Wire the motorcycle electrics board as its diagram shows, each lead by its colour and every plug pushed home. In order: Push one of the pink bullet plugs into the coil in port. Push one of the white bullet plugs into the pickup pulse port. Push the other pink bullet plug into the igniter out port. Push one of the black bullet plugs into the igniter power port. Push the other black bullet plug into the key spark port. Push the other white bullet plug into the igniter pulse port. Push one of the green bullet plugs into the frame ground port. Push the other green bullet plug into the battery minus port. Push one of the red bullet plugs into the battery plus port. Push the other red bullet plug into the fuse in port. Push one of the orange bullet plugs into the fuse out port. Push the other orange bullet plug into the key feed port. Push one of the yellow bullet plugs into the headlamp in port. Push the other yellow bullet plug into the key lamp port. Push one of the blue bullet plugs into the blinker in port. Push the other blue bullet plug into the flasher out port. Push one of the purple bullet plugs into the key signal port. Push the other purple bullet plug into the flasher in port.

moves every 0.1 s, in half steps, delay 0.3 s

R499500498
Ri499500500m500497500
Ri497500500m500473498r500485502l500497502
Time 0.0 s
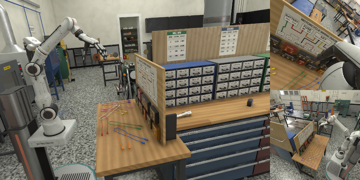C520 R418546568500600501600500503136t521485675i530648677m506649678r482650673l460647646e313553540

Ri494500500m501438479r501441491l502469509
Ri493500499m502424446r502417458l509424494
Rm503446440r503431425l510415454
Rm502478458r502470435l506447436
Rr501495467l501487452
Rm500498491r501500492l500501479
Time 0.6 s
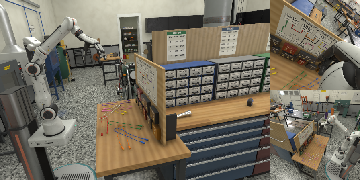C520 R418546568500600501600500503109t521484675i524647677m507584653r483587660l464607655e313553540

Rm500500493r501500497
Rl501500497 B505500500
Rr500500499l501501498 B518500500
B533501500
B540501500
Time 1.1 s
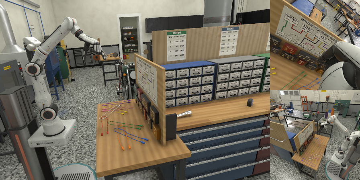C520 R418546568500600500600500503096t521484675i522643678m509561607r486557595l469555587e313553540

R507502500 B536501499
B522500499
hold
hold
hold
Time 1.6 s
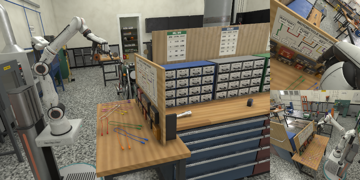C520 R434547569500600500600500503097t521484675i522643678m509562605r486557594l470556585e329553541

hold
hold
hold
hold
R497508502498496501500t500503501i500499500
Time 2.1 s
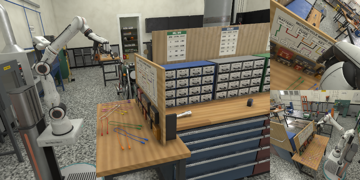C520 R435546568500600500600500503097t521484675i522643678m509562605r486557594l470556585e330553541

R496520508496490505500t500508501i500494500
R496530515496484508500t500511501i500491499
R494540519494478512500t500512500i500492499
R492550523492474513500t500512500i500491499
R489560530492470513500t500513500i500488500
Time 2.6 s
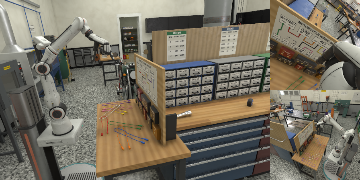C520 R435548569499600499600501506091t522488676i522639679m509562605r486557594l470556585e330553541

R487568534491464516500t500513500i500487500
R486574536491460519500t500512500i500487499
R489576537493460517500t500511500i500487492
R488578538494460519500t500510497i500488485
R485578538495460518500t500509491i502488481
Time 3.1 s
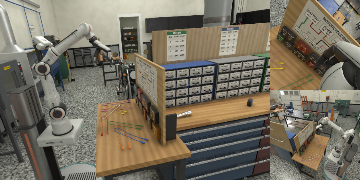C520 R432563576488599489593515532061t522508677i522621678m509562605r486557594l470556585e330553541

R485578538498460518500t501510483i502490487
R485576538498460518500i501490494
R488578538498460518500t500504490
R486578539500462517500t501507494i501495500
R485580538503462518500t501511496
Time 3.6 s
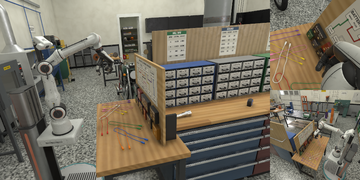C520 R428585586479594475570533563033t522526667i524599657m509562605r486557594l470556585e334553542

R484578536505462518500t501510497i500498500
R485578538505462518500t500498501i500498499l500500499
R485578538507464517500t500502498i501492497m500500497r500500497l500500497
R485576535507466517500t501502500i500499500m500500501r499500500l500500499
R485578535507466517500t501505498i500498500m500500501r499500500
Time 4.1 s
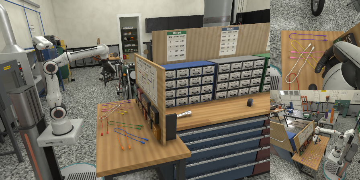C520 R424607597474590465535542583016t524539655i525592657m509562605r486557594l470556585e342554545

R485580538510466518500t500503500i499503501m500500502r500500502l500500501
R484578536511468516500t500501500
R484576536513470515500
R484576536513472515500
R484578536514472517500
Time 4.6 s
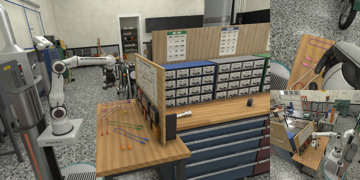C520 R420629608473588460497541591012t524542654i525589656m509561605r485557593l469556584e353556552

R484578536516472516500
R485576535518474515500
R485576535518476515500
R484576533518478512500
R486570532517480510500
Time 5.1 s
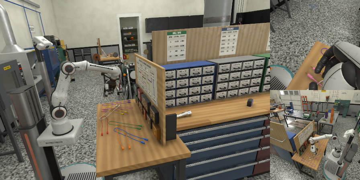C520 R415650618470588462465527590013t524542654i525591656m509562605r486557594l469556584e366561561

R487560526517482510500
R489552522516486509500
R491542519512490506500
R492532513510494503500
R494522509507496503500
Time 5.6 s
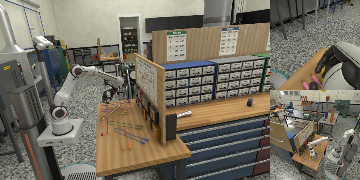C520 R411671628467589468444509582013t524542654i525591656m509562605r486557594l469556584e378569571

R495510503
hold
R499498498502500499500
hold
hold
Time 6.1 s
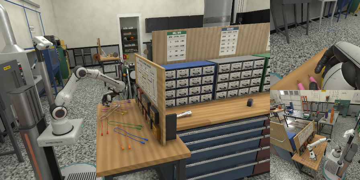C520 R410679632465589472438500579013t524542654i525591656m509562605r486557594l469556584e382574575

R501500504
R504502512500504500500
R506506523500506500500
R507510531502508499500
R511514536502508499500
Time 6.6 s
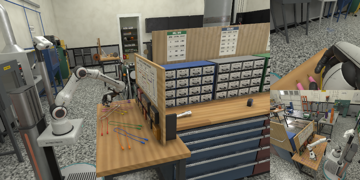C520 R410679633465590473438500579013t524542654i525591656m509562605r486557594l469556584e383574575

R511518536502508499500
R508518529502506499500
R505516518502506499500
R503512508
R500508500
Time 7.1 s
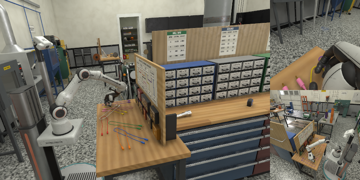C520 R413683643463590475444500583013t524542654i525591656m509562605r486557594l469556584e386578579

R499504498
hold
hold
hold
hold
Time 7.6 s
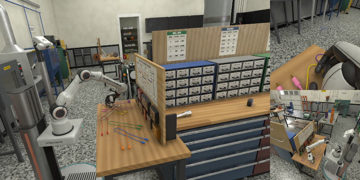C520 R414686645463590476446500584013t524542654i525591656m509562605r486557594l469556584e387581581

R498496497
R497496495
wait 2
R497496500
hold
R499498498
R499502498
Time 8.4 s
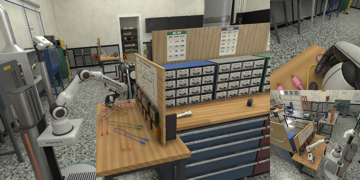C520 R413686644463590476446500584013t524542654i525591656m509562605r486557594l469556584e387580580

R499504498
R498504497
R498504497
R499504498
R499506498
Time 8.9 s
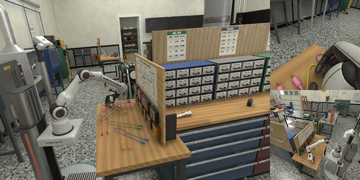C520 R413687645463590476446500584013t524542654i525591656m509562605r486557594l469556584e387580581

R499506498
R496504498
R498504497
R499506498
R499506498
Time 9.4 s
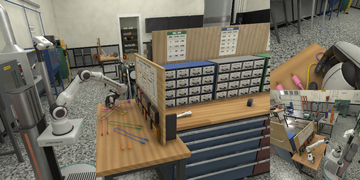C520 R413688645463590476446500584013t524542654i525591656m509562605r486557594l469556584e388581581

R499504498
R499498498
Ri500501501
hold
Rt500501500
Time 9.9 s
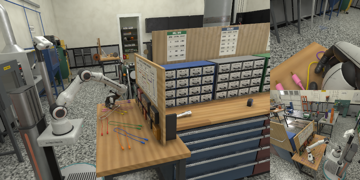C520 R413690645463590476446500584013t525542654i525591656m509562605r486557594l469556584e388582581

hold
hold
Rt500500501
hold
R496496498
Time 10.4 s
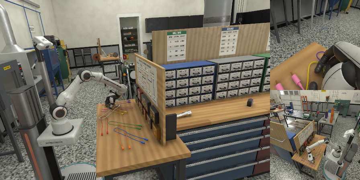C520 R414690645463590476446500584012t525542654i525591657m509562605r486557594l469556584e388582581

R496492498t499500500i499500500
R497484495
R497478492
R495478482
R490482472
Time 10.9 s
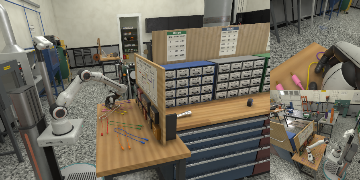C520 R413689645463590476446500584013t524542655i525591657m509562605r486557594l469556584e388581581

R486486463
R484494460
R485502462
R488508469
R493512480497498500500
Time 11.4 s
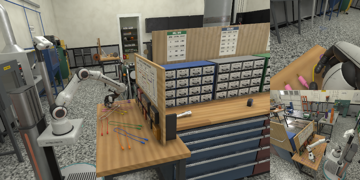C520 R412685639463590477446500584012t524542655i524591657m509562605r486557594l469556584e385577577

R496514491
R498512497
R498508497
hold
R499500498
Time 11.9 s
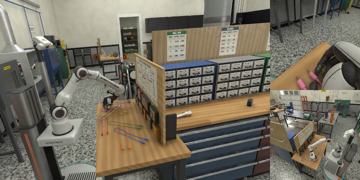C520 R409688632464590476445501584012t524542655i524591657m509562605r486557594l469556584e384575575

hold
hold
hold
R496496501
R494494502
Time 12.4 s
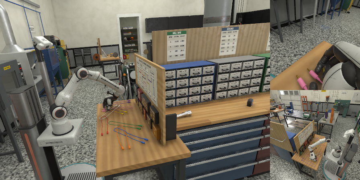C520 R410689632464590475445501584012t524542655i524591657m509562605r486557594l469556584e384575575

R492496503
R494502502
R496502501
hold
hold
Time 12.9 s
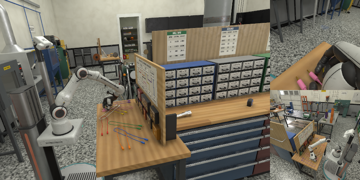C520 R409688633464590475445501584012t524542655i524591657m509562605r486557594l469556584e384575575

Rt500503500i500497500
R498500497t501505500i501495500
Ri501495500
Rt500503500i501494500
Rt500502500i500494500
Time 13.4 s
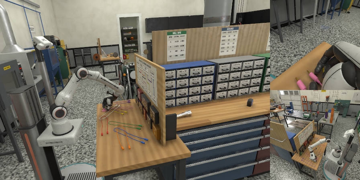C520 R408689633464590475445501584010t524544655i525590657m509561605r486557594l469556584e384575575

Rt500502500i501494500
Rt500503499i501494499
Rt500504499i501494499
Rt500500499i500499499
Rt501505498i501494497m500500498r500501498l501500499
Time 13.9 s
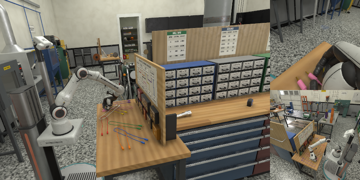C520 R408689633464590475445501584002t525548655i526582657m509561605r486557594l469556584e384575575

Rm500500496r500500496l501500497
Rt500504499i500496499r500500496
Rt500505498i500496498m500500497r500501496l500501497
Rt500506498i500495498m500500497r500501497l500501498
Ri501494497m500500496r500501496l500501497
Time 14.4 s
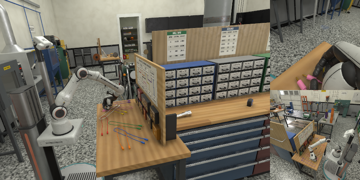C520 R408689633464590475445501584000t525550654i527578656m509562602r486557591l470556582e384575575

Rt501507497m500500496r500501496l501501497
Rt501508497i501493497m500500496r500501496l501501497
Rt501509496i501492496m500500496r500501496l500501497
Rm500500496r499501496l500501497
Rm500501496l500501497
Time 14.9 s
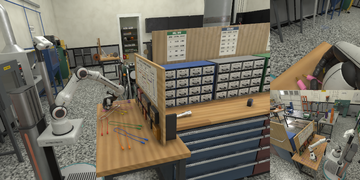C520 R408689633464590475445501584000t524550655i526578657m509562597r486558585l470558578e384575575

Rm500501497r499501497
hold
R499496498m500501498r500502498l500500499
R499492498
R499484498
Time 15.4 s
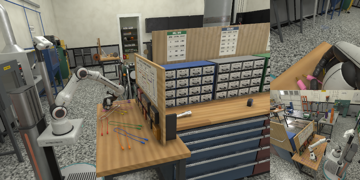C520 R408689633464590475445501584000t524550655i526577657m509563591r485560580l469559573e384575575

R502470499502502499500
R509452499504504499500
R515436497507508500500
R522416497509512499500t502510496i502491495
R530402498512514499500t502509496i502492496
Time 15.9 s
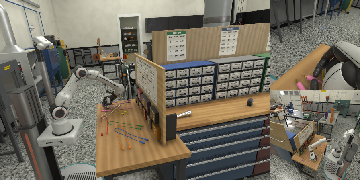C520 R409684633464590477446500584000t524550655i526578657m509564589r486561579l468559573e383574574

R540392498516516499500
R547386497519518499500t501511495i501490494
R547384497520518498500t502512494i502488493
R547384497521518495500t502514493i503487492
R544382496521516492500t502516492i503485491
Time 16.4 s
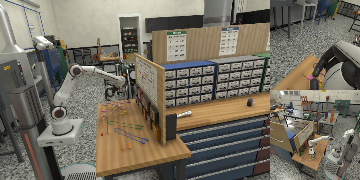C520 R418659634463593493457490590000t524551655i527578657m509564589r486561579l468559572e377567566

R541380496521516492500t502518491i502484490
R537380496522516489500i502483490
R534380496521516485500
R528376495522518482500i501483489
R524378493522518482500
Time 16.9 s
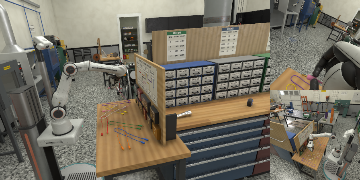C520 R430627635470594517471474592000t524551655i528577657m509564589r486561579l468559572e370562557

R524376493523518481500
R523376494523518481500
R523378494523516481500
R523378494523514481500
R525376494523514481500
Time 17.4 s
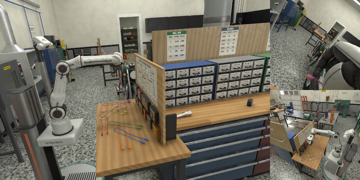C520 R439593635490591540481459589000t524551655i526577657m509564589r486561579l468559572e361557550

R525378494523514481500
R525376494525512483500
R524376493526512482500
R524384493523510484500
R524388493520510486500
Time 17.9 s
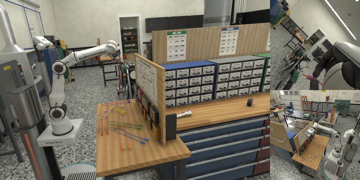C520 R447559635510581558484444581000t524551655i526577657m509564589r486561579l468559572e356556548

R523408491513514494500
R520426486507516503500
R518448480499520513500
R516470477492526523500
R512486472487534534500
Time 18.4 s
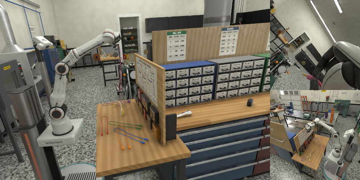C520 R454530633523570567486434574000t524551655i526577657m509564589r486561579l468559572e361557548

R510498469487540541500
R509502467488544542500
R509502467491548543500
R509504467495552542500
R509504467497554541500
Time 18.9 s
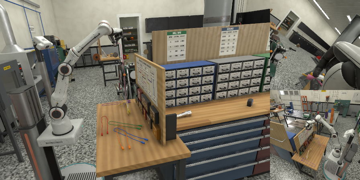C520 R458525626517583554527444578000t524551655i526577657m509564589r486561579l468559572e366559548

R506504467500556539500
R506506467505558538500
R505504465508560536500
R505504465509562533500
R506506467509564530500
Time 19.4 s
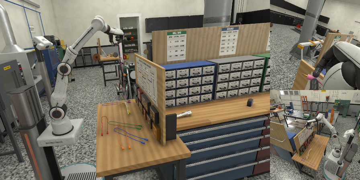C520 R460527617506588547579467551000t524551655i526577657m509564589r486561579l468559572e364558549

R504506468511564526500
R504506468513564522500
R503506469513560518500
R501506480508538511500
R500502493
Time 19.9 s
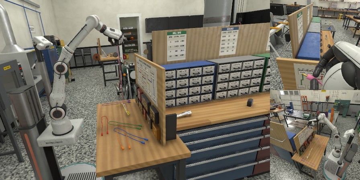C520 R462528609510583554599492493000t524551655i526577657m509564589r486561579l468559572e358556549

hold
hold
hold
hold
R496500498
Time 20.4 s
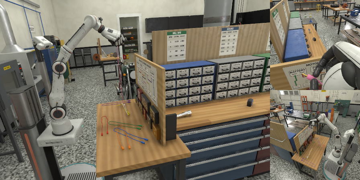C520 R464529605517581556596500471000t524551655i526577657m509564589r486561579l468559572e355556550

hold
hold
hold
R499502484508528504500
R502504472517554507500
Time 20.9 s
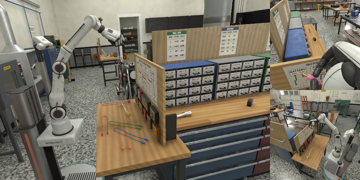C520 R463529606517581556596500471000t524551655i526577657m509564589r486561579l468559572e354556550

R501502467521564505500
R503502469518562502500
R504504471518562497500
R504506471520560493500
R504506471519558489500
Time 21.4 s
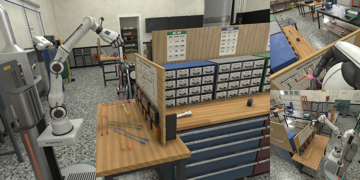C520 R465530600535575556578510438000t524551655i526577657m509564589r486561579l468559572e350555549

R504504471516556484500
R505506472515556480500
R508508473514554475500
R508510473512550472500
R506512474509546471500
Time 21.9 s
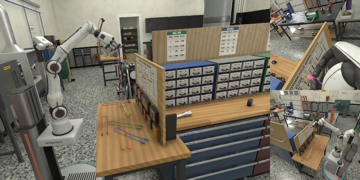C520 R469530592569560540537519409000t524551655i526577657m509564589r486561579l468559572e344554548

R506524477506540474500
R506542481503532480500
R506560484500522493500
R502572489498516504500
R500586493496510515500t502517492i503485491
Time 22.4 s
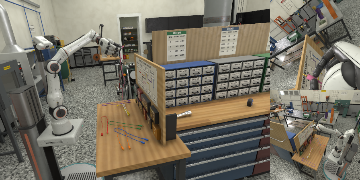C520 R472534584593536510502524403000t524551655i526577657m509564589r486561579l468559572e342554548

R500600497494506523500t503518490i504483489
R500604497494506526500
R499604498495506528500
R499604498495506528500
R500602497495506528500
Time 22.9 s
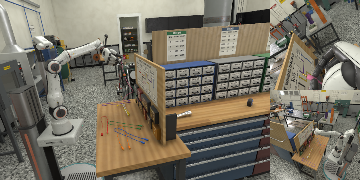C520 R473558582589545499489520403000t524551655i526577657m509564589r486561579l468559572e343554549

R499602496495506528500
R498604497495508528500
R499604498495508528500t502517492i503485491
R500602500497508527500t503518490i504483489
R499602496497506527500t502517491i503484490
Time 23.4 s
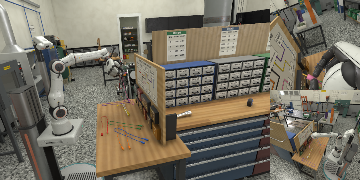C520 R472588581575566491479510403000t524551655i526577657m509564589r486561579l468559572e348555553

R498604494497504524500t502515493i503486492
R497602495497504520500t502515492i501485491
R495602493497502517500t503517491i499484489
R496602491500500514500t504518490i503483489
R495602489502498510500i504483489
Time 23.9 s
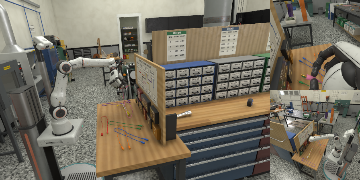C520 R471618581557581484472500404000t524551655i529577657m509564589r486561579l468559572e358558560

R496600491504498509500
R495602489504498509500
R501596484505496511500
R507586478507492510500
R519570467508480511500
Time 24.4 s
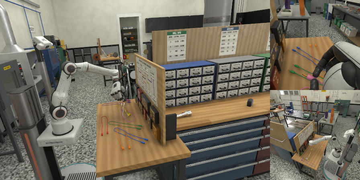C520 R470648579547587484472497404000t524551655i526577657m509564589r486561579l468559572e366561565

R532554455506468513500
R546534448506460513500
R557522445505456511500
R560516450501458509500
R558516461498464504500
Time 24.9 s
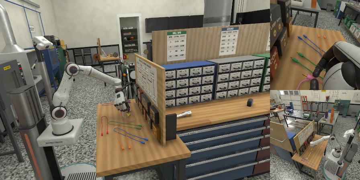C520 R476669572539592495490499401000t524551655i526577657m509564589r486561579l468559572e371563564

R547516477500476500500
R535516488500486500500
R524512496
R516508501
Rt503517491i503484490
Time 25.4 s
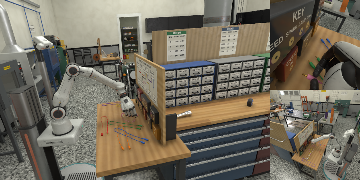C520 R491676563532594508521501402000t524551655i526577657m509564589r486561579l468559572e375564558

R500498500t503512494i503488493m500501499r500501499l500501499
R499498498500500497500t502508496i500492495
Ri496491494
Ri499491494l501500500
Rm500500501
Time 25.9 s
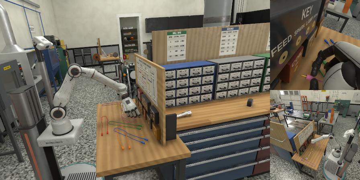C520 R494678563533594508522500402000t524551655i531577658m509564588r486562579l468560572e378566558

Ri501492495
R499496498
hold
R499496498
hold
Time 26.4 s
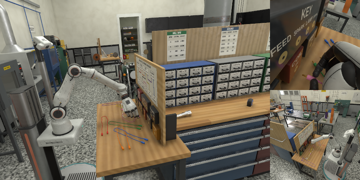C520 R494678563533594508522500402000t524550655i526577657m509565589r486562578l468560572e378566558

hold
R505496497501498494500
R512496496504494488500
R515496494504494485500
R515494494504494485500t503511495i502490494r499500501
R512494499t503513494i502489493
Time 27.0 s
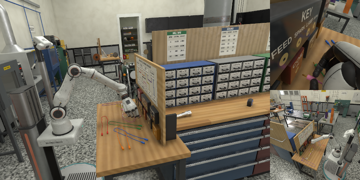C520 R495677563536593509523500403000t524550655i526577657m509565589r486562578l468560572e378565558

R508496501t503511495i502490494
R508498501t502510495i502491495m500500499r500500499
R508498501t502509496i502492496
hold
Rt502511495i502490494m500500501
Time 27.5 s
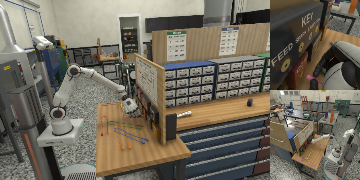C520 R500677563542590512527500404000t525550655i526577657m509565589r485562579l468560572e377565557

Rt502513494i502488493
Rt502514493i502487492
R500498500t502517491i502484490
R503498500t503519490i503483489
R508498504t502518491
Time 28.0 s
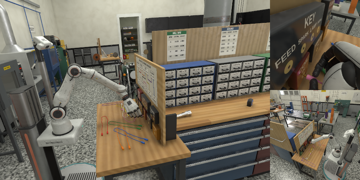C520 R501677563543590512526500404000t525550655i527577657m509565589r486561579l468560572e378565557

R509498506t503519490
R510498503
R512496504
R514498502
R518496505500498497500
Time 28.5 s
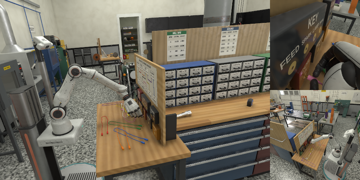C520 R502676563543590512526500404000t524550656i526577656m509565589r486561579l468560572e379566558

R521496505
R516496506
hold
hold
hold
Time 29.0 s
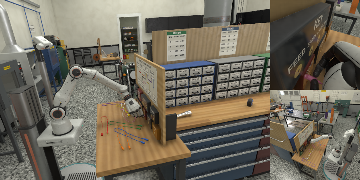C520 R505677564543589512527500404000t523550656i526577656m509565589r486561579l468560572e381567558

R505496504t504510495i502491495
R501496502t500499500i500499500
Ri500501500
R498496501t500498500i500502500
R494498499t500497500i500502499
R490496497t500496500i500502499
R488490496t501493500i499509500m500498506r500498505l501498505
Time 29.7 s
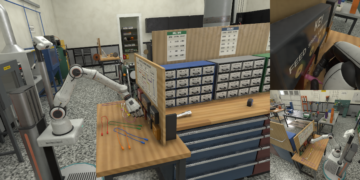C520 R505676564543589512527500404000t522550655i526579657m509565589r486561579l468560572e381567558

R486484498t501491500i498512500m500497510l500498504
R478480503t501495499m500497511r500497510l501497508
R469478515500498503500t501498499m500500508r500499506l501499503
R459480536500492503500m500501506r500500505l502497505
R454484559501490502500r500500503l501498504
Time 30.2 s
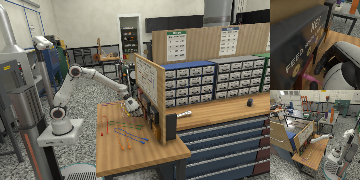C520 R503675564543589512527500404011t523542655i525588657m509562595r486560583l469558575e379566558

R449496584502488503500r500500503
R446506601502484503500m499500501r500500503l500500502
R444508612502480503500r500499502l501501502
R446508611503480505500
R446506611505482504500r500499501
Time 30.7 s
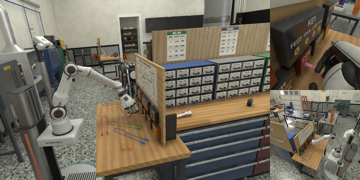C520 R492671577541590516533501406015t524540654i524593656m509562604r486558591l470555583e371562559

R444504612504482502500
R444504615504480502500
R447506613505480504500
R447508613507482503500
R446510614506482501500
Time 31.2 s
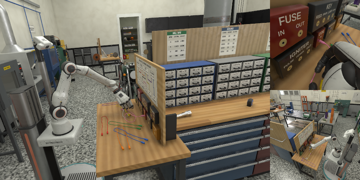C520 R477673609536590523549503413015t524540654i524593656m508562605r486557594l470555584e365562566

R444512612504482502500
R447514608505484504500
R454514598507486503500
R461514581506488501500
R471510560506490501500
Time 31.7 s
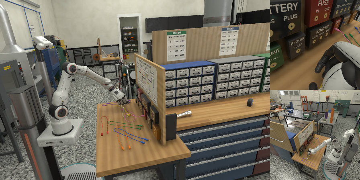C520 R461676640531590531562506422015t524540654i524593656m508562605r486557594l470555585e362564576

R482504537
R491502519
R498500504501498502500
hold
hold
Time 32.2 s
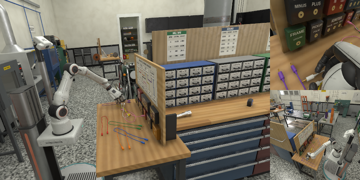C520 R452679661527589536569509428015t524540654i524593656m508562605r486557594l470555585e361568584

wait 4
R500498497
hold
hold
hold
R503502498
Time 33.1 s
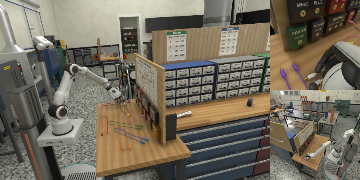C520 R452680661526589537569509428015t524540654i524593656m508562605r486557594l470555585e362568584

R509508496
R515514494500498500500
R519520492
R519524492502496499500
R517526493
R511520495
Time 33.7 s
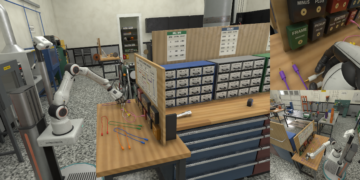C520 R454682661526589537570509429015t524540654i524593656m508562605r486557594l470555585e363569584

R503516498
R499510498
R498506497
hold
hold
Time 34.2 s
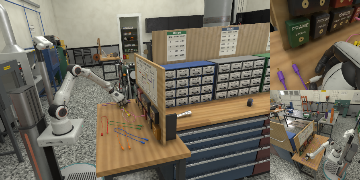C520 R458689660525589538571510430015t524540654i524593656m508562605r486557594l470555585e366571586

hold
hold
hold
hold
R499500498t500505500i500495500
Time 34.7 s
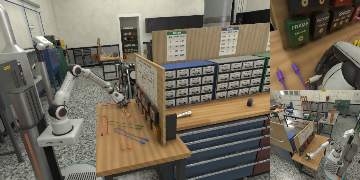C520 R458689660525589538571510430015t524540654i524593656m508562605r486557594l470555585e366571587

R499502498
R499502498i501495500
Rt500502500i501495500m500500501
Ri501495500
Rt499502500i500495500
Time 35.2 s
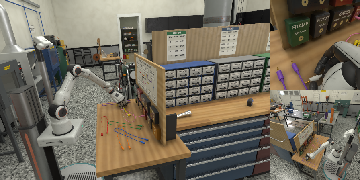C520 R458689660526589538571509430009t525544654i525589657m508562605r486557594l470555585e367571587

Rt499503500i500495500
Rt500502499i500497498
Rt501509496i502490495m500500496r500500497l500501497
Rt502516493i503485492r500500496l501500496
Rt502516493i503485492m500500495r500500496l501500496
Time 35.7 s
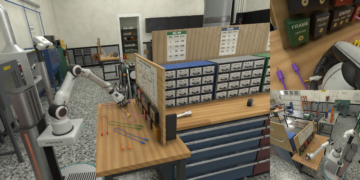C520 R458689660525589538571509430004t525547655i526583657m509562605r486557594l470555585e367571587

R499498498t500510496i501490495m500500495r500500496l501501496
Rt500506498i501493498r500500496
Ri501494498m500500496r500501496l500501497
Ri501493498m500500496r500501496l500501497
Rt500507498i501493497m500500496r500501496l500501497
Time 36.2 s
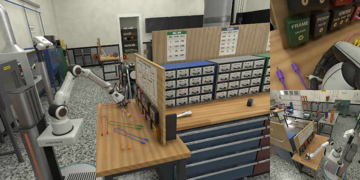C520 R458690660525589538571509430000t526552653i526579655m509562598r486557588l470557579e367572587

R499496498m500500496r500501496l500501497
R499492498i501492496m500501496r499501497l500501497
R499480498
R496470498498498501500t500508497m500502498r499502498
R491462494497494507500
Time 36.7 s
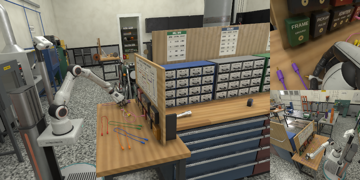C520 R458689660525589538571509430000t526552654i526579656m509562592r486558582l469558574e367571587

R483462490494488512500
R475464486493482517500t500509496i502491496r500502499
R470472482492476523500
R466478480494470526500
R463482479495466528500t501511495i502489494
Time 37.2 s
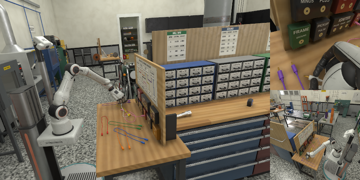C520 R454681659518592536575511434000t525552655i526579656m509564589r486560580l469559573e364568583

R462484478497464524500t501512494i502488493
R462484478499462523500t501514493i502486492
R466486480502462523500t501516492i502484491
R472488481505462521500t502518491i504483490
R477494482507462517500
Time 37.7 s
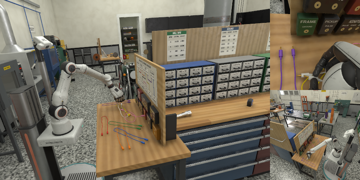C520 R443677653487594532587526458000t525552655i526578657m509564589r486561579l469559572e361563573

R483496483509462513500
R486498483511464512500
R489498484512464511500
R489500484515464507500
R487500485517464503500
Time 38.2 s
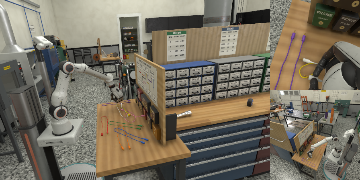C520 R435675649462589526591541493000t525552655i526578657m509564589r486561579l469559572e361560566

R487498485516466499500
R487500485518466497500
R486502483518466495500
R485504482519468492500
R481504484518470490500
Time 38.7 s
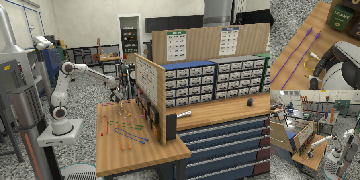C520 R432674645451585522586542529000t525552655i526578657m509564589r486561579l469559572e362560562

R479508483516472489500
R474512484517472486500
R473514482516474484500
R472514481516474481500
R473512482515476480500
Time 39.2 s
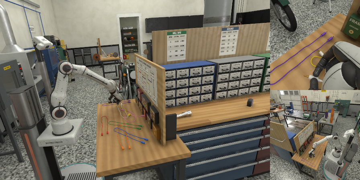C520 R427676641453586520576527560000t525552655i526578657m509564589r486561579l469559572e361559559

R476514483511480480500
R478518486509482481500
R482524488507486485500
R487526492505492489500
R494526495
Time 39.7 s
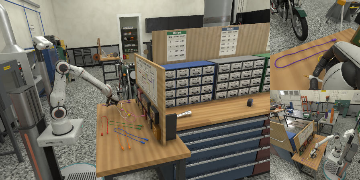C520 R421681637466591522563505577000t525552655i526578657m509564589r486561579l469559572e358557555

R498524497
R499518498t501513493i503486492m500500499l500501499
R499510498t500509496i502490495m500501498r500501498
Rt500507496i501492495m500501499r500500499
hold
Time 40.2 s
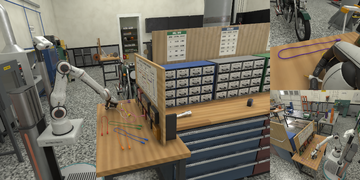C520 R420688636470593523559499581000t525552655i526578657m509564589r486561579l469559572e359557556

Rt500508496
hold
R499498498500498500500t500506497i501494497
Rt500502499i500498499
Rt500499500i500501500
Rt500498500
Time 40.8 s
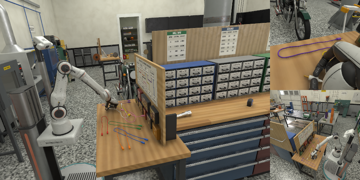C520 R419689636470593523559499581000t525552655i526578657m509565588r486561579l468560571e360558556

Rt500498500i500502500
Rt500497500i500503500
Rt500495500i499507500m500498506r500499502l500499502
Rt500497500m500497510r500497509l501497507
Ri499504500m500498511r500498506l502495507
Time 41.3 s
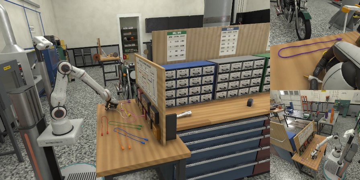C520 R419689636470593522558499581001t525550655i526579657m509565588r486561579l468560571e361558557

Rm500499510r499500507l501498507
Rt499500500m500500507r500499507l500500504
Rm500500503l500501504
R499494498m500501502r500498504
R499488498r500499502l501500502
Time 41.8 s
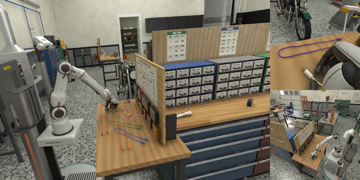C520 R419689636470593522558499581007t525546655i525587657m509562600r486559586l470555579e361558557

R499480498m500500502
R499472498500502503500l501499501
R500466500499504506500
R504466502496506508500
R505470507490510514500l500500501
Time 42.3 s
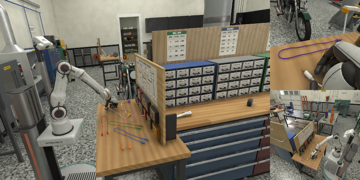C520 R419687636470593523558499581007t524546655i525587657m509562605r486557593l470556583e359557556

R505476511488514518500
R506482513487516519500
R506486513484520519500
R506486513483522517500
R506486513483524514500
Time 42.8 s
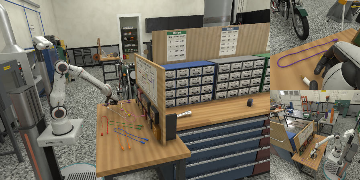C520 R420679638462590520565510576007t524546655i525587657m509561605r486557594l470555585e356557555

R508488511482526510500
R506490513481526508500
R506492513482526505500
R505496514480528502500
R505498514480530499500
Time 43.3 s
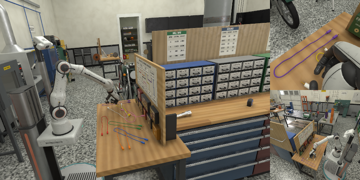C520 R422675642452586516576532556007t524546655i525587657m509561605r486557594l470555585e358557558

R505498514483532497500
R505498514485532493500
R503496515486530490500
R502496513488530489500
R504498512490532485500
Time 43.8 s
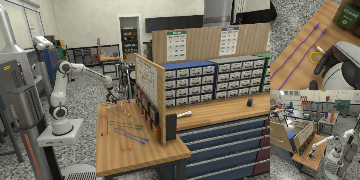C520 R424675645454587514587542527007t524546655i525587657m509561605r486557594l470555585e357558562

R504500512493532483500
R502504513495530482500
R500508514495530479500
R500512514497528478500
R501514512501528477500
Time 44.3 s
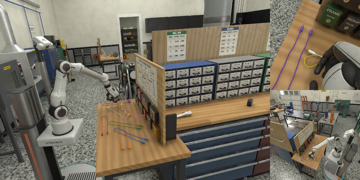C520 R426675650469593518594533495007t524546655i525587657m509561605r486557594l470555585e355558565

R502514510504526475500
R502512513506524474500
R501512512508520477500
R501512509508516480500
R500506507507512485500
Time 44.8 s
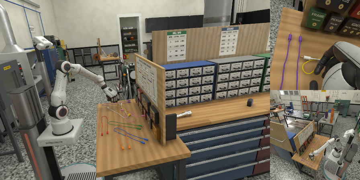C520 R429678654494597523594513469007t524546655i525587657m509561605r486557594l470555585e353559570

R501504504506506491500
hold
R499500498502502499500
hold
hold
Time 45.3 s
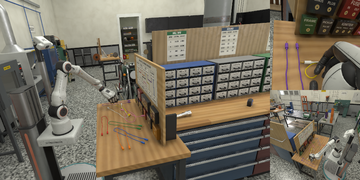C520 R430680657513595528590501457007t524546655i525587657m509561605r486557594l470555585e352561574

R503504498
R509508499t501503499i501497499m500501499r500501499l501500499
R514514500t500502500i500499500m500501500r500501500l501500500
R518520502t500502499i500497499l500500499
R517526500t499500500i499500500r500500501l500500501
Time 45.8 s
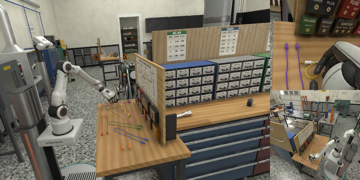C520 R430681657514595529590500456007t524546655i525587657m509561605r486557594l470555585e352561574

R514526500t500500501
R509520499t500500501
R503516498
R500510497
R499506498
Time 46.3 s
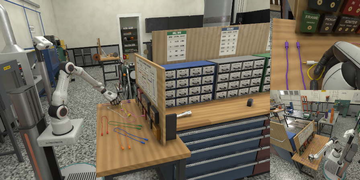C520 R435687658513595529590501456004t524548655i525585657m509562605r486557594l470555585e356563579

hold
hold
hold
R499504498t500505500i500495500
R499506498
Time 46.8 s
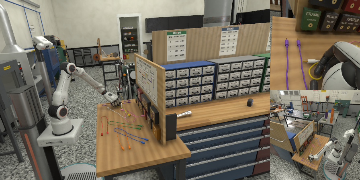C520 R436690658514595529590500456004t524548655i525586657m509562605r486557594l470555585e357564580

R500506497t500504500i501495500
Rt500502500i501495500
Rt500502500i501495500
Rt499502500i500495500
Rt499503501i500496501
hold
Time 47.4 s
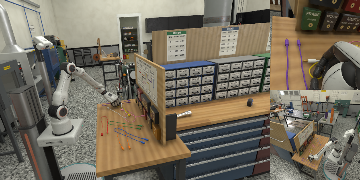C520 R436690658514595529590500456000t525554654i526579656m509562605r486557594l470555585e357565581

Rt500503501i501496500
Rt500504500i501495499
hold
R499506498t500503499i500496498r500500499l500500499
Rt501510495i502490494m500500497r500500496l500500497
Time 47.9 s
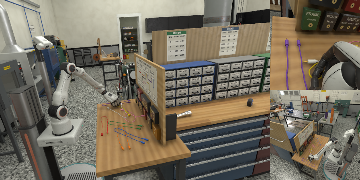C520 R436690658514595529590500456000t525556655i527574657m509562605r486557594l470555585e357565580

R499504498t502516491i503484489m500499495l501500496
R499498498t502518490i503482488r500500496l501501496
R500492507503504500500m500500495r500500496l501501496
R498484518510508503500m500500496r500500496l501501496
R497478534518514505500t501514493i502486491m500500496r500501496l501501497
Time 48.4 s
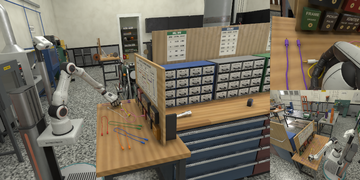C520 R436690658514595529590500456000t525557655i528574657m509562601r486557590l470556582e357565580

R496476547525520507500m500500496r500501496l500501497
R497472558529524509500t502516491i503484489m500500496r499501496l500501497
R497464566534528510500t502518490i503482488m500500496r499501496l500501497
R497448566539524510500m500501496r499501497l500501497
R502432562540520508500r500502498
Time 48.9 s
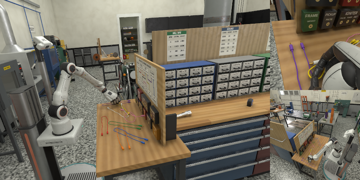C520 R435686668514590541583512445000t525557655i527574657m509562595r486558584l470558576e357565582

R505412553540516508500m500502498r500502498l500501498
R506400547539514507500
R506396530535512505500m500501499r499502499
R506398515531514505500
R507402495524516510500
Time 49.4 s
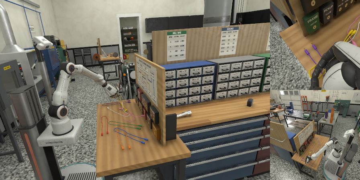C520 R436667686519572567568540438000t525557655i527573657m509564590r486560580l469559572e355564581

R506408481518518512500
R505406472518520512500
R504406468516518513500
R502410462514516512500
R502410457511512512500
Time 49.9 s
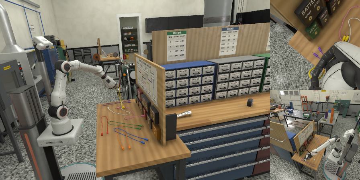C520 R438639688526556579554560440000t525557655i527573657m509564589r485561579l469560572e351559571

R500414451507508507500
R498416445503504505500
R496418439501502502500
R495424440
R495432445
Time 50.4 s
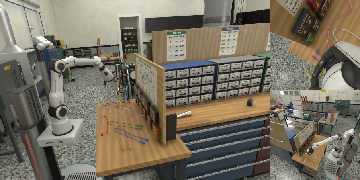C520 R438615677530550581540571442000t525557655i527573657m509564589r485561579l469560572e346555559

R497442453
R499458467
R498472477500500500500
R499488488
hold
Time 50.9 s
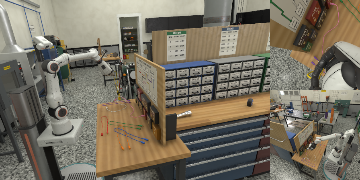C520 R437596663530549582540571442000t525557655i527573657m509564589r485561579l469560572e340553548

hold
R499498496
hold
hold
hold
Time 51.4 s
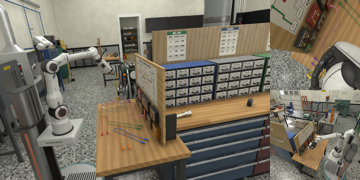C520 R437594661530549581539571442000t525557655i527573657m509564589r485561579l469560572e339553546

hold
hold
hold
hold
hold
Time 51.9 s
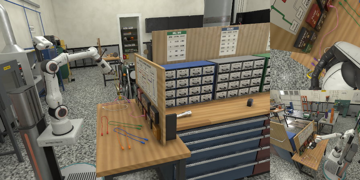C520 R437594661530549581540571442000t525557655i527573657m509564589r485561579l469560572e338553546

hold
hold
hold
hold
hold
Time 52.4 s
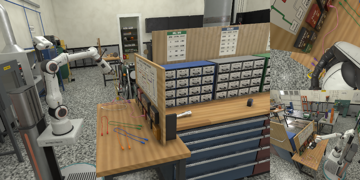C520 R437594661530549581540571442000t525557655i527573657m509564589r485561579l469560572e338553546

hold
hold
hold
hold
hold
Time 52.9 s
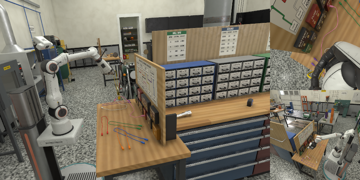C520 R437594661530549581540571442000t525557655i527573657m509564589r485561579l469560572e338553546

hold
hold
hold
hold
hold
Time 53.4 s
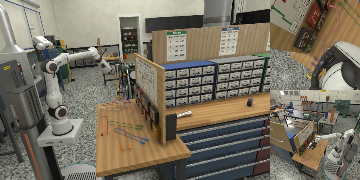C520 R437594661530549581540571442000t525557655i527573657m509564589r485561579l469560572e338553546

hold
hold
hold
hold
hold
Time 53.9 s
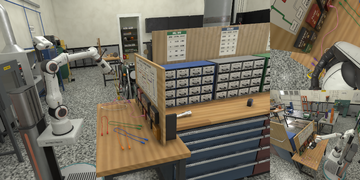C520 R437594661530549581540571442000t525557655i527573657m509564589r485561579l469560572e338553546

hold
hold
hold
hold
R500500483
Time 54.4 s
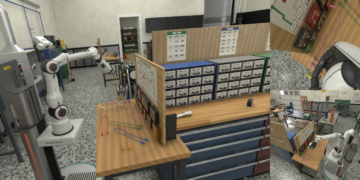C520 R437594661530549581540571442000t525557655i527573657m509564589r485561579l469560572e338553546

R501500463498498501500
R504500436498496501500
R507502412500496503500
R510502388500498503500
R509504377
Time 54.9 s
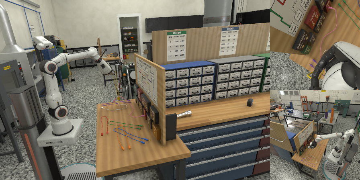C520 R437594656529550581540571442000t525557655i527573657m509564589r485561579l469560572e337553544

R509506369
R508506372
R507504388499504498500
R507504409
R505504438499504498500
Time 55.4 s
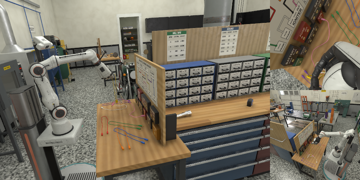C520 R440596624527550582540572443000t525557655i527573657m509564589r485561579l469560572e322555533

R504502461
R502502482t502516491i503484489
R501500494t502515492i503485491r500500499
Rt501513493i502487492m500500499
Rt501508496i502491495
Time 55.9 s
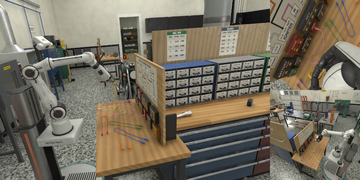C520 R442597606530549582540572443000t525557655i527573657m509564589r485561579l469560572e311558532

R500498497500502500500
Rt499509495
Ri500491494
Rm500500501
hold
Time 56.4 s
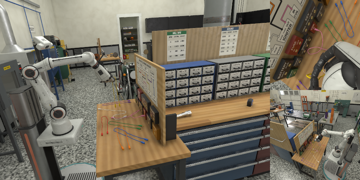C520 R442597606531549582540571442000t525557655i528573658m509564588r486561579l469560572e311557532

hold
hold
hold
hold
hold
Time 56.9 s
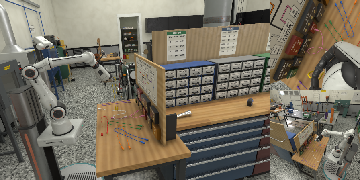C520 R442597606531549581540571442000t524556655i526573657m509564589r486561579l469560572e311557532

hold
hold
hold
hold
R501498492497502500500
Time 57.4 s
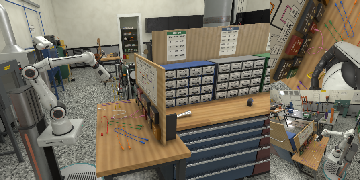C520 R442597606531549581540571442000t524556655i526573657m509564589r486561579l469560572e311557532

R503498483496504498500
R505496472493504497500
R508496460490508497500
R512494450487510495500t501510495i502490494
R513492442484512491500t502512494i503488493
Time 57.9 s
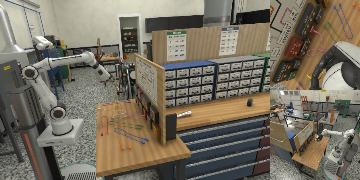C520 R442597603533551580539570440000t524556655i526573657m509564589r486561579l469560572e310558532

R517490430481516491500t502514493i503486492
R519490419477520492500t501515492i501485490
R521490407474524491500t500517490i500484489
R523488401471526491500t502519489i503482487
R527486393469526490500
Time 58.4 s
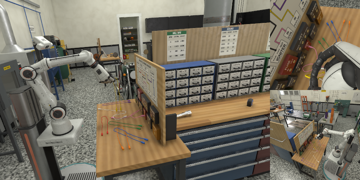C520 R447595586545559568536557426000t526557655i529573658m509564589r486561579l469560572e307559532

R528486390467528491500
R530490389468530493500
R532492389468532493500
R537496393469532495500
R542498397472532498500
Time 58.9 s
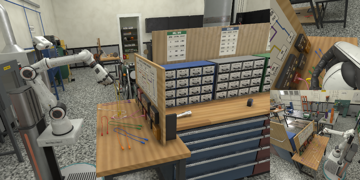C520 R454593557562569538520533408000t524557655i527573658m509564589r486561579l469560572e307559534

R549502395476532500500
R552504397478532501500
R558508398481534501500
R563512402484534501500
R570516405488534501500
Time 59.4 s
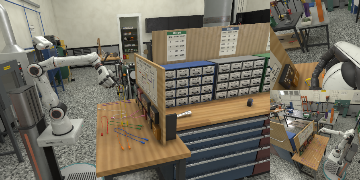C520 R466593526568573503494509401000t524557655i526573658m509564589r486561579l469560572e318555539

R574520404492532499500
R575522406493530497500
R577524407494530495500
R570528412495528493500
R562530418495526493500
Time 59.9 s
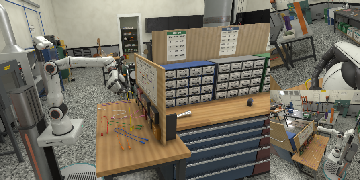C520 R485597498564573476465499406000t524557655i526573658m509564589r486561579l469560572e346554543

R548532425497524492500
R534536434498520494500
R519540443500518497500
R509544450502516499500
R494548460503514500500
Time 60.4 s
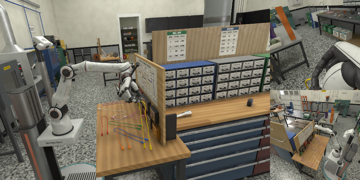C520 R501605475558570459443499418000t524557655i526573658m509564589r486561579l469560572e375563540

R480554465504512502500
R467556474506510505500t503517490i504483488
R456560482509510509500t502513493i503487491m500500499r500501499
R449562487511510509500t501510495i502490493
R443566489511510509500t501509495i502490494
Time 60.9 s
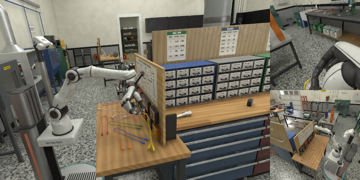C520 R501619463551573454433501426000t524557655i526573658m509564589r486561579l469560572e385569535

R441566490511510512500t502511494i503488492
R443564489511510512500t502513493i503487491r499500500
R443564489511510512500t501514492i502485490m500500501
R442564487510510510500t500516491i500484489
R440564488510508510500t501514492i502485490
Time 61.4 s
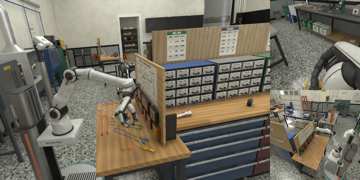C520 R486638459540581458426501432000t526557655i530573658m509564588r486562579l469560571e383567533

R441564490510506510500t502513493i503487491
R440564488509506509500t502514492i503485490
R440564488509506509500t502513493i503486491
R440562488509506509500t502514492i503485490
R440558488510504508500t503516491i504484489
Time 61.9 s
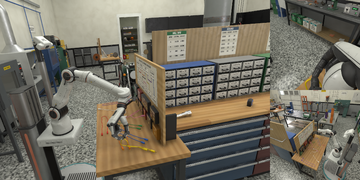C520 R470656456530588462422500438000t524557655i526574658m509564589r485561579l469560572e381567530

R440556488509504506500t503518490i504482488
R442554487506504505500i504481487
R446550489506504505500
R447544491508502504500
R453538492507502503500
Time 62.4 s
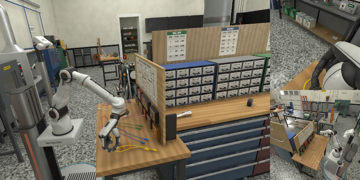C520 R454674453523592468419500441000t524557655i526574658m509564589r485561579l469560572e379566527

R458532493504502502500
R464526494504502502500
R472520495504502502500t502515492i503485490m500500499
R478514496502502503500
R480510497t502511494i503488492r500500499
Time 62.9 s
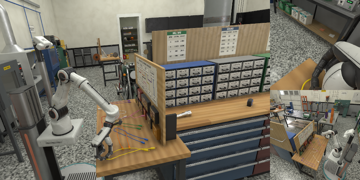C520 R441686450520594473418501443000t524557655i526573658m509564589r485561579l469560572e377566524

R486506498t501509495i501490493
R490504500501500502500i498490494
Ri496491494
Rm500500501r500500501
hold
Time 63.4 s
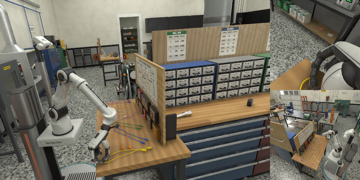C520 R436689449518595474417501444000t526557655i530573658m510564588r485561579l469560571e377566523

hold
hold
hold
R497498502
hold
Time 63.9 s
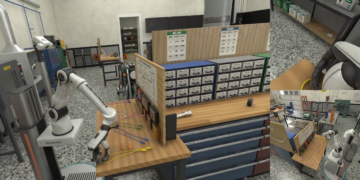C520 R436689449518595475417500444000t524557655i526573658m510564589r485561580l469560572e377566523

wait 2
Rt502507496i502492495m500500501r500500501l501499501
Rt501500498i500502497m500500503r500498506l502497503
Rt501491499i499512499m499498509r500496512l502496507
Rt500488500i498515499m499498514r500498507l501498511
Rt500489501i498513501l500499508
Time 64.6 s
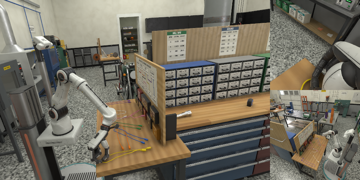C520 R436689449518595475417500444000t524556655i526573658m510564589r486561580l469559572e376566523

Ri499505500m500500507r500500503
Rr500500503l500500502
Rr500500503
Rr500499502
hold
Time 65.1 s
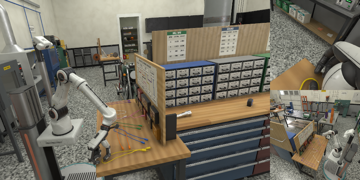C520 R436689449518595475417500444009t524545655i525589657m509562604r486558590l470555583e377566523

hold
R498496501
R498492501
R498486501
R501478504
R502470513499496498500
R505464531499490498500
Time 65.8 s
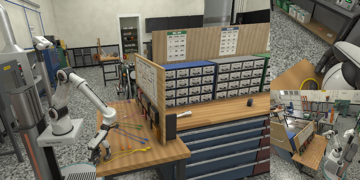C520 R436689449518595475417500444010t524544655i525589657m509562605r486557593l469555585e376565523

R505464553498482501500
R511468578498474501500
R515478597497466500500
R518482612498462497500
R517484615498460497500
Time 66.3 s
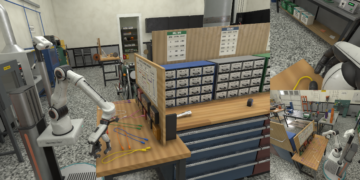C520 R437681456520595475422500437010t524544655i525589657m509562605r486557593l469555585e370561528

R517486615498458497500
R518490617499456496500
R519494614502458496500
R519498614502458496500
R519500614502456496500
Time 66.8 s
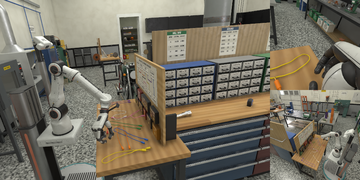C520 R442676486529593480449498414010t524544655i525589657m509562605r486557593l469555585e355555540

R520500615504456495500
R520500615504458495500
R520500615504458495500
R520500615505458497500
R520504613505460497500
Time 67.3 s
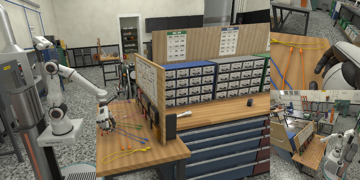C520 R448675519539592493487498401010t524544655i525589657m509562605r486557593l469555585e344554544

R523508616505462497500
R523510616504464499500
R523512616504464499500
R522514614504466499500
R521514607504468499500
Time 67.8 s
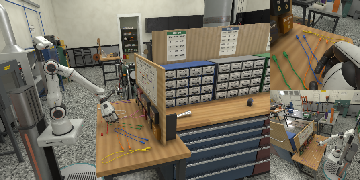C520 R453676551542591508523498403010t524544655i525589657m509562605r486557593l469555585e343554546

R518512595504472499500
R515508573506480498500
R510506549504486499500
R507502527504492499500
R501500509503496500500
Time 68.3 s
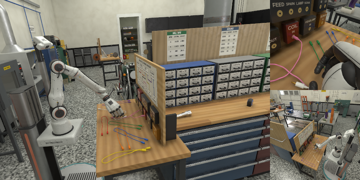C520 R458680582538590521550499414010t524544655i525589657m509562605r486557593l469555585e350555552

R500498500
hold
hold
hold
hold
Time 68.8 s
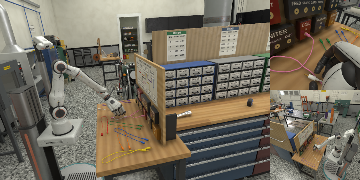C520 R460681590536590525556500417010t524544655i525589657m509562605r486557593l469555585e352556554

R499500496
hold
hold
R499498498
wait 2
R502502496498502497500
R505508494495504496500
R509514491491506494500
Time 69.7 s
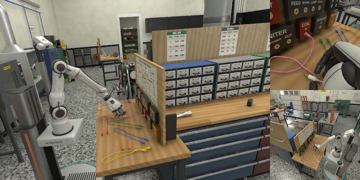C520 R460681590536590525556500417010t524544655i525589657m509562605r486557593l469555585e352556554

R509520489490506492500
R509524489490506492500
R508524490491506494500
R504520495
R500516497
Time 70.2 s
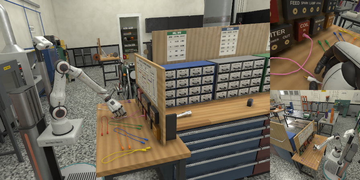C520 R462684588541590518553493416010t524544655i525589657m509562605r486557593l469555585e357557558

R498508497
R498506497
hold
hold
hold
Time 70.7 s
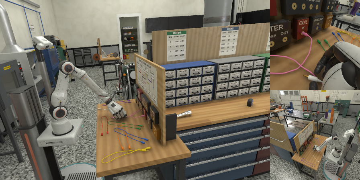C520 R463689586543589514551488415010t524544655i525589657m509562605r486557593l469555585e362560563

Rt500505500i501495500
R499500498
Ri501495500
Rt499502500i500495500
Rt499502500i500495500
Rt499502500i500495500
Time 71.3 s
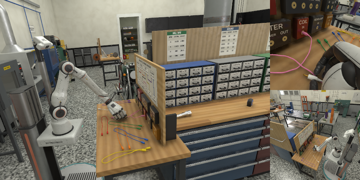C520 R463689586543589514551488415003t525548654i526585657m509562605r486557593l469555585e362560563

Rt500503500i501495500
Rt500504500i500495500
Rt501500500i500498499
Rt501504498i501495497m500500499r500500499l501500499
Ri501494497m500500497r500501497l501500497
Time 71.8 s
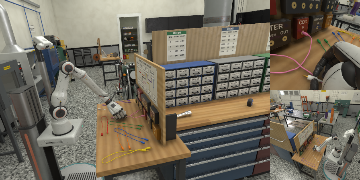C520 R463689586543589514551488415000t524551655i526579658m509562605r486557593l469555585e362560563

Rl501501497
Rt500505498m500500497r500501497l500501497
Ri501494497m500500497r500501497l500501498
Rt500506498m500500496r500501496l500501497
Rt500507497i501493496m500500496r500500496l501501497
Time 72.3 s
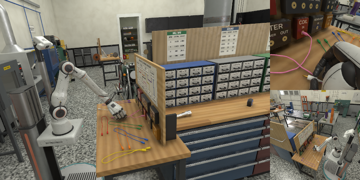C520 R463689586543589514551488415000t525551655i526578657m509562602r486558591l470556582e362560563

Rt501508497m500500496r500501496l501501497
Ri502492496m500500496r500501496l500501497
Rt501509496m500500496r500501496l500501497
Ri502491495m500500496r499501496l500501497
hold
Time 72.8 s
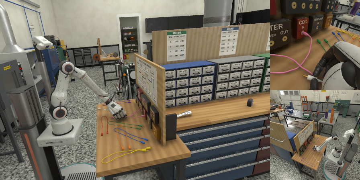C520 R463689586543589514551488415000t524551655i526578657m509562596r486559585l470558577e362560563

Rm500501497r499502498l500501498
R499496498
R500488500
R500476500m500501499r500501499
R502466510499502498500
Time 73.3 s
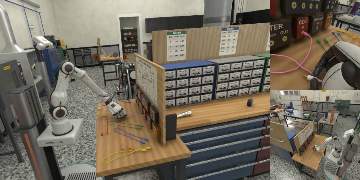C520 R463689586543589514551488415000t525551655i527578657m509563591r485560580l469560573e362560563

R506460525497504500500
R512460548497508502500t501511495i502489494
R517464569497512502500t501513494i502488493
R521468586498516504500t501514493i502486492
R525474595500518507500t502516492i503485491
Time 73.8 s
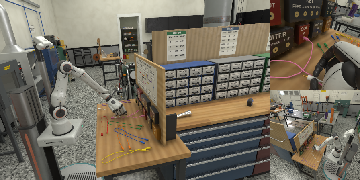C520 R464682590544589511549487414000t525551655i527578657m509564589r486561580l469560573e359559562

R526476599506520508500i503484491
R525480598510522510500t502517491
R528486588512522511500i497483489l501499500
R532496573511518509500t503518491
R535508554510512508500
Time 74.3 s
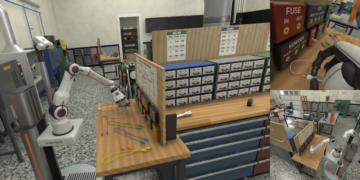C520 R470674615540592505533490406000t524552655i532577658m509564589r486561580l469560573e367566575

R535518532510506503500
R530518515
R521514505504500499500t505518490i500482488
R511508502
hold
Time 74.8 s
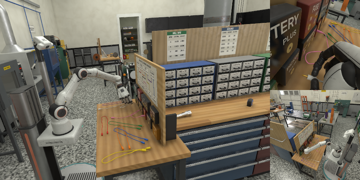C520 R478676631533594507521500402000t523552655i530578658m509564589r486561580l469559573e378579588

Rt505517492i502484490m500500499l500500499
Rt505513494i502488493r500501499l500501499
Rt505509496i502491495m500501499
Rr500500499
R503498498500498500500
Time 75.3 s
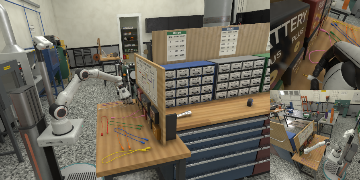C520 R480678632533594508521501402000t523551655i526578658m509564589r486561579l469559572e381581589

R509496496
R513494498500496500500
R513494498499496498500
R513494498499496498500
R512496499
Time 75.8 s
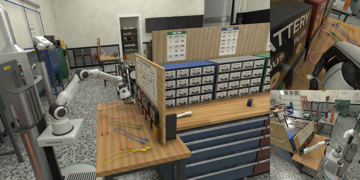C520 R482677632533594508522501402000t525551655i527577657m509565588r486562579l468560571e381581589

R510496500500500500500
R507498500
R507496500t502512494i501490494m500499501r500500501
Rt502513493i501488493l501499501
Rt503515492i502487492
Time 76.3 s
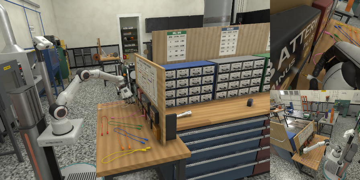C520 R486677632533594508524500403000t526551655i527578657m509565588r486562579l468560571e383583589

Rt503514493i502488493r499500500
Rt502510495i501492495m500501499r499500499l500501499
R502498499t503512494i502489494l500501500
R506498501t503510495i502492495
R508496501t503512494i502490494
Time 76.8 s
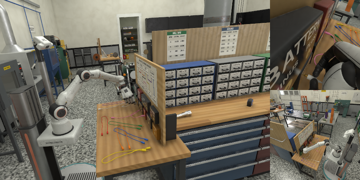C520 R486677633533594508524500403000t525551655i526578657m509564589r486561580l469559572e383584590

R510496500t502513493i502488493m500499501
R511496502t502515493i502487493
R514496502t503517492i503485492
R517498503t504518490i503483490
R520498503t505519490i504482489
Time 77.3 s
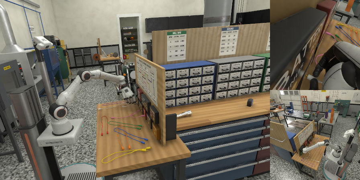C520 R488677633533594508524500403000t525551655i526578657m509564589r485561579l468560572e384585590

R518496505
Rt504518490
hold
hold
R504496499t502509496i502490495
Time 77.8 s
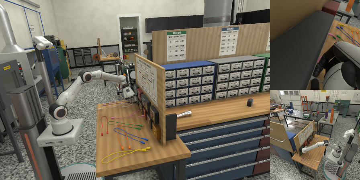C520 R491677634533594508524500403000t522552655i526578658m509564589r485561579l468560572e386587591

R502496499t501500500i500499500
R499496498t500499500i500501500
Rt500498500i500502500
R493498497t500498500i500503500
R490496497t500497500i499503500
R488490496t501492499i499509499m500499506r500498505l501497503
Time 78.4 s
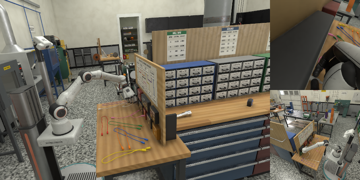C520 R491677634534594508524500403000t522551655i526579658m509564589r485561579l468560572e386587591

R487484495t501494500m500499508l500498503
R480478492501498504500t501497500m500500508r500497510l501499506
R472472488500494510500t501500500m499500509r500499506l501499504
R466468480497486517500m499499508r500500505l502497505
R462470473497480527500r500500503l501498505
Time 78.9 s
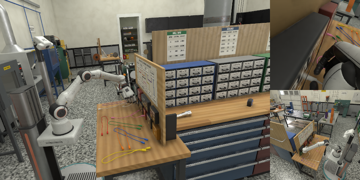C520 R489675633533594509524500403009t523544655i525587657m509563594r485560583l468558575e384585590

R463476468496472537500r500500503l501499505
R463482465498464543500m500500501r500500503l501500503
R464484462502460545500r500499502l501500502
R462482460504460544500
R464482462506458540500m500501501
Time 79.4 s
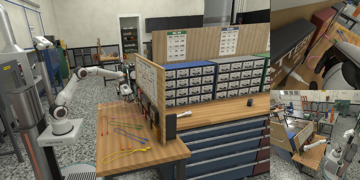C520 R479669628513599510539504408010t524544655i525590657m508561604r485558591l469555583e380576583

R463486465508456539500
R468490464511454536500
R472490463514452534500
R476494466516452533500
R480496468518454529500
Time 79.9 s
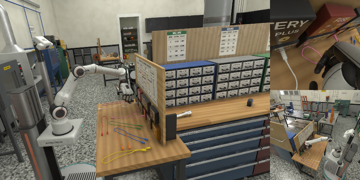C520 R467665618470595510566528431010t524544655i525590657m509562605r486557594l470555585e379571573

R483498468520452525500
R483498468523450523500
R484500470525450522500
R484500470527450518500
R484500470529450514500
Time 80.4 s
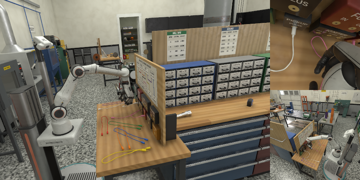C520 R459663609441581501577557472010t524544655i525590657m509562605r486557594l470555585e381569566

R483498468530450511500
R483500468532452507500
R481502469532452504500
R478506469534452503500
R477512470536452502500
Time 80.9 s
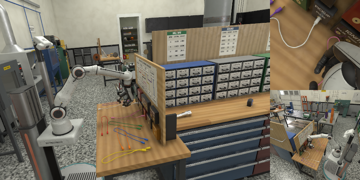C520 R455663601431572488568569525010t524544655i525590657m509562605r486557594l470555585e384569560

R475522468537456501500
R473528468537458501500
R469532466539460497500
R470532467540464494500
R470532467540468491500
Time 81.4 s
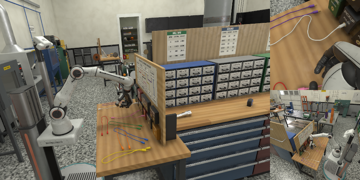C520 R450666593437576481544554572010t524544655i525590657m509562605r486557594l470555585e384568554

R470532467541470488500
R473528468537476486500
R477522474530482487500
R483516483522488489500
R489510488514494495500
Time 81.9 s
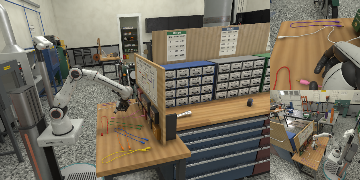C520 R443676585449586492516518597010t524544655i525590657m509562605r486557594l470555585e385568547

R494504492506498498500
hold
hold
hold
hold
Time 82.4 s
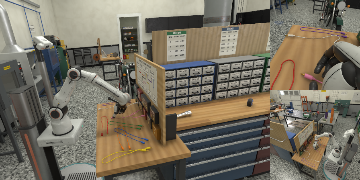C520 R440681581457590504507499600010t524544655i525590657m509562605r486557594l470555585e384568543

R496500501
hold
R496498498
hold
hold
hold
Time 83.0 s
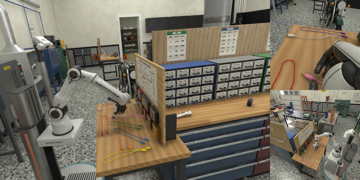C520 R440681581457590503507500600010t524544655i525590657m509562605r486557594l470555585e384568544

R495502503
R493508507500502500500
R489514512500504500500
R489520515500504500500
R489524515502504499500
R489526512
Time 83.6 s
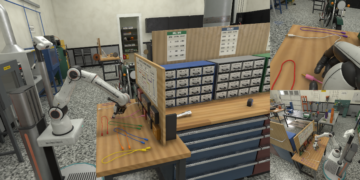C520 R439682582457590504508500600010t524544655i525590657m509562605r486557594l470555585e384568544

R492520506500502500500
R496516501500502500500
R497510500
R497506500
hold
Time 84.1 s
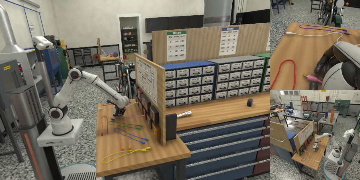C520 R437689586456590505510500599010t524544655i525590657m509562605r486557594l470555585e386569545

hold
R499500498t500503500i500497500
R499502498t500505500i500495500
Ri500495500
Ri501495500
Rt500502500i501495500
Rt499502500i500495500
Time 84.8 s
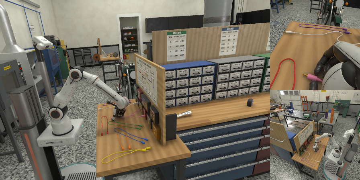C520 R437690586457590505511499599007t525546654i525587657m509562605r486557594l470555585e386569545

Rt499503500i500495500
Rt499503500i500495500
Rt500499500i500499500
Rt500505498i501494497m500500498r500500498l500501499
Rt501512494i502489493m500500495r500500496l501500496
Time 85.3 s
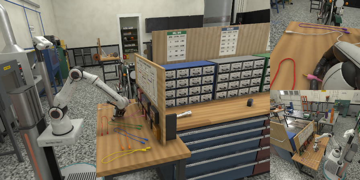C520 R437690586457590505511499599000t525550654i526581657m509562605r486557594l470555585e386569545

Rt502517492i503484490r500500496l501501496
Rm500500495r500500496l501501496
R497498500t502517492i503485492m500500496r500500496l501501496
R497494500m500500496r500501496
R497484500t502515493i503486493m500500496r500501496l500501497
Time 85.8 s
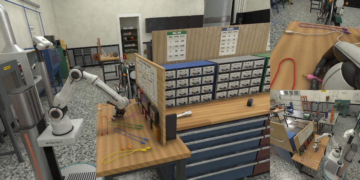C520 R437690586457590505511499599000t525551654i526578655m509562601r486557590l470556581e386569545

R498474497498504501500t501510495i502490495m500500496r500501496l500501497
R497462495498512504500t501507497i501494497m500500496r500501496l500501497
R493450493495518506500m500500496r500501496l500501497
R489434488492528510500t501509496i501492496m500501496
R487424485493538515500t501511495i501490495r499502498l500501498
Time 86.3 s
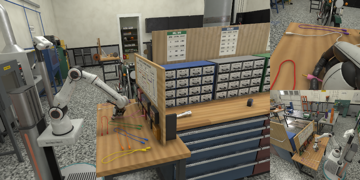C520 R436687586456590505512500599000t525552654i527578656m509562594r486558584l470558576e385568545

R485414482493550517500t502513494i502488494m500502498
R479410478492560520500t502514493i503487493r499502499
R476406476493568522500t502516492i503485492
R476408476495570521500t502517491i502485491
R476406476501572519500t502518491i502484491
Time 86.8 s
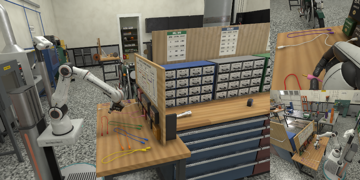C520 R434669583450585515542509590000t525552654i526578656m509563589r486560580l469559572e368559542

R477408477503570518500
R482420481504564519500
R489434484504560519500
R502452489500552524500
R513470494495544528500
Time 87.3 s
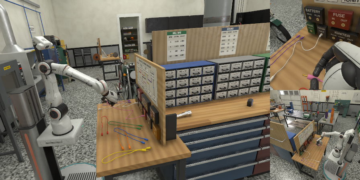C520 R428643578456576548587522544000t525552654i527578656m509564588r485561579l469559572e333553543

R528494498490536531500
R536510502484534533500
R545524505479530532500
R550534509475528530500
R553540509471528525500
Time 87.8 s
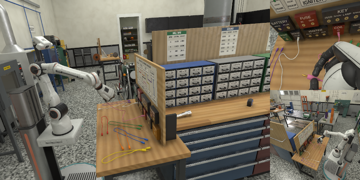C520 R430631576468568566590544499000t525552654i528578656m509564588r485561579l469559572e320555545

R551538510469530519500
R551538510468534513500
R551538510467534506500t504518491
R550538512468534500500
R550538512468534496500
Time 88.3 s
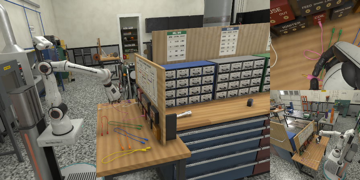C520 R443641578467574559569561462000t525552654i528578656m509564588r485561579l469559572e337553543

R549538510469534490500
R549540510469534487500
R548540513470532482500
R548540513471530476500
R548540513475530471500
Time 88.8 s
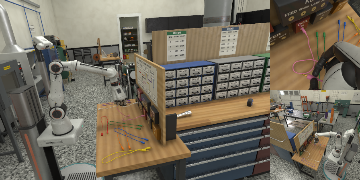C520 R458653580484589543550545426000t525552654i528578657m509564588r485561579l469559572e352555547

R547542511479526471500
R549544510482522471500
R549544510484518474500
R543540509489512478500
R537536508492508481500
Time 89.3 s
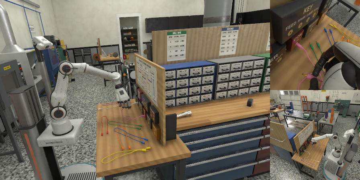C520 R474664583513597520531515406000t525552654i528578657m509564588r485561579l469559572e365559557

R531530503495506486500
R524524503499504491500
R516518501
R510510500t503516492i501485492
Rt502512494i500489495r500501499l500501499
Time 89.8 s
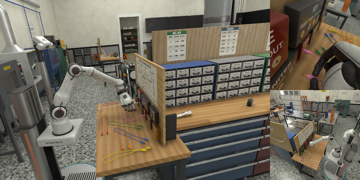C520 R487675585532594508521501402000t525552654i528578657m509564588r485561579l469559572e376566566

R499500498t502508496i500493497m500500499
Ri501493497
Rm500499500l501500501
Rm500500501
Rl501499501
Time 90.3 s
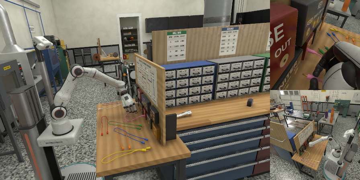C520 R490678585534594508521501402000t526552655i526578657m509564588r485561579l468560571e379568567

R503496498500500497500
R510496498501498494500
R513498498501498492500
R512498499501498492500
R510498500501500494500
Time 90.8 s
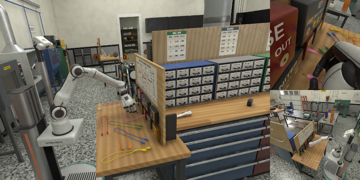C520 R490678586535593508521501402000t526552654i526578657m509564589r485561579l469559572e379568567

R509496499
R510496500
R507498500
R504498499
hold
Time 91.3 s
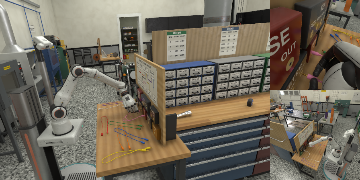C520 R494678586539592509522500402000t526552654i526578657m509564589r485561579l469559572e380569567

hold
hold
hold
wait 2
R499496496
hold
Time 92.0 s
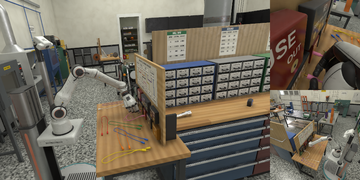C520 R496678586539592509522500402000t526552654i526578657m509564589r485561579l469559572e381570568

hold
R499498498
hold
R502498499
R507498500t501510495i502490495
R510498500t501512494i502489493
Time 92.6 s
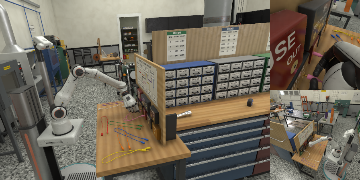C520 R496677586539592509522500402000t526552655i526578657m509564589r485561579l469559572e381570568

R511498502t502514493i503487492
R511498502t502515493i503486492
R514496502t503517491i503484491
R520496503t503518491i503483490
R520496503
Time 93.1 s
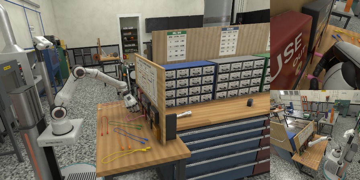C520 R498678586539592509522500402000t525552654i526578657m509564589r485561579l469559572e382571568

R514496502
hold
Rt504517491
hold
Rt503513494i503487492
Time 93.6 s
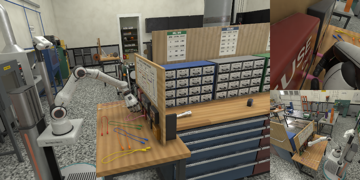C520 R500677587539592509521500402000t522552654i526578657m509564589r485561579l469559572e384572569

R507498500t501504498i501495498
R502498499t501499500i500501500
R499498498t501498500
R496498498t501498500i500502500
R493498497t500498500i499503500
R490496497t501494501i499508500m500499503r500499502l500499502
R488492496t501493500i499509499m500499508
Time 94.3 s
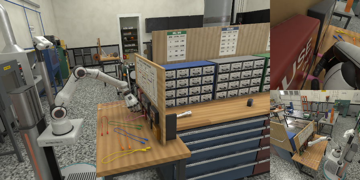C520 R500677587540591509522500402000t522551654i526579657m509564589r485561579l469559572e383572569

R485484496t501496500m500499508r500497508l501497507
R476472497500498500500t501499500m500500509r500498505l501499504
R464462501500494503500m500499508r500498509l501498508
R445448509500488503500m500498506r500499507l501499506
R429438518501482504500m500499504r500499506l501499505
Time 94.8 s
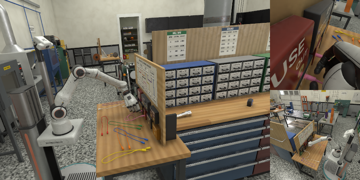C520 R498676587539591509522500402010t523544654i525589656m509563596r486560583l468558575e381570568

R417428529501476504500i500499500l501500502
R412426535499472506500r500500501
R407424538501468504500r500500501
R407426538502468503500
R407426538502466503500
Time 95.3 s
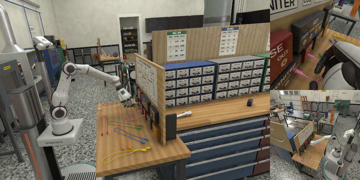C520 R482661591536592514535501406009t524544655i525590656m509561605r486557593l470555584e364560561

R408426540503464500500
R408424540503462498500
R407426538503462498500
R416434534505466497500
R430444529505470497500
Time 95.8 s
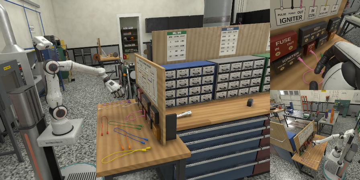C520 R456641603530592525562501422009t524544655i525589656m509561605r486557594l470556584e338553545

R450460523504476499500
R469474515503484500500
R487488506
R496496501
hold
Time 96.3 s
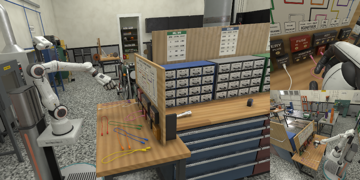C520 R436625612526590535582499443009t524544655i525589656m509561605r486557594l470556584e322556527

hold
hold
hold
R502500499
hold
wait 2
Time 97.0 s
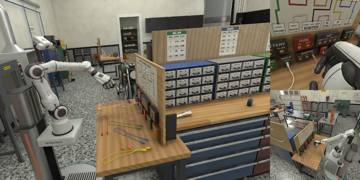C520 R434623613524590537584500445009t524544655i525589656m509561605r486557594l470556584e321556526

B500498500
B501493500
B501486500
B502479500
B503471500
B504465500
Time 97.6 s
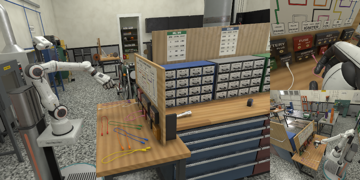C520 R434624612524590536584500445009t524544655i525589656m509561605r486557594l470556584e322556525

B504458500
B505452500
B505447500
B506443500
B506439500
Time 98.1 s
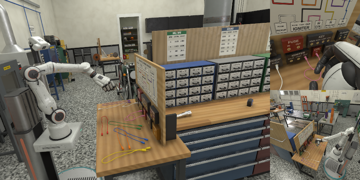C520 R436624595524590536584500445009t524544655i525589656m509561605r486557594l470556584e324556508

B506436500
B507432500
B507430500
B507430501
B507429501
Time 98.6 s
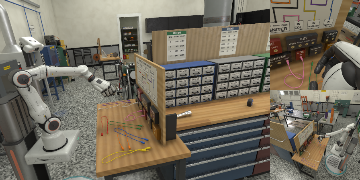C520 R440624563524590536584500445009t524544655i525589656m509561605r486557594l470556584e327556476

R500500500 B507429500
B507431500
B507433500
B506436500
B506440500
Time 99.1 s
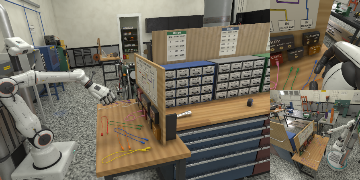C520 R445624524524590537584500446009t524544655i525589656m509561605r486557594l470556584e332556437

B506444500
B505449500
B505454500
B504460500
B503466500
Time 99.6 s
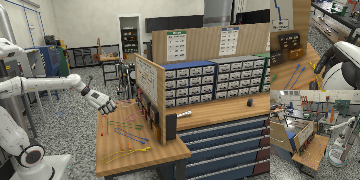C520 R449624490524590537584500446009t524544655i525589656m509561605r486557594l470556584e337556403

B502473500
B502480500
B502487500
hold
B500497503
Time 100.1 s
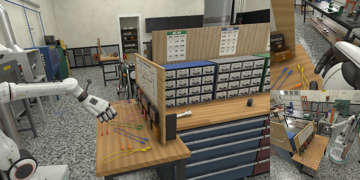C520 R451624469524590537584500446009t524544655i525589656m509561605r486557594l470556584e339556382

B501494509
B503488516
B504483522
B505478529
B506473535
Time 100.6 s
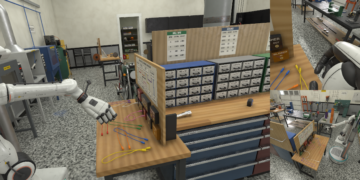C520 R451624467523590537585500447009t524544655i525589656m509561605r486557594l470556584e340556378

B507469541
B508465547
B509461553
B511457558
B512453562
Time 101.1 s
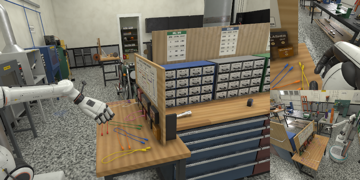C520 R446624466519590539590500457009t524544655i525589656m509561605r486557594l470556584e346556365

B513450566
B514448570
B514446574
B515443578
B516441580
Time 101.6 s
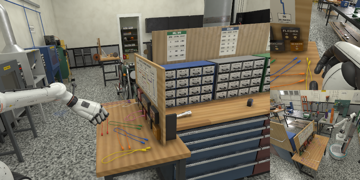C520 R435624465510590543598500478009t524544655i525589656m509561605r486557594l470556584e360556344

B517440581
B517439582
B517438584
B517438584
B517439583
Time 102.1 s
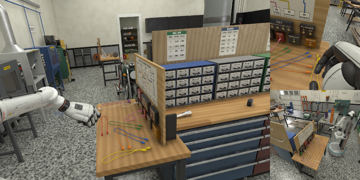C520 R422624459497590544600500508009t524544655i525589656m509561605r486557594l470556584e386556322

B516440581
B516440581
B516441580
B515444576
B515446573
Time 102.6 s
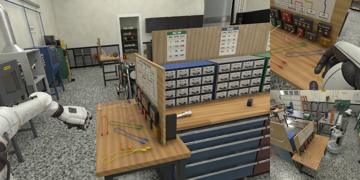C520 R410624450483590540592500539009t524544655i525589656m509561605r486557594l470556584e419556308

B514449569
B513451566
B511455561
B510457558
B509462550
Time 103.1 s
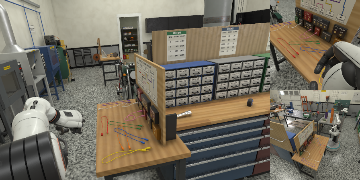C520 R403624438472590534577500564009t524544655i525589656m509561605r486557594l470556584e452556305

B508466546
B507470540
B506474534
B505479528
B503485521
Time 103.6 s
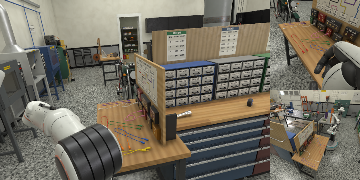C520 R400624429466590527562500578009t524544655i525589656m509561605r486557594l470556584e476556309

B502490514
B501494508
B501496503
B503492500
B506483499
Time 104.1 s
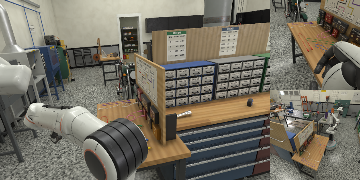C520 R399624424463590524554500584009t524544655i525589656m509561605r486557594l470556584e486556312

B509473499
B512465499
B515458500
B517452500
B519446500
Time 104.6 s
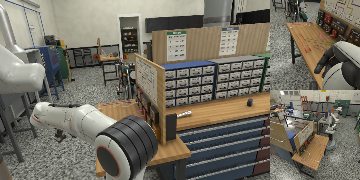C520 R406624426464590524554500584009t524544655i525589656m509561605r486557594l470556584e494556315

B521441500
B522438499
B522437499
B522436500
B522436500
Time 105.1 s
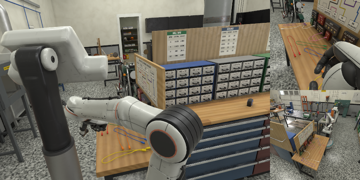C520 R433624437463590524554500584009t524544655i525589656m509561605r486557594l470556584e521556325

B521438500
B520442500
B519447499
B516454499
B514460500
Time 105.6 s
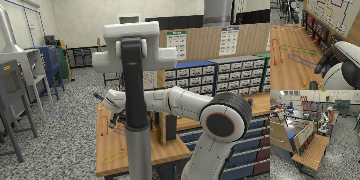C520 R468624450463590524554500584009t524544655i525589656m509561605r486557594l470556584e555556338

B511468500
B509476500
B505485500
hold
hold
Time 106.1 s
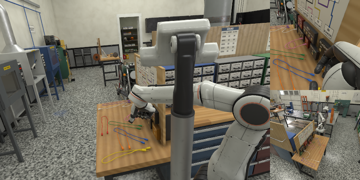C520 R492624460463590524554500584009t524544655i525589656m509561605r486557594l470556584e579556347

hold
hold
hold
R517498496498506501500
R535498490494514502500
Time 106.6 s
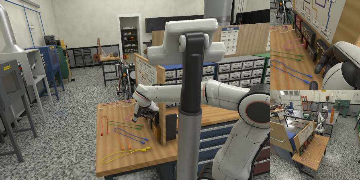C520 R495624461463590524554500584009t524544655i525589656m509561605r486557594l470556584e583556349

R561498482490524502500
R582498474485534503500
R605498468482544505500
R620498465477554506500
R625498469477560506500
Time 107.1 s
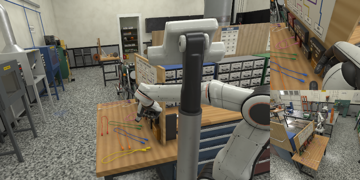C520 R502624459465590524563504578009t524544655i525589656m509561605r486557594l470556584e585557346

R622498475481560504500
R620500494490554500500
R617500513501548494500
R615500534511540488500
R613500550518532480500
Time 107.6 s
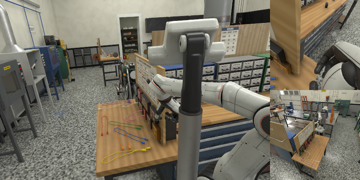C520 R534623451469592524590521537009t524544655i525589656m509561605r486557594l470556584e586560335

R609502558518526477500
R601504561515520480500
R584508563505508487500
R565512564495492493500
R540516567487476499500
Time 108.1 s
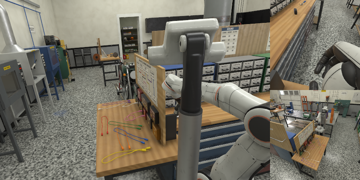C520 R565623461487590541599511506009t524544655i525589656m509561605r486557594l470556584e578559333

R523520567483462504500
R514522568486454508500
R509522569491450509500
R508522570498448504500
R507522569506446501500
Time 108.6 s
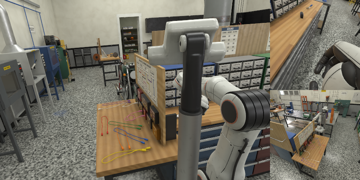C520 R580628479484593533598510519009t524544655i525589656m509561605r486557594l470556584e568555345

R505522570510448498500
R505520567514450495500
R505520560516458491500
R506516550518466490500
R503512535514476492500
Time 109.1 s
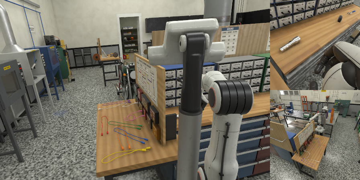C520 R580634497469594517576514563009t524544655i525589656m509561605r486557594l470556584e566553361

R503506522511486495500
R502502510508494497500
hold
hold
hold
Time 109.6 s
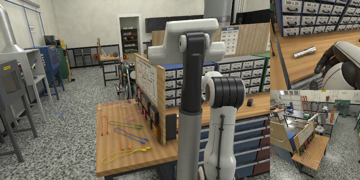C520 R581638509471594517555502584009t524544655i525589656m509561605r486557594l470556584e567554370

hold
hold
R499498498
R498498497 B500499500
R495498496 B501498500
R495498496 B501497500
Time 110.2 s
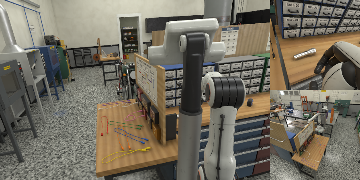C520 R581639510471594518554500584009t524544655i525589656m509561605r486557594l470556584e567554370

R493498497 B502496500
R492498496 B502495500
R491500494 B502494500
R488500494 B502494500
R485498493 B503493500
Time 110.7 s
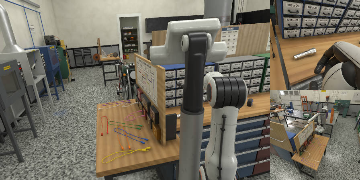C520 R581638510472594518554500584009t524544655i525589656m509561605r486557594l470556584e568553370

R484498491 B503492500
R484500491 B503492500
R483498490 B503491500
R480498492 B504490500
R480498492 B504490500
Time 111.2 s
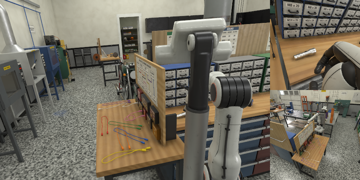C520 R581639510472594518554500584009t524544655i525589656m509561605r486557594l470556584e572553369

R479500491 B504489500
R476500487 B504488500
R476498487 B505487500
R475498488 B505487500
R473500490 B505487500
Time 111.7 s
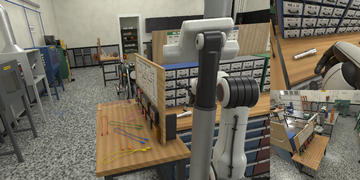C520 R581639510472594518554500584009t524544655i525589656m509561605r486557594l470556584e576553368

R472500488 B505486500
R472498488 B505486500
R475498488 B506486500
R471498486 B506485500
R471500486 B506484500
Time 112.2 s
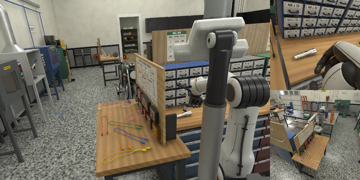C520 R581639510472594519555500584009t524544655i525589656m509561605r486557594l470556584e583553368

R468500486 B506484500
R469498487 B506484501
R469498487 B506484501
R469500487 B506484500
R468500486 B506484500
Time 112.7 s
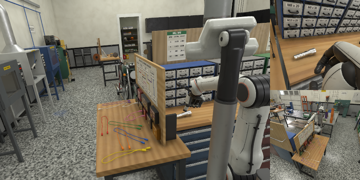C520 R581638510472594519555500584009t524544655i525589656m509561605r486557594l470556584e592553368

R468498486 B506484500
R469498487 B506484500
R471500486 B506484500
R468500486 B506484500
R471498486 B505485500
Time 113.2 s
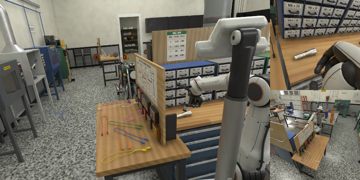C520 R580638510472594519554500584009t524544655i525589656m509561605r486557594l470556584e602554369

R471498486 B505485500
R469500487 B506485500
R472500488 B506485500
R472500488500500500500 B506485500
R472498488 B505485500
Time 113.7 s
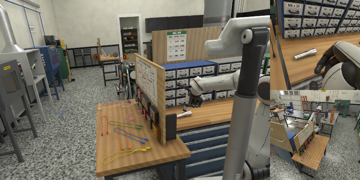C520 R580638510472594519554500584009t524544655i525589656m509561605r486557594l470556584e611554371

R475498488 B505486500
R475498488 B505487500
R476500490 B505487500
R476500490 B505487500
R478498489 B504488500
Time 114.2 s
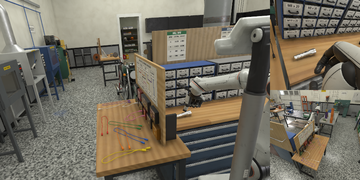C520 R581638510472594519555500584009t524544655i525589656m509561605r486557594l470556584e621554374

R479498491 B504489500
R479498491 B504490500
R481500491 B504490500
R483500493 B504491500
R485500493 B503491500
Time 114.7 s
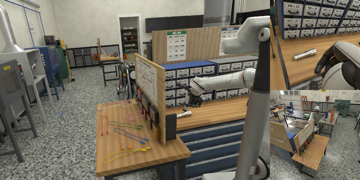C520 R580638510472594519555500584009t524544655i525589656m509561605r486557594l470556584e628554377

R485500493 B503492500
R487498492 B503493500
R489498495 B502494500
R492500496 B502495500
R491500494 B502495500
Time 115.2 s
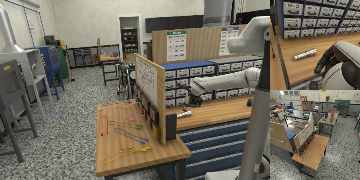C520 R580638510472594519554500584009t524544655i525589656m509561605r486557594l470556584e633554380

R492500496 B501496500
R496498498 B501497500
R498498497 B501498500
hold
R503500498
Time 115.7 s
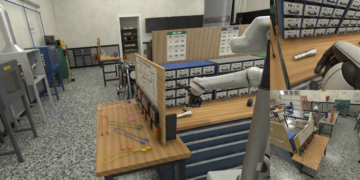C520 R580639510472594518554500584009t524544655i525589656m509561605r486557594l470556584e636554382

R505498497 B501499500
R501498494 B503498500
R499498491 B505496500
R494500487 B506495500
R490500482 B508494500
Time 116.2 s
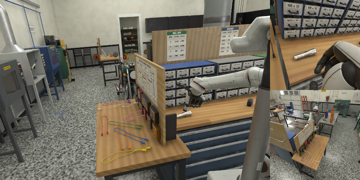C520 R581638510471594518554500584009t524544655i525589656m509561605r486557594l470556584e637554382

R488498479 B510494500
R488498479 B511493500
R486500476 B511492500
R484500474 B512491500
R484498474 B513491500
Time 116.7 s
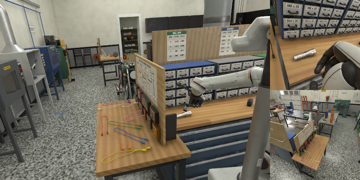C520 R581638510472594519555500584009t524544655i525589656m509561605r486557594l470556584e641554384

R486500476 B513491500
R486500476 B512491500
R488498476 B511492500
R488498476 B510493500
R489500481 B509494500
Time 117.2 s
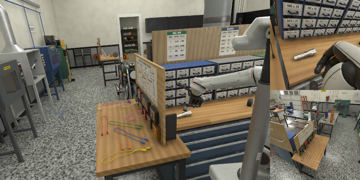C520 R581639510472594519555500584009t524544655i525589656m509561605r486557594l470556584e648554390

R491500484 B508494500
R494498487 B507495500
R496498491 B505497500
R497500495
B501499500
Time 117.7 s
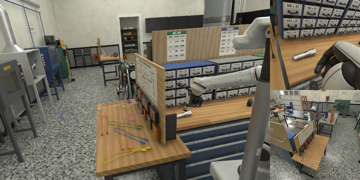C520 R582638510472594519555500584009t524544655i525589656m509561605r486557594l470556584e654555394

hold
hold
hold
R497504507496498498500t500498500i499502500
R494508516491494494500t500496500i499504500
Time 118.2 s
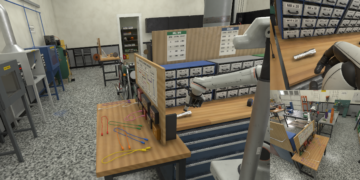C520 R582639510471594518554500584009t524544655i525589656m509561605r486557594l470556584e655555396

R487516531483490490500
R483524541478484489500
R479530554472478488500
R476532560469474490500
R474536564469470495500
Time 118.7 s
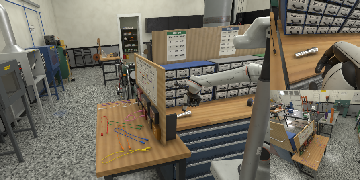C520 R579641514476597507549505587015t524541655i524593657m509562605r486557594l470556584e650554401

R473538563474468498500
R473536563478464503500
R475536562479462508500
R475536562484460511500
R474536560489460515500
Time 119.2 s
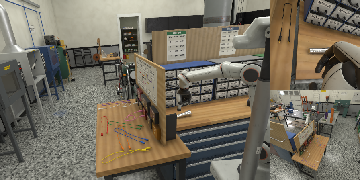C520 R572651529486596475525528593015t524540655i524593657m509562605r486557594l470556584e632556426

R474536560491458519500
R475536562495456521500
R474536560500456524500
R473534558504456527500
R473534558510456528500
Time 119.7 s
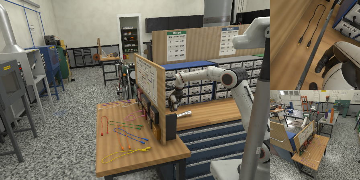C520 R564662546492589455483543589015t524540655i524593657m509562605r486557594l470556584e623568451

R473536558513456530500
R473536558517456532500
R474534557522458531500
R475530552523462530500
R480524541521470527500
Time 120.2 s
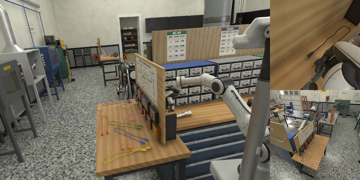C520 R556672562492590457438529573015t524540655i524593657m509562605r486557594l470556584e621585471

R486518529517480520500
R493510517512488514500
R496502508507496507500
hold
hold
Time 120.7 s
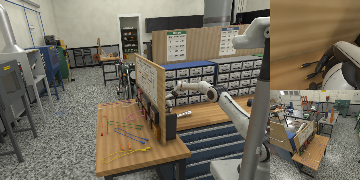C520 R550680575484594469415502552015t524540655i524593657m509562605r486557594l470556584e621602484

hold
hold
hold
R502496496
hold
hold
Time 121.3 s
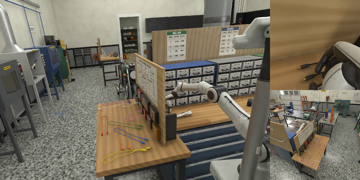C520 R549680576482594471415499552015t524540655i524593657m509562605r486557594l470556584e621603484

hold
R498502497
R493508497
R486514498
R482518498501498502500
R482524498
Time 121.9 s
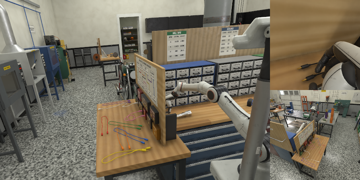C520 R549680576482594471415499552015t524540655i524593657m509562605r486557594l470556584e621602484

R484526499
R490520497
R498516497500500500500
R502510499
R502504499
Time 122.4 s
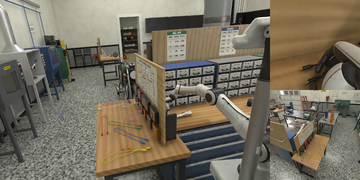C520 R544687576482594471414499551015t524540655i524593657m509562605r486557594l470556584e619607485

hold
hold
hold
R503502498t501508500i501495500
hold
R502502499t500506500i500495500
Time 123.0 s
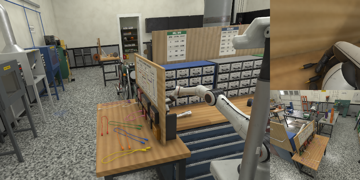C520 R544689576482594471414499551015t524540655i524593657m509562605r486557594l470556584e618608486

Ri500495500
Rt500496500i500499500
Rt500503497i501494497m500500498r500500498l500500499
Rt501511495i502487494m500500495r500500496l501500496
Rt501517493i503484492r500500496
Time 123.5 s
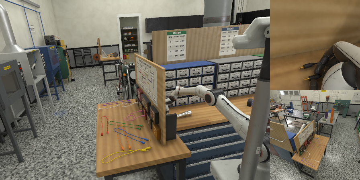C520 R544690576482594471414499551005t525548655i525587656m509562605r486557594l470556584e618609486

Rt501511496i502490496m500500495r500500496l501501496
Rt500507498i501493498m500500496r500500496l501501496
Rt499503500i500497500m500500496r500501496
Rm500500496r500501496l500501497
Rt500505498i501495498m500500496r500501496l500501497
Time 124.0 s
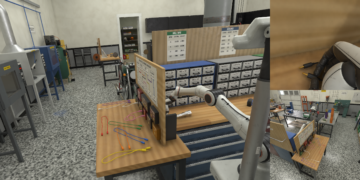C520 R544690576482594471414499551000t526553652i526580653m509562599r486557589l470556580e618609486

R502498496t500507497i501493497m500500496r500501496l500501497
R503494498t501508496i502491496m500501496r500501496l500501497
R503484498i502492496
R503472498t500503498i501497498m500501497r499502498l500501498
R506456498500500503500m500502498l500501499
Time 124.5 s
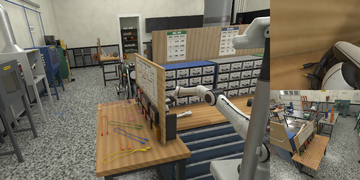C520 R544690576482594471414499551000t525553653i526580655m509562593r486558583l470558575e618608486

R509444499499500508500r499502499
R510424498496500512500t500506498i500494498r500502499
R511408495496500515500
R515394494498500518500t500507498i501493498m500500501
R519386492499498523500t501509496i502491496
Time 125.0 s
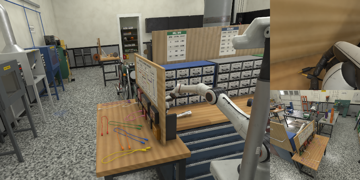C520 R545681576479593471414497551000t525552653i527580655m509564588r486560580l469559572e620605485

R518376490500498524500t501511495i502490495
R516374489502498523500t501513494i502488494
R515374482505498521500t501514493i502487493
R513376481507498517500t501515492i503485491
R511372478508500514500t501514493i503487492
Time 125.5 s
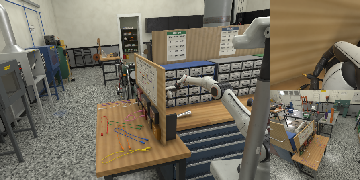C520 R547652574463588470416482551000t525553654i526579656m509564589r486561579l469560572e626595481

R512374475511500512500i503486492
R510376473514500510500
R510372473514502510500t501512494i502488493m500500499
R509372471516502509500t500507496i501492496r499501499l500500499
R510376473517500507500t500505497i501494497
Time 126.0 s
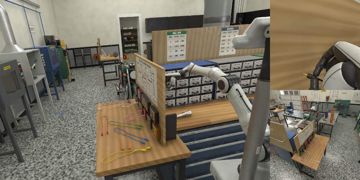C520 R550618570450583477419465548000t525553654i527579656m509564589r486561579l469560572e631582472

R510376473519500509500
R510376473520500511500i501494497l501500501
R509374471521500509500
R509374471521500509500m500500501
R512376472522500511500t500507497i501493496r500499500
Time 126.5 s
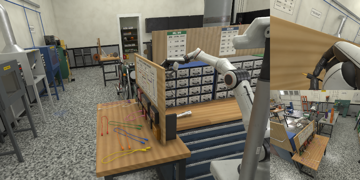C520 R552584563443582491423451542000t525553654i527579656m509564588r485562579l468560571e634572461

R514380471521500509500
R516392467515502507500t501509496i502491495
R517406461505504504500t501508497i502492496
R523424452492506499500t501509496
R525440446479512495500t500507497i501493496m500500499
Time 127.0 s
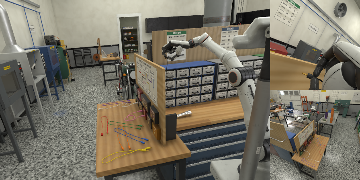C520 R554550557436577507428438531000t525553653i526579656m509564589r485561579l469560572e636568456

R531458437464518494500t500508496i501491495
R535470429450524491500t501510495i502490494
R539482424440534488500t501512494i502488493
R541488420432542487500t501514493i502486492m500500501
R542488417431548489500t501515492i502485491
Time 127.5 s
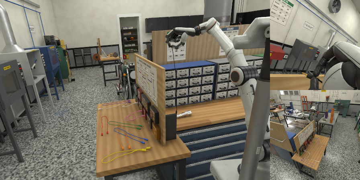C520 R560531543439579503430444545000t525553654i526579656m509564588r485561579l469560572e637565452

R545490417431554492500
R544490413432558494500t502516492i504484491
R545490415435562494500
R540492421443562496500
R535494429452558497500
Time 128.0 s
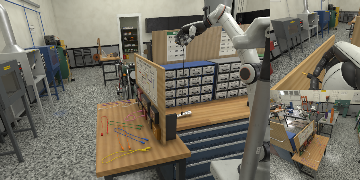C520 R571527521439576478458493590000t525553654i526579656m509564589r485561579l469560572e639558436

R529496440463546499500t504518491
R523498452472538498500
R516500467480526497500
R509500479486514498500t506518490i492487492
R504502492493506497500
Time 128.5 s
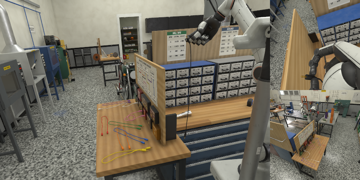C520 R580524501424562481510541591000t524553655i537575655m509564589r485561579l469560572e642554418

R502502499i492486491
Rt507516491i492487492
Rt506512493i493490494m500500499r500501499
Rt505509495i497493495
Rt504508496i498494496
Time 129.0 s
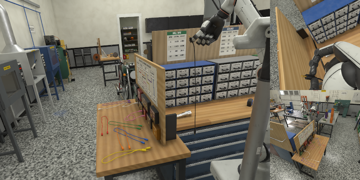C520 R582524497422561486524550583000t524553655i535577655m509564589r485561579l469560572e642554415

R503500500i501494497
R503502500
hold
hold
R502498499
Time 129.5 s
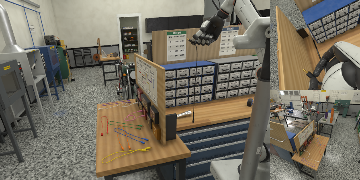C520 R582524497422561485524550584000t526552654i526579656m509564588r486562579l469560572e642554415

hold
hold
hold
hold
hold
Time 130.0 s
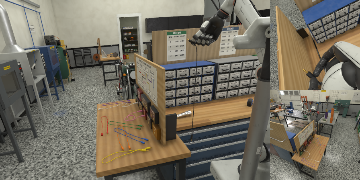C520 R582524497422561485524550584000t526552654i526579656m509564588r486562579l469560572e642554415

hold
hold
hold
hold
hold
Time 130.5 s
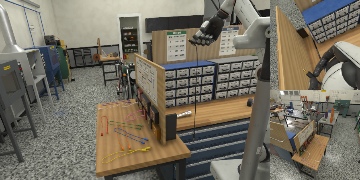C520 R582524497422561485524550584000t526552654i526579656m509564588r486562579l469560572e642554415

hold
hold
hold
hold
hold
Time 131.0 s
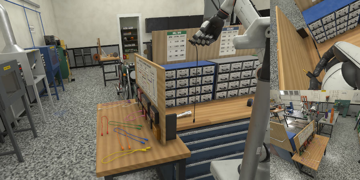C520 R582524497422561485524550584000t526552654i526579656m509564588r486562579l469560572e642554415

hold
hold
hold
hold
hold
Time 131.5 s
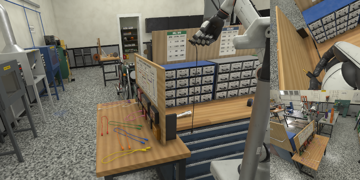C520 R582524497422561485524550584000t526552654i526579656m509564588r486562579l469560572e642554415

hold
Rt501508496m500500501
hold
hold
hold
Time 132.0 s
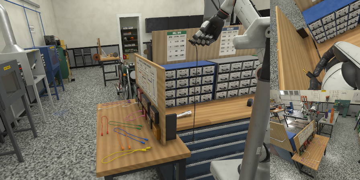C520 R582524497422561485524550584000t526552654i526579656m509564588r486562579l469560572e642554415

hold
hold
hold
hold
hold
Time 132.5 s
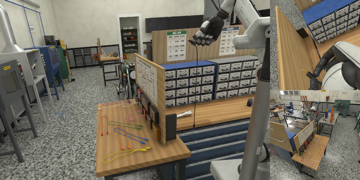C520 R582524497422561485524550584000t526552654i526579656m509564589r486562579l469560572e642554415

hold
hold
hold
hold
hold
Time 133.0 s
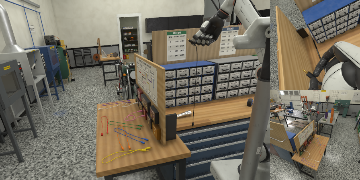C520 R582524497422561485524550584000t526552654i526579656m509564589r486562579l469560572e642554415

B494503500
B482509500
Rt501509496 B469515500
Rt501511495i502491496r500499500 B458520500
Rt501508496i501494497m500500499 B452524500
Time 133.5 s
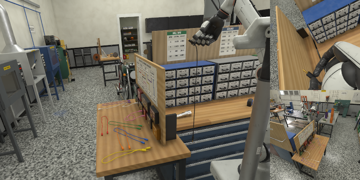C520 R582525497422561485524550583000t526552654i526579656m509564589r486562579l469560572e642554414

B451524499
Ri501493496 B456522499
B464518500
B476512500
hold
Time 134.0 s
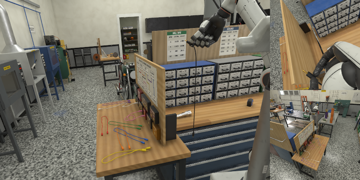C520 R571524473422561485524550584000t526553654i526579656m509564588r486561579l469560572e631554392

B498503500
Rm500500501 B499508500
B498515500
B496521500
B495527500
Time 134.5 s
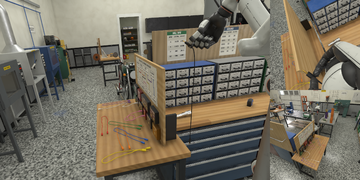C520 R566524462422561486524549584000t526553654i526579656m509564588r486561579l469560572e626554380

B494533500
B493538500
B492544500
B491549500
B490553499
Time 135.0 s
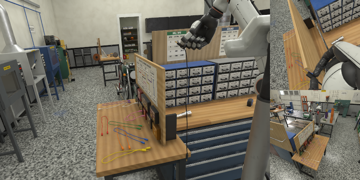C520 R554524460422561486524550584000t526553654i526579656m509564589r486561579l469560572e613554378

B490556499
B489559500
B488563500
B488567500
B488569500
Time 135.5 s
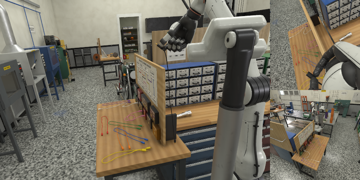C520 R526524454422561486524550583000t526553654i526579656m509564589r486561579l469560572e586554372

B487570500
B487571499
B487571499
B487570500
B487570500
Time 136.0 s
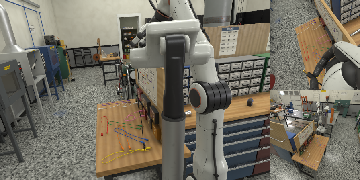C520 R490524447422561486524550583000t526553654i526579656m509564589r486561579l469560572e550554364

B487570500
B488568500
B488565499
B489562499
B489559500
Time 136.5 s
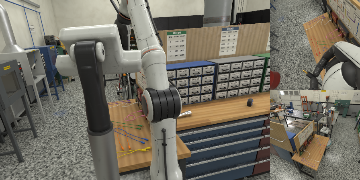C520 R451524438422561486524550583000t526553654i526579656m509564589r486561579l469560572e511554356

B490556500
B491551500
B491547500
B492543500
B493537500
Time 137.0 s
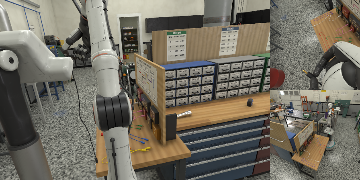C520 R417524431422561486524550583000t526553654i526579656m509564589r486561579l469560572e477554350

B494531500
B495525499
B497520499
B498514500
B499508500
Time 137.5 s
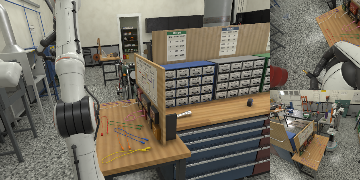C520 R395524427422562486524550583000t526553654i526579656m509564589r486561579l469560572e455554345

B499504498
B500509491
B500521481
B500533470
B500543461
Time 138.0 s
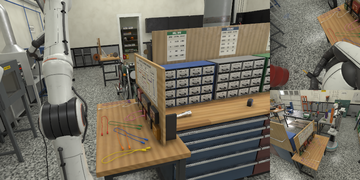C520 R389524426422561486524550583000t526553654i526579656m509564589r486561579l469560572e448554344

B501552453
B502557448
B502562442
B502565440
B502565440
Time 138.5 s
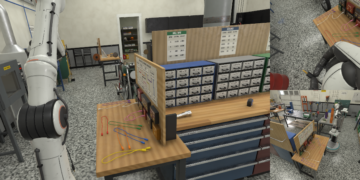C520 R383524433421561496534550580000t526553654i526579656m509564589r486561579l469560572e432554344

Rt501509496i501492496 B502561443
Rt501508496i501493496 B502557446
B501551453
B501543460
B500533469
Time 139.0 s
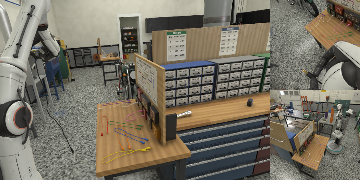C520 R375524448422561513551550570000t526553654i526579656m509564589r486561579l469560572e403554350

B500521480
B500510490
B501507494
B503513487
B506525476
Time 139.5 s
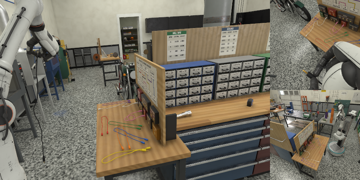C520 R372524457425561524560550562000t525553654i526579656m509564589r486561579l469560572e386554357

B510536466
B513545457
B515552449
B517557443
B518561439
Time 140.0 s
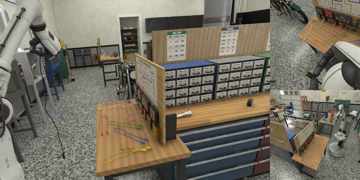C520 R373524464427561529565550558000t525553654i526579656m509564589r486561579l469560572e380554363

B519562438
B518561439
B517558442
B516553447
B514546455
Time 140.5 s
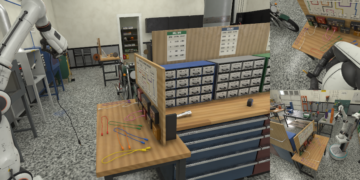C520 R378524486435561544576550543000t525553654i526579656m509564589r486561579l469560572e363554386

B510538463
B507528472
Rt501509496i502492496 B504516484
Rt501508496 B502507494
Ri501493496 B502504500
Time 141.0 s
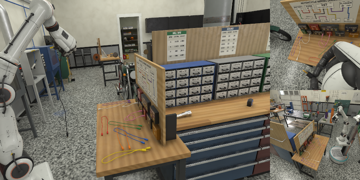C520 R386524504444561556582550528000t525553654i526579656m509564589r486561579l469560572e353554408

B504508501
B506516500
B509523500
B512528500
Rt501509496i502492496 B514533500
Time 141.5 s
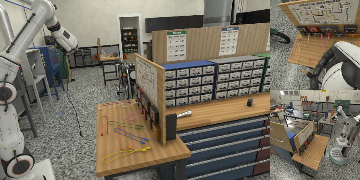C520 R388524508446561558583550525000t525553654i526579656m509564589r486561579l469560572e351554414

Rt501508496 B516538500
Ri501493496 B518543500
Rt501509496i501492496 B520548501
Rt501508496i501493496 B521552501
B523556500
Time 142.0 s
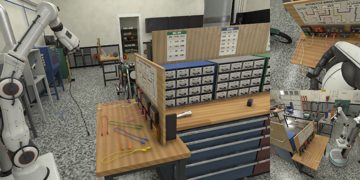C520 R384524525446561558583550525000t525553654i527579656m509564589r486561579l469560572e348554431

B525559500
B526562500
B527564500
B527566500
B528566500
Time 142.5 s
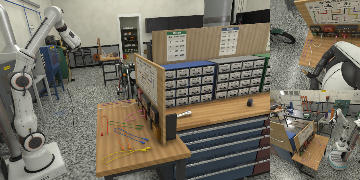C520 R377524556446561558583550525000t525553654i526579656m509564589r486561579l469560572e341554462

B528566500
B528567500
B527566500
B527565500
B526564500
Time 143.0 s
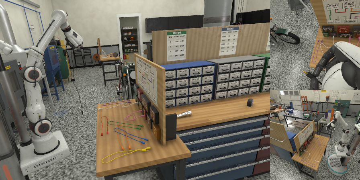C520 R370524595446561557583550525000t525553654i526579656m509564589r486561579l469560572e333554500

B525561500
B524557501
Rt502509496i502492496 B523553501
Rt501508496i501493496 B521550500
B519547500
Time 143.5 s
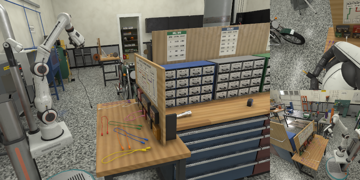C520 R362524632446561557583550525000t525553654i526579656m509564589r486561579l469560572e325554537

B517542500
B515536500
B513531500
B511525500
B508520500
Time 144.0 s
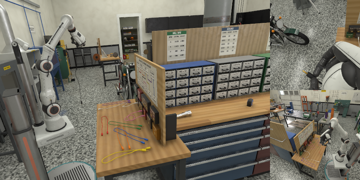C520 R355525661446562557583550525000t525553654i526579656m509564589r486561579l469560572e320554566

B506513500
B503507500
Rt502509495i502491495
Rt502509496i502492496
Rt501507496i501493496
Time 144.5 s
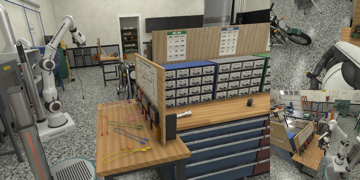C520 R353525675446561557583550526000t525553654i526579656m509564589r486561579l469560572e317554579

hold
hold
hold
hold
hold
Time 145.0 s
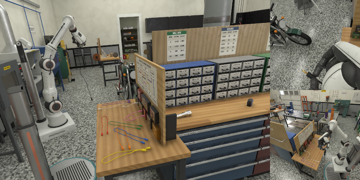C520 R353524675446561557583550526000t525553654i526579656m509564589r486561579l469560572e317554580

hold
hold
hold
hold
hold
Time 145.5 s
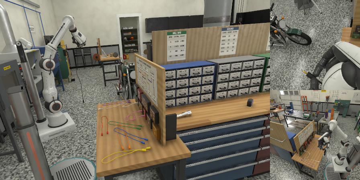C520 R353524675446561557583550526000t525552654i526579656m509564589r486561579l469560572e317554580

hold
hold
hold
hold
hold
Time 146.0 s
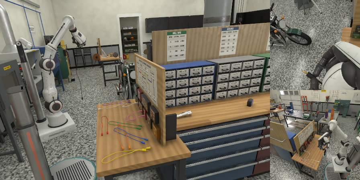C520 R353524675446561557583550526000t525552654i526579656m509564589r486561579l469560572e317554580

hold
hold
hold
hold
hold
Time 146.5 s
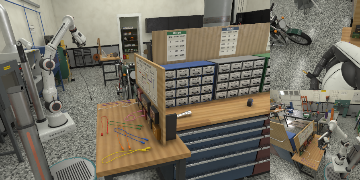C520 R353524675446561557583550526000t525552654i526579656m509564589r486561579l469560572e317554580

hold
hold
hold
hold
hold
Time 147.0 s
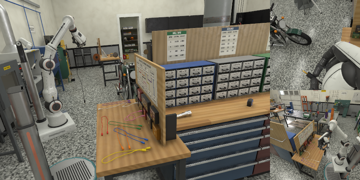C520 R353524675446561557583550526000t525552654i526579656m509564589r486561579l469560572e317554580

hold
hold
hold
hold
hold
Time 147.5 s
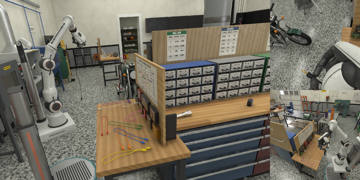C520 R353524675446561557583550526000t525552654i526579656m509564589r486561579l469560572e317554580

hold
hold
hold
hold
hold
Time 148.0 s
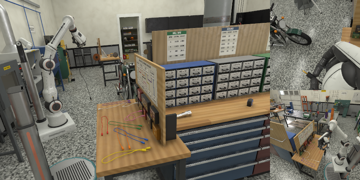C520 R353524675446561557583550526000t525552654i526579656m509564589r486561579l469560572e317554580

hold
hold
hold
hold
hold
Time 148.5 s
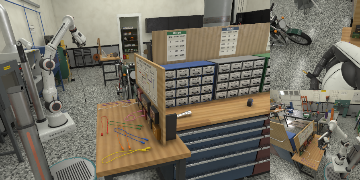C520 R353524675446561557583550526000t525552654i526579656m509564589r486561579l469560572e317554580

hold
hold
hold
hold
hold
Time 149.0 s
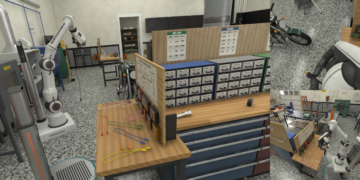C520 R353524675446561557583550526000t525552654i526579656m509564589r486561579l469560572e317554580

hold
hold
hold
hold
hold
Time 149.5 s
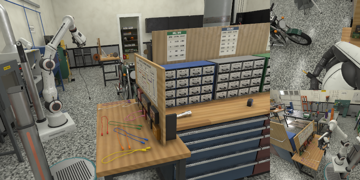C520 R353524675446561557583550526000t525552654i526579656m509564589r486561579l469560572e317554580

hold
hold
hold
hold
hold
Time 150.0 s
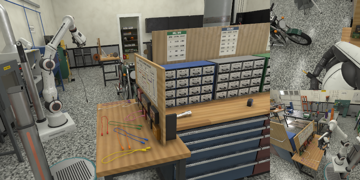C520 R353524675446561557583550526000t525552654i526579656m509564589r486561579l469560572e317554580

hold
hold
hold
hold
hold
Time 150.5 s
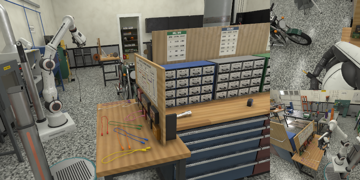C520 R353524675446561557583550526000t525552654i526579656m509564589r486561579l469560572e317554580

hold
hold
hold
hold
hold
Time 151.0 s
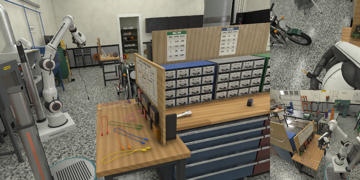C520 R353524675446561557583550526000t525552654i526579656m509564589r486561579l469560572e317554580

hold
Rt502508497
hold
hold
hold
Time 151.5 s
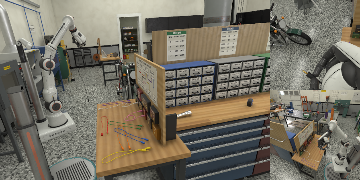C520 R353524675446561557583550526000t525552654i526579656m509564589r486561579l469560572e317554580

hold
hold
hold
hold
hold
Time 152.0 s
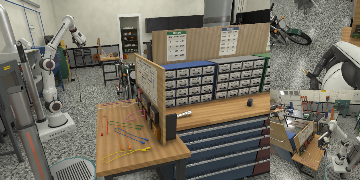C520 R353524675446561557583550526000t525553654i526579656m509564589r486561579l469560572e317554580

hold
hold
hold
hold
hold
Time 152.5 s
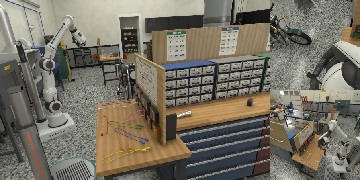C520 R353524675446561557583550526000t525553654i526579656m509564589r486561579l469560572e317554580

hold
hold
hold
R505498494500502500500
R512500489500506497500
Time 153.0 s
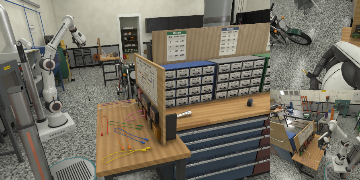C520 R353524675446561557583550526000t525553654i526579656m509564589r486561579l469560572e317554580

R520500483501510494500
R527500479501512494500t502508496i502492496
R536500475500516493500i501493496
R543502470501520492500
R551502464502524489500i501492496
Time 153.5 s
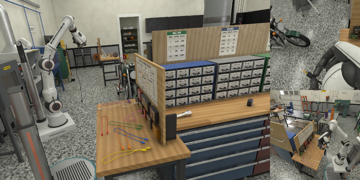C520 R355525673449562560585548522000t525553654i526579656m509564589r486561579l469560572e315553578

R559504459501528487500t502510495i502491495
R567504453502530486500t502512494i502489494
R572504452501532484500t502514493i503487493
R575504450501534484500t502516492i503486492
R574504453501532484500t502517491i503484491
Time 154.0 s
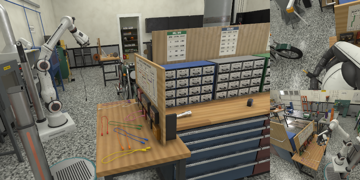C520 R369525666467565569591541506000t526553654i526579656m509564589r486561579l469560572e309553573

R573504451503530483500
R573506451503530483500
R575506450503530483500
R574504453501530484500
R576506452502530486500
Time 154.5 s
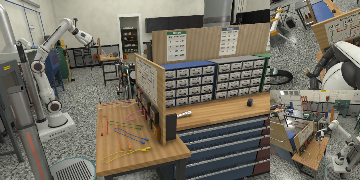C520 R391527653496565576594528480000t525553654i526579656m509564589r486561579l469560572e302554568

R576506452504528485500
R574506453503526483500
R574504453501524484500
R577506453501524484500
R575508454503524483500
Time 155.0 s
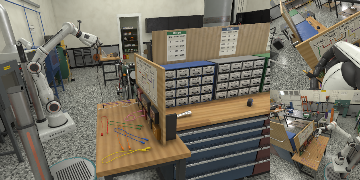C520 R413528641524561576589517457000t525553654i526579656m509564589r486561579l469560572e297555567

R571510455504522485500
R562514456502520486500
R553524460500518490500
R542532466500516493500
R530542469498516494500
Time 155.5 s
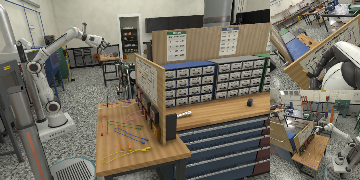C520 R435530628547554570580507441000t525553654i526579656m509564589r486561579l469560572e297555569

R518550473498514497500
R504560478496512501500
R493570483495510503500
R482580485493508505500
R478582489493508507500
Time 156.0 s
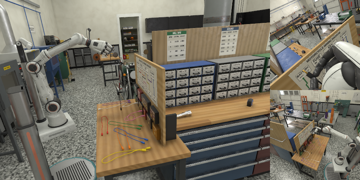C520 R446540618559551563572502430000t525553654i526579656m509564589r486561579l469560572e295555568

R484552494495504506500
hold
hold
Rt502513493i502488493m500500499r500501499
Rt501509496i501492496m500500498l500500499
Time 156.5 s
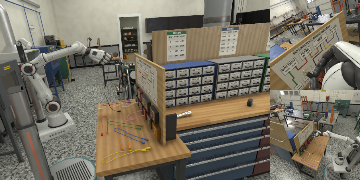C520 R442559615561556556567502426000t525553654i526579656m509564589r486561579l469560572e288557565

Rt501507496i501493496m500500499
R498506497498502501500
R488540494496504505500m500500501l501500501
R479578491496504508500
R476594487493506507500
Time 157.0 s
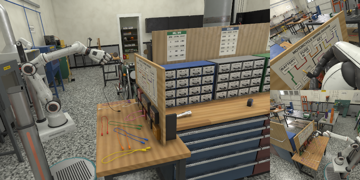C520 R442559615561557556567502426000t525553654i526579656m510564588r486562579l468560571e288557565

R478596486491508509500t501509496i501492496
R481598487491508511500t502510495i502491495
R484602484492508513500t502512494i502489494
R489602484492510513500t502510495i502491495
R496600483490510514500t502512494i502489494
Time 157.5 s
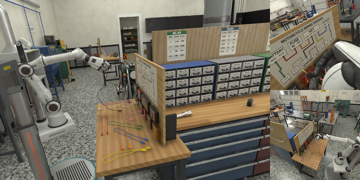C520 R438579612560563549563501422000t525553654i526579656m509564588r486562579l469560572e284559562

R504598485489512512500t502514493i503487493
R511600485488512514500t502513494i502488494
R517598486488512514500t502510495i502491495
R524598486488514511500t502512494i502489494
R531596485489514508500t502510495i502491495
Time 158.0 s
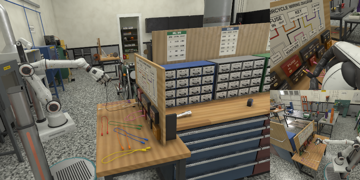C520 R435608607556573538555501417000t526553654i526579656m509564589r486562579l469560572e286558562

R537594486487514509500t501512494i501489494
R544592486487514509500t502514493i502487492
R551586489486514508500t502516492i503486492
R556582490485516506500t502517491i503484491
R562578491483516504500i502484490
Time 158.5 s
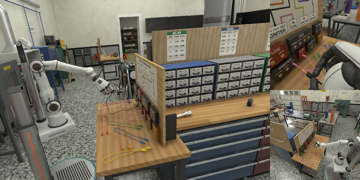C520 R443635602552583523544497410000t526553654i526579656m509564589r486562579l469560572e304554571

R565572491481514504500
R567568492480514502500t503517491
R571562494480514499500
R571558497482514498500
R565550498484512499500
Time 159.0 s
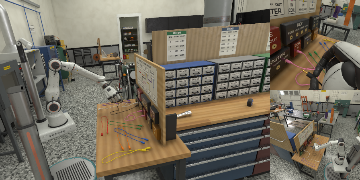C520 R458658598548588503532486407000t525553654i526579656m509564589r486562579l469560572e334557585

R560542499488510496500
R552534498489508495500
R543530499492506496500
R533522501495504496500
R526518502
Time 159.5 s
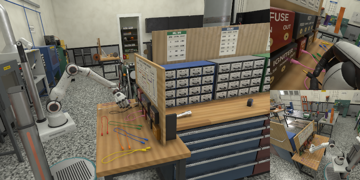C520 R477674597546587483521471407000t525553654i526579656m509564589r486562579l469560572e360572598

R516512501
R507508500
R503502500t502513494i502488493
Rt501509496i501492496m500500499l500500499
Rt501507496i501493496
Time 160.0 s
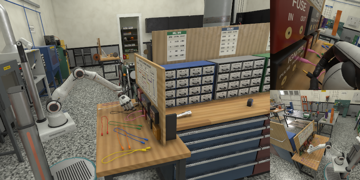C520 R486681597547586478517466407000t525553654i526579656m509564589r486562579l469560572e369581602

Rl501500500
Rm500500501
hold
R497496500
hold
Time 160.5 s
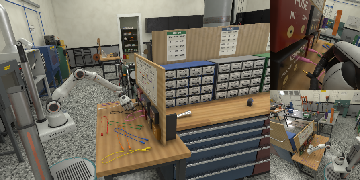C520 R487681597547585478518467407000t525552654i526579656m510564588r486562578l468560571e370581603

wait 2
R506498498500498497500
R513500498501494494500
R518502497500492493500
R519500499499492496500
R514500500500494497500
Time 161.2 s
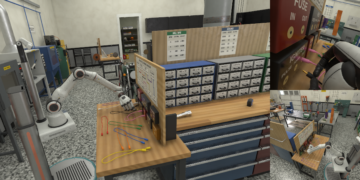C520 R487681597548585478518467407000t525552654i526579656m509564589r486562579l469560571e370581602

R510496500
R508494501
R507492503
R504494502
R500496500
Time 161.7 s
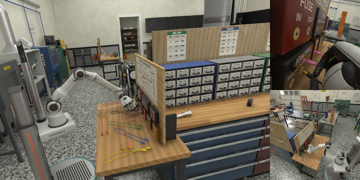C520 R492681597552583481522466409000t525553654i526579656m509564589r486562579l469560571e371582602

Rt502509496i502492495l500500501
Rt502511495i502490494
R500496500t503514494i503487493
R504490502t503515493i503486492
R506482505t503517492i503484491
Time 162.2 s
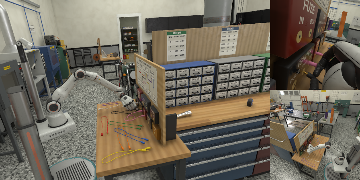C520 R493680597552583481522466408000t525553654i526579656m509564589r486562579l469560571e371582602

R510476508i502484490
R511476509i502483490
R513484508
R515492504
R517494503
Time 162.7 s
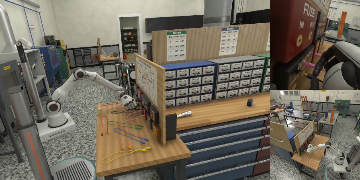C520 R494678598552583481521466408000t524553654i527579657m509564589r486562579l468560572e371582602

R518494505
R515494504
hold
hold
hold
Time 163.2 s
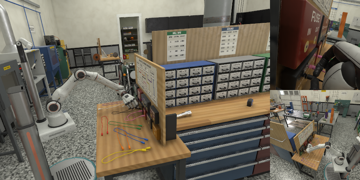C520 R497677599552584481521466408000t523553655i526579657m509564589r486562579l468560572e372584602

R503494500t504513493i502487492
R500494500t502505498i501496498
Rt500499500i500501500
R497494500t500498500
R494494499t500498500i500502500
R490496497t500497500i500503500
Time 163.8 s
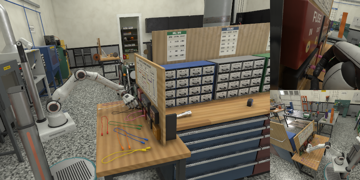C520 R497677599552583481522466409000t523553655i526579657m509564589r486562579l468560572e372584602

R489492495t500495500i499506500m500499505r500498503l501498503
R486486498t501496500m500497510r500499505l501498505
R477480502501498502500m500497511r500497510l501497508
R462482509503492505500m499499510r500498505l501498507
R444488522509484509500m499500503r500499503l501500504
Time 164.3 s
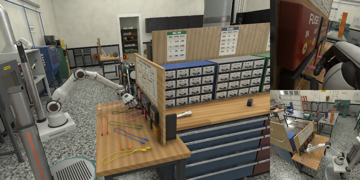C520 R495675599552583481522466409005t523548655i525585657m510563592r486561581l468558574e371582602

R430498537515476511500m500500503r500500503l501500502
R419512552522470514500m500501503l501500503
R413524564526466516500r500500503
R417526563528468515500r500500503
R430522554525472514500r500499502l500500501
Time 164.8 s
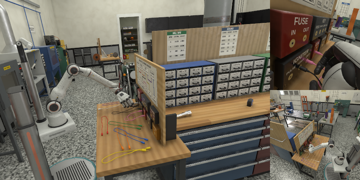C520 R482673606549587496537475410006t524546655i525587657m509561603r486559589l470556582e360572598

R449516538520480511500r500499502
R467510523515488507500
R484504509
R496500501502498503500
hold
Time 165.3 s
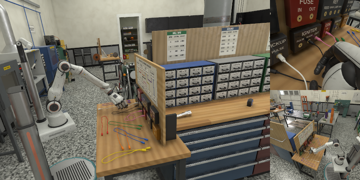C520 R463680622537589525559497419006t524546655i525587657m509562605r486558593l469556584e345562592

hold
R504502495i500499499
R509506489t501503499i501497499m500500499r500500499l501500499
R517514483t500501500i500499500m500500501r500500501l501500500
R522520479t500502499i500498499m500500499r500499500
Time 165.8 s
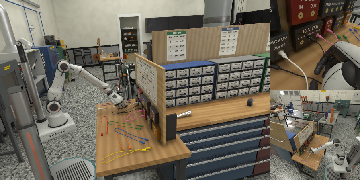C520 R462680623535590527561500420006t524546655i525587657m509562605r486558593l469556584e344561591

R523524477t499500500i499500500m500500501r500500501
R521524478t500500501
R514522485t500499500
R506518491
R500512497
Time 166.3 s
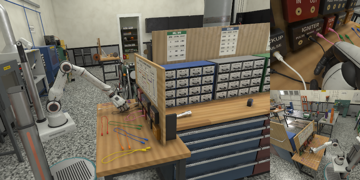C520 R467686618535590527561500421003t524548654i525585656m509562605r486557594l470556584e349563591

R499506498
R497502500500500500500
Rt500500501
Rt500500501
hold
R499502498t500502501i500497500
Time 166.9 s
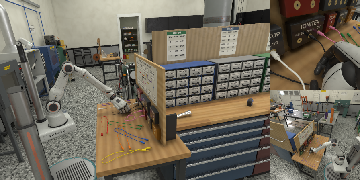C520 R469689616535590527561500421004t524548654i525586657m509562605r486557594l470556584e352565592

R499506498t500504501i501495500
R499508498
R499508498t500499500i501495500
Ri500495500
Ri500495500
Ri500495500
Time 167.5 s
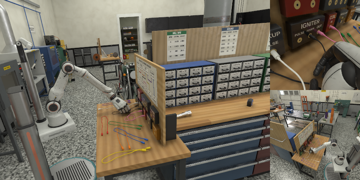C520 R469690616535590527561500421000t525550654i526581657m509562605r486557594l470556584e352565592

Ri501495500
Ri501495499
Rt499500501i500499499
Rt499505500i500496498m500500499r500500498l500500499
Rt499502502i500498500m500500501r499500500l500499500
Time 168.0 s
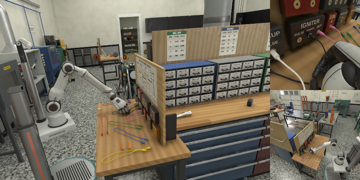C520 R469690616535590527561501421000t525549653i527574657m509562605r486557594l470556584e353565592

Rt499502501i500498500m499500500
Rt500509498i501492496m500500497r500500498l500500498
Rt501516494i503486491m500499495r500500496l501501496
R496504498t501518493i503485490m500500495r500500496
R493502497t501517493m500500495r500500496l501501496
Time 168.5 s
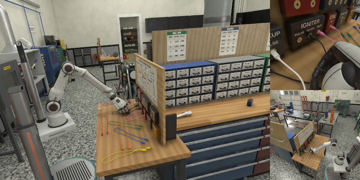C520 R469690616535590527561500421000t525551653i527571656m509561605r486557594l470555584e353565592

R487498499i503486490m500500495r500500496l501501497
R480494499498502501500t501517492i503485490m500500496r500501496l501501497
R474490501498504501500m500500496r500501496l500501497
R470486502498504501500m500500496r500501496l500501497
R462488502500504503500m500500496r500501496l500501497
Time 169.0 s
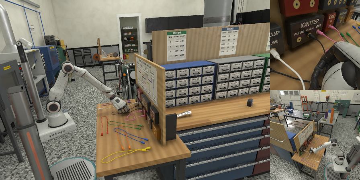C520 R467690616535590527560500420000t525554654i528569655m509561596r486557587l470557578e352565592

R457490505500506503500m500501497r500501497l500501497
R452494504498506504500m500502498r499501497
R447496505498506504500t501515493i502491493m500501497r499501497l500501498
R443498506498508504500t501510495i502495495m500501496r500501496l500501497
R445498505498508504500t500504498i501500498m500501496l500501497
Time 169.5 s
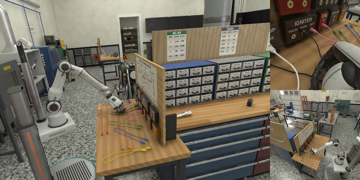C520 R458687617535591524556500417000t525554654i527569655m509562591r486559581l469559573e346562592

R446498506497506507500t499498500i499503501m500501496r500501497l499501497
R445498505497506507500i498503501m500501502r499502501l500500501
R445498505498508504500m500499506r500501505l501498504
R445498505498508504500t500502499i500498499m500499509r500499507l502497506
R444498507499506506500t501509496i502491495m500499506l501498505
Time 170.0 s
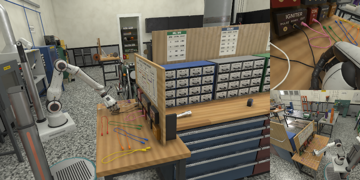C520 R442687619533592520551500414000t525554653i528573656m509564585r486560576l468560569e338559591

R446498506499506506500t502515493i503486491m500500501r500500501l501500502
R446498504499508506500t502512494i502489493m500501496r500501497l500501498
R449500504499508506500t501506497i501494496
R453504506499506506500t501501499i501499499m500501496r500501496l500501497
R457508505499504506500t500496501i500504501m500501496r499501497l500501497
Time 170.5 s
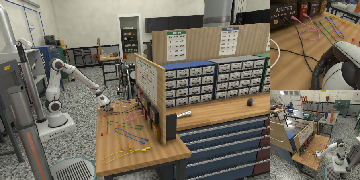C520 R427686620532594516544500410000t524557652i527571655m509563593r486560583l469558575e331557590

R465510503498504504500t500496501m500500499r499501499l500501499
R474512501500504503500m500499504r500500503l501499502
R483510500t501505498i501495497m500498507r500499505l501498505
R490506500t502513494i502488493m500499505l501499503
R496502501500500503500t503516493i503485492m499500500r499500500l501500500
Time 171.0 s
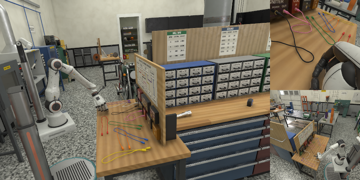C520 R416688621530595512539500408000t524553653i527575656m509564588r486561579l468560572e328556590

Rt502511495i502489494m500500496r500501496l500501497
Rt502507497i502493497m500501496
Rt501502499i501498499m500501496r500501497l500501497
Rt500498501i500502501m500501496r500501497l500501497
Rt500497501i499503501m500500499r500501499l500501500
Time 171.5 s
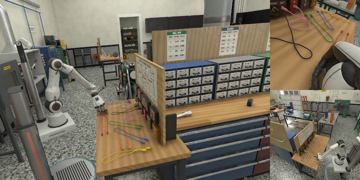C520 R414690622529595512538500408000t524556652i527572655m509563591r486560581l469559573e328556591

Rm500499504r500499503l501499503
Rt500502499i500498499m500499507r500498506l501498505
Rt501510496i502491495m500499506l501498504
Rt502516492i503486491m500500502r500500501l501500501
Rt502512494i502489493m500501496r500501497l501501498
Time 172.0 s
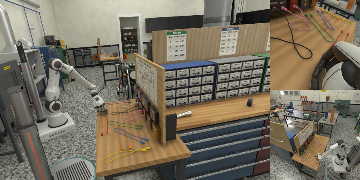C520 R414690621528595512538500408000t524553653i527575656m509563590r486560580l468559573e328556591

Rt501507497i501493496m500500496l501501497
Rt501504497i501496497m500500499r500500499l500500499
Rt500494501i499509500m500498505r500499503l500499502
Rt500484502i498520501m500499511r500498506l501498508
Rt500480504i498520502m500499507r500498511l501498510
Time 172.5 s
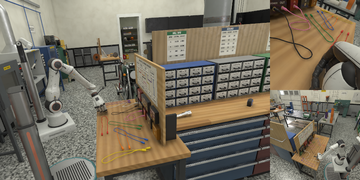C520 R414690621528595512538500408000t524556652i527572655m509563590r486560581l469559573e328556591

Ri498518502
Rt500494500i499508501m499500506r499499506l501499504
hold
Rt500501499
Ri500499500
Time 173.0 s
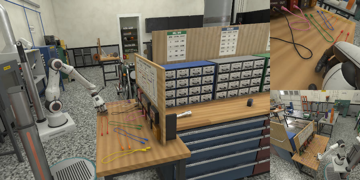C520 R414690622528595512538500408021t524536655i525596656m509561600r486558592l470556583e328556591

R500496497
R500492497
R499486498
R497472500502500499500i500499500
R496456498502500496500t500501500
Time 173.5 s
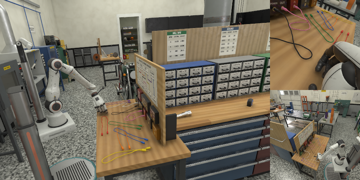C520 R414689621528595512538500408021t524537654i524597656m508562605r486557594l470555584e328556591

R492440496503500493500
R488424496503500490500
R485420496503502490500
R482428495505500489500
R485442496505500489500
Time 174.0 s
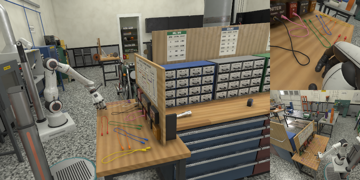C520 R413677621532594514539500408020t524538654i524596656m508561606r486557594l470555584e321554584

R489460495501500492500
R494478499
hold
hold
R502500499
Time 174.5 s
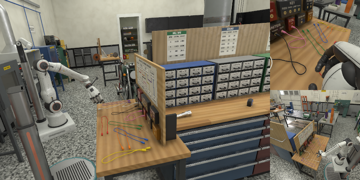C520 R409661620540590517539500408020t524538654i524596656m508561606r486557594l470555584e309553572

hold
hold
R514504500t500502500i500497500
R532510500500498500500t500504500i500495500
R556520500498496501500i500495500
R579528501497492500500t500503500i500495500
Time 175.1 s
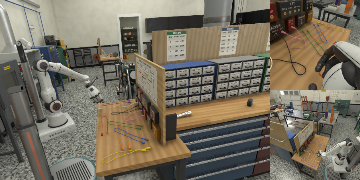C520 R409661621540590517539500408020t524538654i524596656m508561606r486557594l470555584e309553571

R600538503497490500500t500502500i500495500
R612542502500488500500t500502500
R616542502502486499500t500502500
R616542499502486496500t500503500
R605538500502486496500t500499500i500498499
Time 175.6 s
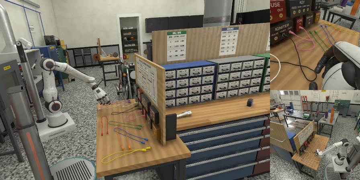C520 R427668621538591517544499410012t524542654i525590657m508561605r486557594l470555584e320554582

R586530501504488495500t500504498i501493497m500501498r500501498l500501498
R562520501504490495500t500499500i500499499m500501500r501500500l500501500
R539512500502494496500t501505499i501496499m500500498r500500498l500500499
R517502500t500500501i500502501m500500502r500500501l500499501
Rt500502500i500498500m500500501
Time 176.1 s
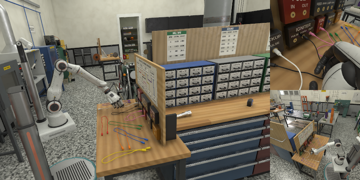C520 R456679622535591524555501416008t524544654i525587656m509561605r486557593l470555584e341560591

R499496498t499499501i499502501
Rm500500501r500500501
hold
hold
R502502496t500502499i500498499
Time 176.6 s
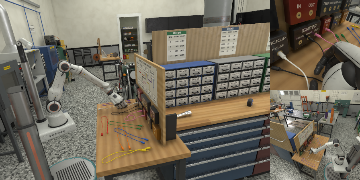C520 R462680623536590525557501418005t524547654i525585656m509561605r486557593l469555584e345562592

R507508495t501504499i501496499m500500497r500500497l501501498
R514516492t500501500i500499500m500501500r500500499l501500500
R518520490t500502499i500498499m500501499r500500499l501501499
R516524489t500499501i500501501m500500502r500500502l500500501
R513524491l500500501
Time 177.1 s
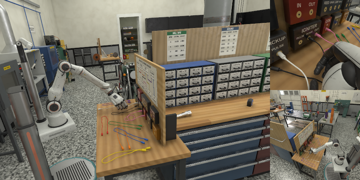C520 R463682622536590525557500418002t524549654i526585656m509561604r486557592l470555583e346562592

R508522494
R503516498
R500510497
R499506498
hold
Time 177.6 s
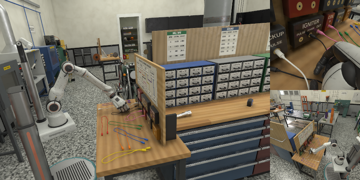C520 R467689620536590525557501418003t524548655i526586657m509561605r486557594l470555585e351565594

hold
Rt500499500i499500500
hold
Rt500502500i500497500
R499502498t500505500i501495500
R499506498i501495500
Ri500495500
R497504500500498500500t499502500i500495500
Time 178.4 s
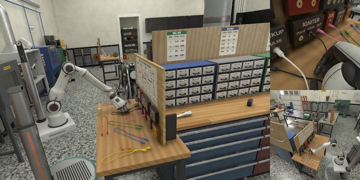C520 R467690620536590525557500418003t524548655i525585657m509561605r486557594l470555585e352566594

Rt499502500i500495500
Rt499503500i500495500
Rt499503501i500495500
Rt499503501
Rt499503500i501495499
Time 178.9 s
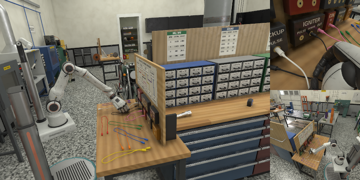C520 R467690620536590526558500418000t525553654i526577657m509561605r486557594l470555585e352566594

Rt499504500
hold
Rt500503498i501496497m500501500r500500499
Rt500510495i502489494m500500496r500500496l501501497
R498504497t501516491i503484489m500499495l501501496
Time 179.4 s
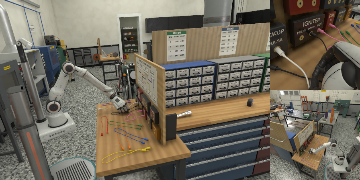C520 R467690620536590526558501418000t525556655i527573657m509561605r486557594l470555585e352566594

R493500497500502500500t501518491i503483489m500500495r500500496
R489496498m500500495r500500496l501501496
R482492498500502500500m500500495r500500496
R477488499500502500500t501516491i503484489m500500496r500501496l500501497
R471486501500504500500t500512494i502488493m500500496r500501496l500501497
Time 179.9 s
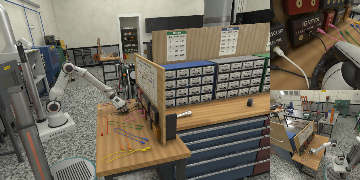C520 R466690620536590526557501418000t526556655i527573657m509561600r486557589l470556581e352566594

R464488501500504500500t500508496i501491495m500500496r500501496l500501497
R461492500500504500500m500500496r500501496l500501497
R476494500t500510494i502489493m500501496r499501497l500501497
Rt501512494i503488492r499501497
Rt501511494m500502498r499502498l500501498
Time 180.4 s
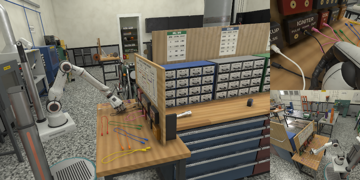C520 R459687620537590525555500416000t525556655i527573657m509561593r486558583l470558575e347563593

Rt500509495i502491494
Rr500502499
hold
hold
hold
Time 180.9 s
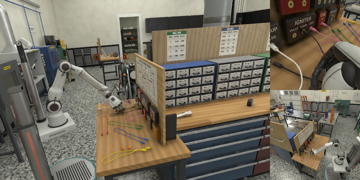C520 R457687620537590524554500416000t525556655i527573657m509564589r486560579l469560572e345562593

hold
hold
hold
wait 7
R494498499
R476498500500502500500
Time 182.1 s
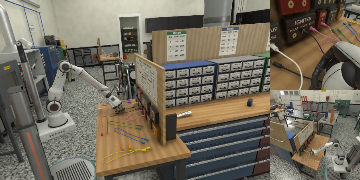C520 R457687620537590524554501416000t525556655i527573657m509564589r486561579l469560572e345562593

R456496499500506500500
R447496501500506500500
R445498502500506500500t500510494i502489493
R444498500500506500500t501512494i503487492
R447496501500506500500t501514493i503486491
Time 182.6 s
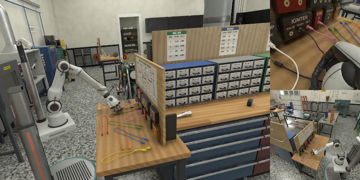C520 R451687621538590523552500414000t525556655i527573657m509564589r486561579l469560572e343561593

R447498501500506503500t501516492i503484490
R445498502500506503500t502517490i504483488
R445498502501506502500t502518490i504482488
R447498501501506502500
R448500500501506502500
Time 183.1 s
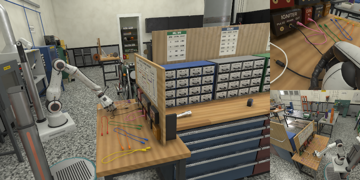C520 R436686621539590521547500412000t526557655i527573657m509564589r486561579l469560572e335558591

R450502501500506503500
R452504502498504501500
R458508500500504500500
R467510499
R476510500501502502500
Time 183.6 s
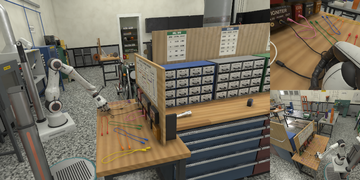C520 R422686621540590519541500409000t525557655i527573657m509564589r486561579l469560572e328556589

R483510500t502516491i504483489
R490506500t501512493i503487492m500501499r499501499
R494502499t500508495i502491494
hold
hold
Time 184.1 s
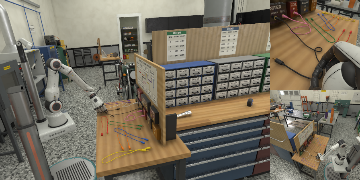C520 R415689622541589518539500408000t525557655i527573657m509564589r486561579l469560572e326556590

Rm500499501
Rr500500501
Rt500504497i501497496m500498504r500499502l501498503
R500500500500502500500t499495499i499508499m500498510r500497509l502496505
Rt499489500i498515500m499500510r500499509l501498508
Rt499487501i498515501m499500511r500499506l501498509
Rt500492500i499509500m500500507r500500503
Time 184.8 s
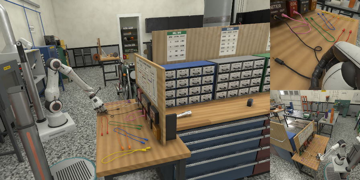C520 R414689622541590518540501408000t525556655i527573657m509563590r485561580l469559572e326556590

Rt500497500m500499505r500500503l501499504
Rr500500503
R499498498r500500503
R499496498i500499500r500499502
R500494497
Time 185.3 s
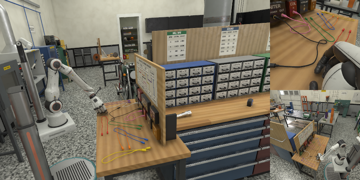C520 R414690622541590518539501408010t524544654i525590656m509562604r486559590l470555583e326556590

R500488497r500499501
R502482499r500499501
R511474505500502500500
R524470513498504501500
R547470526498510501500
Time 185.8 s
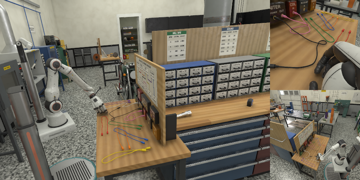C520 R414688621541590518539501408010t524544654i525589656m509561605r486558593l470555584e325556589

R570476537498514501500
R580488541500516500500
R579496540502516499500
R561498531500512497500
R538498520500508497500
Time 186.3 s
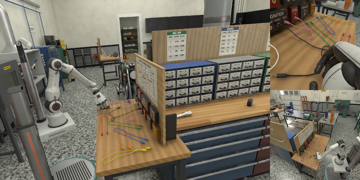C520 R424681627541590514532500405010t524544654i525589656m509561605r486557594l470555584e329557593

R519496509
hold
hold
hold
R497500500502492499500
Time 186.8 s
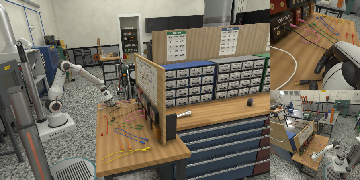C520 R438681634542590510522500402010t524544654i525589656m509561605r486557594l470555584e340563602

R498498501500480500500
R501496502500466500500
R501496504500456500500
R498498504502454499500
R498498504502456499500
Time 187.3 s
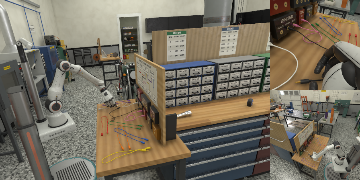C520 R438681635542590513529500404010t524544654i525589656m509561605r486557594l470555584e339562600

R500498503500466500500
R500498503500478500500
R498498501502490499500
hold
R499498498500500500500
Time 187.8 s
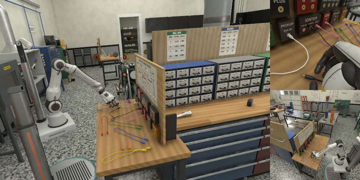C520 R438680637534590528564500423010t524544654i525589656m509561605r486557594l470555584e332558592

hold
hold
R504502495
R508508494
R515516494
R520520493
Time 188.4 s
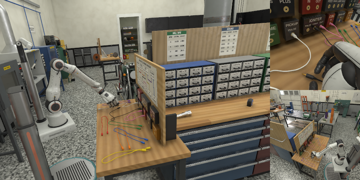C520 R438680638532590530567500426010t524544654i525589656m509561605r486557594l470555584e332557591

R517524493
R514526492
R508522494
R503516498
R499510498
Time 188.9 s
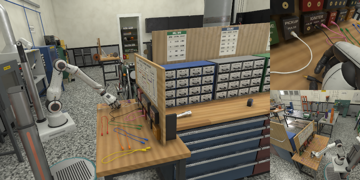C520 R443685636532590530567500426010t524544654i525589656m509561605r486557594l470555584e336559593

R499506498
hold
hold
hold
R499502498t500505500i500495500
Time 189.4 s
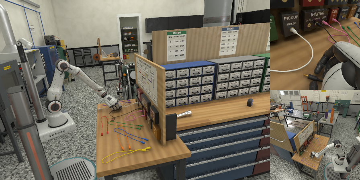C520 R444690636533590530567500426010t524544654i525589656m509561605r486557594l470555584e340561595

R499504498
Ri500495500
Rt500502500i501495500
Rt500502500i501495500
Rt500503500i501495500
Rt499503500i500495500
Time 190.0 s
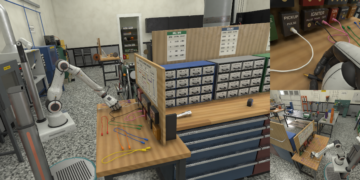C520 R444690636533590530567500426003t525548654i525585656m509561605r486557594l470555584e340561595

Rt499499500i499500500
Rt500505498i501495497m500501499r500500498l500500499
Rt501511494i502489493m500500496r500500496l500500496
Rt502517492i503484491m500500495r500500496l501501496
Rt502515493m500500495r500500496l501501496
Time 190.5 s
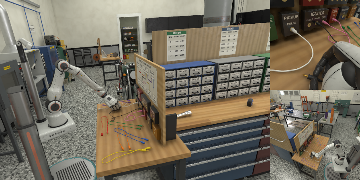C520 R444690636533590530567500426000t525550654i526580657m509561605r486557594l470555584e340561595

Ri503486493m500500495r500500496l501501496
R499498498t501516493i503485492m500500496r500501496
R499494498m500500496r500501496l500501497
R500482497t501515493i502487493m500500496r500501496l500501497
R503468493500502500500t501510495i502491495m500500496r500501496l500501497
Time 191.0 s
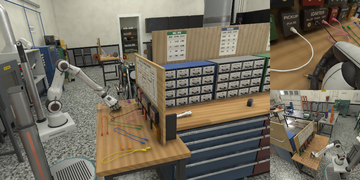C520 R444690636533590530567500426000t525551653i526578655m509562598r486557588l470556579e340561595

R511456480499504498500t501507497i501494497m500500496r500501496l500501497
R520450466497508500500m500501497l500501497
R533446445496512501500m500502498r499502498l500501498
R543444426494518502500i501493496m500502498l500501499
R550446414494520502500r499502499
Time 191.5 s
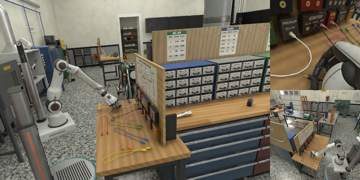C520 R445684634533590529566500425000t525551654i527578656m509562592r486558582l469558574e337559593

R555446408493522500500t501510496i501491496
R555448405494522502500t502511495i502490495
R555448405495522503500t502513494i502488494
R557448404497522502500t502515492i503487492
R558448405497522502500t502516491i503485491
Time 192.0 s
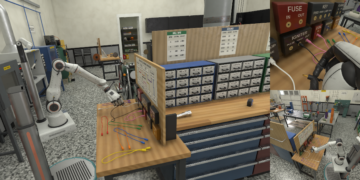C520 R457670613536591519553497415000t525551654i526578656m509564589r485560579l469560572e336558587

R557450407498522504500
R555448405500520503500t502518492i500484491
R555450408501518502500t502518491
R554454413501516502500
R554470428501514502500t504518490i498484490
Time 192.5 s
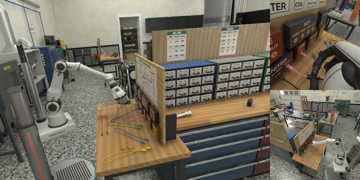C520 R473656587535593510535497407000t525551654i533577656m509564589r485561579l469560572e343560583

R551486444502510499500
R546502468500506497500
R537512486499504498500
R525516497
R514512502
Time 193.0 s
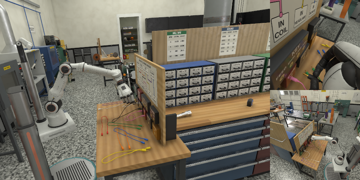C520 R489647566533594509523501403000t524552654i526578657m509564588r485561579l469560572e355565579

R505504504t504516492i503486492
Rt503512495i502490495r500501499
R497498500t503508497i501493497m500500499
Rt503508496
Rm500500501
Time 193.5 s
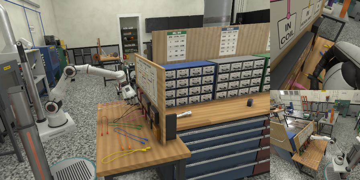C520 R495650564533594508521501402000t524552654i526578657m509564588r485561579l469560572e362569580

Rm500500501
R496496501
hold
hold
hold
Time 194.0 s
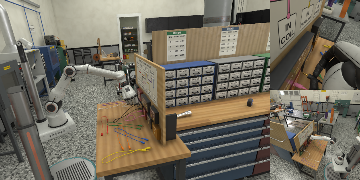C520 R495650564534594508521500402000t525552655i526578657m509564589r486561579l469560572e362569580

R503498500500496500500
R510500500500494500500
R513500501500492500500
R513500501500492500500
R510498500
R507498503
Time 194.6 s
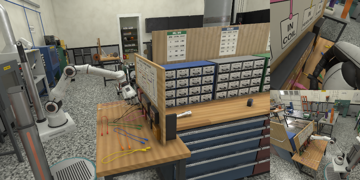C520 R496650564533594508523500403000t525552655i526578657m509564589r486561579l469560572e362570580

R507498503
R507496503
R503496500
hold
hold
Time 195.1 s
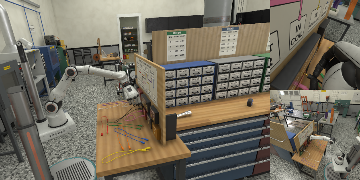C520 R500650565533594509527500404000t525552655i526578657m509564589r486561579l469560572e365571579

R498498501
hold
R501496502
R506496501
R507496503t502509496i502492496
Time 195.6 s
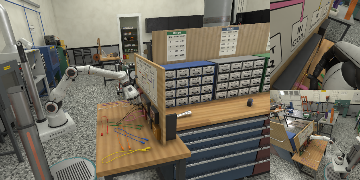C520 R501650565533594509527500404000t526552654i526578657m509564589r486561579l469560572e365572580

R510494503t502511495i502490495
R511494505t502513494i502488493
R513496505t502514493i502486492
R516498506t503516492i503485491
R519498506t504518491i504483490
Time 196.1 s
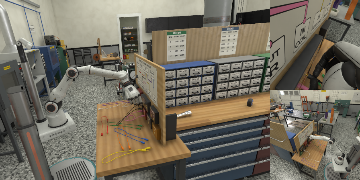C520 R502650565533594509526500404000t525552654i526578657m509564589r486561579l469560572e367573580

R513498505
R511498505t504517492
R511498505
hold
Rt504516492
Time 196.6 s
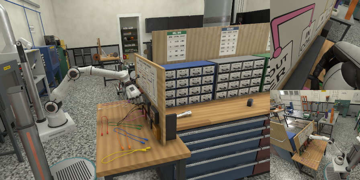C520 R504650566533594509526501403000t523552654i526578657m509564589r486561579l469560572e369575580

R505498504t502508497i501492496
R502498503t501500500i500499500
R498498501t500499500i500501500
R496498501t501498500i500502500
R493498500t501497500i500502500
R490498500t500496500i499503500
R489494498t501491500i499511499m500498507r500499502l500499502
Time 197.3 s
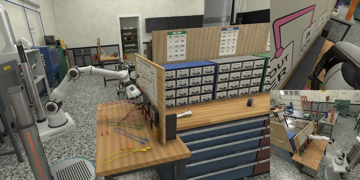C520 R505649566533594509526500404000t522551654i526579658m509564589r486561579l469560572e369575580

R486488498t501494500i498511499m500499508r500497509l501497508
R479482498500498503500t501497500i499506499m500499508r500498506l501498506
R471476501499494506500t501500500m500500509r500496506l501498508
R460480509499486513500m500499508r500497505l501499506
R448490520499478520500i500499500m500499505l501498504
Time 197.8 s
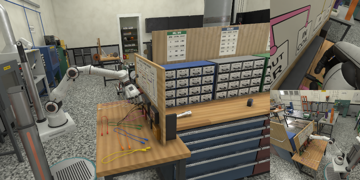C520 R502648566533594509527500404012t523543654i524591657m509563596r486559585l469557577e367573580

R441500531500468527500m500500503r500500503l501500502
R435512540500458534500r500501502l501500501
R433520544502452538500r500501502
R433524544505450538500r500501502l500500501
R432524545506446537500
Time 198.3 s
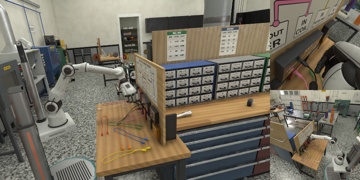C520 R488646571513598513546505411011t524543654i525590656m509561605r486556591l470555584e359567579

R431524548507442534500
R433524547509442530500
R431526548512442531500
R431524548515440528500
R432526550516438526500
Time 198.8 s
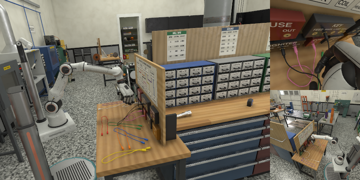C520 R468653584474596512578528445011t524543654i525590656m509562605r486557593l470556585e355565579

R431526548518438522500
R431526548521438522500
R432526550524438520500
R431528551526438516500
R431526551526438513500
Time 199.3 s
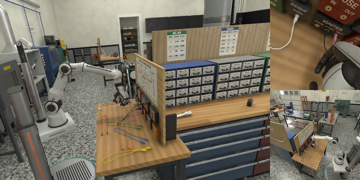C520 R448660597449586499586551500011t524543654i525590656m509562605r486557593l470556585e353564579

R430526549530440511500
R430526549531442510500
R428526551535442507500
R428524551536444506500
R427526549539444504500
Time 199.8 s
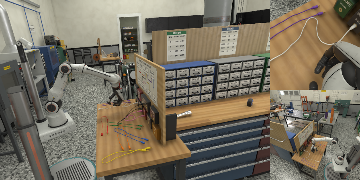C520 R430668610443581484561554559011t524543654i525590656m509562605r486557593l470556585e353564581

R427526549543448502500
R427524549543450499500
R432522545542456497500
R442520539538466498500
R455516529530476498500
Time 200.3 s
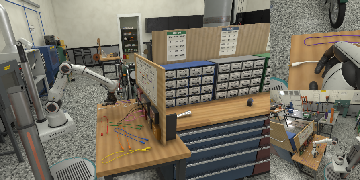C520 R410675624451586484516527595011t524543654i525590656m509562605r486557593l470556585e353564582

R469510519520484498500
R482504510512492499500
R492502503
hold
hold
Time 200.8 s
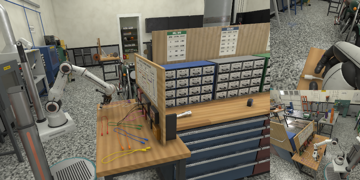C520 R399680633458591495490501600011t524543654i525590656m509562605r486557593l470556585e352564584

R499498498501500502500
hold
R498500501
R495504503
R492510506
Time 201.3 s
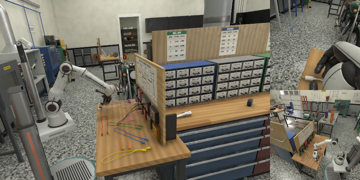C520 R398680633457590496490499599011t524543654i525590656m509562605r486557593l470556585e353564584

R488516511500502500500
R486522512500504500500
R486524512
R488526511
R492522506
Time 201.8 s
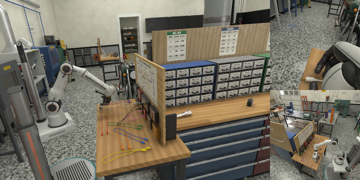C520 R396683635457590497491499600011t524543654i525590656m509562605r486557593l470556585e353565584

R496516501500502500500
R497510500
R499506498
hold
hold
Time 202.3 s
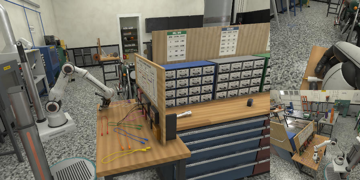C520 R394689637456590497492500600011t524543654i525590656m509562605r486557593l470556585e355566586

hold
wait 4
R499502498t500503500i500497500
R499504498t500505500i500495500
hold
R499502498i501495500
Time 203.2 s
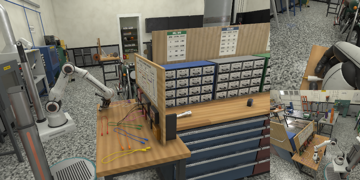C520 R395690637456590497492500600011t524543654i525590656m509562605r486557593l470556585e356566586

Rt500502500i501495500
Ri501495500
Rt499503500i500495500
Rt499503500i500495500
Rt500499500i499500500
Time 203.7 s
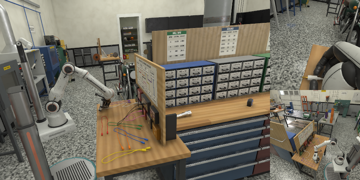C520 R395690637456590497492500600002t525548654i526582656m509562605r486557593l470556585e356566586

Rt500505498i501495497m499500498r500501498l501500498
Rt501512494i502489493m500499495r500500496l501500496
Rt501517492i503485491r500500496
Rm500500495r500500496l501501496
Rt501515494i502488494m500500495r500500496l501501496
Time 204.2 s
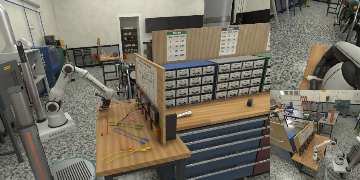C520 R395690637456590497492500600000t525550654i526579656m509562604r486557592l470556584e356566586

R500498500t500510496i501492497r500501496
R500492500t501511495i502490496m500500496r500501496l500501497
R499482498i502491496m500500496r500501496l500501497
R500470497497502500500t500507497i501494497m500500496r499501496l500501497
R508462497491504501500m500500496r499501496l500501497
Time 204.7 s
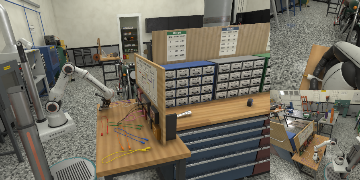C520 R395690637456590497492500600000t525551654i526578656m509561596r486557586l470557578e356566586

R515456494483508504500i501493497m500501497l500501497
R528456490473516504500t501510496i502491496m500502498r500502498l500501498
R537460486466524504500t501511495i502490495m500502498r500502499
R543462485461530503500t501513493i502488493r500502499
R545464483458534503500t501515492i502487492
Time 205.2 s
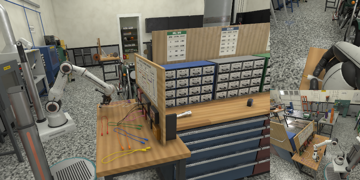C520 R397681636454589491498509600000t525551654i526578656m509562590r486558580l469559573e352564585

R545464483458538500500t502517491i503485491r499501500
R545466483459542497500
R546466482461544493500t501518491i503484491
R545468481463546489500
R543472482465548488500
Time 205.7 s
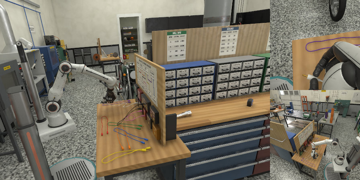C520 R409671631446581476528545585000t525552654i526578656m509564589r486560579l469559572e350563586

R543478482465550488500
R545486481465550485500t504518490
R543494482467550484500
R542496483470550482500t506518490i496484490
R543498482471552479500
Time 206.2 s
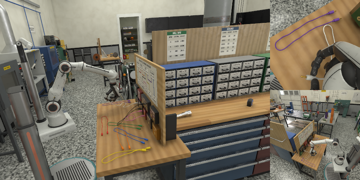C520 R422663626440577477564563543000t523552655i534577656m509564589r485561579l469559572e349563588

R542498480473550475500
R541498481476550473500
R542498483477548470500t506518491i503484491
R542498483478546469500
R540498484481546467500
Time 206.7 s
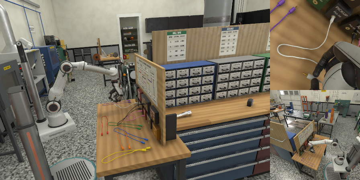C520 R434663622445582486584554489000t524552654i526578657m509564589r485561579l469559572e350564590

R539500482482544464500
R539502482482542461500
R540506484484540460500
R540508484487538460500
R538512485488536459500
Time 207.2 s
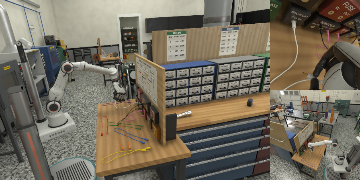C520 R447663617468594491580522444000t524552654i526578657m509564589r485561579l469559572e350564593

R538516485489532456500
R538518485491530455500
R538518485495528455500
R540520484497524453500
R540520484497522453500
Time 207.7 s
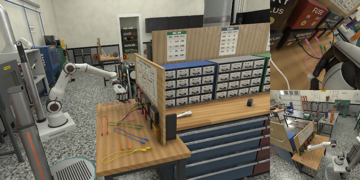C520 R461666613503599487557488418000t524552654i526578657m509564589r485561579l469559572e353567597

R540520487498520455500
R542524490501514460500
R544530493501510467500
R541530496501506480500
R534530500500502490500
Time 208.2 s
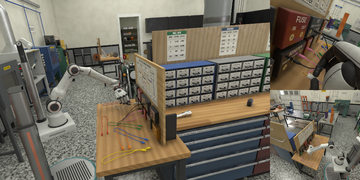C520 R475671609540590481528469409000t524552654i526578657m509564589r485561579l469559572e358572603

R524522503501500494500
R514514502500500497500
R506504501t506516492i503485492
Rt505512494i502490494m500501499r500501499l500501499
Rt505508496i501493496
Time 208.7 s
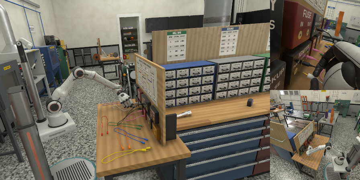C520 R485678609551584480520467408000t524552654i526578657m509564589r485561579l469559572e367581607

Rt504508496
hold
Rm500500501l501499501
R499498498
R506500498
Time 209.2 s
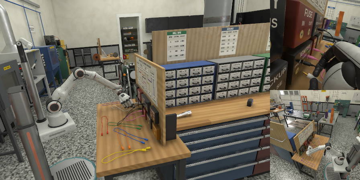C520 R485679609551584480520466408000t526552655i527578657m509565588r486561579l468560571e368582607

R510502498500498497500
R513504498
R513504498499498496500
R512502499
R510500500
R508496501
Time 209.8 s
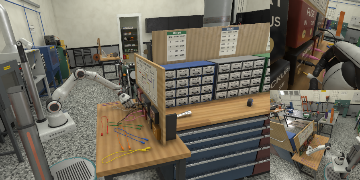C520 R488679609552583481520466408000t526552655i527578657m509565589r486561579l468559572e369583607

R508494501
hold
Rt503509496i501492496
Rt503511495i501490495
Rt503513494i502489494
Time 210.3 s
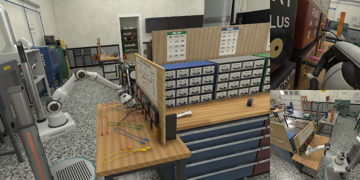C520 R491679610553583481520466408000t526552654i527578657m509565589r486561579l468559572e370585608

Rt504516492i503486492
R504492502t504517491i503485491
R508486504t504518491i503484491
R511484505t504518491
R511484505
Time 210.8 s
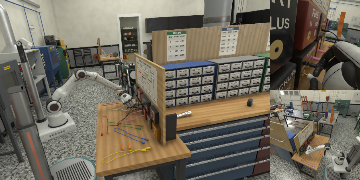C520 R491679610553582481520466408000t526552654i526578657m509565589r486561579l468559572e370585608

R512488504
R515492504
R518494505
R520496503
R514496502
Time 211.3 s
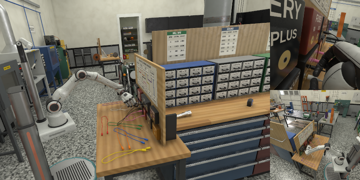C520 R493677611553583481520466408000t525552655i526578657m509565589r486561579l468559572e371585608

R511494502
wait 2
R506494501t504513493i503487492
R500494500t502505498i501495498
R500494500t500499500i499500500
R497494500i499502500
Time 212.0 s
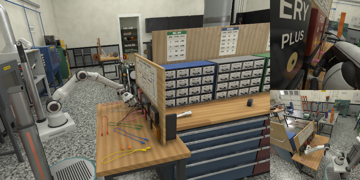C520 R495677611553583481520466408000t525552655i526578657m509565589r486561579l468559572e372587608

R494494499t500498500
R492494499t500497500i500503500
R490492497t500494500i499507500m500499503r500499502l500499502
R487488495t499490500i498511499m500499508
R478478489501500502500t499494500m500499508r500497508l501497507
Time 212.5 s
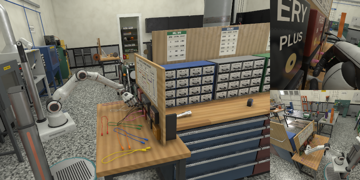C520 R495676611553582481520466408000t525551655i526580658m509565589r486561579l468559572e372586608

R469470480t500497500m499500509r500498505l501499504
R459466463502500506500m499499507r500498509l502498507
R451466444504500509500m500499507r500499507l501499506
R444468424507500510500r500499506
R444472410510500510500r500500503
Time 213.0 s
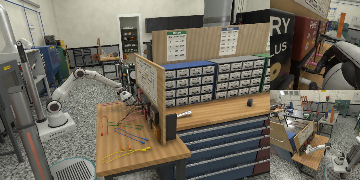C520 R490672609553583481520466408014t524542655i524591657m509563598r486558586l469557578e367580606

R454476400511502509500l501500501
R471482396512506506500
R490490392513508505500
R505496389517508503500
R519506391517508500500
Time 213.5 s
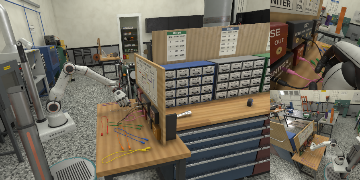C520 R476665588547588488523475406014t525542655i524592657m509562605r486557593l470556584e353565591

R529520394514508500500
R538536405513508501500
R546550412513508501500
R544552427510504500500
R538548439506504498500
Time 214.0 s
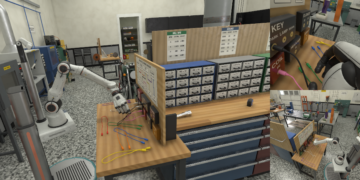C520 R479666559544590499518490402014t525542655i524592657m509562605r486557594l470555584e351563579

R527536459505504497500
R516522477503502498500
R508508490
hold
hold
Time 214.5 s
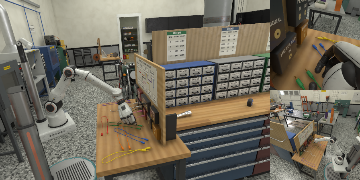C520 R490679541544590506513500401014t525542655i524592657m509562605r486557594l470555584e364571572

hold
hold
hold
hold
R497498502
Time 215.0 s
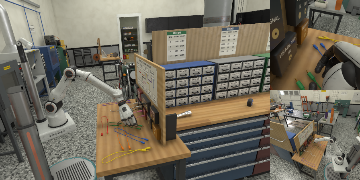C520 R491680539544590506513500401014t525542655i524592657m509562605r486557594l470555584e366572572

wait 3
R500502497
R504508492500502500500
R508514487
R511518485500502500500
R510524483500504500500
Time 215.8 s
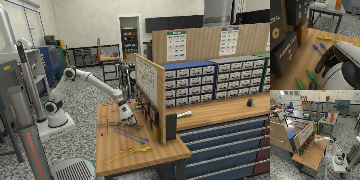C520 R491681539544590506513500401014t525542655i524592657m509562605r486557594l470555584e366572572

R508526487
R504520492
R500514497
R497508500
R496506501
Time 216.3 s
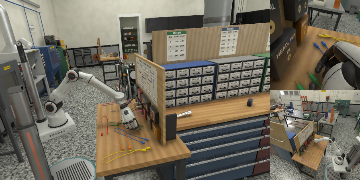C520 R494687535543590505510501401014t525542655i524592657m509562605r486557594l470555584e371577570

hold
hold
Ri500499500
R498500501t499503500i500497500
Rt500505500i501495500
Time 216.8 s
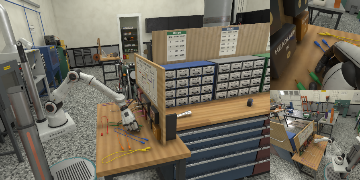C520 R495690535544590505511500401013t525542655i525592657m509562605r486557594l470555584e372578570

R498502501
Ri501495500
Rt499502500i500495500
Ri500495500
Rt499503500i500495500
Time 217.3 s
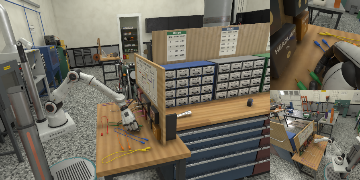C520 R495690535544590505510500401008t525546655i525587656m509562605r486557594l470555584e373578570

Rt499503500i500495500
Rt500499500i500499500
Rt500506498i501494497m500500499r500500498l500500499
Rt501513494i502488493m500500495r500500496l500500496
Rt502518492i504483491r500500496l501500496
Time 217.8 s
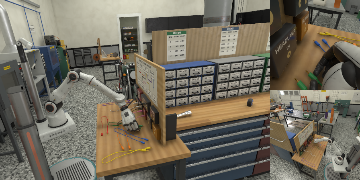C520 R495690535544590505510501401002t525548654i526581657m509562605r486557594l470555584e373578570

Rt502516493i503485492m500500495r500500496l501501496
Rm500500496r500500496l501501496
Rt502516493m500500496r500501496
Rt503516493i502484491m500500496r500501496l500501497
Rm500500496r500501496l500501497
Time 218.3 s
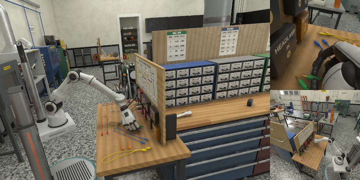C520 R495690535544590505510501401000t524551653i532578656m509562600r486557589l470556580e373578570

Rm500500496r500501496l500501497
R497498500t503517492m500500496r500501496l500501497
R497494500
R496482501m500502498r499502498l500501498
R492468499t503513494i503487493m500502498l500501499
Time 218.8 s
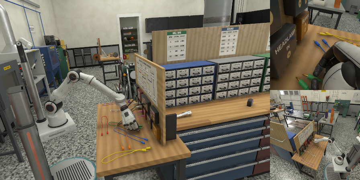C520 R495690535544590505510500401000t524552653i526577656m509562593r486558583l470558575e373578570

R479454498500502500500t502509497i502491496m500502498r499502498l500501499
R463446499t502507497i501492496r500502499
R451448517500500503500t502508497
R446458538t502510496i501490495
R451472569499498506500t502512495i502488494m500499501
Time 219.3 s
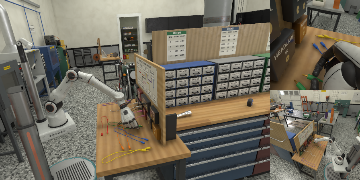C520 R493684535544590505510500400000t524552654i528578656m509564589r486560579l469559572e369575570

R459484592499496508500t502514493i502487492
R468492611497496510500t503516492i503485491
R472496617497494510500t503518491i503484490
R474498623497492510500i503483490
R474498623499492508500i502483490
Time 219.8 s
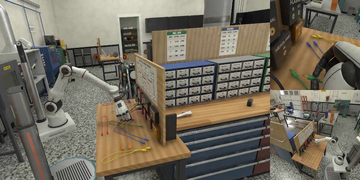C520 R480675548541591504511500401000t523551654i526577657m509564589r486562579l469560572e357566575

R475498625499492508500
R474498626499492508500
R474498623499494506500
R476498622499494506500
R480496624501494504500
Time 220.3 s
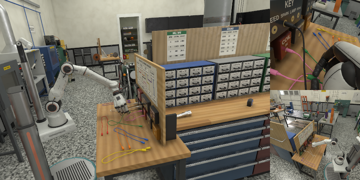C520 R472674581534594503516497401000t523552654i526577657m509564589r486562579l469560572e354565586

R486496622501494502500
R490494622
R499492623503496500500
R506492620506498498500
R510494615508500497500
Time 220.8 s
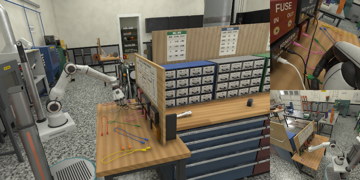C520 R466673614531595502521496402000t523552654i526577657m509564589r486562579l469560572e355569599

R517500601508500497500
R524510579507500495500
R528518551
R529522531
R525520514504500499500
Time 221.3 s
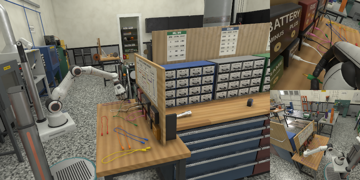C520 R468672647532595505521498402000t523552654i526578657m509564589r486562579l469560572e360579613

R518514505
R509506499503498498500
Rt503517492i503483490
Rt503512495i503487493m500501499
Rt502508496i501491495r499500499
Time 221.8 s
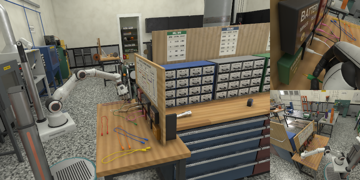C520 R474677655533594507520500402000t523552654i526578657m509564589r486562579l469560572e366588619

hold
Rt502509496
R500498497r500500501
Ri500492496m500499501
R499498496
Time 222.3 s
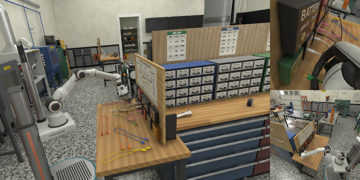C520 R475678655534594508521501402000t523551655i528577657m509565588r485561579l468560571e366588619

hold
hold
hold
R507498500
R514498500
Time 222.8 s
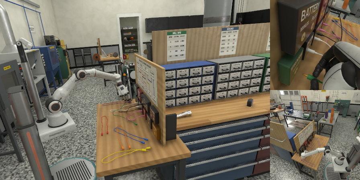C520 R475678655534594508521501402000t523551655i526577657m509564589r486561579l468560572e366588619

R517498500498500501500
R517496500
R512498499
R509498499
R510498500
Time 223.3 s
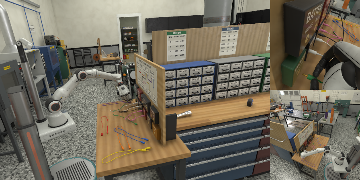C520 R478677655533594508521500402000t523551655i526577657m509564589r486561579l468560572e367590619

R508498501
R504498499
hold
hold
R500498500
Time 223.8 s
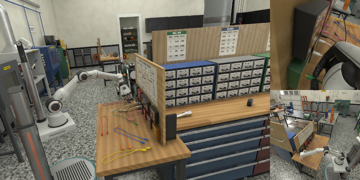C520 R481678656533594507521500402000t523551655i526577657m509564589r486561579l468560572e370593620

hold
Rt502511495i502490494l501500501
R504498499t503513494i503488493
R507496500t503515493i503486492
R510496500t503517492i503485491
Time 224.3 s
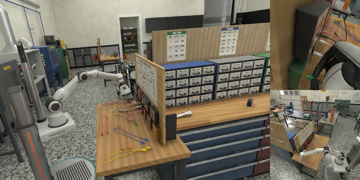C520 R481677656533594507521500402000t523551655i526577657m509564589r486561579l468560572e370593620

R510494503t503518490i502483489r500500499
R513496505t503519490i501482488
R517496507
R521496505t506518491i501481488
R521496505
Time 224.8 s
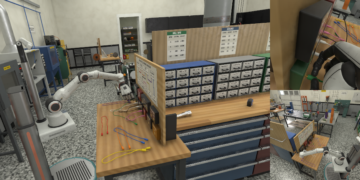C520 R483677656533594507520500402000t522552655i530578658m509564589r486561580l469560572e371595621

R515496504
hold
hold
hold
R502498499t504509496i502490495
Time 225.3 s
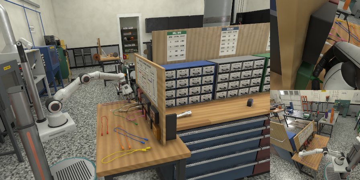C520 R486677657533594507521500402000t521553655i526578658m509564589r486561580l469560572e373599622

Rt500501500i500499500
R499498498t500499500i500501500
R496498498t500498500i500502500
R493498497t500497500i500502500
R492496496t500497500i499503500
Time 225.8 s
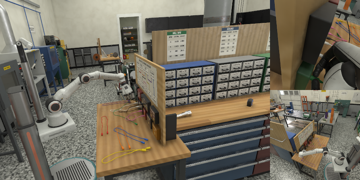C520 R486677657534594508521500402000t520552655i526578658m509564589r486561580l469560572e373598622

R490490497t502492500i499510499m500499506r500497504l501497503
R487486495t502489500i498513499m500499508r500496505l500498504
R478478486t503493500i499509499m499500508r500497509l501497508
R469470473498502501500m499500508r500500506l501500505
R458464451496502501500m500499508r500500504l501500503
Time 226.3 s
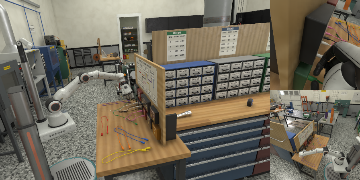C520 R484676657533594508521500402008t522545655i525586657m509563593r486559582l469558574e372596621

R452466428494502502500m500500503r500500503l500500502
R449468406495502503500m500500503r500500503l500500502
R450474394495504503500r500500503l500500502
R456478382496508501500r500500503l501500502
R469484380496510498500m500500501
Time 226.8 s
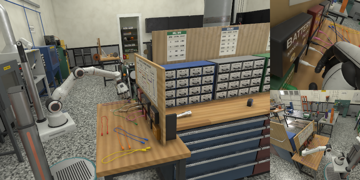C520 R474668644533594505520498402016t524540655i524593657m509562603r486557590l469556581e364582614

R487488377499512496500l501499502
R501492377501514494500
R514496373500516493500
R522498372501518492500
R525500375502518489500
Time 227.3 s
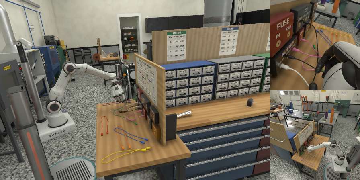C520 R467664612536593502513497401015t524540655i524593657m509562605r486557594l470556584e352567598

R524500373504518488500
R523500376504518488500
R523504376502518489500
R521522395501516492500
R519540419499512496500
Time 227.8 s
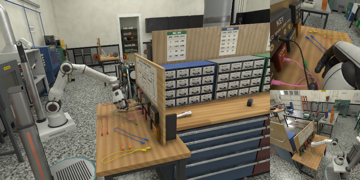C520 R474664577544590499497501400015t524540655i524593657m509562605r486557594l470555584e352564587

R515556448498508501500
R512562472499506506500
R509554489497504507500
R503538498
R500518500498500501500
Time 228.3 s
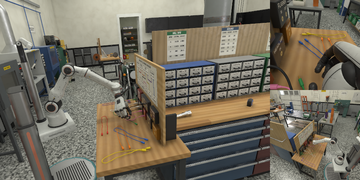C520 R479674555547588496487503401015t524540655i524593657m509562605r486557594l470555584e359567580

hold
hold
hold
hold
hold
R497498502
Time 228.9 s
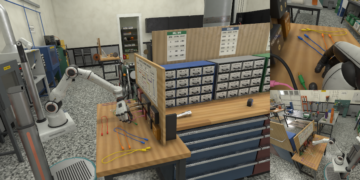C520 R480681554544590494486501401015t524540655i524593657m509562605r486557594l470555584e365572580

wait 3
R504502499
R512506499
R522512497500498500500
R531516495
R533520494500498500500
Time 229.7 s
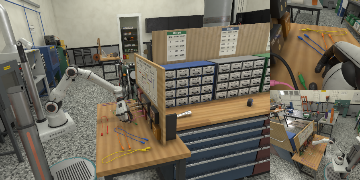C520 R481681554544590495486501401015t524540655i524593657m509562605r486557594l470555584e365572581

R528522495
R518520497
R509518499
R501512502
R498508501t500501500
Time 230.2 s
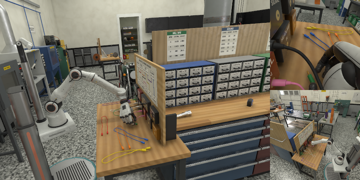C520 R489686553543590495487501401015t524540655i524593657m509562605r486557594l470555584e372578581

Rt500501500
hold
R497500500
hold
Rt500502500i501497500
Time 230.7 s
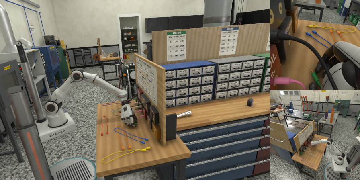C520 R490690553544590495487501401014t525541655i524593657m509562605r486557594l470555584e374580581

R497502500t500504500i501495500
Ri500495500
R497502500t499503500i500495500
Rt499502500i500495500
Rt499502500i500495500
Rt499503500i500495500
Rt499504500i500495500
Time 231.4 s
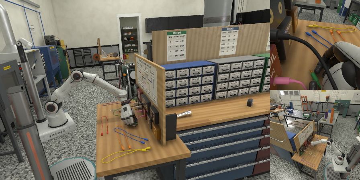C520 R490690553544590495487501401008t525545655i525587656m509562605r486557594l470555584e375580581

Ri500495500
Rt500502499i501497499
Rt501509496i502491495m500500497r500500497l500501497
Rt501515493i503485492m500500495r500500496l501500496
Rt502517493i503484492r500500496l501501496
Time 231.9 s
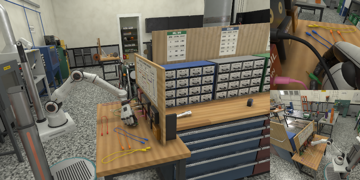C520 R490690553544590495487501401001t525548655i526581657m509562605r486557594l470555584e375580581

Rm500500495r500500496l501501496
Rt502516493i502485491m500500496r500500496
Rt502517492i500484491m500500496r500501496l500501497
Rm500500496r500501496l500501497
R497500500m500500496r500501496l500501497
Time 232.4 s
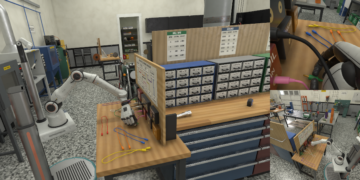C520 R490690553544590495487501401000t525551654i529578656m509562599r486557589l470557580e375580581

R496498501t502518492m500500496r500501496l500501497
R493492505m500501496r499501496l500501497
R489486508
R479478512499498498500t502516492m500502498r499502498
R471472511t502512495i499488494m500502498r500502498l500501499
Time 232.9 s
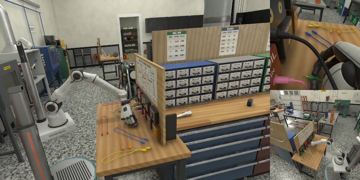C520 R490690553544590495487501401000t525551654i530577656m509562593r486558583l470558575e374580581

R457468505499496498500t502509496i498490495
R444466500499494498500t502511495i499489494m500500499r500502499
R428464495499494498500t502510496i500491495
R418462491499492498500t502512495i502489494
R415462494502492496500t502513494i502487493m500500501
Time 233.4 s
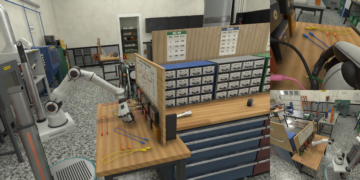C520 R483684556545589495489500401000t523552655i528577657m509565588r486560579l469560572e368574581

R415460501504494495500t503515493i503486492
R421458516504496495500t503517492i503484491
R428454536505496497500t504518491i503482489
R438448558509498499500
R446444572512500499500
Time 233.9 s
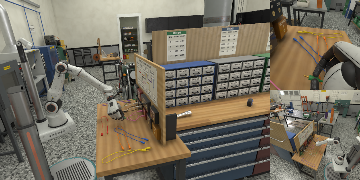C520 R462674555549587499496501400000t523552655i527577657m509564589r486562579l469560572e345560578

R453444582514500500500
R457442591517500503500
R465444596516496506500
R477450597513494505500
R494456599509490509500
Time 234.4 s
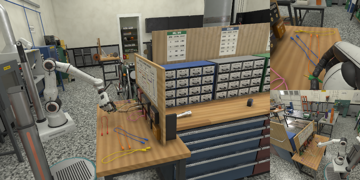C520 R445660571553585507498509400000t523552655i526577657m509564589r486562579l469560572e322554577

R511464602504486512500
R530472606499484513500
R543480607494484512500
R557486609489484512500
R568492611485484510500
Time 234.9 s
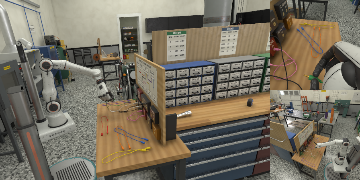C520 R440647598547587516503517401000t523552655i526577657m509564589r486562579l469560572e318554577

R571496609486486508500
R570498607489488505500
R569502598492490503500
R565508586496492501500
R558512569499494498500
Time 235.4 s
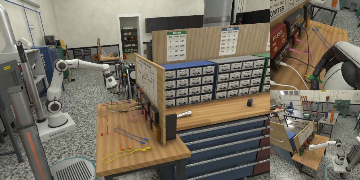C520 R455644627535593510514506401000t523552655i526577657m509564589r486562579l469560572e340561595

R552514554500494497500
R541516537
R531518523
R522514511
R515510504
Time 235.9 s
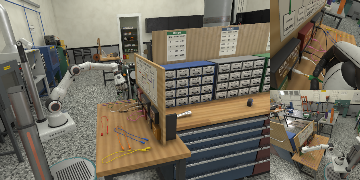C520 R471646648533594507520500402000t523552655i526577657m509564589r486562579l469560572e358576611

R506504501t503516492i503484490
Rt502512495i502488493m500500499
Rt501508496i500491495
hold
hold
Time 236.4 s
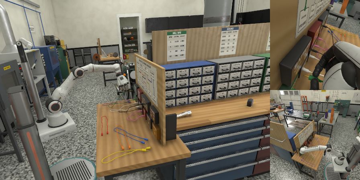C520 R477650652533594508521501402000t524552655i528577657m509564589r486562579l469560572e363582614

hold
R500500497
hold
hold
hold
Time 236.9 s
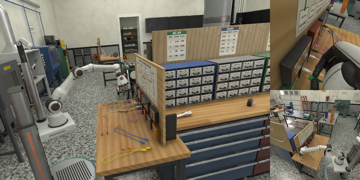C520 R476650652533594508521501402000t523552655i526577657m509564588r486562579l469560572e363582614

R506498498500502500500
R513498498499504498500
R516498499499506498500
R514498500
R513498501
R510498500m500500501
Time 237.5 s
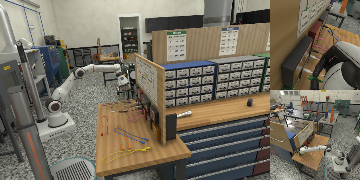C520 R478650652534594507520500402000t523552655i526577657m509564588r486562579l469560572e364584615

R510496500
R509498499
R504498499
hold
hold
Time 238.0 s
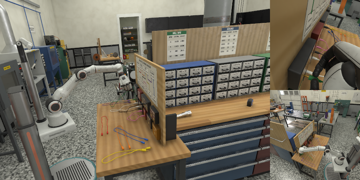C520 R482650652534594506518500402000t523552655i526577657m509564589r486562579l469560572e367588617

hold
hold
R504498499
R507498500500502500500
R510498500t502510496i502489494
R511500502t502512494i502487492
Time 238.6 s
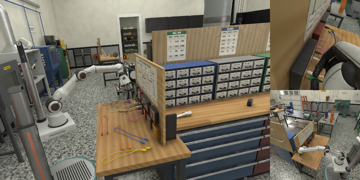C520 R483650652534594506518500402000t523552655i526577657m509564589r486562579l469560572e368589617

R513500501t503514494i503486491
R514498500t503516493i503484490
R518498502t504517492i503482489
R518498505t505517491i499481487
R521498505499494498500t504519490i496483488
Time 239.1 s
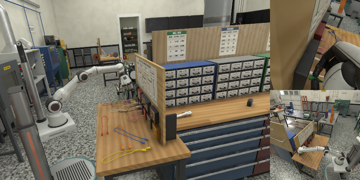C520 R485650653534594506517500401000t523552655i528578658m509564589r486562579l469560572e370593619

Rt506518491
hold
hold
hold
R504498499t504514493i500485491
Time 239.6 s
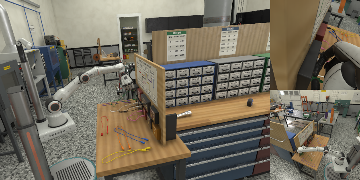C520 R487650653535594506516500401000t521552655i529578658m509564589r486562579l469560572e372596620

R499498498t502505498i500495498
R495500496t501500500i501500500
R492500496t501498500i503501500
R492498496t500498500i501502500
R490498497t499497500i500503500
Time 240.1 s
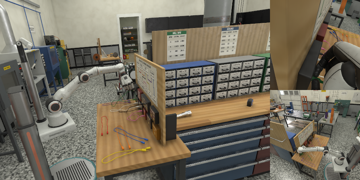C520 R487650654535594506517500401000t521552655i527578658m509564589r486562579l469560572e372595619

R489492495t500494500i499508499m500499502r500499502l500499502
R487486495t502489500i498512499m500499508l501496504
R479482488498502501500t503493500i497509499m500499508r500497508l502495506
R471480479498504501500t502497500m500500509r500498505l501498505
R464486459497506502500t501501500i498501500m500499508r500498509l501500504
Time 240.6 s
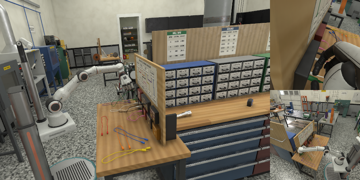C520 R485649653535594506518500402006t521546655i528584657m509564590r486561580l468559573e370592618

R457494439496508505500m500499507r500499507l500500502
R453510418496512505500i499500500r500499506l500500502
R452522404495516503500l500500502
R450528398495518503500l501500502
R451528395495520503500r500500501l501500502
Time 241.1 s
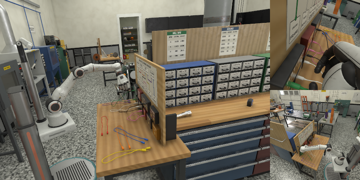C520 R476646642533594503512498401013t524542655i525591657m509562604r486558592l469556580e364582613

R451530395495520503500l501500503
R450532394496522501500
R451530395496522501500
R450530394496524501500
R450530394497524500500
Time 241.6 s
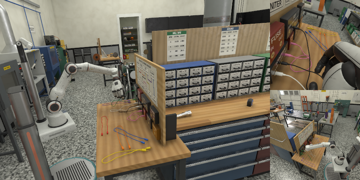C520 R463655614532595495496496400013t524542655i525591657m509562605r486557594l470556583e355569601

R450532394499524498500
R451530395499526498500
R451530395498528497500
R451530395498528497500
R448532395498530497500
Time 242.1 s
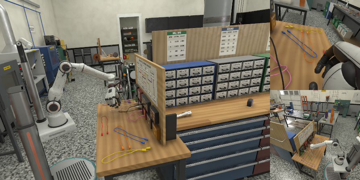C520 R450664585532594487475495403013t524542655i525591657m509562605r486557594l470556584e348563591

R449530396498532494500
R452530397498532494500
R452530397498532494500
R453530398498534494500
R457528408498532494500
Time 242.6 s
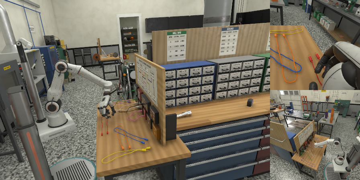C520 R436672556532592478449497414013t524542655i525591657m509562605r486557594l470556584e345560582

R464522425498526494500
R474516445498520497500
R482510464499514498500
R493504483
hold
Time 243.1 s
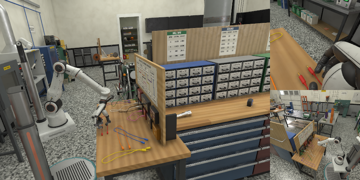C520 R425680531531590470428501430013t524542655i525591657m509562605r486557594l470556584e345560576

hold
hold
hold
R498502497
R496508491
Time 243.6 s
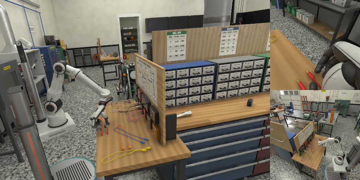C520 R424681528530590468425501433013t524542655i525591657m509562605r486557594l470556584e346561574

R494516485
R492522481
R492524481
R493524483
R495522489
R497516495
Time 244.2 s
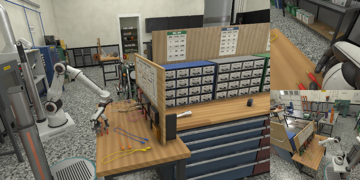C520 R423685525530590468425501433013t524542655i525591657m509562605r486557594l470556584e348561573

R500510500
R498506501
hold
hold
hold
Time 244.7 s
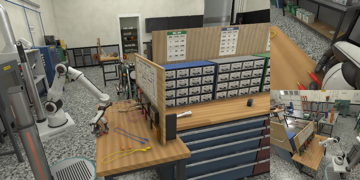C520 R422690522530590468425501434013t524542655i525591657m509562605r486557594l470556584e351563572

R498502501t500503500i500497500
R498504501t500505500i500495500
hold
Ri501496500
Rt499502500i500496500
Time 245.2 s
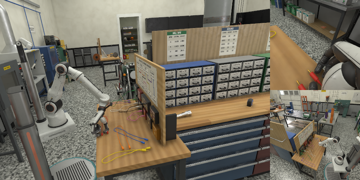C520 R422690522530590468425501433011t525543655i525590656m509562605r486557594l470556584e351563572

Rt499502500i500496500
Rt499503500i500496500
Rt499503500i500496500
Rt500504500i501496500
Rt500502499i501497499
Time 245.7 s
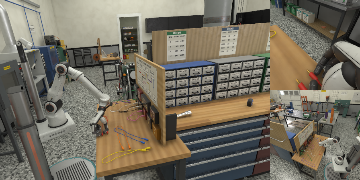C520 R423690523530590468425501433004t525547654i525584656m509562605r486557594l470556584e351563572

Rt501509496i502491495m500500497r500500496l500500497
Rt501515493i502485492m500500495l501500496
Rt502517493i503485492r500500496
Rm500500495r500500496l501501496
Rt502516493i503485492m500500496r500500496
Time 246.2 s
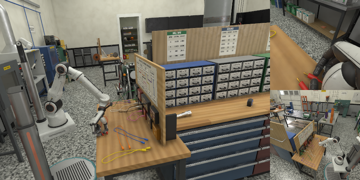C520 R423691523530590468425501433000t525551653i527579655m509562603r486557592l470556582e351563572

Rm500500496r500500496l501501497
Rt502517492i499484491m500500496r500501496l500501497
R499502498
Rm500500496r499501496l500501497
Rm500501496l500501497
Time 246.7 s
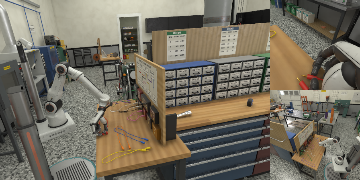C520 R422690523530590468425501433000t525552654i532578656m509562596r486557586l470557577e351563572

Rr499501497
hold
R499500498m500501499r500502499l500501499
R499494498
R500482503i497484491r500502499
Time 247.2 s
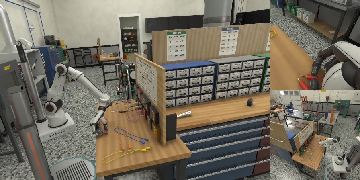C520 R422690523530590468425501433000t524552654i532578656m509563590r486558581l469559573e351563572

R503470508500498500500t502514493i496487493m500500499r499502498
R510460525500492500500t502510496i495492496m500501498l500500499
R518452543503486500500t503508496i496493496
R530452567506480501500m499500500
R538456586507474503500t503510496i502491495m500499501l501500501
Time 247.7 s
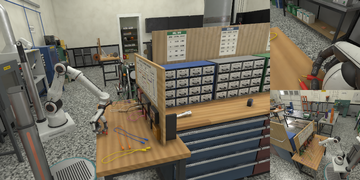C520 R423686524530590469426501432000t523552654i528578656m509564589r485561579l469560572e349562572

R547458602510468503500t502512495i502489494
R547460606511468502500t502514494i502487493
R549460608510468500500t502515492i502486491r500500501
R550460609510466500500t503517491i504484490
R551460611510466500500t503518491i504483489
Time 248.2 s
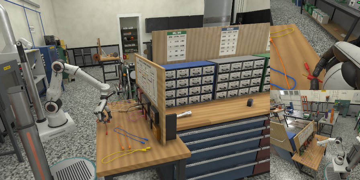C520 R433674547534592482444504417000t524552655i526578657m509564589r485561579l468560572e341559577

R550460609510468500500r500500499
R551460608513468501500
R553460610513468501500
R550460606510470500500
R549460608510470498500
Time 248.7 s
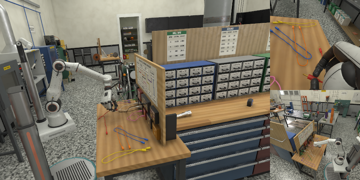C520 R447663578535594499471510405000t524552655i526578657m509564589r485561579l469560572e340558583

R550460609510470498500
R551460608510470498500
R551462608510472498500
R551466604510472498500
R552476591509476496500
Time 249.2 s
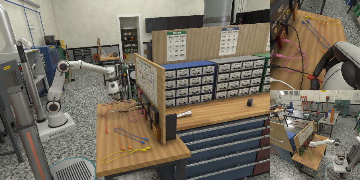C520 R460652609532593516498518402000t524552655i526578657m509564589r486561579l469560572e344561589

R551490572507482495500
R546506548507488495500
R540516528505492497500
R528516512
R518514505
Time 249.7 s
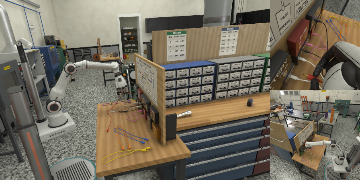C520 R474646634529592528518523404000t524552655i526578657m509564589r486561579l469560572e354568598

hold
Rt501514493i503486492r500501499
R500498497t501509496i502491495m500501499l500500499
Rt501508496i502492495
Rl501500500
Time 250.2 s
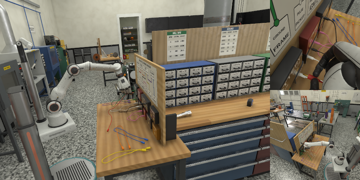C520 R479650637529591530520525405000t524552655i526578657m509564589r486561579l469560572e359572600

Rm500500501
R504498499
R510498500500502500500
R513498501500504500500
R513498501500504500500
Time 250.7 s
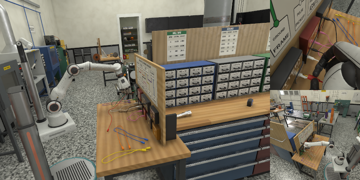C520 R480650637529591530520525405000t523552654i527578657m509565588r486562579l469560571e359572600

R510498500
R510498500t500508497
R508498501
R508498501
hold
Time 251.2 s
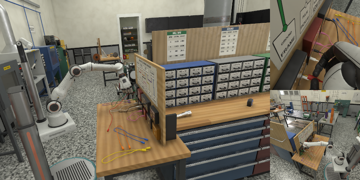C520 R483650638529591529518525405000t523552654i527578657m509565589r486562579l469560572e363575602

Ri501491495
hold
hold
R503498500
R508498501
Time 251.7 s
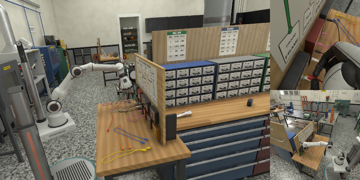C520 R485650638530591529518525405000t523552654i526578657m509565589r486562579l469560572e364577602

R510498500
R511498502t502509496i502490494
R511498502t502511495i502488493
R514498502t503513494i503486492
R517498503t503514493i503485491
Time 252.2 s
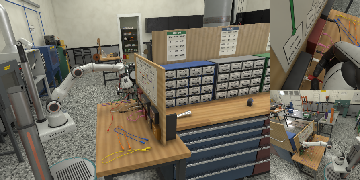C520 R486650639529591529518525405000t522552655i526578657m509565589r486562579l469560572e365578603

R520498503t504516492i504483489
R514498502t504517492i504482489
Rt506517492i504483490
hold
hold
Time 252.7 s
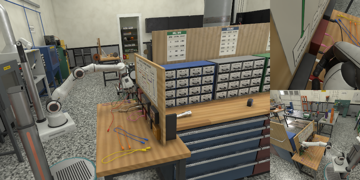C520 R489650639529591529518525405000t520553654i526579657m509565589r486562579l469560572e368581604

R504498499t503509496i502491495
R500498500t500499500i500499500
R497498500i500501500
R494498499t500498500i500502500
R492498499t500498500i500502500
R490496497t500497500i499503500
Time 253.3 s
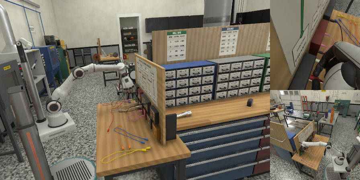C520 R489650639530591529518525405000t520553654i526579657m509565589r486562579l469560572e368580604

R489492495t502492500i499510499m500498506r500498505l501498505
R487488495t503494500i499508499m500499508l500498504
R480482489498504501500t503496501m500499508r500497510l501497508
R472480481500508503500t502499501m500500508r500500506l500499505
R464488462501516504500i500499500m500499507r500501505l501500505
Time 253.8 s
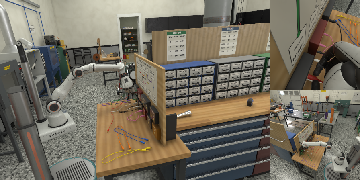C520 R487649639530591529518525405004t520548654i525584657m509564590r486561580l469559573e366579603

R459500441502526506500t501500500i500499500m500500503r500500503l501500502
R455516422500538507500m499500503l501500502
R453528408500546510500m499500503r500499502l500500502
R453536401497552510500r500499502l500500502
R452538400495554511500l500499502
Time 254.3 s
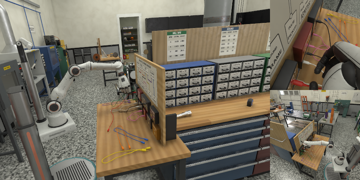C520 R480646630531591526506525403010t524544655i525589657m509562602r486560590l469557581e361573599

R453538401492554510500m500500501r500499502
R452540397492556510500l501499501
R454540400491556509500
R454538400489558508500
R453540398487560509500
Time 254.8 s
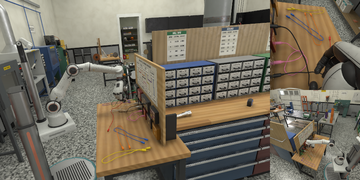C520 R467656603533594509459523412010t524544655i525589657m509562605r486558593l469556584e361571593

R454540400487558509500
R453540398486560508500
R454540400486560508500
R455540397483562507500
R457540401483560507500
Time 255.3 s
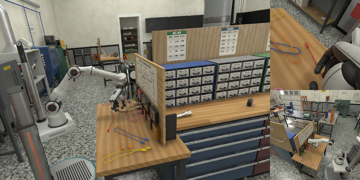C520 R455667575525596484417512445010t524544655i525589657m509562605r486557594l470555585e367574586

R458536409483554507500
R467528425485546506500
R475520447488534504500
R483514465494522502500
R490504485496510501500
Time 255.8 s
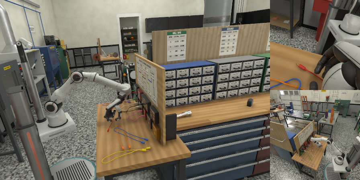C520 R442677547504593463400503496010t524544655i525589657m509562605r486557594l470555585e377582575

R495500493498502501500
hold
hold
hold
hold
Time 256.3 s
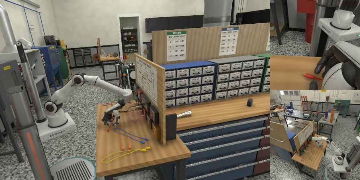C520 R438681538494590457401500515010t524544655i525589657m509562605r486557594l470555585e380586570

R497498502
hold
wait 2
R494502499
R488506496
R481514494
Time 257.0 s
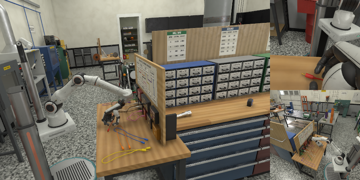C520 R438681538494590457401500515010t524544655i525589657m509562605r486557594l470555585e380586570

R478520493
R480524492500498500500
R483524493
R488520496
R494516499
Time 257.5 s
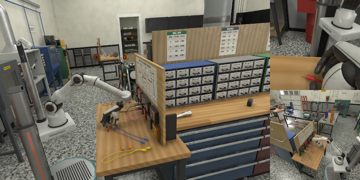C520 R435685537494590457401500514010t524544655i525589657m509562605r486557594l470555585e379585570

R496510501
R497506500
hold
hold
hold
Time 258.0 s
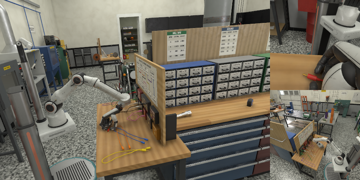C520 R433690536494590457401500514010t524544655i525589657m509562605r486557594l470555585e380586570

R497502500t500505500i500495500
R497504500
Ri500495500
Rt500502500i501495500
Rt500502500i501495500
Rt500502500i501495500
Rt499503500i500495500
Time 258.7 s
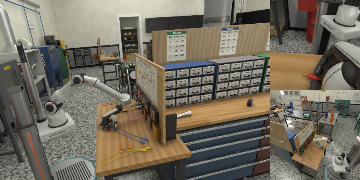C520 R433690536494590457401500514004t525548654i525585657m509562605r486557594l470555585e380586569

Ri500495500
Rt500502499i500497498r500500499
Rt501510496i502490495m500500496r500500496l500501497
Rt502516493i503485491l501500496
Rt501517492i503484491m500500495r500500496l501501496
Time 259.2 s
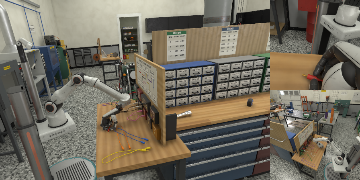C520 R433690536495590457401501514000t525550654i526579657m509562605r486557594l470555585e380586569

Rm500500495r500500496l501501496
Rt501517492i503484491r500500496
R496500501m500500496r500501496l500501497
R496494501m500500496r500501496l500501497
R498484501500498500500
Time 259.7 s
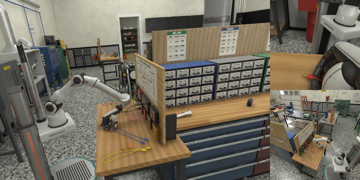C520 R433690536495590457401501514000t525551654i526577656m509562599r486557589l470556580e380586569

R502470506502496499500t502517492i498485492m500500496r499501496l500501497
R508456519503484498500t502512494i497490494m500500496r499501496l500501497
R517448535505470497500t502509496i495494497m500501496l500501497
R529446558508454497500r500502498l500501498
R540444575510440498500i500492496m500502498
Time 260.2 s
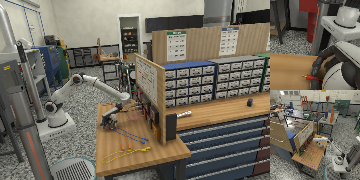C520 R433687536495590458401501512000t523551655i532576656m509562593r486558583l470558575e378584570

R545444585510430498500i502491495r500502499
R548446589509426496500t502511495i502489493m500501500
R550446592509426496500t502513494i502488492
R553446593508426497500t502514493i502486491
R553448590503428498500t502516492i503484490
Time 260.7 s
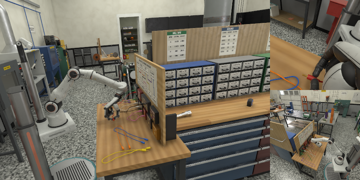C520 R444673554516594469406504465000t523551655i527577657m509564589r486560579l469560572e368574580

R554448591502428499500t502517492i504482489
R554448591500430497500
R556448590498432497500
R555450589495436496500t502517492
R556452587495438496500
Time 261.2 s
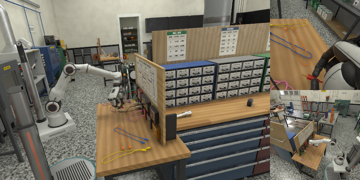C520 R459659580531595491451508413000t523551654i528577657m509564589r486561579l469560572e357567588

R556466576495448496500
R553484558495460496500
R548502540497474495500
R538514522499488496500t501517492i504482487
R526516509500496497500
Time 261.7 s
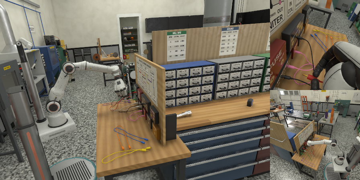C520 R475647605533594506508503400000t522552654i526577657m509564589r486561579l469560572e354566593

R517514500
R508506497t500515494i503483489
Rt499510496i502487492m500500499r499501499
Rt500507497i501491494
hold
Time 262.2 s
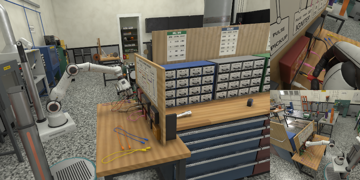C520 R484650612533594507521500402000t522552654i527577657m509564589r486561579l469560572e359571596

R499500498
Rm500500501
hold
R498500497
hold
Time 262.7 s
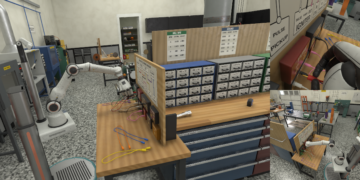C520 R484650612534594508521501402000t521551655i526577657m509564588r485561579l469560572e359571596

R499498498
hold
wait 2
R506500498500504497500
R512500499499508496500
R514502500499510496500
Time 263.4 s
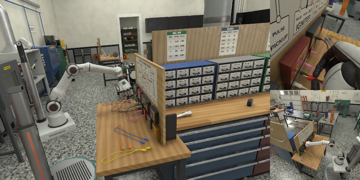C520 R484650612534594508521501402000t521551654i526577657m509564589r485561579l469560572e359571596

R514502500499510496500
R513500501t501509497i503489493
R510498500t501511496i503487491
R508498501t500510496i502488492
R508498501t501507497i501491494
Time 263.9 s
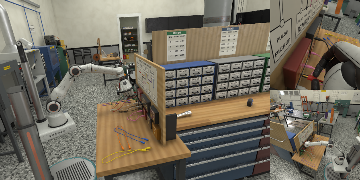C520 R488651612537593505513500401000t521551654i526577657m509564589r485561579l469560572e363574598

hold
R500498500502500499500t501509497i502489493
R500496500t501511496i502487492
Rt501512495i502485491
Rt501514494i502484490
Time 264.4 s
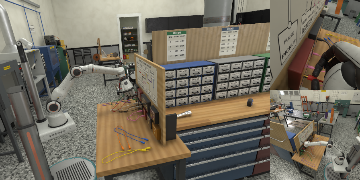C520 R490651612537593505513500401000t521551655i527577657m509564589r485561579l469560572e365576599

Rt502516493i503482488
Rt502513494i502484489
R501496502t502515493i500483488
R506494501t503516493i504481487
R510492503t502511496i503485490m500500499
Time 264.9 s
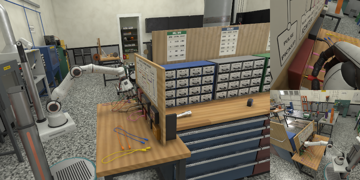C520 R491651612537593505513500401000t520552655i527577657m509564589r485561579l469560572e365576599

R511492505t502512495
R512494504t502513494i502483488
R515494504t503515493i503481486
R518496505m500500501
R518496505
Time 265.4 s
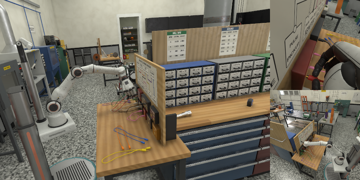C520 R492650613537593505513500401000t519552654i528578657m509564588r485561579l469560572e367577599

hold
R508496501
hold
Rt506514495i505480486
Rt504510497i503485491
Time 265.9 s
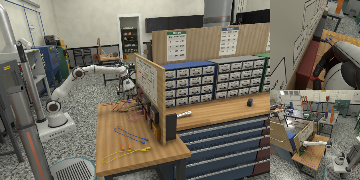C520 R495650614537593505513500401000t517553654i526578657m509564589r485561579l469560572e369580600

R504496499t501503499i501495497
R500496500t500499500i500501500
R497498500t500498500i500502500
R494498499t501498500i500502500
R492498496t500497500i499502500
R489496495t502494500i499508499m500499503r500499502l500499502
R488490496t504492501i499510499m500498509r500498506l501498505
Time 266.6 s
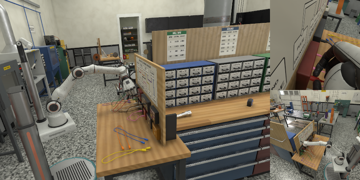C520 R495650614537593505513500401000t517551654i526580657m509564589r485561579l469560572e368579600

R487484495t505495501i499507500m500497511r501495507l502496506
R481480487498502501500t505498501i500503500m500499510r500498508l501499506
R476482473498506501500t503500500m500500507l500499503
R473488451501510502500m500500503r500500506l500500502
R471502427500514503500m500500503r500500503l500500502
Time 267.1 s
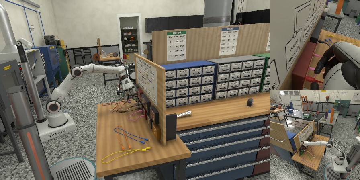C520 R492648613537593505513500401011t521543655i525590657m509561599r486557586l470556577e366577599

R475516405498520504500t501500500r500500503l501500502
R477526391498524504500r500500502l501500502
R477532384498526504500l501500502
R478534381500528503500l500500502
R479534383498528501500l500500502
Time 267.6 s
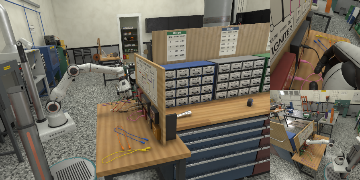C520 R485648594536593500500500400011t524543654i525590657m509561605r486557592l469556581e362572593

R478534381497528502500
R478534381497530502500l501499501
R481532382497530500500
R479534383497530500500
R478534381497530500500
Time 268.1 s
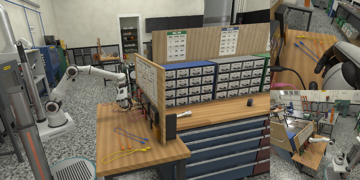C520 R480658561533594490475499403011t524543654i525590657m509561605r486557594l469556584e364571584

R479532383496530498500
R479532383498530497500
R477534384497528495500
R478534381497528495500
R479534383497530495500
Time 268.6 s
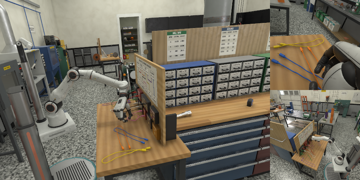C520 R475668528530593480449499414011t524543654i525590657m509561605r486557594l470555585e370576574

R480532387495528493500
R480528399495524493500
R484522418495520493500
R487514443494514495500
R492508464495508496500
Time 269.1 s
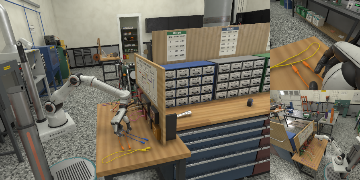C520 R470678495528592471428500431011t524543654i525590657m509561605r486557594l470555585e377584561

R497502485499504498500
hold
hold
R497498502
hold
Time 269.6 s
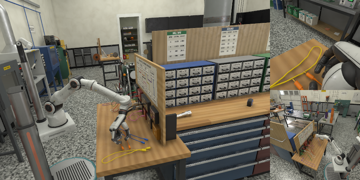C520 R468681483528590467421501439011t524543654i525590657m509561605r486557594l470555585e380589555

R497498500
R498502497
R494508492
R492516486
R492520481500502500500
R493524483
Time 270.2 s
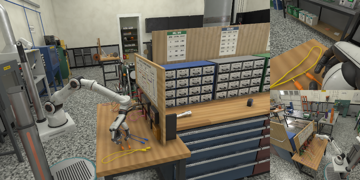C520 R468681483528590466421501438011t524543654i525590657m509561605r486557594l470555585e380589555

R494524487
R494520492
R495516496
R497510500
R498504501
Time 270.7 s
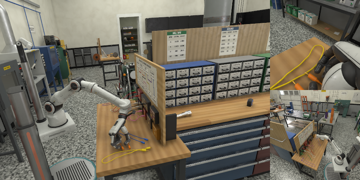C520 R467687479527590466421501439011t524543654i525590657m509561605r486557594l470555585e381592552

hold
hold
R498502501t500503500i500497500
Rt500505500i500495500
hold
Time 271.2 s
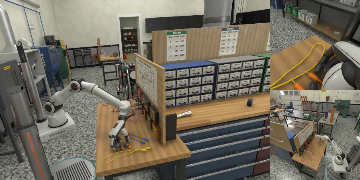C520 R466690478527590466421501439011t525543654i525590656m509561605r486557594l470555585e382593552

Ri500496500
Rt499502500i500496500
Ri500496500
Rt499503500i500496500
Rt499503501i500496501
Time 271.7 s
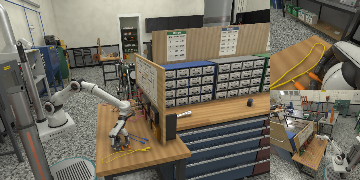C520 R466690478527590466421501439004t525548654i525585656m509561605r486557594l470555585e382593552

Rt500503500i501496500
Rt500502499i501497499
Rt501510496i502490495m500500497r500500497l500501497
Rt502516493i503485492m500499495r500500496l501500496
Rt502517492i503484491r500500496l501501496
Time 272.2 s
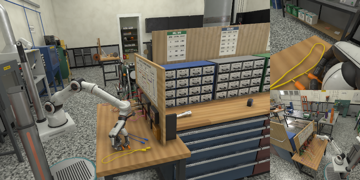C520 R466690478527590466421501439000t525550655i526581657m509561605r486557594l470555585e382593552

Ri502484491m500500495r500500496l501501496
Rt502516493m500500495r500500496
Rr500501496l500501497
Rm500500496r500501496l500501497
Rt502517492m500500496r500501496l500501497
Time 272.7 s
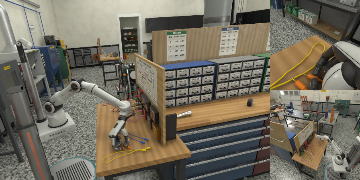C520 R466690478527590466421501439000t524553653i526578656m509561599r486557588l470557579e382593552

hold
Rt503517492i503484491m500501497r499501497l500501497
hold
hold
Rm500502498r500502498l500501499
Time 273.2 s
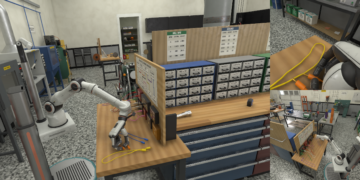C520 R466690478527590466421501439000t524553654i526578656m509561593r486558583l470558575e382593552

R496496501
R497488500
R498476497t503515493i503485492m500501499r499502499
R498464487499496498500t502511495i502489494m500501499l500500499
R497456475499494498500t502507497i501492496m500501499
R495448462500490497500
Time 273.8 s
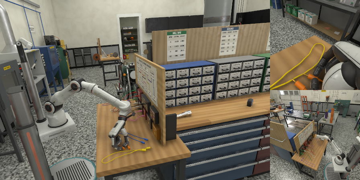C520 R466689478527590466421501439000t524553654i526579656m509564589r486560579l469560572e382593552

R494440450500488497500l501500500
R493434434498484497500m500499500
R496430425497480495500
R493426424494480495500t502509497i502491496
R494420429491482494500t502511496i502490495m500500501
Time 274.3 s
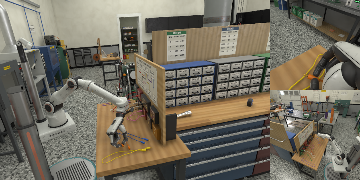C520 R466677470531590468425502434000t524552654i526579657m509565588r485562579l468560571e377587550

R496412442490486492500t502512494i502488493
R497406453489490488500t502514493i502486492
R497398468488494486500t502513494i502487493
R498394480488496486500t502511495i502489494m500500499
R498396494488498486500t502509496i502490495
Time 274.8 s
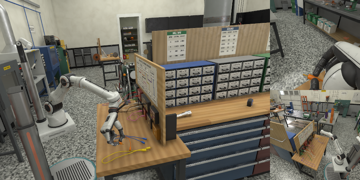C520 R466657450540586469438501422000t524553654i526579657m509564589r485562579l468560571e368580545

R496400505488500486500t502507497i502492496
R496410522494502487500
R495424538498502490500
R492444555501500492500t502509496i501491495m500500501
R488462570507500495500t502510495i501489494
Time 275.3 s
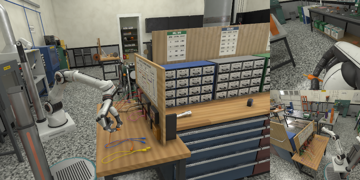C520 R466628445552577463441501419000t523552654i526579657m509564588r485562579l468560571e359572548

R486478588510500498500t502508496i501491495
R485490604513500501500t502510495i502490494
R483498612517500503500t502512494i502488493
R484502614517500503500t503514493i503486492
R483504615517498503500t503515493i503485492
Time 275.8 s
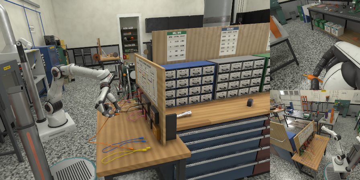C520 R464614461557574465441507420000t523552654i526579657m509564589r485562579l468560571e350564556

R484504614518496505500t503517491i503483490
R484504614518496505500
R489506613518494505500
R496512613516488506500i496485490
R502516614514482510500t505518491i495487492
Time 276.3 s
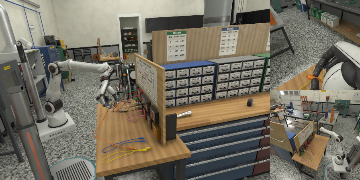C520 R459615493556579476441517421000t523552654i528578657m509564589r485562579l468560571e341559566

R510522612512476511500
R518526609510472510500
R525532609509468509500t507518490i497486491
R531534610506464508500
R535538610504460509500
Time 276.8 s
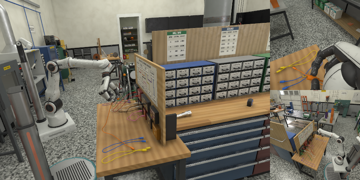C520 R459619525553585492450523416000t522553655i533576656m509564589r485562579l468560571e336557571

R535540610504460509500
R536538607505462507500
R537538608503462505500t507519489i493486491
R538538610503462505500
R539540607503464505500
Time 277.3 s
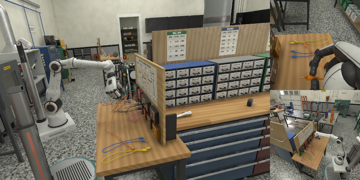C520 R467629555544589511478523405000t523553655i536575655m509564589r485562579l468560571e339558576

R539540594502468503500t507518490i499485491
R539540583503474500500
R537538567503480500500
R534534552502484499500
R529528534503488498500
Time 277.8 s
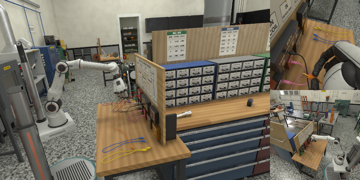C520 R477640585533591525508523403000t523553655i527578657m509564589r485562579l468560571e348562581

R524522520
R519516509502498499500
R512512504t506517491i502487493
Rt506512493i502491495m500500499
Rt505509496i501494497
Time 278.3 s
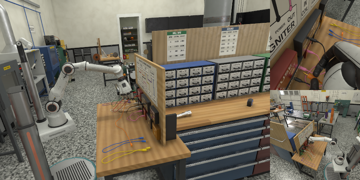C520 R485648598529591530520525405000t524552655i526578657m509564589r485562579l468560571e357567585

hold
hold
Rt502509495
hold
hold
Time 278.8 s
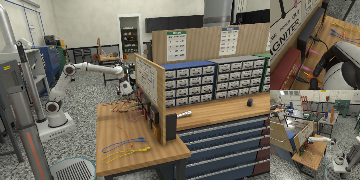C520 R487650598529591530520525405000t526552655i526578657m509564588r485562579l468560571e358568586

R498496501
hold
R497498500
hold
hold
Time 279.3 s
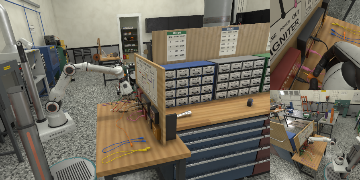C520 R487650599529591530520525405000t526552655i526578657m509564588r485562579l468560571e358568586

R506498501500494500500
R513500501500488500500
R516502499500484500500
R516500499500486500500
R512500499500492500500t501510495i501493496m500500501
R510498503t501509495
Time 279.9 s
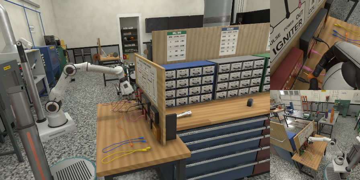C520 R489650599528591531524524406000t526552655i526578657m509564588r485562579l468560571e359568586

R508496504
R507496503
hold
R500498500
hold
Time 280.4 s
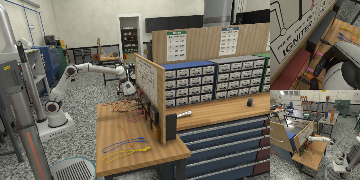C520 R492650599525591533531524408000t525552655i526578657m509564589r485562579l468560571e362570585

hold
R501496502
R507496503
R510494503t501509495
R510494503t502511494i502490495
R511494505t502513494i502488494
R513496505t503514493i503487493
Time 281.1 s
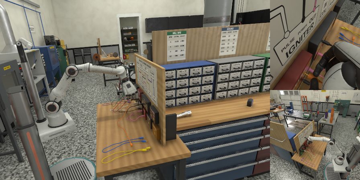C520 R494650600525591533531524408000t525552654i526579657m509564589r485562579l468560571e363571586

R518496505t503516492i503485492
R519496506t504518491i503483491
R515496504i503483490
Rt506517491
Rt505517491
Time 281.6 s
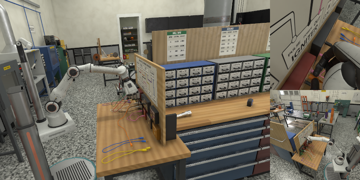C520 R496650600525591533530525408000t522553654i526579657m509564589r485562579l468560571e366573586

hold
Rt504513494i503487493
R504498502t502504498i501495498
R498498501t500499500i499500500l500500501
R496498501t500498500i499501500l500500501
R493498500t500498500i499502500l501500500
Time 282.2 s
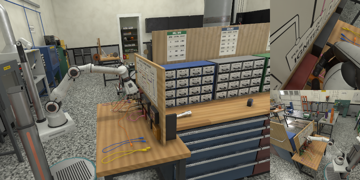C520 R497650600525591533530525408000t521553654i527579657m509564589r485562579l468560571e367574587

R492498499t501498500i500503500l501500500
R490496500t501495500i499507499m500499502r500499502l501499501
R489490498t502491500i499511499m500499508r500500505l501497506
R487484495t502493500i499508499m500497510r500499506l501498505
R482480488m500498510r500497509l501498508
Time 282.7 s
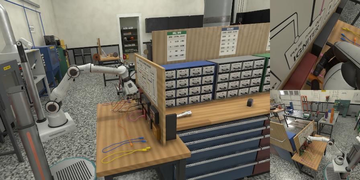C520 R497650600525591533531524408001t522550654i526582657m509564589r485562579l468560572e366573586

R477478482498504501500m499500508r500497507l501500505
R475484461498512501500r500499503l500500504
R477496440497518502500t501500500r500500503l501500502
R480510416495524503500m500500502
R484522401493532505500i500499500l501499502
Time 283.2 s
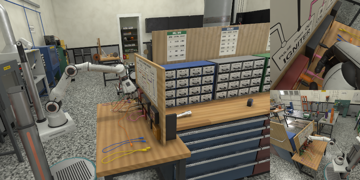C520 R492645597526591532529524407013t524542654i524592656m509561603r485558590l469557581e362570585

R487528392493536505500r500499502
R488530389492536503500
R487532384491536501500l501499501
R487530387490536502500
R486532385490538502500
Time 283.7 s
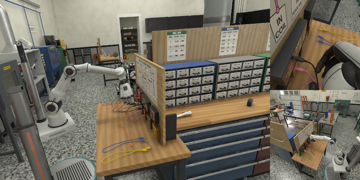C520 R489650571531593520502520402013t524542654i525592656m509561605r486557593l469556584e362569580

R488530389490538500500
R490534388489538498500
R489536390487536499500
R489540390487534499500
R489544390486534498500
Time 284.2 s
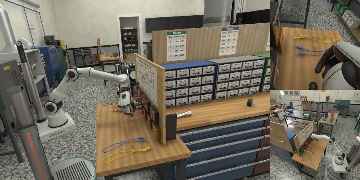C520 R486659539534594502468513406013t524542654i525592656m509561605r486557594l470555585e369574574

R488548396486534498500
R489550400488532496500
R491546411488528496500
R490540424488524496500
R494530446489516495500
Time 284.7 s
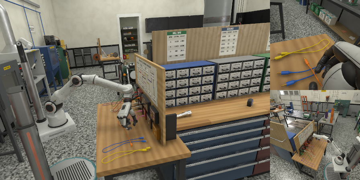C520 R484672508532593481439505421013t525542654i525592656m509561605r486557594l470555585e379586565

R494516467493510497500
R495504486496506498500
R498500497
hold
hold
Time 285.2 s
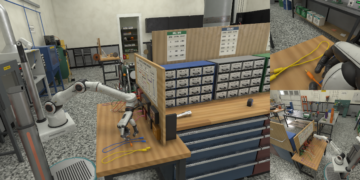C520 R482680492530590469427501432013t525542654i525592656m509561605r486557594l470555585e386597558

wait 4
R497496502
hold
hold
hold
R497502495
R496508491
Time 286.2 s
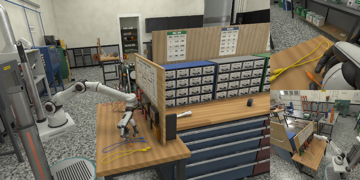C520 R482680492530590468427501432013t525542654i525592656m509561605r486557594l470555585e387598558

R492516486
R492520481
R492522481500498500500
R492524486
R494520492
R497516495
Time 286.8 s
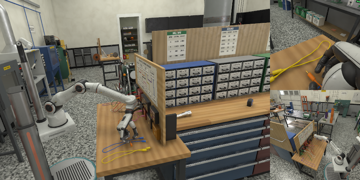C520 R482684489530590468427501432013t525542654i525592656m509561605r486557594l470555585e387599557

R497510500
hold
R498498501
hold
hold
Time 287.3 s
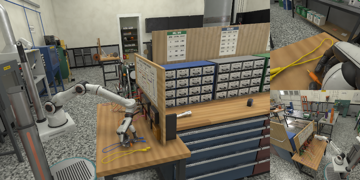C520 R481690486530590468427501432013t525542654i525592656m509561605r486557594l470555585e388601556

hold
R497500500t500505500i501495500
R498502501
R497502502i500495500
Ri500495500
Rt499502500i500495500
R497502500i500495500
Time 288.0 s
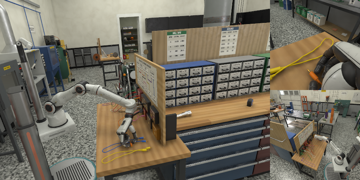C520 R481690486531590468427501432007t525546654i525587656m509561605r486557594l470555585e388601556

Rt499503500i500495500
Rt500503500i501495500
Rt500501500i500498499
Rt501507497i502493496m500501497r500501497l500501497
Rt501514494i502487492m500500495r500500496l501500496
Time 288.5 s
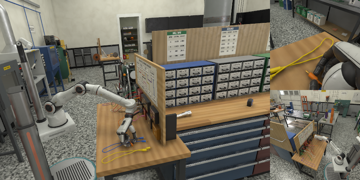C520 R481690486531590468427501431001t524548654i526581657m509561605r486557594l470555585e388601556

Rt502515493i503486492r500500496l501501496
Rt502515494i503486493m500500495r500500496l501501496
Rm500500496r500500496l501501496
Rt502515494i501485493m500500496r500501496
Rt502516493i500485492m500500496r500501496l500501497
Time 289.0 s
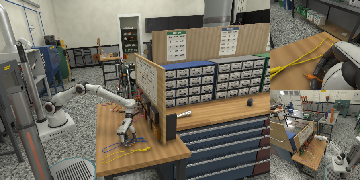C520 R481690486531590468427501432000t525552653i527578655m509561600r486557590l470556581e388601556

hold
Rm500500496r500501496l500501497
Rm500501496r500501496l500501497
R497498502
R497496502m500502498r499502498l500501498
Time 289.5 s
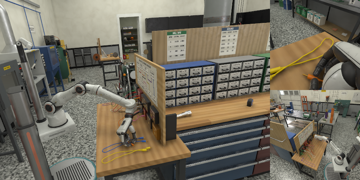C520 R481690486531590468427501432000t524552654i526578656m509562594r486558584l469558576e388601555

R498484504
R497470507500498500500t503512494i503488493m500501498r499502499l500501499
R499454520500492503500t502508497i501492496m500501498r500502498
R499448540497488507500t502506497i501494497
R500442566496480508500t502508497i501492496r500501499
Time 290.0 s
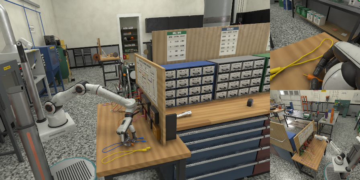C520 R481688487531590468427501431000t524552654i526578656m509564590r486560580l469559572e387600556

R503444588492472510500t502510495i502491495m500500501
R502446601491466511500t502512495i501489494
R504448610491464511500t503513494i502487493
R503446613491462511500t503515493i503486492
R503448613491462511500t503516492i503485491
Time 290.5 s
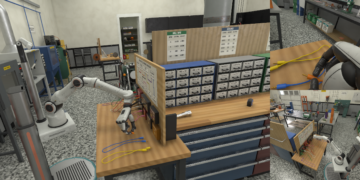C520 R482674503530591470442493419000t525552654i527578656m509565588r486561579l468560571e382589563

R503448613491462509500t503518492i503483491
R503448613490462507500
R502448611491462504500
R502448611491462504500
R504450607490464502500
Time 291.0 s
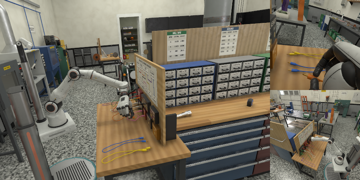C520 R483660534532591473476480405000t524552654i526578657m509565589r486561579l468560571e371576577

R507452607490466502500
R512466594491470501500
R520484574494476499500
R526502550497484500500
R526514530500492500500
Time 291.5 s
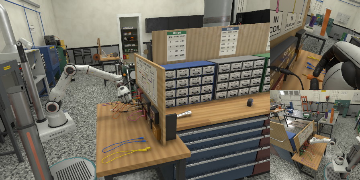C520 R485647564538589475510469405000t524552655i526578657m509565589r486561579l468560571e359568586

R522516514500496500500
R514512502
R506506498t503516491i503485491
Rt503512494i502489494m500500499
Rt502508496i501493496
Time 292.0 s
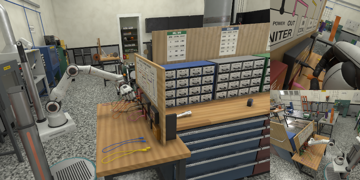C520 R492649575540589476520466408000t524552655i526578657m509565589r486561579l468560571e362571590

R497498500
hold
Rm500500501
R499498498
hold
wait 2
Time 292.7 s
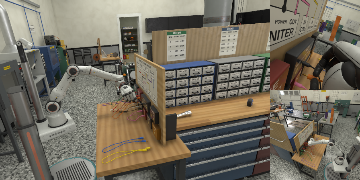C520 R492650575540588476520466408000t524552654i526578657m509565589r486561579l468560571e363571590

R504498499501498494500
R510500500501496492500
R512500499501496492500
R513498501501496492500
R511498502
R508498501
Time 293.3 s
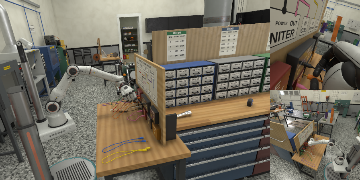C520 R494650575544587478520466408000t524552654i526578657m509565589r486561579l468560571e363571590

R508498501
R508498501
hold
hold
hold
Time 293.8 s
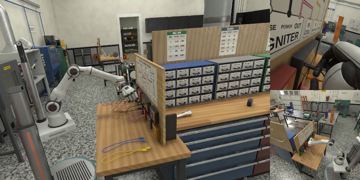C520 R498650576546586479520466408000t524552654i526578657m509565589r486561579l468560571e364572590

R503498500
R507498503
R510498503t503509496i502491496
R510498503t503511495i502490495r500500501
R511498502t503513494i502488493
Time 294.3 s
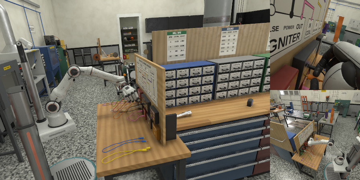C520 R499650576547586479520466408000t524552654i526578657m509565589r486561579l468560571e365573590

R514498502t503514493i502486492
R518498505t504516492i503485491
R518498505t504518491i503483490
R515498504
Ri502482489
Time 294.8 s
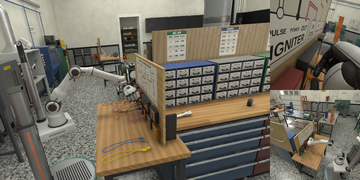C520 R501650576547586479520466408000t524552654i526578657m509565589r486561579l468560572e367575591

Rt504518491i496483489
R512498506497494502500
hold
hold
R504500502t505513494i502486492
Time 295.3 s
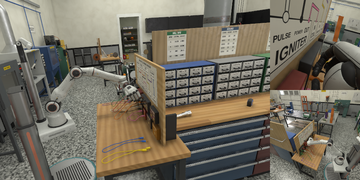C520 R503649577547586478519466408000t521553654i527578657m509565589r486561579l468560572e368576591

R501500502t501504498i500495497
R498500501t500499500i499500500
R498500501i499501500
R494500499t500498500i500502500
R492498499t500497500i500503500
R488492496t500493501i499508500m500499503r500499502l500499502
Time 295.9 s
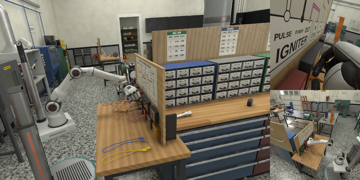C520 R503649577547586478520466408000t521552654i527579658m509565589r486561579l468560572e368576591

R487486495t502492500i499510499m500498509r500500505l501496504
R480480489t503495500i499507499m500497511r500497508l501498506
R472480481501502502500m500499510r500499504l502497505
R462486460502502506500i499500500m500500507r500496506l501499507
R457496442501504509500r500498507
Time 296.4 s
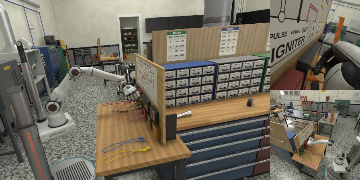C520 R501648576547586479521466408008t521545655i526587657m509563593r486561582l468558574e366574591

R454510420504506509500t501501500m500500503l500501504
R452522407504506509500l500500502
R453530398504508509500l501500502
R460532398506508508500
R474534396507510507500
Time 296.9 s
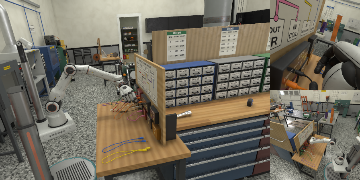C520 R491647564542588479520468407011t524543655i525590657m509562604r486557593l470556583e359568585

R487534392509512506500
R503536393507510503500
R515538392507510500500
R520540393508510497500
R523538393507508495500
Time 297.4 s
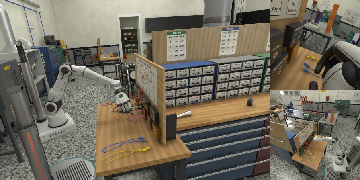C520 R483657535534592482514476404010t524544655i525590657m509562605r486557594l470556585e357566575

R529538394505508494500
R536536399506506491500
R544538403505506489500
R549534407504504488500
R548532415502502486500
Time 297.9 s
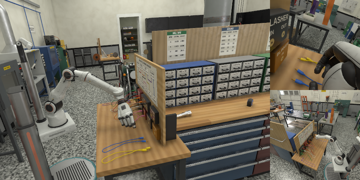C520 R489668506534593487506484402010t524544655i525590657m509562605r486557594l470556585e368574564

R540526428501502487500
R529516450500502490500
R518508470499500491500
R508502487
hold
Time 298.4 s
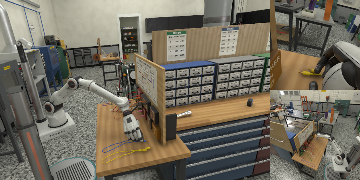C520 R502678482542590491502489401010t524544655i525590657m509562605r486557594l470556585e379589551

hold
hold
hold
hold
R500498503
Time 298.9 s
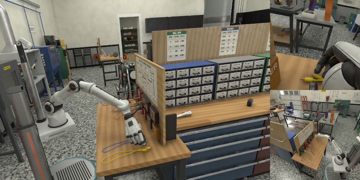C520 R505679478545589490502488401010t524544655i525590657m509562605r486557594l470556585e380592549

hold
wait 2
R500500497
R503506493
R505514487
R507520483
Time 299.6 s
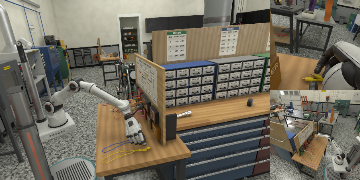C520 R505680478545589490501488401010t524544655i525590657m509562605r486557594l470556585e380592549

R509522484
R505524487
R503520490
R499516496
R498508501
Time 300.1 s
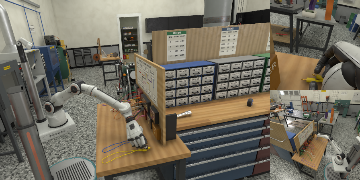C520 R508684474545589490502488401010t524544655i525590657m509562605r486557594l470556585e383597547

R498506501
hold
hold
Ri499501501
hold
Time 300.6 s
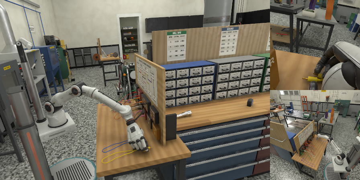C520 R508688473545589490501488401010t524544655i525589656m509562605r486557594l470556585e384600546

hold
Ri499502501
hold
Ri499502502
hold
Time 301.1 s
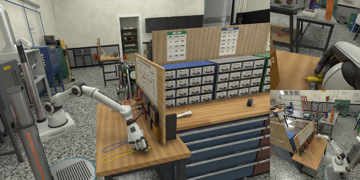C520 R509688473545589490501488401010t525544655i525589656m509562605r486557594l470556585e384600546

hold
hold
Rt500503500i500498501
R496504501t500505500i501495500
hold
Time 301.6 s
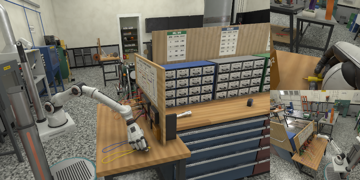C520 R509688473545589490502488401010t525544655i525589656m509562605r486557594l470556585e384600546

Rt500503500i500496500
R497504502t500502500i500496501
Rt500502500
Rt500503500i500496501
Rt500504500i500496501
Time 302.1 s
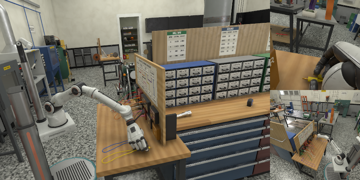C520 R508688473545589490501488401002t525549655i526584656m509562605r486557594l470556585e384600546

Rt500499500i500496501
Rt500501499i500501500
Rt501508496i501495497m500500498r500500498l500500498
Rt502515493i502490494m500499495r500500496l500500496
Rt502519491i502485492r500500496l501500496
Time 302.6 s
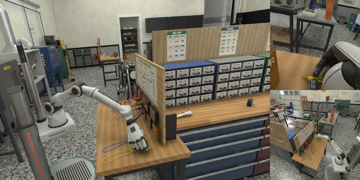C520 R508688473545589490502488401000t524550656i526578657m509562605r486557594l470556585e384600546

Ri503485492m500500495r500500496l501501496
Rt502520490m500500495r500500496l501501496
Rr500500496
Rm500500496r500501496l500501497
Ri499485492m500500496r500501496l500501497
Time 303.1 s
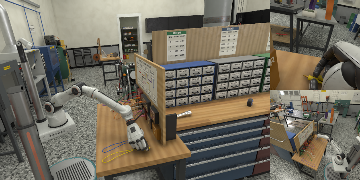C520 R508688473545589490502488401000t525551656i526578655m509561600r486557589l470556580e384600546

hold
Rm500501496r499501497l500501497
hold
Rr499502498l500501498
Rt502518490m500502498l500501499
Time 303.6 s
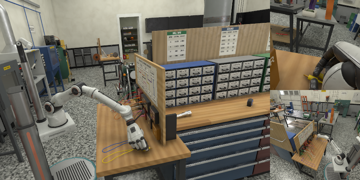C520 R508689473545589490501488401000t525552655i526579656m509561593r486557583l470558575e384600546

hold
Ri503484490r500502499
hold
hold
hold
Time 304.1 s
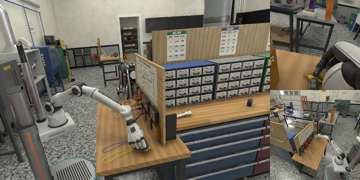C520 R508689473545589490501488401000t525553655i526579657m509564589r486559580l469560573e384600546

hold
hold
hold
hold
hold
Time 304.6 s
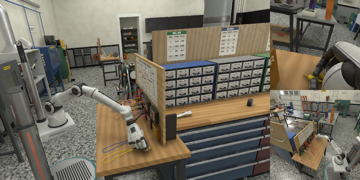C520 R508689473545589490501488401000t525553655i526579657m509564589r486561580l469560572e384600546

hold
R497496500
R498492501
R498480504t502515492i503485491
R497466510500498500500t501511495i502489494m500500499r499501498l500500499
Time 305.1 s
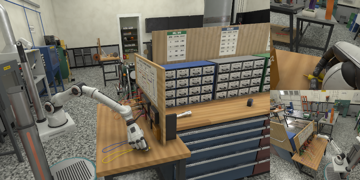C520 R508689473545589490501488401000t525553655i526579657m509564589r486561580l469560572e384600546

R492454527501498502500t501507497i502492496
R487450548503496505500r500501499
R482452579505494507500t501508496i502491495m500500501
R477462599507492507500t501510495i501489494l501500501
R474470616509490509500t501512494i502488493
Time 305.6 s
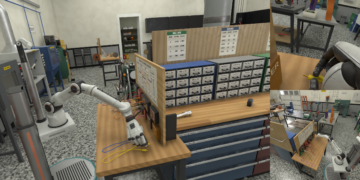C520 R507682477544589491503489401000t525552655i527579657m509564588r485561578l468560571e383596548

R471478623509488509500t501514493i502486492
R472482624509486509500t502516492i503485491
R475486620509488509500t502517491i503483489
R487494607507488507500
R498504587506490505500
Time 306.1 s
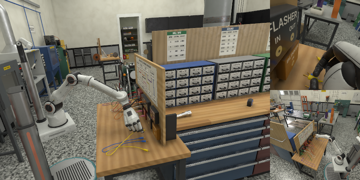C520 R501673507539592500512495401000t525552655i526579657m509564589r486562579l469560572e374581559

R510514559505494507500
R519520538503496505500
R520520518
R513514508502498499500t504517491
Rt504515492
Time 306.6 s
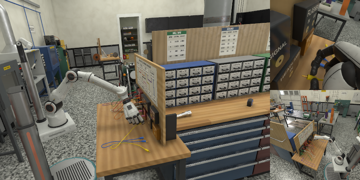C520 R500675530534594506520499402000t524553655i534578657m509564589r486562579l469560572e371577567

R500498500t504511494i494488492m500500499l500500499
Rt504507496i493492494
R497498500t505507496l501500500
Rt504509496i500493496
Ri501494497m500500501
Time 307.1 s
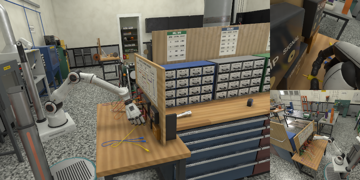C520 R503677532534594507521500402000t523552655i529579657m509564588r486562579l468560571e374580568

hold
R497496500
hold
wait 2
R503496500500494500500
R508496501500488500500
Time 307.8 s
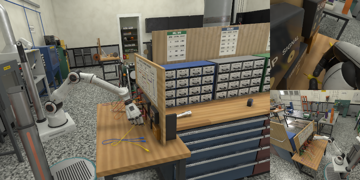C520 R503677532534594508521500402000t526551656i526578656m509564589r486562579l469560572e374580568

R512496499500486500500
R513496501500486500500
R511494502
R507496503
R507496503
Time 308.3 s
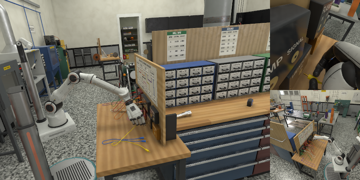C520 R505677532533594510529500404000t526551656i526578656m509564589r486562579l469560572e375580567

R508498504
hold
hold
Rt500509496
R498496501
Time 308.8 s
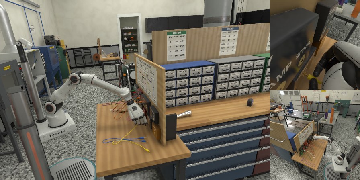C520 R508677532532594511531501405000t527551656i526578656m509564589r486562579l469560572e376582566

hold
R502496503t500510495i501492496
R507494503t501511494i502490495
R510494503t501513493i502489494
R511494505t502515492i503487492
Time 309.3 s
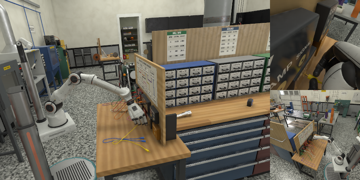C520 R508677532533594511531500405000t526551656i526579656m509564589r486562579l469560572e376582566

R511496505t502516491i503485491
R513496505t503518490i504484490
R517496507499498498500
R519496506
R515496507
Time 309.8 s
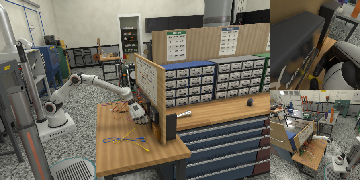C520 R510677533532594511531501405000t524552655i526579656m509564589r486562579l469560572e378584567

R510494508t504518490i501484491
hold
R511494509
hold
hold
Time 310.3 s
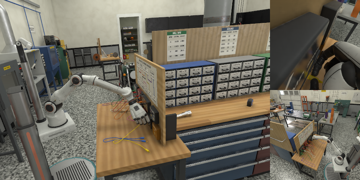C520 R511677532533594511529501404000t525551656i532578656m509564589r486562579l469560572e379585567

R512490514t500515492i496488493
R505490511t500505498i498496498
R500490510t501499500i501500500
R492496506t502498500i502501500
R492494506t501497500i502502500
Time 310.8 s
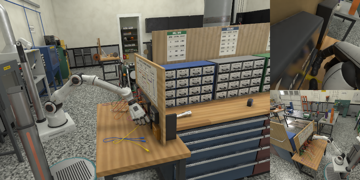C520 R511677532535593511527502404000t525551656i531577656m509564589r486562579l469560572e379585567

R495492503t500496500i501502500
R493490500t500495500i500507501m500499505r500498503l501498503
R489486498498498501500t499493499i496514501m500498510r500498505l500498504
R481480491t498496499i493514501m500497511r500497510l501497508
R477478482500504500500i494506500m499499509r500499506l501498505
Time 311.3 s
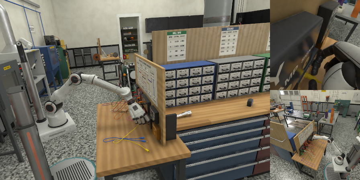C520 R510676533533594511531500405003t527547656i533579656m509564589r486562579l469560572e377583567

R478480462501512502500i497500500m499500506r500500505l502497505
R481488442501518502500i498498500m500501504r500500503l501498504
R490500419500526500500i498499500l500500502
R495508403500534497500r500500503l500500502
R499512394499538496500m500500501r500499502l500501502
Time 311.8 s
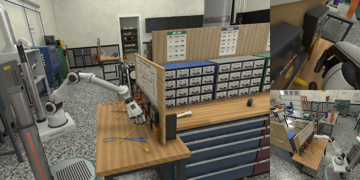C520 R505672526533594509525500403013t525542655i526592657m509562604r486559589l470555580e374580566

R499512391498538494500r500499502
R499514391497538492500r500499502
R499518394497538492500
R498520406497534492500
R498520421496528491500
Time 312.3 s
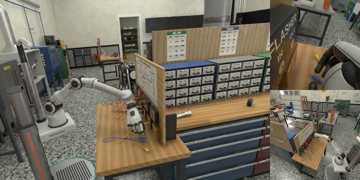C520 R505675498538593499493501400013t525542655i525592657m509562605r486558593l470555584e381589558

R500514444494520492500
R499510464497514495500
R500502486
hold
hold
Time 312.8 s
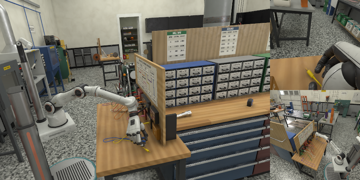C520 R506680476542590487468501405013t525542655i525592657m509562605r486557594l470555584e388605549

hold
R499502496
R499508491
R500514486500498500500
R502518482
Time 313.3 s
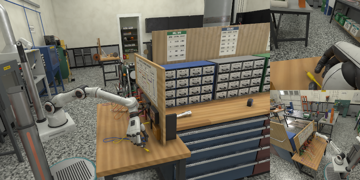C520 R506680475542590486466501406013t525542655i525592657m509562605r486557594l470555584e389607549

R501524480499498498500
R500524483
R499520491
R500516497
R500508500
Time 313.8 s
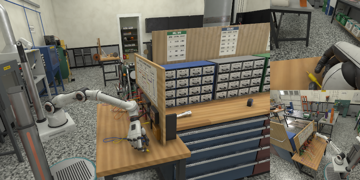C520 R507686470542590486468501405013t525542655i525592657m509562605r486557594l470555584e390612546

R498504501
hold
hold
hold
R496500501t499505500i500495500
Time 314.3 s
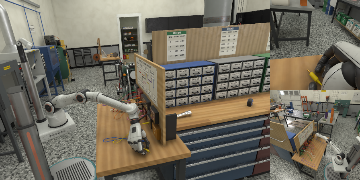C520 R507690469542590486468501405013t525542655i525592657m509562605r486557594l470555584e391615545

R496502501
Ri501495500
R498502501t500502500i501495500
Ri501495500
Rt500502500i500495500
Rt500503500i500495500
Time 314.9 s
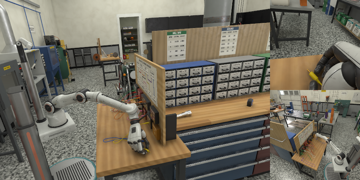C520 R507690469543589486468501405006t524546655i525587657m509562605r486557594l470555584e391614546

Ri500495500
Rt500502499i501497498m500500499r500500499
Rt501508496i502492495m500500496r500500496l501501497
Rt502514493i503487492m500499495l501501496
Rt501515493i502486492m500500495r500500496
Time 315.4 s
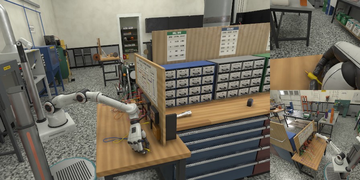C520 R507690469543589486468501405001t525549655i526581657m509562605r486557594l470555584e391615546

Rt501512496i501489495m500500495r500500496l501501496
Rt501509497i501491496m500500496r500500496
R496498501t501507498i501493497m500500496r500501496l501501497
R494494499t502509497i502491496m500500496r499501496l500501497
R489486498t502511495i502490494m500500496r499501496l500501497
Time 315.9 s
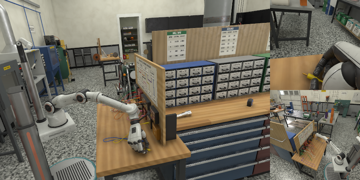C520 R507690469542589486468501405000t524552653i526578655m509562599r486557589l470557580e391615546

R483474500500498500500t502510496i502490495m500500496r499501496l500501497
R481456511501496502500t502506498i501494497m500501496r500501496l500501497
R477448526505496504500
R475446552506492505500t502509496i501492495m500502498r500502498l500501499
R476444573509488506500t502511495i502490494
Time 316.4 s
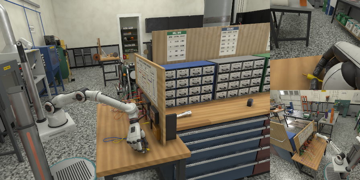C520 R505688469542590486468500405000t524552653i526578656m509562592r486558582l469559574e389611546

R479442593510484508500t502512494i502489493r499502499
R482444603513482508500t503514494i503487493
R483444612513480508500t503515493i503486492
R482444610512480506500
R482446610512480504500t503517492i502484491
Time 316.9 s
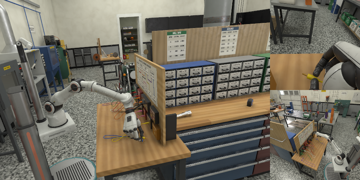C520 R500674485540592495477505403000t524552654i526578656m509564589r486560579l469560572e381592552

R482446610512478504500
R482444610512476504500
R484446609512478504500
R484446609511476502500
R486450602510476500500
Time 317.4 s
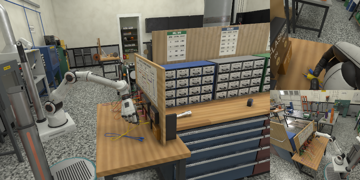C520 R495659516535593511496514401000t524552654i526578656m509564589r485561579l469560572e370576562

R497464590510480500500
R507482573509484499500
R518502551507490500500
R523512530504494499500
R520516515
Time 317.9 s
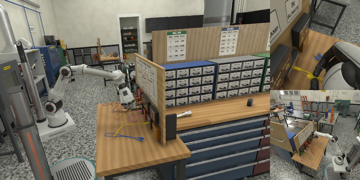C520 R491647545531592525515522404000t524552654i526578656m509564589r485561579l469560572e360568570

R515510507
R506504501t504515493i503485492
Rt503511495i502489495m500500499r500501499l500500499
R497496500t503507497i501493497
Rt502508497
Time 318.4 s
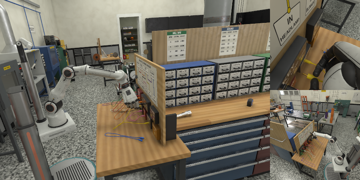C520 R497649553529591530520524405000t524552654i526578656m509564589r485561579l469560572e364571571

hold
Rm500500501l501500501
R498498501
R504498502500498500500
R511498502500496500500
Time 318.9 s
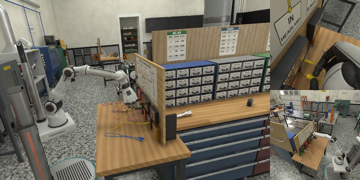C520 R497650553530591530520525405000t525552654i527578657m509564588r486561578l468560571e364571571

R513498501500496500500
R513500501500496500500
R511498502
R508496501
R507496503
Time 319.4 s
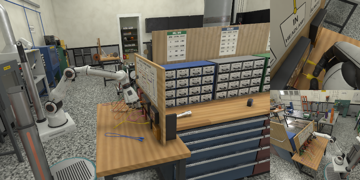C520 R499650554528591530522525406000t525552654i527578657m509564589r486561579l468560572e366572571

R507498503
hold
hold
hold
R498498501
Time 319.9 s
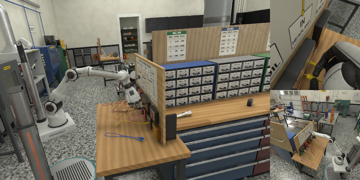C520 R502650554528591531523525406000t525552654i527578657m509564589r486561579l468560572e369575571

R500498503
R504498502
R508498504t503510496i501491495
R509498506t503511495i502489494r500500501
R511498505t503513494i502488493
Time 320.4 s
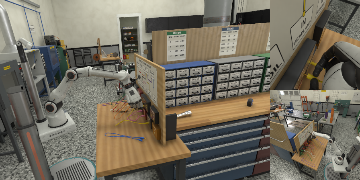C520 R503650554528591531523525406000t525552654i527578657m509564589r486561579l468560572e369575571

R512496504t504515493i503486492
R516496506t504516492i503485491
R519498506t504517491i503484490r500500499
R516498506t504517491
Rt504517491i500483489
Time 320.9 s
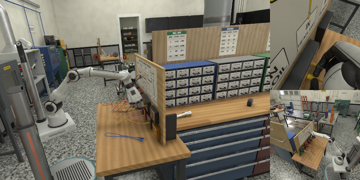C520 R505650555528591531523525406000t524552654i527578657m509564589r486561580l469560572e372577571

hold
hold
hold
R503496505t503508496i498490494
R499496506t501500500i501500500
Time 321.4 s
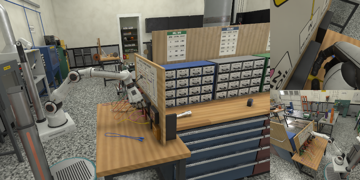C520 R507650555529591531522525406000t521552654i531578658m509564589r486561579l469560572e373579571

R496498505t501499500i501501500
R494498502t501498500i501502500
R493496500t500497500
R492496499t500496500i500503500m500500501r500500501l500500501
R489492498t501492500i498510499m500499507r500499502l500500504
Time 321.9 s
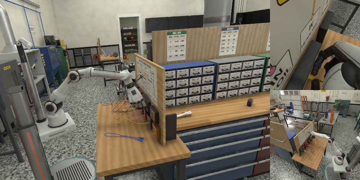C520 R506650555529591531523525406000t521551654i532580658m509564589r486561579l469560572e373578571

R486486498t502490501i497512499m500499508r500497509l501497507
R480482492497498500500t502494501i495509499m499500508r500498505l502496508
R476484483i497503500m499500508r500498509l501497506
R476498466496494501500t501500500i497500500m500499507r500499507l500500502
R476516448492490499500i498499500m500499506l500500503
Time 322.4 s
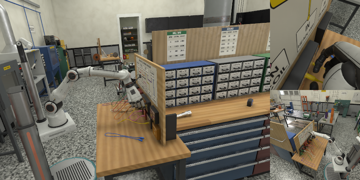C520 R504648555529591531524524406014t523542654i529592657m509563596r486559585l469558578e371576571

R479540429489488498500
R484554418488486496500i499500500r500500501
R487566412488486496500l501499501
R484570408487486495500
R486570407487486492500
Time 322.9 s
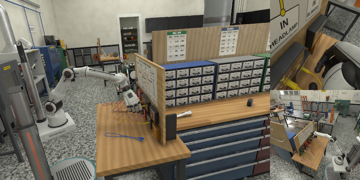C520 R499653541527593526532517407015t524541654i525592657m509562605r486557593l469556584e366572568

R487566412489488491500
R488560420490490492500
R489552432491490494500
R490534451494494495500
R494520470495496496500
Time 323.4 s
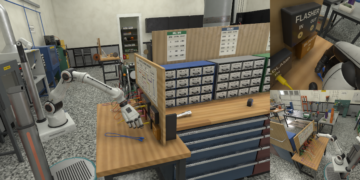C520 R496672516528594520545505411015t524541654i525593657m509562605r486557594l470555584e366574559

R497508485
hold
R497498500499502498500
hold
hold
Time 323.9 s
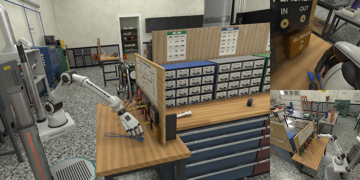C520 R495680506530594518550500413015t524541654i525593657m509562605r486557594l470555584e368577553

hold
hold
R502502499
R508506497
R513514494500502500500
R516520491
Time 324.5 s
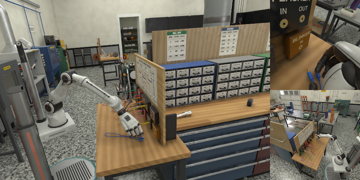C520 R495680505530594517549500413015t524541654i525593657m509562605r486557594l470555584e368577553

R516524491
R511524492499502498500
R507520495
R502514499
R500508500
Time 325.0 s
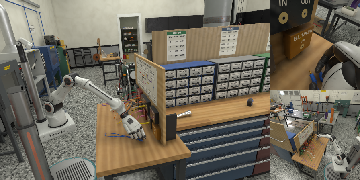C520 R499686503530594517548500412015t524541654i525593657m509562605r486557594l470555584e372581551

R497506500
hold
hold
hold
hold
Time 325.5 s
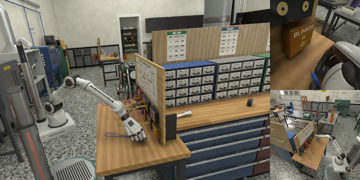C520 R500689503531594516548500412015t524541654i525593657m509562605r486557594l470555584e374584551

hold
R498500501t500505500i500495500
R498502501
R498502501i500495500
Rt500502500i501495500
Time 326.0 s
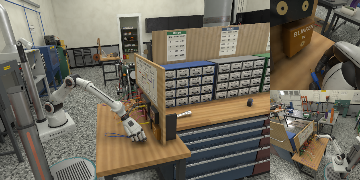C520 R500689503531594516548499412015t524541654i525593657m509562605r486557594l470555584e374584551

Ri501495500
Rt500502500i501495500
Rt500503500i500495500
Rt500499500i500499500
Rt501505498i501495497m500500498r500500498l500501499
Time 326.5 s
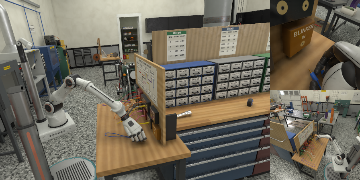C520 R500690503531594516548499412006t524546654i526585657m509562605r486557594l470555584e374584551

Rt501511495i502489494m500500495r500500496l501501496
Rt502516493i503485492r500500496
Rt501511495i502490495m500500495r500500496l501501496
Rt501508498i501493498m500500496r500500496l501501496
Rt501504499i500496499m500500496r500500496
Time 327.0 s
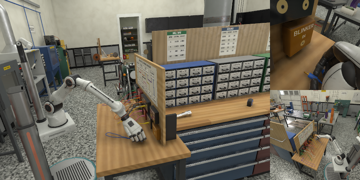C520 R500690503531594516548499412000t525551652i527579654m509562602r486557591l470556582e374584551

Rt501504499m500500496r500501496l500501497
Rt501505498i500495497m500500496r499501496l500501497
Rt501507497i500493496m500500496r499501496l500501497
Rt502509497i501491496m500500496r499501496l500501497
Rt502511496i502490495m500501497
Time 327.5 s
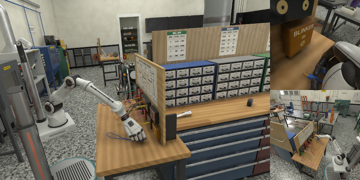C520 R500690503531594516548499412000t524552653i527579655m509562595r486558585l470558576e374584551

Rt502513494i502488493m500502498r500502498l500501498
R497498500t503514494i503487493m500502498
R497494500t503516493i503485492r500502499
R497482502
R495470503500502500500t502512495i501488494r499502499
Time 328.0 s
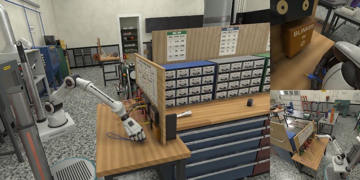C520 R500690503531594516548499412000t524552653i526578655m509564590r486559580l469559572e374584551

R487454506501504502500t502507497i501492497m500500499r499502498
R478442511503506500500t502506498i501494498r500501499
R467424516503510500500t502507497i501493497
R456416521503516500500t502510496i502491495m500500501
R448410527503518500500t502511495i502489494
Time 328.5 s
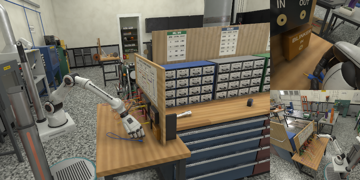C520 R499683503531594516546500411000t524552654i526578656m509564588r485562579l469560572e372581552

R440408530503520500500t502513494i502488493
R437408532503522500500t503515493i503486492r499500500
R435408533502524499500t503516492i503485491
R436406530500524497500
R437408532501522494500t503518492i503483491
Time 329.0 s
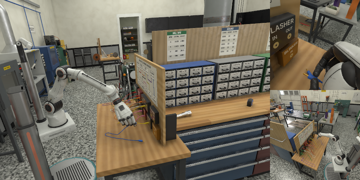C520 R486660509535593513530502405000t524552654i526578656m509564589r486562579l469560572e358568559

R435406533500522493500
R434408534498522494500
R435410533496520498500
R436412535493516500500
R435412536492514503500
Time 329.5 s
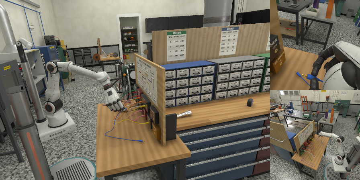C520 R469634518544590504509500400000t525552655i532577657m509564589r485561579l469560572e337557568

R432412538492514506500t504518489i498483489
R433416537491514509500
R433416537493514507500
R433416537493514505500i503484491
R432416538497516502500
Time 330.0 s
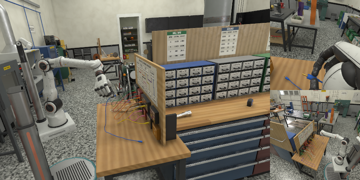C520 R450611526543590491493493400000t524552655i527578657m509564589r485561579l469560572e319554573

R432416538500518500500
R432416535502518499500i495483489
R434420534505518497500
R438426534507518493500
R448440524507514493500t505519490i499484489
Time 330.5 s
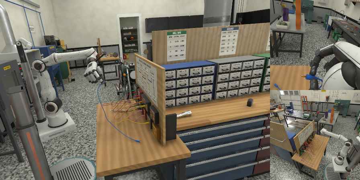C520 R431588536541589481478489403000t525552655i536576657m509564589r485561579l469560572e307553574

R464464508505510497500
R488494489503506500500
R506520474501502504500
R526550457497496507500t506517491i501485491
R540568445496492508500t505514493i500488493
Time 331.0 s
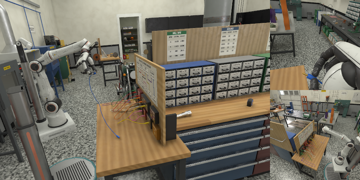C520 R417572541545587479466495406000t524552655i529578657m509564589r485561579l469560572e300554573

R545578439497492507500t505516491i499486491
R546580436500492503500t505518490i499484490
R544580437502492499500t505519490i503485491
R545582439502492496500i502484491
R547582442504492495500i499483489
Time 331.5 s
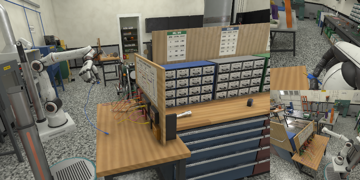C520 R426589528540590481471492405000t525552655i526578657m509564589r485561579l469560572e304554574

R551580444507492495500i503485491
R559580449506492498500
R567582453504490499500
R576584462504486502500
R583580469503484505500
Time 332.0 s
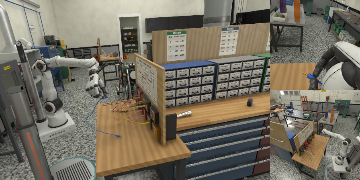C520 R440611512542590489478498402000t526552655i526578657m509564589r485561579l469560572e314553574

R588580475502482506500
R592582474502480506500
R593582476501480504500
R593582476500480503500
R592580477498480501500
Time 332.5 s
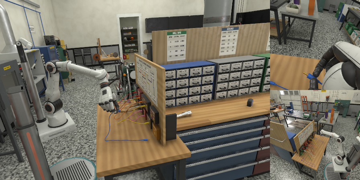C520 R463635503537593499493501400000t526552655i526578657m509564589r485561579l469560572e337557567

R592580477499482498500
R588580480498482497500
R585576482497484495500
R578570486498486494500
R569562493498490494500
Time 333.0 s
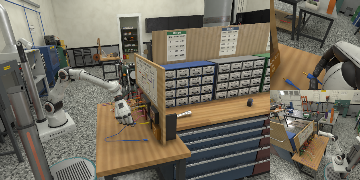C520 R488658497532595506510503401000t526552655i526578657m509564589r485561579l469560572e362571558

R552546498497494495500
R540532501497496495500
R527520503
R516512506
Rt504517490i503486492
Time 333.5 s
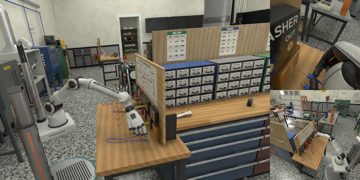C520 R507675494532594508520501402000t526552655i526578657m509564589r485561579l469560572e378588552

Rt503513493i502490495m500500499
Rt502509495i500494497r500501499
hold
hold
Rm500500501
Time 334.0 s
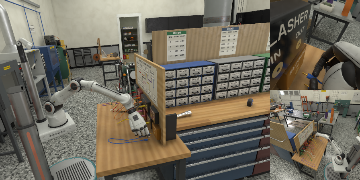C520 R510677495534594507521500402000t526552655i527578657m509564588r485561579l469560572e381592552

R498498501
R504498499500496500500
R510500500500490500500r500499500
R513500501500488500500
R513496501500490500500
R511496502500494500500
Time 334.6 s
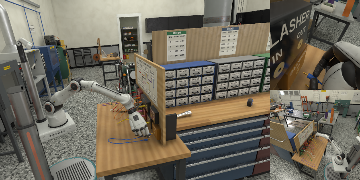C520 R511678495534594508523500403000t526552655i526578657m509564589r485562579l469560572e382593552

R508498501
R508498504
R508494504
hold
Rt502510494i502492496
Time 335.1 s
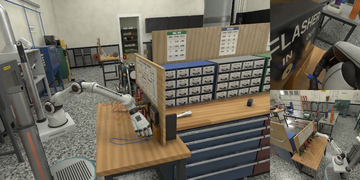C520 R515678495532594510529500404000t526552655i526578657m509564589r486561579l469560572e383596550

Rt502512493i502491495
Rt502510494i502492496r500501500
R501496502t502513493i502490494
R504494502t502514493i502488494
R506492505t502516491i502486492
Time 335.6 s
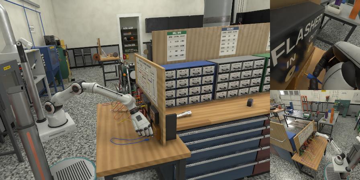C520 R515678496533594510529500404000t526552655i526578657m509564589r486561579l469560572e384597550

R509490506t503518490i503485491
R512492506t503519490i503484491
R512492506i502483490
R516492509t503518490
R517496507
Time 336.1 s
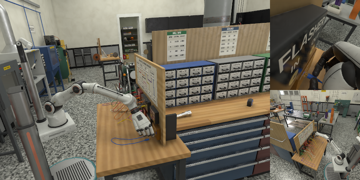C520 R517677495532594510529500404000t526552655i530579658m509564589r486561579l469560572e385598550

R520496508
hold
Rt504517491i504482490
R509494506
hold
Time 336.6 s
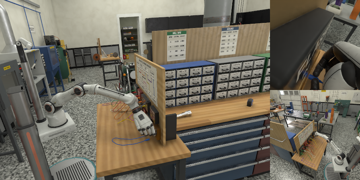C520 R520677496532594510529500404000t523552655i526578657m509564589r486561579l469560572e387602551

hold
R503496505t504513493i503487492
R500496503t501505498i501495498
R497496502t500499500i500501500
R495496503t500498500
R494496502t500498500i499502500
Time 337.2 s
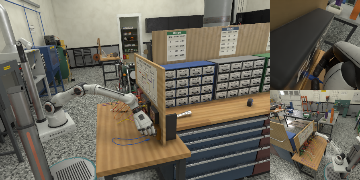C520 R520677496533594510529500404000t522552655i526578657m509564589r486561579l469560572e387602551

R490496500t500497500i499502500
R486490498t500495500i499507499m500499502r500499502l500499502
R483484497t501496500i499507499m500499508
R472480495500502500500t502498500m500499508r500497508l500499506
R458480495501504502500t502500500i500501500m500500509r500498505l501497509
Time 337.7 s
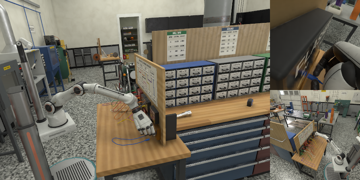C520 R519676497533594510529500404002t522549655i526581657m509564589r486561579l469560572e386600551

R435486494501510502500m500500504r500498509
R414498492501514504500m500500503r500499507l501500504
R397512492501518504500m500500503r500499506l501500503
R388522493501522504500
R392528493498522504500m500500503
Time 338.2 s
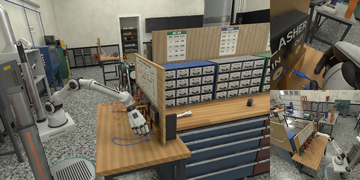C520 R507673495533594508524500403007t524546655i525587657m509563600r486558589l469556582e380590552

R408524494498518504500m500500503
R433518495500512503500
R456512497501508502500m500499502
R477506499
hold
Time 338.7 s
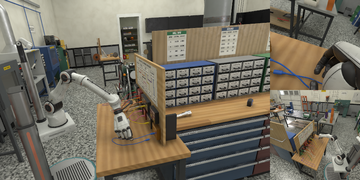C520 R480679492533594502507500400007t524546655i525587657m509562604r486557594l470556584e366575555

R498496501500500503500
hold
hold
hold
hold
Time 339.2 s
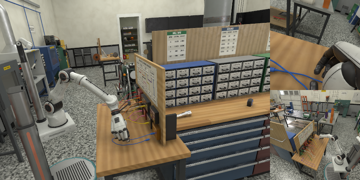C520 R477680492532595502505500400006t524546655i525587657m509561605r486557594l470556584e364573555

R498500501
R500500503
hold
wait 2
R500502497t501501500i500499500
R503508493t501504498i501496498m500500498r500500498l500500499
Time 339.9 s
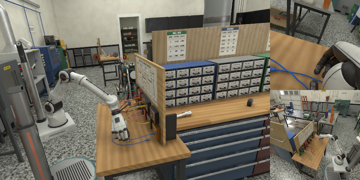C520 R477681492532595502505500400006t524546655i525587657m509561605r486557594l470556584e364573555

R506514488t500501499i500498499m499500500r499500500l500499500
R509520484t500504499i500496499m500500498r500500498l501500498
R509522484t500499501i500501501m500500501r500500501l501500501
R506524488t500501500i500499500m500501500l501500500
R504520492t500498501i500501501m500501502l500500502
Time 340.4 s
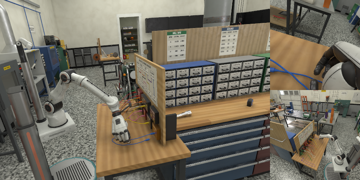C520 R478683490531595502505500400003t524549653i526585655m509561604r486557593l469555584e366575554

R500516497l500500501
R498510501
R498504501
R498502501
hold
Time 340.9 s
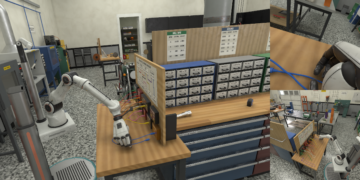C520 R480689488531595502505501400004t524548654i526585657m509562605r486557594l470556585e369579552

hold
R498502501t500505500i500495500
R498506501
Ri501495500
Rt500502501i501495501
Rt499502501
Rt499502501i500495501
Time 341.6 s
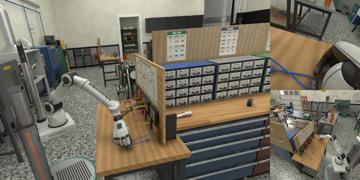C520 R480690488532595502505500400000t525552654i526581656m509562605r486557594l470556585e370579551

Rt499503501i500495500
Rt499504500i500495499
Rt500504500i501496499
Rt500504500
Rt500502499i500496498
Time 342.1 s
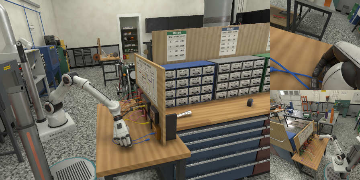C520 R480690488532595502505500400000t525555654i527574657m509562605r486557594l470556585e370579551

R497506500t501509495i502490494m500500496r500501497l500500497
Rt502515492i503484490m500499495r500500496l501500496
R494504499t502518491i503483489r500500496l501501496
R493500497500502500500m500500495r500500496l501501496
R488496494m500500495r500500496l501501496
R486492490500502500500r500501496
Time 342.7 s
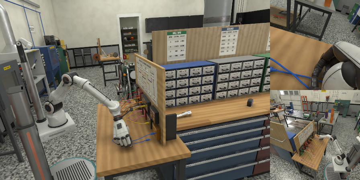C520 R480690488532595502505500400000t526556654i528573657m509562602r486557591l470556582e370579551

R482488485500504500500i503482488m500500496r500501496l500501497
R479484483500504500500t501514493i502486491m500500496r500501496l500501497
R471486479500506500500t501510495i502490494m500500496r499501496l500501497
R464492474500508500500t500508496i501491495m500500496r499501496l500501497
R462494470500508500500i501491494m500501497r499501497
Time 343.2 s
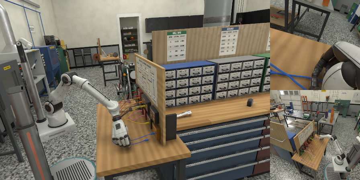C520 R477689485532595501502500400000t525556655i527573657m509562596r486558585l470557577e368578551

R461494469500508500500m500502498r500502498l500501498
R459496465500508500500m500502499
R457498467500508500500r500502499
R457496467498508501500
R460494467498508501500
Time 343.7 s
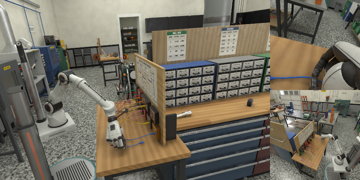C520 R468687478532595499496501400000t525556655i528573658m509563590r486559580l469559572e364575549

R458498468500510500500t500509495i500490494l500500501
R457498467500510500500i500491494
R460496467498508501500
R461498469498508501500t501509496l501500500
R463502472500508500500t501510495i502490494
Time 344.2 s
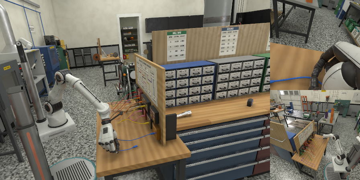C520 R457687468532595497488501401000t525556655i527573657m509564589r486561579l469559572e360573547

R467506474500508500500t501509495
R475510481
R480512485498504501500t501509496i502491494
R486508490
R492504496500502500500
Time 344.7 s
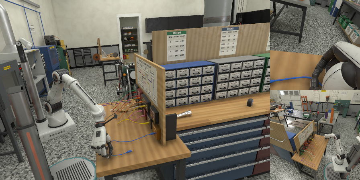C520 R447687459532595494481501402000t525556655i527573657m509564589r486561579l469559572e357572544

hold
hold
R498498501
hold
Rt501508496
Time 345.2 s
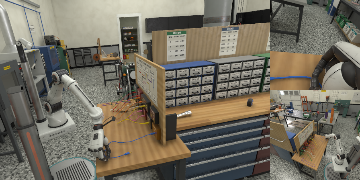C520 R444689456531595494478501402000t525556655i527573658m509564589r486561579l469559572e356572543

Rt500502497i500498496m500500503r500499502l501499502
Rt500491499i499512499m500499506r500497509l502496505
Rt499482502i498516500m500496511l501496512
Rt499482501i498516500m499498512r500498511
Ri498512500
Ri499507500m500502505r500500503
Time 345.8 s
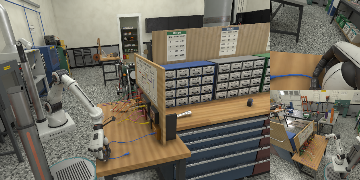C520 R444690456531595493478500402000t525552654i526579656m509563594r486558585l470556576e356572543

Rm500501502r500500502
hold
Rt500501500
hold
R498496501
R498494501
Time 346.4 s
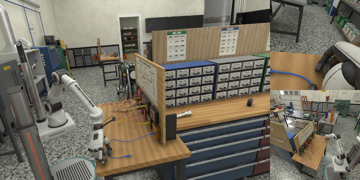C520 R444689456531595493478500402020t523537654i524596656m509562605r486557594l470555584e356572543

R498488501
R498482501
R496470501499500498500
R490462500498500494500
R483456497498500490500
R479460498498500487500
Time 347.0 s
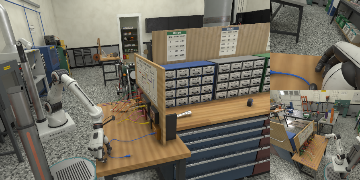C520 R444687456531595493478500402019t524538654i524596656m509562605r486557594l470555584e356572543

R482470498497500485500
R484480499496500488500
R490490500
hold
hold
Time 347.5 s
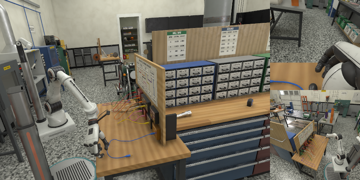C520 R441677455540591491478500402019t524538654i524596656m509562605r486557594l470555584e348566547

hold
hold
R511500505500498500500t500502500i500497500
R525502507500496500500t501504500i501495500
R545504512500494500500t501504500i501495500
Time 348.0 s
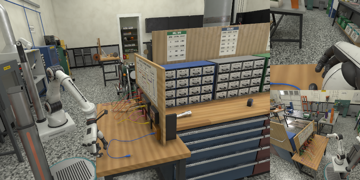C520 R440676455543590490478500402019t524538654i524596656m509562605r486557594l470555584e346565547

R563506517502490499500
R583508520500488500500t500502500i500498500
R591510522499486498500t500499500i500498499r500500499
R585508521499488498500t500504498i501493497m500500497r500500497l501501497
R571506518499490498500t500499500i500499500m500500501r499500500l501500500
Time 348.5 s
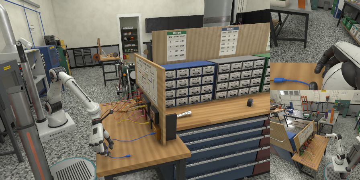C520 R452678458543590494484501401012t524542654i525591657m509562605r486557594l470555584e351568546

R551502513500492497500t500504499i500497499m500500499r500500499l500500499
R533500509t500499501i499503501m500500502r500500502l500500502
R515498504
hold
Ri500501501
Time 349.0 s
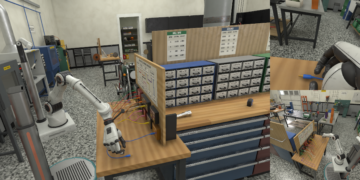C520 R471680463544590498494501400008t524545653i525587655m509562604r486557593l470555583e362576544

R496498501499500498500
hold
R498498501
hold
R500502497
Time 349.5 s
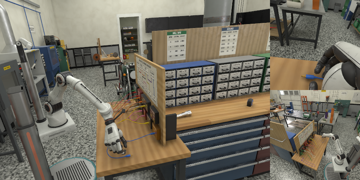C520 R473680463544590498494500400011t524543654i525590657m509562605r486557594l470556585e363576544

R503506493
R505514487
R507520483500502500500
R506526484
R505524487
R501520492499502498500
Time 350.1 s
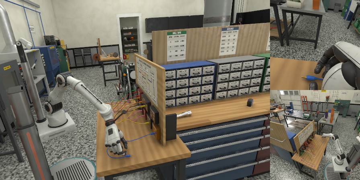C520 R474682461544590498494500400011t524543654i525590657m509562605r486557594l470556585e364578543

R500514497
R500510500
R500506500
hold
hold
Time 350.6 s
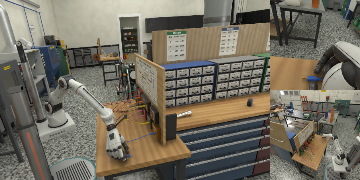C520 R475689458545589497492501400011t524543654i525590657m509562605r486557594l470556585e368582540

R498502501t500503500i500497500
R498504501t500506500i500495500
hold
Ri501495500
Ri501495500
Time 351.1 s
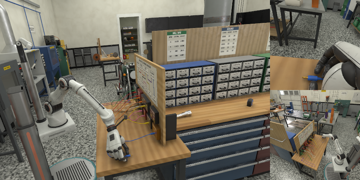C520 R475690458545589497492500400009t525545654i525588656m509562605r486557594l470556585e368583540

Rt499502500i500495500
Rt499502500i500495500
Rt499503500i500495500
Rt500502500i500498499r500500499
Rt501508496i502492495m500500497r500500496l501500497
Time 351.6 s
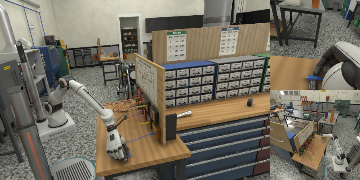C520 R475690458545589497492500400001t525549654i526581657m509562605r486557594l470556585e368583540

Rt502515493i503487492m500500495
Rt502516492i503485491r500500496l501501496
Rt501517492i502485492m500500495r500500496l501501496
Rm500500496r500500496
Rm500500496r500501496l500501497
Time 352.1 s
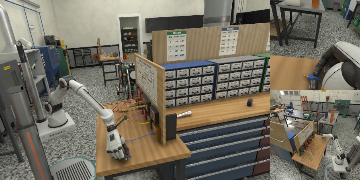C520 R475690458545589497492500400000t525551654i527578655m509562601r486557591l470556582e368583540

Rm500500496r500501496l500501497
R498500501m500500496r500501496l500501497
R498496501m500500496r499501496l500501497
R498484501m500501496r499501497l500501497
R501470504t501515492i502487493r499501497
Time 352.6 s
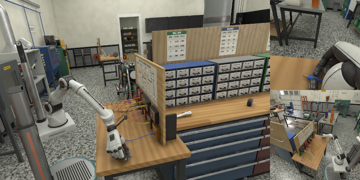C520 R475690458545589497492500400000t525551654i526578655m509562595r486558584l470558576e368583540

R508454514498498501500t501511495i502491496m500501497r500502498l500501498
R516442526498494504500t500507497i501494498m500502498r500502498l500501498
R529432541497492507500t500508496i501493497r500502499
R538426554497490507500
R546424565499486508500l501500500
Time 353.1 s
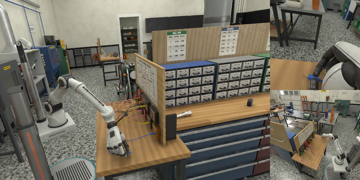C520 R477683460544590497493500400000t525552654i526578656m509563589r486560580l469559572e367581541

R548426569499486508500t501510495i502491495
R553424573500484507500t501512494i502490494
R552424574502484506500t501513493i502488493
R549428570502484503500t502515492i503487493
R550434568504484502500t502517491i503485492
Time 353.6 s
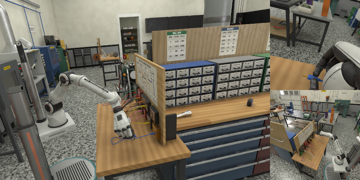C520 R488663476538592499504497400000t525552654i526578656m509565588r486561579l469560572e366577549

R549454556504486502500
R548472544503488500500t501518491i502484491
R541496530502492499500
R533510519502496499500
R524514510
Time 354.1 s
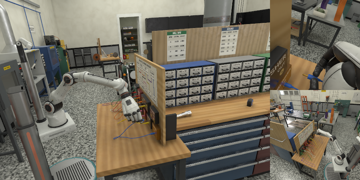C520 R502647494534594506518500402000t525552654i526578656m509565588r486561579l469560572e371579554

R515510504
Rt502516492i500485492
R498500501t501512494i499489495r499501499
Rt501508496i499493497
hold
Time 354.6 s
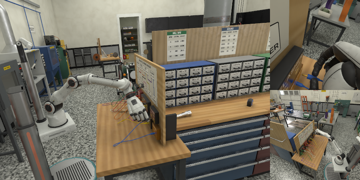C520 R510650498534594508521500402000t525552654i529578656m509565588r486561579l469560572e377586554

hold
hold
hold
R503496500500502500500
R510496500500504500500
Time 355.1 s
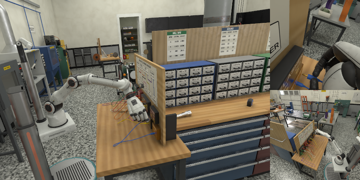C520 R510650498534594508521500402000t525552655i527578657m509565588r485561579l469560571e377586554

R511498502500504500500
R511498502499504498500t501509495i501492496r500500501
R510496503t501508496i501493496
R510496503
R507498503
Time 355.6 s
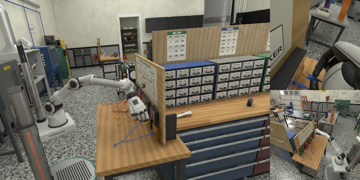C520 R512650498534594507518501402000t525552655i527578657m509565588r485561579l469560571e379589554

R507498503
R504496502
hold
hold
R501496502t502511494i501490495m500499501
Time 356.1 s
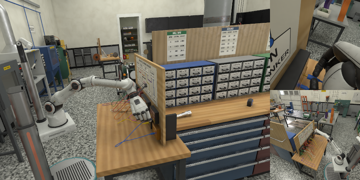C520 R515650499535594506518500402000t525552655i527578657m509565588r486561580l469560572e382592554

R505496504t501508496i500493497r500500499
R508496504t502510495i501491496
R511496505t502512494i502490494
R511496505t503514493i503488493
R513496505t503515492i503486492
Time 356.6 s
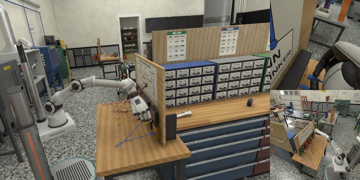C520 R516650499535594506518500402000t525552654i526578657m509564589r486561579l469560572e383593554

R516496506t504517491i503485491
R519498506t505518491i502484490
R513496505
hold
hold
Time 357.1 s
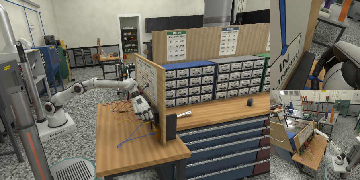C520 R519649499535594506517500402000t523552654i528578657m509564589r486561579l469560572e386599554

R501496504t506514493i499486491
R498496504t502505498i499495498
R495496503t500499500i500501500l500500501
R494496502t500498500l500500501
R493496500t500497500i501502500l501500500
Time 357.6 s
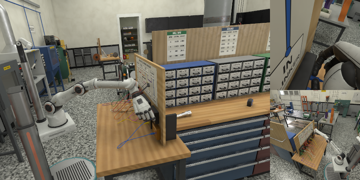C520 R519650499535593506517500401000t522552654i531578657m509564589r486561579l469560572e387600554

R490494500t499497500i500502500l501500500
R487490499t500495500i499507500m500499502r500499502l501499501
R484484499t501490501i497512499m500499508l500500504
R477480502501500502500t502492501i496511499m500499508r500497509l500498505
R466476511501500504500t502495500m500500509r500498506l501497508
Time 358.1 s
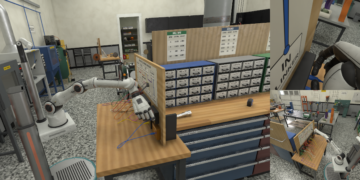C520 R518649500535594506518500402002t521549654i531581658m509564589r486561579l469560572e386598554

R454480532501498504500i497502500m499500508r500496506l501498505
R446486555500496507500i498500500m499500507r500498505
R438496575501496509500l500500502
R435506592501494509500i499499500l500500502
R432514599500494510500r500501502l500500502
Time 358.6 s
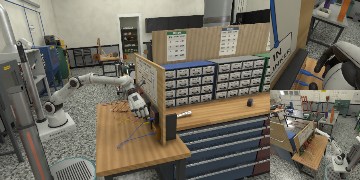C520 R510645504533594507518501402016t524540654i526593657m509562603r486556588l469557580e379587556

R432514602500492510500r500501502l501500502
R433516603501490509500r500501502
R433514603500490507500l501499501
R440512606500490507500
R447510608501488504500l500499501
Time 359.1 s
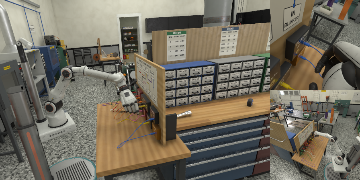C520 R492648529526596508524502403016t524540654i525593657m508562605r486556593l469557583e363570567

R456506611501484502500
R461502615502484499500
R470500617500484497500
R473500619501482494500
R475500620503480493500
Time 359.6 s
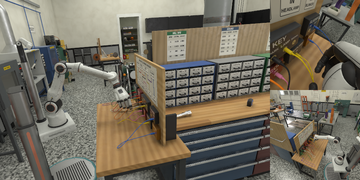C520 R477651559524597510535501407016t524540654i525593657m508562605r486557594l469555585e348561575

R475500620504480495500
R475500618504480495500
R475498618504480492500
R475498620507480493500
R473498619507482493500
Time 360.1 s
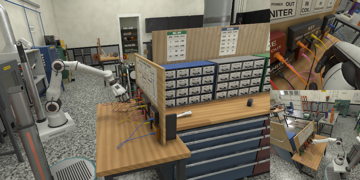C520 R470651592527595514550498414016t524540654i525593657m508562605r486557594l469555585e339558581

R475498618507482493500
R475500618507480493500
R477500617508480494500
R475498618510480493500
R475498618510482493500
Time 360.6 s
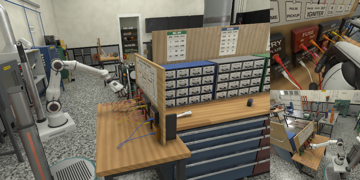C520 R463651625531592523564497424016t524540654i525593657m508562605r486557594l469555585e334557586

R475500618510482493500
R478502615510482493500
R480504611511484495500
R489520596508488497500
R504540575504492499500
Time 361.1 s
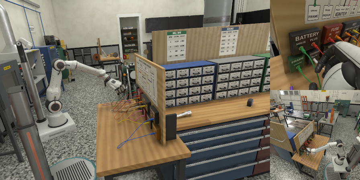C520 R456651658533588534576497435016t524540654i525593657m508562605r486557594l469555585e334558592

R520566552502494503500
R532586531499498506500
R535588515496502505500
R535578507496502505500
R528558502498502504500
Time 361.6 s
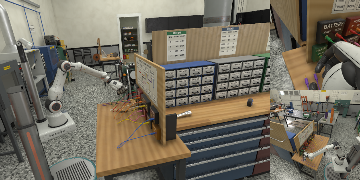C520 R456663680530587539581499441016t524540654i525593657m508562605r486557594l469555585e341564603

R519536499498502501500
R508516497
hold
R500498497500500500500
hold
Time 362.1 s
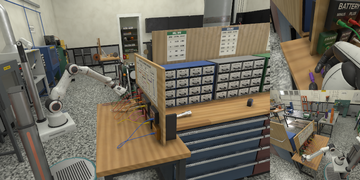C520 R463679682527590536580500440016t524540654i525593657m508562605r486557594l469555585e352573613

hold
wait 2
R499500496
R501500494
hold
hold
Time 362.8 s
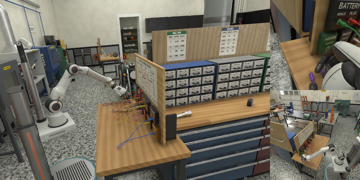C520 R463679682527590536580500440016t524540654i525593657m508562605r486557594l469555585e352573613

hold
R503502498500504500500
R508506497500508500500
R513514498500512500500
R519520499500516500500
R517524500500516500500
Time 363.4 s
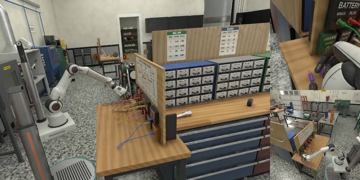C520 R464680681527590535579500439016t524540654i525593657m508562605r486557594l469555585e353574613

R514526500500514500500
R509520499502508499500
R505516497502504499500
R502510496
R500506497
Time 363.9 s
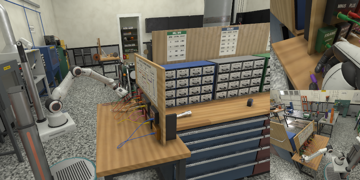C520 R469686681531590531571501429016t524540654i525593657m508562605r486557594l469555585e357580618

R499502498
hold
hold
hold
R499500498t501505500i501494500
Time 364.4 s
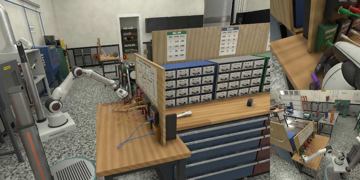C520 R470689681532589531569501428016t524540654i525593657m508562605r486557594l469555585e359582620

R499502498
R499502498i500494499
Rt500502500i500494499
Ri500495500
Rt500502500i501495500
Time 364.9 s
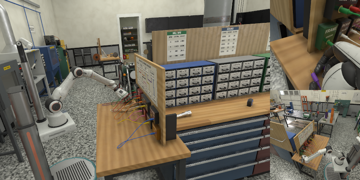C520 R470690681532590531569501428010t524544654i525589657m508562605r486557594l469555585e359582620

Rt500502499i500497499l501500499
Rt500507497i501493496m500500496r500500496l501501496
Rt501507497i501493496
Rt500507498i501493497m500500495r500500496l501501496
Rt501505499m500500496r500500496l501501497
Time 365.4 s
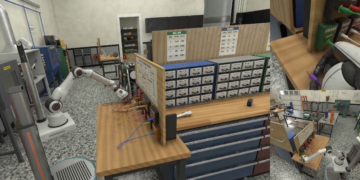C520 R469690681532589531569501428004t525547654i526583657m508562605r486557594l470555585e359582620

Ri501495499m500500496r500500496l501501497
Rt501506498i501494498m500500496r500501496l500501497
R499498498m500500496r500501496l500501497
R496494498t501507498i501493498m500500496r500501496l500501497
R493488497m500500496r499501496l500501497
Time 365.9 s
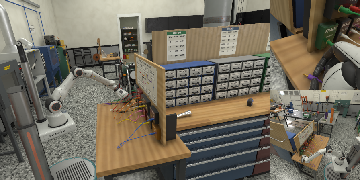C520 R469690681532589531569501428000t525551653i526579655m509562598r486557587l470557578e359582620

R489480495i501493497m500501496l500501497
R481468494497500500500t501508497r499502498
R473454492m500502498
R464440491i502492496r500502499
R456430487t501508496r500502499
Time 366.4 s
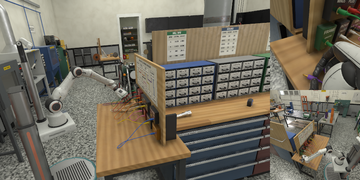C520 R468688681532589531569501428000t525551654i526578656m509562591r486558581l469559574e357581619

R448418485t501510495i502490494
R441410483497500500500t502512494i502489493
R439406482t502514494i502487493
R436404482499502498500t502515493i502486492
R437404480502502499500t503517491i503484490
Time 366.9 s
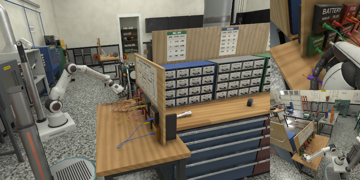C520 R458671678532589531569500428000t524551654i527578657m509564589r486561580l469559572e347570612

R436402482502500499500
R436402482502498499500
R436400482503498498500
R439400479
R442400480500500497500
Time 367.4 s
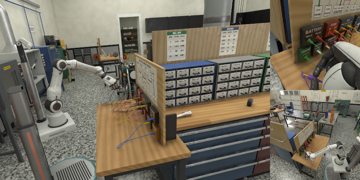C520 R441645673535588531569498427000t524552654i526578657m509564589r486561580l469559572e331559598

R443400481499498496500
R445398480498498497500
R449396482498500497500
R451394483498500497500
R452394480498500497500
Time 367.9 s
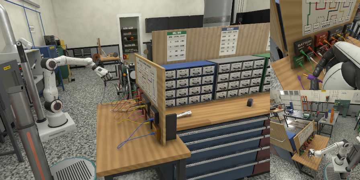C520 R424618668538586533570496428000t524552654i526578657m509564589r486561580l469559572e317554582

R452394480500502497500
R453394482503502498500
R453394482503502498500
R455398481504502499500
R460402482508502501500
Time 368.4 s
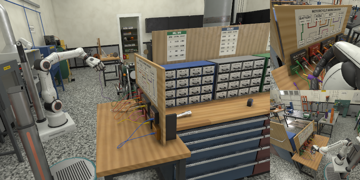C520 R410590663542585532569493428000t524552654i526578657m509564589r486561580l469559572e310553573

R466408483510502500500
R471418483509504499500
R480428485510504498500
R487436485510502498500
R497448478508502497500
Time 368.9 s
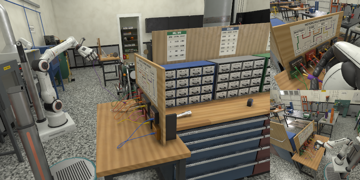C520 R399562658543582536568497426000t524552654i526578657m509564589r486561580l469559572e309553569

R505458472503504498500
R511468463502506499500t503515493i503486491
R512476455502506499500t502512494i502488493r500501499
R516482440500508500500t502508496i501492495m500500499l500500499
R519486430497510502500
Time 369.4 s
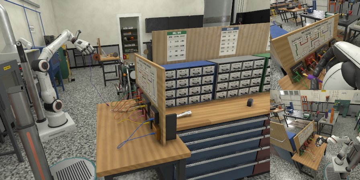C520 R396546653547579541565501424000t524552654i526578657m509564589r486561580l469559572e309553568

R524492422495512503500
R524496422495512506500t502510496i502491495
R514498451t502511495i502489494m500500501l501500501
R506500484498504501500t502513494i502487493
R502500499497504500500t503515493i503486492
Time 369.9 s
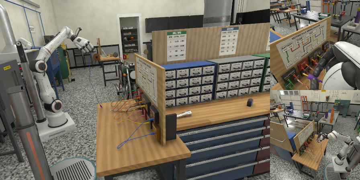C520 R401542636548580536559501419000t525552654i526578656m509564588r486562579l469559572e306554565

Rt502511495i502490494
Rt501507497i501493496m500500499l500500499
hold
hold
Rl501500501
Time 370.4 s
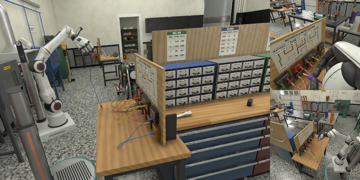C520 R403542630548581533556500417000t525552654i527578656m509564589r486562579l469559572e305554565

R502502499
hold
hold
hold
hold
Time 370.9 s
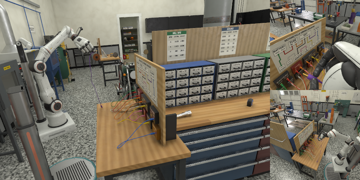C520 R403542630548581533556500417000t525552654i526578656m509564588r486562579l469559572e305554565

hold
R511498463500506503500
R522498426496512505500
R527496410496516505500t502509495i502492495m500500501
R527498410496518505500t502511495i502490494
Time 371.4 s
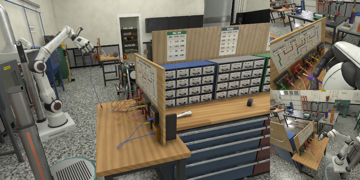C520 R403542630548581533556500417000t525552654i526578657m509564588r486562579l469559572e305554565

R528498414496518505500t502512494i502488493
R530498413498518504500t503514493i503487492
R530500413497520502500t503516492i503485491
R530502413497520502500t503517491i503484490
R531502415497520502500
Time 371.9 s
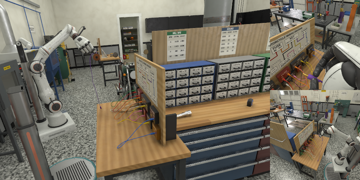C520 R410542608548584525544501410000t525552654i526578656m509564589r486562579l469559572e301554565

R531502415496522501500
R530506418496520501500
R531516422497518502500
R534526427495518503500
R538536432492518503500
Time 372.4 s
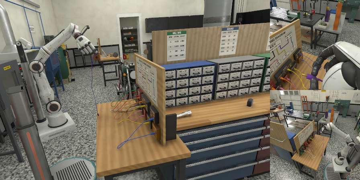C520 R418543585549586516528502404000t525552654i532578657m509564589r486562579l469559572e301554569

R537548442494516502500
R541560447494514502500
R542568451494512502500
R542576456495510503500t504517491i498483489
R540578460497510502500
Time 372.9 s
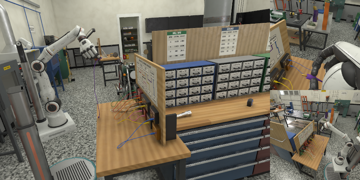C520 R428551566548587506514500401000t525552655i532578657m509564589r486562579l469559572e304554572

R542580458496510501500i500484490
R541578457497508500500i503485491
R541580457500508500500
R543580460502508499500
R547582462503506500500
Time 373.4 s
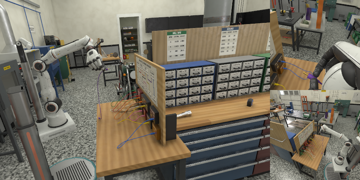C520 R439571553546589499505497400000t526552654i526577656m509564589r486562579l469559572e308553574

R550582467506504501500
R556582473507500503500
R561586479509496506500
R569590483511492509500
R574588490511488509500
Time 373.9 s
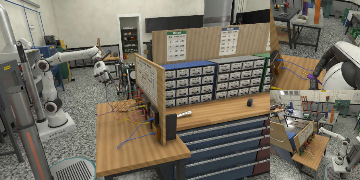C520 R452594543545589500499500400000t526552654i526577656m509564589r486562579l469559572e317553574

R578592496513486508500
R582594499515484507500
R582592499513484505500
R577586502511486502500
R573580503510488500500
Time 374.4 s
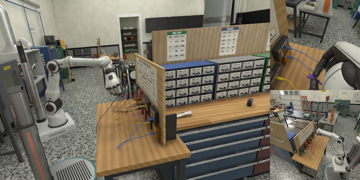C520 R471618540536592513507511401000t526552654i526577656m509564589r486562579l469559572e338557572

R564570504509490499500
R554558504508492497500
R542544505
R531530505502498496500
R519518506
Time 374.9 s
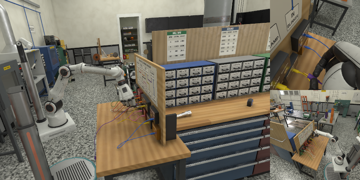C520 R492641541528592527518523404000t526552654i526577656m509564589r486562579l469559572e360568568

R511510505
R504504502t503515492i502487492
Rt503511494i502491495m500500499l500500499
Rt502507496i501494497r499500499
hold
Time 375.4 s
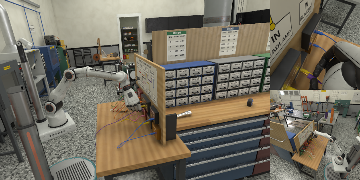C520 R500650542529591530520525405000t526552654i526577656m509564589r486562579l469559572e368574567

Rl501500500
Rt502508496m500500501l501500501
R497496502
R494494502
hold
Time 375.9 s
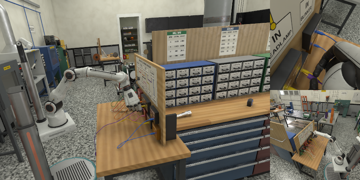C520 R500650542529591530520525405000t526551654i526577656m509564588r485561579l468559571e368574567

hold
hold
hold
hold
hold
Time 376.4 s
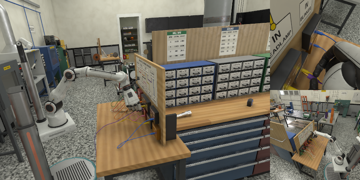C520 R500649542529591530520525405000t526551654i526577656m509564589r485562579l468560572e368574567

hold
hold
hold
hold
hold
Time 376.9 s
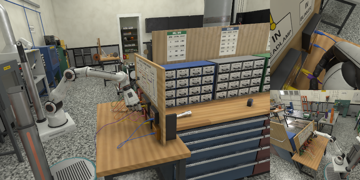C520 R500650542529591530520525405000t526551654i526577656m509564589r485562579l468560572e368574567

hold
hold
hold
hold
hold
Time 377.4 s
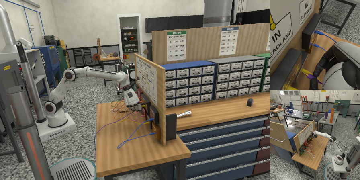C520 R500650542529591530520525405000t526551654i526577656m509564589r485562579l468560572e368574567

hold
hold
hold
hold
hold
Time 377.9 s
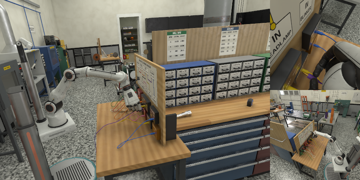C520 R500650542529591530520525405000t526551654i526577656m509564589r485562579l468560572e368574567

hold
hold
hold
hold
hold
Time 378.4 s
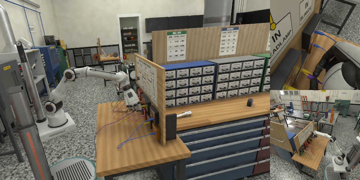C520 R500650542529591530520525405000t526551654i526577656m509564589r485562579l468560572e368574567

hold
hold
hold
hold
hold
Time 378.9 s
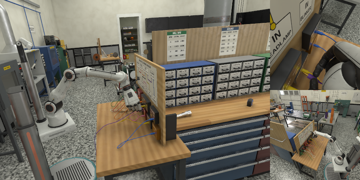C520 R500650542529591530520525405000t526551654i526577656m509564589r485562579l468560572e368574567

hold
hold
hold
hold
R504500502500494500500
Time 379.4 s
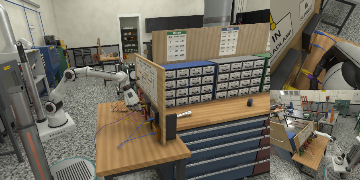C520 R500650542529591530520525405000t526551654i526577656m509564589r485562579l468560572e368574567

R511502502500490500500
R513504501500488500500
R513500501500488500500
R508500501500492500500
R508498501
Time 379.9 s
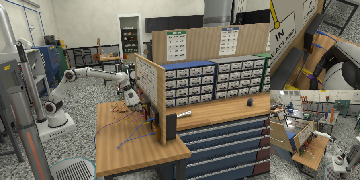C520 R501650542528591531524525406000t526551654i526577656m509564589r485562579l468560572e369575566

R507496503
R507494503
hold
hold
R498496501
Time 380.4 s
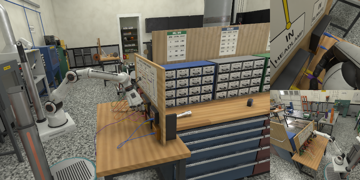C520 R505651543526591532530525408000t526551654i526577656m509564589r485562579l468560572e372577566

hold
hold
Rt501510495i501493496
Rt501513494i502490495r500500501
R502496503t501514493i502488494
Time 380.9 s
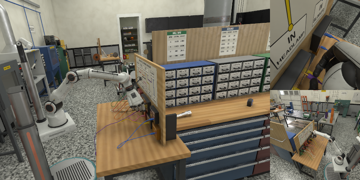C520 R505651543526591532529525408000t526551654i526578656m509564589r485562579l468560572e372578566

R505494504t501510495i501492496r500500499
R508492504t502510495i502491495r500500499
R509492506t503512494i502490494
R512494506t503514493i503488493
R515496507t503515492i503486492
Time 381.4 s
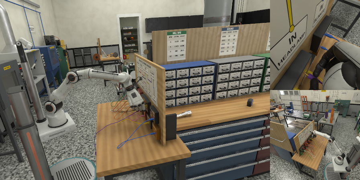C520 R506650543526591532529525408000t524552654i526578657m509564589r485561580l468559572e373579566

R517496507t503517491i503484491
R519496509
R516496509t506517491
Rt505516492i503484490
hold
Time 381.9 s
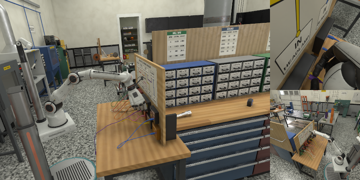C520 R509650543526591532529525408000t523552654i527578657m509564589r485561579l468559572e376581566

hold
R503496505t504512494i502488493
R498496504t502504498i501496498
R495496503t500499500i500501500
R495498503t500498500i500501500
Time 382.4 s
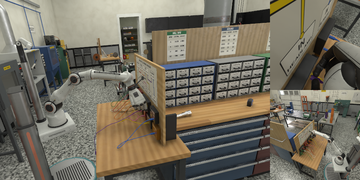C520 R510650544526591532529525407000t521552654i526578657m509564589r485561579l468559572e376582566

R494498502t500498500i500502500
R490498500500502500500t500497500i500502500
R486498500500510500500t500495500i499507500m500499503r500499502l500499502
R484498501500518500500t502496500m500499508
R484498501500524500500t502498500m500499508r500497508l501497507
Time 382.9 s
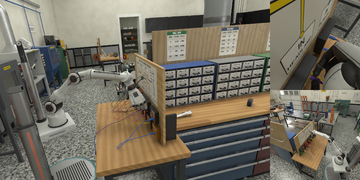C520 R509649544526591532530524408001t521550654i526580657m509564589r485561579l468559572e375581566

R483502500500528500500t502500501m500500509r500498505l501499504
R483502500500526500500m500499507r500498509l502498508
R486500500500522500500m500498506r500499507l501499506
R491498501498514501500t501500500m500500503r500499506l501499505
R496500501m500500503
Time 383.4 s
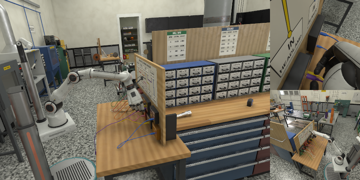C520 R506650543532591528512525404007t523546654i525587657m509563598r486558586l469557578e374579568

Rl501500501
Rr500500501
Rt500503500i500496500
Rt500505500i501494500
hold
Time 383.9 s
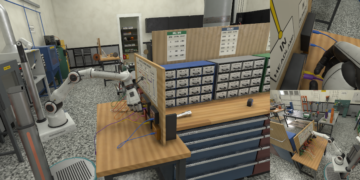C520 R505651543534591524502524403006t524546655i525587657m509561605r486557593l470555584e374579569

Rt500504500i501494499
Rt500503500i500494500
Ri500494500
Rt500497500i500498500
Rt501505497i501494496m500501499r500500498l500500499
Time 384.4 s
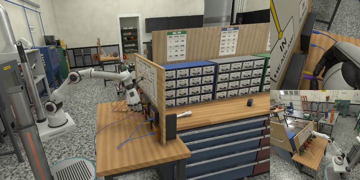C520 R505651543534591524502524403000t524551655i526580657m509561605r486557594l470555584e374580569

Rt502512494i503488493m500500496r500500496l500500496
Rt502518492i503484491m500499495r500500496l501500496
Rt503518491i503484491m500500495r500500496l501501496
Rt503518491m500500495r500500496l501501496
Ri499484490m500500496r500501496
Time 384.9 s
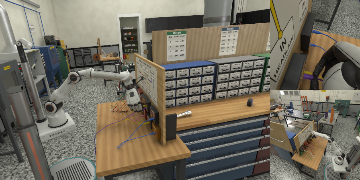C520 R504651543534591524502524403000t524552655i528576656m509562602r486557591l470556582e374580569

Rt505518491m500500496r500501496l500501497
Rm500500496r500501496l500501497
Ri501484490m500500496r500501496l500501497
Ri501483490m500501496r500501496l500501497
R500494503
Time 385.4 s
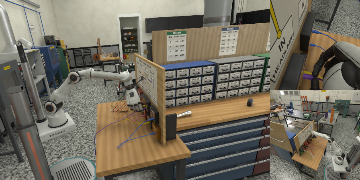C520 R504651543534591524502524403000t523554655i529575656m509561595r486558585l470557576e374580569

R501494502t505518490m500502498r499502498l500501498
R506496501
R508496501
R511496505
R509496506
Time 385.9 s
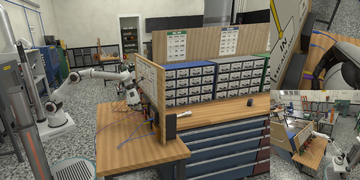C520 R505651543534591524502524403000t521555655i527575656m509563590r486560580l469559572e375580569

R508496504
hold
hold
hold
hold
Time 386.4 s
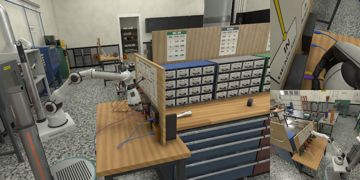C520 R506651543534591524501525403000t521555655i527575656m509563590r486560580l469559572e376581569

hold
hold
R502494503t506516491i503485491r500501500l500500501
R498494501t505507495i501495496m500498504r500500504l501499502
R496496501t504496500i499507500m500498510r500498506l501497508
R496494501t503492500i498512501m500498512r500498508l502496508
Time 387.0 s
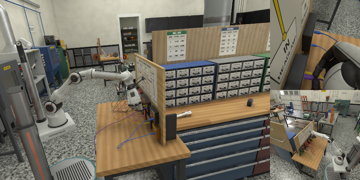C520 R506651543535591524501525403000t521555655i527575656m509563590r486560580l469559572e376581569

R493494500t503491501i498512501m500500505r500499505l501498509
R490494500i499507501m499500503r500500503
R487492499t500498500i500501500m499500503r500500503
R483486497r500500503
R472482495t500501500m500501503r500500503
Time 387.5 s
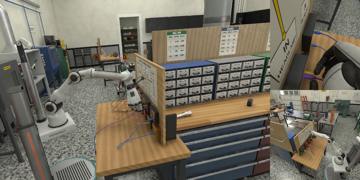C520 R505650544534591524502524403006t524547655i525587656m509561601r486558589l470555582e375580569

R459480494498502501500t500501500m500501502r500499502
R441490495498506504500r500499502
R422504496495508506500
R402522496490510507500
R392534495489512508500
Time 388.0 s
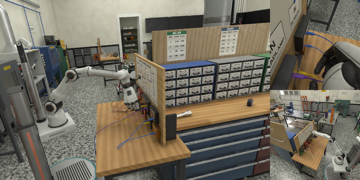C520 R498647542535591523501524403007t524546655i525588657m509561605r486558593l470555584e369575569

R387542496490512507500
R387544496490510507500
R384546496489510508500
R384546496487510506500
R384546496488508504500
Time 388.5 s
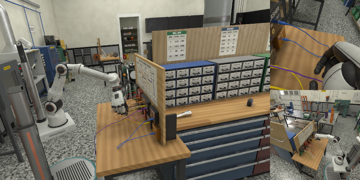C520 R471655540532594512490516402007t524546655i525588657m509561605r486557594l470555584e352563571

R383546494490506502500
R383546494492504503500
R387546496492504503500
R400540497494504502500
R414534496496504501500
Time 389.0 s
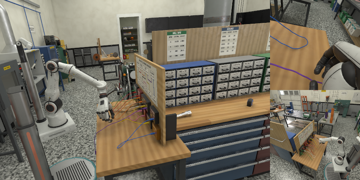C520 R440668537531595500483506402007t525546655i525588657m509561605r486557594l470555584e333556573

R439526496496504501500
R462516498
R482508498
hold
hold
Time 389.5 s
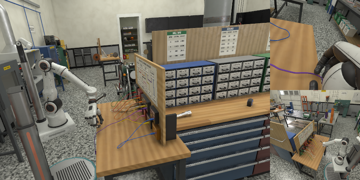C520 R417678536532595495480501402007t524546655i525588657m509561605r486557594l470555584e319554574

hold
hold
hold
R500500500
hold
R502500499
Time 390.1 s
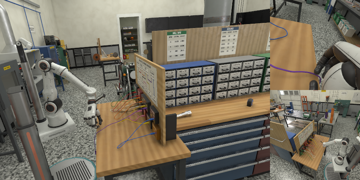C520 R416678536531595494480501402007t524546655i525588657m509561605r486557594l470555584e318554574

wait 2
R501502494t500502500i500498500
R502508489t500502499i500497499r500500499
R504514478t500501500i500498500r500500501
R507520471t500502499i500497499m500500499r500500499
R505524469t500500501i500499500m500500501r500500501
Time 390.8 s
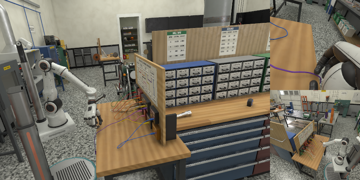C520 R416679535531595494480501402006t525546655i525587657m509561605r486557594l470555584e319554574

R506526474
R505522482t500499500
R501518492
R499512498m500501500
R498508501
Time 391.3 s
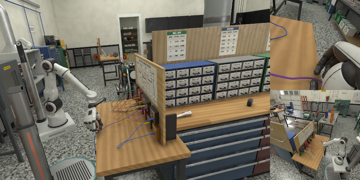C520 R418685528531595495480501402003t525548655i525585656m509561605r486557594l470555584e326554573

R500504500
hold
hold
hold
R498500501t500505500i501495500
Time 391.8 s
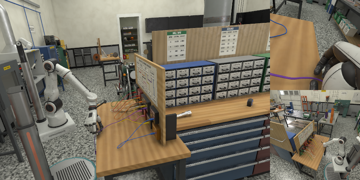C520 R418688527531595494480501402004t524548654i525585656m509562605r486557594l470555584e329555572

R498504501
Ri500495500
Rt500503500i500495500
Rt500503500i500495500
Rt500503500i501495500
Rt500504500i501495500
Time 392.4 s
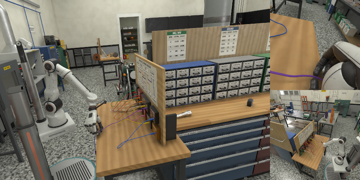C520 R418689527531595494480501402000t525552654i526580657m509562605r486557594l470555584e329555572

Rt500504500i501495499
Rt500504500i501495499
Rt500500499i500499499
Rt501507496i501492495m500500498r500500498l500500499
Rt501514492i502486491m500499495r500500496l501500496
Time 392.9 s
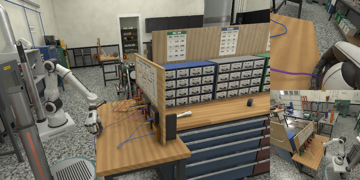C520 R418689527531595494480501402000t525556655i527575658m509562605r486557594l470555584e329555572

Rt502518490i503482489r500500496
Rm500500495r500500496l501501496
Rt502515493m500500495r500500496l501501496
Rr500500496
Rm500500496r500501496l500501497
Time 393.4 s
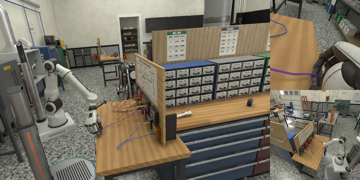C520 R418689527531595494480501402000t525559653i529572656m509561601r486557590l470555581e329555572

Rm500500496r500501496l500501497
Rm500500496r500501496l500501497
Rm500501496r499501496l500501497
hold
Rm500502498r499502498l500501498
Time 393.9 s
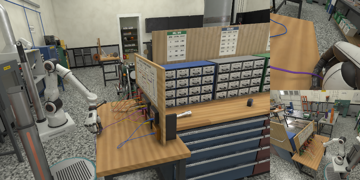C520 R418689527531595494480501402000t523559653i528573656m509561593r486558584l470557575e329555572

R500498500l500501499
R500494500m500501499r500502499
R500490500r500502499
R497484500
R496478501
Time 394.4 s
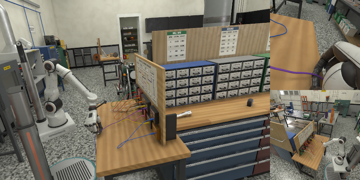C520 R418689527531595494480501402000t523559653i528573656m509564590r486560580l469559572e329555572

R490472502500502497500
R483464504498502494500
R476456507497502492500
R473450507498504494500
R476442504498506494500
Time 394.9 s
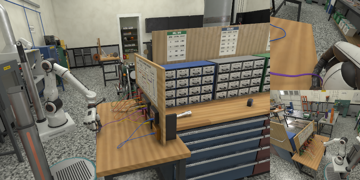C520 R417683527533594494479501402000t523559653i528573656m509564589r486561580l469559572e324554573

R481438501499506496500
R484434499500506497500
R486432498500506497500
R487432495500506497500
R487432495499506498500
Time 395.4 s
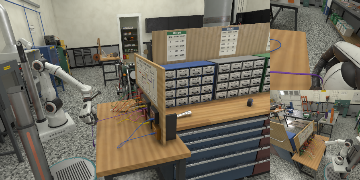C520 R411667528538592491475500403000t523559653i528572656m509564589r486561579l469559572e307553575

R488430494499508498500
R495428493500506497500t504516492
R501430492499506498500
R506430491499506498500
R509430491499506498500
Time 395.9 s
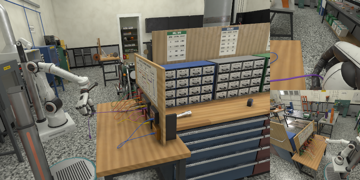C520 R408648527539591488470501405000t523559653i528572657m509564589r486561579l469559572e294555576

R510430490499508498500
R512434489498508497500
R515438487498506497500
R518450485499506498500
R523464481
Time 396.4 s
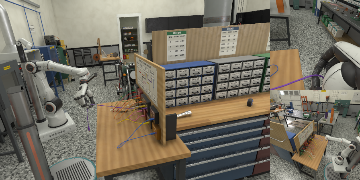C520 R410629524540590485464501407000t523559653i528572657m509564589r486561579l469559572e291556576

R531478478499506498500
R537488476499506498500
R542496476499504498500
R543498475499504498500
R542500476499506498500
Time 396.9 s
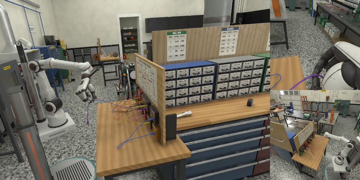C520 R417618519540590483459501409000t523559653i528572657m509564589r486561579l469559572e298554576

R542500476
R542498476499504498500
R540498474499506498500
R539500475
R537498476499504498500
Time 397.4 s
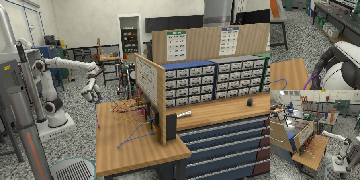C520 R429618512539590481455501411000t523559653i528572657m509564589r486561579l469559572e312553574

R534498479499504498500
R527498483500504500500
R519498489
R511498495
R503498498
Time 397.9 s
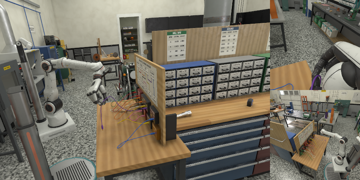C520 R439618505538590479451501413000t523559653i528572657m509564589r486561579l469559572e325554571

hold
R498498501499500498500
hold
hold
hold
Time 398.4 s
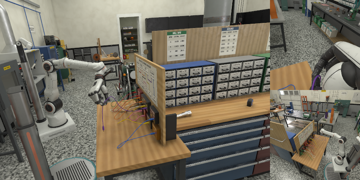C520 R442618504538590479450501413000t523559653i528572657m509564589r486561579l469559572e329555570

hold
hold
hold
hold
hold
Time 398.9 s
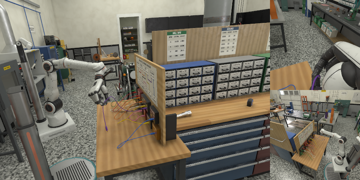C520 R442618504539590479450501413000t523559653i528572657m509564589r486561579l469559572e329555570

hold
hold
hold
hold
hold
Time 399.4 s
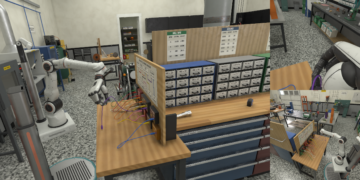C520 R442618504539590479450501413000t523559653i528572657m509564589r486561579l469559572e329555570

hold
hold
hold
R497504500
R499512498500498500500
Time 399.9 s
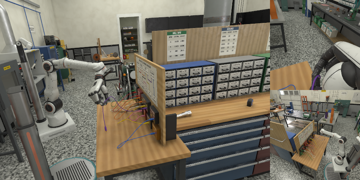C520 R442618504539590479450501413000t523559653i528572657m509564589r486561579l469559572e329555570

R502524499500496500500
R503534498500494500500
R505542497502492499500
R505546497502492499500
R505550497499492498500
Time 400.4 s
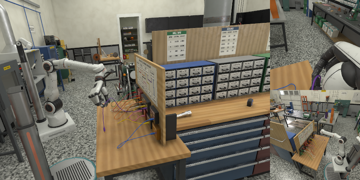C520 R442622504539590479452501412000t523559653i528572657m509564589r486561579l469559572e329555570

R504552499499492498500
R501550504500490500500
R498548511500488500500
R493548522500486500500
R490546531501486502500
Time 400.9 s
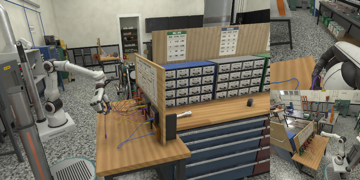C520 R444636503541590483459501409000t523559653i528572657m509564589r486561579l469559572e330555570

R488544535501486502500
R488544538501484502500
R486546539501484502500
R486544536501484502500
R488544538501484502500
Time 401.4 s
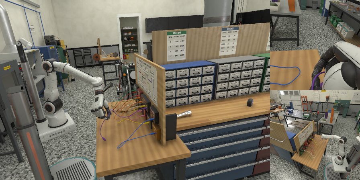C520 R442649510542590488472501404000t523559653i528572656m509564589r486561579l469559572e328555571

R488544538501484502500
R488544538500484503500
R486544539501484504500
R486540539502482503500
R486538536502482503500
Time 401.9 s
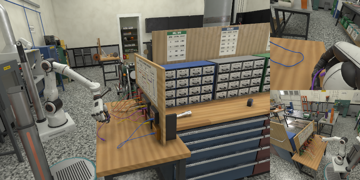C520 R439662521541591495486500401000t523559653i528572656m509564589r486561579l469559572e325554572

R486538536501482504500
R486538536501482504500
R485538538501482504500
R486536536501480504500
R488534535501478504500
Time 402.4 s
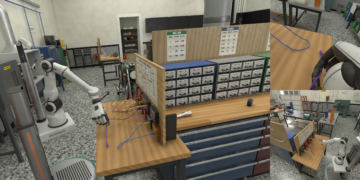C520 R436674532538592501503500400000t523559653i528572656m509564589r486561579l469559572e324554573

R487532534501476504500
R487526531500474503500
R490522527500472503500
R490518524500472503500
R491514519500476503500
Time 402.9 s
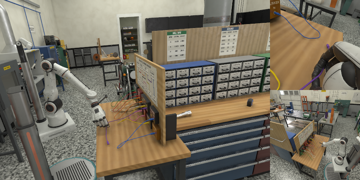C520 R432683542533594508524500403000t523559653i528572656m509564589r486561579l469559572e324554573

R495508513501482502500
R496506508501490502500
R498502504500496500500
hold
hold
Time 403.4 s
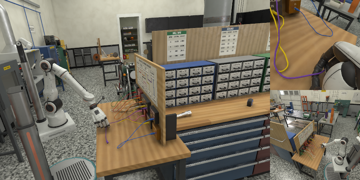C520 R430688548528595514544500410000t523559653i528572656m509564589r486561579l469559572e322554573

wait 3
Rt503513493i502486490m500500501l500500501
Rt502501497i500499495m500499506r500500504l501498505
Rt501486501i497515500m500499508r500495507l502497510
Rt501480503i497518500m500499508r500496512l501498506
Rt500482504i497517502l500499503
Rt500490502i499510501m500500503r500500506l500500502
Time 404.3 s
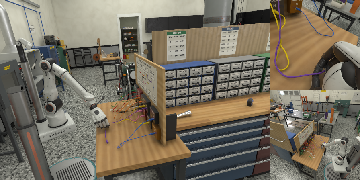C520 R430688548528595514545500411000t523558652i527574655m509563593r486561582l469558575e322554573

Rt500497500m500500503
Rt500499499m500500506l501500502
Rl501500502
hold
Rm500500501l500499502
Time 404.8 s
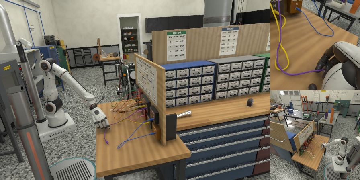C520 R430688548528595514545500411019t524538655i524595657m509562601r486557593l469556582e322554573

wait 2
R500496500
R500492500
R500486500
R497478500
R492466499502498496500
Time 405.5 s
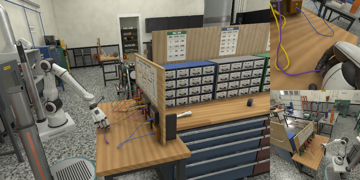C520 R430688548528595514545500411019t524538655i524595657m509562605r486557594l469555585e322554573

R486458498504498492500
R482454495506500488500
R482460495506500488500
R485472496505500489500
R489484498504500492500
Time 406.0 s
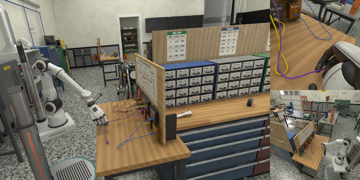C520 R428679548532593517545500411019t524538655i524595657m509562605r486557594l469555585e313553574

hold
hold
hold
hold
hold
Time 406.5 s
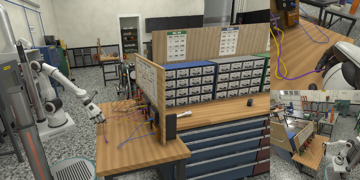C520 R425673547539590520545500411019t524538655i524595657m509562605r486557594l469555585e302554576

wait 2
Ri503495502
hold
Ri502499503
Ri502504503
Ri502504503
Ri502504503
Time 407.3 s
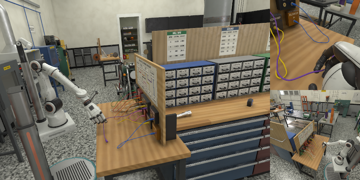C520 R425673547539590520545500411017t524538655i527591659m509562605r486557594l469555585e302554576

Ri501503503
Ri500503503
Ri500503503
Ri500503502
Ri500503502
Ri500503502
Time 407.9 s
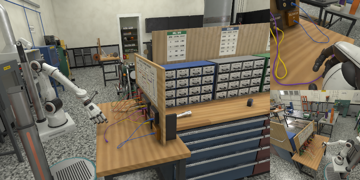C520 R425673547539590520545500411021t524538655i529598665m509562605r486557594l469555585e302554576

R499500498500502500500t500502500i494504497
R501500492500508500500t500504500i494497489
R503502483501516502500i496493490
R507504468501530502500i500491494
R512504455500544503500i501493499
R519502443501558504500i500494500
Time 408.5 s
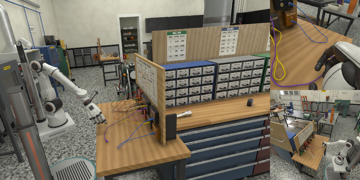C520 R426673546540590518541500409019t524540655i524600659m509562605r486557594l469555585e303554576

R522504433501568504500t500496500i500499500
R522506431497572502500t501502499i501495498m500500498r500501499l501501499
R522506431496576501500t500501500i500498500m500500501r500501500l501500500
R522510431496580501500t500502499i500497499m500500501
R522516431496582501500t501508497i501492497m500500498r500500497l500500498
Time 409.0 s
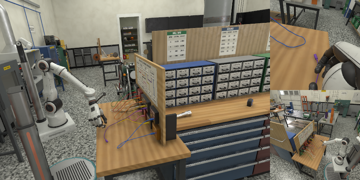C520 R430675530542591499492503400015t524540655i524592657m509562605r486557594l469555585e318554573

R522520438496576498500t500501500i500499500m499500500r500499500l500500501
R518522449496564498500t501504499i501496499m500500498r500500498l500500498
R512518462496548498500t499498502i499504502m500500502r500500502l500500501
R507512475498532497500
R502504489499516498500
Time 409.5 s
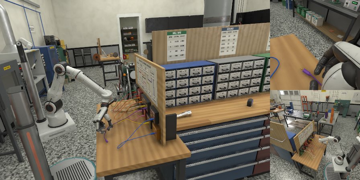C520 R435678511530590470428501430006t525546653i525586655m509562604r486557592l470555584e350562569

hold
hold
hold
hold
hold
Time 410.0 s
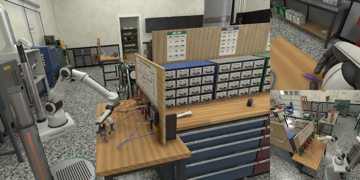C520 R437681506524590464415501447009t524545655i525589657m509562605r486557594l469556584e362569565

R497496500
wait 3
R498504497
R494508492
R492514486
R490520482
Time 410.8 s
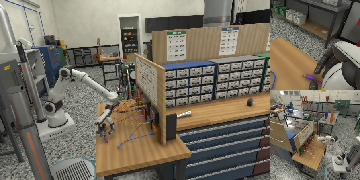C520 R436680506524590464416501446009t524545655i525589657m509562605r486557594l469556584e361569565

R489524484
R491526487
R493522493
R495516496
R497508500
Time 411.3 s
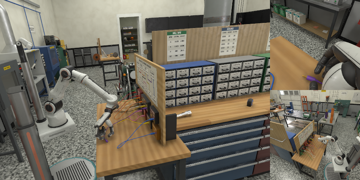C520 R435685502524590464416501446009t524545655i525589657m509562605r486557594l469556584e362570564

R500506500
hold
hold
hold
R498500501t500506500i500495500
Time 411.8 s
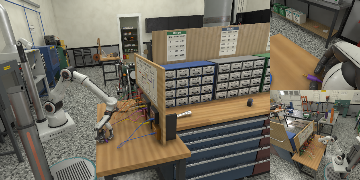C520 R434690500524590464416501446009t524545655i525589657m509562605r486557594l469556584e364572563

R498504501
Ri500495500
Rt500503500i501495500
Ri501495500
Ri501495500
Rt500500499i500498499
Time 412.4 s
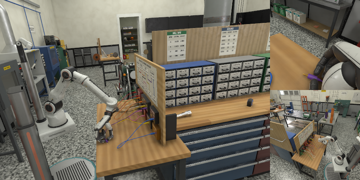C520 R434690500524590464416501446001t525550654i525584657m509562605r486557594l469556584e365572563

Rt500507496i501493495m500500497r500500497l501500498
Rt501514493i502487492m500499495r500500496l501501496
Rt502516493i503486492r500500496
Rt502516493i503486493m500500495r500500496l501501496
Rm500500495r500500496l501501497
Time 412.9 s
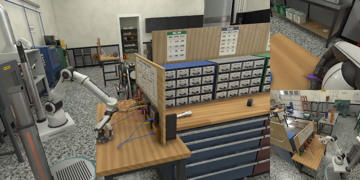C520 R434691500524590464416501446000t525552653i526579655m509562603r486557592l470556583e365572563

Ri502485493m500500496r500501496l501501497
R497500500m500500496r500501496l500501497
R497498500i501485492m500500496r499501496l500501497
R497494500
R500484500t502515493i500487492m500501496r499501497l500501497
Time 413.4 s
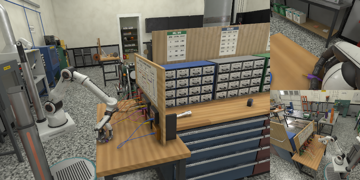C520 R434690501524590464416501446000t525552654i529579656m509561596r486558586l470557577e365572563

R503470500500498500500t501510495i499491495r500501497l500501497
R515456504500490500500t501507497i499494497m500501497r500501497l500501497
R531446505498480501500m500502498r500502498
R553442506498468501500
R572438508497458502500m500501500r499502500
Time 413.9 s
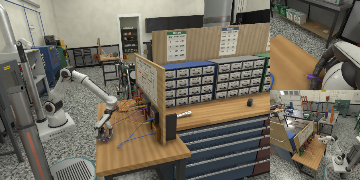C520 R435686501525590464416501445000t525552654i526578656m509562590r486559580l469559573e363571563

R585438509495450503500t502510496i502491496l500500501
R594436512492444503500t502511495i502490495
R597436513489444505500t502513494i502488494
R597438513487446506500t502515492i502487492
R597438513485446506500t502516491i503485491
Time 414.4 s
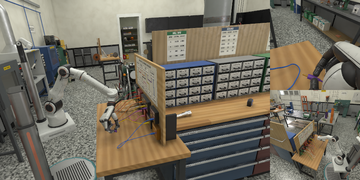C520 R454670503534590473443497418000t525552654i526579656m509564589r485561579l468560572e358567566

R597438513480446507500
R598438514477448506500t502518491i503484491
R595446514477454506500
R587460512481462504500
R577480512484472501500
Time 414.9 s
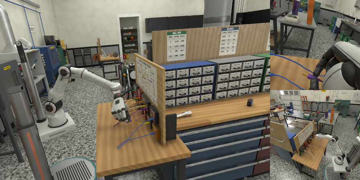C520 R481653507538590478491480402000t525553654i526578656m509564589r485561580l468560572e359568567

R561498511490482500500
R543512509493490497500
R526516506
R515514504
Rt503516492i503486492
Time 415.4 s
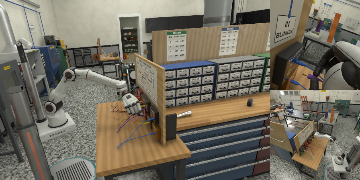C520 R503647510539589476518467407000t525553654i526579656m509564589r485561580l468560572e367574567

Rt502511495i502490495m500500499r500501499l501500499
Rt501508497i501493497
hold
hold
Rm500500501
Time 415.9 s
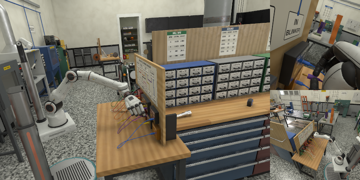C520 R506649510541588476519466408000t525553654i527579656m509564588r485561579l468560572e371576567

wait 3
R502498503500500497500
R509498506503502493500
R512498506501502492500
R512498504500502493500
R510500503501502494500
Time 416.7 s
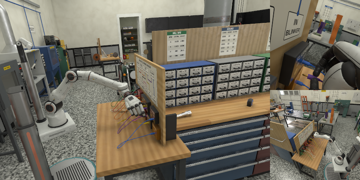C520 R506649511541588476519466408000t525553655i526579657m509564589r485562579l469560571e371577567

R507498503500500497500
R507496503
R507496503
R504498502
hold
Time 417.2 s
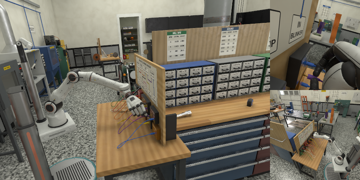C520 R510650512546586476515466407000t525553655i526579657m509564589r485562579l469560571e373578567

hold
hold
R501498502
R505498504
R508498504
R508498504t503510495i502491496l501500501
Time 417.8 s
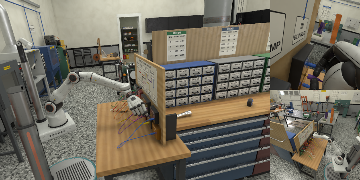C520 R512650512546586476515466407000t525553655i526579657m509564589r485562579l469560571e374580567

R511498505t503512494i502489495
R513496505t503513493i502488493
R516498506t503515492i502486492
R517498507t504517491i503485491
R513498505t504518491i503484491
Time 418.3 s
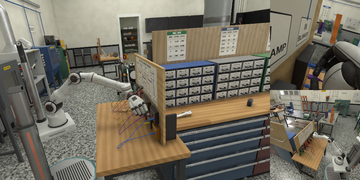C520 R514650512546586476515466407000t524553654i526579657m509564589r485562579l469560572e376581567

hold
hold
R505498504t504513494i502488494
R500498503t502505498i501496498
R500498503t500499500i500501500l500500501
R497498502t500498500l500500501
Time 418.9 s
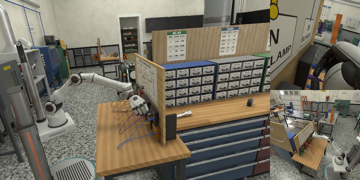C520 R516650513546586476515466407000t523553654i526579656m509564589r485562579l469560572e377583567

R494498502t500498500i500502500l501500500
R491496501t500497500i500502500l501500500
R489490498t500494500i499506500m500499503r500499502l501499501
R484484499t501489500i498513499m500499508r500500505l500500504
R474474501501498502500t500486500i498516499m500497510r500499506l500498505
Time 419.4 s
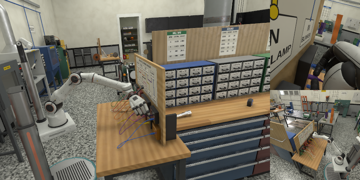C520 R515650513546586476516466407000t523551654i526581657m509564589r485562579l468560572e377582567

R459468507505496507500t498483507i497516505m500499510r500497509l501497508
R441460517511492512500t496485515i497515515m500500508r500497507
R426462527515486518500t498489514r500499503l501499503
R413464539521478522500t499495508m500500503r500500503l501500502
R404466551526470523500t500497503i500501502l501500502
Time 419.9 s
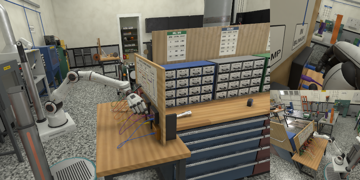C520 R510645513545587478518467407023t523535656i523599657m509561600r486560586l469557578e371577568

R400466556525466519500t499499501
R400470556525466514500t500499500r500499502l500499502
R400470556524464510500t501500499
R398470557522462507500
R397470558519464499500l501500500
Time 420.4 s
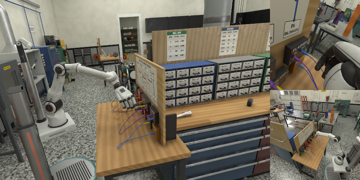C520 R486637526531595503542489410041t520523671i521610671m509562605r486558592l470556583e347561568

R399472558515466494500
R409474552511470492500
R426478544509476491500
R447484532507482493500
R466490521505488494500
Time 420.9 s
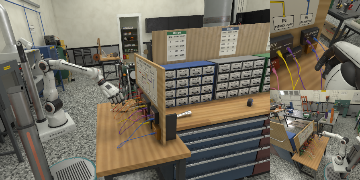C520 R458630543525593527569502428041t521523670i521610672m509562605r486557594l470555585e318553572

R482496510
hold
hold
hold
hold
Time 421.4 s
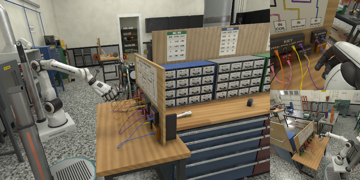C520 R445626550528590534579499438041t521523670i521610672m509562605r486557594l470555585e302554577

hold
R500500500
R501502502
hold
hold
hold
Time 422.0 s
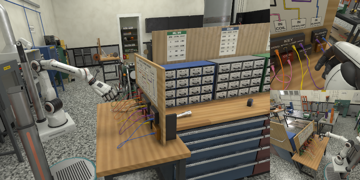C520 R445626550527590535579500438041t521523670i521610672m509562605r486557594l470555585e303554577

R495484503498498501500t500497505i500505506
R490464507497498502500t500490506i500510506
R484436511493496505500t499486505i500512504
R477414516491496509500t498487502i501512501
R472390520488496511500t500492501
R469376522486498512500t502496500i500504500
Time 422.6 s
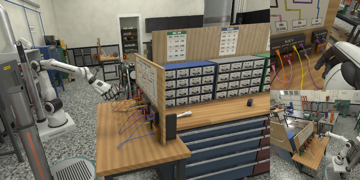C520 R445623551526590534579500439048t521519674i521616677m509562605r486557594l470555585e301554577

R469382522488502511500t502499500
R474402518490502510500
R480428514493502507500
R490456510496502505500
R496478505
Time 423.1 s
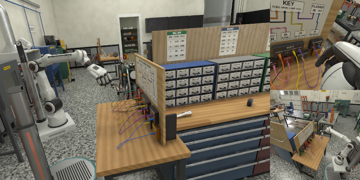C520 R436595556519595524580500439067t522506677i521628678m509562605r486557594l470555585e296555577

hold
hold
hold
hold
hold
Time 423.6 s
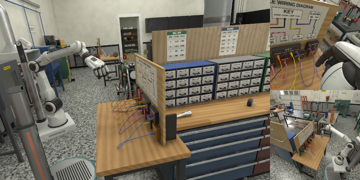C520 R433584558516597520579500438067t522506677i521628678m509562605r486557594l470555585e297554576

hold
hold
hold
hold
hold
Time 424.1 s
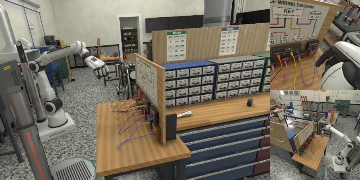C520 R433584558516597520579500438067t522506677i521628678m509562605r486557594l470555585e297554576

hold
hold
hold
hold
hold
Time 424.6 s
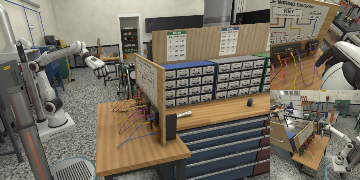C520 R433584558516597520579500438067t522506677i521628678m509562605r486557594l470555585e297554576

done
